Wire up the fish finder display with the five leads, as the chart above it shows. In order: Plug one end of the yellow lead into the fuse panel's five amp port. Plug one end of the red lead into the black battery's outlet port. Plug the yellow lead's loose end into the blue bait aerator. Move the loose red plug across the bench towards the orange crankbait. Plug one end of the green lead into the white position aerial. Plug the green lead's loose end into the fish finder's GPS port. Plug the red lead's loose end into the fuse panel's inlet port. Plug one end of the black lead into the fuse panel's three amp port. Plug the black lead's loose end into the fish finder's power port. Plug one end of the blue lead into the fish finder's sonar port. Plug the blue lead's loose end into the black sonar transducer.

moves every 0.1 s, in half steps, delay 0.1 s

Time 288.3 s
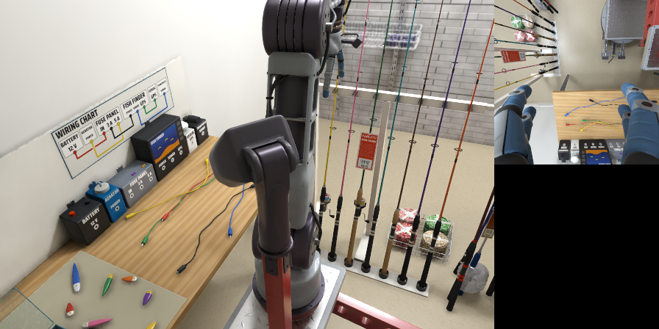C536 R552616505501600500453500412126t518426647i518574647m482574647r482426647e520549415

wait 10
B501500497
B502500489
B504500477
B505500466
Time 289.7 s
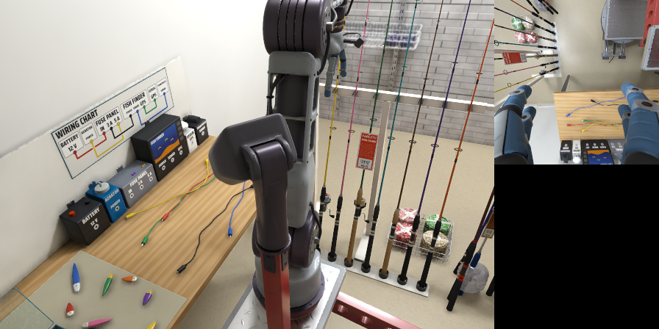C536 R558616506501600500449500414126t518426647i518574647m482574647r482426647e522549418

B507500456
B509501446
B511502438
B512501432
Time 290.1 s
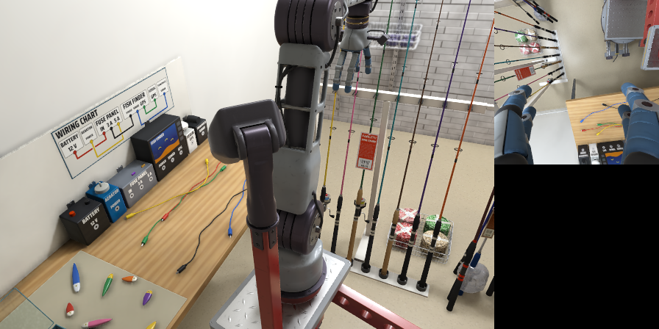C536 R578616509501600500437500422126t518426647i518574647m482574647r482426647e529549428

B513502427
B513504424
B513504422
B513505422
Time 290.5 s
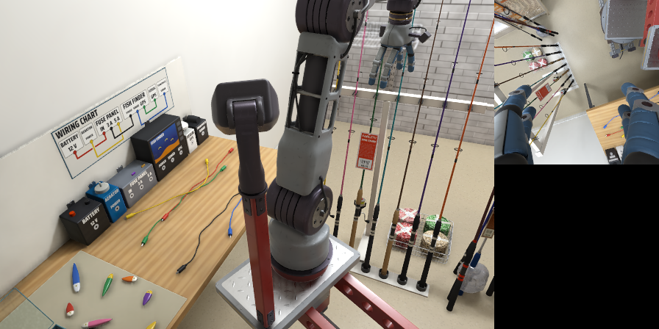C536 R608616508500600500421500439126t518426647i518574647m482574647r482426647e542549439

B513506423
B512506427
B510506432
B509506439
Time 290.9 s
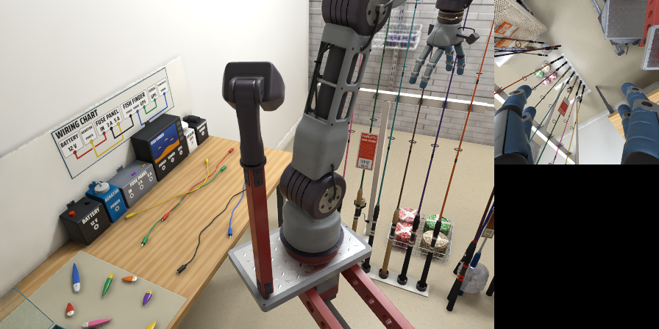C536 R638616497500600499408500460126t518426647i518574647m482574647r482426647e556549446

B507505447
B506505456
B504504466
B503503477
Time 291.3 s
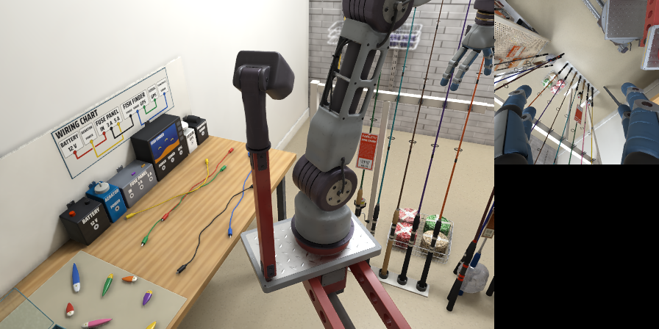C536 R651616489500600499404500471126t518426647i518574647m482574647r482426647e566549448

B501501489
hold
hold
hold
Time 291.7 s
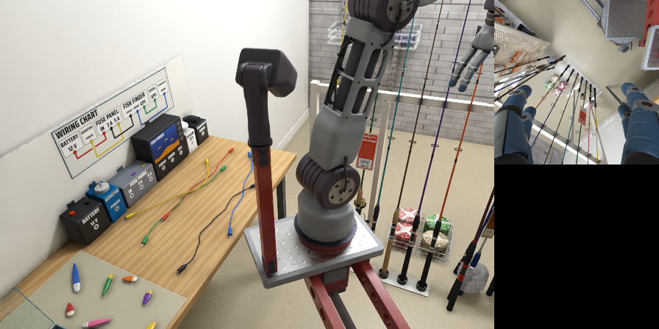C536 R653616487500600499404500473126t518426647i518574647m482574647r482426647e567549448

hold
R500498500
R500492500e500492500
R500480500e502478498
R500464498e501464496
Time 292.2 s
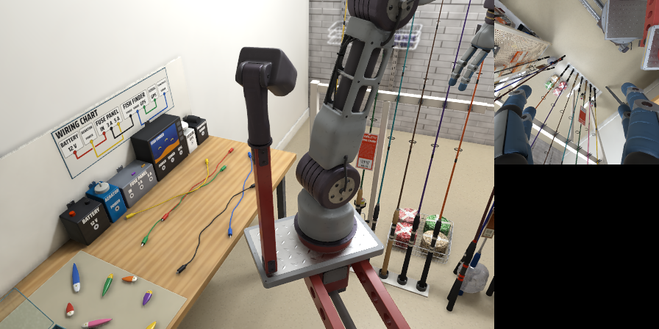C536 R653612487500600499404500473126t518426647i518574647m482574647r482426647e567547448

R502454498e501458496
R502448498e503458493
R500450500e503460493
R500456500e503460493
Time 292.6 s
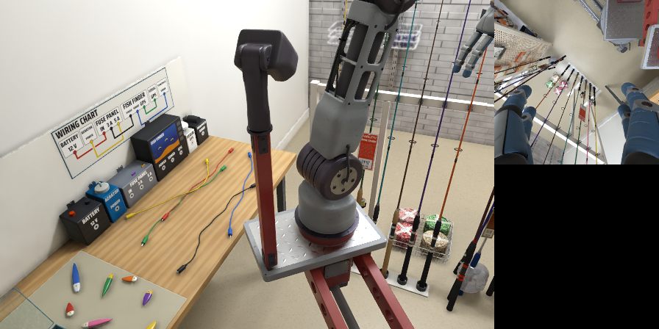C536 R653602487500600499404500473126t518426647i518574647m482574647r482426647e567538447

R500462500e503460493
R500462498e503460493
R500462498e503460491
R500460500e505460491
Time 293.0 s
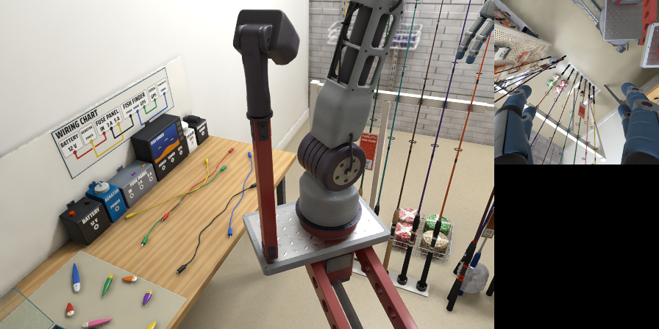C536 R653594487500600499404500473126t518426647i518574647m482574647r482426647e568529445

R500458502e505460491
R500460500e505460491
R500464500e505460491
R500472502e507460491
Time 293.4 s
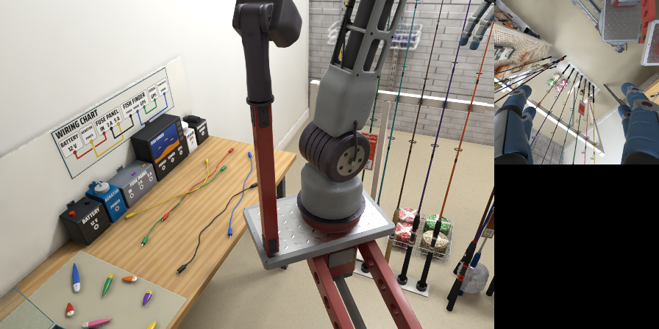C536 R653585487500600499404500473126t518426647i518574647m482574647r482426647e569521443

R499484504e505474495
hold
hold
hold
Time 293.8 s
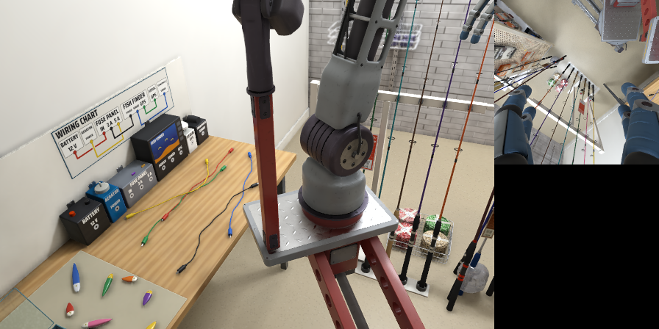C536 R653583487500600499404500473126t518426647i518574647m482574647r482426647e570517443

hold
R498500500
R481510505t500504500i500496500m500496500r500504500
R461522511t500507500i500493500m500493500r500507500
R438536519t500510500i500491500m500491500r500509500
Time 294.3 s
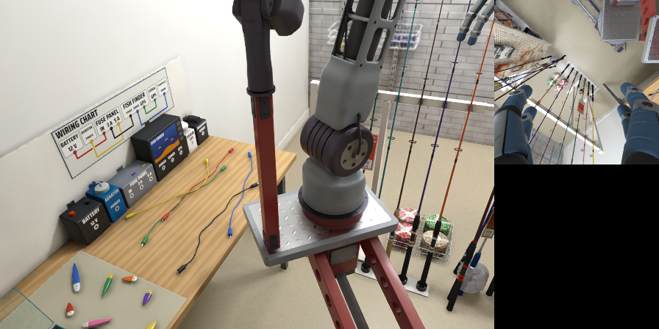C536 R648587489500600499404500473120t518432647i518568647m482568647r482432647e567516442

R421548526t500510500i500490500m500490500r500510500
R411552527500502500500t500508500i500490500m500490500r500510500
R411552525t500506500i500489500m500489500r500511500
R411552527t500505500i500489500m500489500r500511500
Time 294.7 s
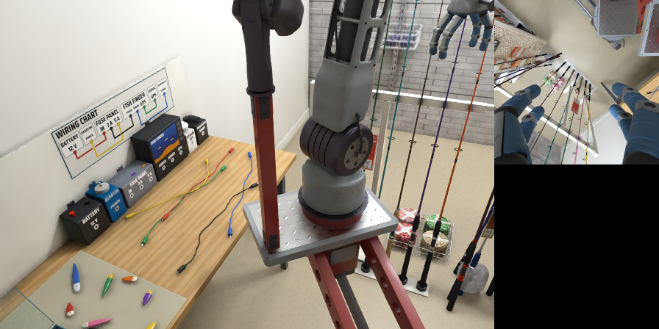C536 R628598495501600499404501473096t518443647i518555647m482555647r482445647e557514439

R411552527t500506500i500489500m500489500r500511500
R411552527t500507500i500489498m500489498r500511498
R413550527502502502500t500508500i500489493m500489493r500511493
R413552527t500508500i500489489m500489489r500511489
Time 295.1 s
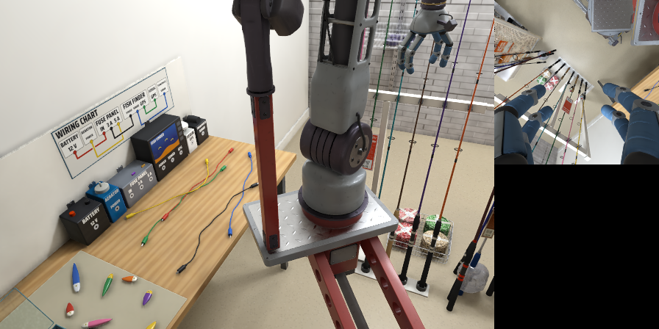C536 R609610501501600500403501474072t518452647i518540643m482540643r482460643e550513436

R411552525t500508496i500490486m500490486r500510486
R411552525t500509492i500491490m500491490r500509490
R413552527t500509490i500491495m500491495r500509495
R413552527500502502500t500509488i500490499m500490499r500510499
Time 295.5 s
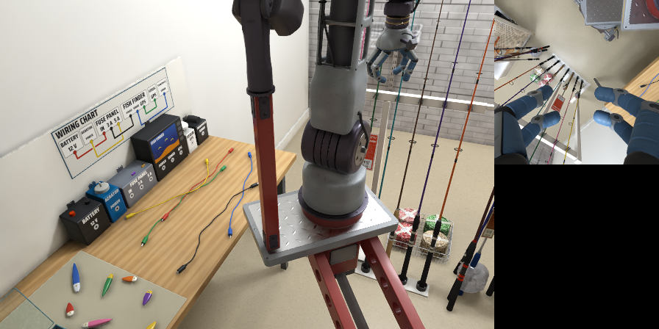C536 R590621507501600500403501474048t518464638i518528631m482528631r482472631e547513435

R411552527t500509491i500495499m500495499r500505499
R411552527t500508495i500495500m500495500r500505500
R413552527t500507499
R413550527t500506500i500498500m500498500r500502500
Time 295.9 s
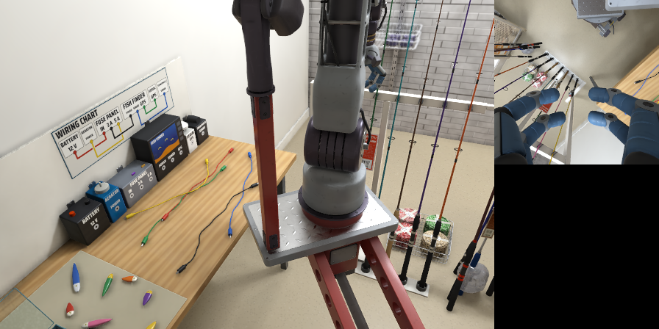C536 R571633513501600500403501475032t518474631i518522631m482522631r482478631e547514439

R413552527t500505500
R411552527500502502500t500504499i500498499m500498499r500502499
R411552527t500505498i500494497m500494497r500506497
R411552527t500499500i500499500m500499500r500501500
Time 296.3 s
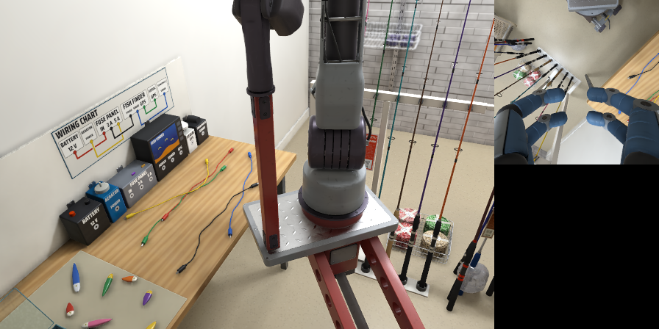C536 R553643518501600500403500476024t518479630i518519630m482519630r482480630e546515450

R413552527502500502500t500499501i500502501m500502501r500498501
R413552527t500499501
R411552527
R412552529500502502500
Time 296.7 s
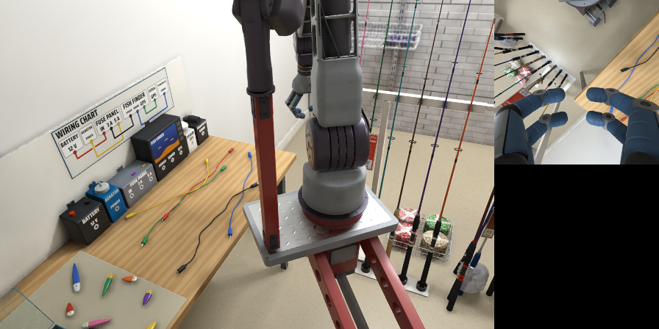C536 R534654524500600500403501476027t518478631i518521630m482521630r482479630e540519463

R414552529
R413552527
R411550527
R411550527
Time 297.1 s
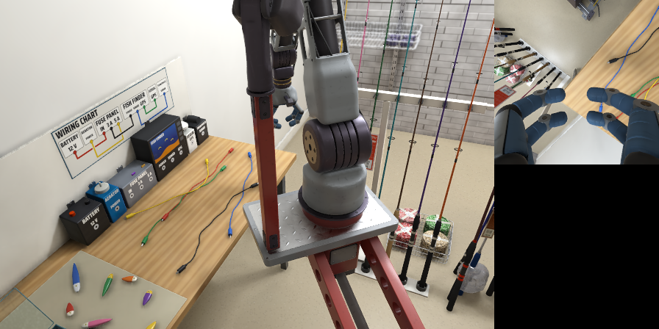C536 R515666530500600500403500477027t518478631i518521631m482521631r482479631e530526477

R411552527502502502500
R411552527
R411552527
R413552527
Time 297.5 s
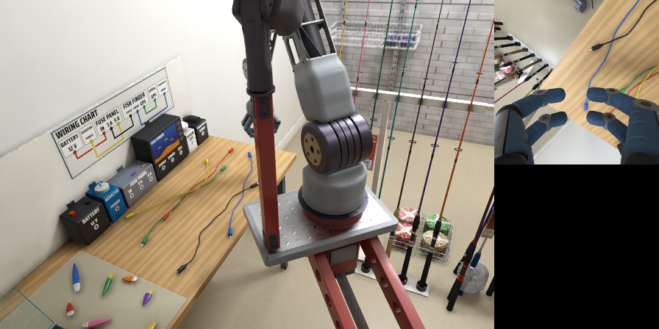C536 R495677536500600501403500477027t518478631i518521631m482521631r482479631e517535488

R413552527
R411552527
R411552527500502500500
R411550527
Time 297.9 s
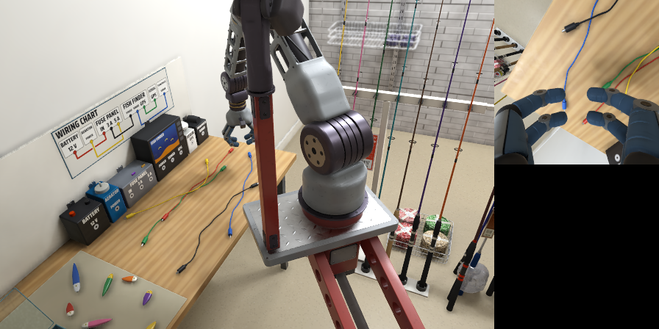C536 R474690543500600501402501478027t518478631i518521631m482521631r482479631e503547496

R411550527
R411552527502500502500
R413552527
R417548526
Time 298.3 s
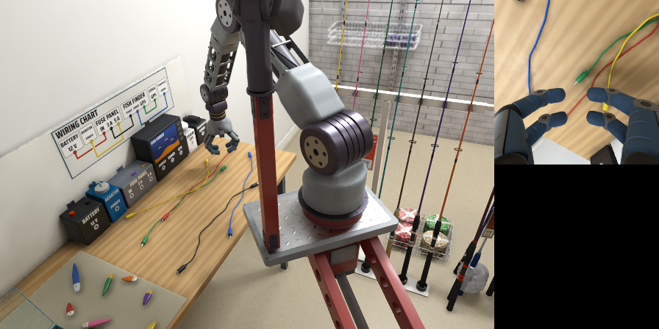C536 R457700548500600501402501479027t518478631i518521631m482521631r482479631e491562501

R423544525500502502500
R440532518
R459522511
R481510505
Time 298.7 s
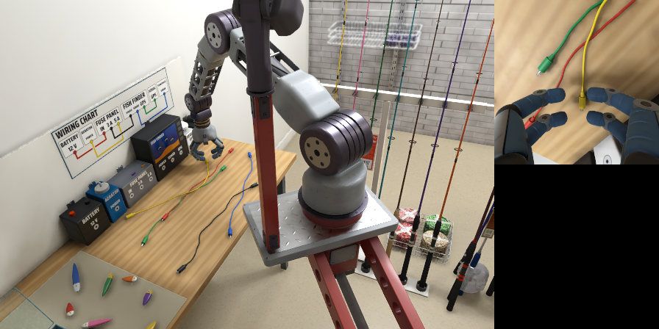C536 R443708553500600501402500479027t518478631i518521631m482521631r482479631e483573503

hold
hold
hold
hold
R500502498
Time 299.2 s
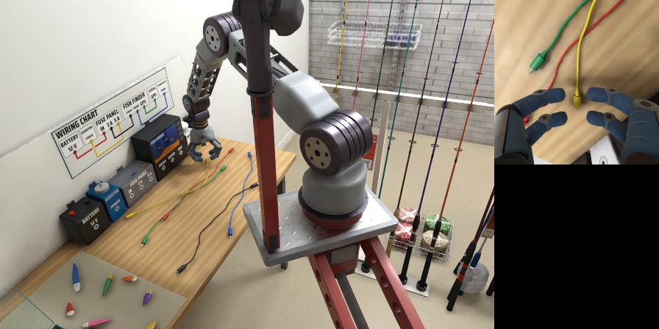C536 R443708553499600502402500479027t518478631i518521631m482521631r482479631e483574503

R499504494500498500500
R498506490
R498508490500498500500
R499508494
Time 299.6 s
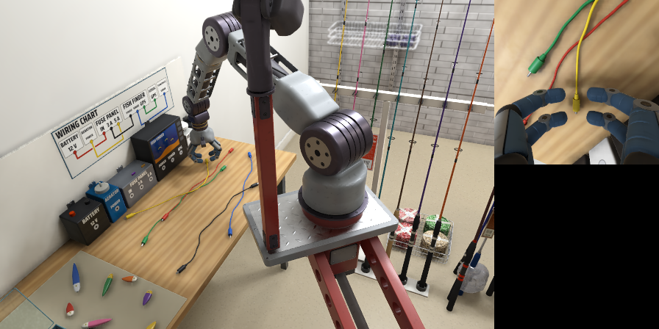C536 R442709551499600502402500478027t518478631i518521631m482521631r482479631e482574503

R502510498
R502510498
R500512500
R500510500
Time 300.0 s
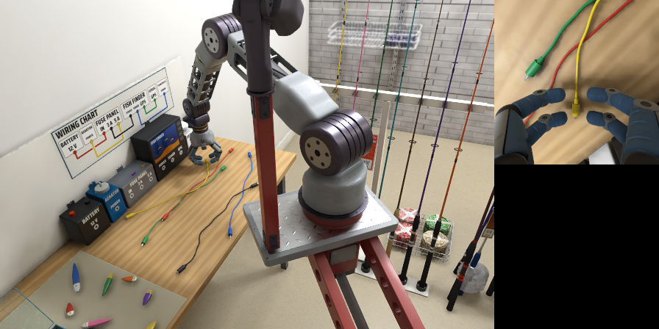C536 R443711551499600502402500478027t518478631i518521631m482521631r482479631e481575503

R500512500
R500512500
R500512500
R500510500
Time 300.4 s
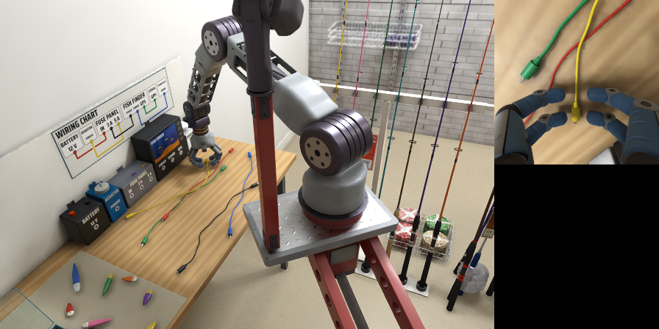C536 R443714550499600502402500478027t518478631i518521631m482521631r482479631e481577504

R500510500
R500510500
R500510500
R500512500
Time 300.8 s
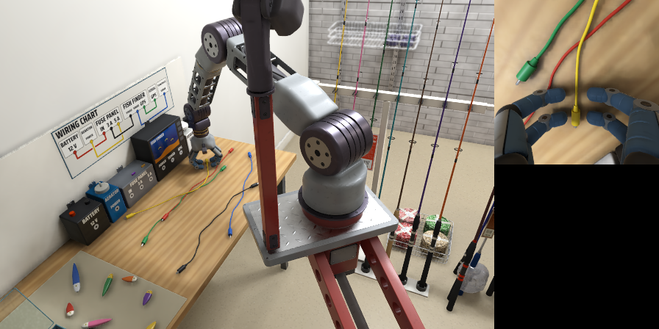C536 R443716550499600502402500478027t518478631i518521631m482521631r482479631e481579504

R500512500
R500500500
hold
hold
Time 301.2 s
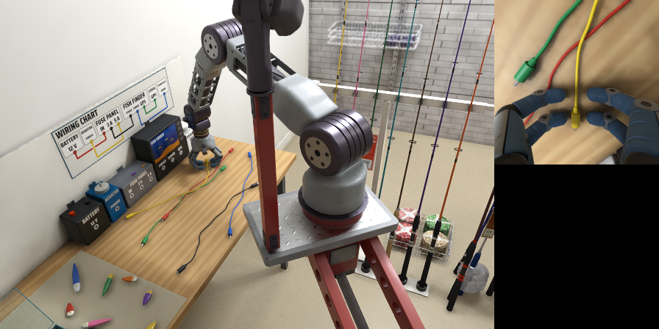C536 R443716551499600502402500478027t518479630i518521630m482521631r482479631e480579504

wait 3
Rt500503500i500499500m500499500r500501500
Rt500506500i500495500m500495500r500505500
hold
Ri500495500m500495500r500505500
Rt500502500i500495500m500495500r500505500
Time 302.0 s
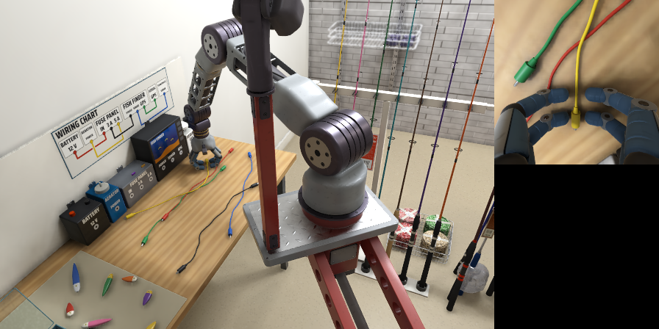C536 R443716550499600502402500478017t518484630i518517630m482517631r482483631e480579504

Rt500502500i500495500m500495500r500505500
Rt500503500i500495500m500495500r500505500
Rt500503500i500495500m500495500r500502500
Rt500503500i500495500m500500499r500499500
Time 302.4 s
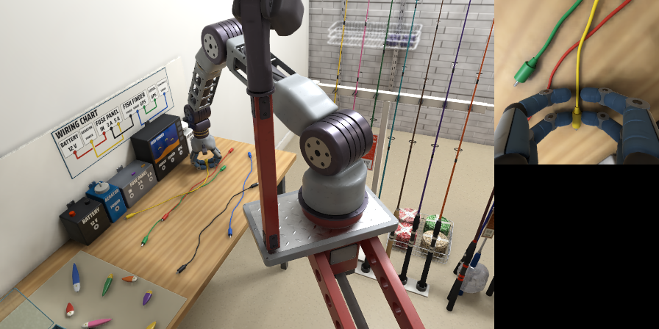C536 R443716550499600502402500478008t518487630i518511630m482512631r482487631e480579504

Rt500504500i500495500m500501499
Rt500504500i500495500
Rt500504500i500495500
Rt500504500i500495500
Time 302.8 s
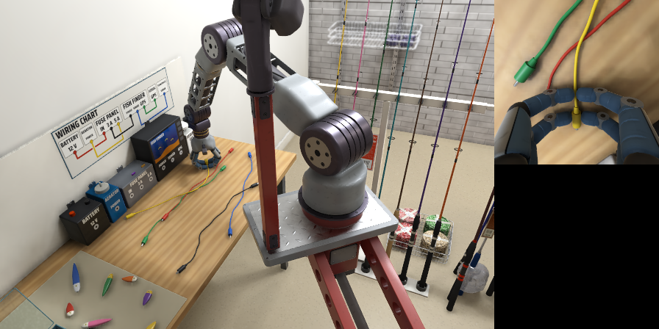C536 R443716550499600502402500478000t518491631i518507631m482513630r482486631e480579504

Rt500504500i500494500
Rt500502498i500496497m500497499r500504498
Rt500509493i500485490m500486493r500515492
Rt500515488i500477481m500478485r500523485
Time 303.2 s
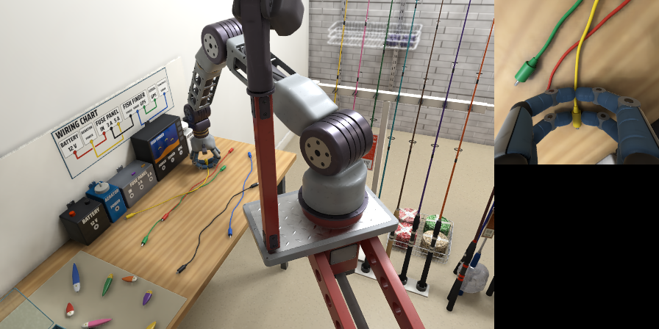C536 R443716550499600502402500478000t518492631i518506632m482512630r482487630e480579504

Rt500518486i500474478m500476482r500525482
Rt500517487i500475479m500476483r500524483
Rt500516488
hold
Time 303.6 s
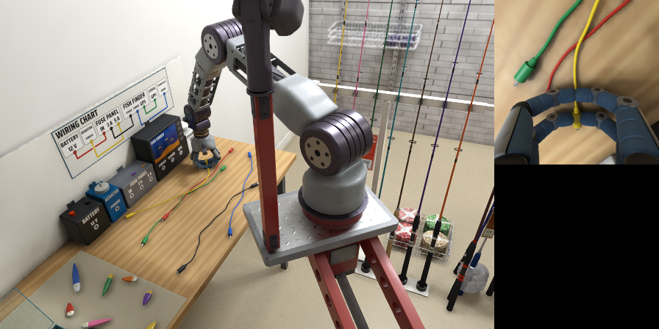C536 R443716550499600502402500478000t518494629i518504630m482511629r482489629e480579504

hold
R515484504500496500500
R532468509502492500500
R558460517502488502500
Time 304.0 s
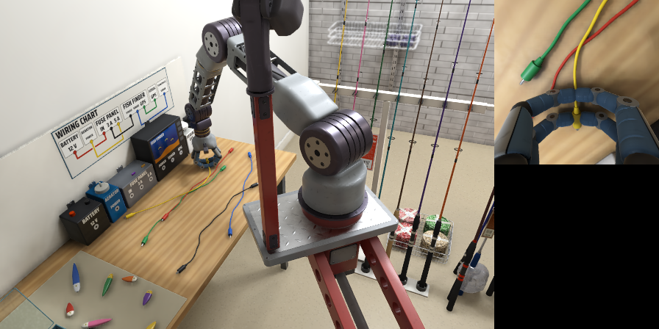C536 R447712552499600503403500474000t518494629i518504630m482511629r482489629e483576504

R581462523500486500500
R596464526500486500500
R596470526500486500500
R597470522502484500500
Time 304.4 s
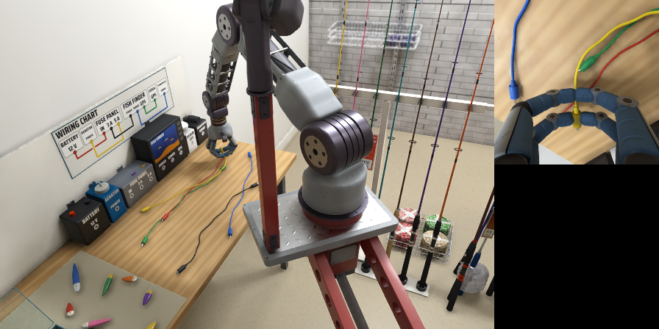C536 R468705557498600503407499464000t518494629i518504630m482511629r482489629e495566507

R589470511502480500500
R550470481502474500500
R504476451502470500500
R460484432502472500500
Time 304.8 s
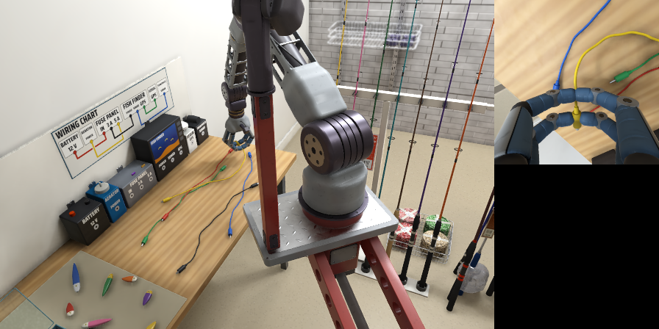C536 R475699551497600504416500446000t518494629i518504630m482511629r482489629e502557505

R435494428500478500500
R423498430500482500500
R422500432500484500500
R418500435500486500500
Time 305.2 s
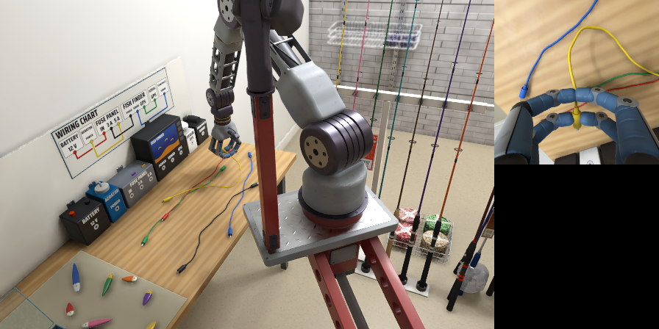C536 R458698536497600504424500435000t518494629i518504630m482511629r482489629e492555496

R416502437500486500500
R416504437500486502500
R417506439500484502500
R415506443500484502500
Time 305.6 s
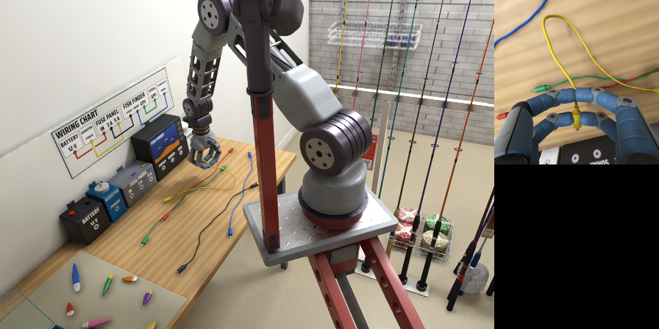C536 R442699524496600504431500428000t518494629i518504630m482511629r482489629e481556487

R412510446500484502500
R408514451500482502500
R408518459500480502500
R410522473500480502500
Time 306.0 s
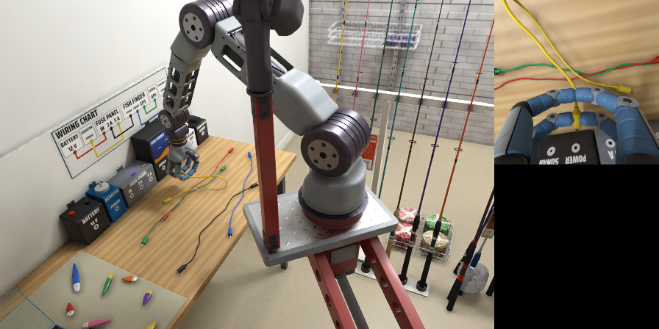C536 R420703513495600504443500418000t518494629i518504630m482511629r482489629e470562480

R418528485500482502500
R439526498500484502500
R460520505498488502500
R481510507
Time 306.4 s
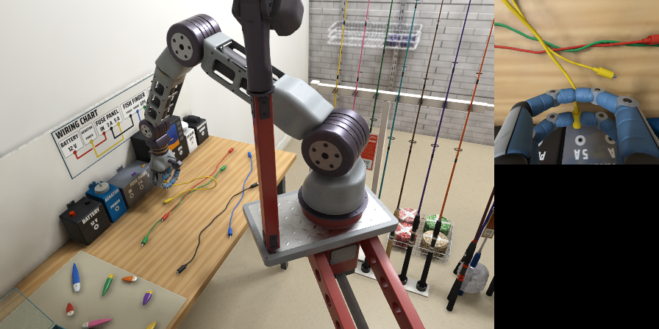C536 R408708512494600503452499412000t518494629i518504630m482511629r482489629e463571479

hold
hold
hold
R500500500
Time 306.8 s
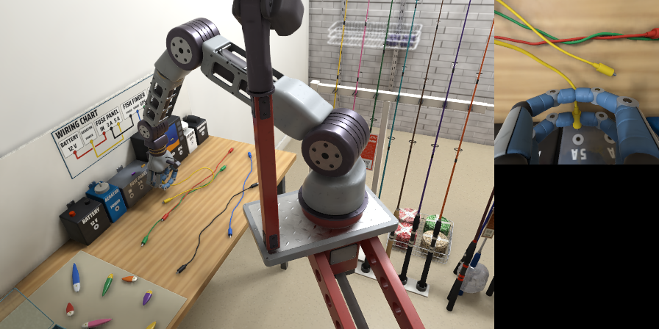C536 R408708513493600503452499412000t518494629i518504630m482511629r482489629e463571479

hold
hold
hold
hold
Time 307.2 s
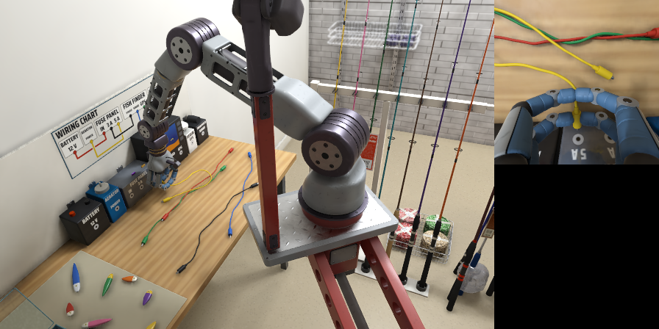C536 R408708513493600503452499412000t518494629i518504630m482511629r482489629e463572479

hold
hold
hold
R496502503
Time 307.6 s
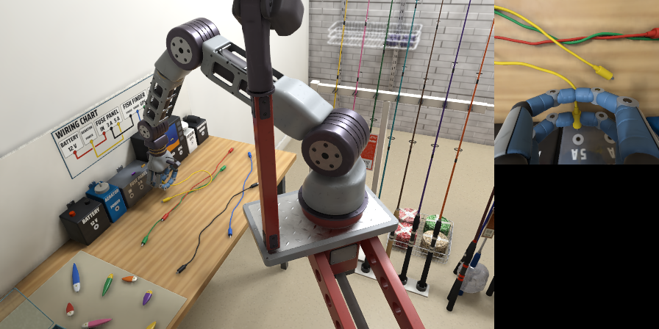C536 R408708513493600503452499412000t518494629i518504630m482511629r482489629e463572479

R492502503
R490502504
R490500504
R491500506
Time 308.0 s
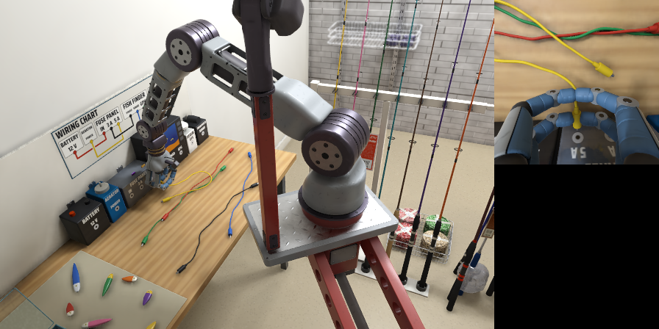C536 R406708514493600503452499412000t518494629i518504630m482511629r482489629e462573479

R491500506
R492502503
R490500504
R491500506
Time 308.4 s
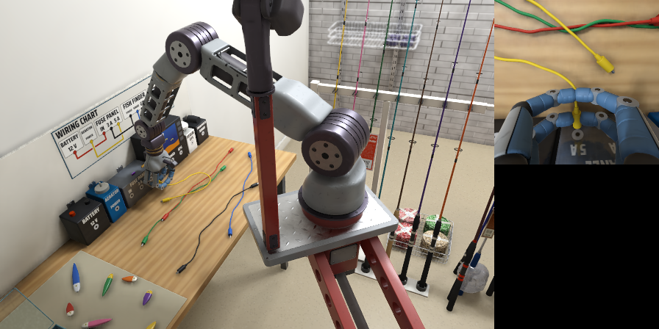C536 R404708515493600503452499412000t518494629i518504630m482511629r482489629e461574480

R491500506
R491500506
R490500504
R490498504
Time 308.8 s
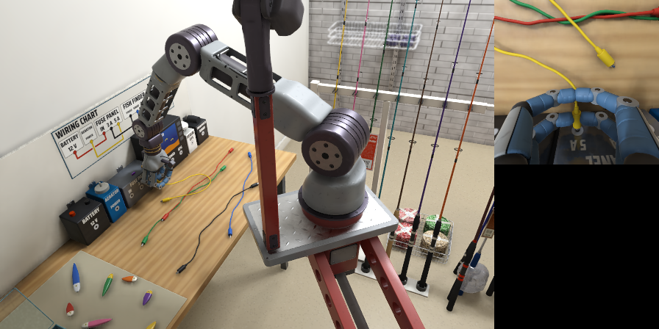C536 R402708516493600503452499413000t518494629i518504630m482511629r482489629e461576480

R489496506
R485496509
R483496509
R481496509502500502500
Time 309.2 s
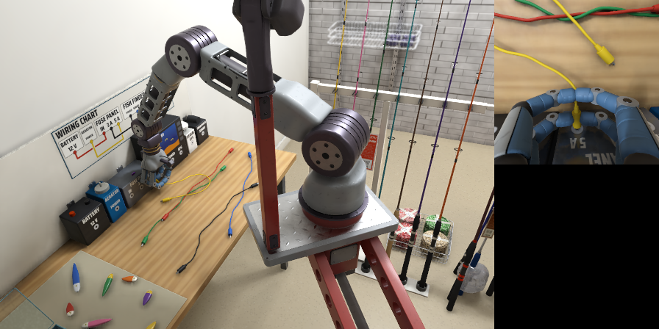C536 R402708516494600503452499413000t518494629i518504630m482511629r482489629e461577480

R480494512
R504500497500500500500
hold
hold
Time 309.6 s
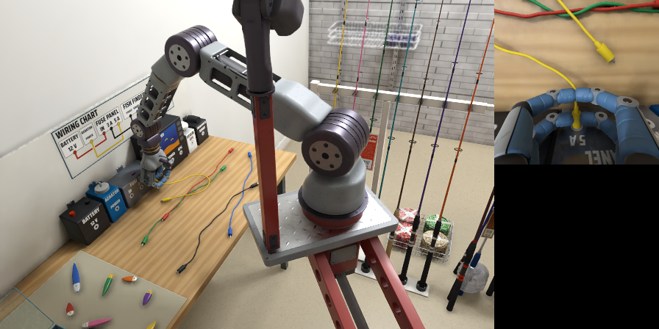C536 R401708516493600503451500413000t518494629i518504630m482510629r482489629e461576480

hold
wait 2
R504498497
R506498497
hold
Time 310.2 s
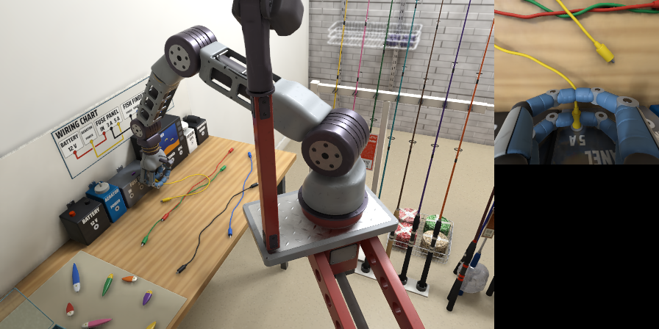C536 R401708516493600503451500413000t518494629i518504630m482511630r482489630e461576480

hold
R500500500
hold
hold
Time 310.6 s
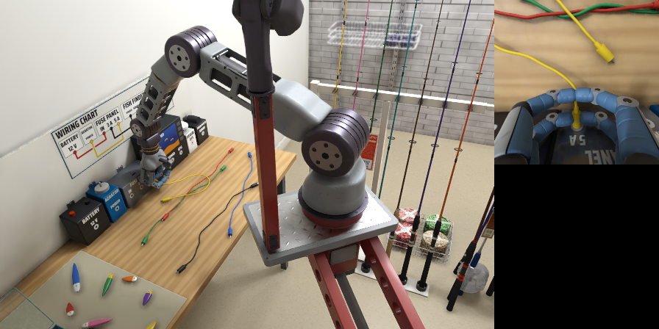C536 R401708516493600503452500413000t518494629i518504630m482511629r482489630e461576480

hold
R500500500
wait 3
Rt500515489i500476480
Rt500509493i500484488m500483489r500517489
Rt500498499i500501497m500496497r500504497
Rt500490502i500511501m500505501r500496501
Rt500489502i500514501m500506501r500494501
Rt500491501i500512501m500506501
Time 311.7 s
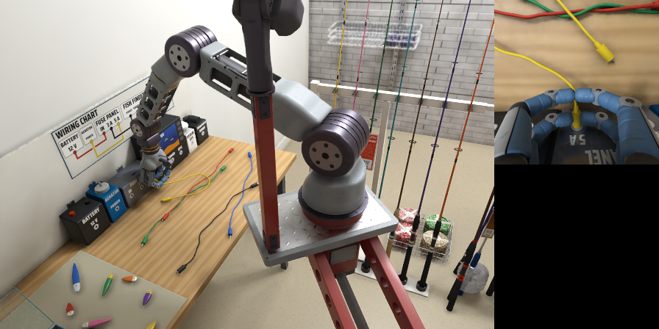C536 R401708516493600503452500413011t518486631i518512630m482514630r482486630e461576480

Rt500497500i500505500
Rt500501500i500501500m500501500r500499500
R502494500i500499500
R509476494500496500500m500499500r500501500
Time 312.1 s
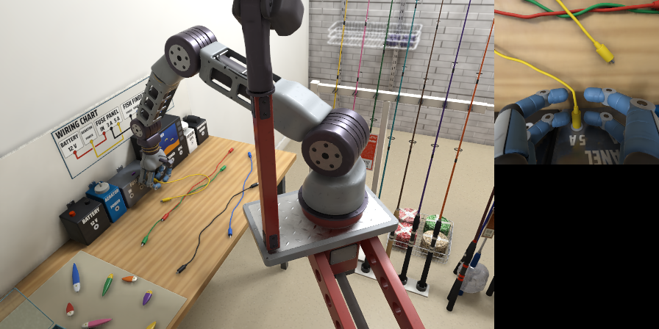C536 R401707516493600503452500413018t518483631i518517630m482517631r482483631e461576480

R519458491500490500500
R526448487500480498500
R530452485499470496500t500497499i500502500m500502500r500498500
R527468479499464496500i500503500m500503500r500497500
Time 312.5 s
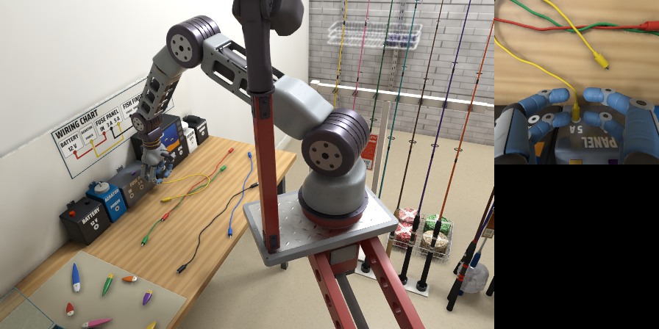C536 R406699514494600503462500408017t518484631i518517630m482517631r482484630e465566478

R520486476499462496500t500497500
R514494473499462496500
R513498471499464496500
R511500470499464496500
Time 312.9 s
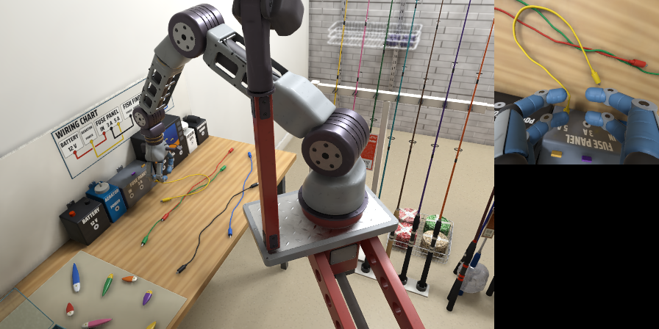C536 R410695509496600501489500401023t518480631i518519630m482519631r482481631e467562475

R511502470499464496500
R509504468500462498500
R509504468500462498500
R507506468501464496500
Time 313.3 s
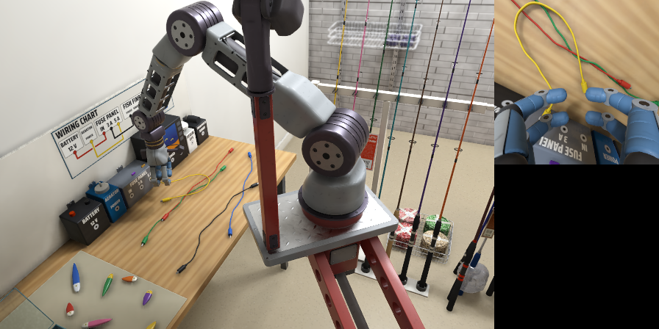C536 R412696501498600500521500402023t518480631i518520630m482520631r482481631e466560472

R507506468501464496500
R507506468502464498500
R507508468502464498500
R507510468501464496500
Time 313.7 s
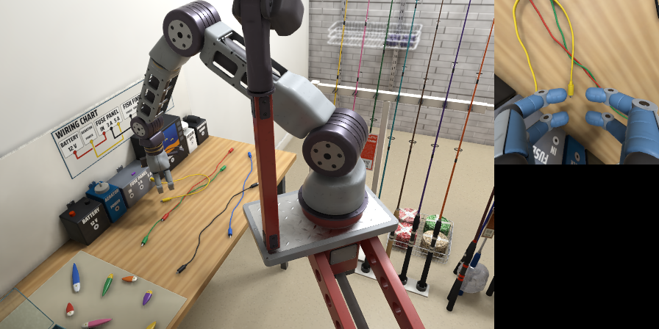C536 R414697495500600501543500410023t518480631i518520630m482520631r482481631e465559468

R505512471502464498500
R505516469502462498500
R505518469502462498500
R505522471502464498500
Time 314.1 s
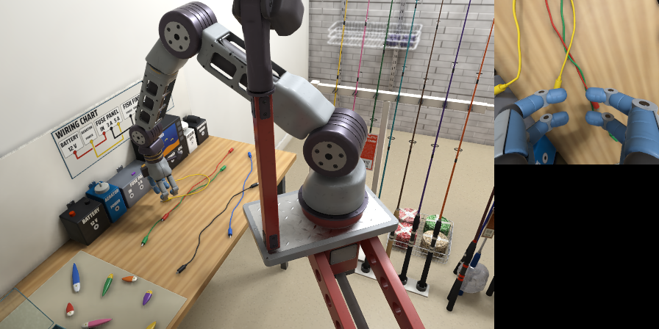C536 R415701487502600503570500428023t518480631i518520630m482520631r482481631e463560464

R506526473502464498500
R504532475504466497500
R502532477504470499500
R503528483502476500500
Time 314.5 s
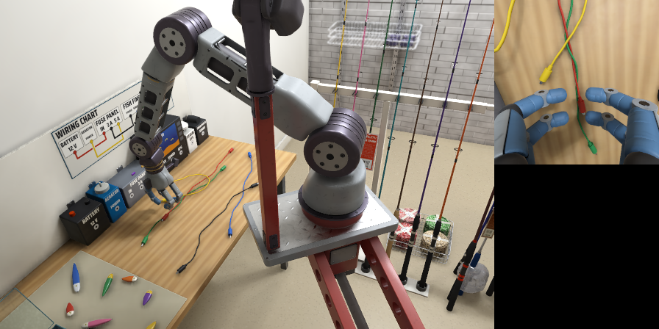C536 R416707482503600506585500448023t518480631i518520630m482520631r482481631e459563461

R503522491500484500500
R501512496
hold
R500500500500500500500
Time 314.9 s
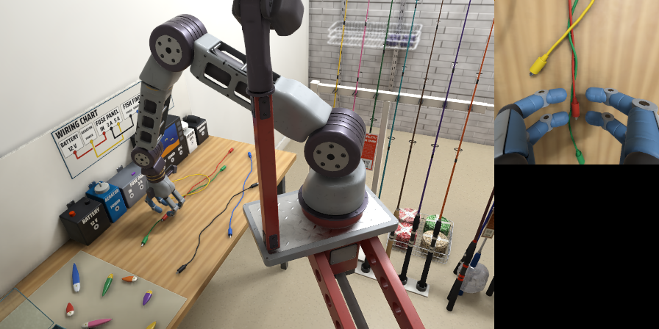C536 R416710481503600506589500454023t518480631i518520630m482520631r482481631e458565461

hold
hold
R501506504
R501512508502500498500
R501520506
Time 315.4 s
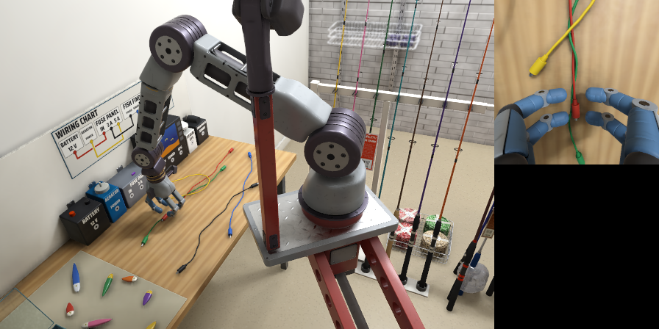C536 R416712482504600506589500455023t518480631i518520630m482520631r482481631e457566461

R500524502t500504500i500498500m500498500r500502500
R500522502t500506500i500495500m500495500r500505500
R500514502t500506500
R500506500i500495500m500495500r500505500
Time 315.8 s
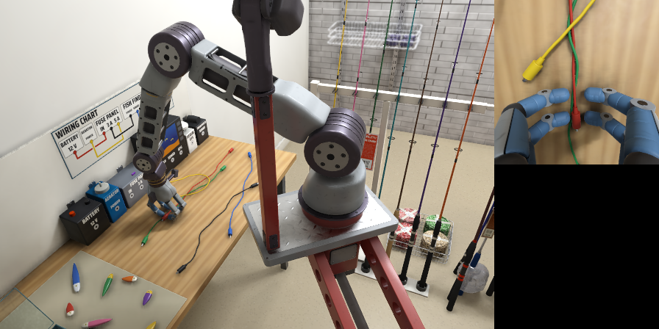C536 R417716482504600507589500455014t518486631i518516630m482516631r482484631e455569462

Rt500502500i500495500m500495500r500505500
Rt500502500i500495500m500495500r500505500
R500502500t500503500i500495500m500500499r500501500
Rt500504500i500495500m500501500r500500499
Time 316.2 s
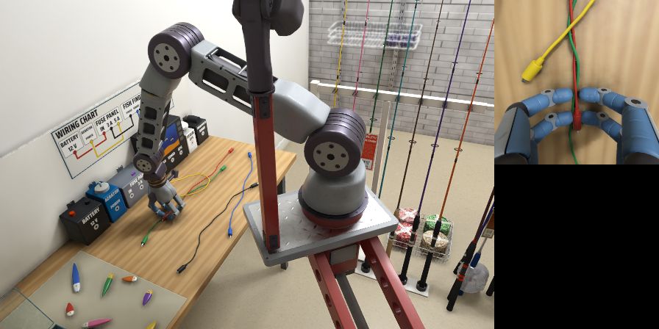C536 R416716482504600506589500454004t518489631i518510630m482513631r482487631e455569462

Rt500504500i500495500
Rt500504500i500495500
Rt500504500i500495500
Rt500504499i500495499
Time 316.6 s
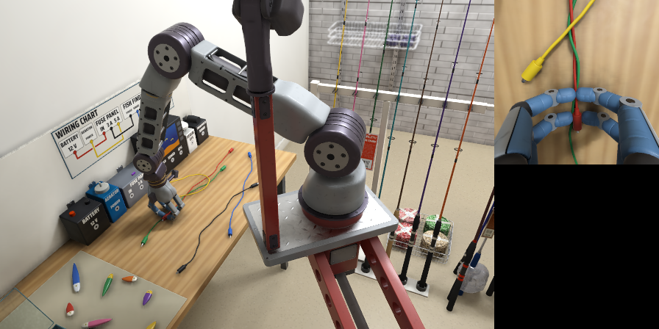C536 R416716482504600507589500455000t518492632i518506632m482514631r482487630e455569462

Rt500500499i500498499m500499500r500501500
Rt500508494i500487491m500488493r500512494
Rt500514489i500479484m500479486r500521487
Rt500518486i500474478m500475482r500525482
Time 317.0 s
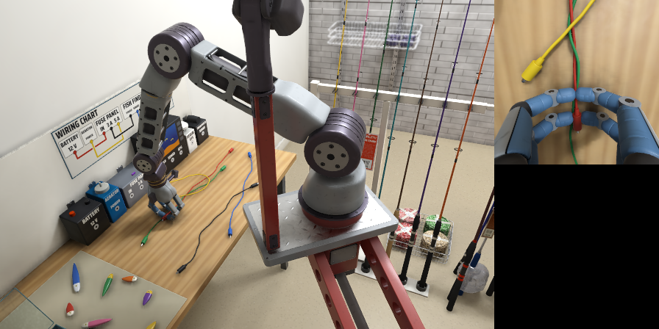C536 R416716482504600507589500455000t518492631i518506631m482510628r482488630e455570462

Rm500477484
Rm500478485
R500496500500502500500
R500478498500508500500
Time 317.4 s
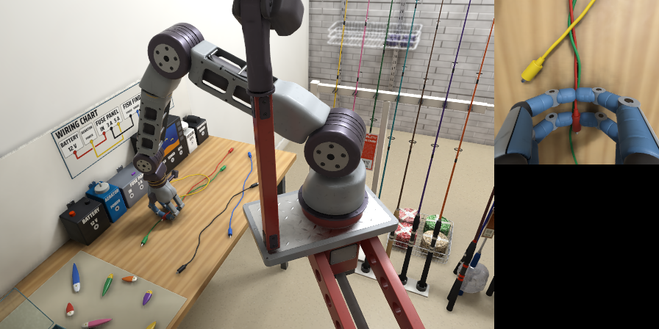C536 R417715482504600507588500453000t518493631i518506631m482510628r482488630e455569462

R497458494498516502500
R490440491498526502500
R486436488498532500500
R481444481498534500500
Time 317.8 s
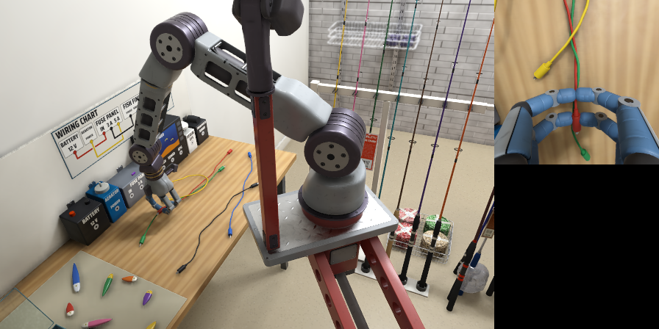C536 R414703479504600505577500437000t518493631i518506631m482510628r482488630e460561460

R478458477498536500500
R477472473500536500500
R475484472500536500500
R474492466498536500500
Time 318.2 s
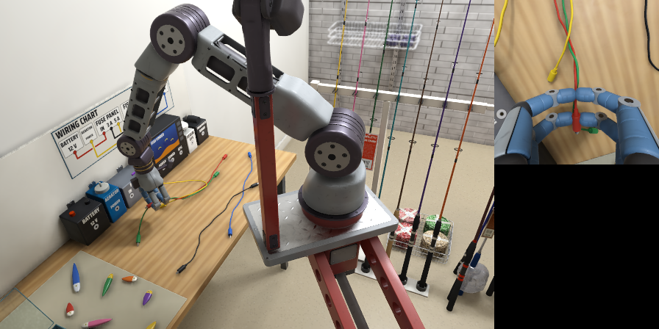C536 R409698473504600503557500418000t518493631i518506631m482510628r482488630e460558455

R472494466498536502500
R472496464498536502500
R470500465498534502500
R470502465498534502500
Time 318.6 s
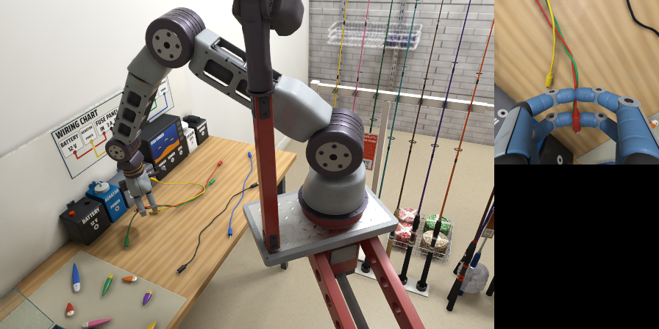C536 R403697466503600501533500406000t518493631i518506631m482510628r482488630e458560451

R469504463500536502500
R467506463500536502500
R468508465498536502500
R466508469498536502500
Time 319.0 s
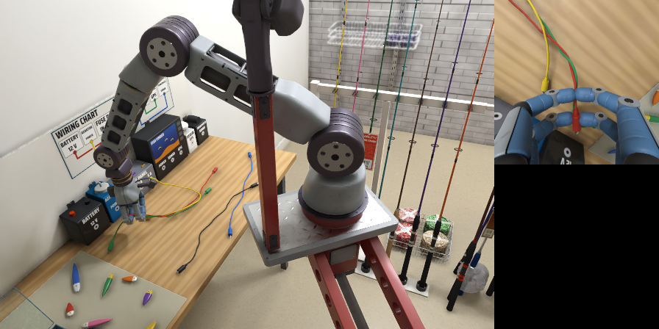C536 R396698458502600500506500400000t518493631i518506631m482510628r482488630e455563447

R465510472500536502500
R461514476500534502500
R458516481500534502500
R457518485500536502500
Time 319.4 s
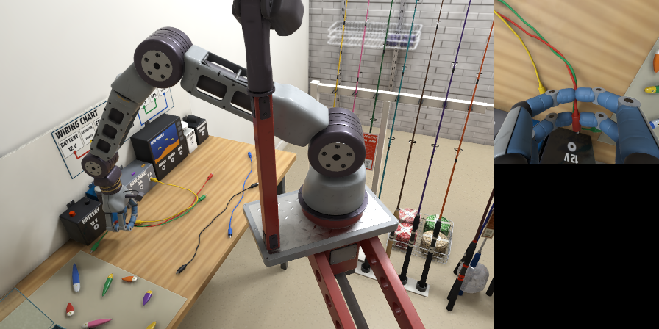C536 R388701453501600500483501401000t518493631i518506631m482510628r482488630e451569443

R456520489500536502500
R455524498500534502500
R456526503500530502500
R465522506500522502500
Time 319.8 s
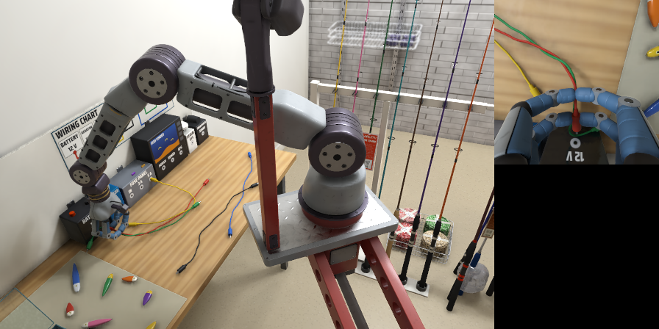C536 R378706453500600501459501409000t518493631i518506631m482510628r482488630e446578443

R475516506500514502500
R489508504500508500500
hold
hold
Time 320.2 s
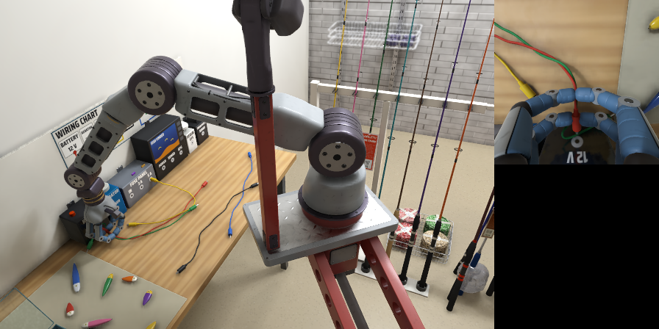C536 R375708453500600501452501412000t518493631i518506631m482510628r482488630e445582443

R498500500
R494500503
R493500505
R491500506
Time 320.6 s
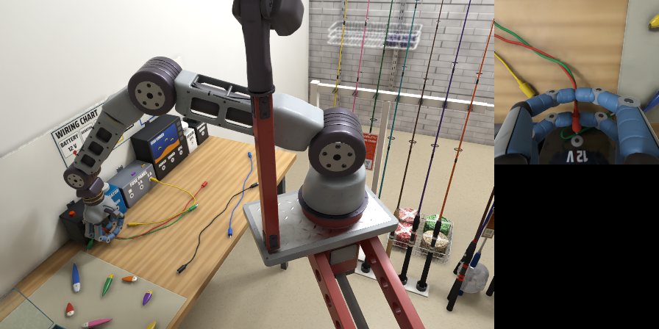C536 R374708454500600501452501412000t518493631i518506631m482510628r482488630e444583443

R491498506
R491500506
R491500506
R491500506
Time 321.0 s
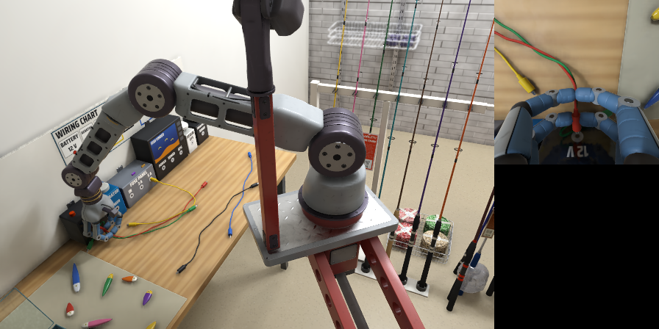C536 R372708455500600501452501412000t518493631i518506631m482510628r482488630e444584444

R491498506
R491498506501500504500
R489494506503500506500
R487492506503500506500
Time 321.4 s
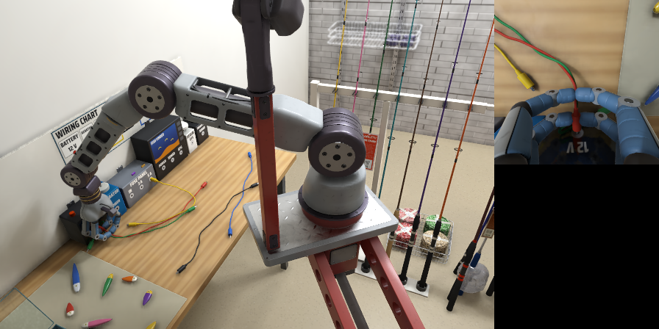C536 R371708456498600502452501412000t518493631i518506631m482510628r482488630e444585444

R485492509503500506500
R486492511503500506500
R482492511m500477485
R482492511
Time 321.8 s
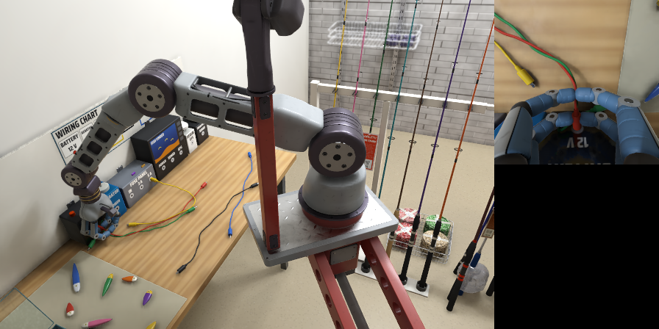C536 R370708457497600503453501412000t518493631i518506631m482511629r482489630e444584444

R482494511m500477484
R500500500500500500500
hold
hold
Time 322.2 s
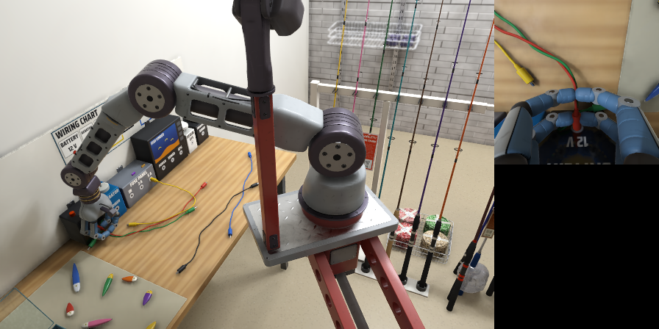C536 R370708457497600503453501412000t518493631i518506631m482511628r482489630e444584444

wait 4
R500498500
hold
hold
Ri500474479
Rt501514489i500478483m500480487r500521486
Rt501504495i500492492m500491495r500510494
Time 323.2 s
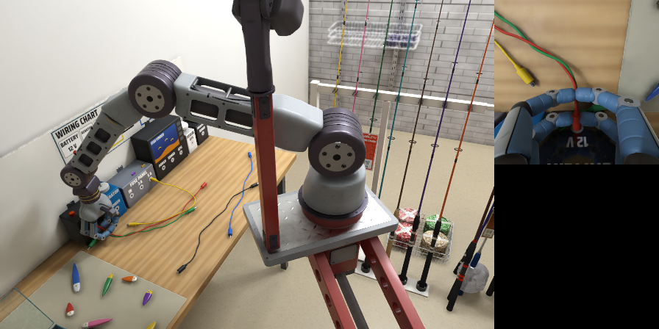C536 R370708456497600503453501412000t518493631i518506631m482511629r482489630e444585444

Rt500494499i500507499m500503501r500498500
Rt500491500i500511500m500506502r500495501
Rt500490502i500513502m500506502r500495501
Rt500495501i500507501m500505501r500496500
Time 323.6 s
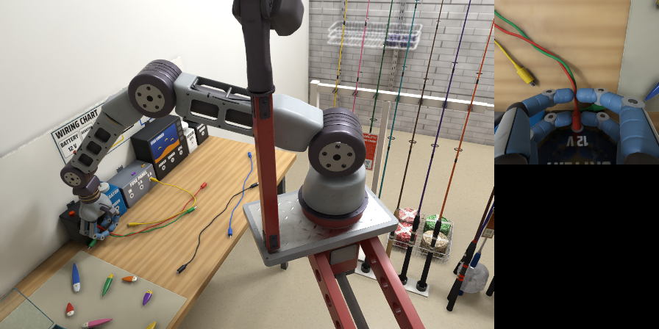C536 R370708457497600503453501412011t519486630i518513630m482514630r482485631e444584444

Rt500499500i500502500m500502500
Rt500501500m500499500r500500499
R504486499m500499500r500501500
R510466496500498500500
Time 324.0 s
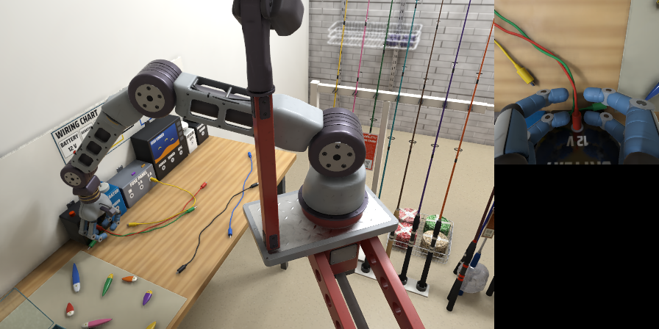C536 R370707456497600503453501412018t519483631i518517630m482517631r482483630e444583444

R525448494500492500500
R543442493500484500500t500499500i500501500m500501500r500499500
R552458509498476498500t500497500i500503500m500503500r500497500
R554486529498468498500
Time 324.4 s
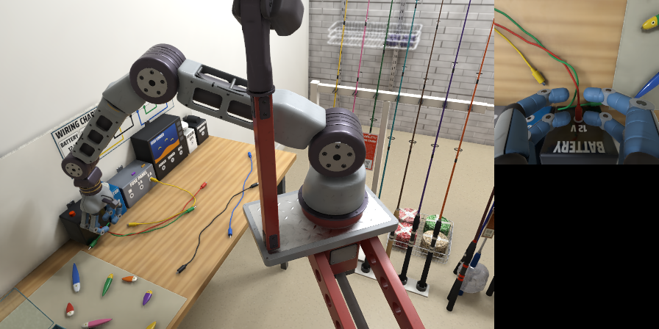C536 R378696456496600502463500407020t519482631i518518630m482518631r482482631e450570444

R550512546500466498500
R549524549500466498500
R544540545500468498500
R539554538500470498500
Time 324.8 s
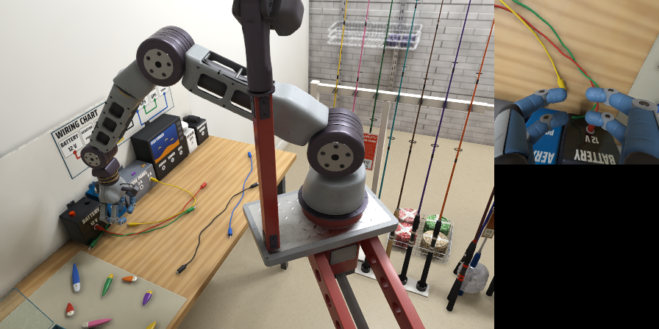C536 R389701466497600500487500401023t519480631i518520631m482519631r482481631e453568451

R527554528500478498500
R517544515500488498500
R507526505500494500500
hold
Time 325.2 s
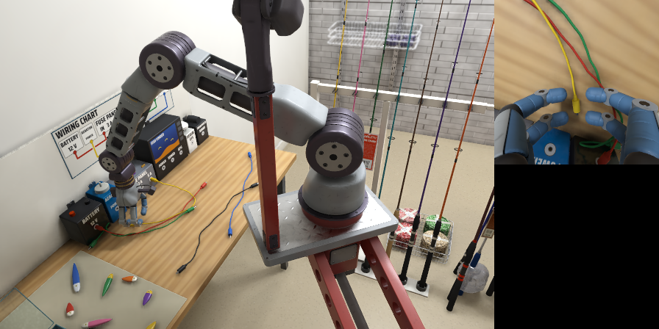C536 R393710470498600500499500400023t519480631i518520631m482519631r482481631e451573454

hold
R500506500
R500514500
R500520500
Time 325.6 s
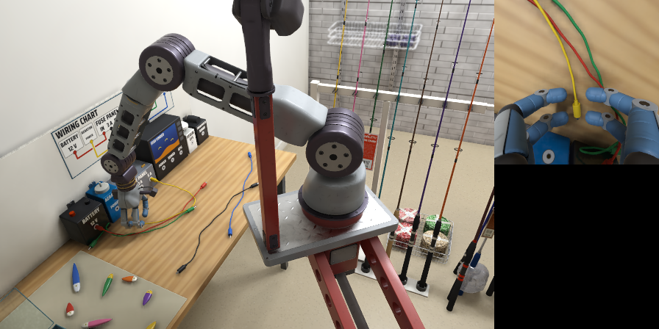C536 R393712470498600500499500400023t519480631i518520631m482519631r482481631e450574455

R500522498502498500500t500503500i500498500m500498500r500502500
R500522500t500507500i500495500m500495500r500505500
R500516500500500500500t500506500m500495500r500505500
Ri500495500m500495500r500505500
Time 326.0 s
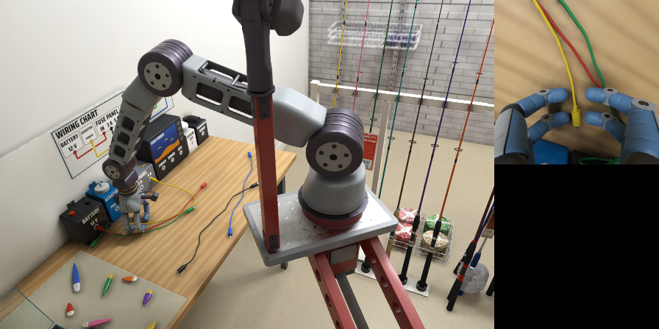C536 R393716470498600500500500400014t519486631i518516631m482516631r482484631e449577455

Rt500502500i500495500m500495500r500505500
R500502500t500502500i500495500m500495500r500505500
Rt500503500i500495500m500499500r500500499
Rt500503500i500495500m500500499r500500499
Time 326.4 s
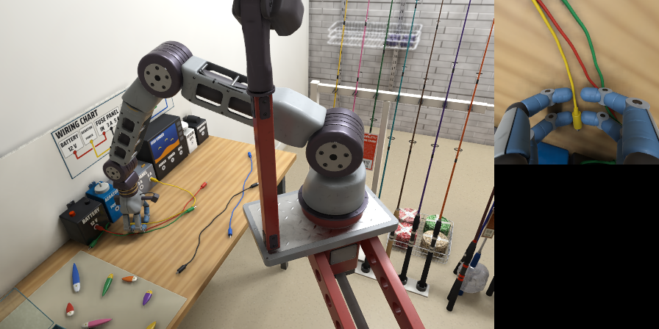C536 R393716470498600500500500400006t519489631i518511631m482513631r482487631e449577455

Rt500504500i500495500
Rt500504500i500495500
Rt500504500i500495500
Rt500504500i500495500
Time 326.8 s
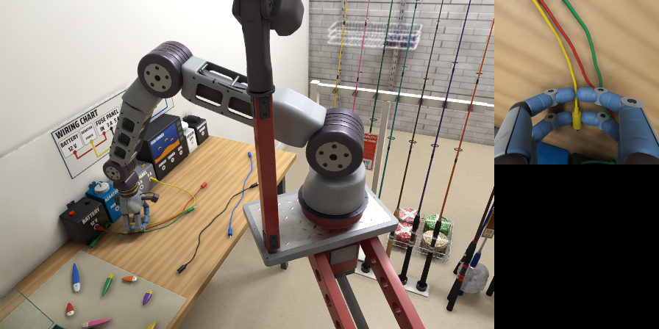C536 R393716470498600500500500400000t519492631i518508631m482513631r482486631e449577455

Rt500504500i500494500
Rt500503498i500494497m500495498r500505498
Rt500510492i500484488m500485491r500515491
Rt500516487i500476480m500476484r500524484
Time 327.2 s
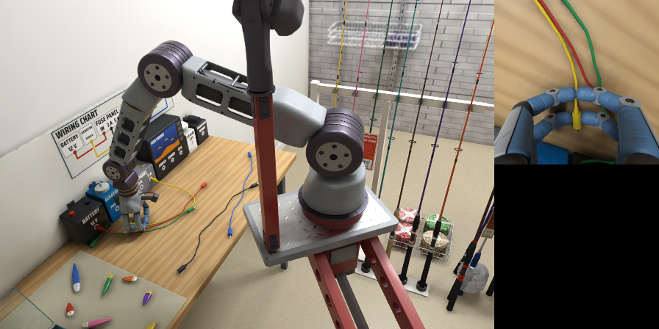C536 R393716470498600500500500400000t519493632i518507632m482512630r482487630e449577455

Rt500517486i500474478m500475482r500525482
Ri500474479m500476483
Ri500475480
R500496500
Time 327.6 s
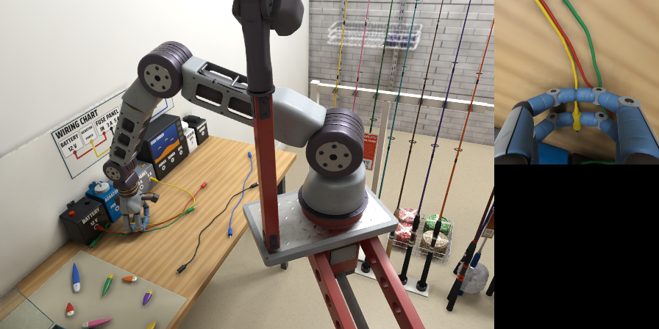C536 R393716470498600500500500400000t519495630i518506630m482511629r482489629e449578455

R500478500500502500500
R500454500500506500500
R498426500500514500500
R500412500500520500500
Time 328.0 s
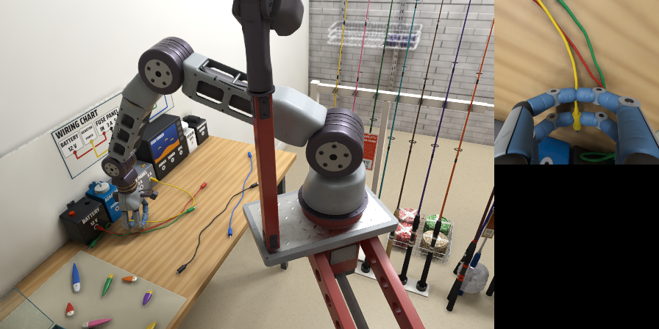C536 R393707470498600500494500400000t519495630i518506630m482511629r482489629e452571454

R506430497500528500500
R513466496500534498500
R512498498500536498500
R502518502500536500500
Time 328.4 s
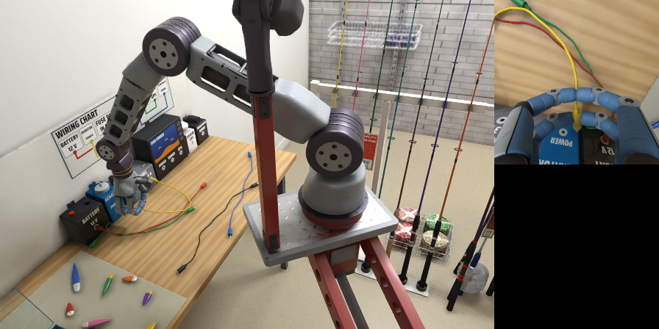C536 R395697469498600501474500403000t519495630i518506630m482511629r482489629e456563453

R480538514500534500500
R459546523500528500500
R457540523500518500500
R467526518500510500500
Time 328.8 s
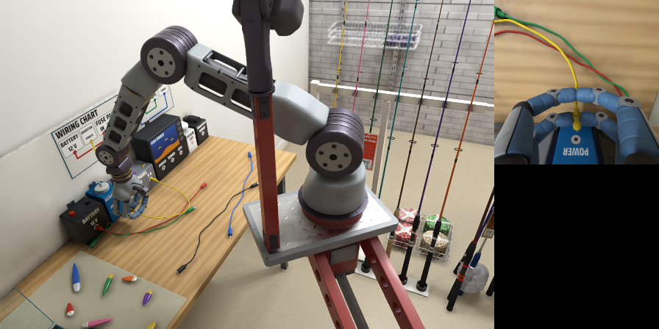C536 R388706473499600501452500412000t519495630i518506630m482511629r482489629e451574455

R481514509
hold
R500500500500500502500
hold
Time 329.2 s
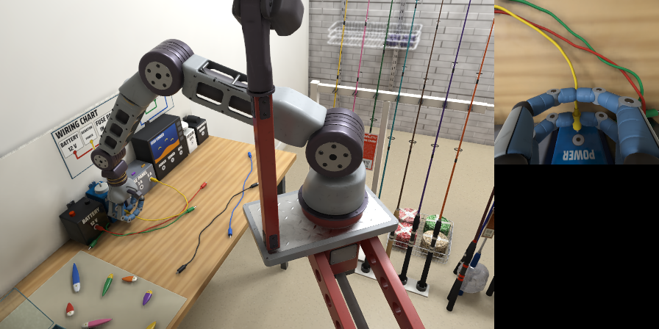C536 R386708474499600501450500413000t519495630i518506630m482511629r482489629e450576456

hold
hold
R496498501500498500500
R492498503500496500500
R491498506
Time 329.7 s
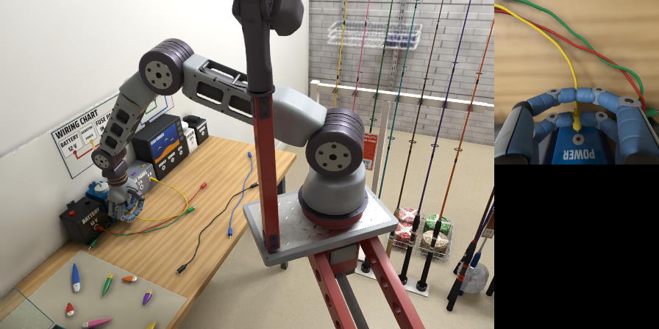C536 R385708475498600501451500413000t519495630i518506630m482511629r482489629e450577456

R491498506500498500500
R490498504500498500500
R492500503
R493500505
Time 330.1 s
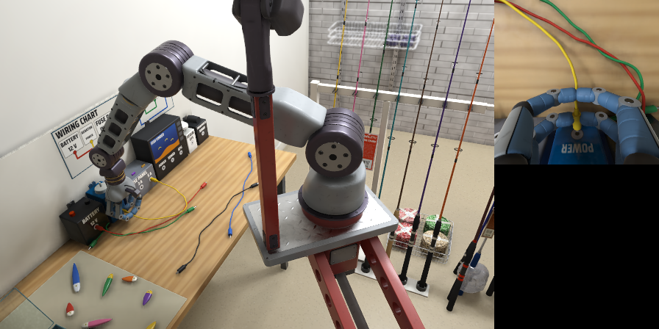C536 R383707476498600501452500412000t519495630i518506630m482511629r482489629e449578456

R491500506
R491498506
R489496506500500502500
R487496506503500504500
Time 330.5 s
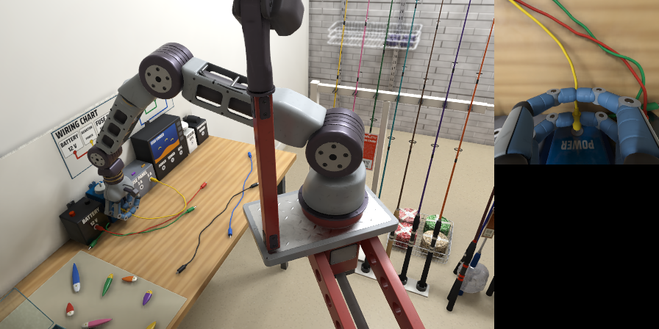C536 R382707477498600501453500412000t519495630i518506630m482511629r482489629e449579457

R485494509503500506500
R483494509
R480494512
R500500500500500500500
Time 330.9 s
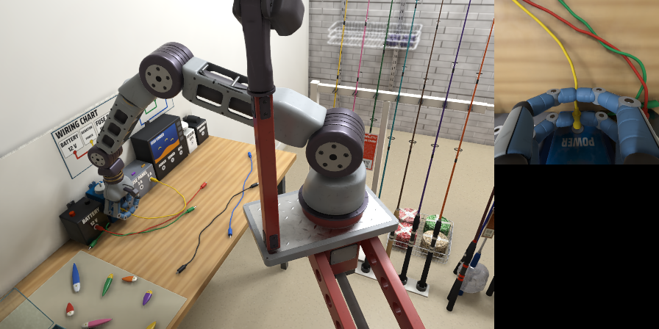C536 R382707477497600502453500412000t519495630i518506630m482511629r482489629e449579457

R504498497500500502500
hold
hold
hold
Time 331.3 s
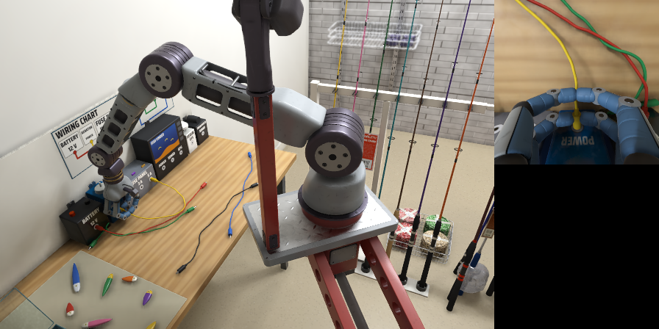C536 R381707477496600502453500412000t519495630i518506630m482511630r482489629e449579457

hold
R504496497
hold
hold
hold
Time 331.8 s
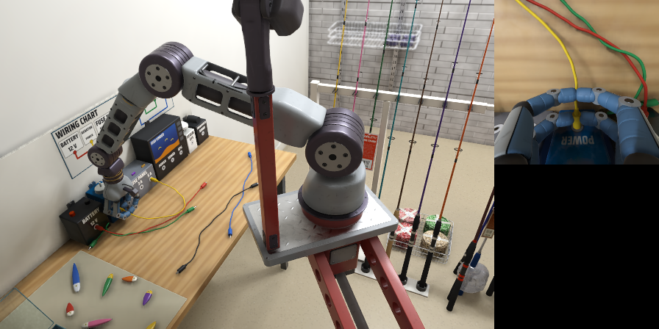C536 R381707477496600502453500412000t519495630i518506630m482511630r482489630e449578457

R500500500
hold
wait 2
R500500500
hold
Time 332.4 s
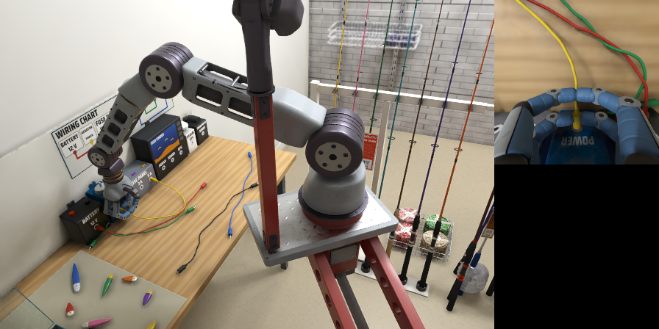C536 R381707477496600502453500412000t519495630i518506630m482511630r482489630e449579457

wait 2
Rt500515488i500475481r500524483
Rt500509492i500483488m500483489r500517489
Rt500497498i500499497m500496497r500504497
Rt500490500i500510500m500505500r500495500
Rt500490501i500512501m500506501r500494501
Rt500491502i500512502m500506501r500495501
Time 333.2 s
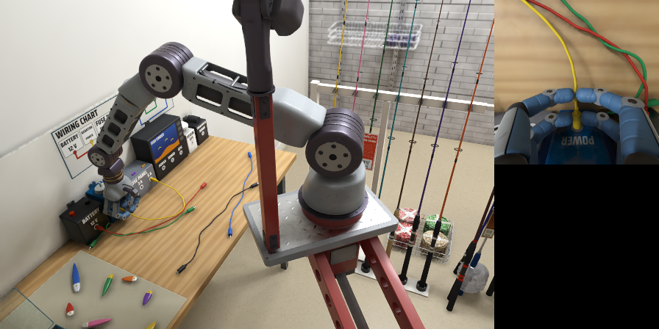C536 R381707477496600502453500412014t519485630i518514630m482515630r482484630e449579457

Rt500497501i500505501m500503501
Ri500501500m500501500r500499500
R502494500t500501500i500499500m500499500
R509474494500502500500r500501500
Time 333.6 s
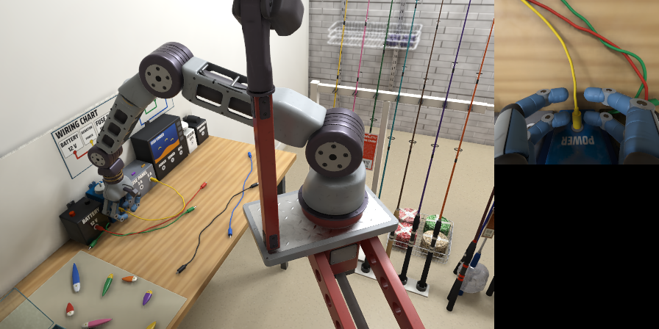C536 R381707477496600502453500412018t519483631i518517631m482517631r482483631e449578457

R518454489500508500500
R528444485500522500500
R537452490500534500500t500498500i500502500m500502500r500498500
R543468505500538500500t500497500i500503500m500503500r500497500
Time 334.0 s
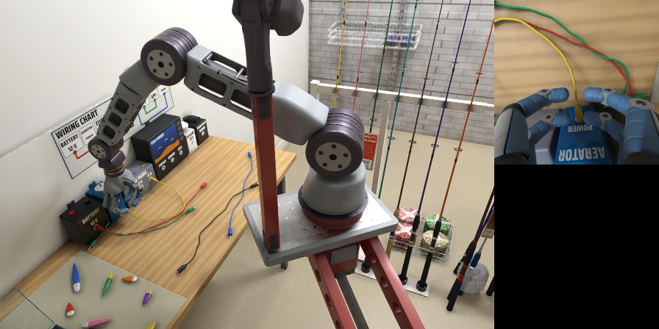C536 R387697475496600503440500420018t519483631i518517631m482517631r482483631e454567454

R550486518500538498500
R553496527500538498500
R554500531500538498500
R555502537500538498500
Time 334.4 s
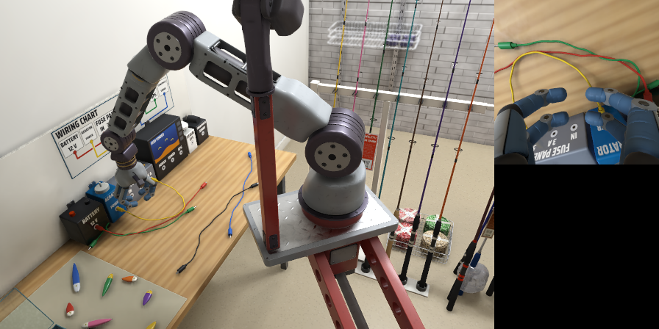C536 R399695480497600504419500441023t519480631i518520631m482519631r482481631e459561457

R555506537500538500500
R557506539500538500500
R558506541498538500500
R556508543498538498500
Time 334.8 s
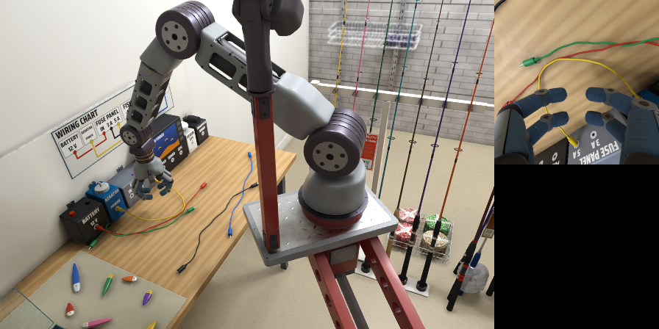C536 R411696488498600504406499466023t519480631i518520631m482519631r482481631e464557463

R556510543500538498500
R556510541500538500500
R556512541500538500500
R554516542500538498500
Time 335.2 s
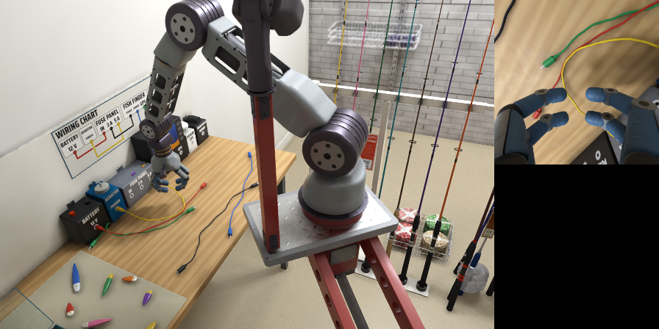C536 R423698498499600503400500495023t519480631i518520631m482519631r482481631e469556470

R553520540500538498500
R551524540500538500500
R549526538500536500500
R544532533500534500500
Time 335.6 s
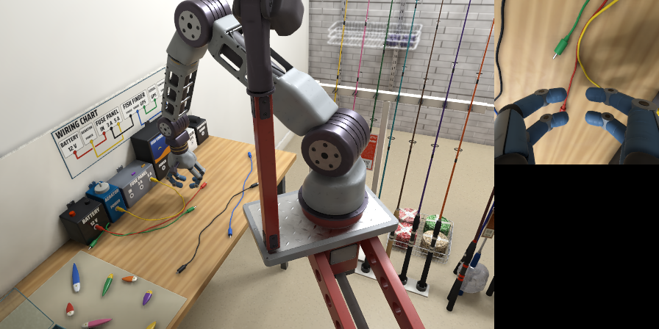C536 R436704507501600503403500526023t519480631i518520631m482519631r482481631e472558478

R537534528500532500500
R528532522500526500500
R516524513500516500500
R509512505500508500500
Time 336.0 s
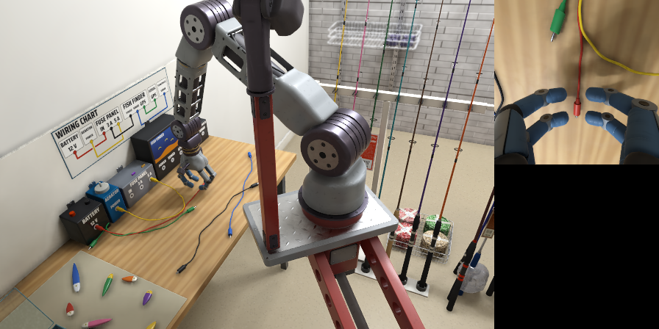C536 R441710511501600502409500541023t519480631i518520631m482519631r482481631e473562484

hold
R500500500
hold
R498500500
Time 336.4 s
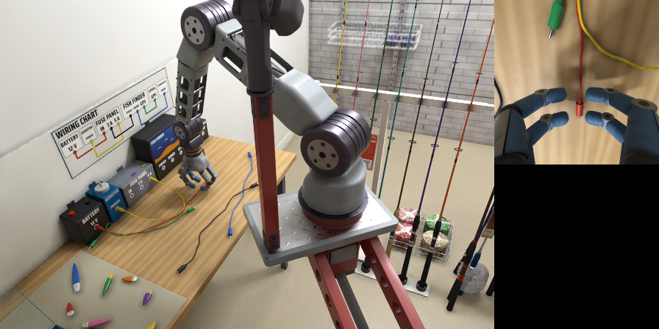C536 R441710511501600502409500542023t519480631i518520631m482519631r482481631e473562484

R496504501500498500500
R494508499
R494514499498498500500
R494518501
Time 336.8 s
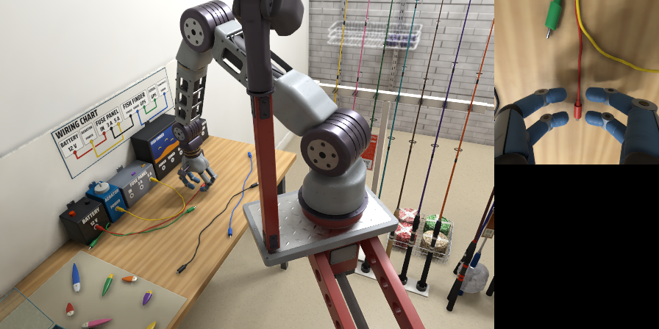C536 R440712511501600502409500541023t519480631i518520631m482519631r482481631e472564485

R498520502
R500518500t500504500i500498500m500498500r500502500
R500516500t500507500i500495500m500495500r500505500
R500512500i500495500
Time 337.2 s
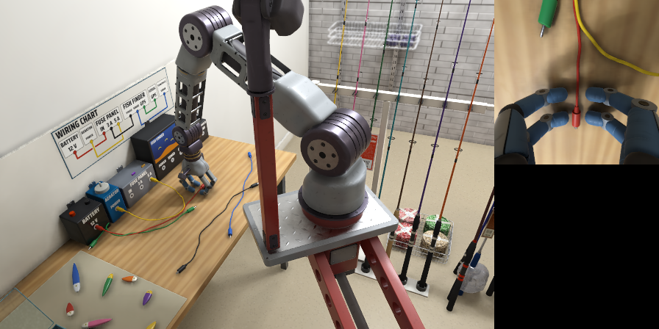C536 R440716511501600501409500541016t519485631i518517631m482516631r482484631e470567486

Ri500495500m500495500r500505500
Rt500502500i500495500m500495500r500505500
Ri500495500m500495500r500505500
Rt500503500i500495500m500499500r500500499
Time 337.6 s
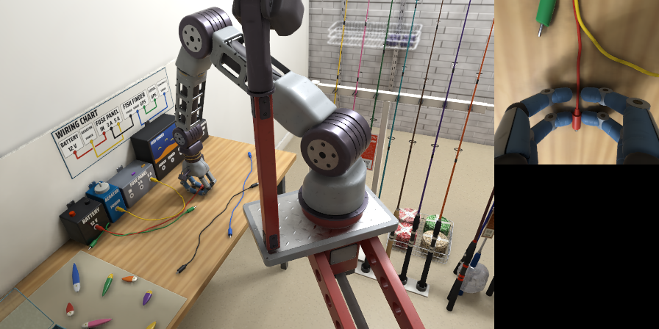C536 R440716511501600501409500541008t519488630i518512630m482513631r482487631e470567486

Rt500503500i500495500r500499499
Rt500504500i500495500
Rt500504500i500495500
Ri500495500
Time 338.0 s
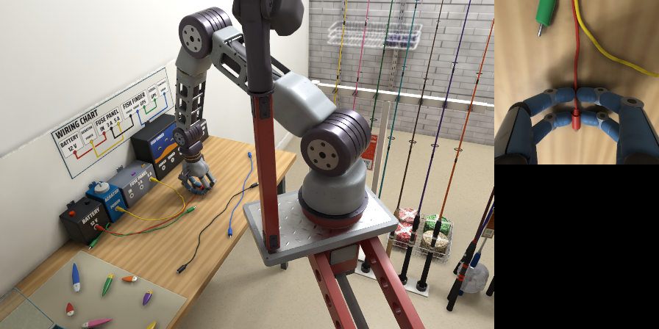C536 R440716511501600501409500541000t519492630i518507630m482513631r482486630e470567486

Rt500504500i500495500
R500504500i500499500
Rt500503497i500493496m500493496r500506497
Rt500510493i500483489m500483490r500517491
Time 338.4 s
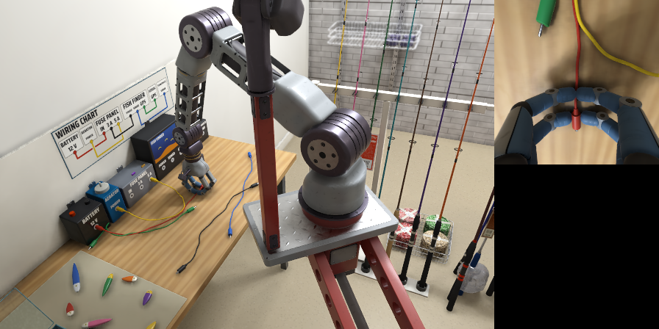C536 R440716511501600501409500541000t519493631i518507631m482512630r482486630e470567486

Rt500516488i500475481m500476483r500524484
Rt500516488i500475480m500476483r500525483
R500496498
R501478496t499515488i500476481m500476483
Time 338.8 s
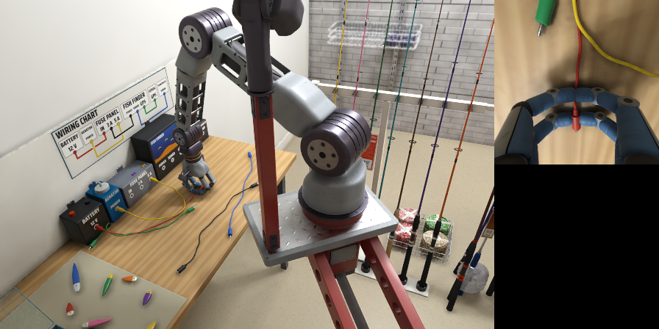C536 R440716511501600501409500541000t519494629i518504629m482510629r482488629e470567486

R506456487
R515436469500498500500
R520426452500496500500
R526428441
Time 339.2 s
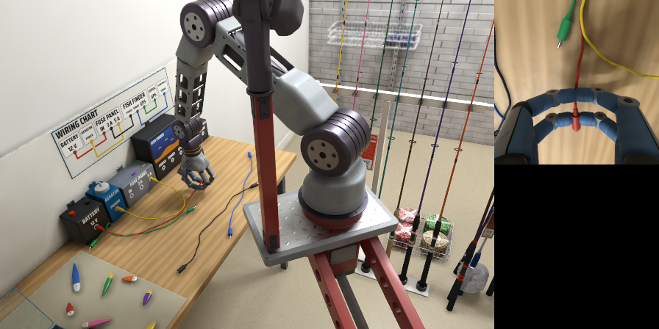C536 R443704505500600502408500540000t518494630i518505630m482509629r482488629e475555479

R527434434
R528440428500498500500
R528446424
R523456419498496498500
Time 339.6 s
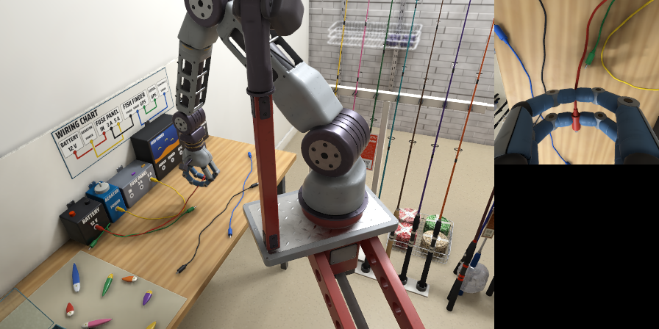C536 R449690489500600502408499539000t518494630i518505630m482509629r482488629e482541467

R514472412
R497496411498498500500
R482522416498496500500
R467546426
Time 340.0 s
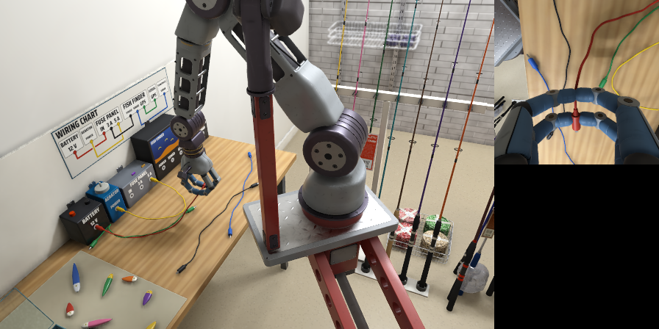C536 R448689471500600501407500536000t518494630i518505630m482509629r482488629e480538456

R459560438498498500500
R457570449
R462574456500498500500
R469576463500496500500
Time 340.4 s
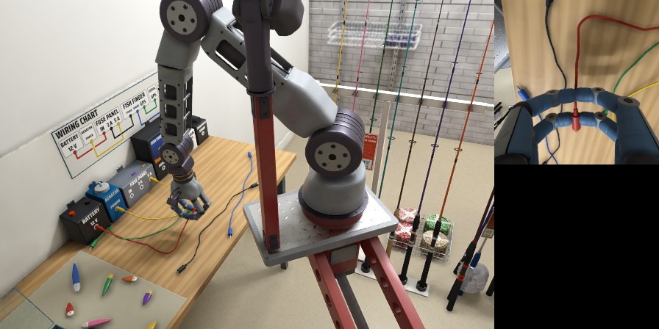C536 R439706458501600501406500534000t518494630i518505630m482509629r482488629e466550451

R477572473
R487556486
R495536495t501515488i500477481m500477484r500523484
R498518498t501507493i500487489m500486491r500515491
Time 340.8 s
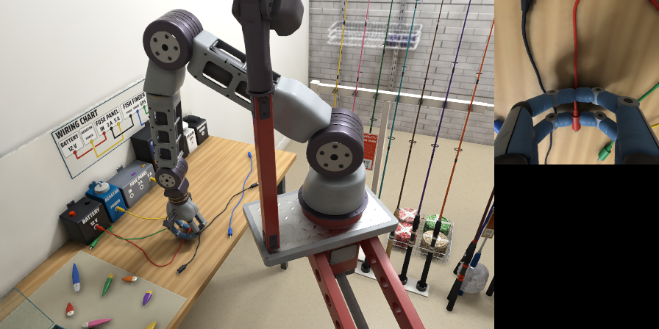C536 R437716455501600501406500533000t518493630i518505630m482510629r482488629e457561449

Rt500495499i500504498m500501499r500501499
Rt500488501i500514501m500509501r500493501
Rt500487502i500516502m500510502r500492502
Ri500512502m500510502r500492502
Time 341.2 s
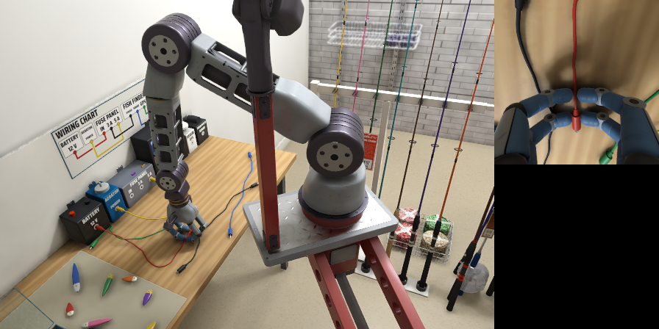C536 R436716455500600501406500533019t519482630i518517630m482517630r482482630e456561450

R502500500t500494502i500507501m500506501
Ri500504501
Rt500498501
R500502500500498500500i500500501
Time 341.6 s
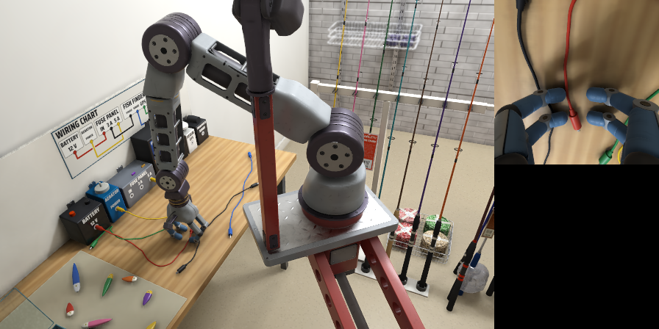C536 R436716455500600501406500533026t519479631i518521631m482522631r482479631e457561449

Rm500499500
Rt500501500i500499500r500501500
Rt500505499i500495498m500495498r500505498
Rt500507497i500492496m500492496r500509496
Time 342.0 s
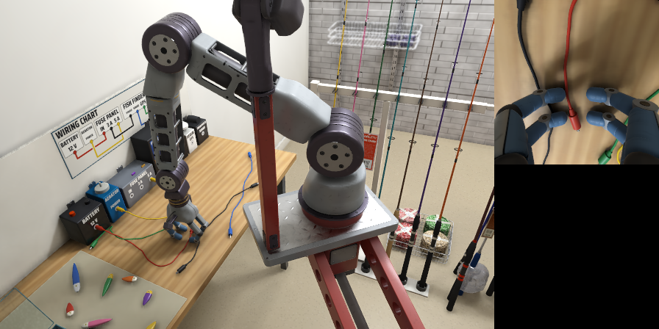C536 R436716455500600500405500533023t519480630i518519630m482520630r482480630e457561449

Rt500507497i500491496m500491496r500509496
Rt500498501i500503502m500502502r500497502
hold
Rm500506503
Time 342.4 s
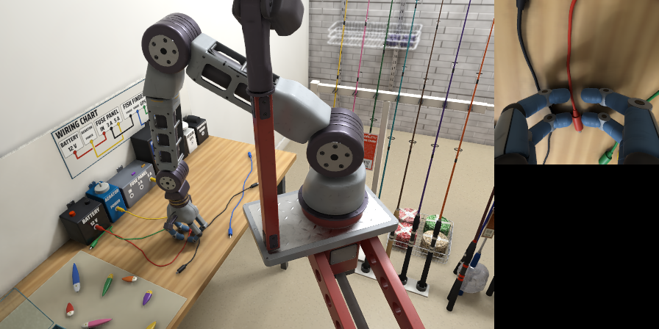C536 R436716455500600501405500533018t519482630i518517630m482517630r482483630e457561449

Rt500498501
Ri500502501
Rt500499501
Rt500499501i500502501
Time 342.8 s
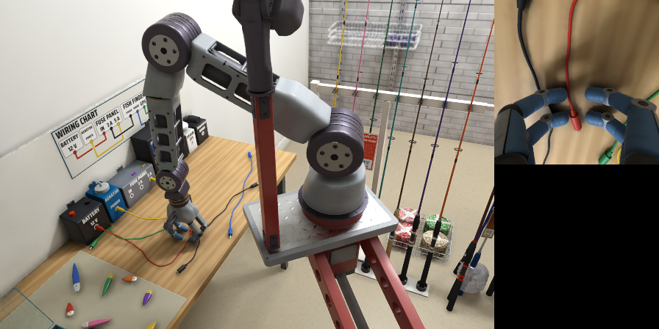C536 R436716455500600501405500533022t519481630i518519630m482519630r482481630e457561449

hold
R500494502500502500500
R499474504498506500500r500499500
R496454515498512502500
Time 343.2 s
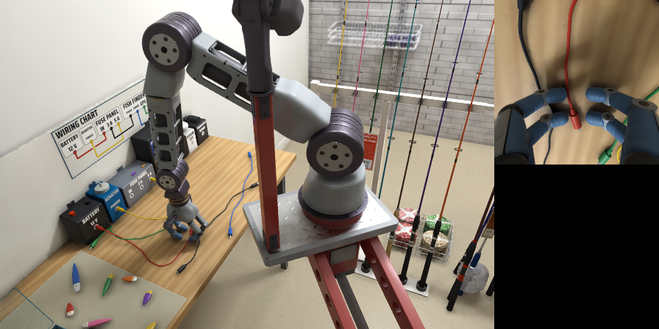C536 R436714455500600500406500534024t519480631i518520631m482520631r482480631e458559450

R491440540496520503500i500500499
R486442561494528501500t500500499r500501500
R482458576494534503500i500499500
R481486580494534503500
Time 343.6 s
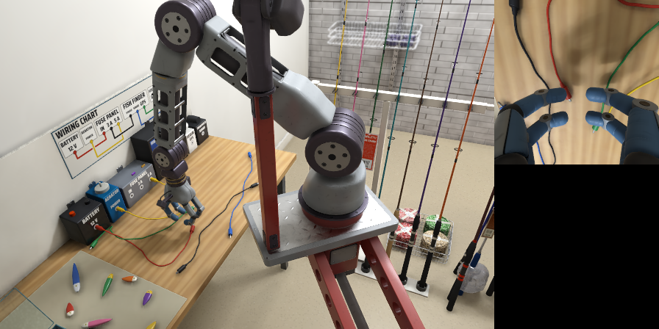C536 R433702467498600497415500552024t519480630i518520630m482520631r482480631e467551457

R484516574496532503500
R488536559496526503500
R492540536498516502500
R497532517500508502500
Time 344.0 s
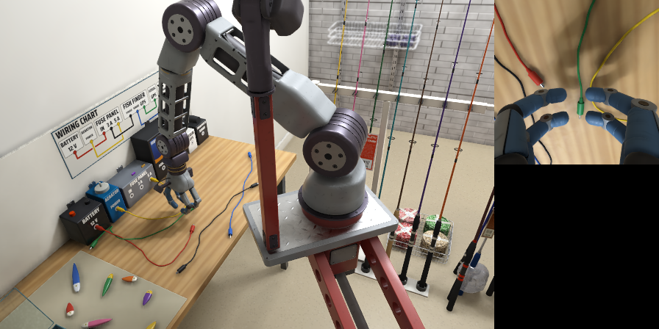C536 R431709480495600495427500568023t519480630i518519631m482520631r482481631e466558467

R499516504
R500504502500502500500
hold
hold
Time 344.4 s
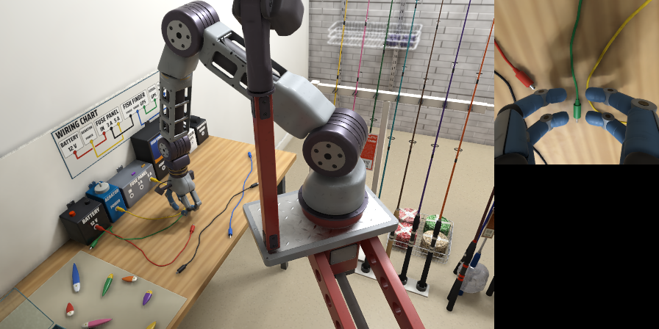C536 R431710480495600495427500569023t519480630i518519631m482520631r482481631e465559468

R496506499500498500500
R495512497500496500500
R498518498
R500522500t500501500i500498500m500498500r500502500
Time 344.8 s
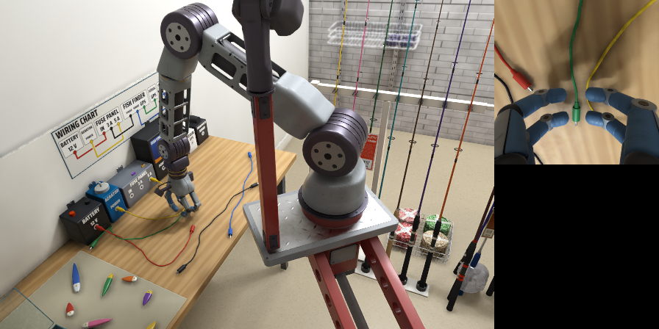C536 R430712480495600495426500568023t519480630i518519631m482520631r482481631e463561468

R500520500t500505500i500495500m500495500r500505500
R498514500i500495500m500495500r500505500
Rt500504500i500495500m500495500r500505500
R500502500t500503501i500495500m500495500r500505500
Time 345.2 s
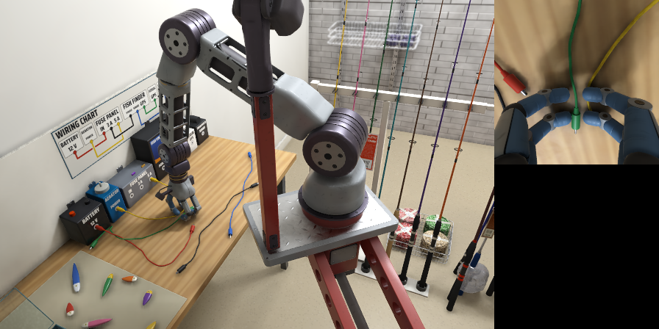C536 R430716480495600495426500568013t519485630i518514631m482515631r482486631e462564469

Rt500503500i500495500m500495500r500505500
Rt500503500i500495500m500498500r500501500
Rt500504500i500494500m500500499r500499500
Rt500504500i500494499m500500499
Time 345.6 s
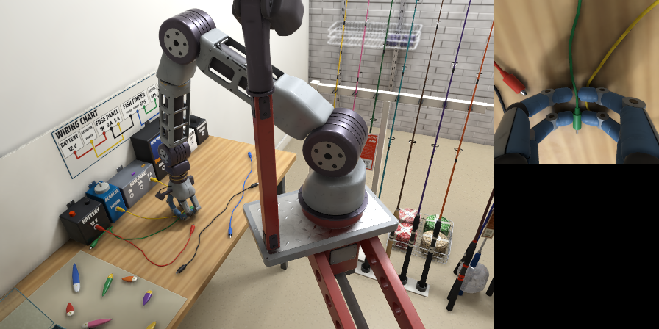C536 R430716480495600495426500568002t519490631i518507631m482513631r482487631e462564469

Rt500504500i500494500
R500502500t500504500i500495500
Rt500504499i500495499
Rt500505499i500495499
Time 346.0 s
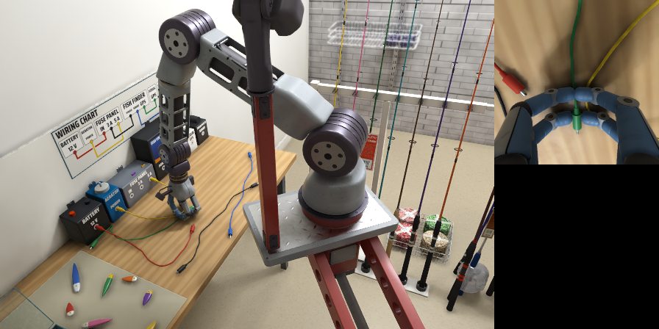C536 R430716480495600495426500568000t519492632i518505632m482514630r482486631e462564469

Rt500501498i500497498r500501499
Rt500508494i500487491m500490495r500512494
Rt500514489i500478483m500480488r500521487
Rt500519485i500473476m500475482r500526481
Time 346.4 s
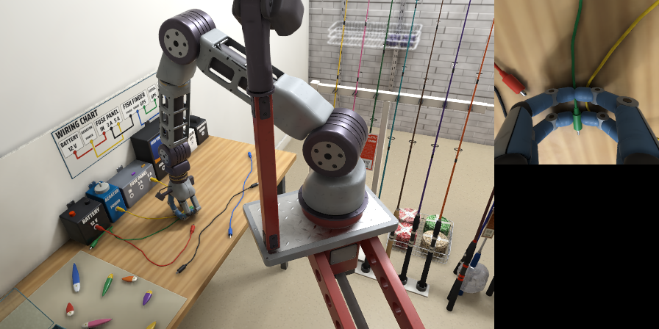C536 R430716480495600495426500568000t519492632i518504632m482512630r482489630e462564469

Rr500524482
R500496500
R497476496500496500500
R493454495500490500500
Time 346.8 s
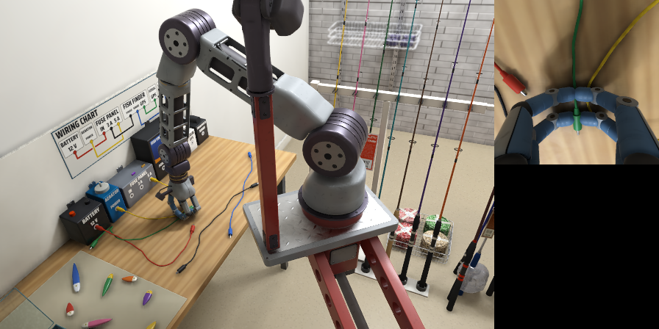C536 R429712479495600495425500566000t519492632i518504632m482511629r482489630e463562468

R486426490502488500500
R480406487502486500500
R477394484500486500500
R477396486500486500500
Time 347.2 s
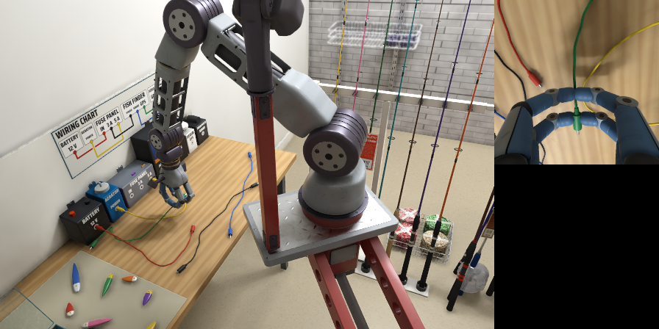C536 R425692477495600495419499558000t519492632i518504632m482511629r482489630e470549462

R477396484500486498500
R475396484500486498500
R473396486500486500500
R475398484500488500500
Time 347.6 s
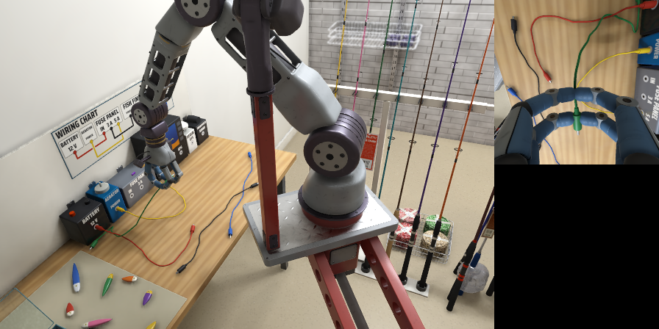C536 R420672474496600495413499550000t519492632i518504632m482511629r482489630e480537454

R475398484500488500500
R475398484500488500500
R475396486500488498500
R475396486500486498500
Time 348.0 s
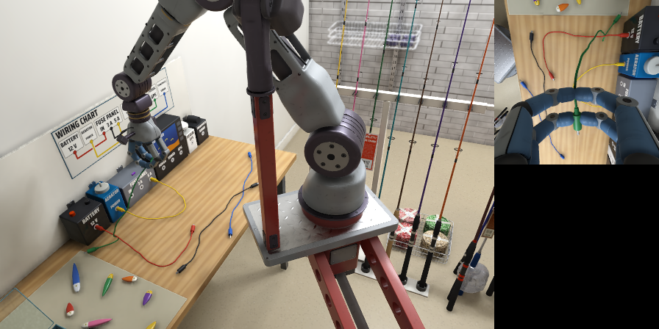C536 R414646470497600495409500541000t519492632i518504632m482511629r482489630e489530448

R478396488500486500500
R478396488500488500500
R480396489500488500500
R482396491500486500500
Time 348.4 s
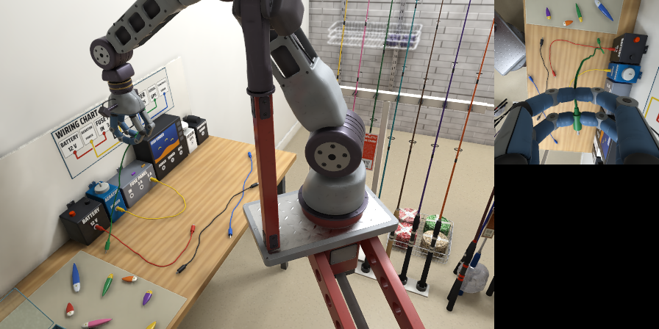C536 R410626468498600495406499533000t519492632i518504632m482511629r482489630e495526444

R485394492500486500500
R489394496500486500500
R496394503500486500500
R504396510500486500500
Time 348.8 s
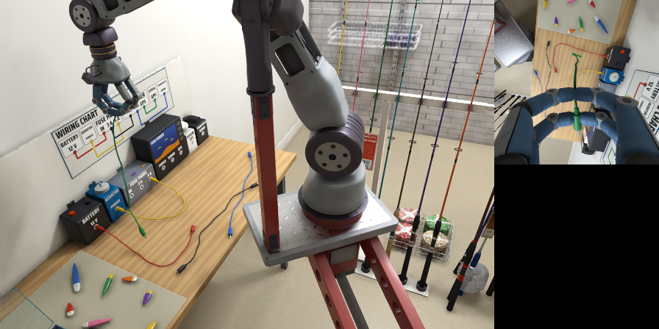C536 R408600468498600495402499521000t519492632i518504632m482511629r482489630e499524442

R521410529500486498500
R537426551500486498500
R543450574500486500500
R542476590500486500500
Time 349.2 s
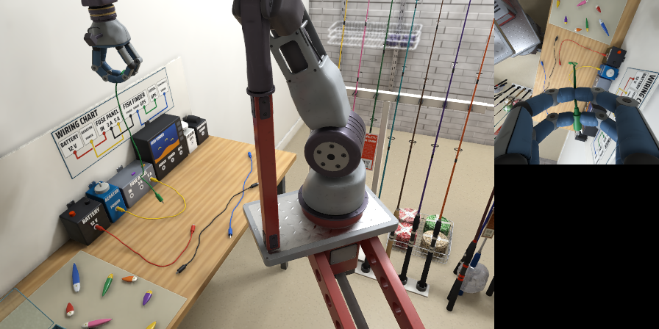C536 R415587477499600495401499512000t519492632i518504632m482511629r482489630e503522445

R539498599502486500500
R535508600502486500500
R534516602502488500500
R532522602502488500500
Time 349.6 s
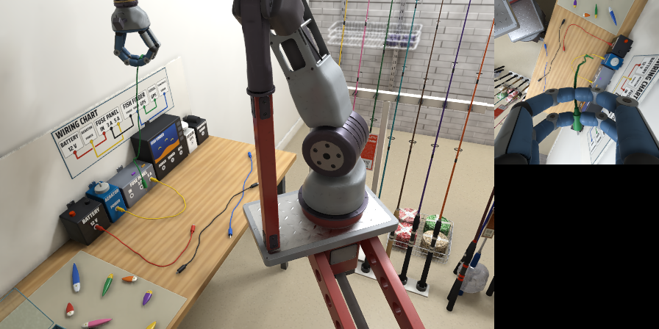C536 R424588502499600496400499501000t519492632i518504632m482511629r482489630e504523453

R533526598502486500500
R534534596502486500500
R538540591502488500500
R543548584502486500500
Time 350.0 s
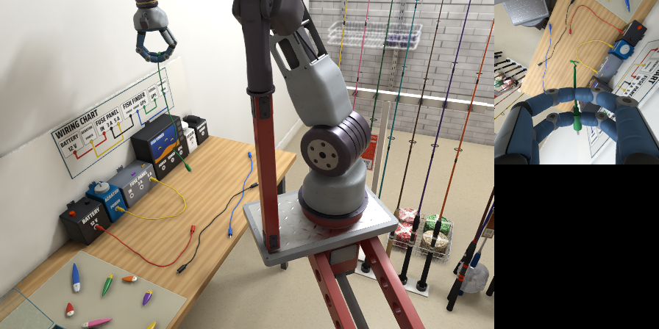C536 R431595520500600496400500492000t519492632i518504632m482511629r482489630e503527462

R549558575500486500500
R552566566500486500500
R554570556502486500500
R557574547502486500500
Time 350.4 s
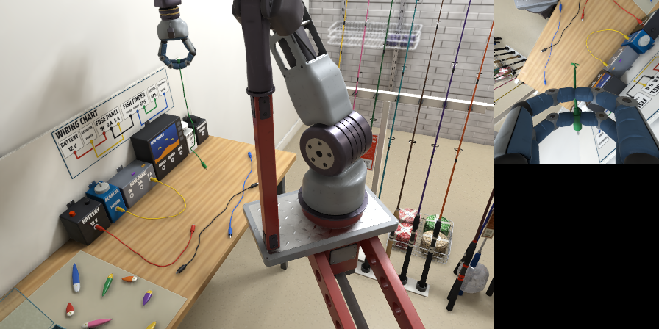C536 R444611536500600496402500480000t519492632i518504632m482511629r482489630e505529469

R559580539502486502500
R560584532502486502500
R561582524502488500500
R560586518502488500500
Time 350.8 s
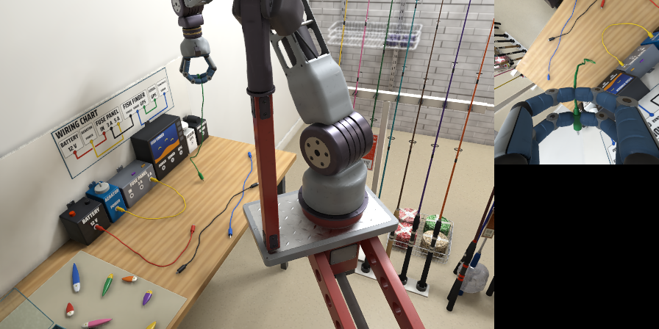C536 R455627542500600497404499471000t519492632i518504632m482511629r482489630e509530474

R561586512502488500500
R561588510502488500500
R559588510500486500500
R555590511500486500500
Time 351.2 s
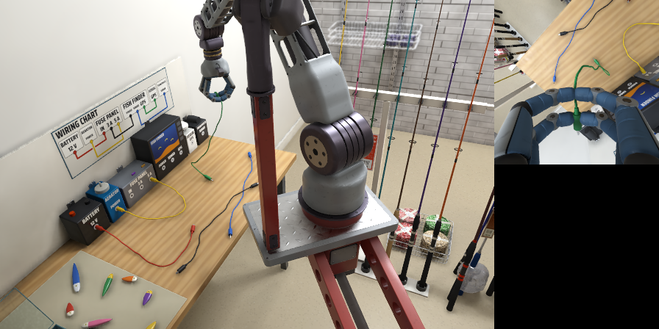C536 R470649545500600497408499460000t519492632i518504632m482511629r482489630e511532480

R551594512502486500500
R545596513502486500500
R534598519502486500500
R520600523502484500500
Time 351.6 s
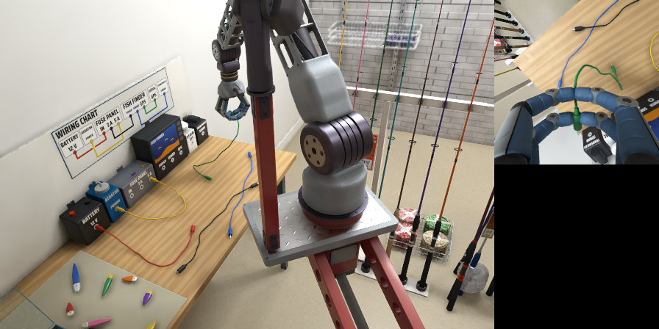C536 R478670548500600498413499451000t519492632i518504632m482511629r482489630e510539489

R499598529502482500500
R475592535500482500500
R448578537500484500500
R427562539502486500500
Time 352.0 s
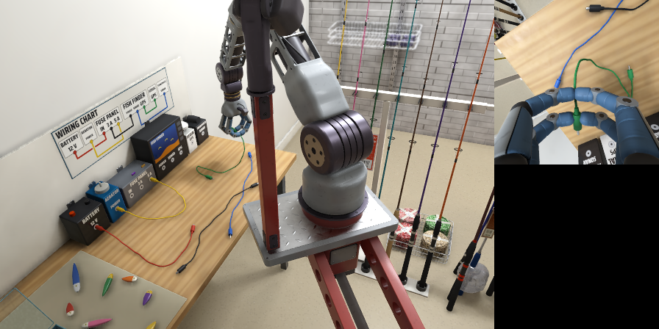C536 R473687555501600497419499441000t519492632i518504632m482511629r482489630e503553502

R418552540502484502500
R416550541502482502500
R414548543502476502500
R416550543502472502500
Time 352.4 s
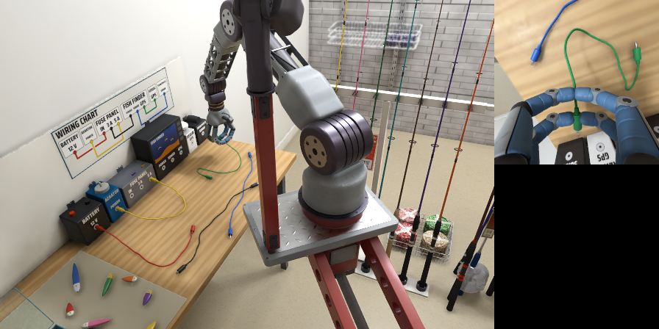C536 R453699565501600499431500428000t519492632i518504632m482511629r482489630e492570508

R426548541500470502500
R435542535500470502500
R454530528502476502500
R472520517502482502500
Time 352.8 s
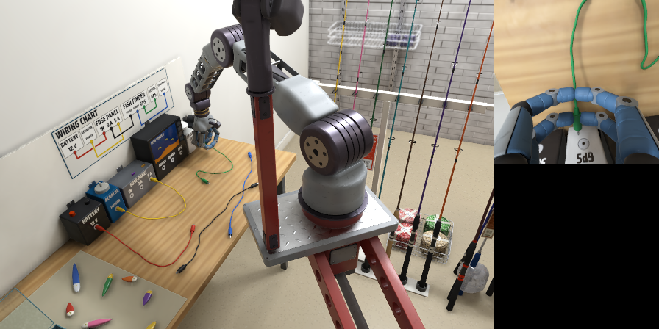C536 R440708572501600499447500415000t519492632i518504632m482511629r482489630e484587511

R487508508
R496504503500498502500
hold
hold
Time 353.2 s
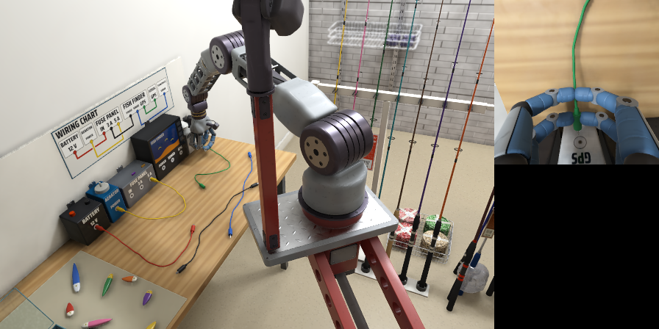C536 R439709573500600499449499414000t519492632i518504632m482511629r482489630e484589512

hold
hold
R496498501
R492498501
R492498499
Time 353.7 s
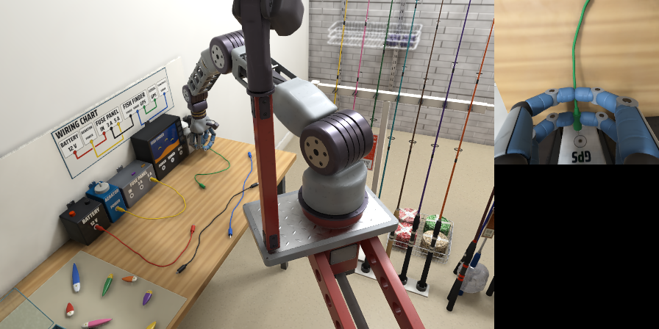C536 R438708573500600499449499414000t519492632i518504632m482511629r482489630e484590511

R492498501
R492498503
R492500503
R490500504
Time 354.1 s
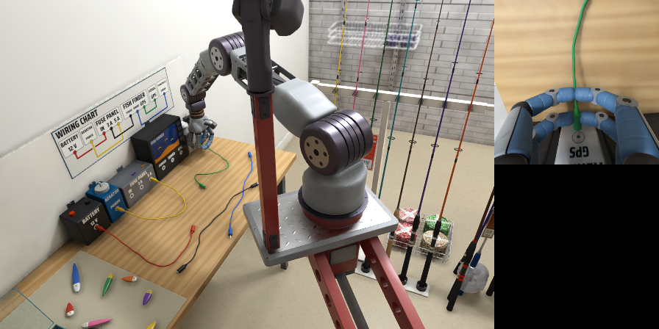C536 R437708574500600499449499414000t519492632i518504632m482511629r482489630e483591511

R491500506
R493498505
R492494503502500502500
R490492504503500504500
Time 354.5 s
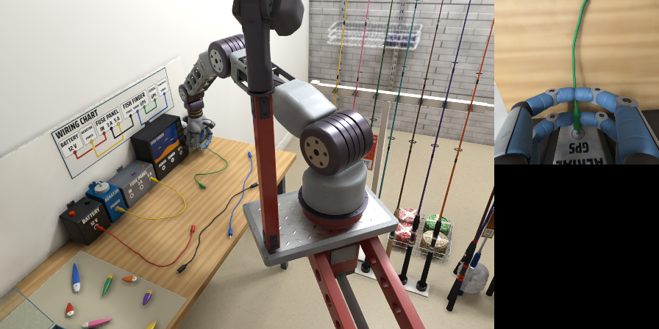C536 R435708574500600500449500414000t519492632i518504632m482511629r482489630e482592511

R489490506503500506500
R487492508503500506500
R485492509505500505500m500476483
R483492509
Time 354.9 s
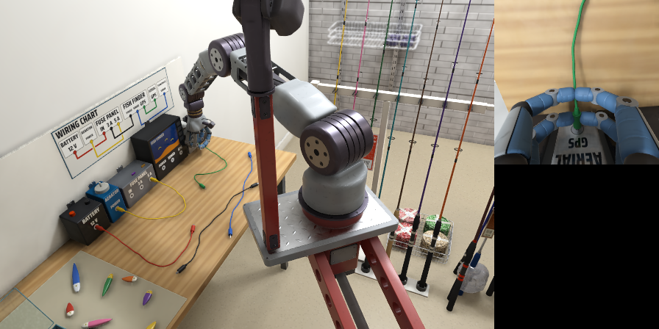C536 R434707575497600501449499414000t519492632i518504632m482511630r482489630e483591511

R481490509503500504500
R479492510
R478490512
R478490512r500525482
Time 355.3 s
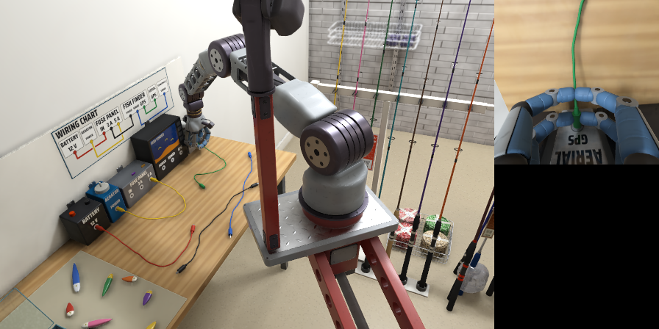C536 R433707576496600501449499414000t519492632i518504632m482511630r482489630e482592511

R476490512
R500500500500500500500
hold
hold
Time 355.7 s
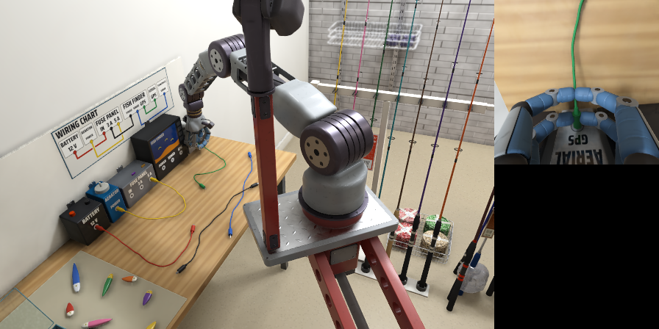C536 R433708575496600501449499414000t519492632i518504632m482511630r482489630e482592511

Ri500472476
hold
hold
R496500499t500519485
R498500498
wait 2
Rt500517486i500475479m500478485r500523484
Rt500507492i500489489m500488492r500513492
Rt500496497i500506497m500501499r500500499
Rt500492499i500512499m500506501r500495501
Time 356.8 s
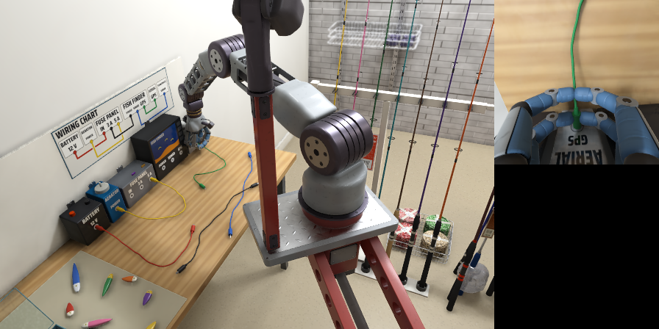C536 R433707575497600501449499414000t519491630i518505630m482511630r482488630e482592511

Rt499491501i500514501m500506501r500495501
Ri500509501m500505501r500495500
R500500500t500498500i500503500m500502500r500497500
Rr500499500
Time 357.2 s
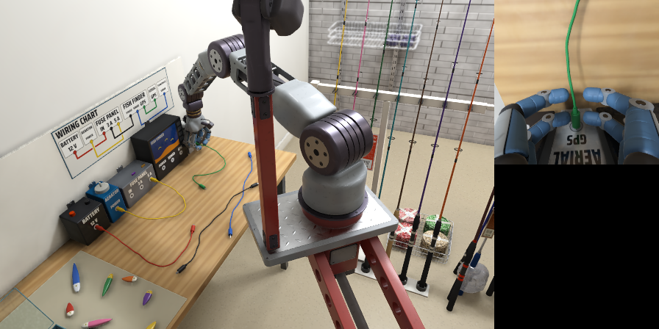C536 R433707575496600501449499414018t518483630i518517630m482517630r482482630e482592511

R504488499500502500500t500501500r500501500
R507470495500508500500
R510458490500518500500
R514458487500530500500
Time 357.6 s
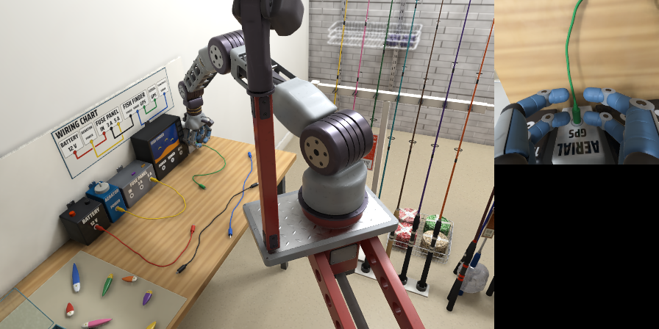C536 R434702574496600502443499418017t518484631i518517630m482517630r482483630e483586510

R514466485500536500500t500497500i500503500m500503500r500497500
R511476484500538500500
R507486483500538498500
R505490479500538498500
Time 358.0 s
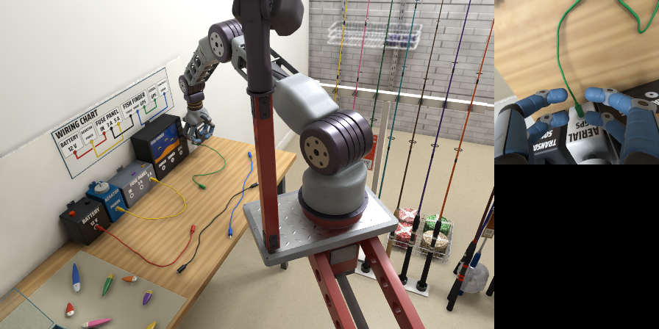C536 R437696570498600503420500440023t518481631i518519630m482520630r482481630e485578507

R502494475500538500500
R500496476500538500500
R500498474498538500500
R498498474498538500500
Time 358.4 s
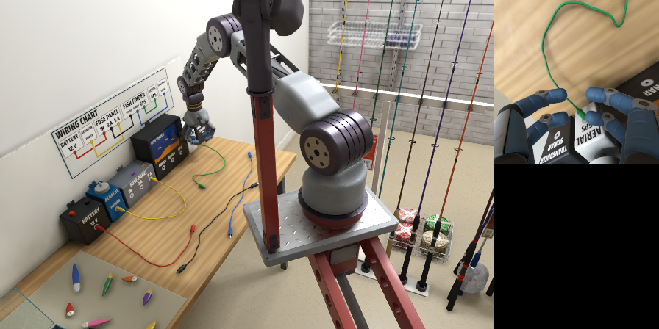C536 R437695565498600503406499465023t518481631i518520630m482520630r482480630e484574505

R498498474500538500500
R498500474500538500500
R498500474500538500500
R498500474500538498500
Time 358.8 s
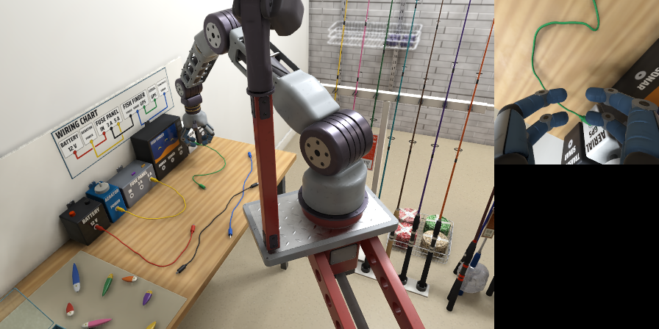C536 R436695559499600504400499494023t518481631i518520630m482520630r482480630e483571502

R497500472500538498500
R497502472500538500500
R496502474500538500500
R496502474498538500500
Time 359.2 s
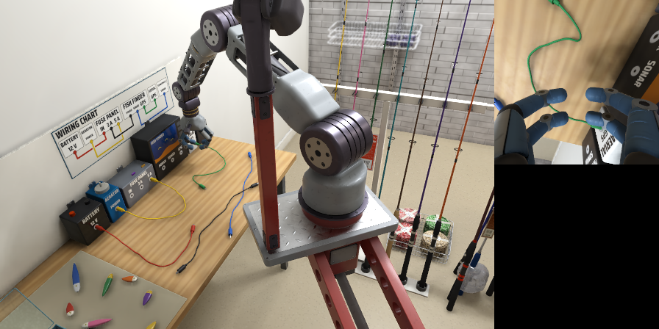C536 R436695554501600504402500519023t518481631i518520630m482520630r482480630e482569499

R496502474500538500500
R498502476500538500500
R498502476500538500500
R498502474500538500500
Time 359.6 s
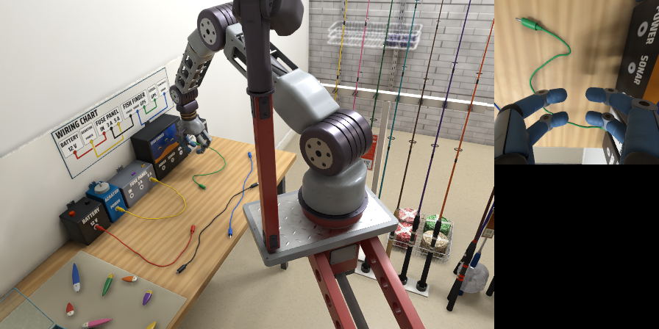C536 R435696548502600504413499550023t518481631i518520630m482520630r482480630e480567497

R496504474500538500500
R496504476498538500500
R498504476498538500500
R498502476500538500500
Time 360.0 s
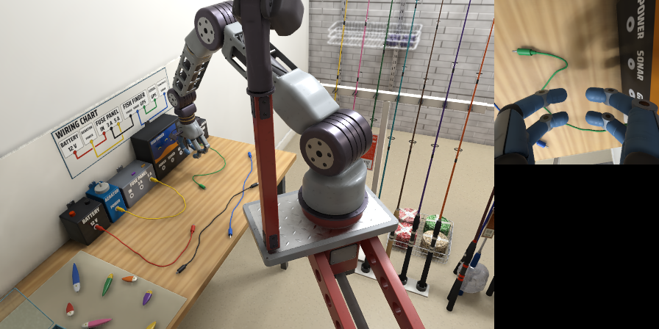C536 R435697542502600503431500573023t518481631i518520630m482520630r482480630e479566494

R498502478500538500500
R498504478500538498500
R498506478500538498500
R498506478500538500500
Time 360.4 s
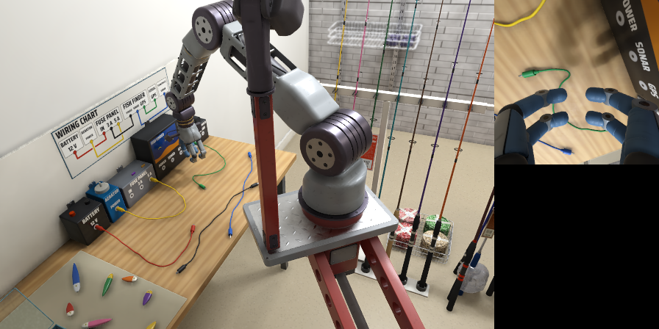C536 R434698538504600502452500587023t518481631i518520630m482520630r482480630e478565492

R500504478500538500500
R500506478500538500500
R501506480500538500500
R501508480498538500500
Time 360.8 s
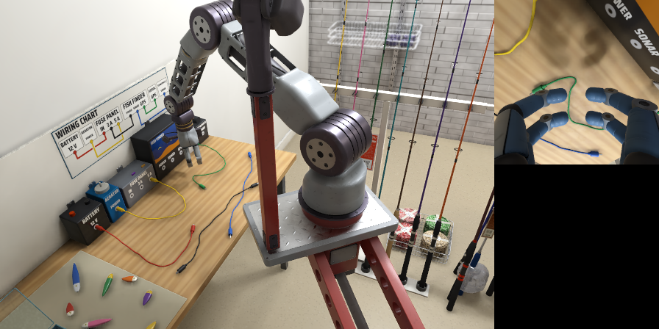C536 R434699533504600501482500598023t518481631i518520630m482520630r482480630e477564491

R503508479498538500500
R503510479500538500500
R501508482500538500500
R503510481500538500500
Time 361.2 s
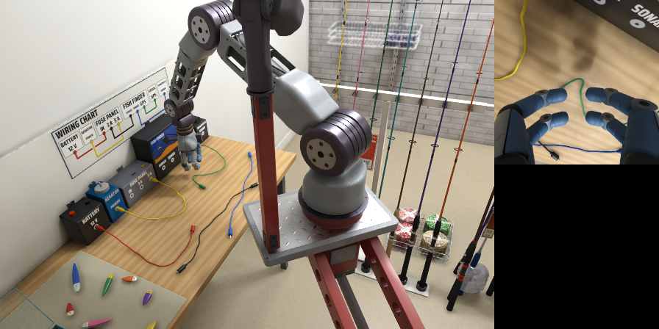C536 R435701529504600500508500600023t518481631i518520630m482520630r482480630e476564489

R503512481500538500500
R503512481500538500500
R505512481500538500500
R505514481500538500500
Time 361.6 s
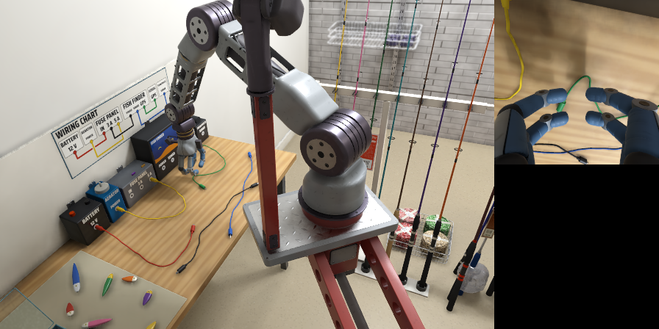C536 R435703525503600499536500593023t518481631i518520630m482520630r482480630e475564489

R505516483500536500500
R505518483500536500500
R506518485500538500500
R506520487500536500500
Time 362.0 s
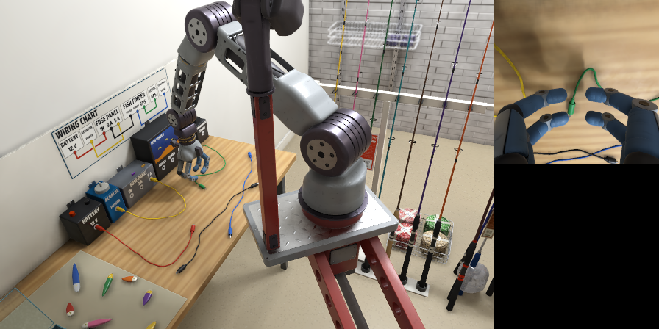C536 R437707521503600498561500579023t518481631i518520630m482520630r482480630e474565488

R504520489500530500500
R505516491500520500500
R503508495500512500500
hold
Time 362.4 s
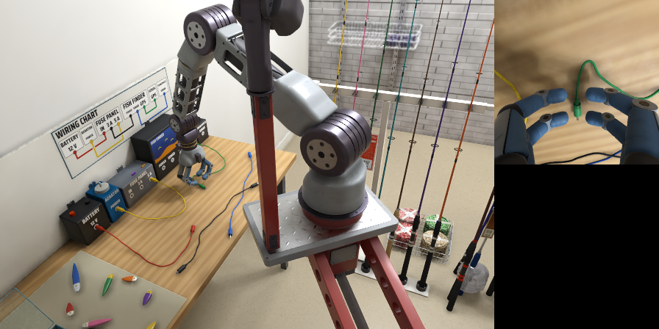C536 R437710519503600497573500568023t518481631i518520630m482520630r482480630e473566489

R500502500
hold
R500500500
R500502500500498500500
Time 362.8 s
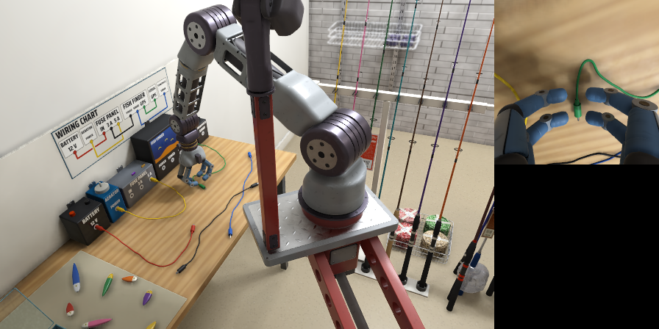C536 R437710519502600498574500568023t518481631i518520630m482520630r482480630e473567489

R498510500500494500500
R498518502500492500500
R500522500
R500522500t500505500i500497500m500497500r500503500
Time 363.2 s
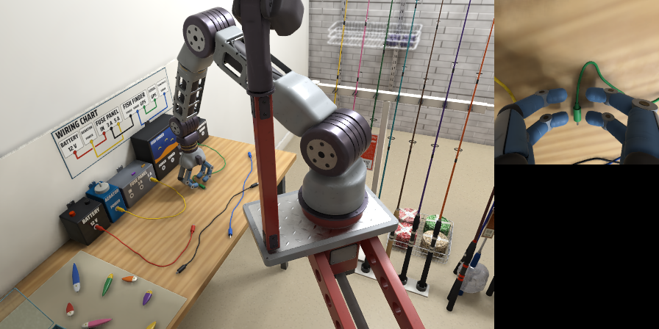C536 R437714519503600498571500571023t518481631i518520630m482520630r482480630e472569490

R500518500t500506500i500495500m500495500r500505500
R500510500
R500504500t500503500i500495500m500495500r500505500
Rt500502500i500495500m500495500r500505500
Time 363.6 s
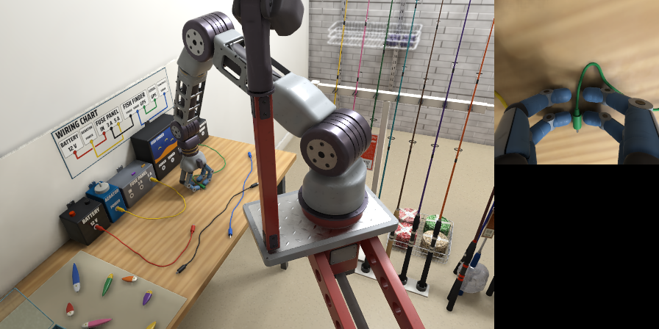C536 R437716519503600498571500571012t518487630i518515630m482515630r482485630e471571490

Rt500502500i500495500m500495500r500505500
Rt500503500i500495500m500500501r500501500
Rt500503500i500495500m500501500r500499500
Rt500504500i500495500
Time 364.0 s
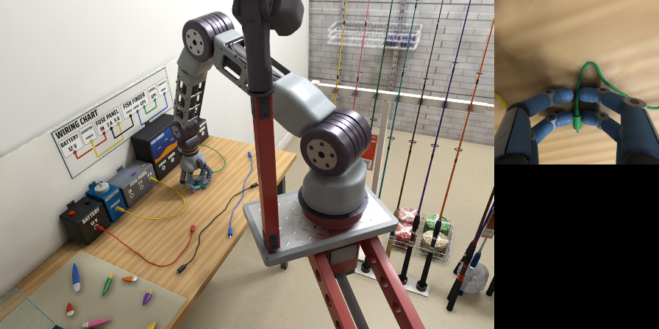C536 R437716519503600498571500571003t518490630i518509630m482513631r482487631e471571490

Rt500504500i500495500
Rt500504500i500495500
Rt500504500i500495500
R500502500t500500499i500498499m500498499r500502499
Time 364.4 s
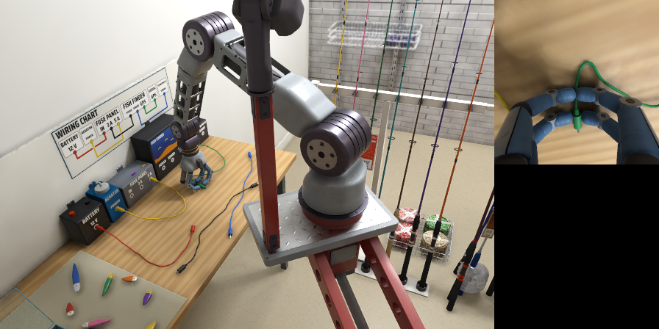C536 R437716519502600498571500571000t518492632i518507632m482514631r482486631e471571490

Rt500507495i500488493m500488494r500512494
Rt500513489i500479484m500479486r500521486
Rt500518486i500474478m500475481r500525481
Ri500475479m500476482
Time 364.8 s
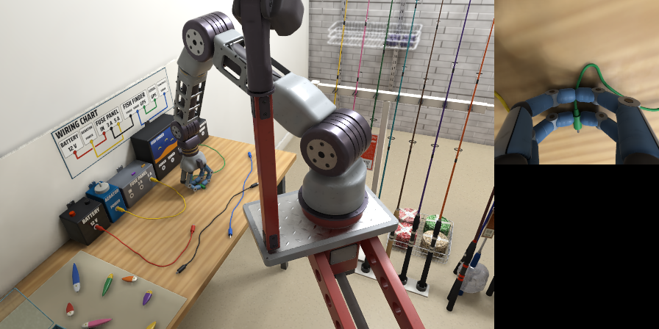C536 R437716519503600498571500571000t518495629i518503629m482511629r482489629e471571490

Rt501516488i500476480r500524483
Ri500477482r500524483
hold
R500496500500496500500
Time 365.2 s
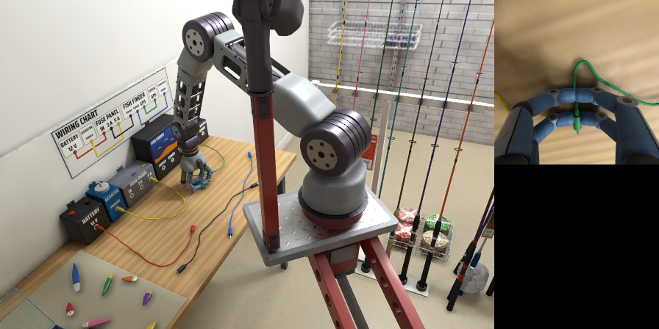C536 R437716519503600498571500571000t519494630i518504630m482511629r482489629e471571490

R498484500500488500500i500476480
R496474501498480500500m500475483
R496466501498472500500
R496462503500466500500r500525483
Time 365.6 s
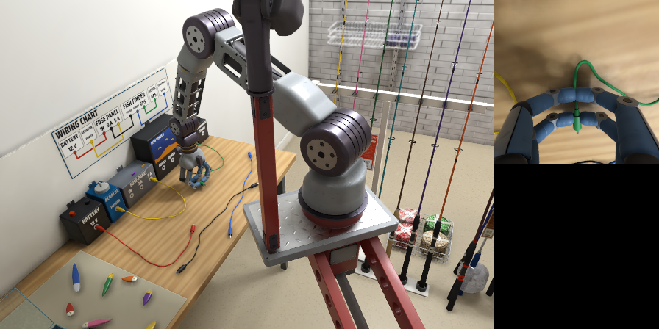C536 R437711519503600497560501580000t519494630i518504630m482511630r482489629e473568489

R494462503500462500500
R494466503500462498500
R493468505500464498500t500516488m500475482r500525482
R495472505500464498500
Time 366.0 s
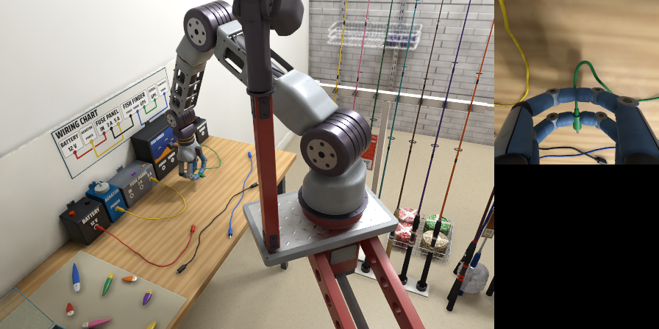C536 R435703520504600498532500595000t519494630i518504630m482511630r482489630e474563487

R495478507500462500500
R495482507500462500500
R497488509500464500500
R499490508500464500500
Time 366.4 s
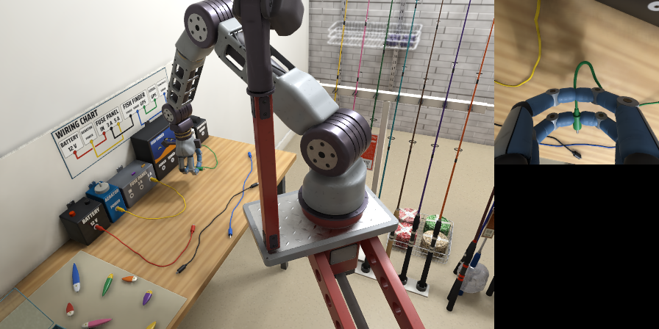C536 R435700522505600500508500600000t519494630i518504630m482511630r482489630e475561486

R500492510500462498500
R500494510500462498500
R500496510500464500500
R500494512500464500500
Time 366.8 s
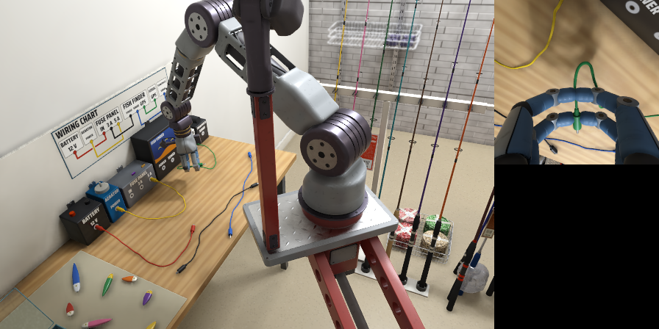C536 R435698524505600501476500597000t519494630i518504630m482511630r482489630e476561486

R500496512500462500500
R502498512500462500500
R502498512500464498500
R502500512502464498500
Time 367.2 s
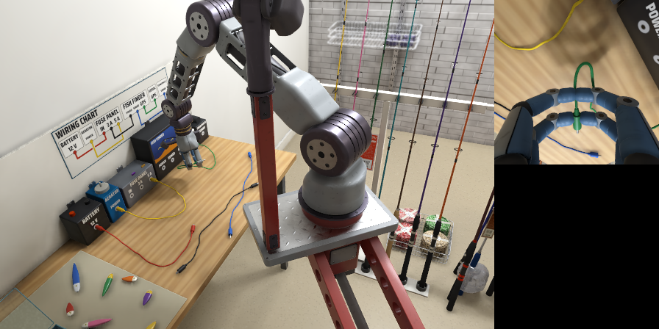C536 R435697527506600502453501588000t519494630i518504630m482511630r482489630e476561487

R502500512502462500500
R504500513500462500500
R504500513500464500500
R504502513500464500500
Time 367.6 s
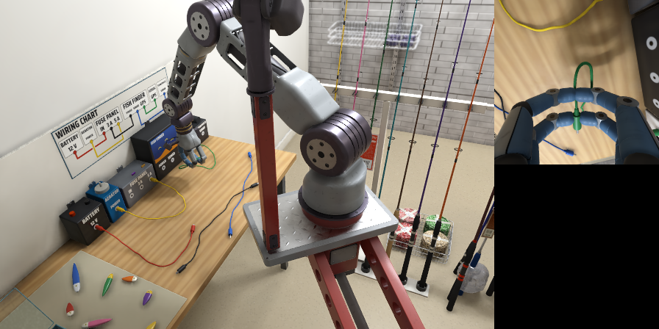C536 R435697530505600504430500572000t519494630i518504630m482511630r482489630e477561488

R504502513502462500500
R505502515502462500500
R505502515500464500500
R505504515500464500500
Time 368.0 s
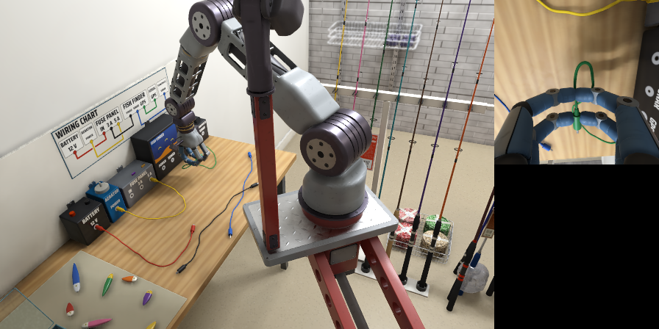C536 R436698533504600506413500549000t519494630i518504630m482511630r482489630e478561489

R505504515502464500500
R503502516502462500500
R503504516502462500500
R503504516500464500500
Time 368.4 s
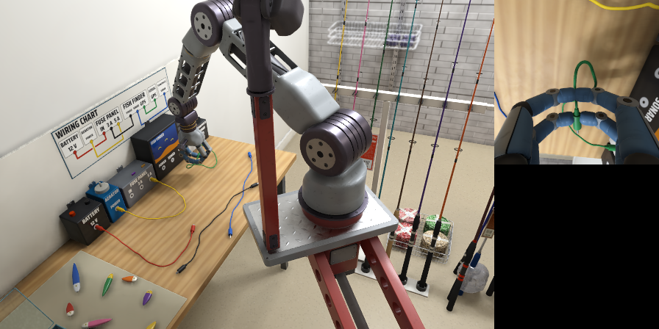C536 R437699536502600508403500523000t519494630i518504630m482511630r482489630e479562491

R503504518500464500500
R501504518502462500500
R499506518502462500500
R499506518500464500500
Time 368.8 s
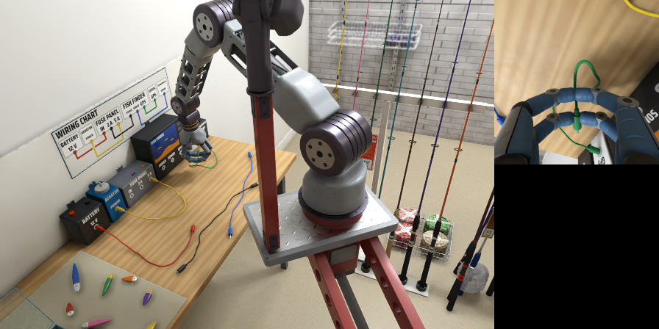C536 R437700540500600509400501494000t519494630i518504630m482511630r482489630e479563493

R499508518500464500500
R499508518502462500500
R497508519502462502500
R495508519500464502500
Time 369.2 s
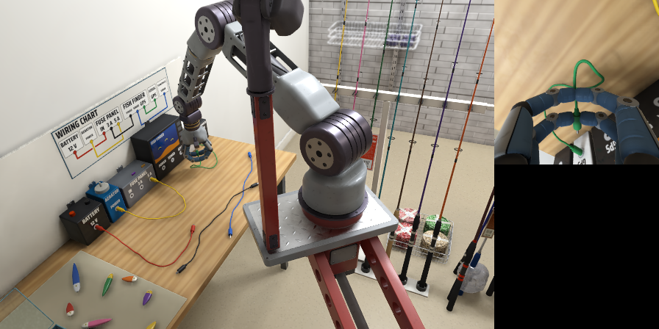C536 R437701544497600509406500467000t519494630i518504630m482511630r482489630e480566495

R493510519500464500500
R491510520502462500500
R491510520502462500500
R489512520500462502500
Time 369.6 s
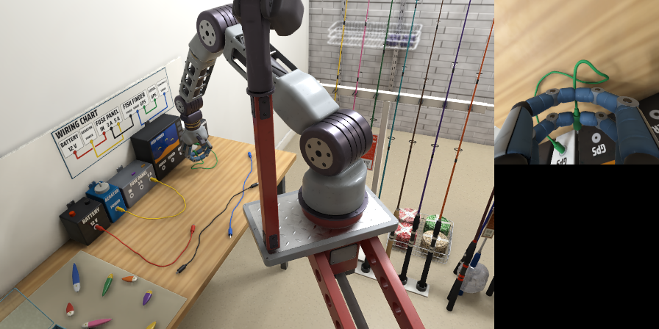C536 R435704549495600508421501439000t519494630i518504630m482511630r482489630e480569498

R487514520500464502500
R485514521502464500500
R483514519502466500500
R485516517500470502500
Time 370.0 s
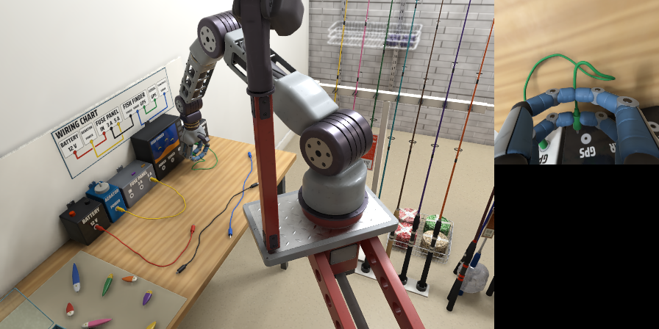C536 R432707553493600507437501422000t519494630i518504630m482511630r482489630e479574501

R486512513500478502500
R491508508500486500500
hold
hold
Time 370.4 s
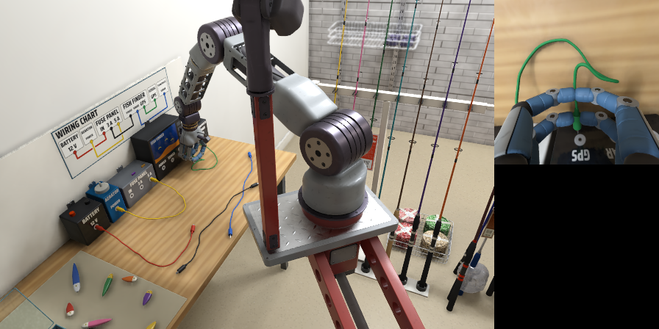C536 R430709555492599506447501415000t519494630i518504630m482511630r482489630e478578502

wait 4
R500500502
hold
hold
hold
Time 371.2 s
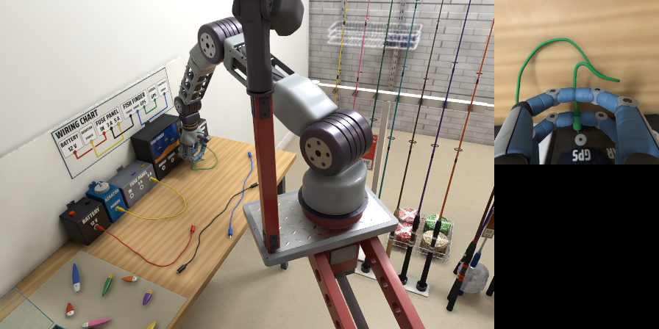C536 R430709555492599506447501415000t519494630i518504630m482511630r482489630e479578502

R500500500500498500500
hold
hold
hold
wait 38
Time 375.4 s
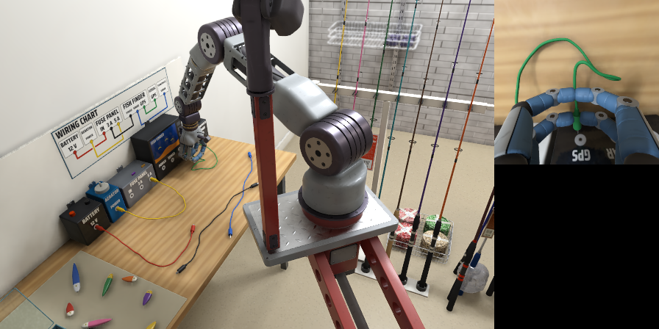C536 R430709555492599506447501415000t519494630i518504630m482511630r482489630e479578502

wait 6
R498498500500498500500
R494498501500496500500
R490498504500494500500
R490500504500494500500
R492500503
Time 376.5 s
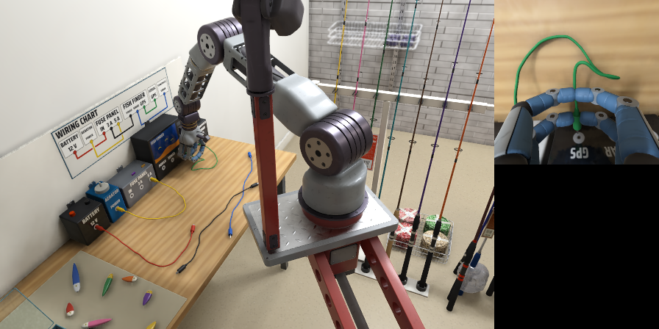C536 R428708555492599506451501413000t519494630i518504630m482511630r482489630e478579502

R490500504500498500500
R491500506
R491500506
R493498505500500502500
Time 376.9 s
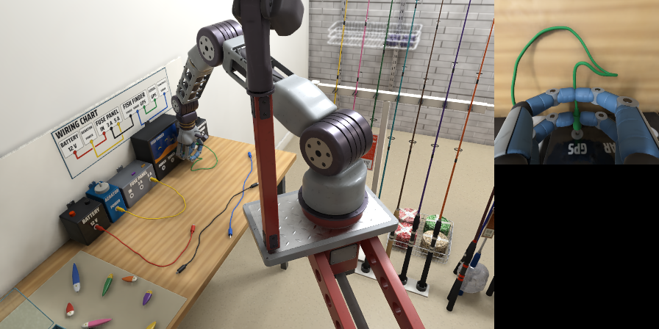C536 R427708556492600505452501413000t519494630i518504630m482511630r482489630e477580502

R490496504503500506500
R491494506505500507500
R489492506506500509500
R487492506506500511500
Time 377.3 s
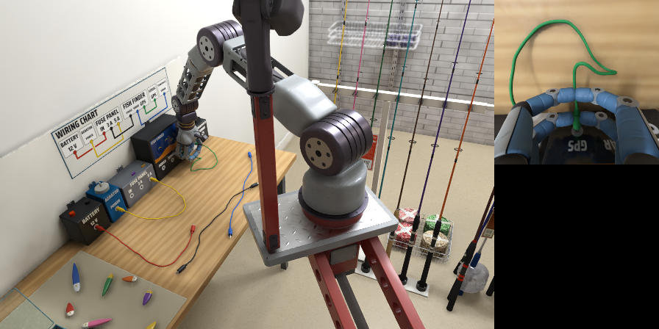C536 R425708557487599508452501413000t519494630i518504630m482511630r482489630e478579502

R487492508506500511500i500475480m500475481
R485492509506500509500
R481492509505500507500r500526481
R480490512
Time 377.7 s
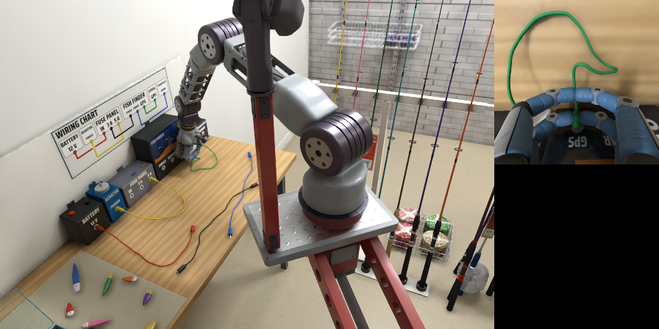C536 R424708557483598510451500413000t519494630i518504630m482511631r482489631e478578502

R480490512
R478492512
R474492513
R500500500500500500500
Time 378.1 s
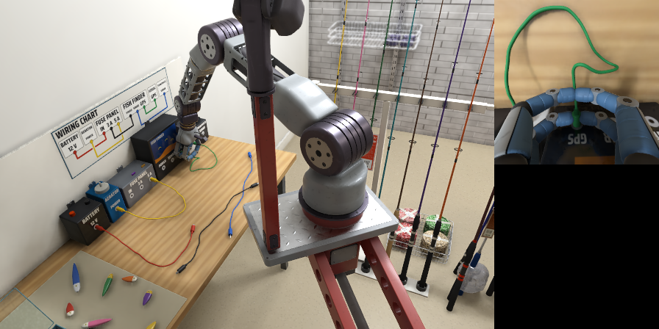C536 R423708558482598510451500413000t519494630i518504630m482511630r482488631e478579502

R502500500t499517487
hold
hold
Rt500517487
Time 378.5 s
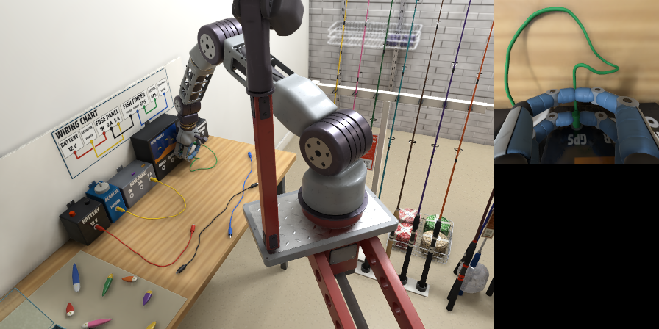C536 R424708558482598510451500413000t518494630i518504630m482511630r482488631e478578502

hold
hold
R498500498i500475479
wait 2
Rt500515488i500478482m500477483r500524483
Rt500506494i500490491m500488491r500514491
Rt500494499i500506498m500501498r500500498
Rt500490500i500512500m500506500r500495500
Rt500490501i500512500m500507500r500495500
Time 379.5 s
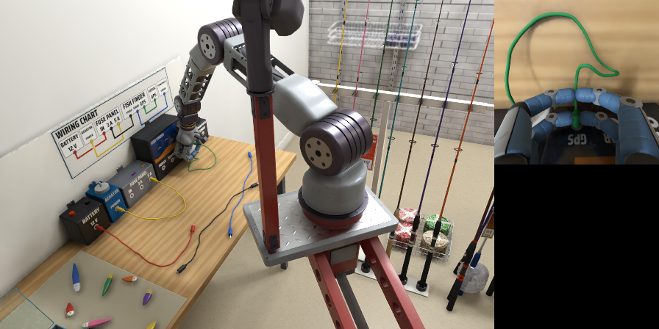C536 R424708558482598510451500413005t518488629i518509629m482512630r482486630e478578502

Rt500494501i500510502m500505501r500496501
Rt500499501i500503501m500502501
Rt500501500r500499500
R504490499i500499500r500501500
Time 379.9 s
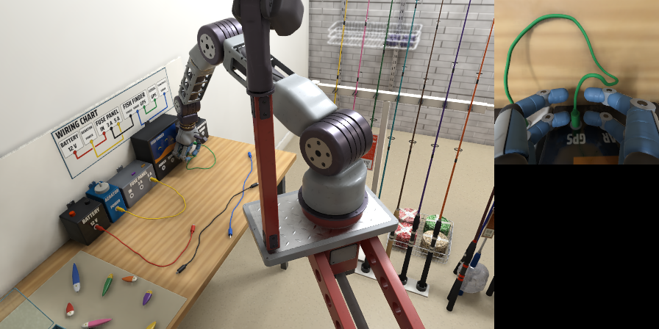C536 R423708558482598510452500413018t518483631i518517631m482517631r482483631e478578502

R510470496500502500500m500499500r500501500
R518452485500510498500
R525446469497522496500
R527454447497530496500t500497500i500502500m500503500r500497500
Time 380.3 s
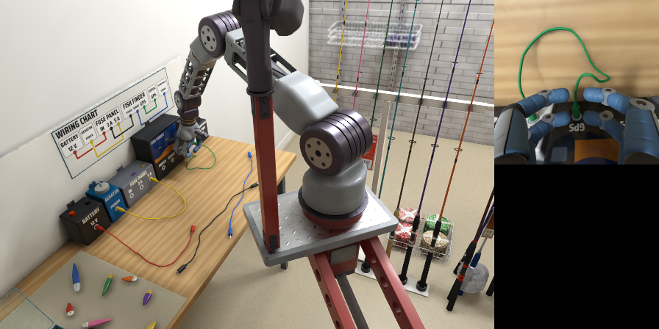C536 R427699554484598511444500417017t518484630i518517631m482516631r482484631e481569499

R523474423497532494500
R516490406495532495500i500502500
R514500400495530495500
R514502400495528497500
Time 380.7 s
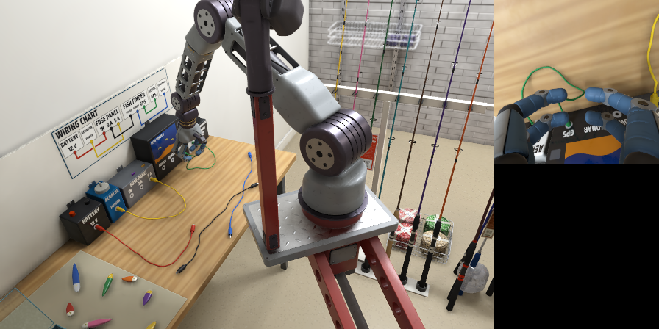C536 R431696535490599512426500432022t518481630i518519631m482519631r482481631e480558489

R512502401495528497500
R510502401495528497500
R508506401495528497500
R510506401495528497500
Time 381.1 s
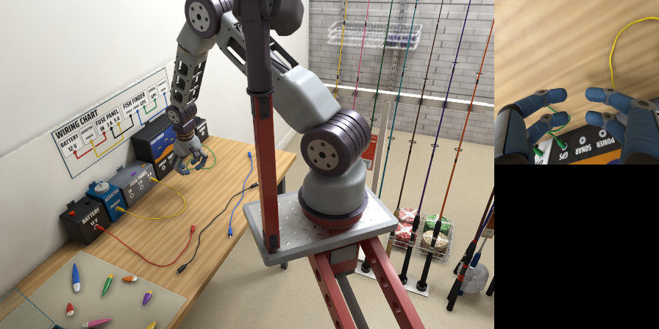C536 R434696513494599511414500449022t518481630i518519631m482519631r482481631e477553478

R510506401495528497500
R508508401496526499500
R508510403496526499500
R508512403494528499500
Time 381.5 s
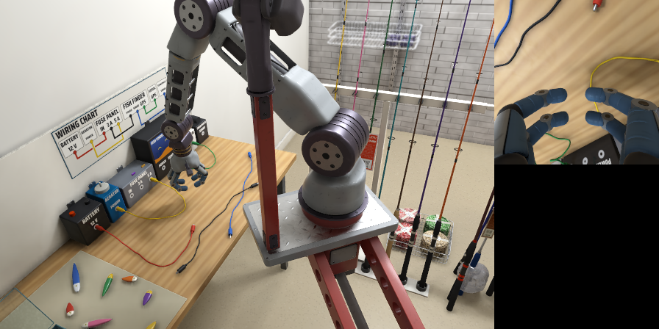C536 R436698492497600509405500467022t518481630i518519631m482519631r482481631e473550467

R508516403494530499500
R508520403494530499500
R508524403494528499500
R509528409496528499500
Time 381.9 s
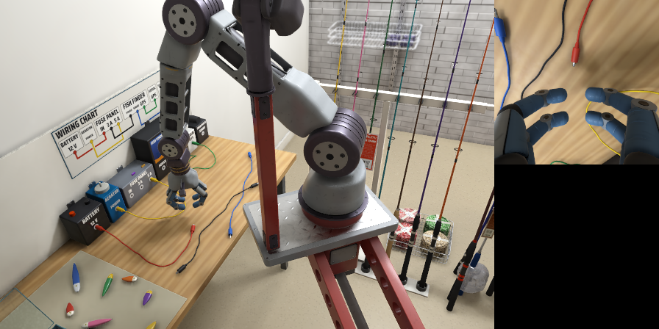C536 R437703468499600505400500492022t518481630i518519631m482519631r482481631e467550457

R508534417496528499500
R507536432494524501500
R504530455496518501500
R504520475498510500500
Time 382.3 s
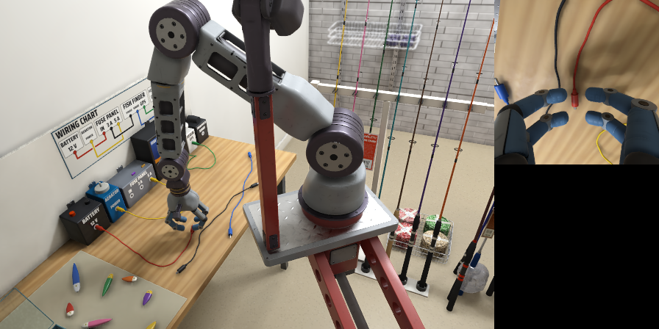C536 R439709456500600503400500507022t518481630i518519631m482519631r482481631e461555449

R502508489498504500500
hold
hold
hold
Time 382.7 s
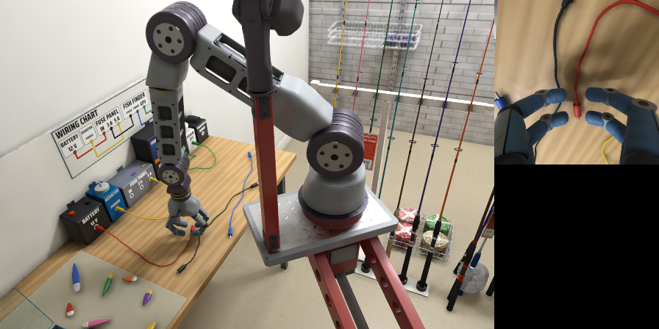C536 R439710455500600502400500509022t518481630i518519631m482519631r482481631e460555448

R498508500
R498516500500498500500
R500522500
R500522500t500503500i500498500m500498500r500502500
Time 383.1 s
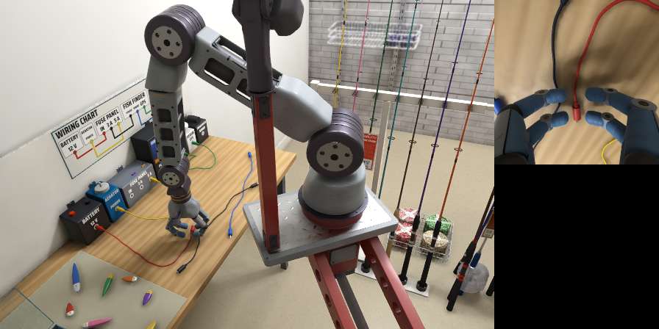C536 R439713455500600502400500508022t518481630i518519631m482519631r482481631e459558449

R500520500t500506500i500495500m500495500r500505500
R500514500i500495500m500495500r500505500
R500508500t500504500i500495500m500495500r500505500
Ri500495500m500495500r500505500
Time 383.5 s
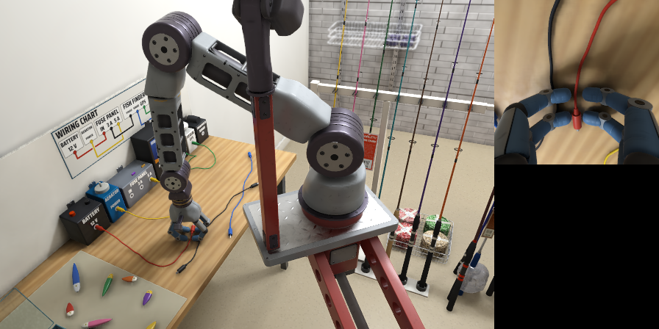C536 R439716454500600502400500508012t518487630i518514630m482515631r482486631e457561449

R500502500t500502500i500495500m500495500r500505500
Rt500503501i500495501m500499500r500501500
Rt500503500i500495500r500500499
Rt500504500i500495500m500500499
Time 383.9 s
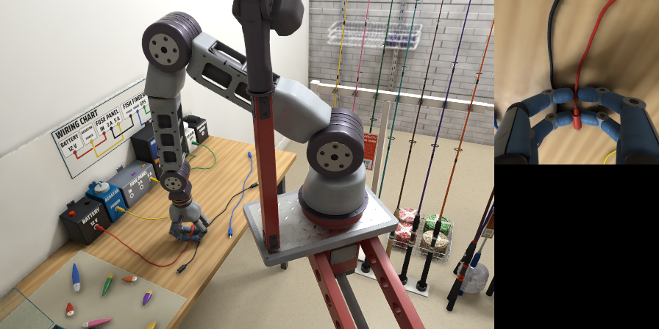C536 R439716454500600502400500508002t518490630i518508630m482513631r482487631e457561449

Rt500504500i500495500
Rt500504500i500495500
Rt500504500i500495500
Rt500500499i500498499m500499499
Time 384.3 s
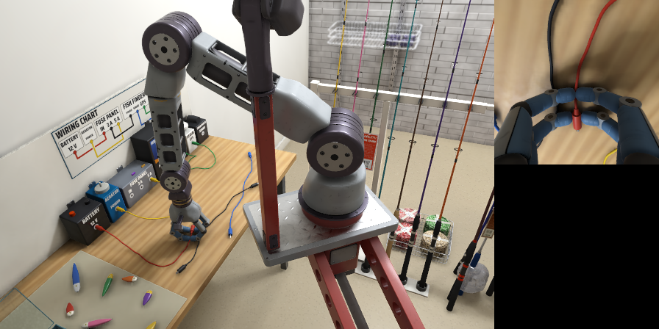C536 R439716454500600502400500508000t518492631i518506631m482513631r482486631e457560449

Rt500506495i500489493m500489494r500511494
Rt500513490i500480485m500480487r500520487
Rt500517487i500475479m500475482r500525482
Rm500476483
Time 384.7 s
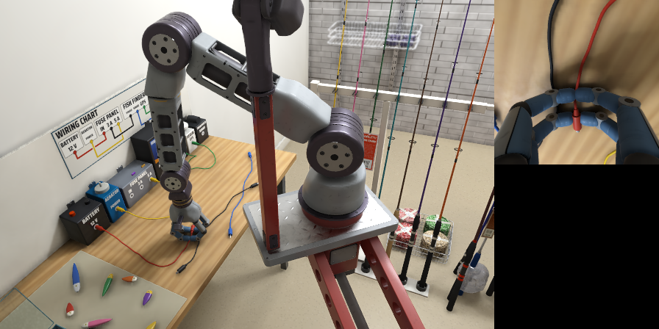C536 R439716454500600502400500508000t518493629i518505630m482511629r482489629e457561449

Ri500476481
Rt500515489
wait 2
R498486500500496500500
R496466503500492500500
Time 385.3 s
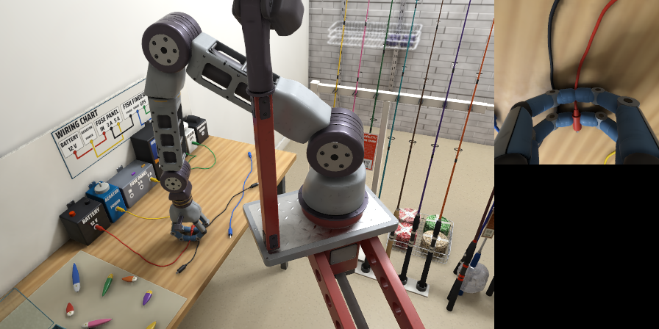C536 R439715455500600502400500507000t518493629i518505630m482511629r482489629e457560449

R490440510500482500500
R483424517500474500500
R471430523500468500500
R465452530500466500500
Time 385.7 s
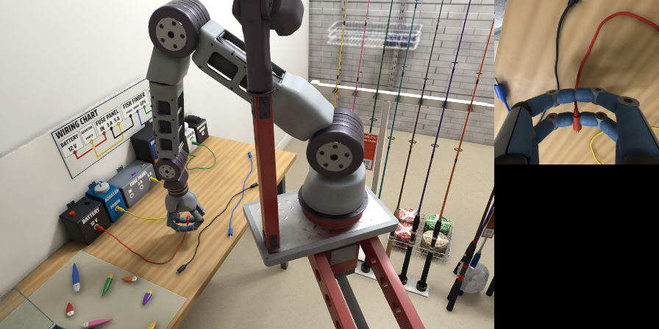C536 R436703457500600502400500492000t518493629i518504630m482511629r482489629e466549449

R459472535500466500500
R456484538500466500500
R454494538500466500500
R454500540500466500500
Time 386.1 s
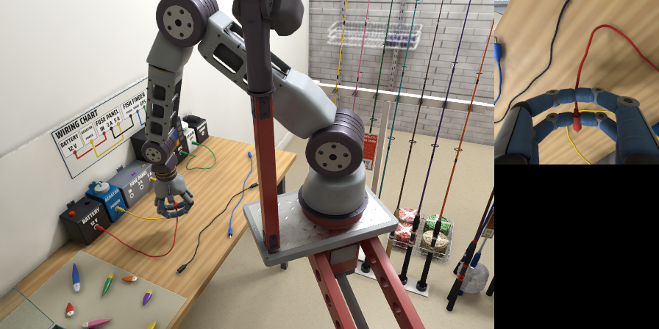C536 R425697466499600502407500463000t518493629i518504630m482511629r482489629e467550452

R452504541500466500500
R452506543500466500500
R450510543500466502500
R449514543500466502500
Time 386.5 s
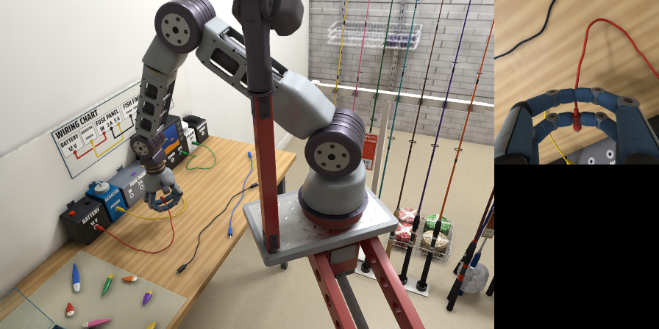C536 R415698475499600501419500441000t518493629i518504630m482511629r482489629e463555458

R445518544502466500500
R443520544502466500500
R442526542500466502500
R442530542500468502500
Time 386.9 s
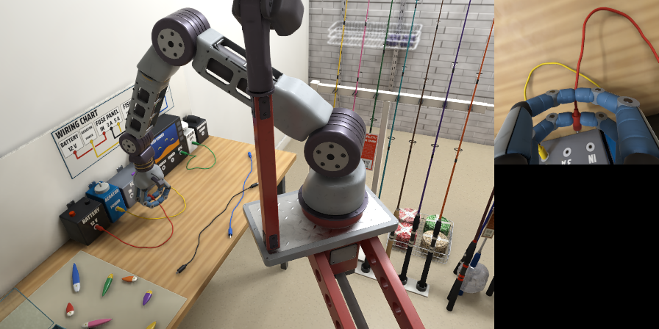C536 R403703485499600501437500422000t518493629i518504630m482511629r482489629e458566463

R451528533500476500500
R465522522500484500500
R480514512500490502500
R493506505
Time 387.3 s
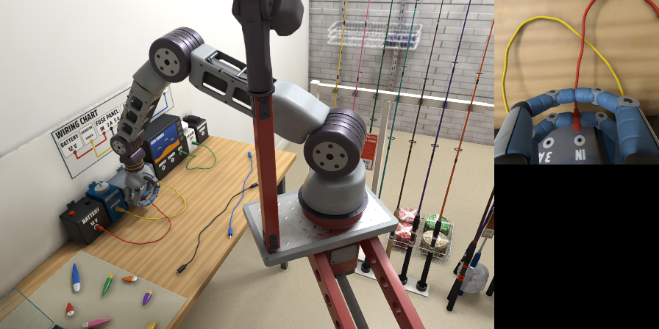C536 R395708490499600501448500414000t518493629i518504630m482511629r482489629e454575466

hold
hold
hold
R496500501
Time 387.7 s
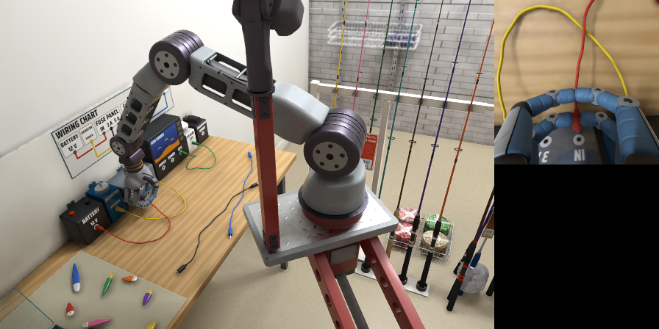C536 R395708490498600501449500414000t518493629i518504630m482511629r482489629e454575466

R492500501
R492498503
R492498503
R492500503
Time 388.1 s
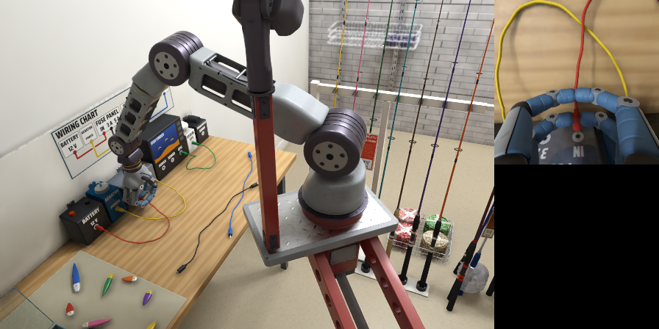C536 R393708491498600501449500414000t518493629i518504630m482511629r482489629e454575466

R490502504
R491500506
R491500506
R491498506
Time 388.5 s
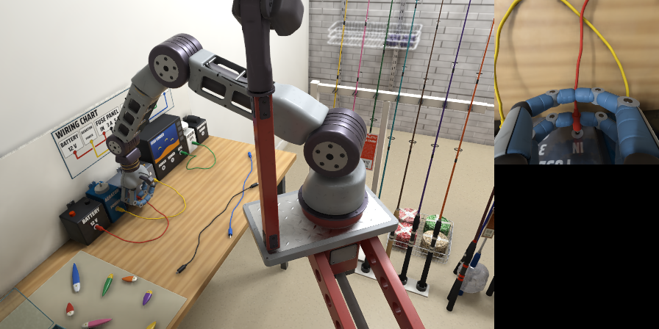C536 R391708492498600501449500414000t518493630i518504630m482511629r482489629e453577466

R491496506
R489494506503500504500
R487496506503500506500
R485494509503500506500
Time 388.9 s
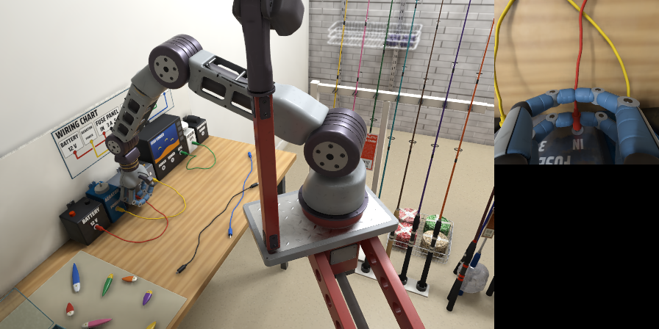C536 R390708493497600502449500414000t518493630i518504630m482510629r482489629e453577466

R481494509
R479494510
R480494512r500524483
R480494512
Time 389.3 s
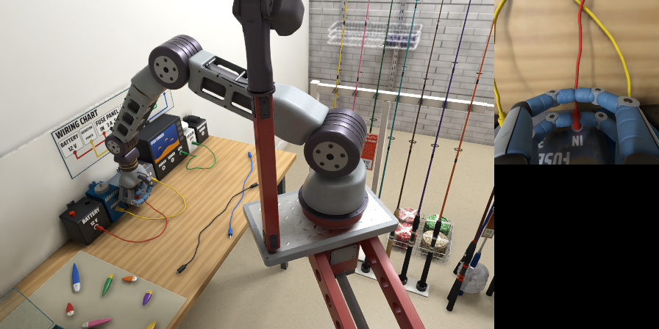C536 R389708493496600502449500414000t518493630i518505630m482510629r482489629e453578466

R500500500500500500500
Rt500516488
hold
hold
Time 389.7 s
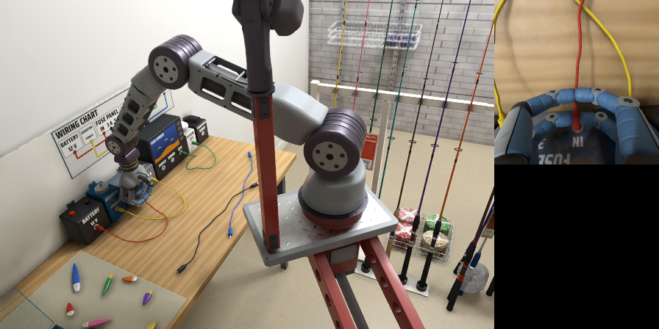C536 R389708493496600502449500414000t518493630i518505630m482510629r482489629e453578466

hold
hold
R498500500
R500500498
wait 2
Rt501514490i500478483m500479486r500522486
Rt500505495i500490492m500489494r500512493
Rt500494500i500506499m500501500r500500499
Rt500491501i500511500m500506502r500495501
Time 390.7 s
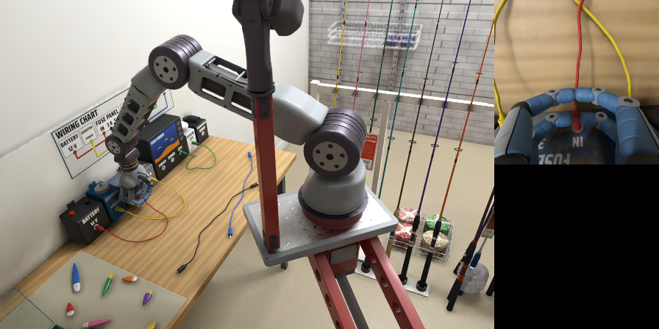C536 R389708493496600502449500414000t518491629i518506630m482511629r482487630e453577466

R500500500t500491501i500513501m500507502r500495501
Ri500509501
Rt500498500i500503500m500502500
Rt500501500r500500501
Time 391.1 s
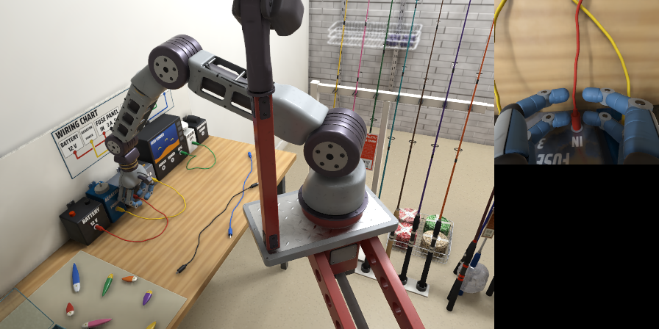C536 R389708493496600502449500414019t518482630i518517630m482517631r482483630e453577466

R504488499500498500500i500499500r500501500
R510468496500496500500
R518450489500488500500
R535448478500474500500
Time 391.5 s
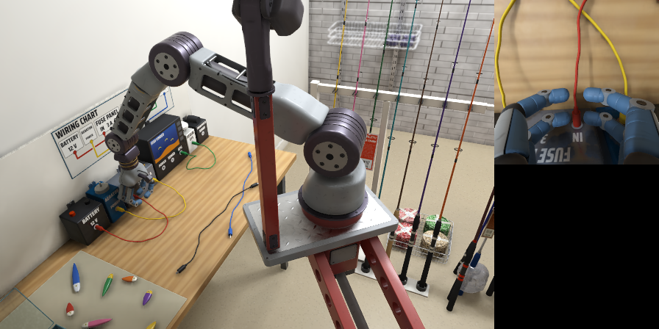C536 R391703492496600502451500413017t518484631i518517630m482517630r482483631e455572465

R545458464500466500500t500497500i500503500m500503500r500497500
R550476449500462498500
R552492436500462498500m500502500
R553498430500462498500
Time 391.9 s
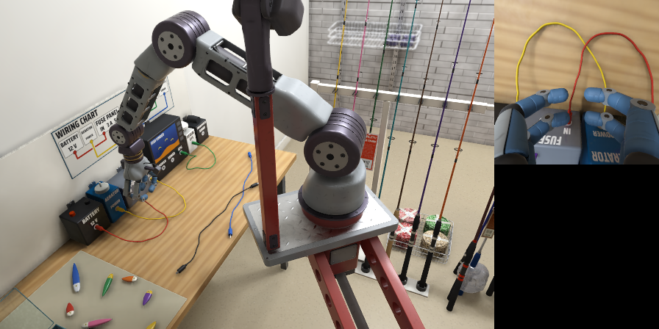C536 R400696483496600501475500403022t518481631i518519630m482519630r482481631e461560460

R552502426500462498500
R552504424500462498500
R552506422500462498500
R552506422500462500500
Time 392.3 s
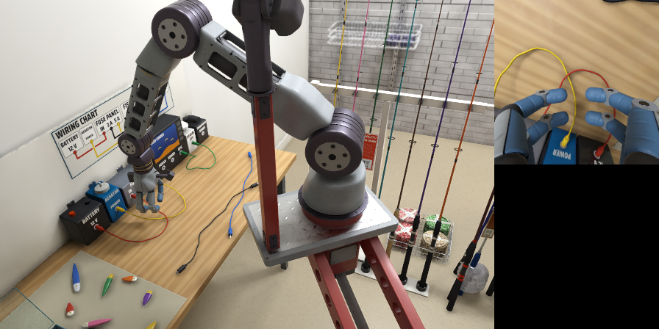C536 R412696467497600500504500400022t518481631i518519630m482519630r482481631e463553451

R552508422500462500500
R552510422500462498500
R550512423500462498500
R548516423500462498500
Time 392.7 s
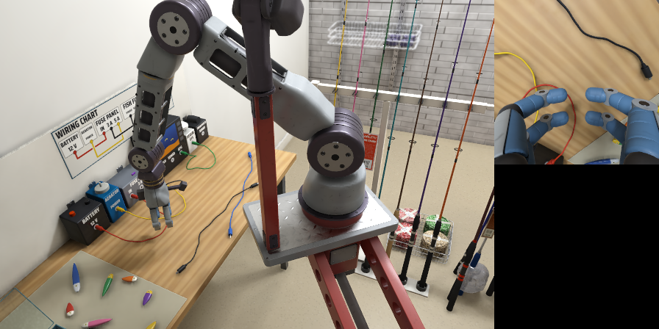C536 R425698448497600500536501407022t518481631i518519630m482519630r482481631e464549442

R546520425500462498500
R545524429500462500500
R544530434500462500500
R538536439500464498500
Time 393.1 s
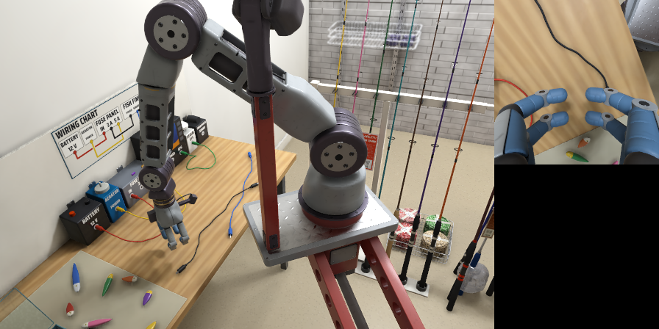C536 R435704432498600499561501421022t518481631i518519630m482519630r482481631e462550431

R530536452500472498500
R521530468498480500500
R511520482498488500500
hold
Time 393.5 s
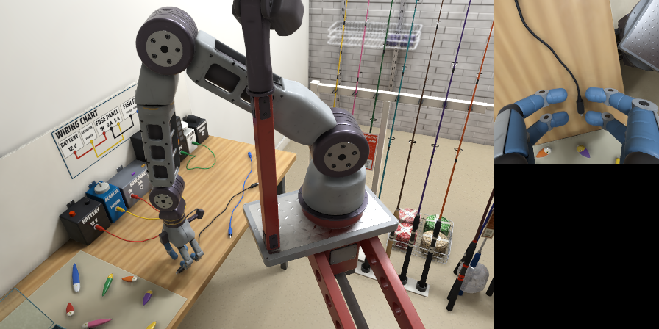C536 R439710424499600499573500432022t518481631i518519630m482519630r482481631e459555426

hold
R498500500500500500500
hold
hold
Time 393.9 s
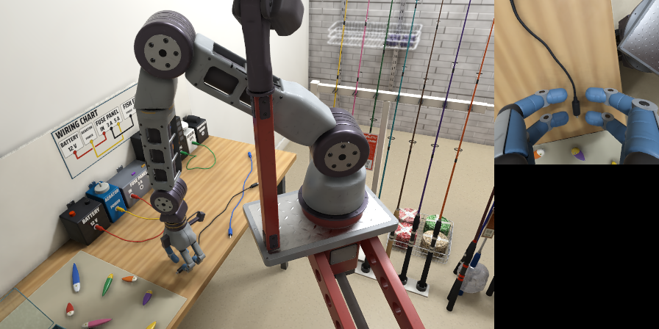C536 R439710424499600498574500433022t518481631i518519630m482519630r482481631e459555426

R503506504
R503512508
R503520506
R502524502502498500500t500503500i500499500m500498500r500502500
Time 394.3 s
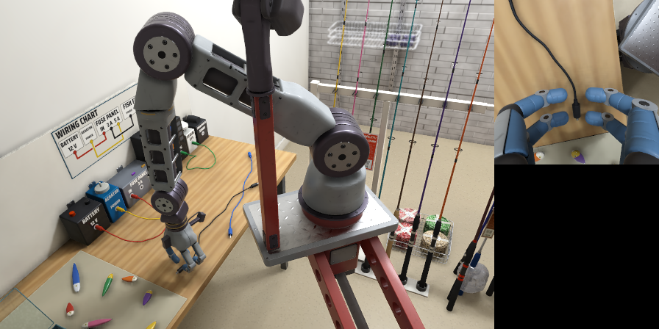C536 R440712425499600499574500432023t518481631i518519630m482519630r482481631e457557426

R500522500t500506500i500495500m500495500r500505500
R500516500500500500500r500505500
Rt500504500i500495500m500495500r500505500
R500502500t500502500i500495500m500495500r500505500
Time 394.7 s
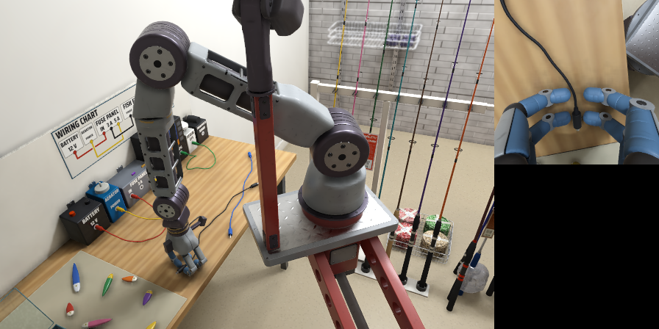C536 R440716425499600499574500433013t518486630i518515630m482515630r482485631e455560426

Rt500502500m500495500r500505500
Rt500502500i500496500m500501500r500500499
Rt500503501i500496501m500501500r500499500
Rt500504501i500495501
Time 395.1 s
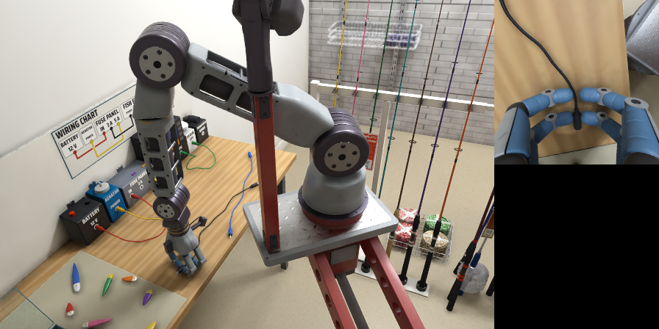C536 R440716425499600499574500433004t518489630i518510630m482514631r482487631e455560426

Rt500504500i500495500
Rt500504500i500495500
Rt500504500i500495500
Rt500499500i500499500m500499500r500501500
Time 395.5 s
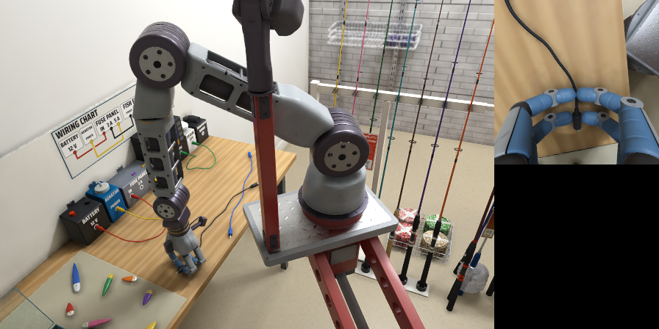C536 R440716425499600499574500433000t518492631i518507631m482514631r482486631e455560426

Rt500505495i500489493m500489494r500511494
Rt500512491i500481486m500480487r500521487
Rt500517487i500475480m500475481r500526481
Rm500476483
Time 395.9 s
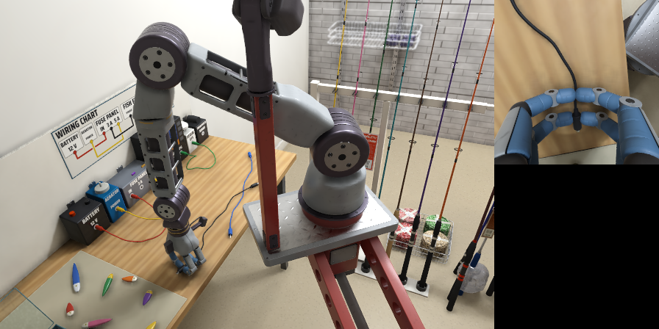C536 R440716425499600499574500433000t518493629i518505629m482511629r482488630e455560426

Rt500515489m500477484r500524483
Ri500477482
hold
R500498500
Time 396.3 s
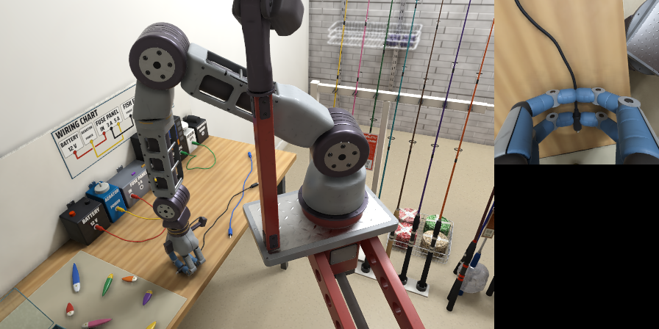C536 R440716425499600499574500433000t518494629i518505629m482511629r482489629e455560426

R499482504500506500500
R497460509500514500500m500476484
R491438520500524500500
R486426535500532500500
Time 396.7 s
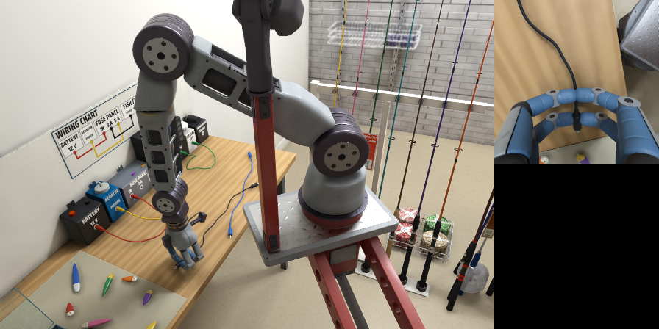C536 R439706428499600499565500424000t518494629i518505629m482511629r482489629e460553428

R478436552500536500500
R475454565500536500500
R472474576500538500500r500524483
R471484582500538500500
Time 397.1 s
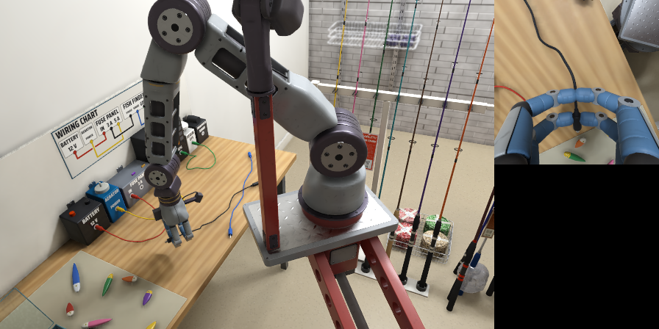C536 R434698441498600499544500410000t518494629i518505629m482511629r482489629e467546438

R468492587500536500500
R466496589500536502500
R467502591500538502500t500515489
R467504591500538500500
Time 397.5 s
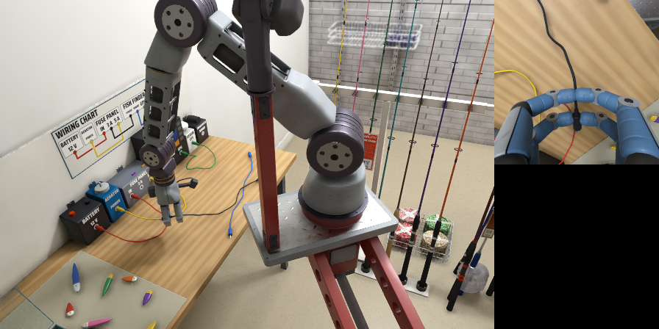C536 R426697463497600499513500401000t518494629i518505629m482511629r482489629e467548450

R465506591500536500500
R462508590502536502500
R460512586502538502500
R457514582500538500500i500476481
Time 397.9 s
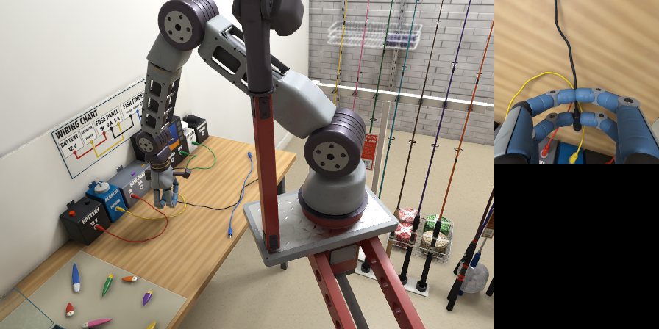C536 R419699480497600501489500401000t518494629i518505630m482511629r482489629e465554461

R455518579500536500500
R452522573500536502500
R450526563502536502500
R448528553502534502500
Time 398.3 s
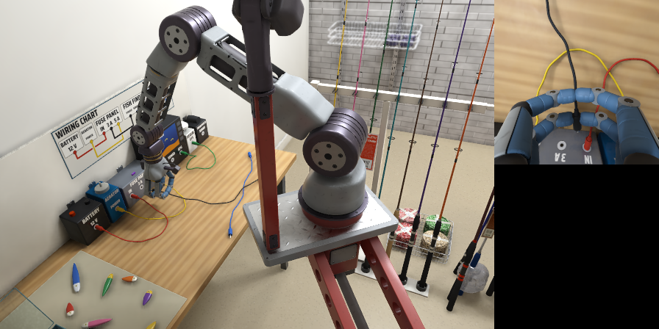C536 R408703496497600501462500408000t518494629i518505630m482511629r482489629e461565469

R455524536500526500500
R467520522500518500500
R481512509500510502500
hold
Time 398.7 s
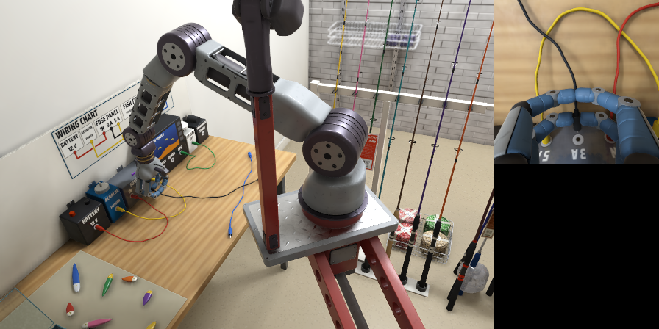C536 R401708501497600502448500414000t518494629i518505630m482511629r482489629e458573472

hold
R500500500
R496500503
R492500503
R492500503
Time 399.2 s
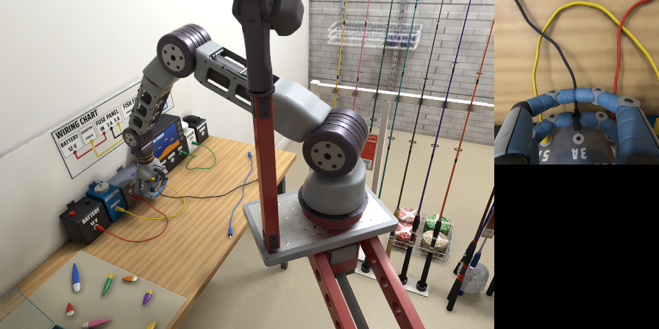C536 R400708502497600502448500414000t518494629i518505630m482511629r482489629e458574472

R490500504
R491500506
R493500505
R493500505
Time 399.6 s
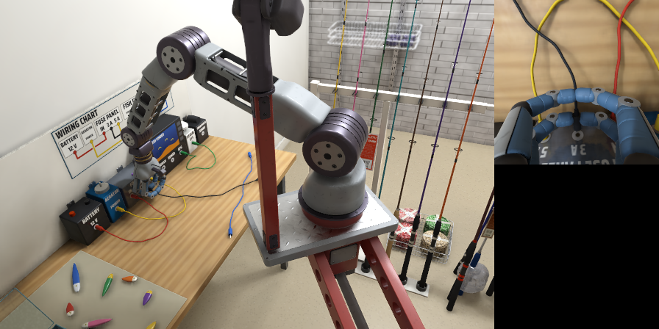C536 R398708503497600502449500414000t518494629i518505630m482511629r482489629e457575473

R490500504
R490498504
R490496504
R489496506
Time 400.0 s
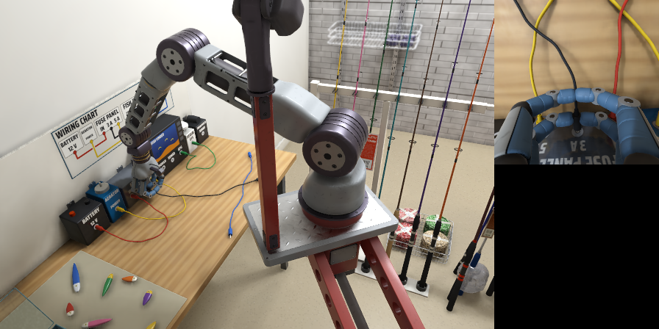C536 R397708503497600502448500414000t518494629i518505630m482511629r482489629e457576473

R487494508502500502500
R485494509
R483494509503500504500
R481496509
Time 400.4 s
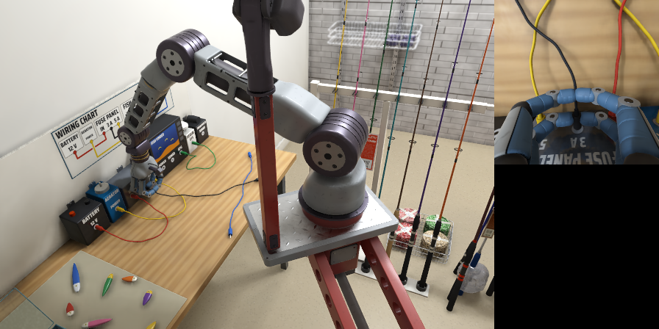C536 R396707504497600502449500414000t518494629i518505630m482511629r482489629e457576473

R480494512
R478494512t501516488
R500500500500500500500
hold
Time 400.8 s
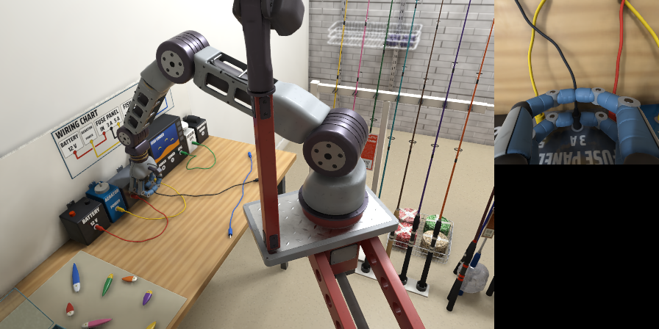C536 R395708504496600503449500414000t518494630i518505630m482511629r482489630e456577473

Rr500525482
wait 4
R500498500
hold
hold
Rt500514489i500478483m500478485r500523484
Rt500505495i500490492m500488493r500513492
Rt500494500i500506499m500501500r500500499
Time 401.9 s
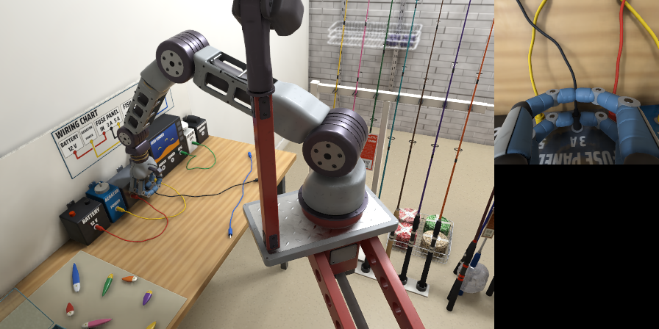C536 R395708504496600503449500414000t519494630i518505630m482511629r482489630e456577473

Rt500490501i500511501m500506502r500495501
Rt500490501i500512501m500506501r500495500
Rt500494501m500506501r500496500
Rt500499500i500503500m500502500r500498500
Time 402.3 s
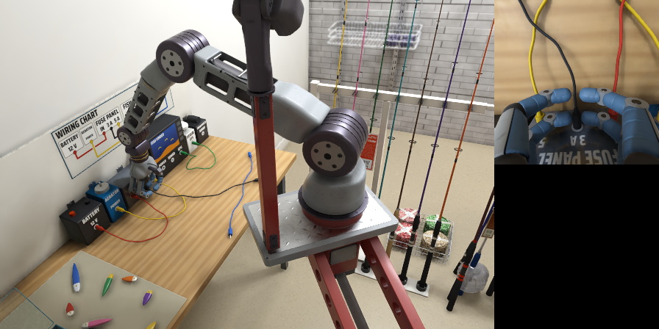C536 R395707504496600503449500414018t519483630i518516630m482517631r482484630e456577473

hold
R504490497500502500500i500499500m500499500r500501500
R509468492500506500500
R514454489500516500500
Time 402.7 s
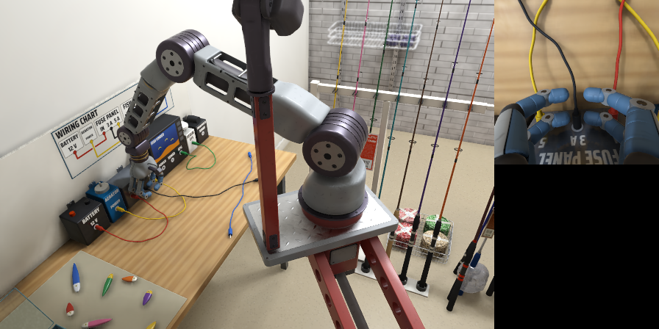C536 R396704504496600503447500415017t519483630i518516630m482517631r482483630e458574472

R518452487500528500500
R528462487500534500500t500497500i500503500m500503500r500497500
R537476492500538498500
R546490498500538498500
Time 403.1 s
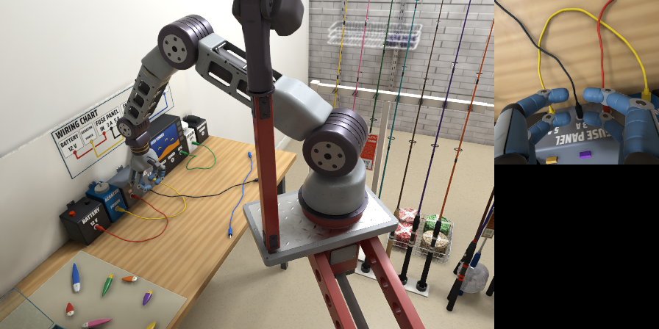C536 R401697501497600504431500428020t519482630i518518630m482518631r482483630e462564470

R551494501500538500500
R555496503498538500500
R556498505498538500500
R558502506500538498500
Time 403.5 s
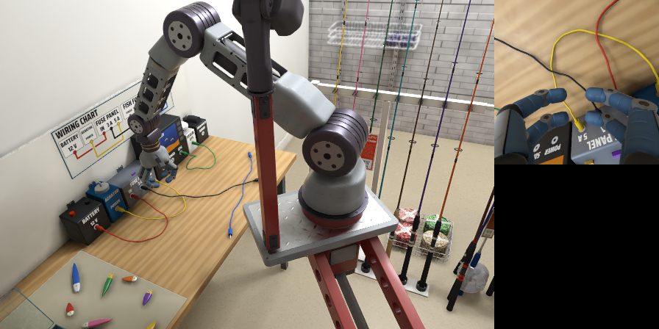C536 R414695502498600504411500454023t519480630i518519630m482519631r482481630e467558471

R558502508500538498500
R560502508500538500500
R563502510500538500500
R561504510500536498500
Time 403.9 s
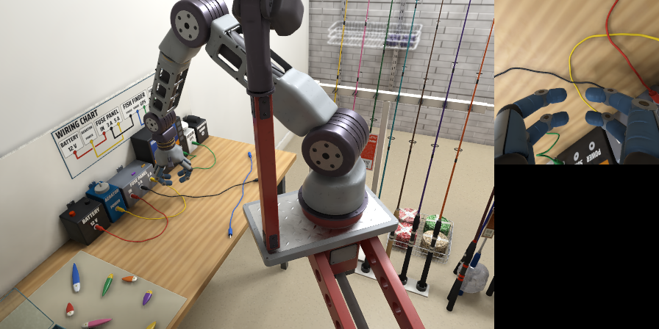C536 R425696503499600504402500478023t519480630i518519630m482519631r482481630e472554473

R561504512500538498500
R563502512500538500500
R563504512500538500500
R563504512500538500500
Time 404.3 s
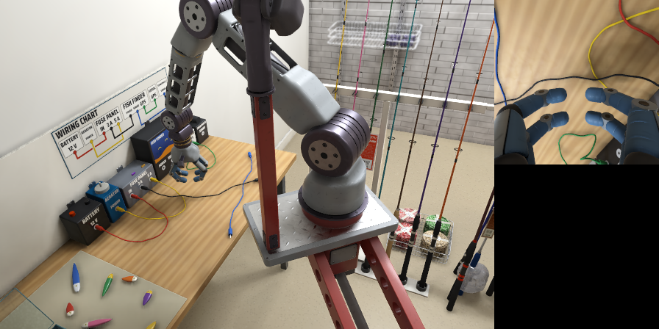C536 R441697506500600504401500510023t519480630i518519630m482519631r482481630e477551477

R563506514500536500500
R563506514500536498500
R561508514500538498500
R561508514500538500500
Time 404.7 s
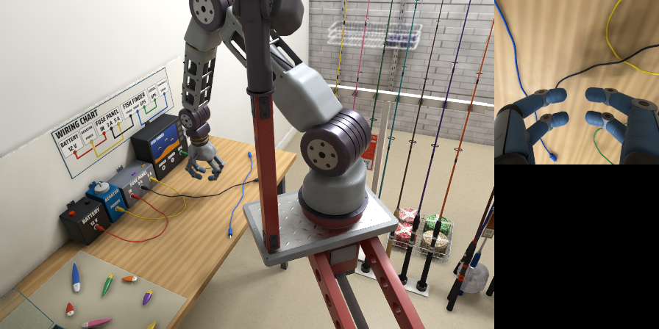C536 R453698509502600504406500534023t519480630i518519630m482519631r482481630e483549481

R561510514500538500500
R559510514500538500500
R559512514500538500500
R559514514500538500500
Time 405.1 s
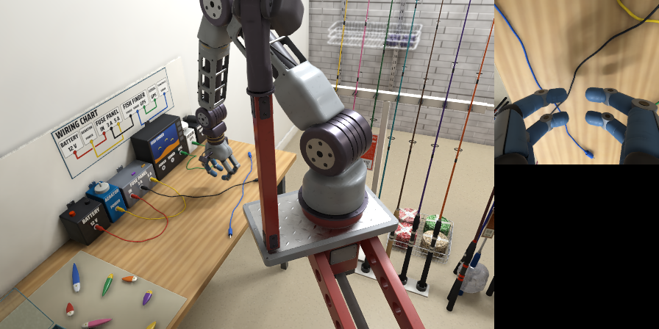C536 R466700512502600503420500560023t519480630i518519630m482519631r482481630e489549486

R557516515500538498500
R555518515500536498500
R555522515500536500500
R551526514500536500500
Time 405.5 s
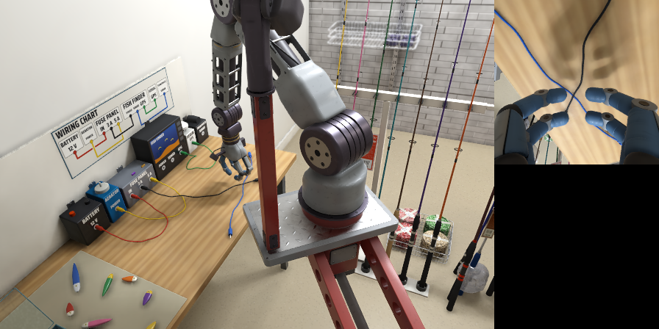C536 R479704515503600502440500580023t519480630i518519630m482519631r482481630e494551493

R547528512500536500500
R538524510502530500500
R528520507500520500500
R513514504500512500500
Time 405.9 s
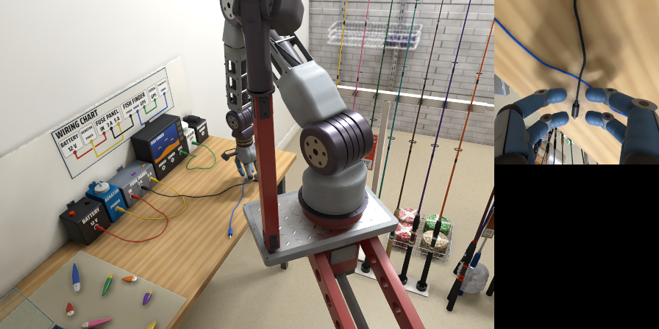C536 R488709517503600501461500592023t519480630i518519630m482519631r482481630e498554499

hold
hold
hold
R498506500
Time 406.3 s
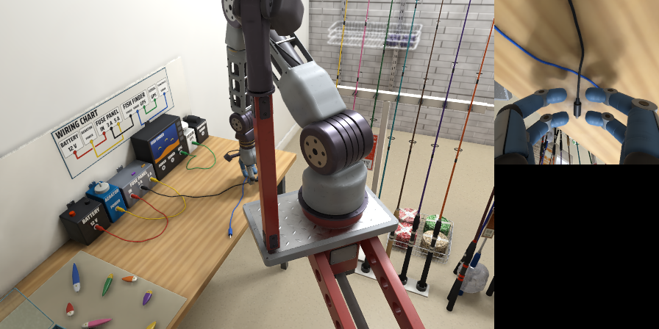C536 R489710517503600501464500593023t519480630i518519630m482519631r482481630e498555500

R496512501
R498520500
R498522500t500503500i500499500m500498500r500502500
R498518502t500507500i500495500m500495500r500505500
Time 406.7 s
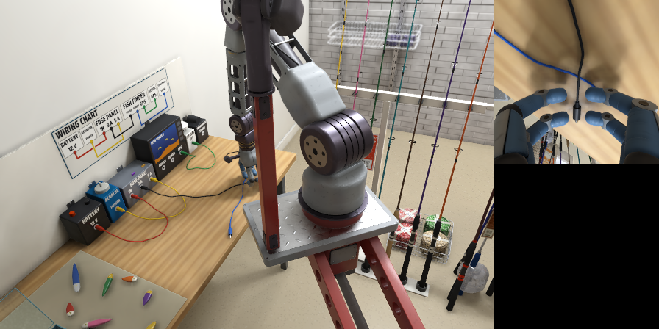C536 R488714517503600501464500593023t519480630i518519630m482519631r482481630e496558502

R500512502t500506500m500495500
R500508500i500495500m500495500r500505500
R500502500t500502500i500495500m500495500r500505500
R500500500t500502500i500495500m500495500r500505500
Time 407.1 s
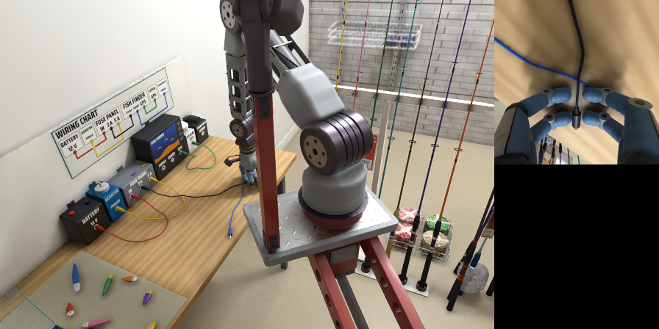C536 R488716517503600501464500593010t519487630i518514630m482513631r482487631e495560503

Rt500503500i500495500m500499500r500500499
Rt500503500i500495500m500500499r500499499
Rt500504500i500495500
Rt500504500i500495500
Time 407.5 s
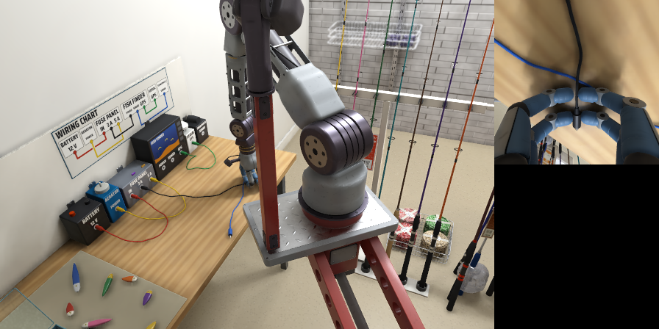C536 R488716517503600501464500593001t519491631i518508631m482513631r482486630e495560503

Rt500504500i500495500
Rt500504500i500495500
Rt500502499i500499499
Rt500506495i500489493m500490495r500510495
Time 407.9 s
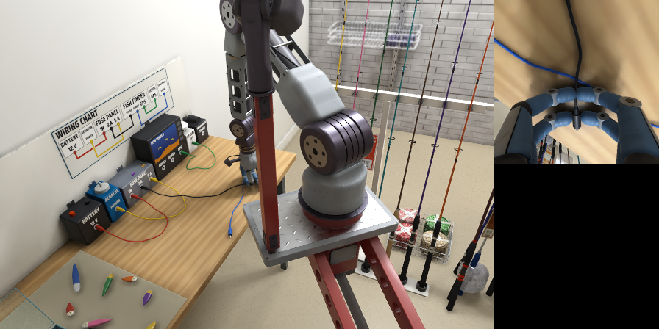C536 R488716517503600501464500593000t519492632i518507632m482513631r482486630e496560503

Rt500513490i500480485m500480488r500520488
Rt500517486i500473478m500475481r500525482
Rm500476482r500524483
Rm500476483
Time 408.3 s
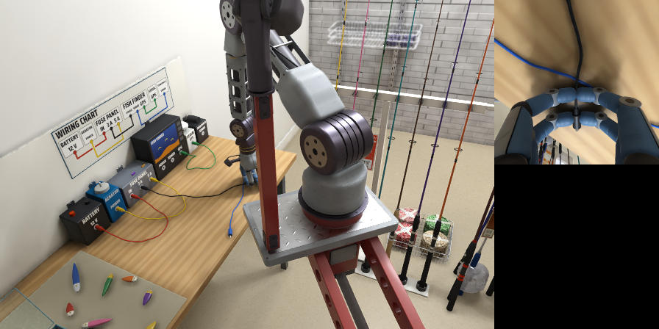C536 R488716517503600501464500593000t519493630i518506631m482510629r482489629e495560503

Ri500474479
hold
hold
R498484500500492498500
R494466499500484498500
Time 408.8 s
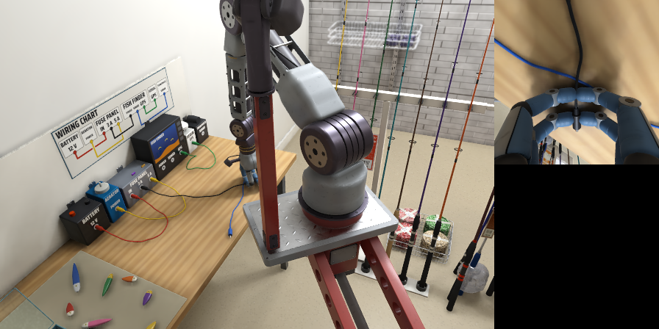C536 R488714517504600501460500592000t519493630i518506631m482510629r482489629e496559502

R487454498500474500500
R481450497500466500500
R475450498502462498500
R471458499502462498500
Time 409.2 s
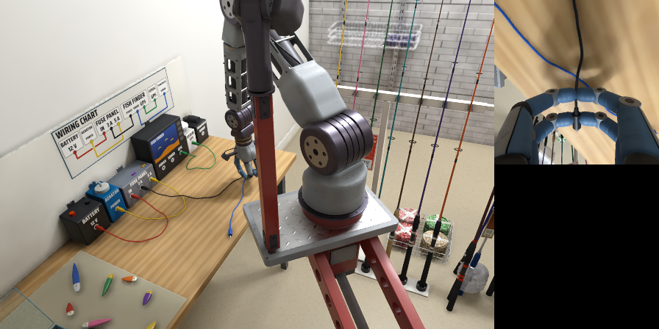C536 R483703517504600503438500579000t519493630i518506631m482510629r482489629e497550495

R467468499500462500500
R464476500500462500500
R460484503502462500500
R458490501502462498500
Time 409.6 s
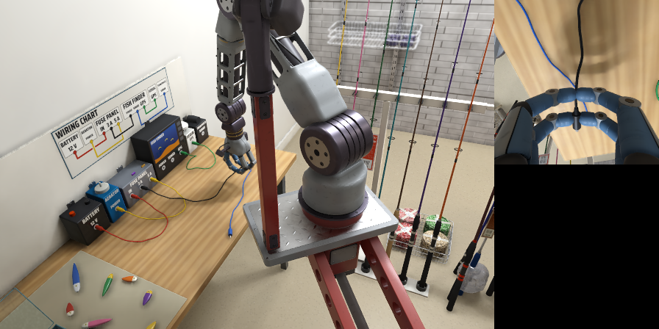C536 R477699517503600505420500561000t519493630i518506631m482510629r482489629e495547489

R456492501500462498500
R454494502500462500500
R454498502502462502500
R454498502502464500500
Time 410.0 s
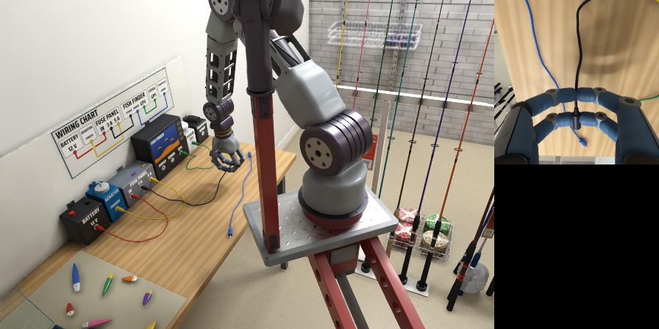C536 R465697518502600507405500532000t519493630i518506631m482510629r482489629e490548487

R454500504500464500500
R452500504500462500500
R452502504502462500500
R450502504502462502500
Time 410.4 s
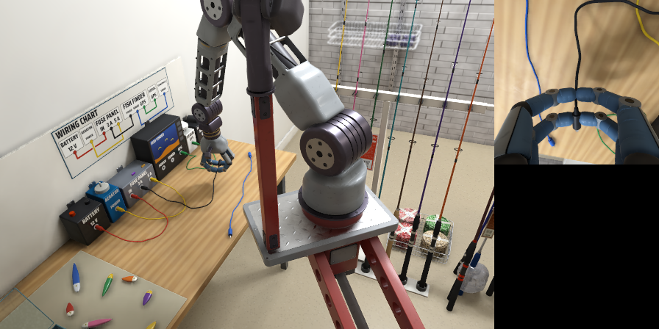C536 R455698519501600508400500504000t519493630i518506631m482510629r482489629e486550485

R452504506502462502500
R452506506502462500500
R450506506502462500500
R451506508500462502500
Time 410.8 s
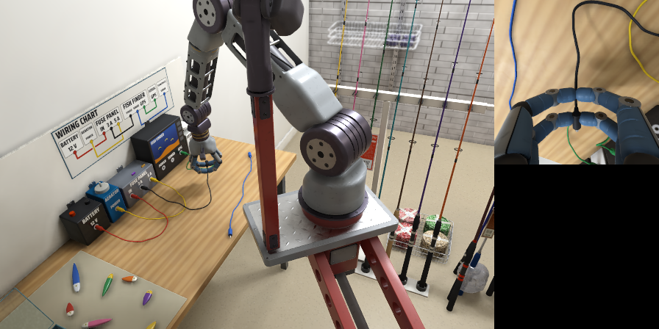C536 R445699520498600509402500479000t519493630i518506630m482510629r482489629e481553484

R453506508500462502500
R453508510502462502500
R453510512502462502500
R454512514502464502500
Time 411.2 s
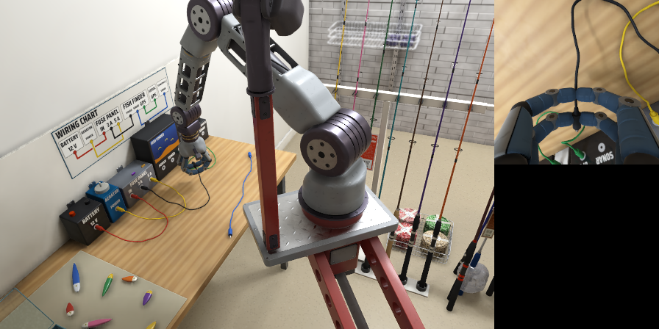C536 R435700522495599509413500452000t519493630i518506630m482510629r482489629e477558484

R454512514500464502500
R454514514500462502500
R454516518502462502500
R454518518502462502500
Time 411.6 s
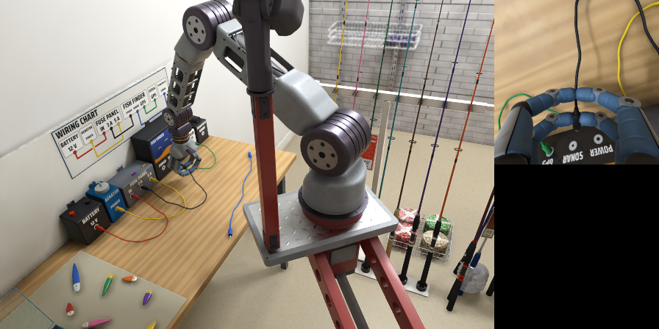C536 R425703526492599508429500429000t519493630i518506630m482510629r482489629e473564486

R459520519500464502500
R463520521500468502500
R472518517500474500500
R482512511502482500500
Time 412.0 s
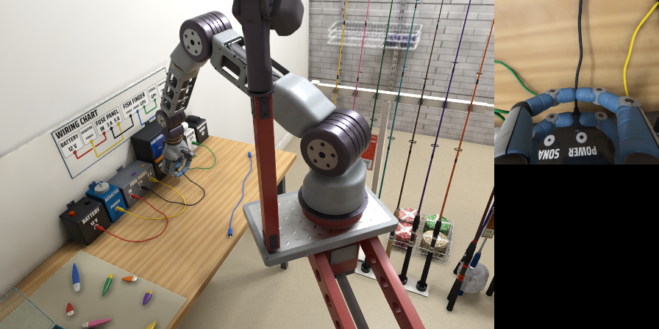C536 R416708530490599506450500413000t519493630i518506630m482510629r482489629e469572489

R491506506502492502500
hold
hold
hold
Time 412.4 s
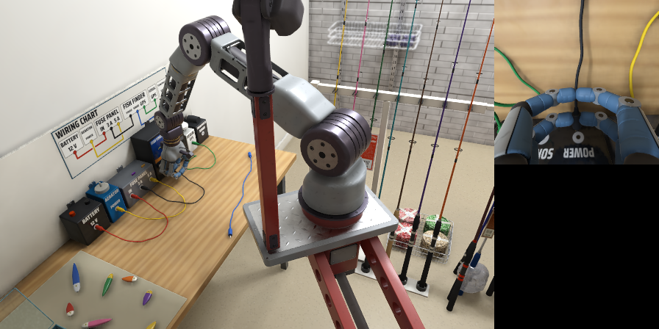C536 R416709530489599506452500412000t519493630i518506630m482510629r482489629e469573489

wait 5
R498500500
R494500503
R490500504
R490500504
R490500502
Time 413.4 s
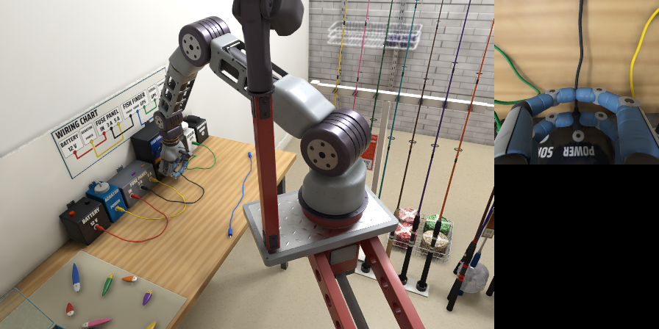C536 R414709531489599506452500412000t519493630i518506630m482510629r482489629e468574489

R490500504
R489500504
R491500506
R490500504
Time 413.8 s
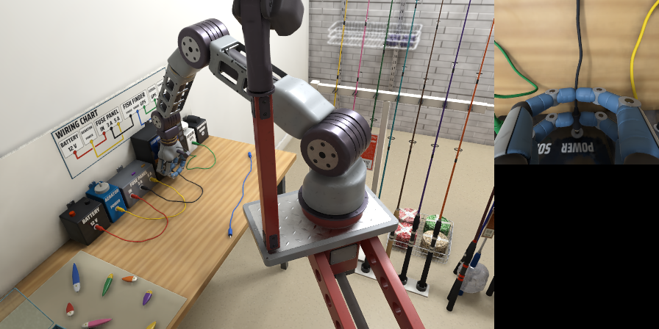C536 R412709532489599506452500412000t519493630i518506630m482510629r482489629e468575489

R491498506501500504500
R491494506504500510500
R489492506506500511500
R487490508506500509500t500516488
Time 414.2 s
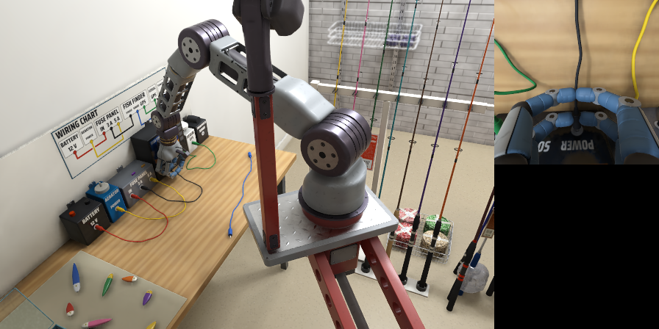C536 R411709532485599508452500412000t519494630i518505630m482510629r482488629e468574489

R483488509505500507500
R482488511i500475480
R480488512503500504500m500476482
R480488512
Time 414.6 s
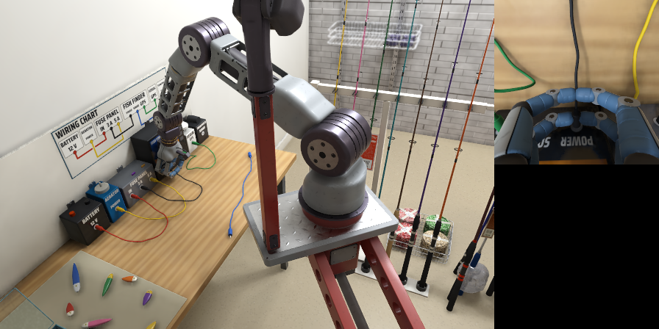C536 R410708533483598509452500412000t519494630i518505630m482510630r482488630e468574489

R478488512
R474490515
R500500500500500500500
hold
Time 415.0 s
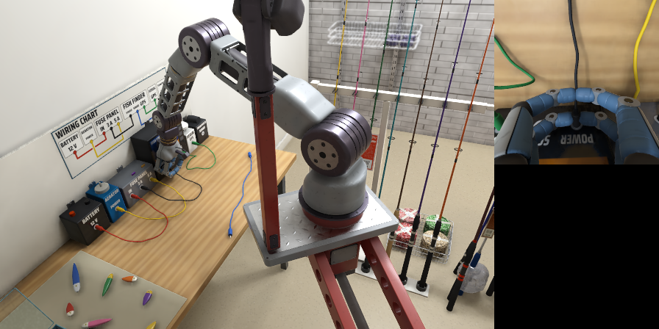C536 R409708533482598509452500412000t519494630i518505630m482510630r482488629e468574489

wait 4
R498500500
hold
hold
Rt500514490i500477483m500478485r500522485
Rt500505495i500490491m500488492r500513492
Rt500494500i500505499m500501499r500500499
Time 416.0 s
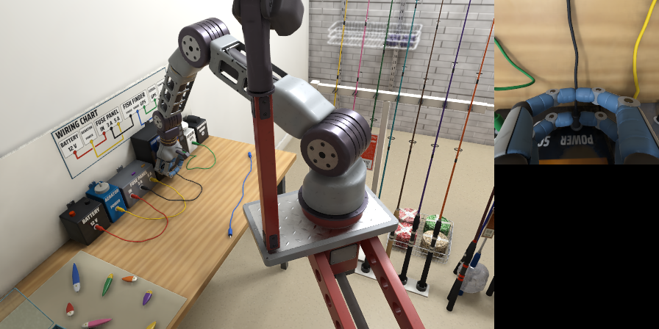C536 R410708533483598509452499412000t519493629i518505629m482510630r482488630e468574489

Rt500490501i500511501m500506501r500496501
Rt500490501i500512501m500507501r500495501
Rm500506501r500496501
Rt500499501i500503501m500502501
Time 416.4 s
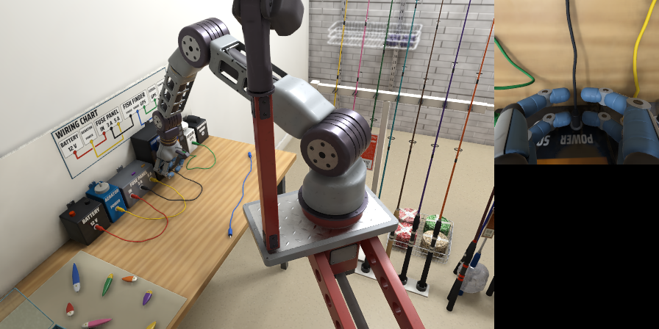C536 R410708533483598509452500412018t519483630i518516630m482517630r482483630e468574489

Rt500501500r500500501
R504488497500498500500i500499500m500499500r500501500
R509466494500496498500r500501500
R521450490497488494500
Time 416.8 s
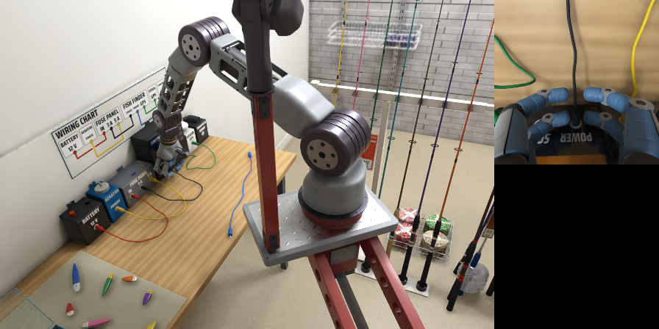C536 R411703532484598508454500411017t519483630i518517631m482517631r482483631e469571488

R532448484496476489500
R542458473496468489500t500496500i500504500m500504500r500496500
R547474455496464490500t500493500i500507500m500507500r500493500
R553490442496462490500t500490500i500510500m500510500r500490500
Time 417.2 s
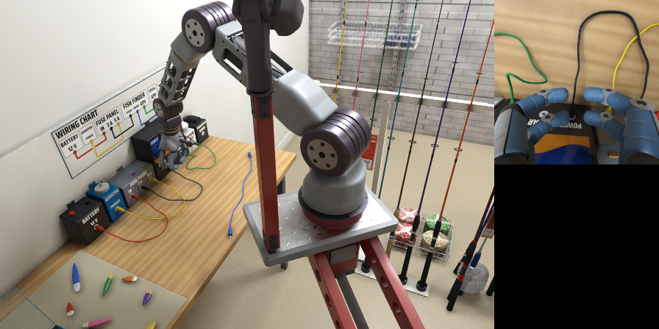C536 R419696526489599503473500404024t519480631i518520631m482520631r482480631e474562485

R556496434499462492500t500490501i500511500m500511500r500489500
R557500431499462494500
R557502429499462496500t500496501
R559504427499462496500t500499500
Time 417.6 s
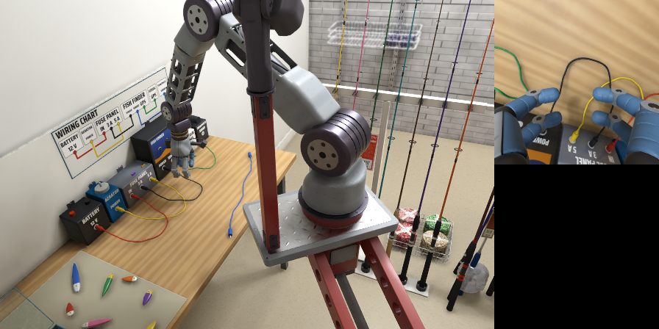C536 R433696509493600500506500400045t519469632i518530631m482530631r482470631e477554480

R558504425501462496500t500500499
R558506423501462496500
R558508423499462496500
R558510423499462496500
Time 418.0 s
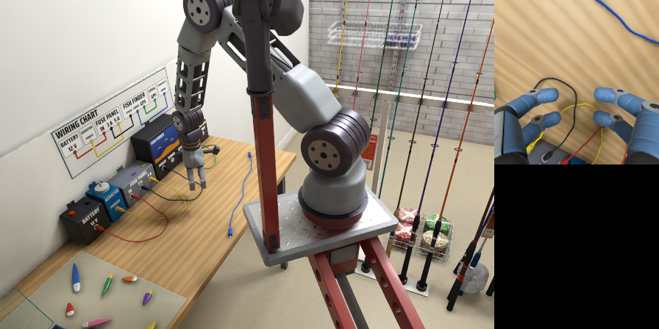C536 R446697492496600499534500406045t519470631i518530631m482531631r482469631e479548473

R556510424501462496500
R554512426502462498500
R553516428500462498500
R543516442500470498500
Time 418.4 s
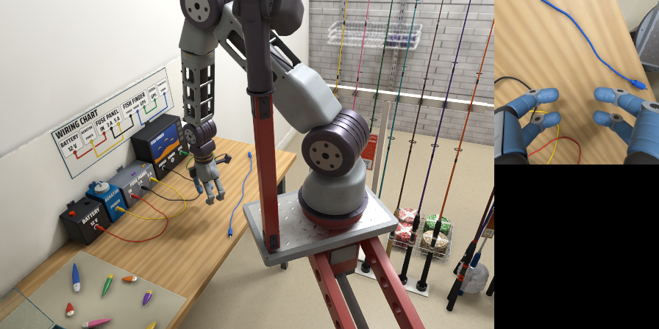C536 R458700476498600499559500419045t519470631i518530631m482531631r482469631e477545467

R525510465502482498500
R513506482500490498500
R508506488500492498500
R510506488500494500500
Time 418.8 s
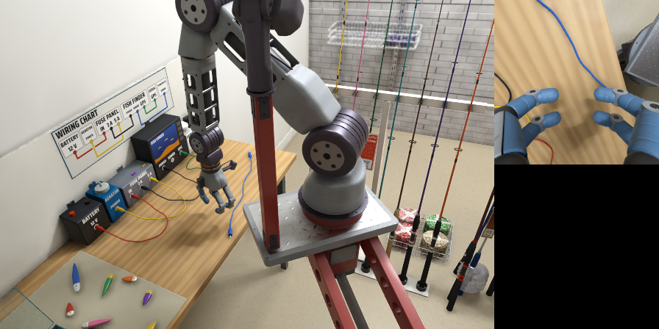C536 R461702472499600500566500425045t519470631i518530631m482531631r482469631e476546465

R510504486500494500500
R510504486500492500500
R508506488500492500500
R510506488502494498500
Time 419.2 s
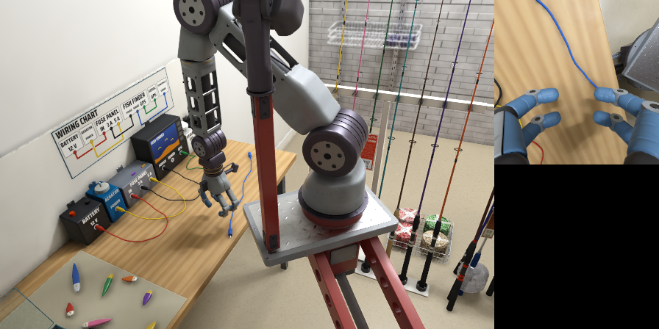C536 R463703469499600500570500428045t519470631i518530631m482531631r482469631e475546464

R510506488502494500500
R509506484500490500500
R514514475498486500500
R523522468498480500500
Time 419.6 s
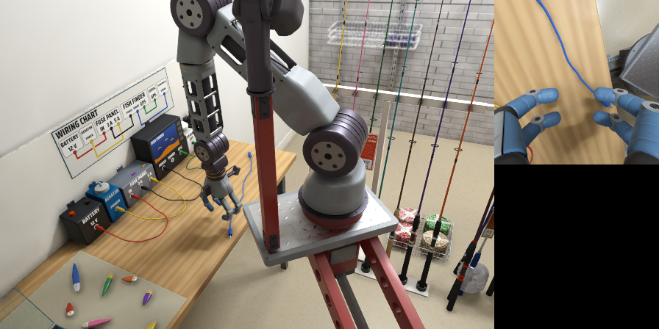C536 R465705466500600500575500433045t519470631i518530631m482531631r482469631e472548462

R525526467498478500500
R520524472500482500500
R515520479502486500500
R509512490500492500500
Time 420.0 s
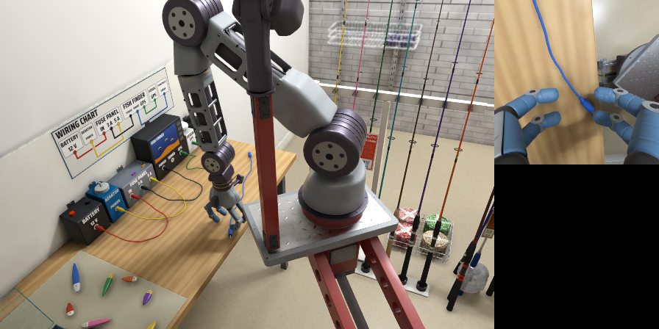C536 R470710459500600500584500445045t519470631i518530631m482531631r482469631e467552461

hold
hold
R500500500
R500506500
R500512498
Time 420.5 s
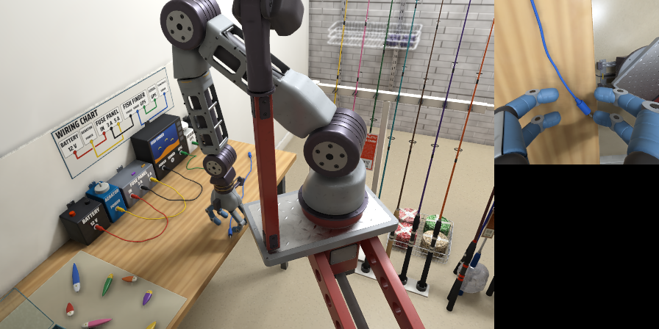C536 R470711459500600500584500445045t519470631i518530631m482531631r482469631e466553461

R502516498502500500500
R502518498t500503500i500498500m500498500r500502500
R498520500t500506500i500495500m500495500r500506500
R492516501t500509500i500491500m500491500r500509500
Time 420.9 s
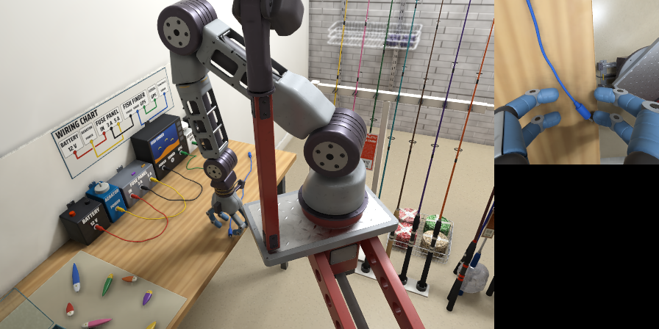C536 R470714459500600500584500445042t519471631i518530631m482530631r482470631e463558462

R485508505t500510500i500489500m500489500r500511500
R481502505t500499500i500497499m500497499r500503499
R480500503t500504497i500490495m500489495r500511495
R478500504t500511493i500481489m500481488r500519488
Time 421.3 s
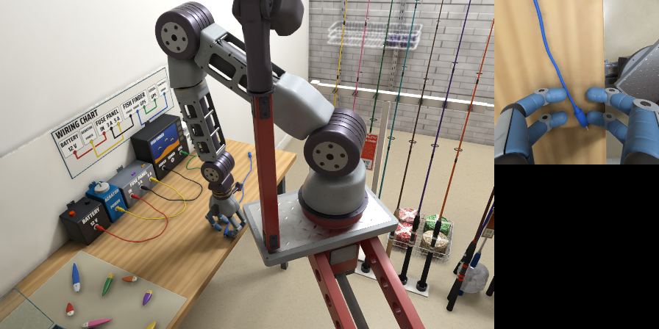C536 R467716460500600501584500445025t519479630i518520629m482520629r482481629e462558461

R479500506t500499500i500498501m500498501r500502501
R481500505t500498503
R482500503t500497503i500503505m500500503r500500503
R488500502t500501502i500504503m500503503r500497502
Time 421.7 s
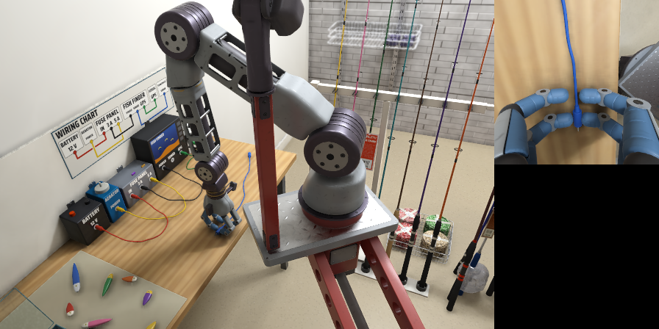C536 R463716461500600501584500445018t519481630i518515629m482516629r482485629e462558461

R494500503i500502501m500502501
hold
hold
hold
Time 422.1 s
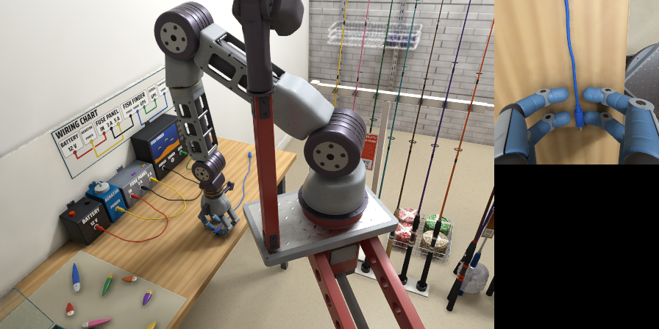C536 R461716461500600501584500445019t519482631i518517631m482518631r482483631e462558461

R502502498
R504504497t500503500i500498500m500498500r500502500
Rt500506500i500495500m500495500r500505500
R504502499
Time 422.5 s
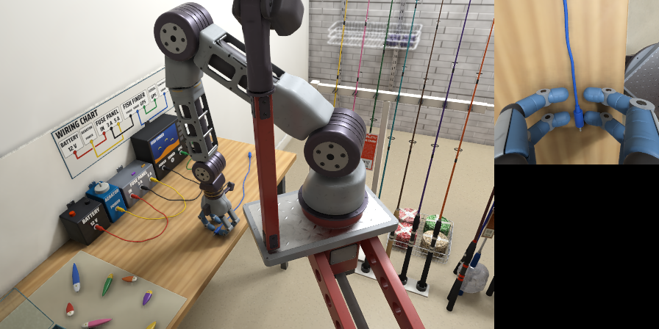C536 R462716461500600501584500445014t519485631i518515631m482516631r482484631e462559461

Rt500504500i500495500m500495500r500505500
Rt500503500i500495500m500495500r500505500
Rt500503500i500495500m500501500r500499500
Rt500503500i500495500m500501500r500499500
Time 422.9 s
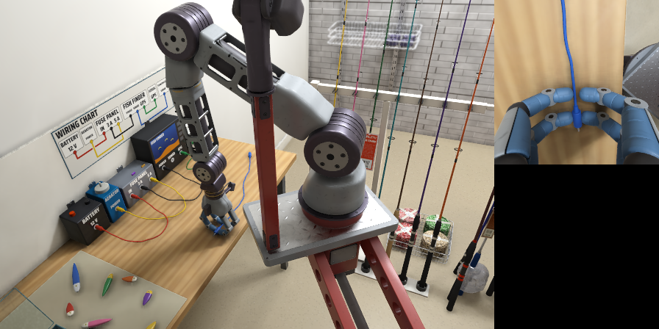C536 R462716461500600500584500445005t519489631i518510631m482513631r482488631e462559461

R500504500t500504500i500495500
Rt500504500i500495500
Rt500504500i500495500
Rt500500499i500499499m500499499r500501499
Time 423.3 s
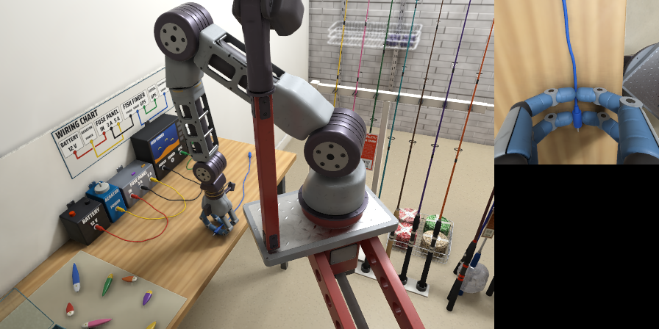C536 R462716461500600501584500445000t519492631i518507631m482514631r482486631e462559461

Rt500506495i500489493m500489494r500511494
Rt500513490i500480485m500480487r500520487
Rt499517487i500475479m500475482r500525482
Ri500476480m500476483
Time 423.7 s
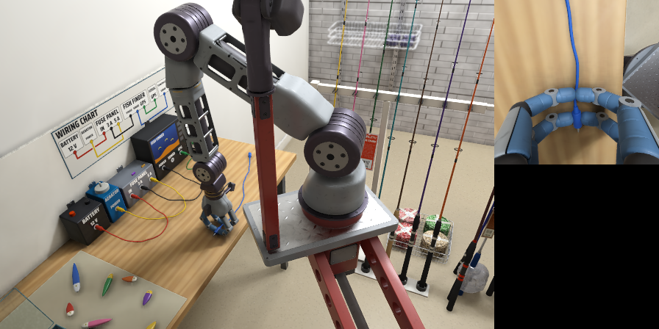C536 R462716461500600501584500445000t519494629i518505629m482511629r482489629e462559461

Ri500476481m500477484
Rt501515489i500477482r500524484
hold
hold
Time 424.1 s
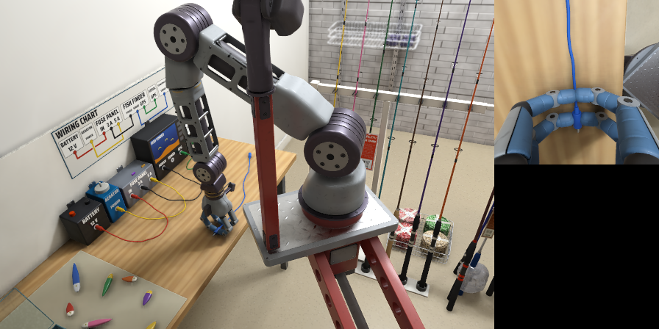C536 R462716461500600501584500445000t518494630i518504630m482511629r482489629e462559461

R499480504498508500500i500476481m500476484
R498458511498516500500
R495446519500522500500t500516488
R490444526500528500500
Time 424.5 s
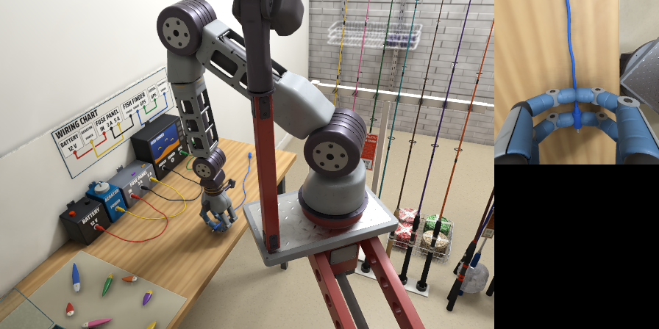C536 R462711462500600500579500439000t518494630i518504630m482511629r482489629e468552461

R486446537500532500500
R480456552500534500500
R477470565500536500500
R474480573500538500500i500475480
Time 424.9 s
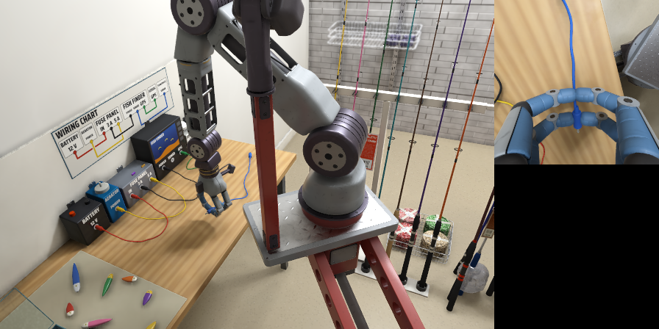C536 R458699474500600500559500419000t518494630i518505630m482511629r482489629e476544464

R471488580498538500500
R472494584498538502500
R470498586501538504500
R468500589501538504500
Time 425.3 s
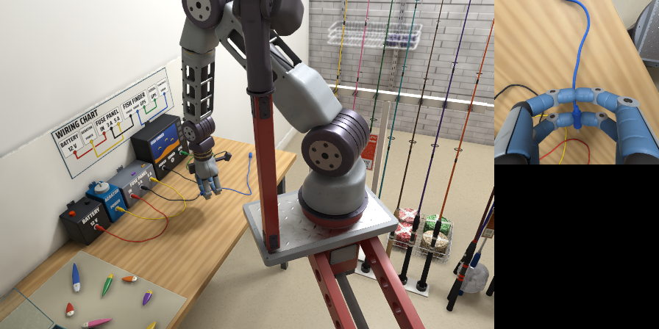C536 R451698492498600500533500406000t518494630i518505630m482511629r482489629e480546473

R469504591499538504500
R469506591499538504500
R466508589501538504500
R464508585501538504500
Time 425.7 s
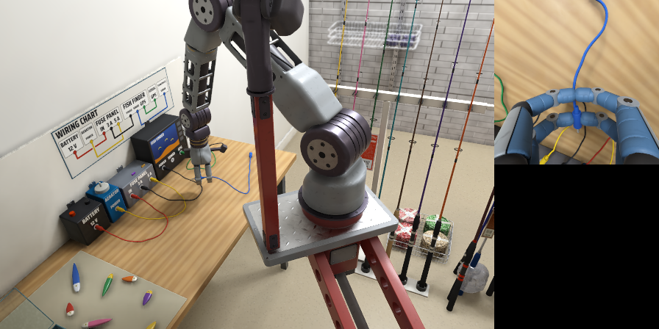C536 R444699512495600500505500400000t518494630i518505630m482511629r482489629e481552483

R461510582501538506500
R460514578501538506500
R458518574503538504500
R455520571503538504500
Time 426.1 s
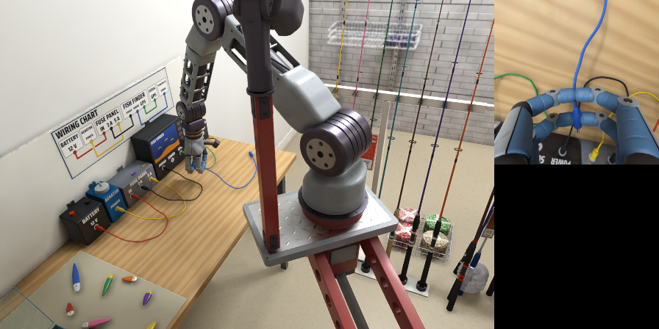C536 R437701527492600501479500402000t518494630i518505630m482511629r482489629e479561490

R452522561503536504500
R450526553503534504500
R456526540503530504500
R466522526501522504500
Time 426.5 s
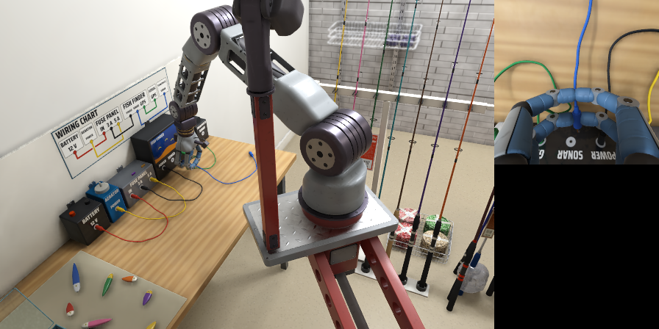C536 R426707540491599505454500411000t518494630i518505630m482511629r482489629e475572495

R478514512500512502500
R489506504
hold
R500502500500500500500
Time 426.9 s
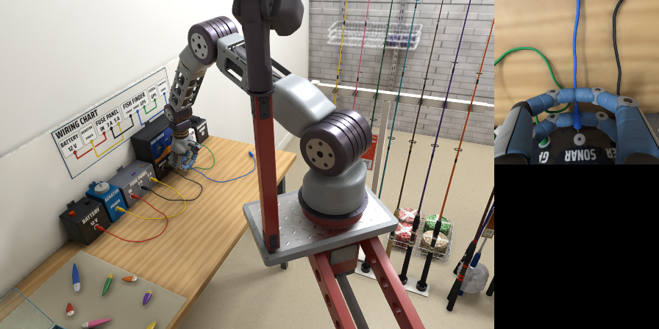C536 R422709542491599506447500415000t518494630i518505630m482511629r482489629e473575496

hold
hold
hold
R498500502
R494500503
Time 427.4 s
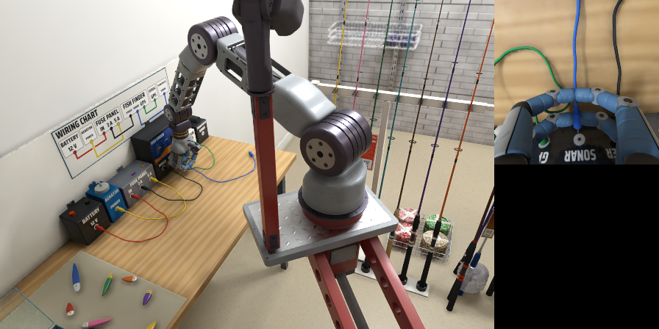C536 R422709543491599506447500415000t518494630i518505630m482511629r482489629e473576496

R490500504
R489500506
R491500506
R490500504
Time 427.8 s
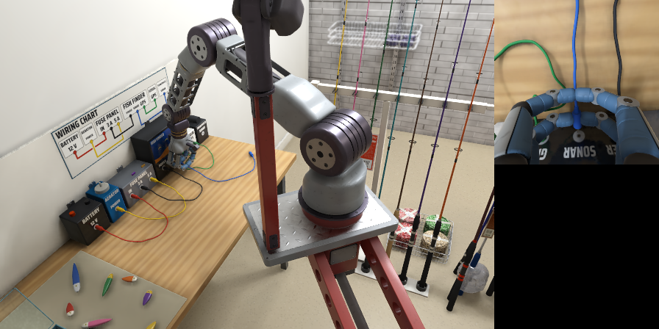C536 R420709544491599506447500415000t518494630i518505630m482511629r482489629e472577496

R489500506
R491500506
R493498505503500504500
R492496503505500507500
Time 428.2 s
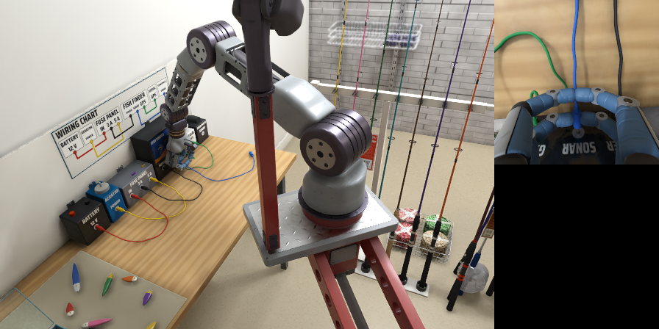C536 R418709545489599507447500415000t518494630i518505630m482511629r482490629e472578496

R491494506506500511500
R489492506506500511500
R487490508506500511500m500476483r500524483
R485488509506500509500
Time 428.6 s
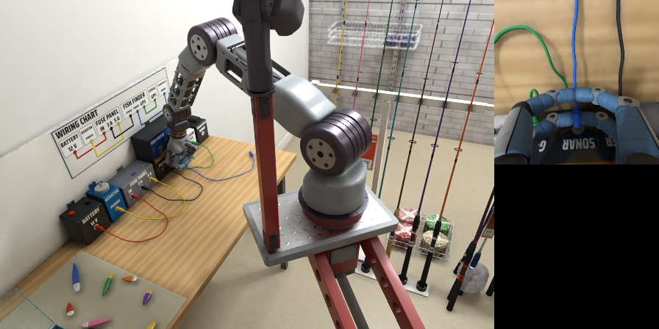C536 R417708545483598510447500415000t518494630i518505630m482511630r482489630e473576495

R485490509505500505500m500475482
R483490509505500505500
R482490511r500525482
R478488514t500517487
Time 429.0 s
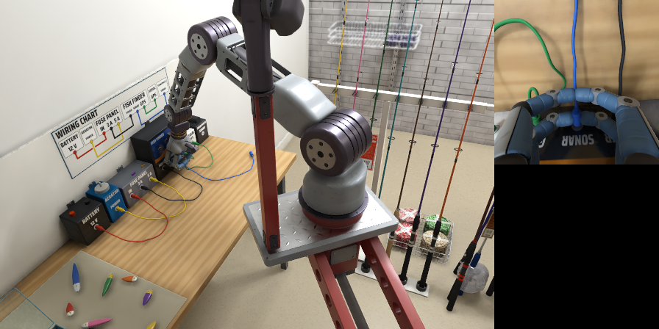C536 R416708545481597512447500415000t518494630i518505630m482511630r482489630e473575495

R476488514
R478490512
R474490515
R500500500500500500500
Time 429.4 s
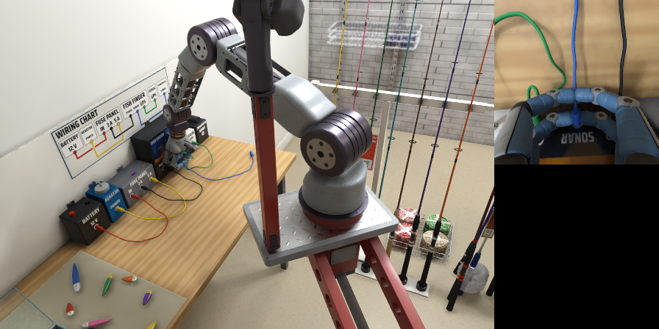C536 R415708546481597512447500415000t518494630i518505630m482511630r482489630e473576495

hold
hold
hold
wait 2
R498500500
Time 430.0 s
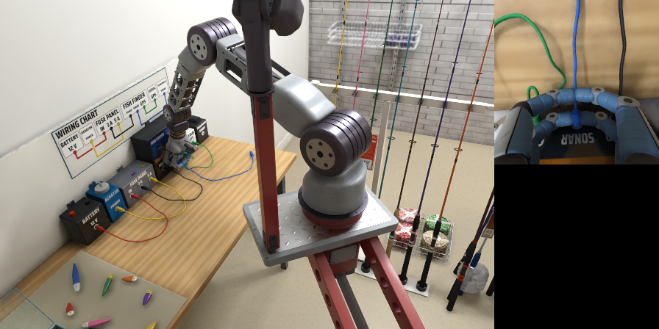C536 R416708546481598512447500415000t518494630i518505630m482511630r482489630e473576495

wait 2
Rt500515489i500478482m500478484r500523484
Rt500505495i500490492m500488492r500513492
Rt500494500i500506499m500501499r500500499
Rt500490500i500512500m500506500r500495500
Rt500490501i500513501m500506500r500495500
Rt500492501i500509501r500495500
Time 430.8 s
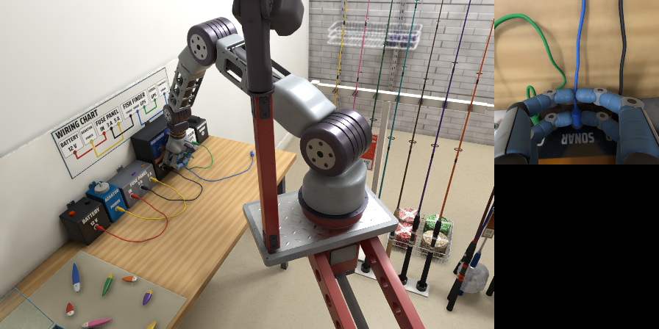C536 R415708546481597512447500415014t518485630i518514630m482515630r482485630e473576495

Ri500503501m500502501r500498501
hold
R504488497i500499500m500499500
R509468494500502500500t500500501r500501500
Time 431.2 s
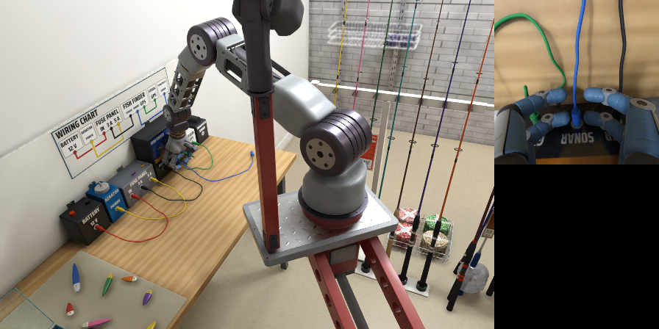C536 R416708546481597512447500415021t518480630i518517631m482517631r482483631e473575495

R523452492498508498500t500501501
R547444488497518496500t500502500
R570454494495526495500t500500499i500503500m500503500r500497500
R586474506495530493500
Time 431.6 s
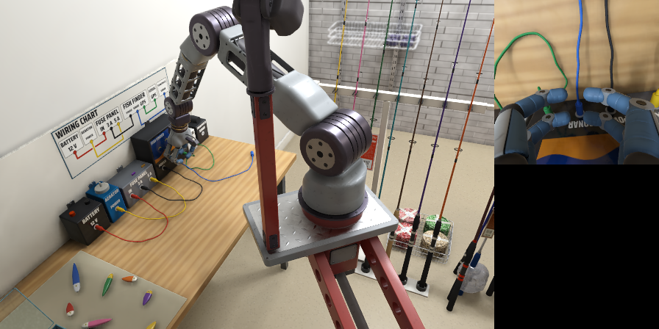C536 R425697544484598512437500423019t518482631i518517630m482517631r482483631e479564492

R596494518495530493500
R599500522495528495500i500501500
R599506524493528495500
R597508524493528495500
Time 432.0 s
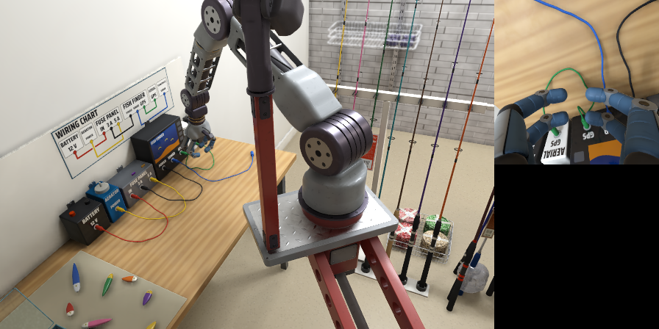C536 R444696547490599511423500436023t518481630i518520631m482519631r482480631e488559497

R598510526493526495500
R598514526493526495500
R595518524493528495500
R595524524493528495500
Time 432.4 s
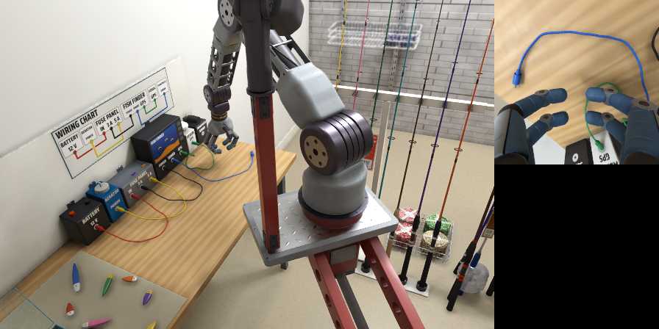C536 R466699553495600508412499453023t518481630i518520631m482519631r482480631e498558503

R589532523493528495500
R581540521495526497500
R564540516495522497500
R542536509496516499500
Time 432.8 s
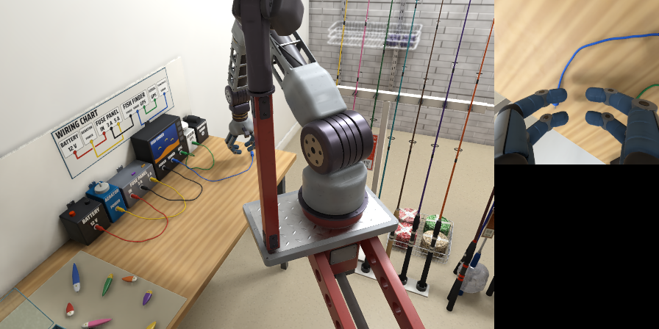C536 R484706557499600503404500472023t518481630i518520631m482519631r482480631e506563511

R521524505498508498500
R509510503
hold
hold
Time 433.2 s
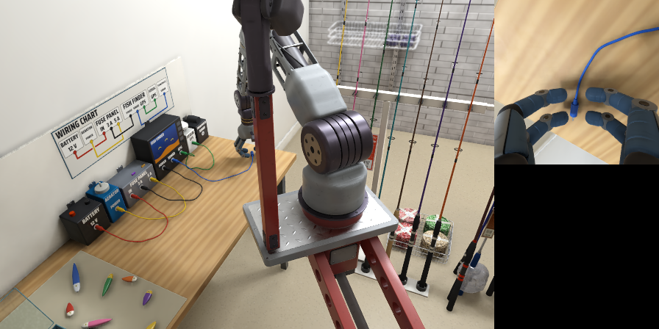C536 R489710558500600502403500478023t518481630i518520631m482519631r482480631e507566513

hold
R502506498500504502500
R506514497500508502500
R506520499
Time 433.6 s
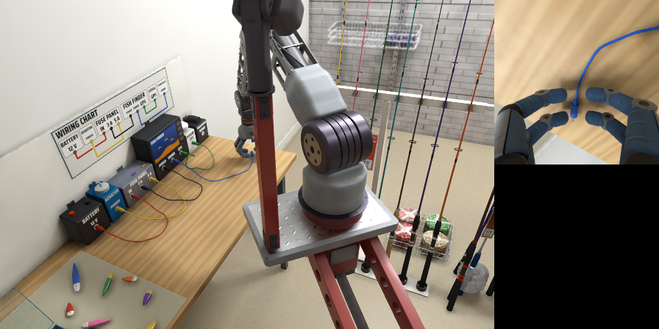C536 R489712558499600502402500481023t518481630i518520631m482519631r482480631e508566514

R502524500500502500500t500502501i500498500m500498500r500502500
R500522500t500505501i500495500m500495500r500505500
R500514500t500505500m500495500r500505500
R500508500t500504500i500495500m500495500r500505500
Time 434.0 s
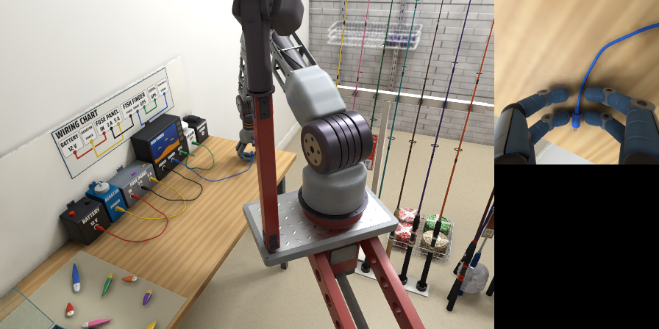C536 R489716558499600502402500481014t518486631i518515631m482515631r482485631e507570515

Rt500503500i500495500m500495500r500505500
Ri500495500m500495500r500505500
Rt500503500i500495500m500500499r500501500
Rt500503500i500495500m500500499
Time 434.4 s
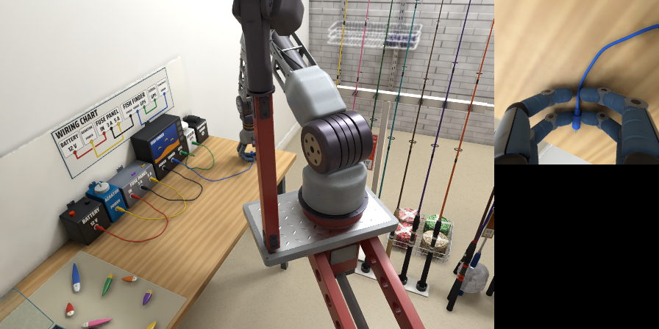C536 R489716558499600502402500481005t518489631i518510631m482513631r482487631e507570516

Rt500504500i500495500
Rt500504500i500495500
Rt500504500i500495500
Rt500504500i500495500
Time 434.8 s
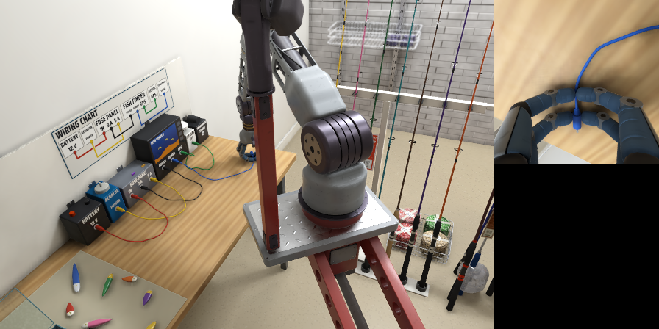C536 R489716558499600502402500481000t518492631i518507631m482513631r482487631e507570515

Rt500504500i500499500
Rt500503497i500493496m500494497r500507496
Rt500510492i500483488m500484491r500517490
Rt500515487i500475480m500476483r500525482
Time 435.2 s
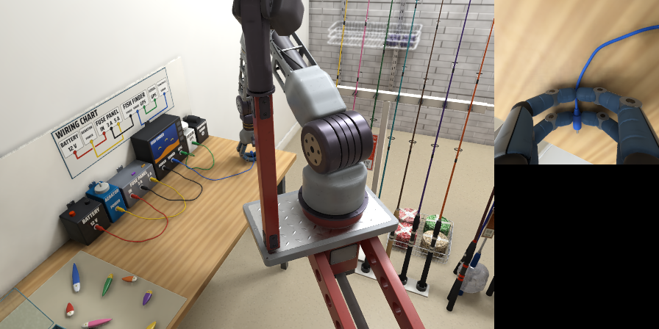C536 R489716558499600502402499481000t518493630i518506630m482512630r482489630e507570516

Rt500517487i500474479m500475482r500525482
hold
Ri500476481
hold
R500498500
R498482502500496500500
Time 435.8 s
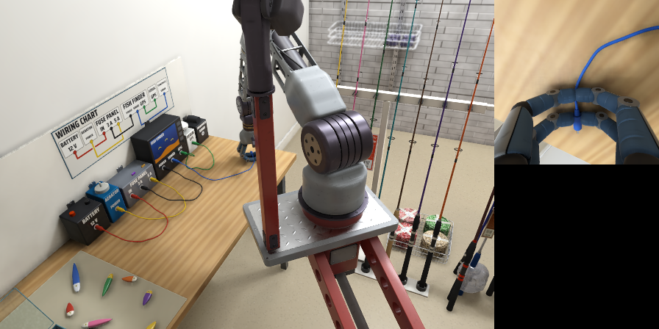C536 R489716558499600502402499481000t518494630i518505630m482511629r482490629e507570516

R495460505500492500500
R486436511502484500500
R477418520502474500500
R465430532502468500500i500475480
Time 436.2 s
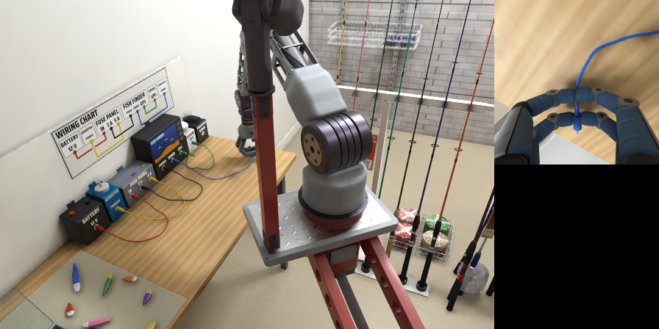C536 R487706559499600503404500472000t518494630i518505630m482511629r482490629e508562511

R454456542502464502500
R447482548500464502500
R446494550500464502500
R442506552502464502500
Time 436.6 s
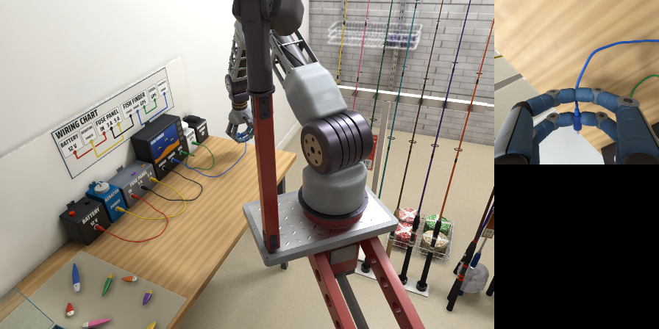C536 R477698569498600503415499448000t518494630i518505630m482511629r482490629e504564511

R440510553502464502500
R436518553502462502500
R430524554502462502500
R430532552502466502500
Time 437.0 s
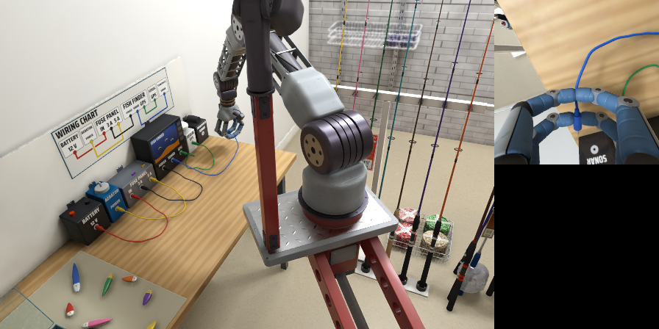C536 R462701582496600503435500424000t518494630i518505630m482511629r482490629e498578516

R433536550502470502500
R446532538502478502500
R461524523502486502500
R480512514
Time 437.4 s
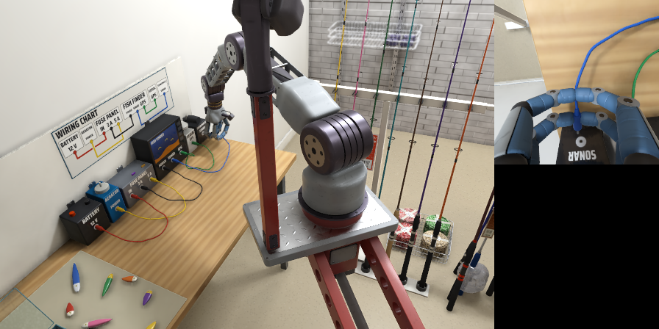C536 R450708590495600503449500414000t518494630i518505630m482511629r482490629e492594519

R493506505500498502500
hold
hold
hold
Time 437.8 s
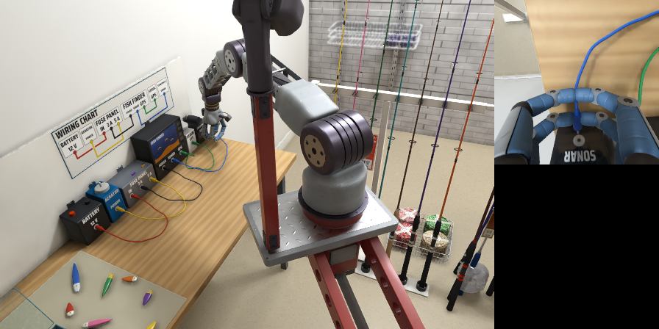C536 R449709591494600503450500413000t518494630i518505630m482511629r482490629e492596519

R496498503
R492498503
R490500504
R490500504
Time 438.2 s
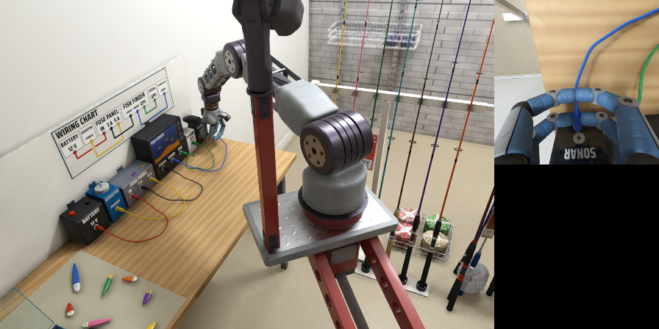C536 R447708592494600503450500413000t518494630i518505630m482511629r482490629e492597519

R490502502
R490500504
R493500505
R493500505
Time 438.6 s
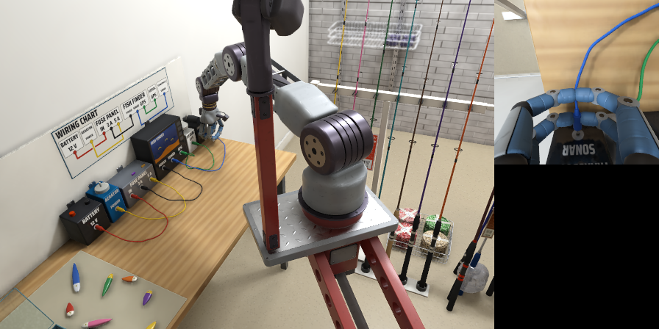C536 R446709592494600503450500413000t518494630i518505630m482511629r482490629e491599519

R490498504
R489496504
R487496506
R485496507
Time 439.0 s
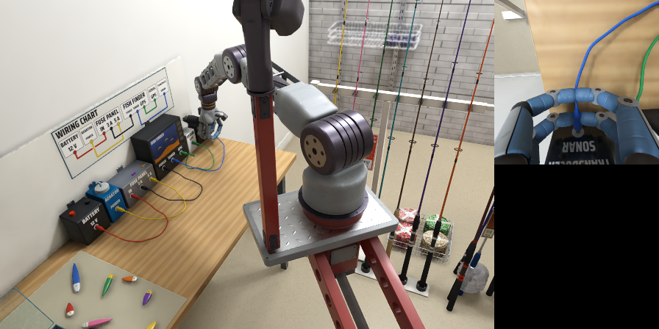C536 R444708593494600503450500413000t518494630i518505630m482511629r482490629e490601519

R487496506
R483494507
R481494509
R479492510
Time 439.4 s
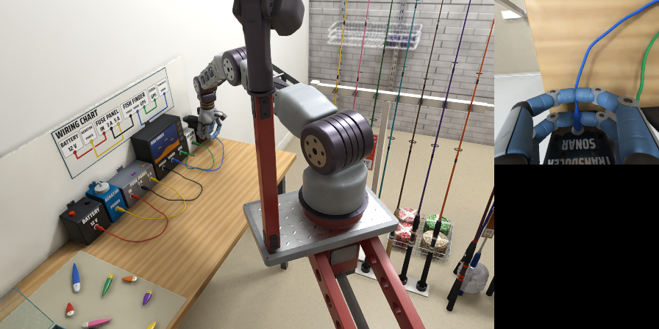C536 R443708594494600503450499413000t518494630i518505630m482511629r482490629e490603519

R479494508
R477494510
R500500500500500500500
hold
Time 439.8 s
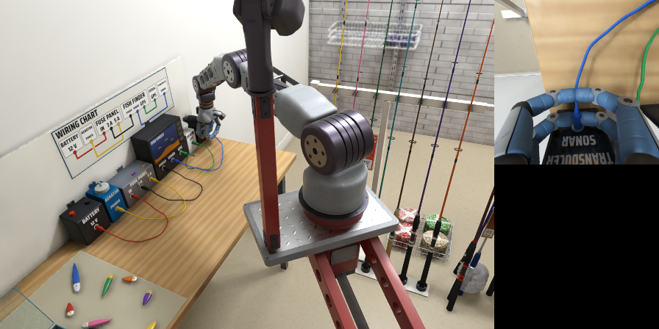C536 R443708594494600503450499413000t518494630i518505630m482511629r482489629e490603519

hold
Rr500525483
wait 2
R496500501
hold
R498500498
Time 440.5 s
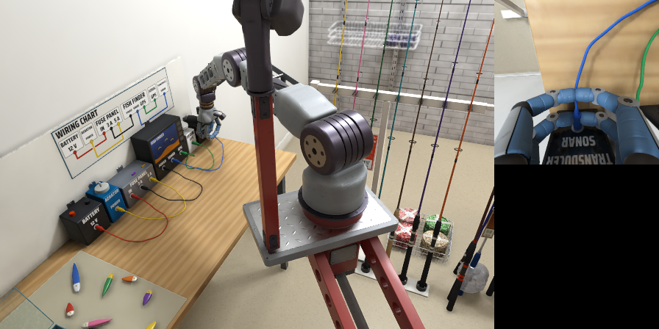C536 R443708594494600502450499413000t518494630i518505630m482511629r482489629e490603519

hold
hold
R500500500
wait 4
Rt500512491i500481485m500480487r500520487
Rt500501496i500495494m500492495r500508495
Rt500491501i500509500m500503501r500497501
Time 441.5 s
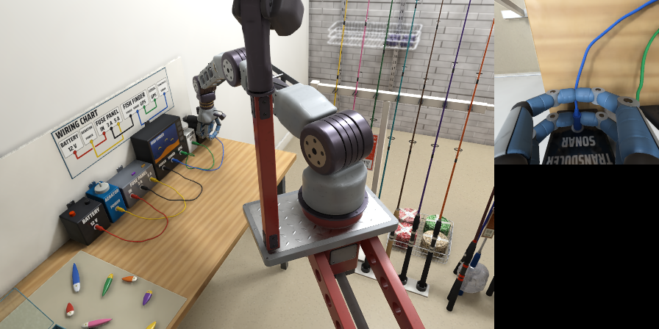C536 R443708594494600502450499413000t518493630i518505630m482511630r482489629e490603519

Rt500490500i500511500m500505501r500494501
Rt500491502i500513502m500505501r500494501
Rt500496501i500507501m500504501r500495501
Rt501500500i500502500m500501500r500499500
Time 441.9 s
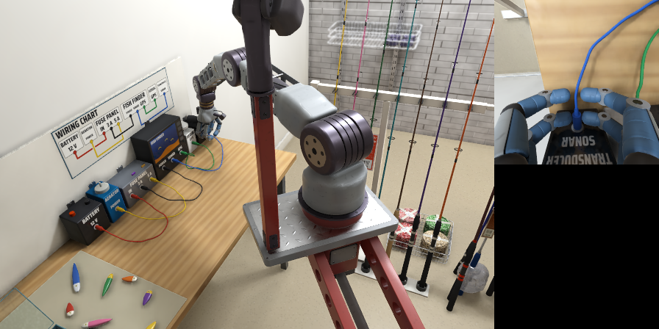C536 R443708594494600502450499413019t518483631i518517631m482517631r482483631e490603519

R500498500t500501500i500499500
R506482497t500501500r500501500
R513462494
R526446475
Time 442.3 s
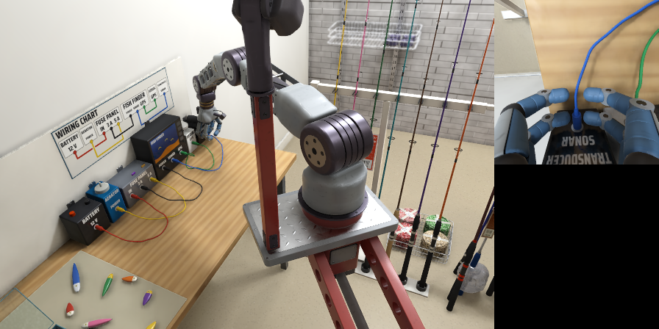C536 R444704593494600503450499413017t518484631i518517631m482517631r482483631e491598519

R535442454t500499500i500501500m500501500r500499500
R514452429t500498500i500502500m500502500r500498500
R483476410
R461490399
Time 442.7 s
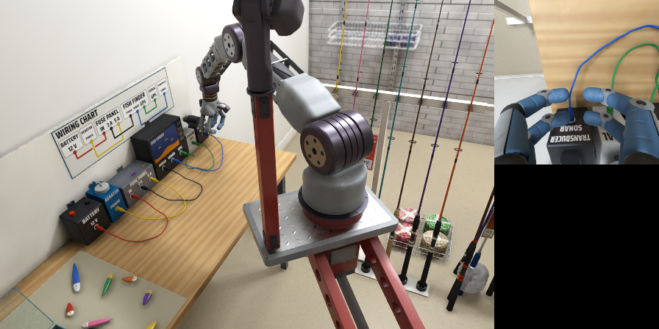C536 R448695581494600503450499413019t518482631i518518631m482518631r482482631e491577511

R457492400
R453494402500498498500
R451496403
R451500403
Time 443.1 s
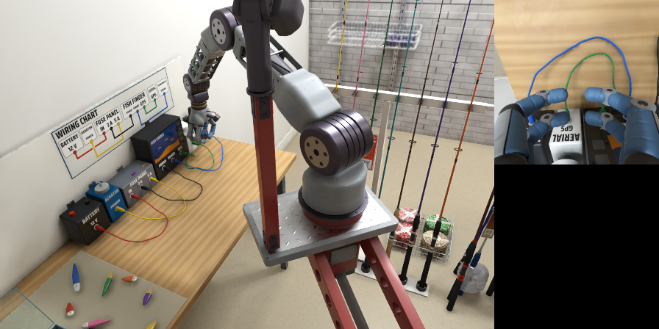C536 R438693560495600503451500413021t518482631i518518631m482519631r482481631e484567500

R451498405
R449500405
R447498405
R447500405
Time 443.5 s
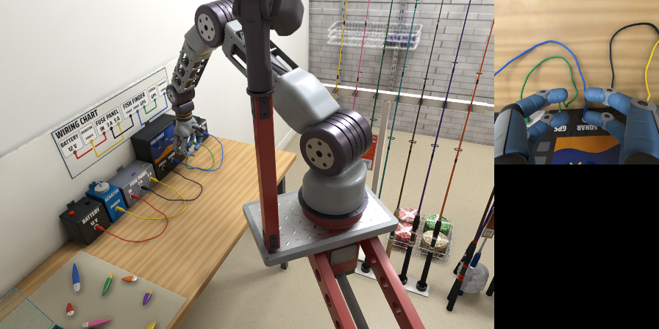C536 R425693536495600503451500413021t518482631i518518631m482519631r482481631e477562489

R447500405498498500500
R447502405
R447502405
R445504406
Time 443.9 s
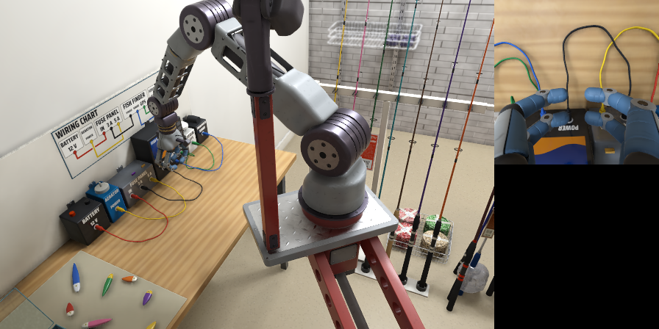C536 R415693518495600503452500412021t518482631i518518631m482519631r482481631e470560478

R444504408
R442506408500498500500
R442508410
R438512411
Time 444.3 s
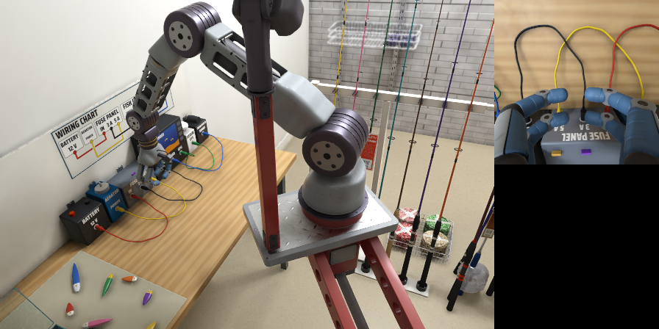C536 R403694498495600503452500412021t518482631i518518631m482519631r482481631e462562467

R437514415
R434522424
R435530438
R445530463500498500500
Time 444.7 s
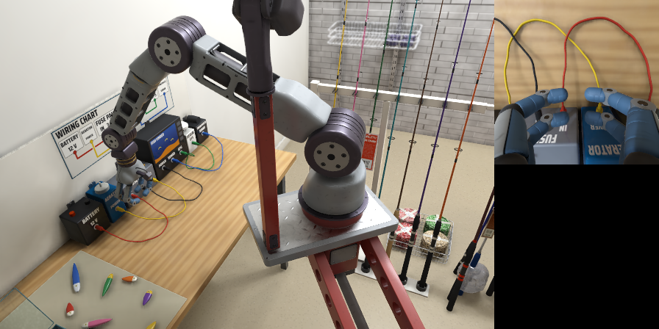C536 R389698480495600503452500412021t518482631i518518631m482519631r482481631e454569457

R461526486
R480516499498500500500
R492506501
hold
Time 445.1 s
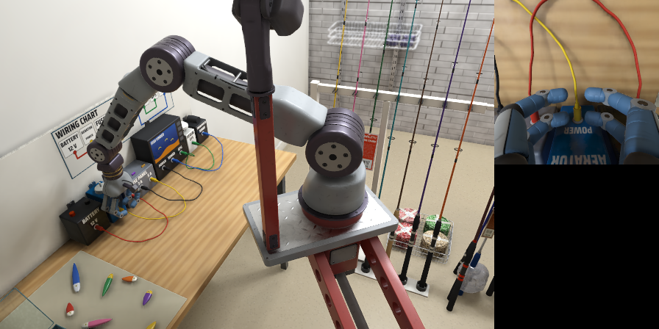C536 R382703477495600502453500412021t518482631i518518631m482519631r482481631e450575456

hold
R500504500
R500508500
R498514500
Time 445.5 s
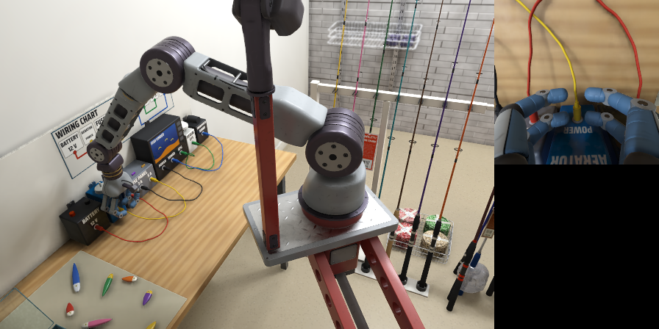C536 R381704477495600502453500412021t518482631i518518631m482519631r482481631e450576456

R498516500
R498516500502500500500
R498514500t500503500i500498500m500498500r500502500
R498512500t500506500i500495500m500495500r500505500
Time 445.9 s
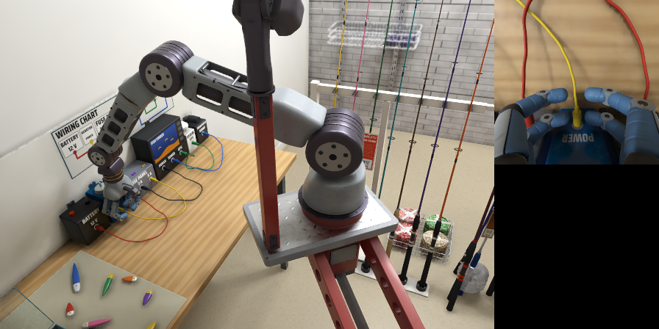C536 R381708477496600503453500412018t518483631i518517631m482518631r482482631e449578456

R500508500
R500504500t500504500i500495500m500495500r500505500
Rt500503500i500495500m500495500r500505500
Rt500503500i500495500m500495500r500502500
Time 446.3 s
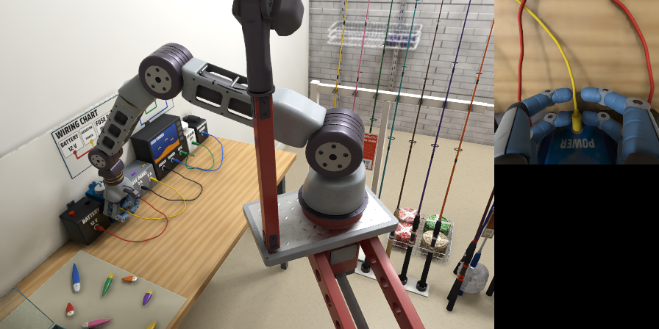C536 R381708477495600503453500412008t518488631i518512631m482513631r482487631e449579456

Rt500503500i500495500m500500499r500499500
Rt500504499i500495500m500500499r500499499
Rt500504499i500495500
Rt500504500i500495500
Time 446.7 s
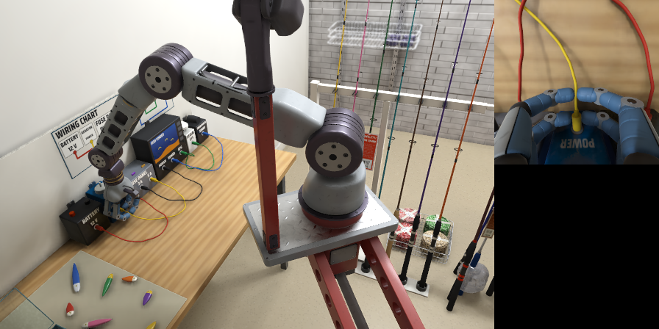C536 R381708477495600503453500412000t518491631i518508631m482513631r482486631e449579456

Rt500500499i500494499
Rt500504497i500493496m500494497r500506498
Rt500511492i500484488m500484491r500516492
Rt500518487i500477480m500476483r500524484
Rt500518486i500476479m500475481r500524482
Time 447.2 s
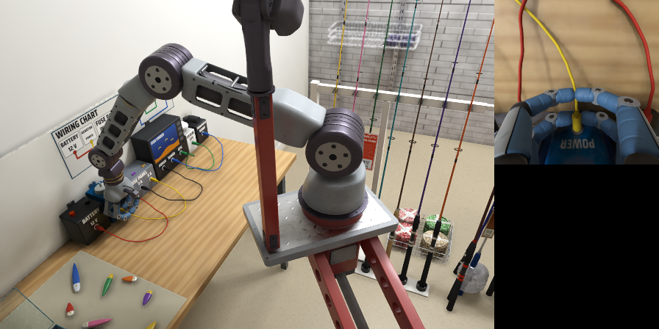C536 R381709477496600503453500412000t518494629i518504629m482511630r482489629e449579457

Rt500516488i500477481m500475482
Ri500477482r500523483
R500496500m500476483r500523484
R498496500
Rt501515489
hold
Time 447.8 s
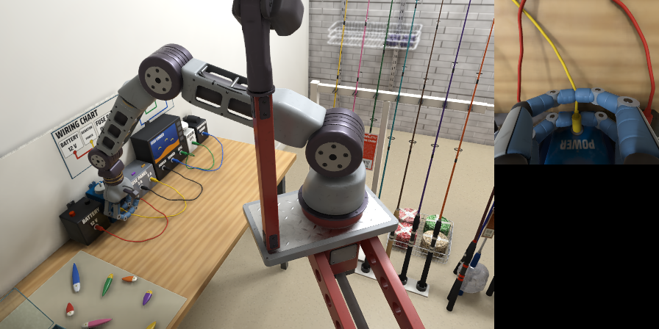C536 R381709477496600503453500412000t519494629i518504629m482510629r482489629e449580457

hold
R496496501
R492494503
R491494506
R487494506500500502500
R483492509
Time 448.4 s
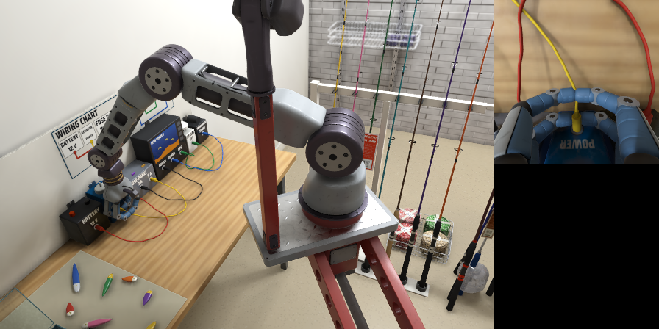C536 R381709477496600503453500412000t519494629i518504629m482510629r482489629e448580457

R480492512
R478492512
R500500500500500500500
hold
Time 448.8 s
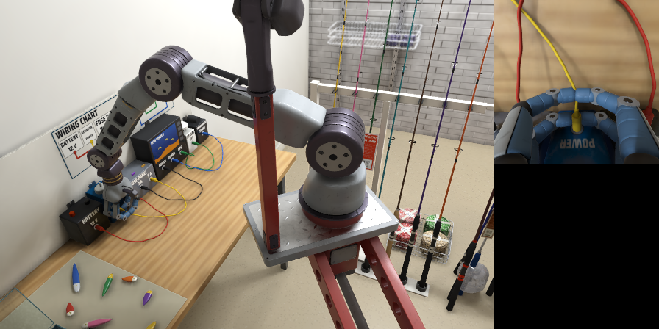C536 R381709477496600503453500412000t519494629i518504629m482510629r482489629e448580457

hold
hold
hold
hold
hold
hold
hold
R500500500
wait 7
Rt499515490i500477483m500477484
Rt499508494i500486490m500484490r500516490
Rt500497499i500501498m500497498r500504498
Rt500490502i500511501m500505501r500495501
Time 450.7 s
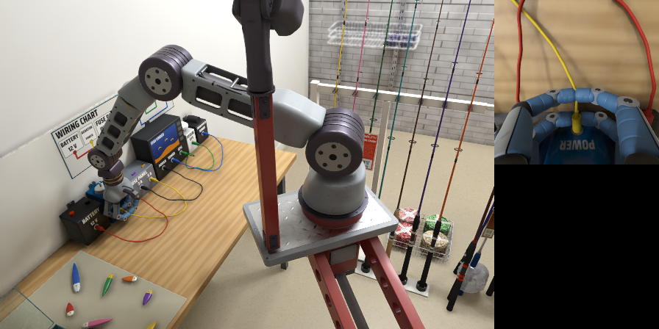C536 R381709477496600503453500412000t518493629i518504629m482511630r482489629e448580457

Rt500490502i500514502m500506501r500494501
Rt500491502i500513502m500506501r500495501
Rt500497501m500503501
Ri500501500r500500501
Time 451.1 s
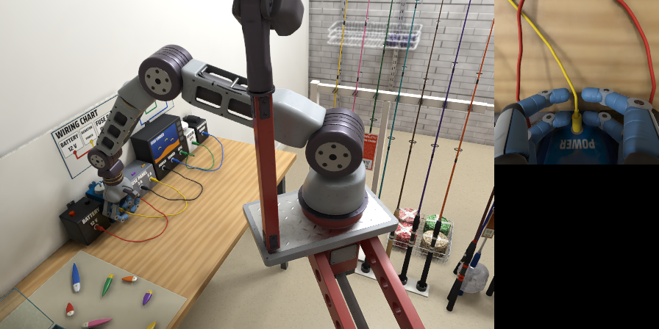C536 R381709477496600503453500412019t518483631i518518630m482517631r482483630e448580457

R502496500t500501500i500498500m500499500
R504478497
R511458494
R524440488
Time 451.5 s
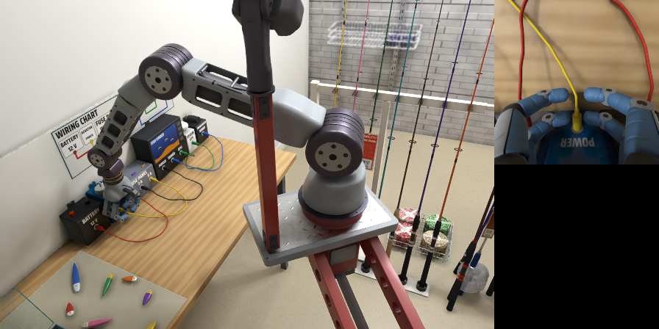C536 R381706477496600503453500412018t518483631i518517630m482517631r482483631e450576456

R537428481t500498500i500502500m500502500r500498500
R550430473500500498500t500495500i500506500m500506500r500494500
R559440468497500496500t500492500i500508500m500509500r500491500
R563446465497500496500i500507500
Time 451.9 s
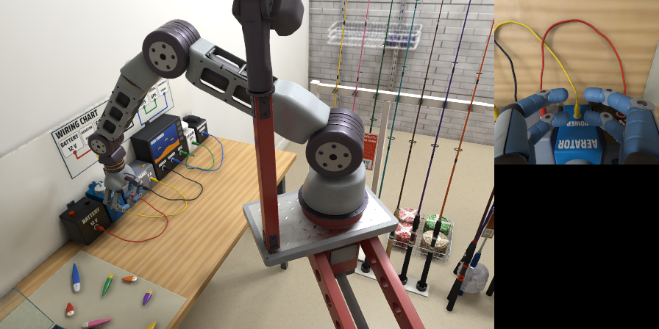C536 R392690471497600502453500412027t518478631i518522631m482521631r482479631e458560452

R565446467497500496500
R563450467497500496500
R556456470497500496500
R543468477497500496500
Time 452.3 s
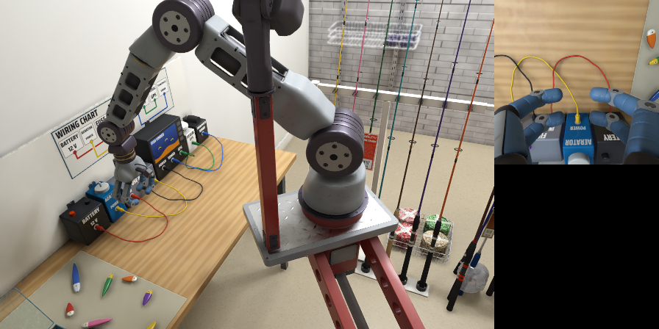C536 R405679464498600501453500412035t518475631i518526631m482526631r482474631e468546448

R528478485
R513490492
R504498497500500498500
hold
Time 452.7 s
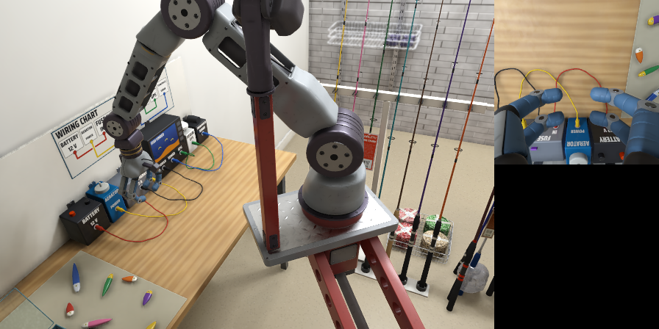C536 R409676462499600500453500412035t518475631i518526631m482526631r482474631e471543447

hold
hold
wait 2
R500502502
hold
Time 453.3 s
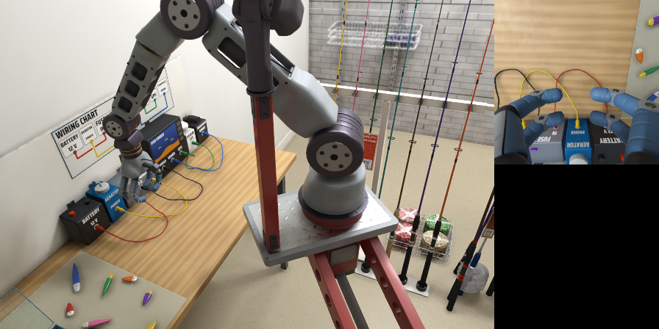C536 R409676462500600500453500412035t518475631i518526631m482526631r482474631e471543447

hold
hold
hold
hold
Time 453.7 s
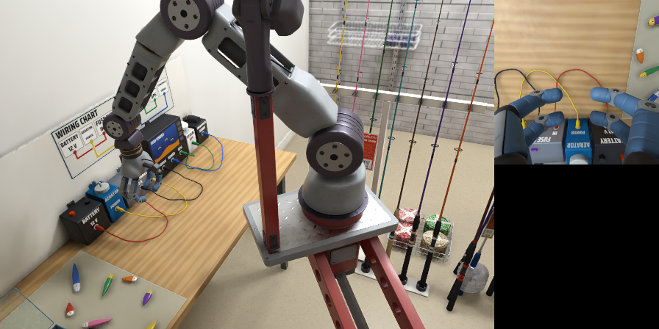C536 R409676462500600500453500412035t518475631i518526631m482526631r482474631e471543447

hold
hold
hold
hold
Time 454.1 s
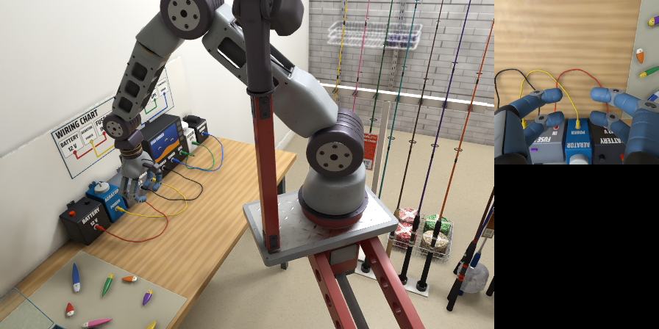C536 R409676462500600500453500412035t518475631i518526631m482526631r482474631e471543447

done
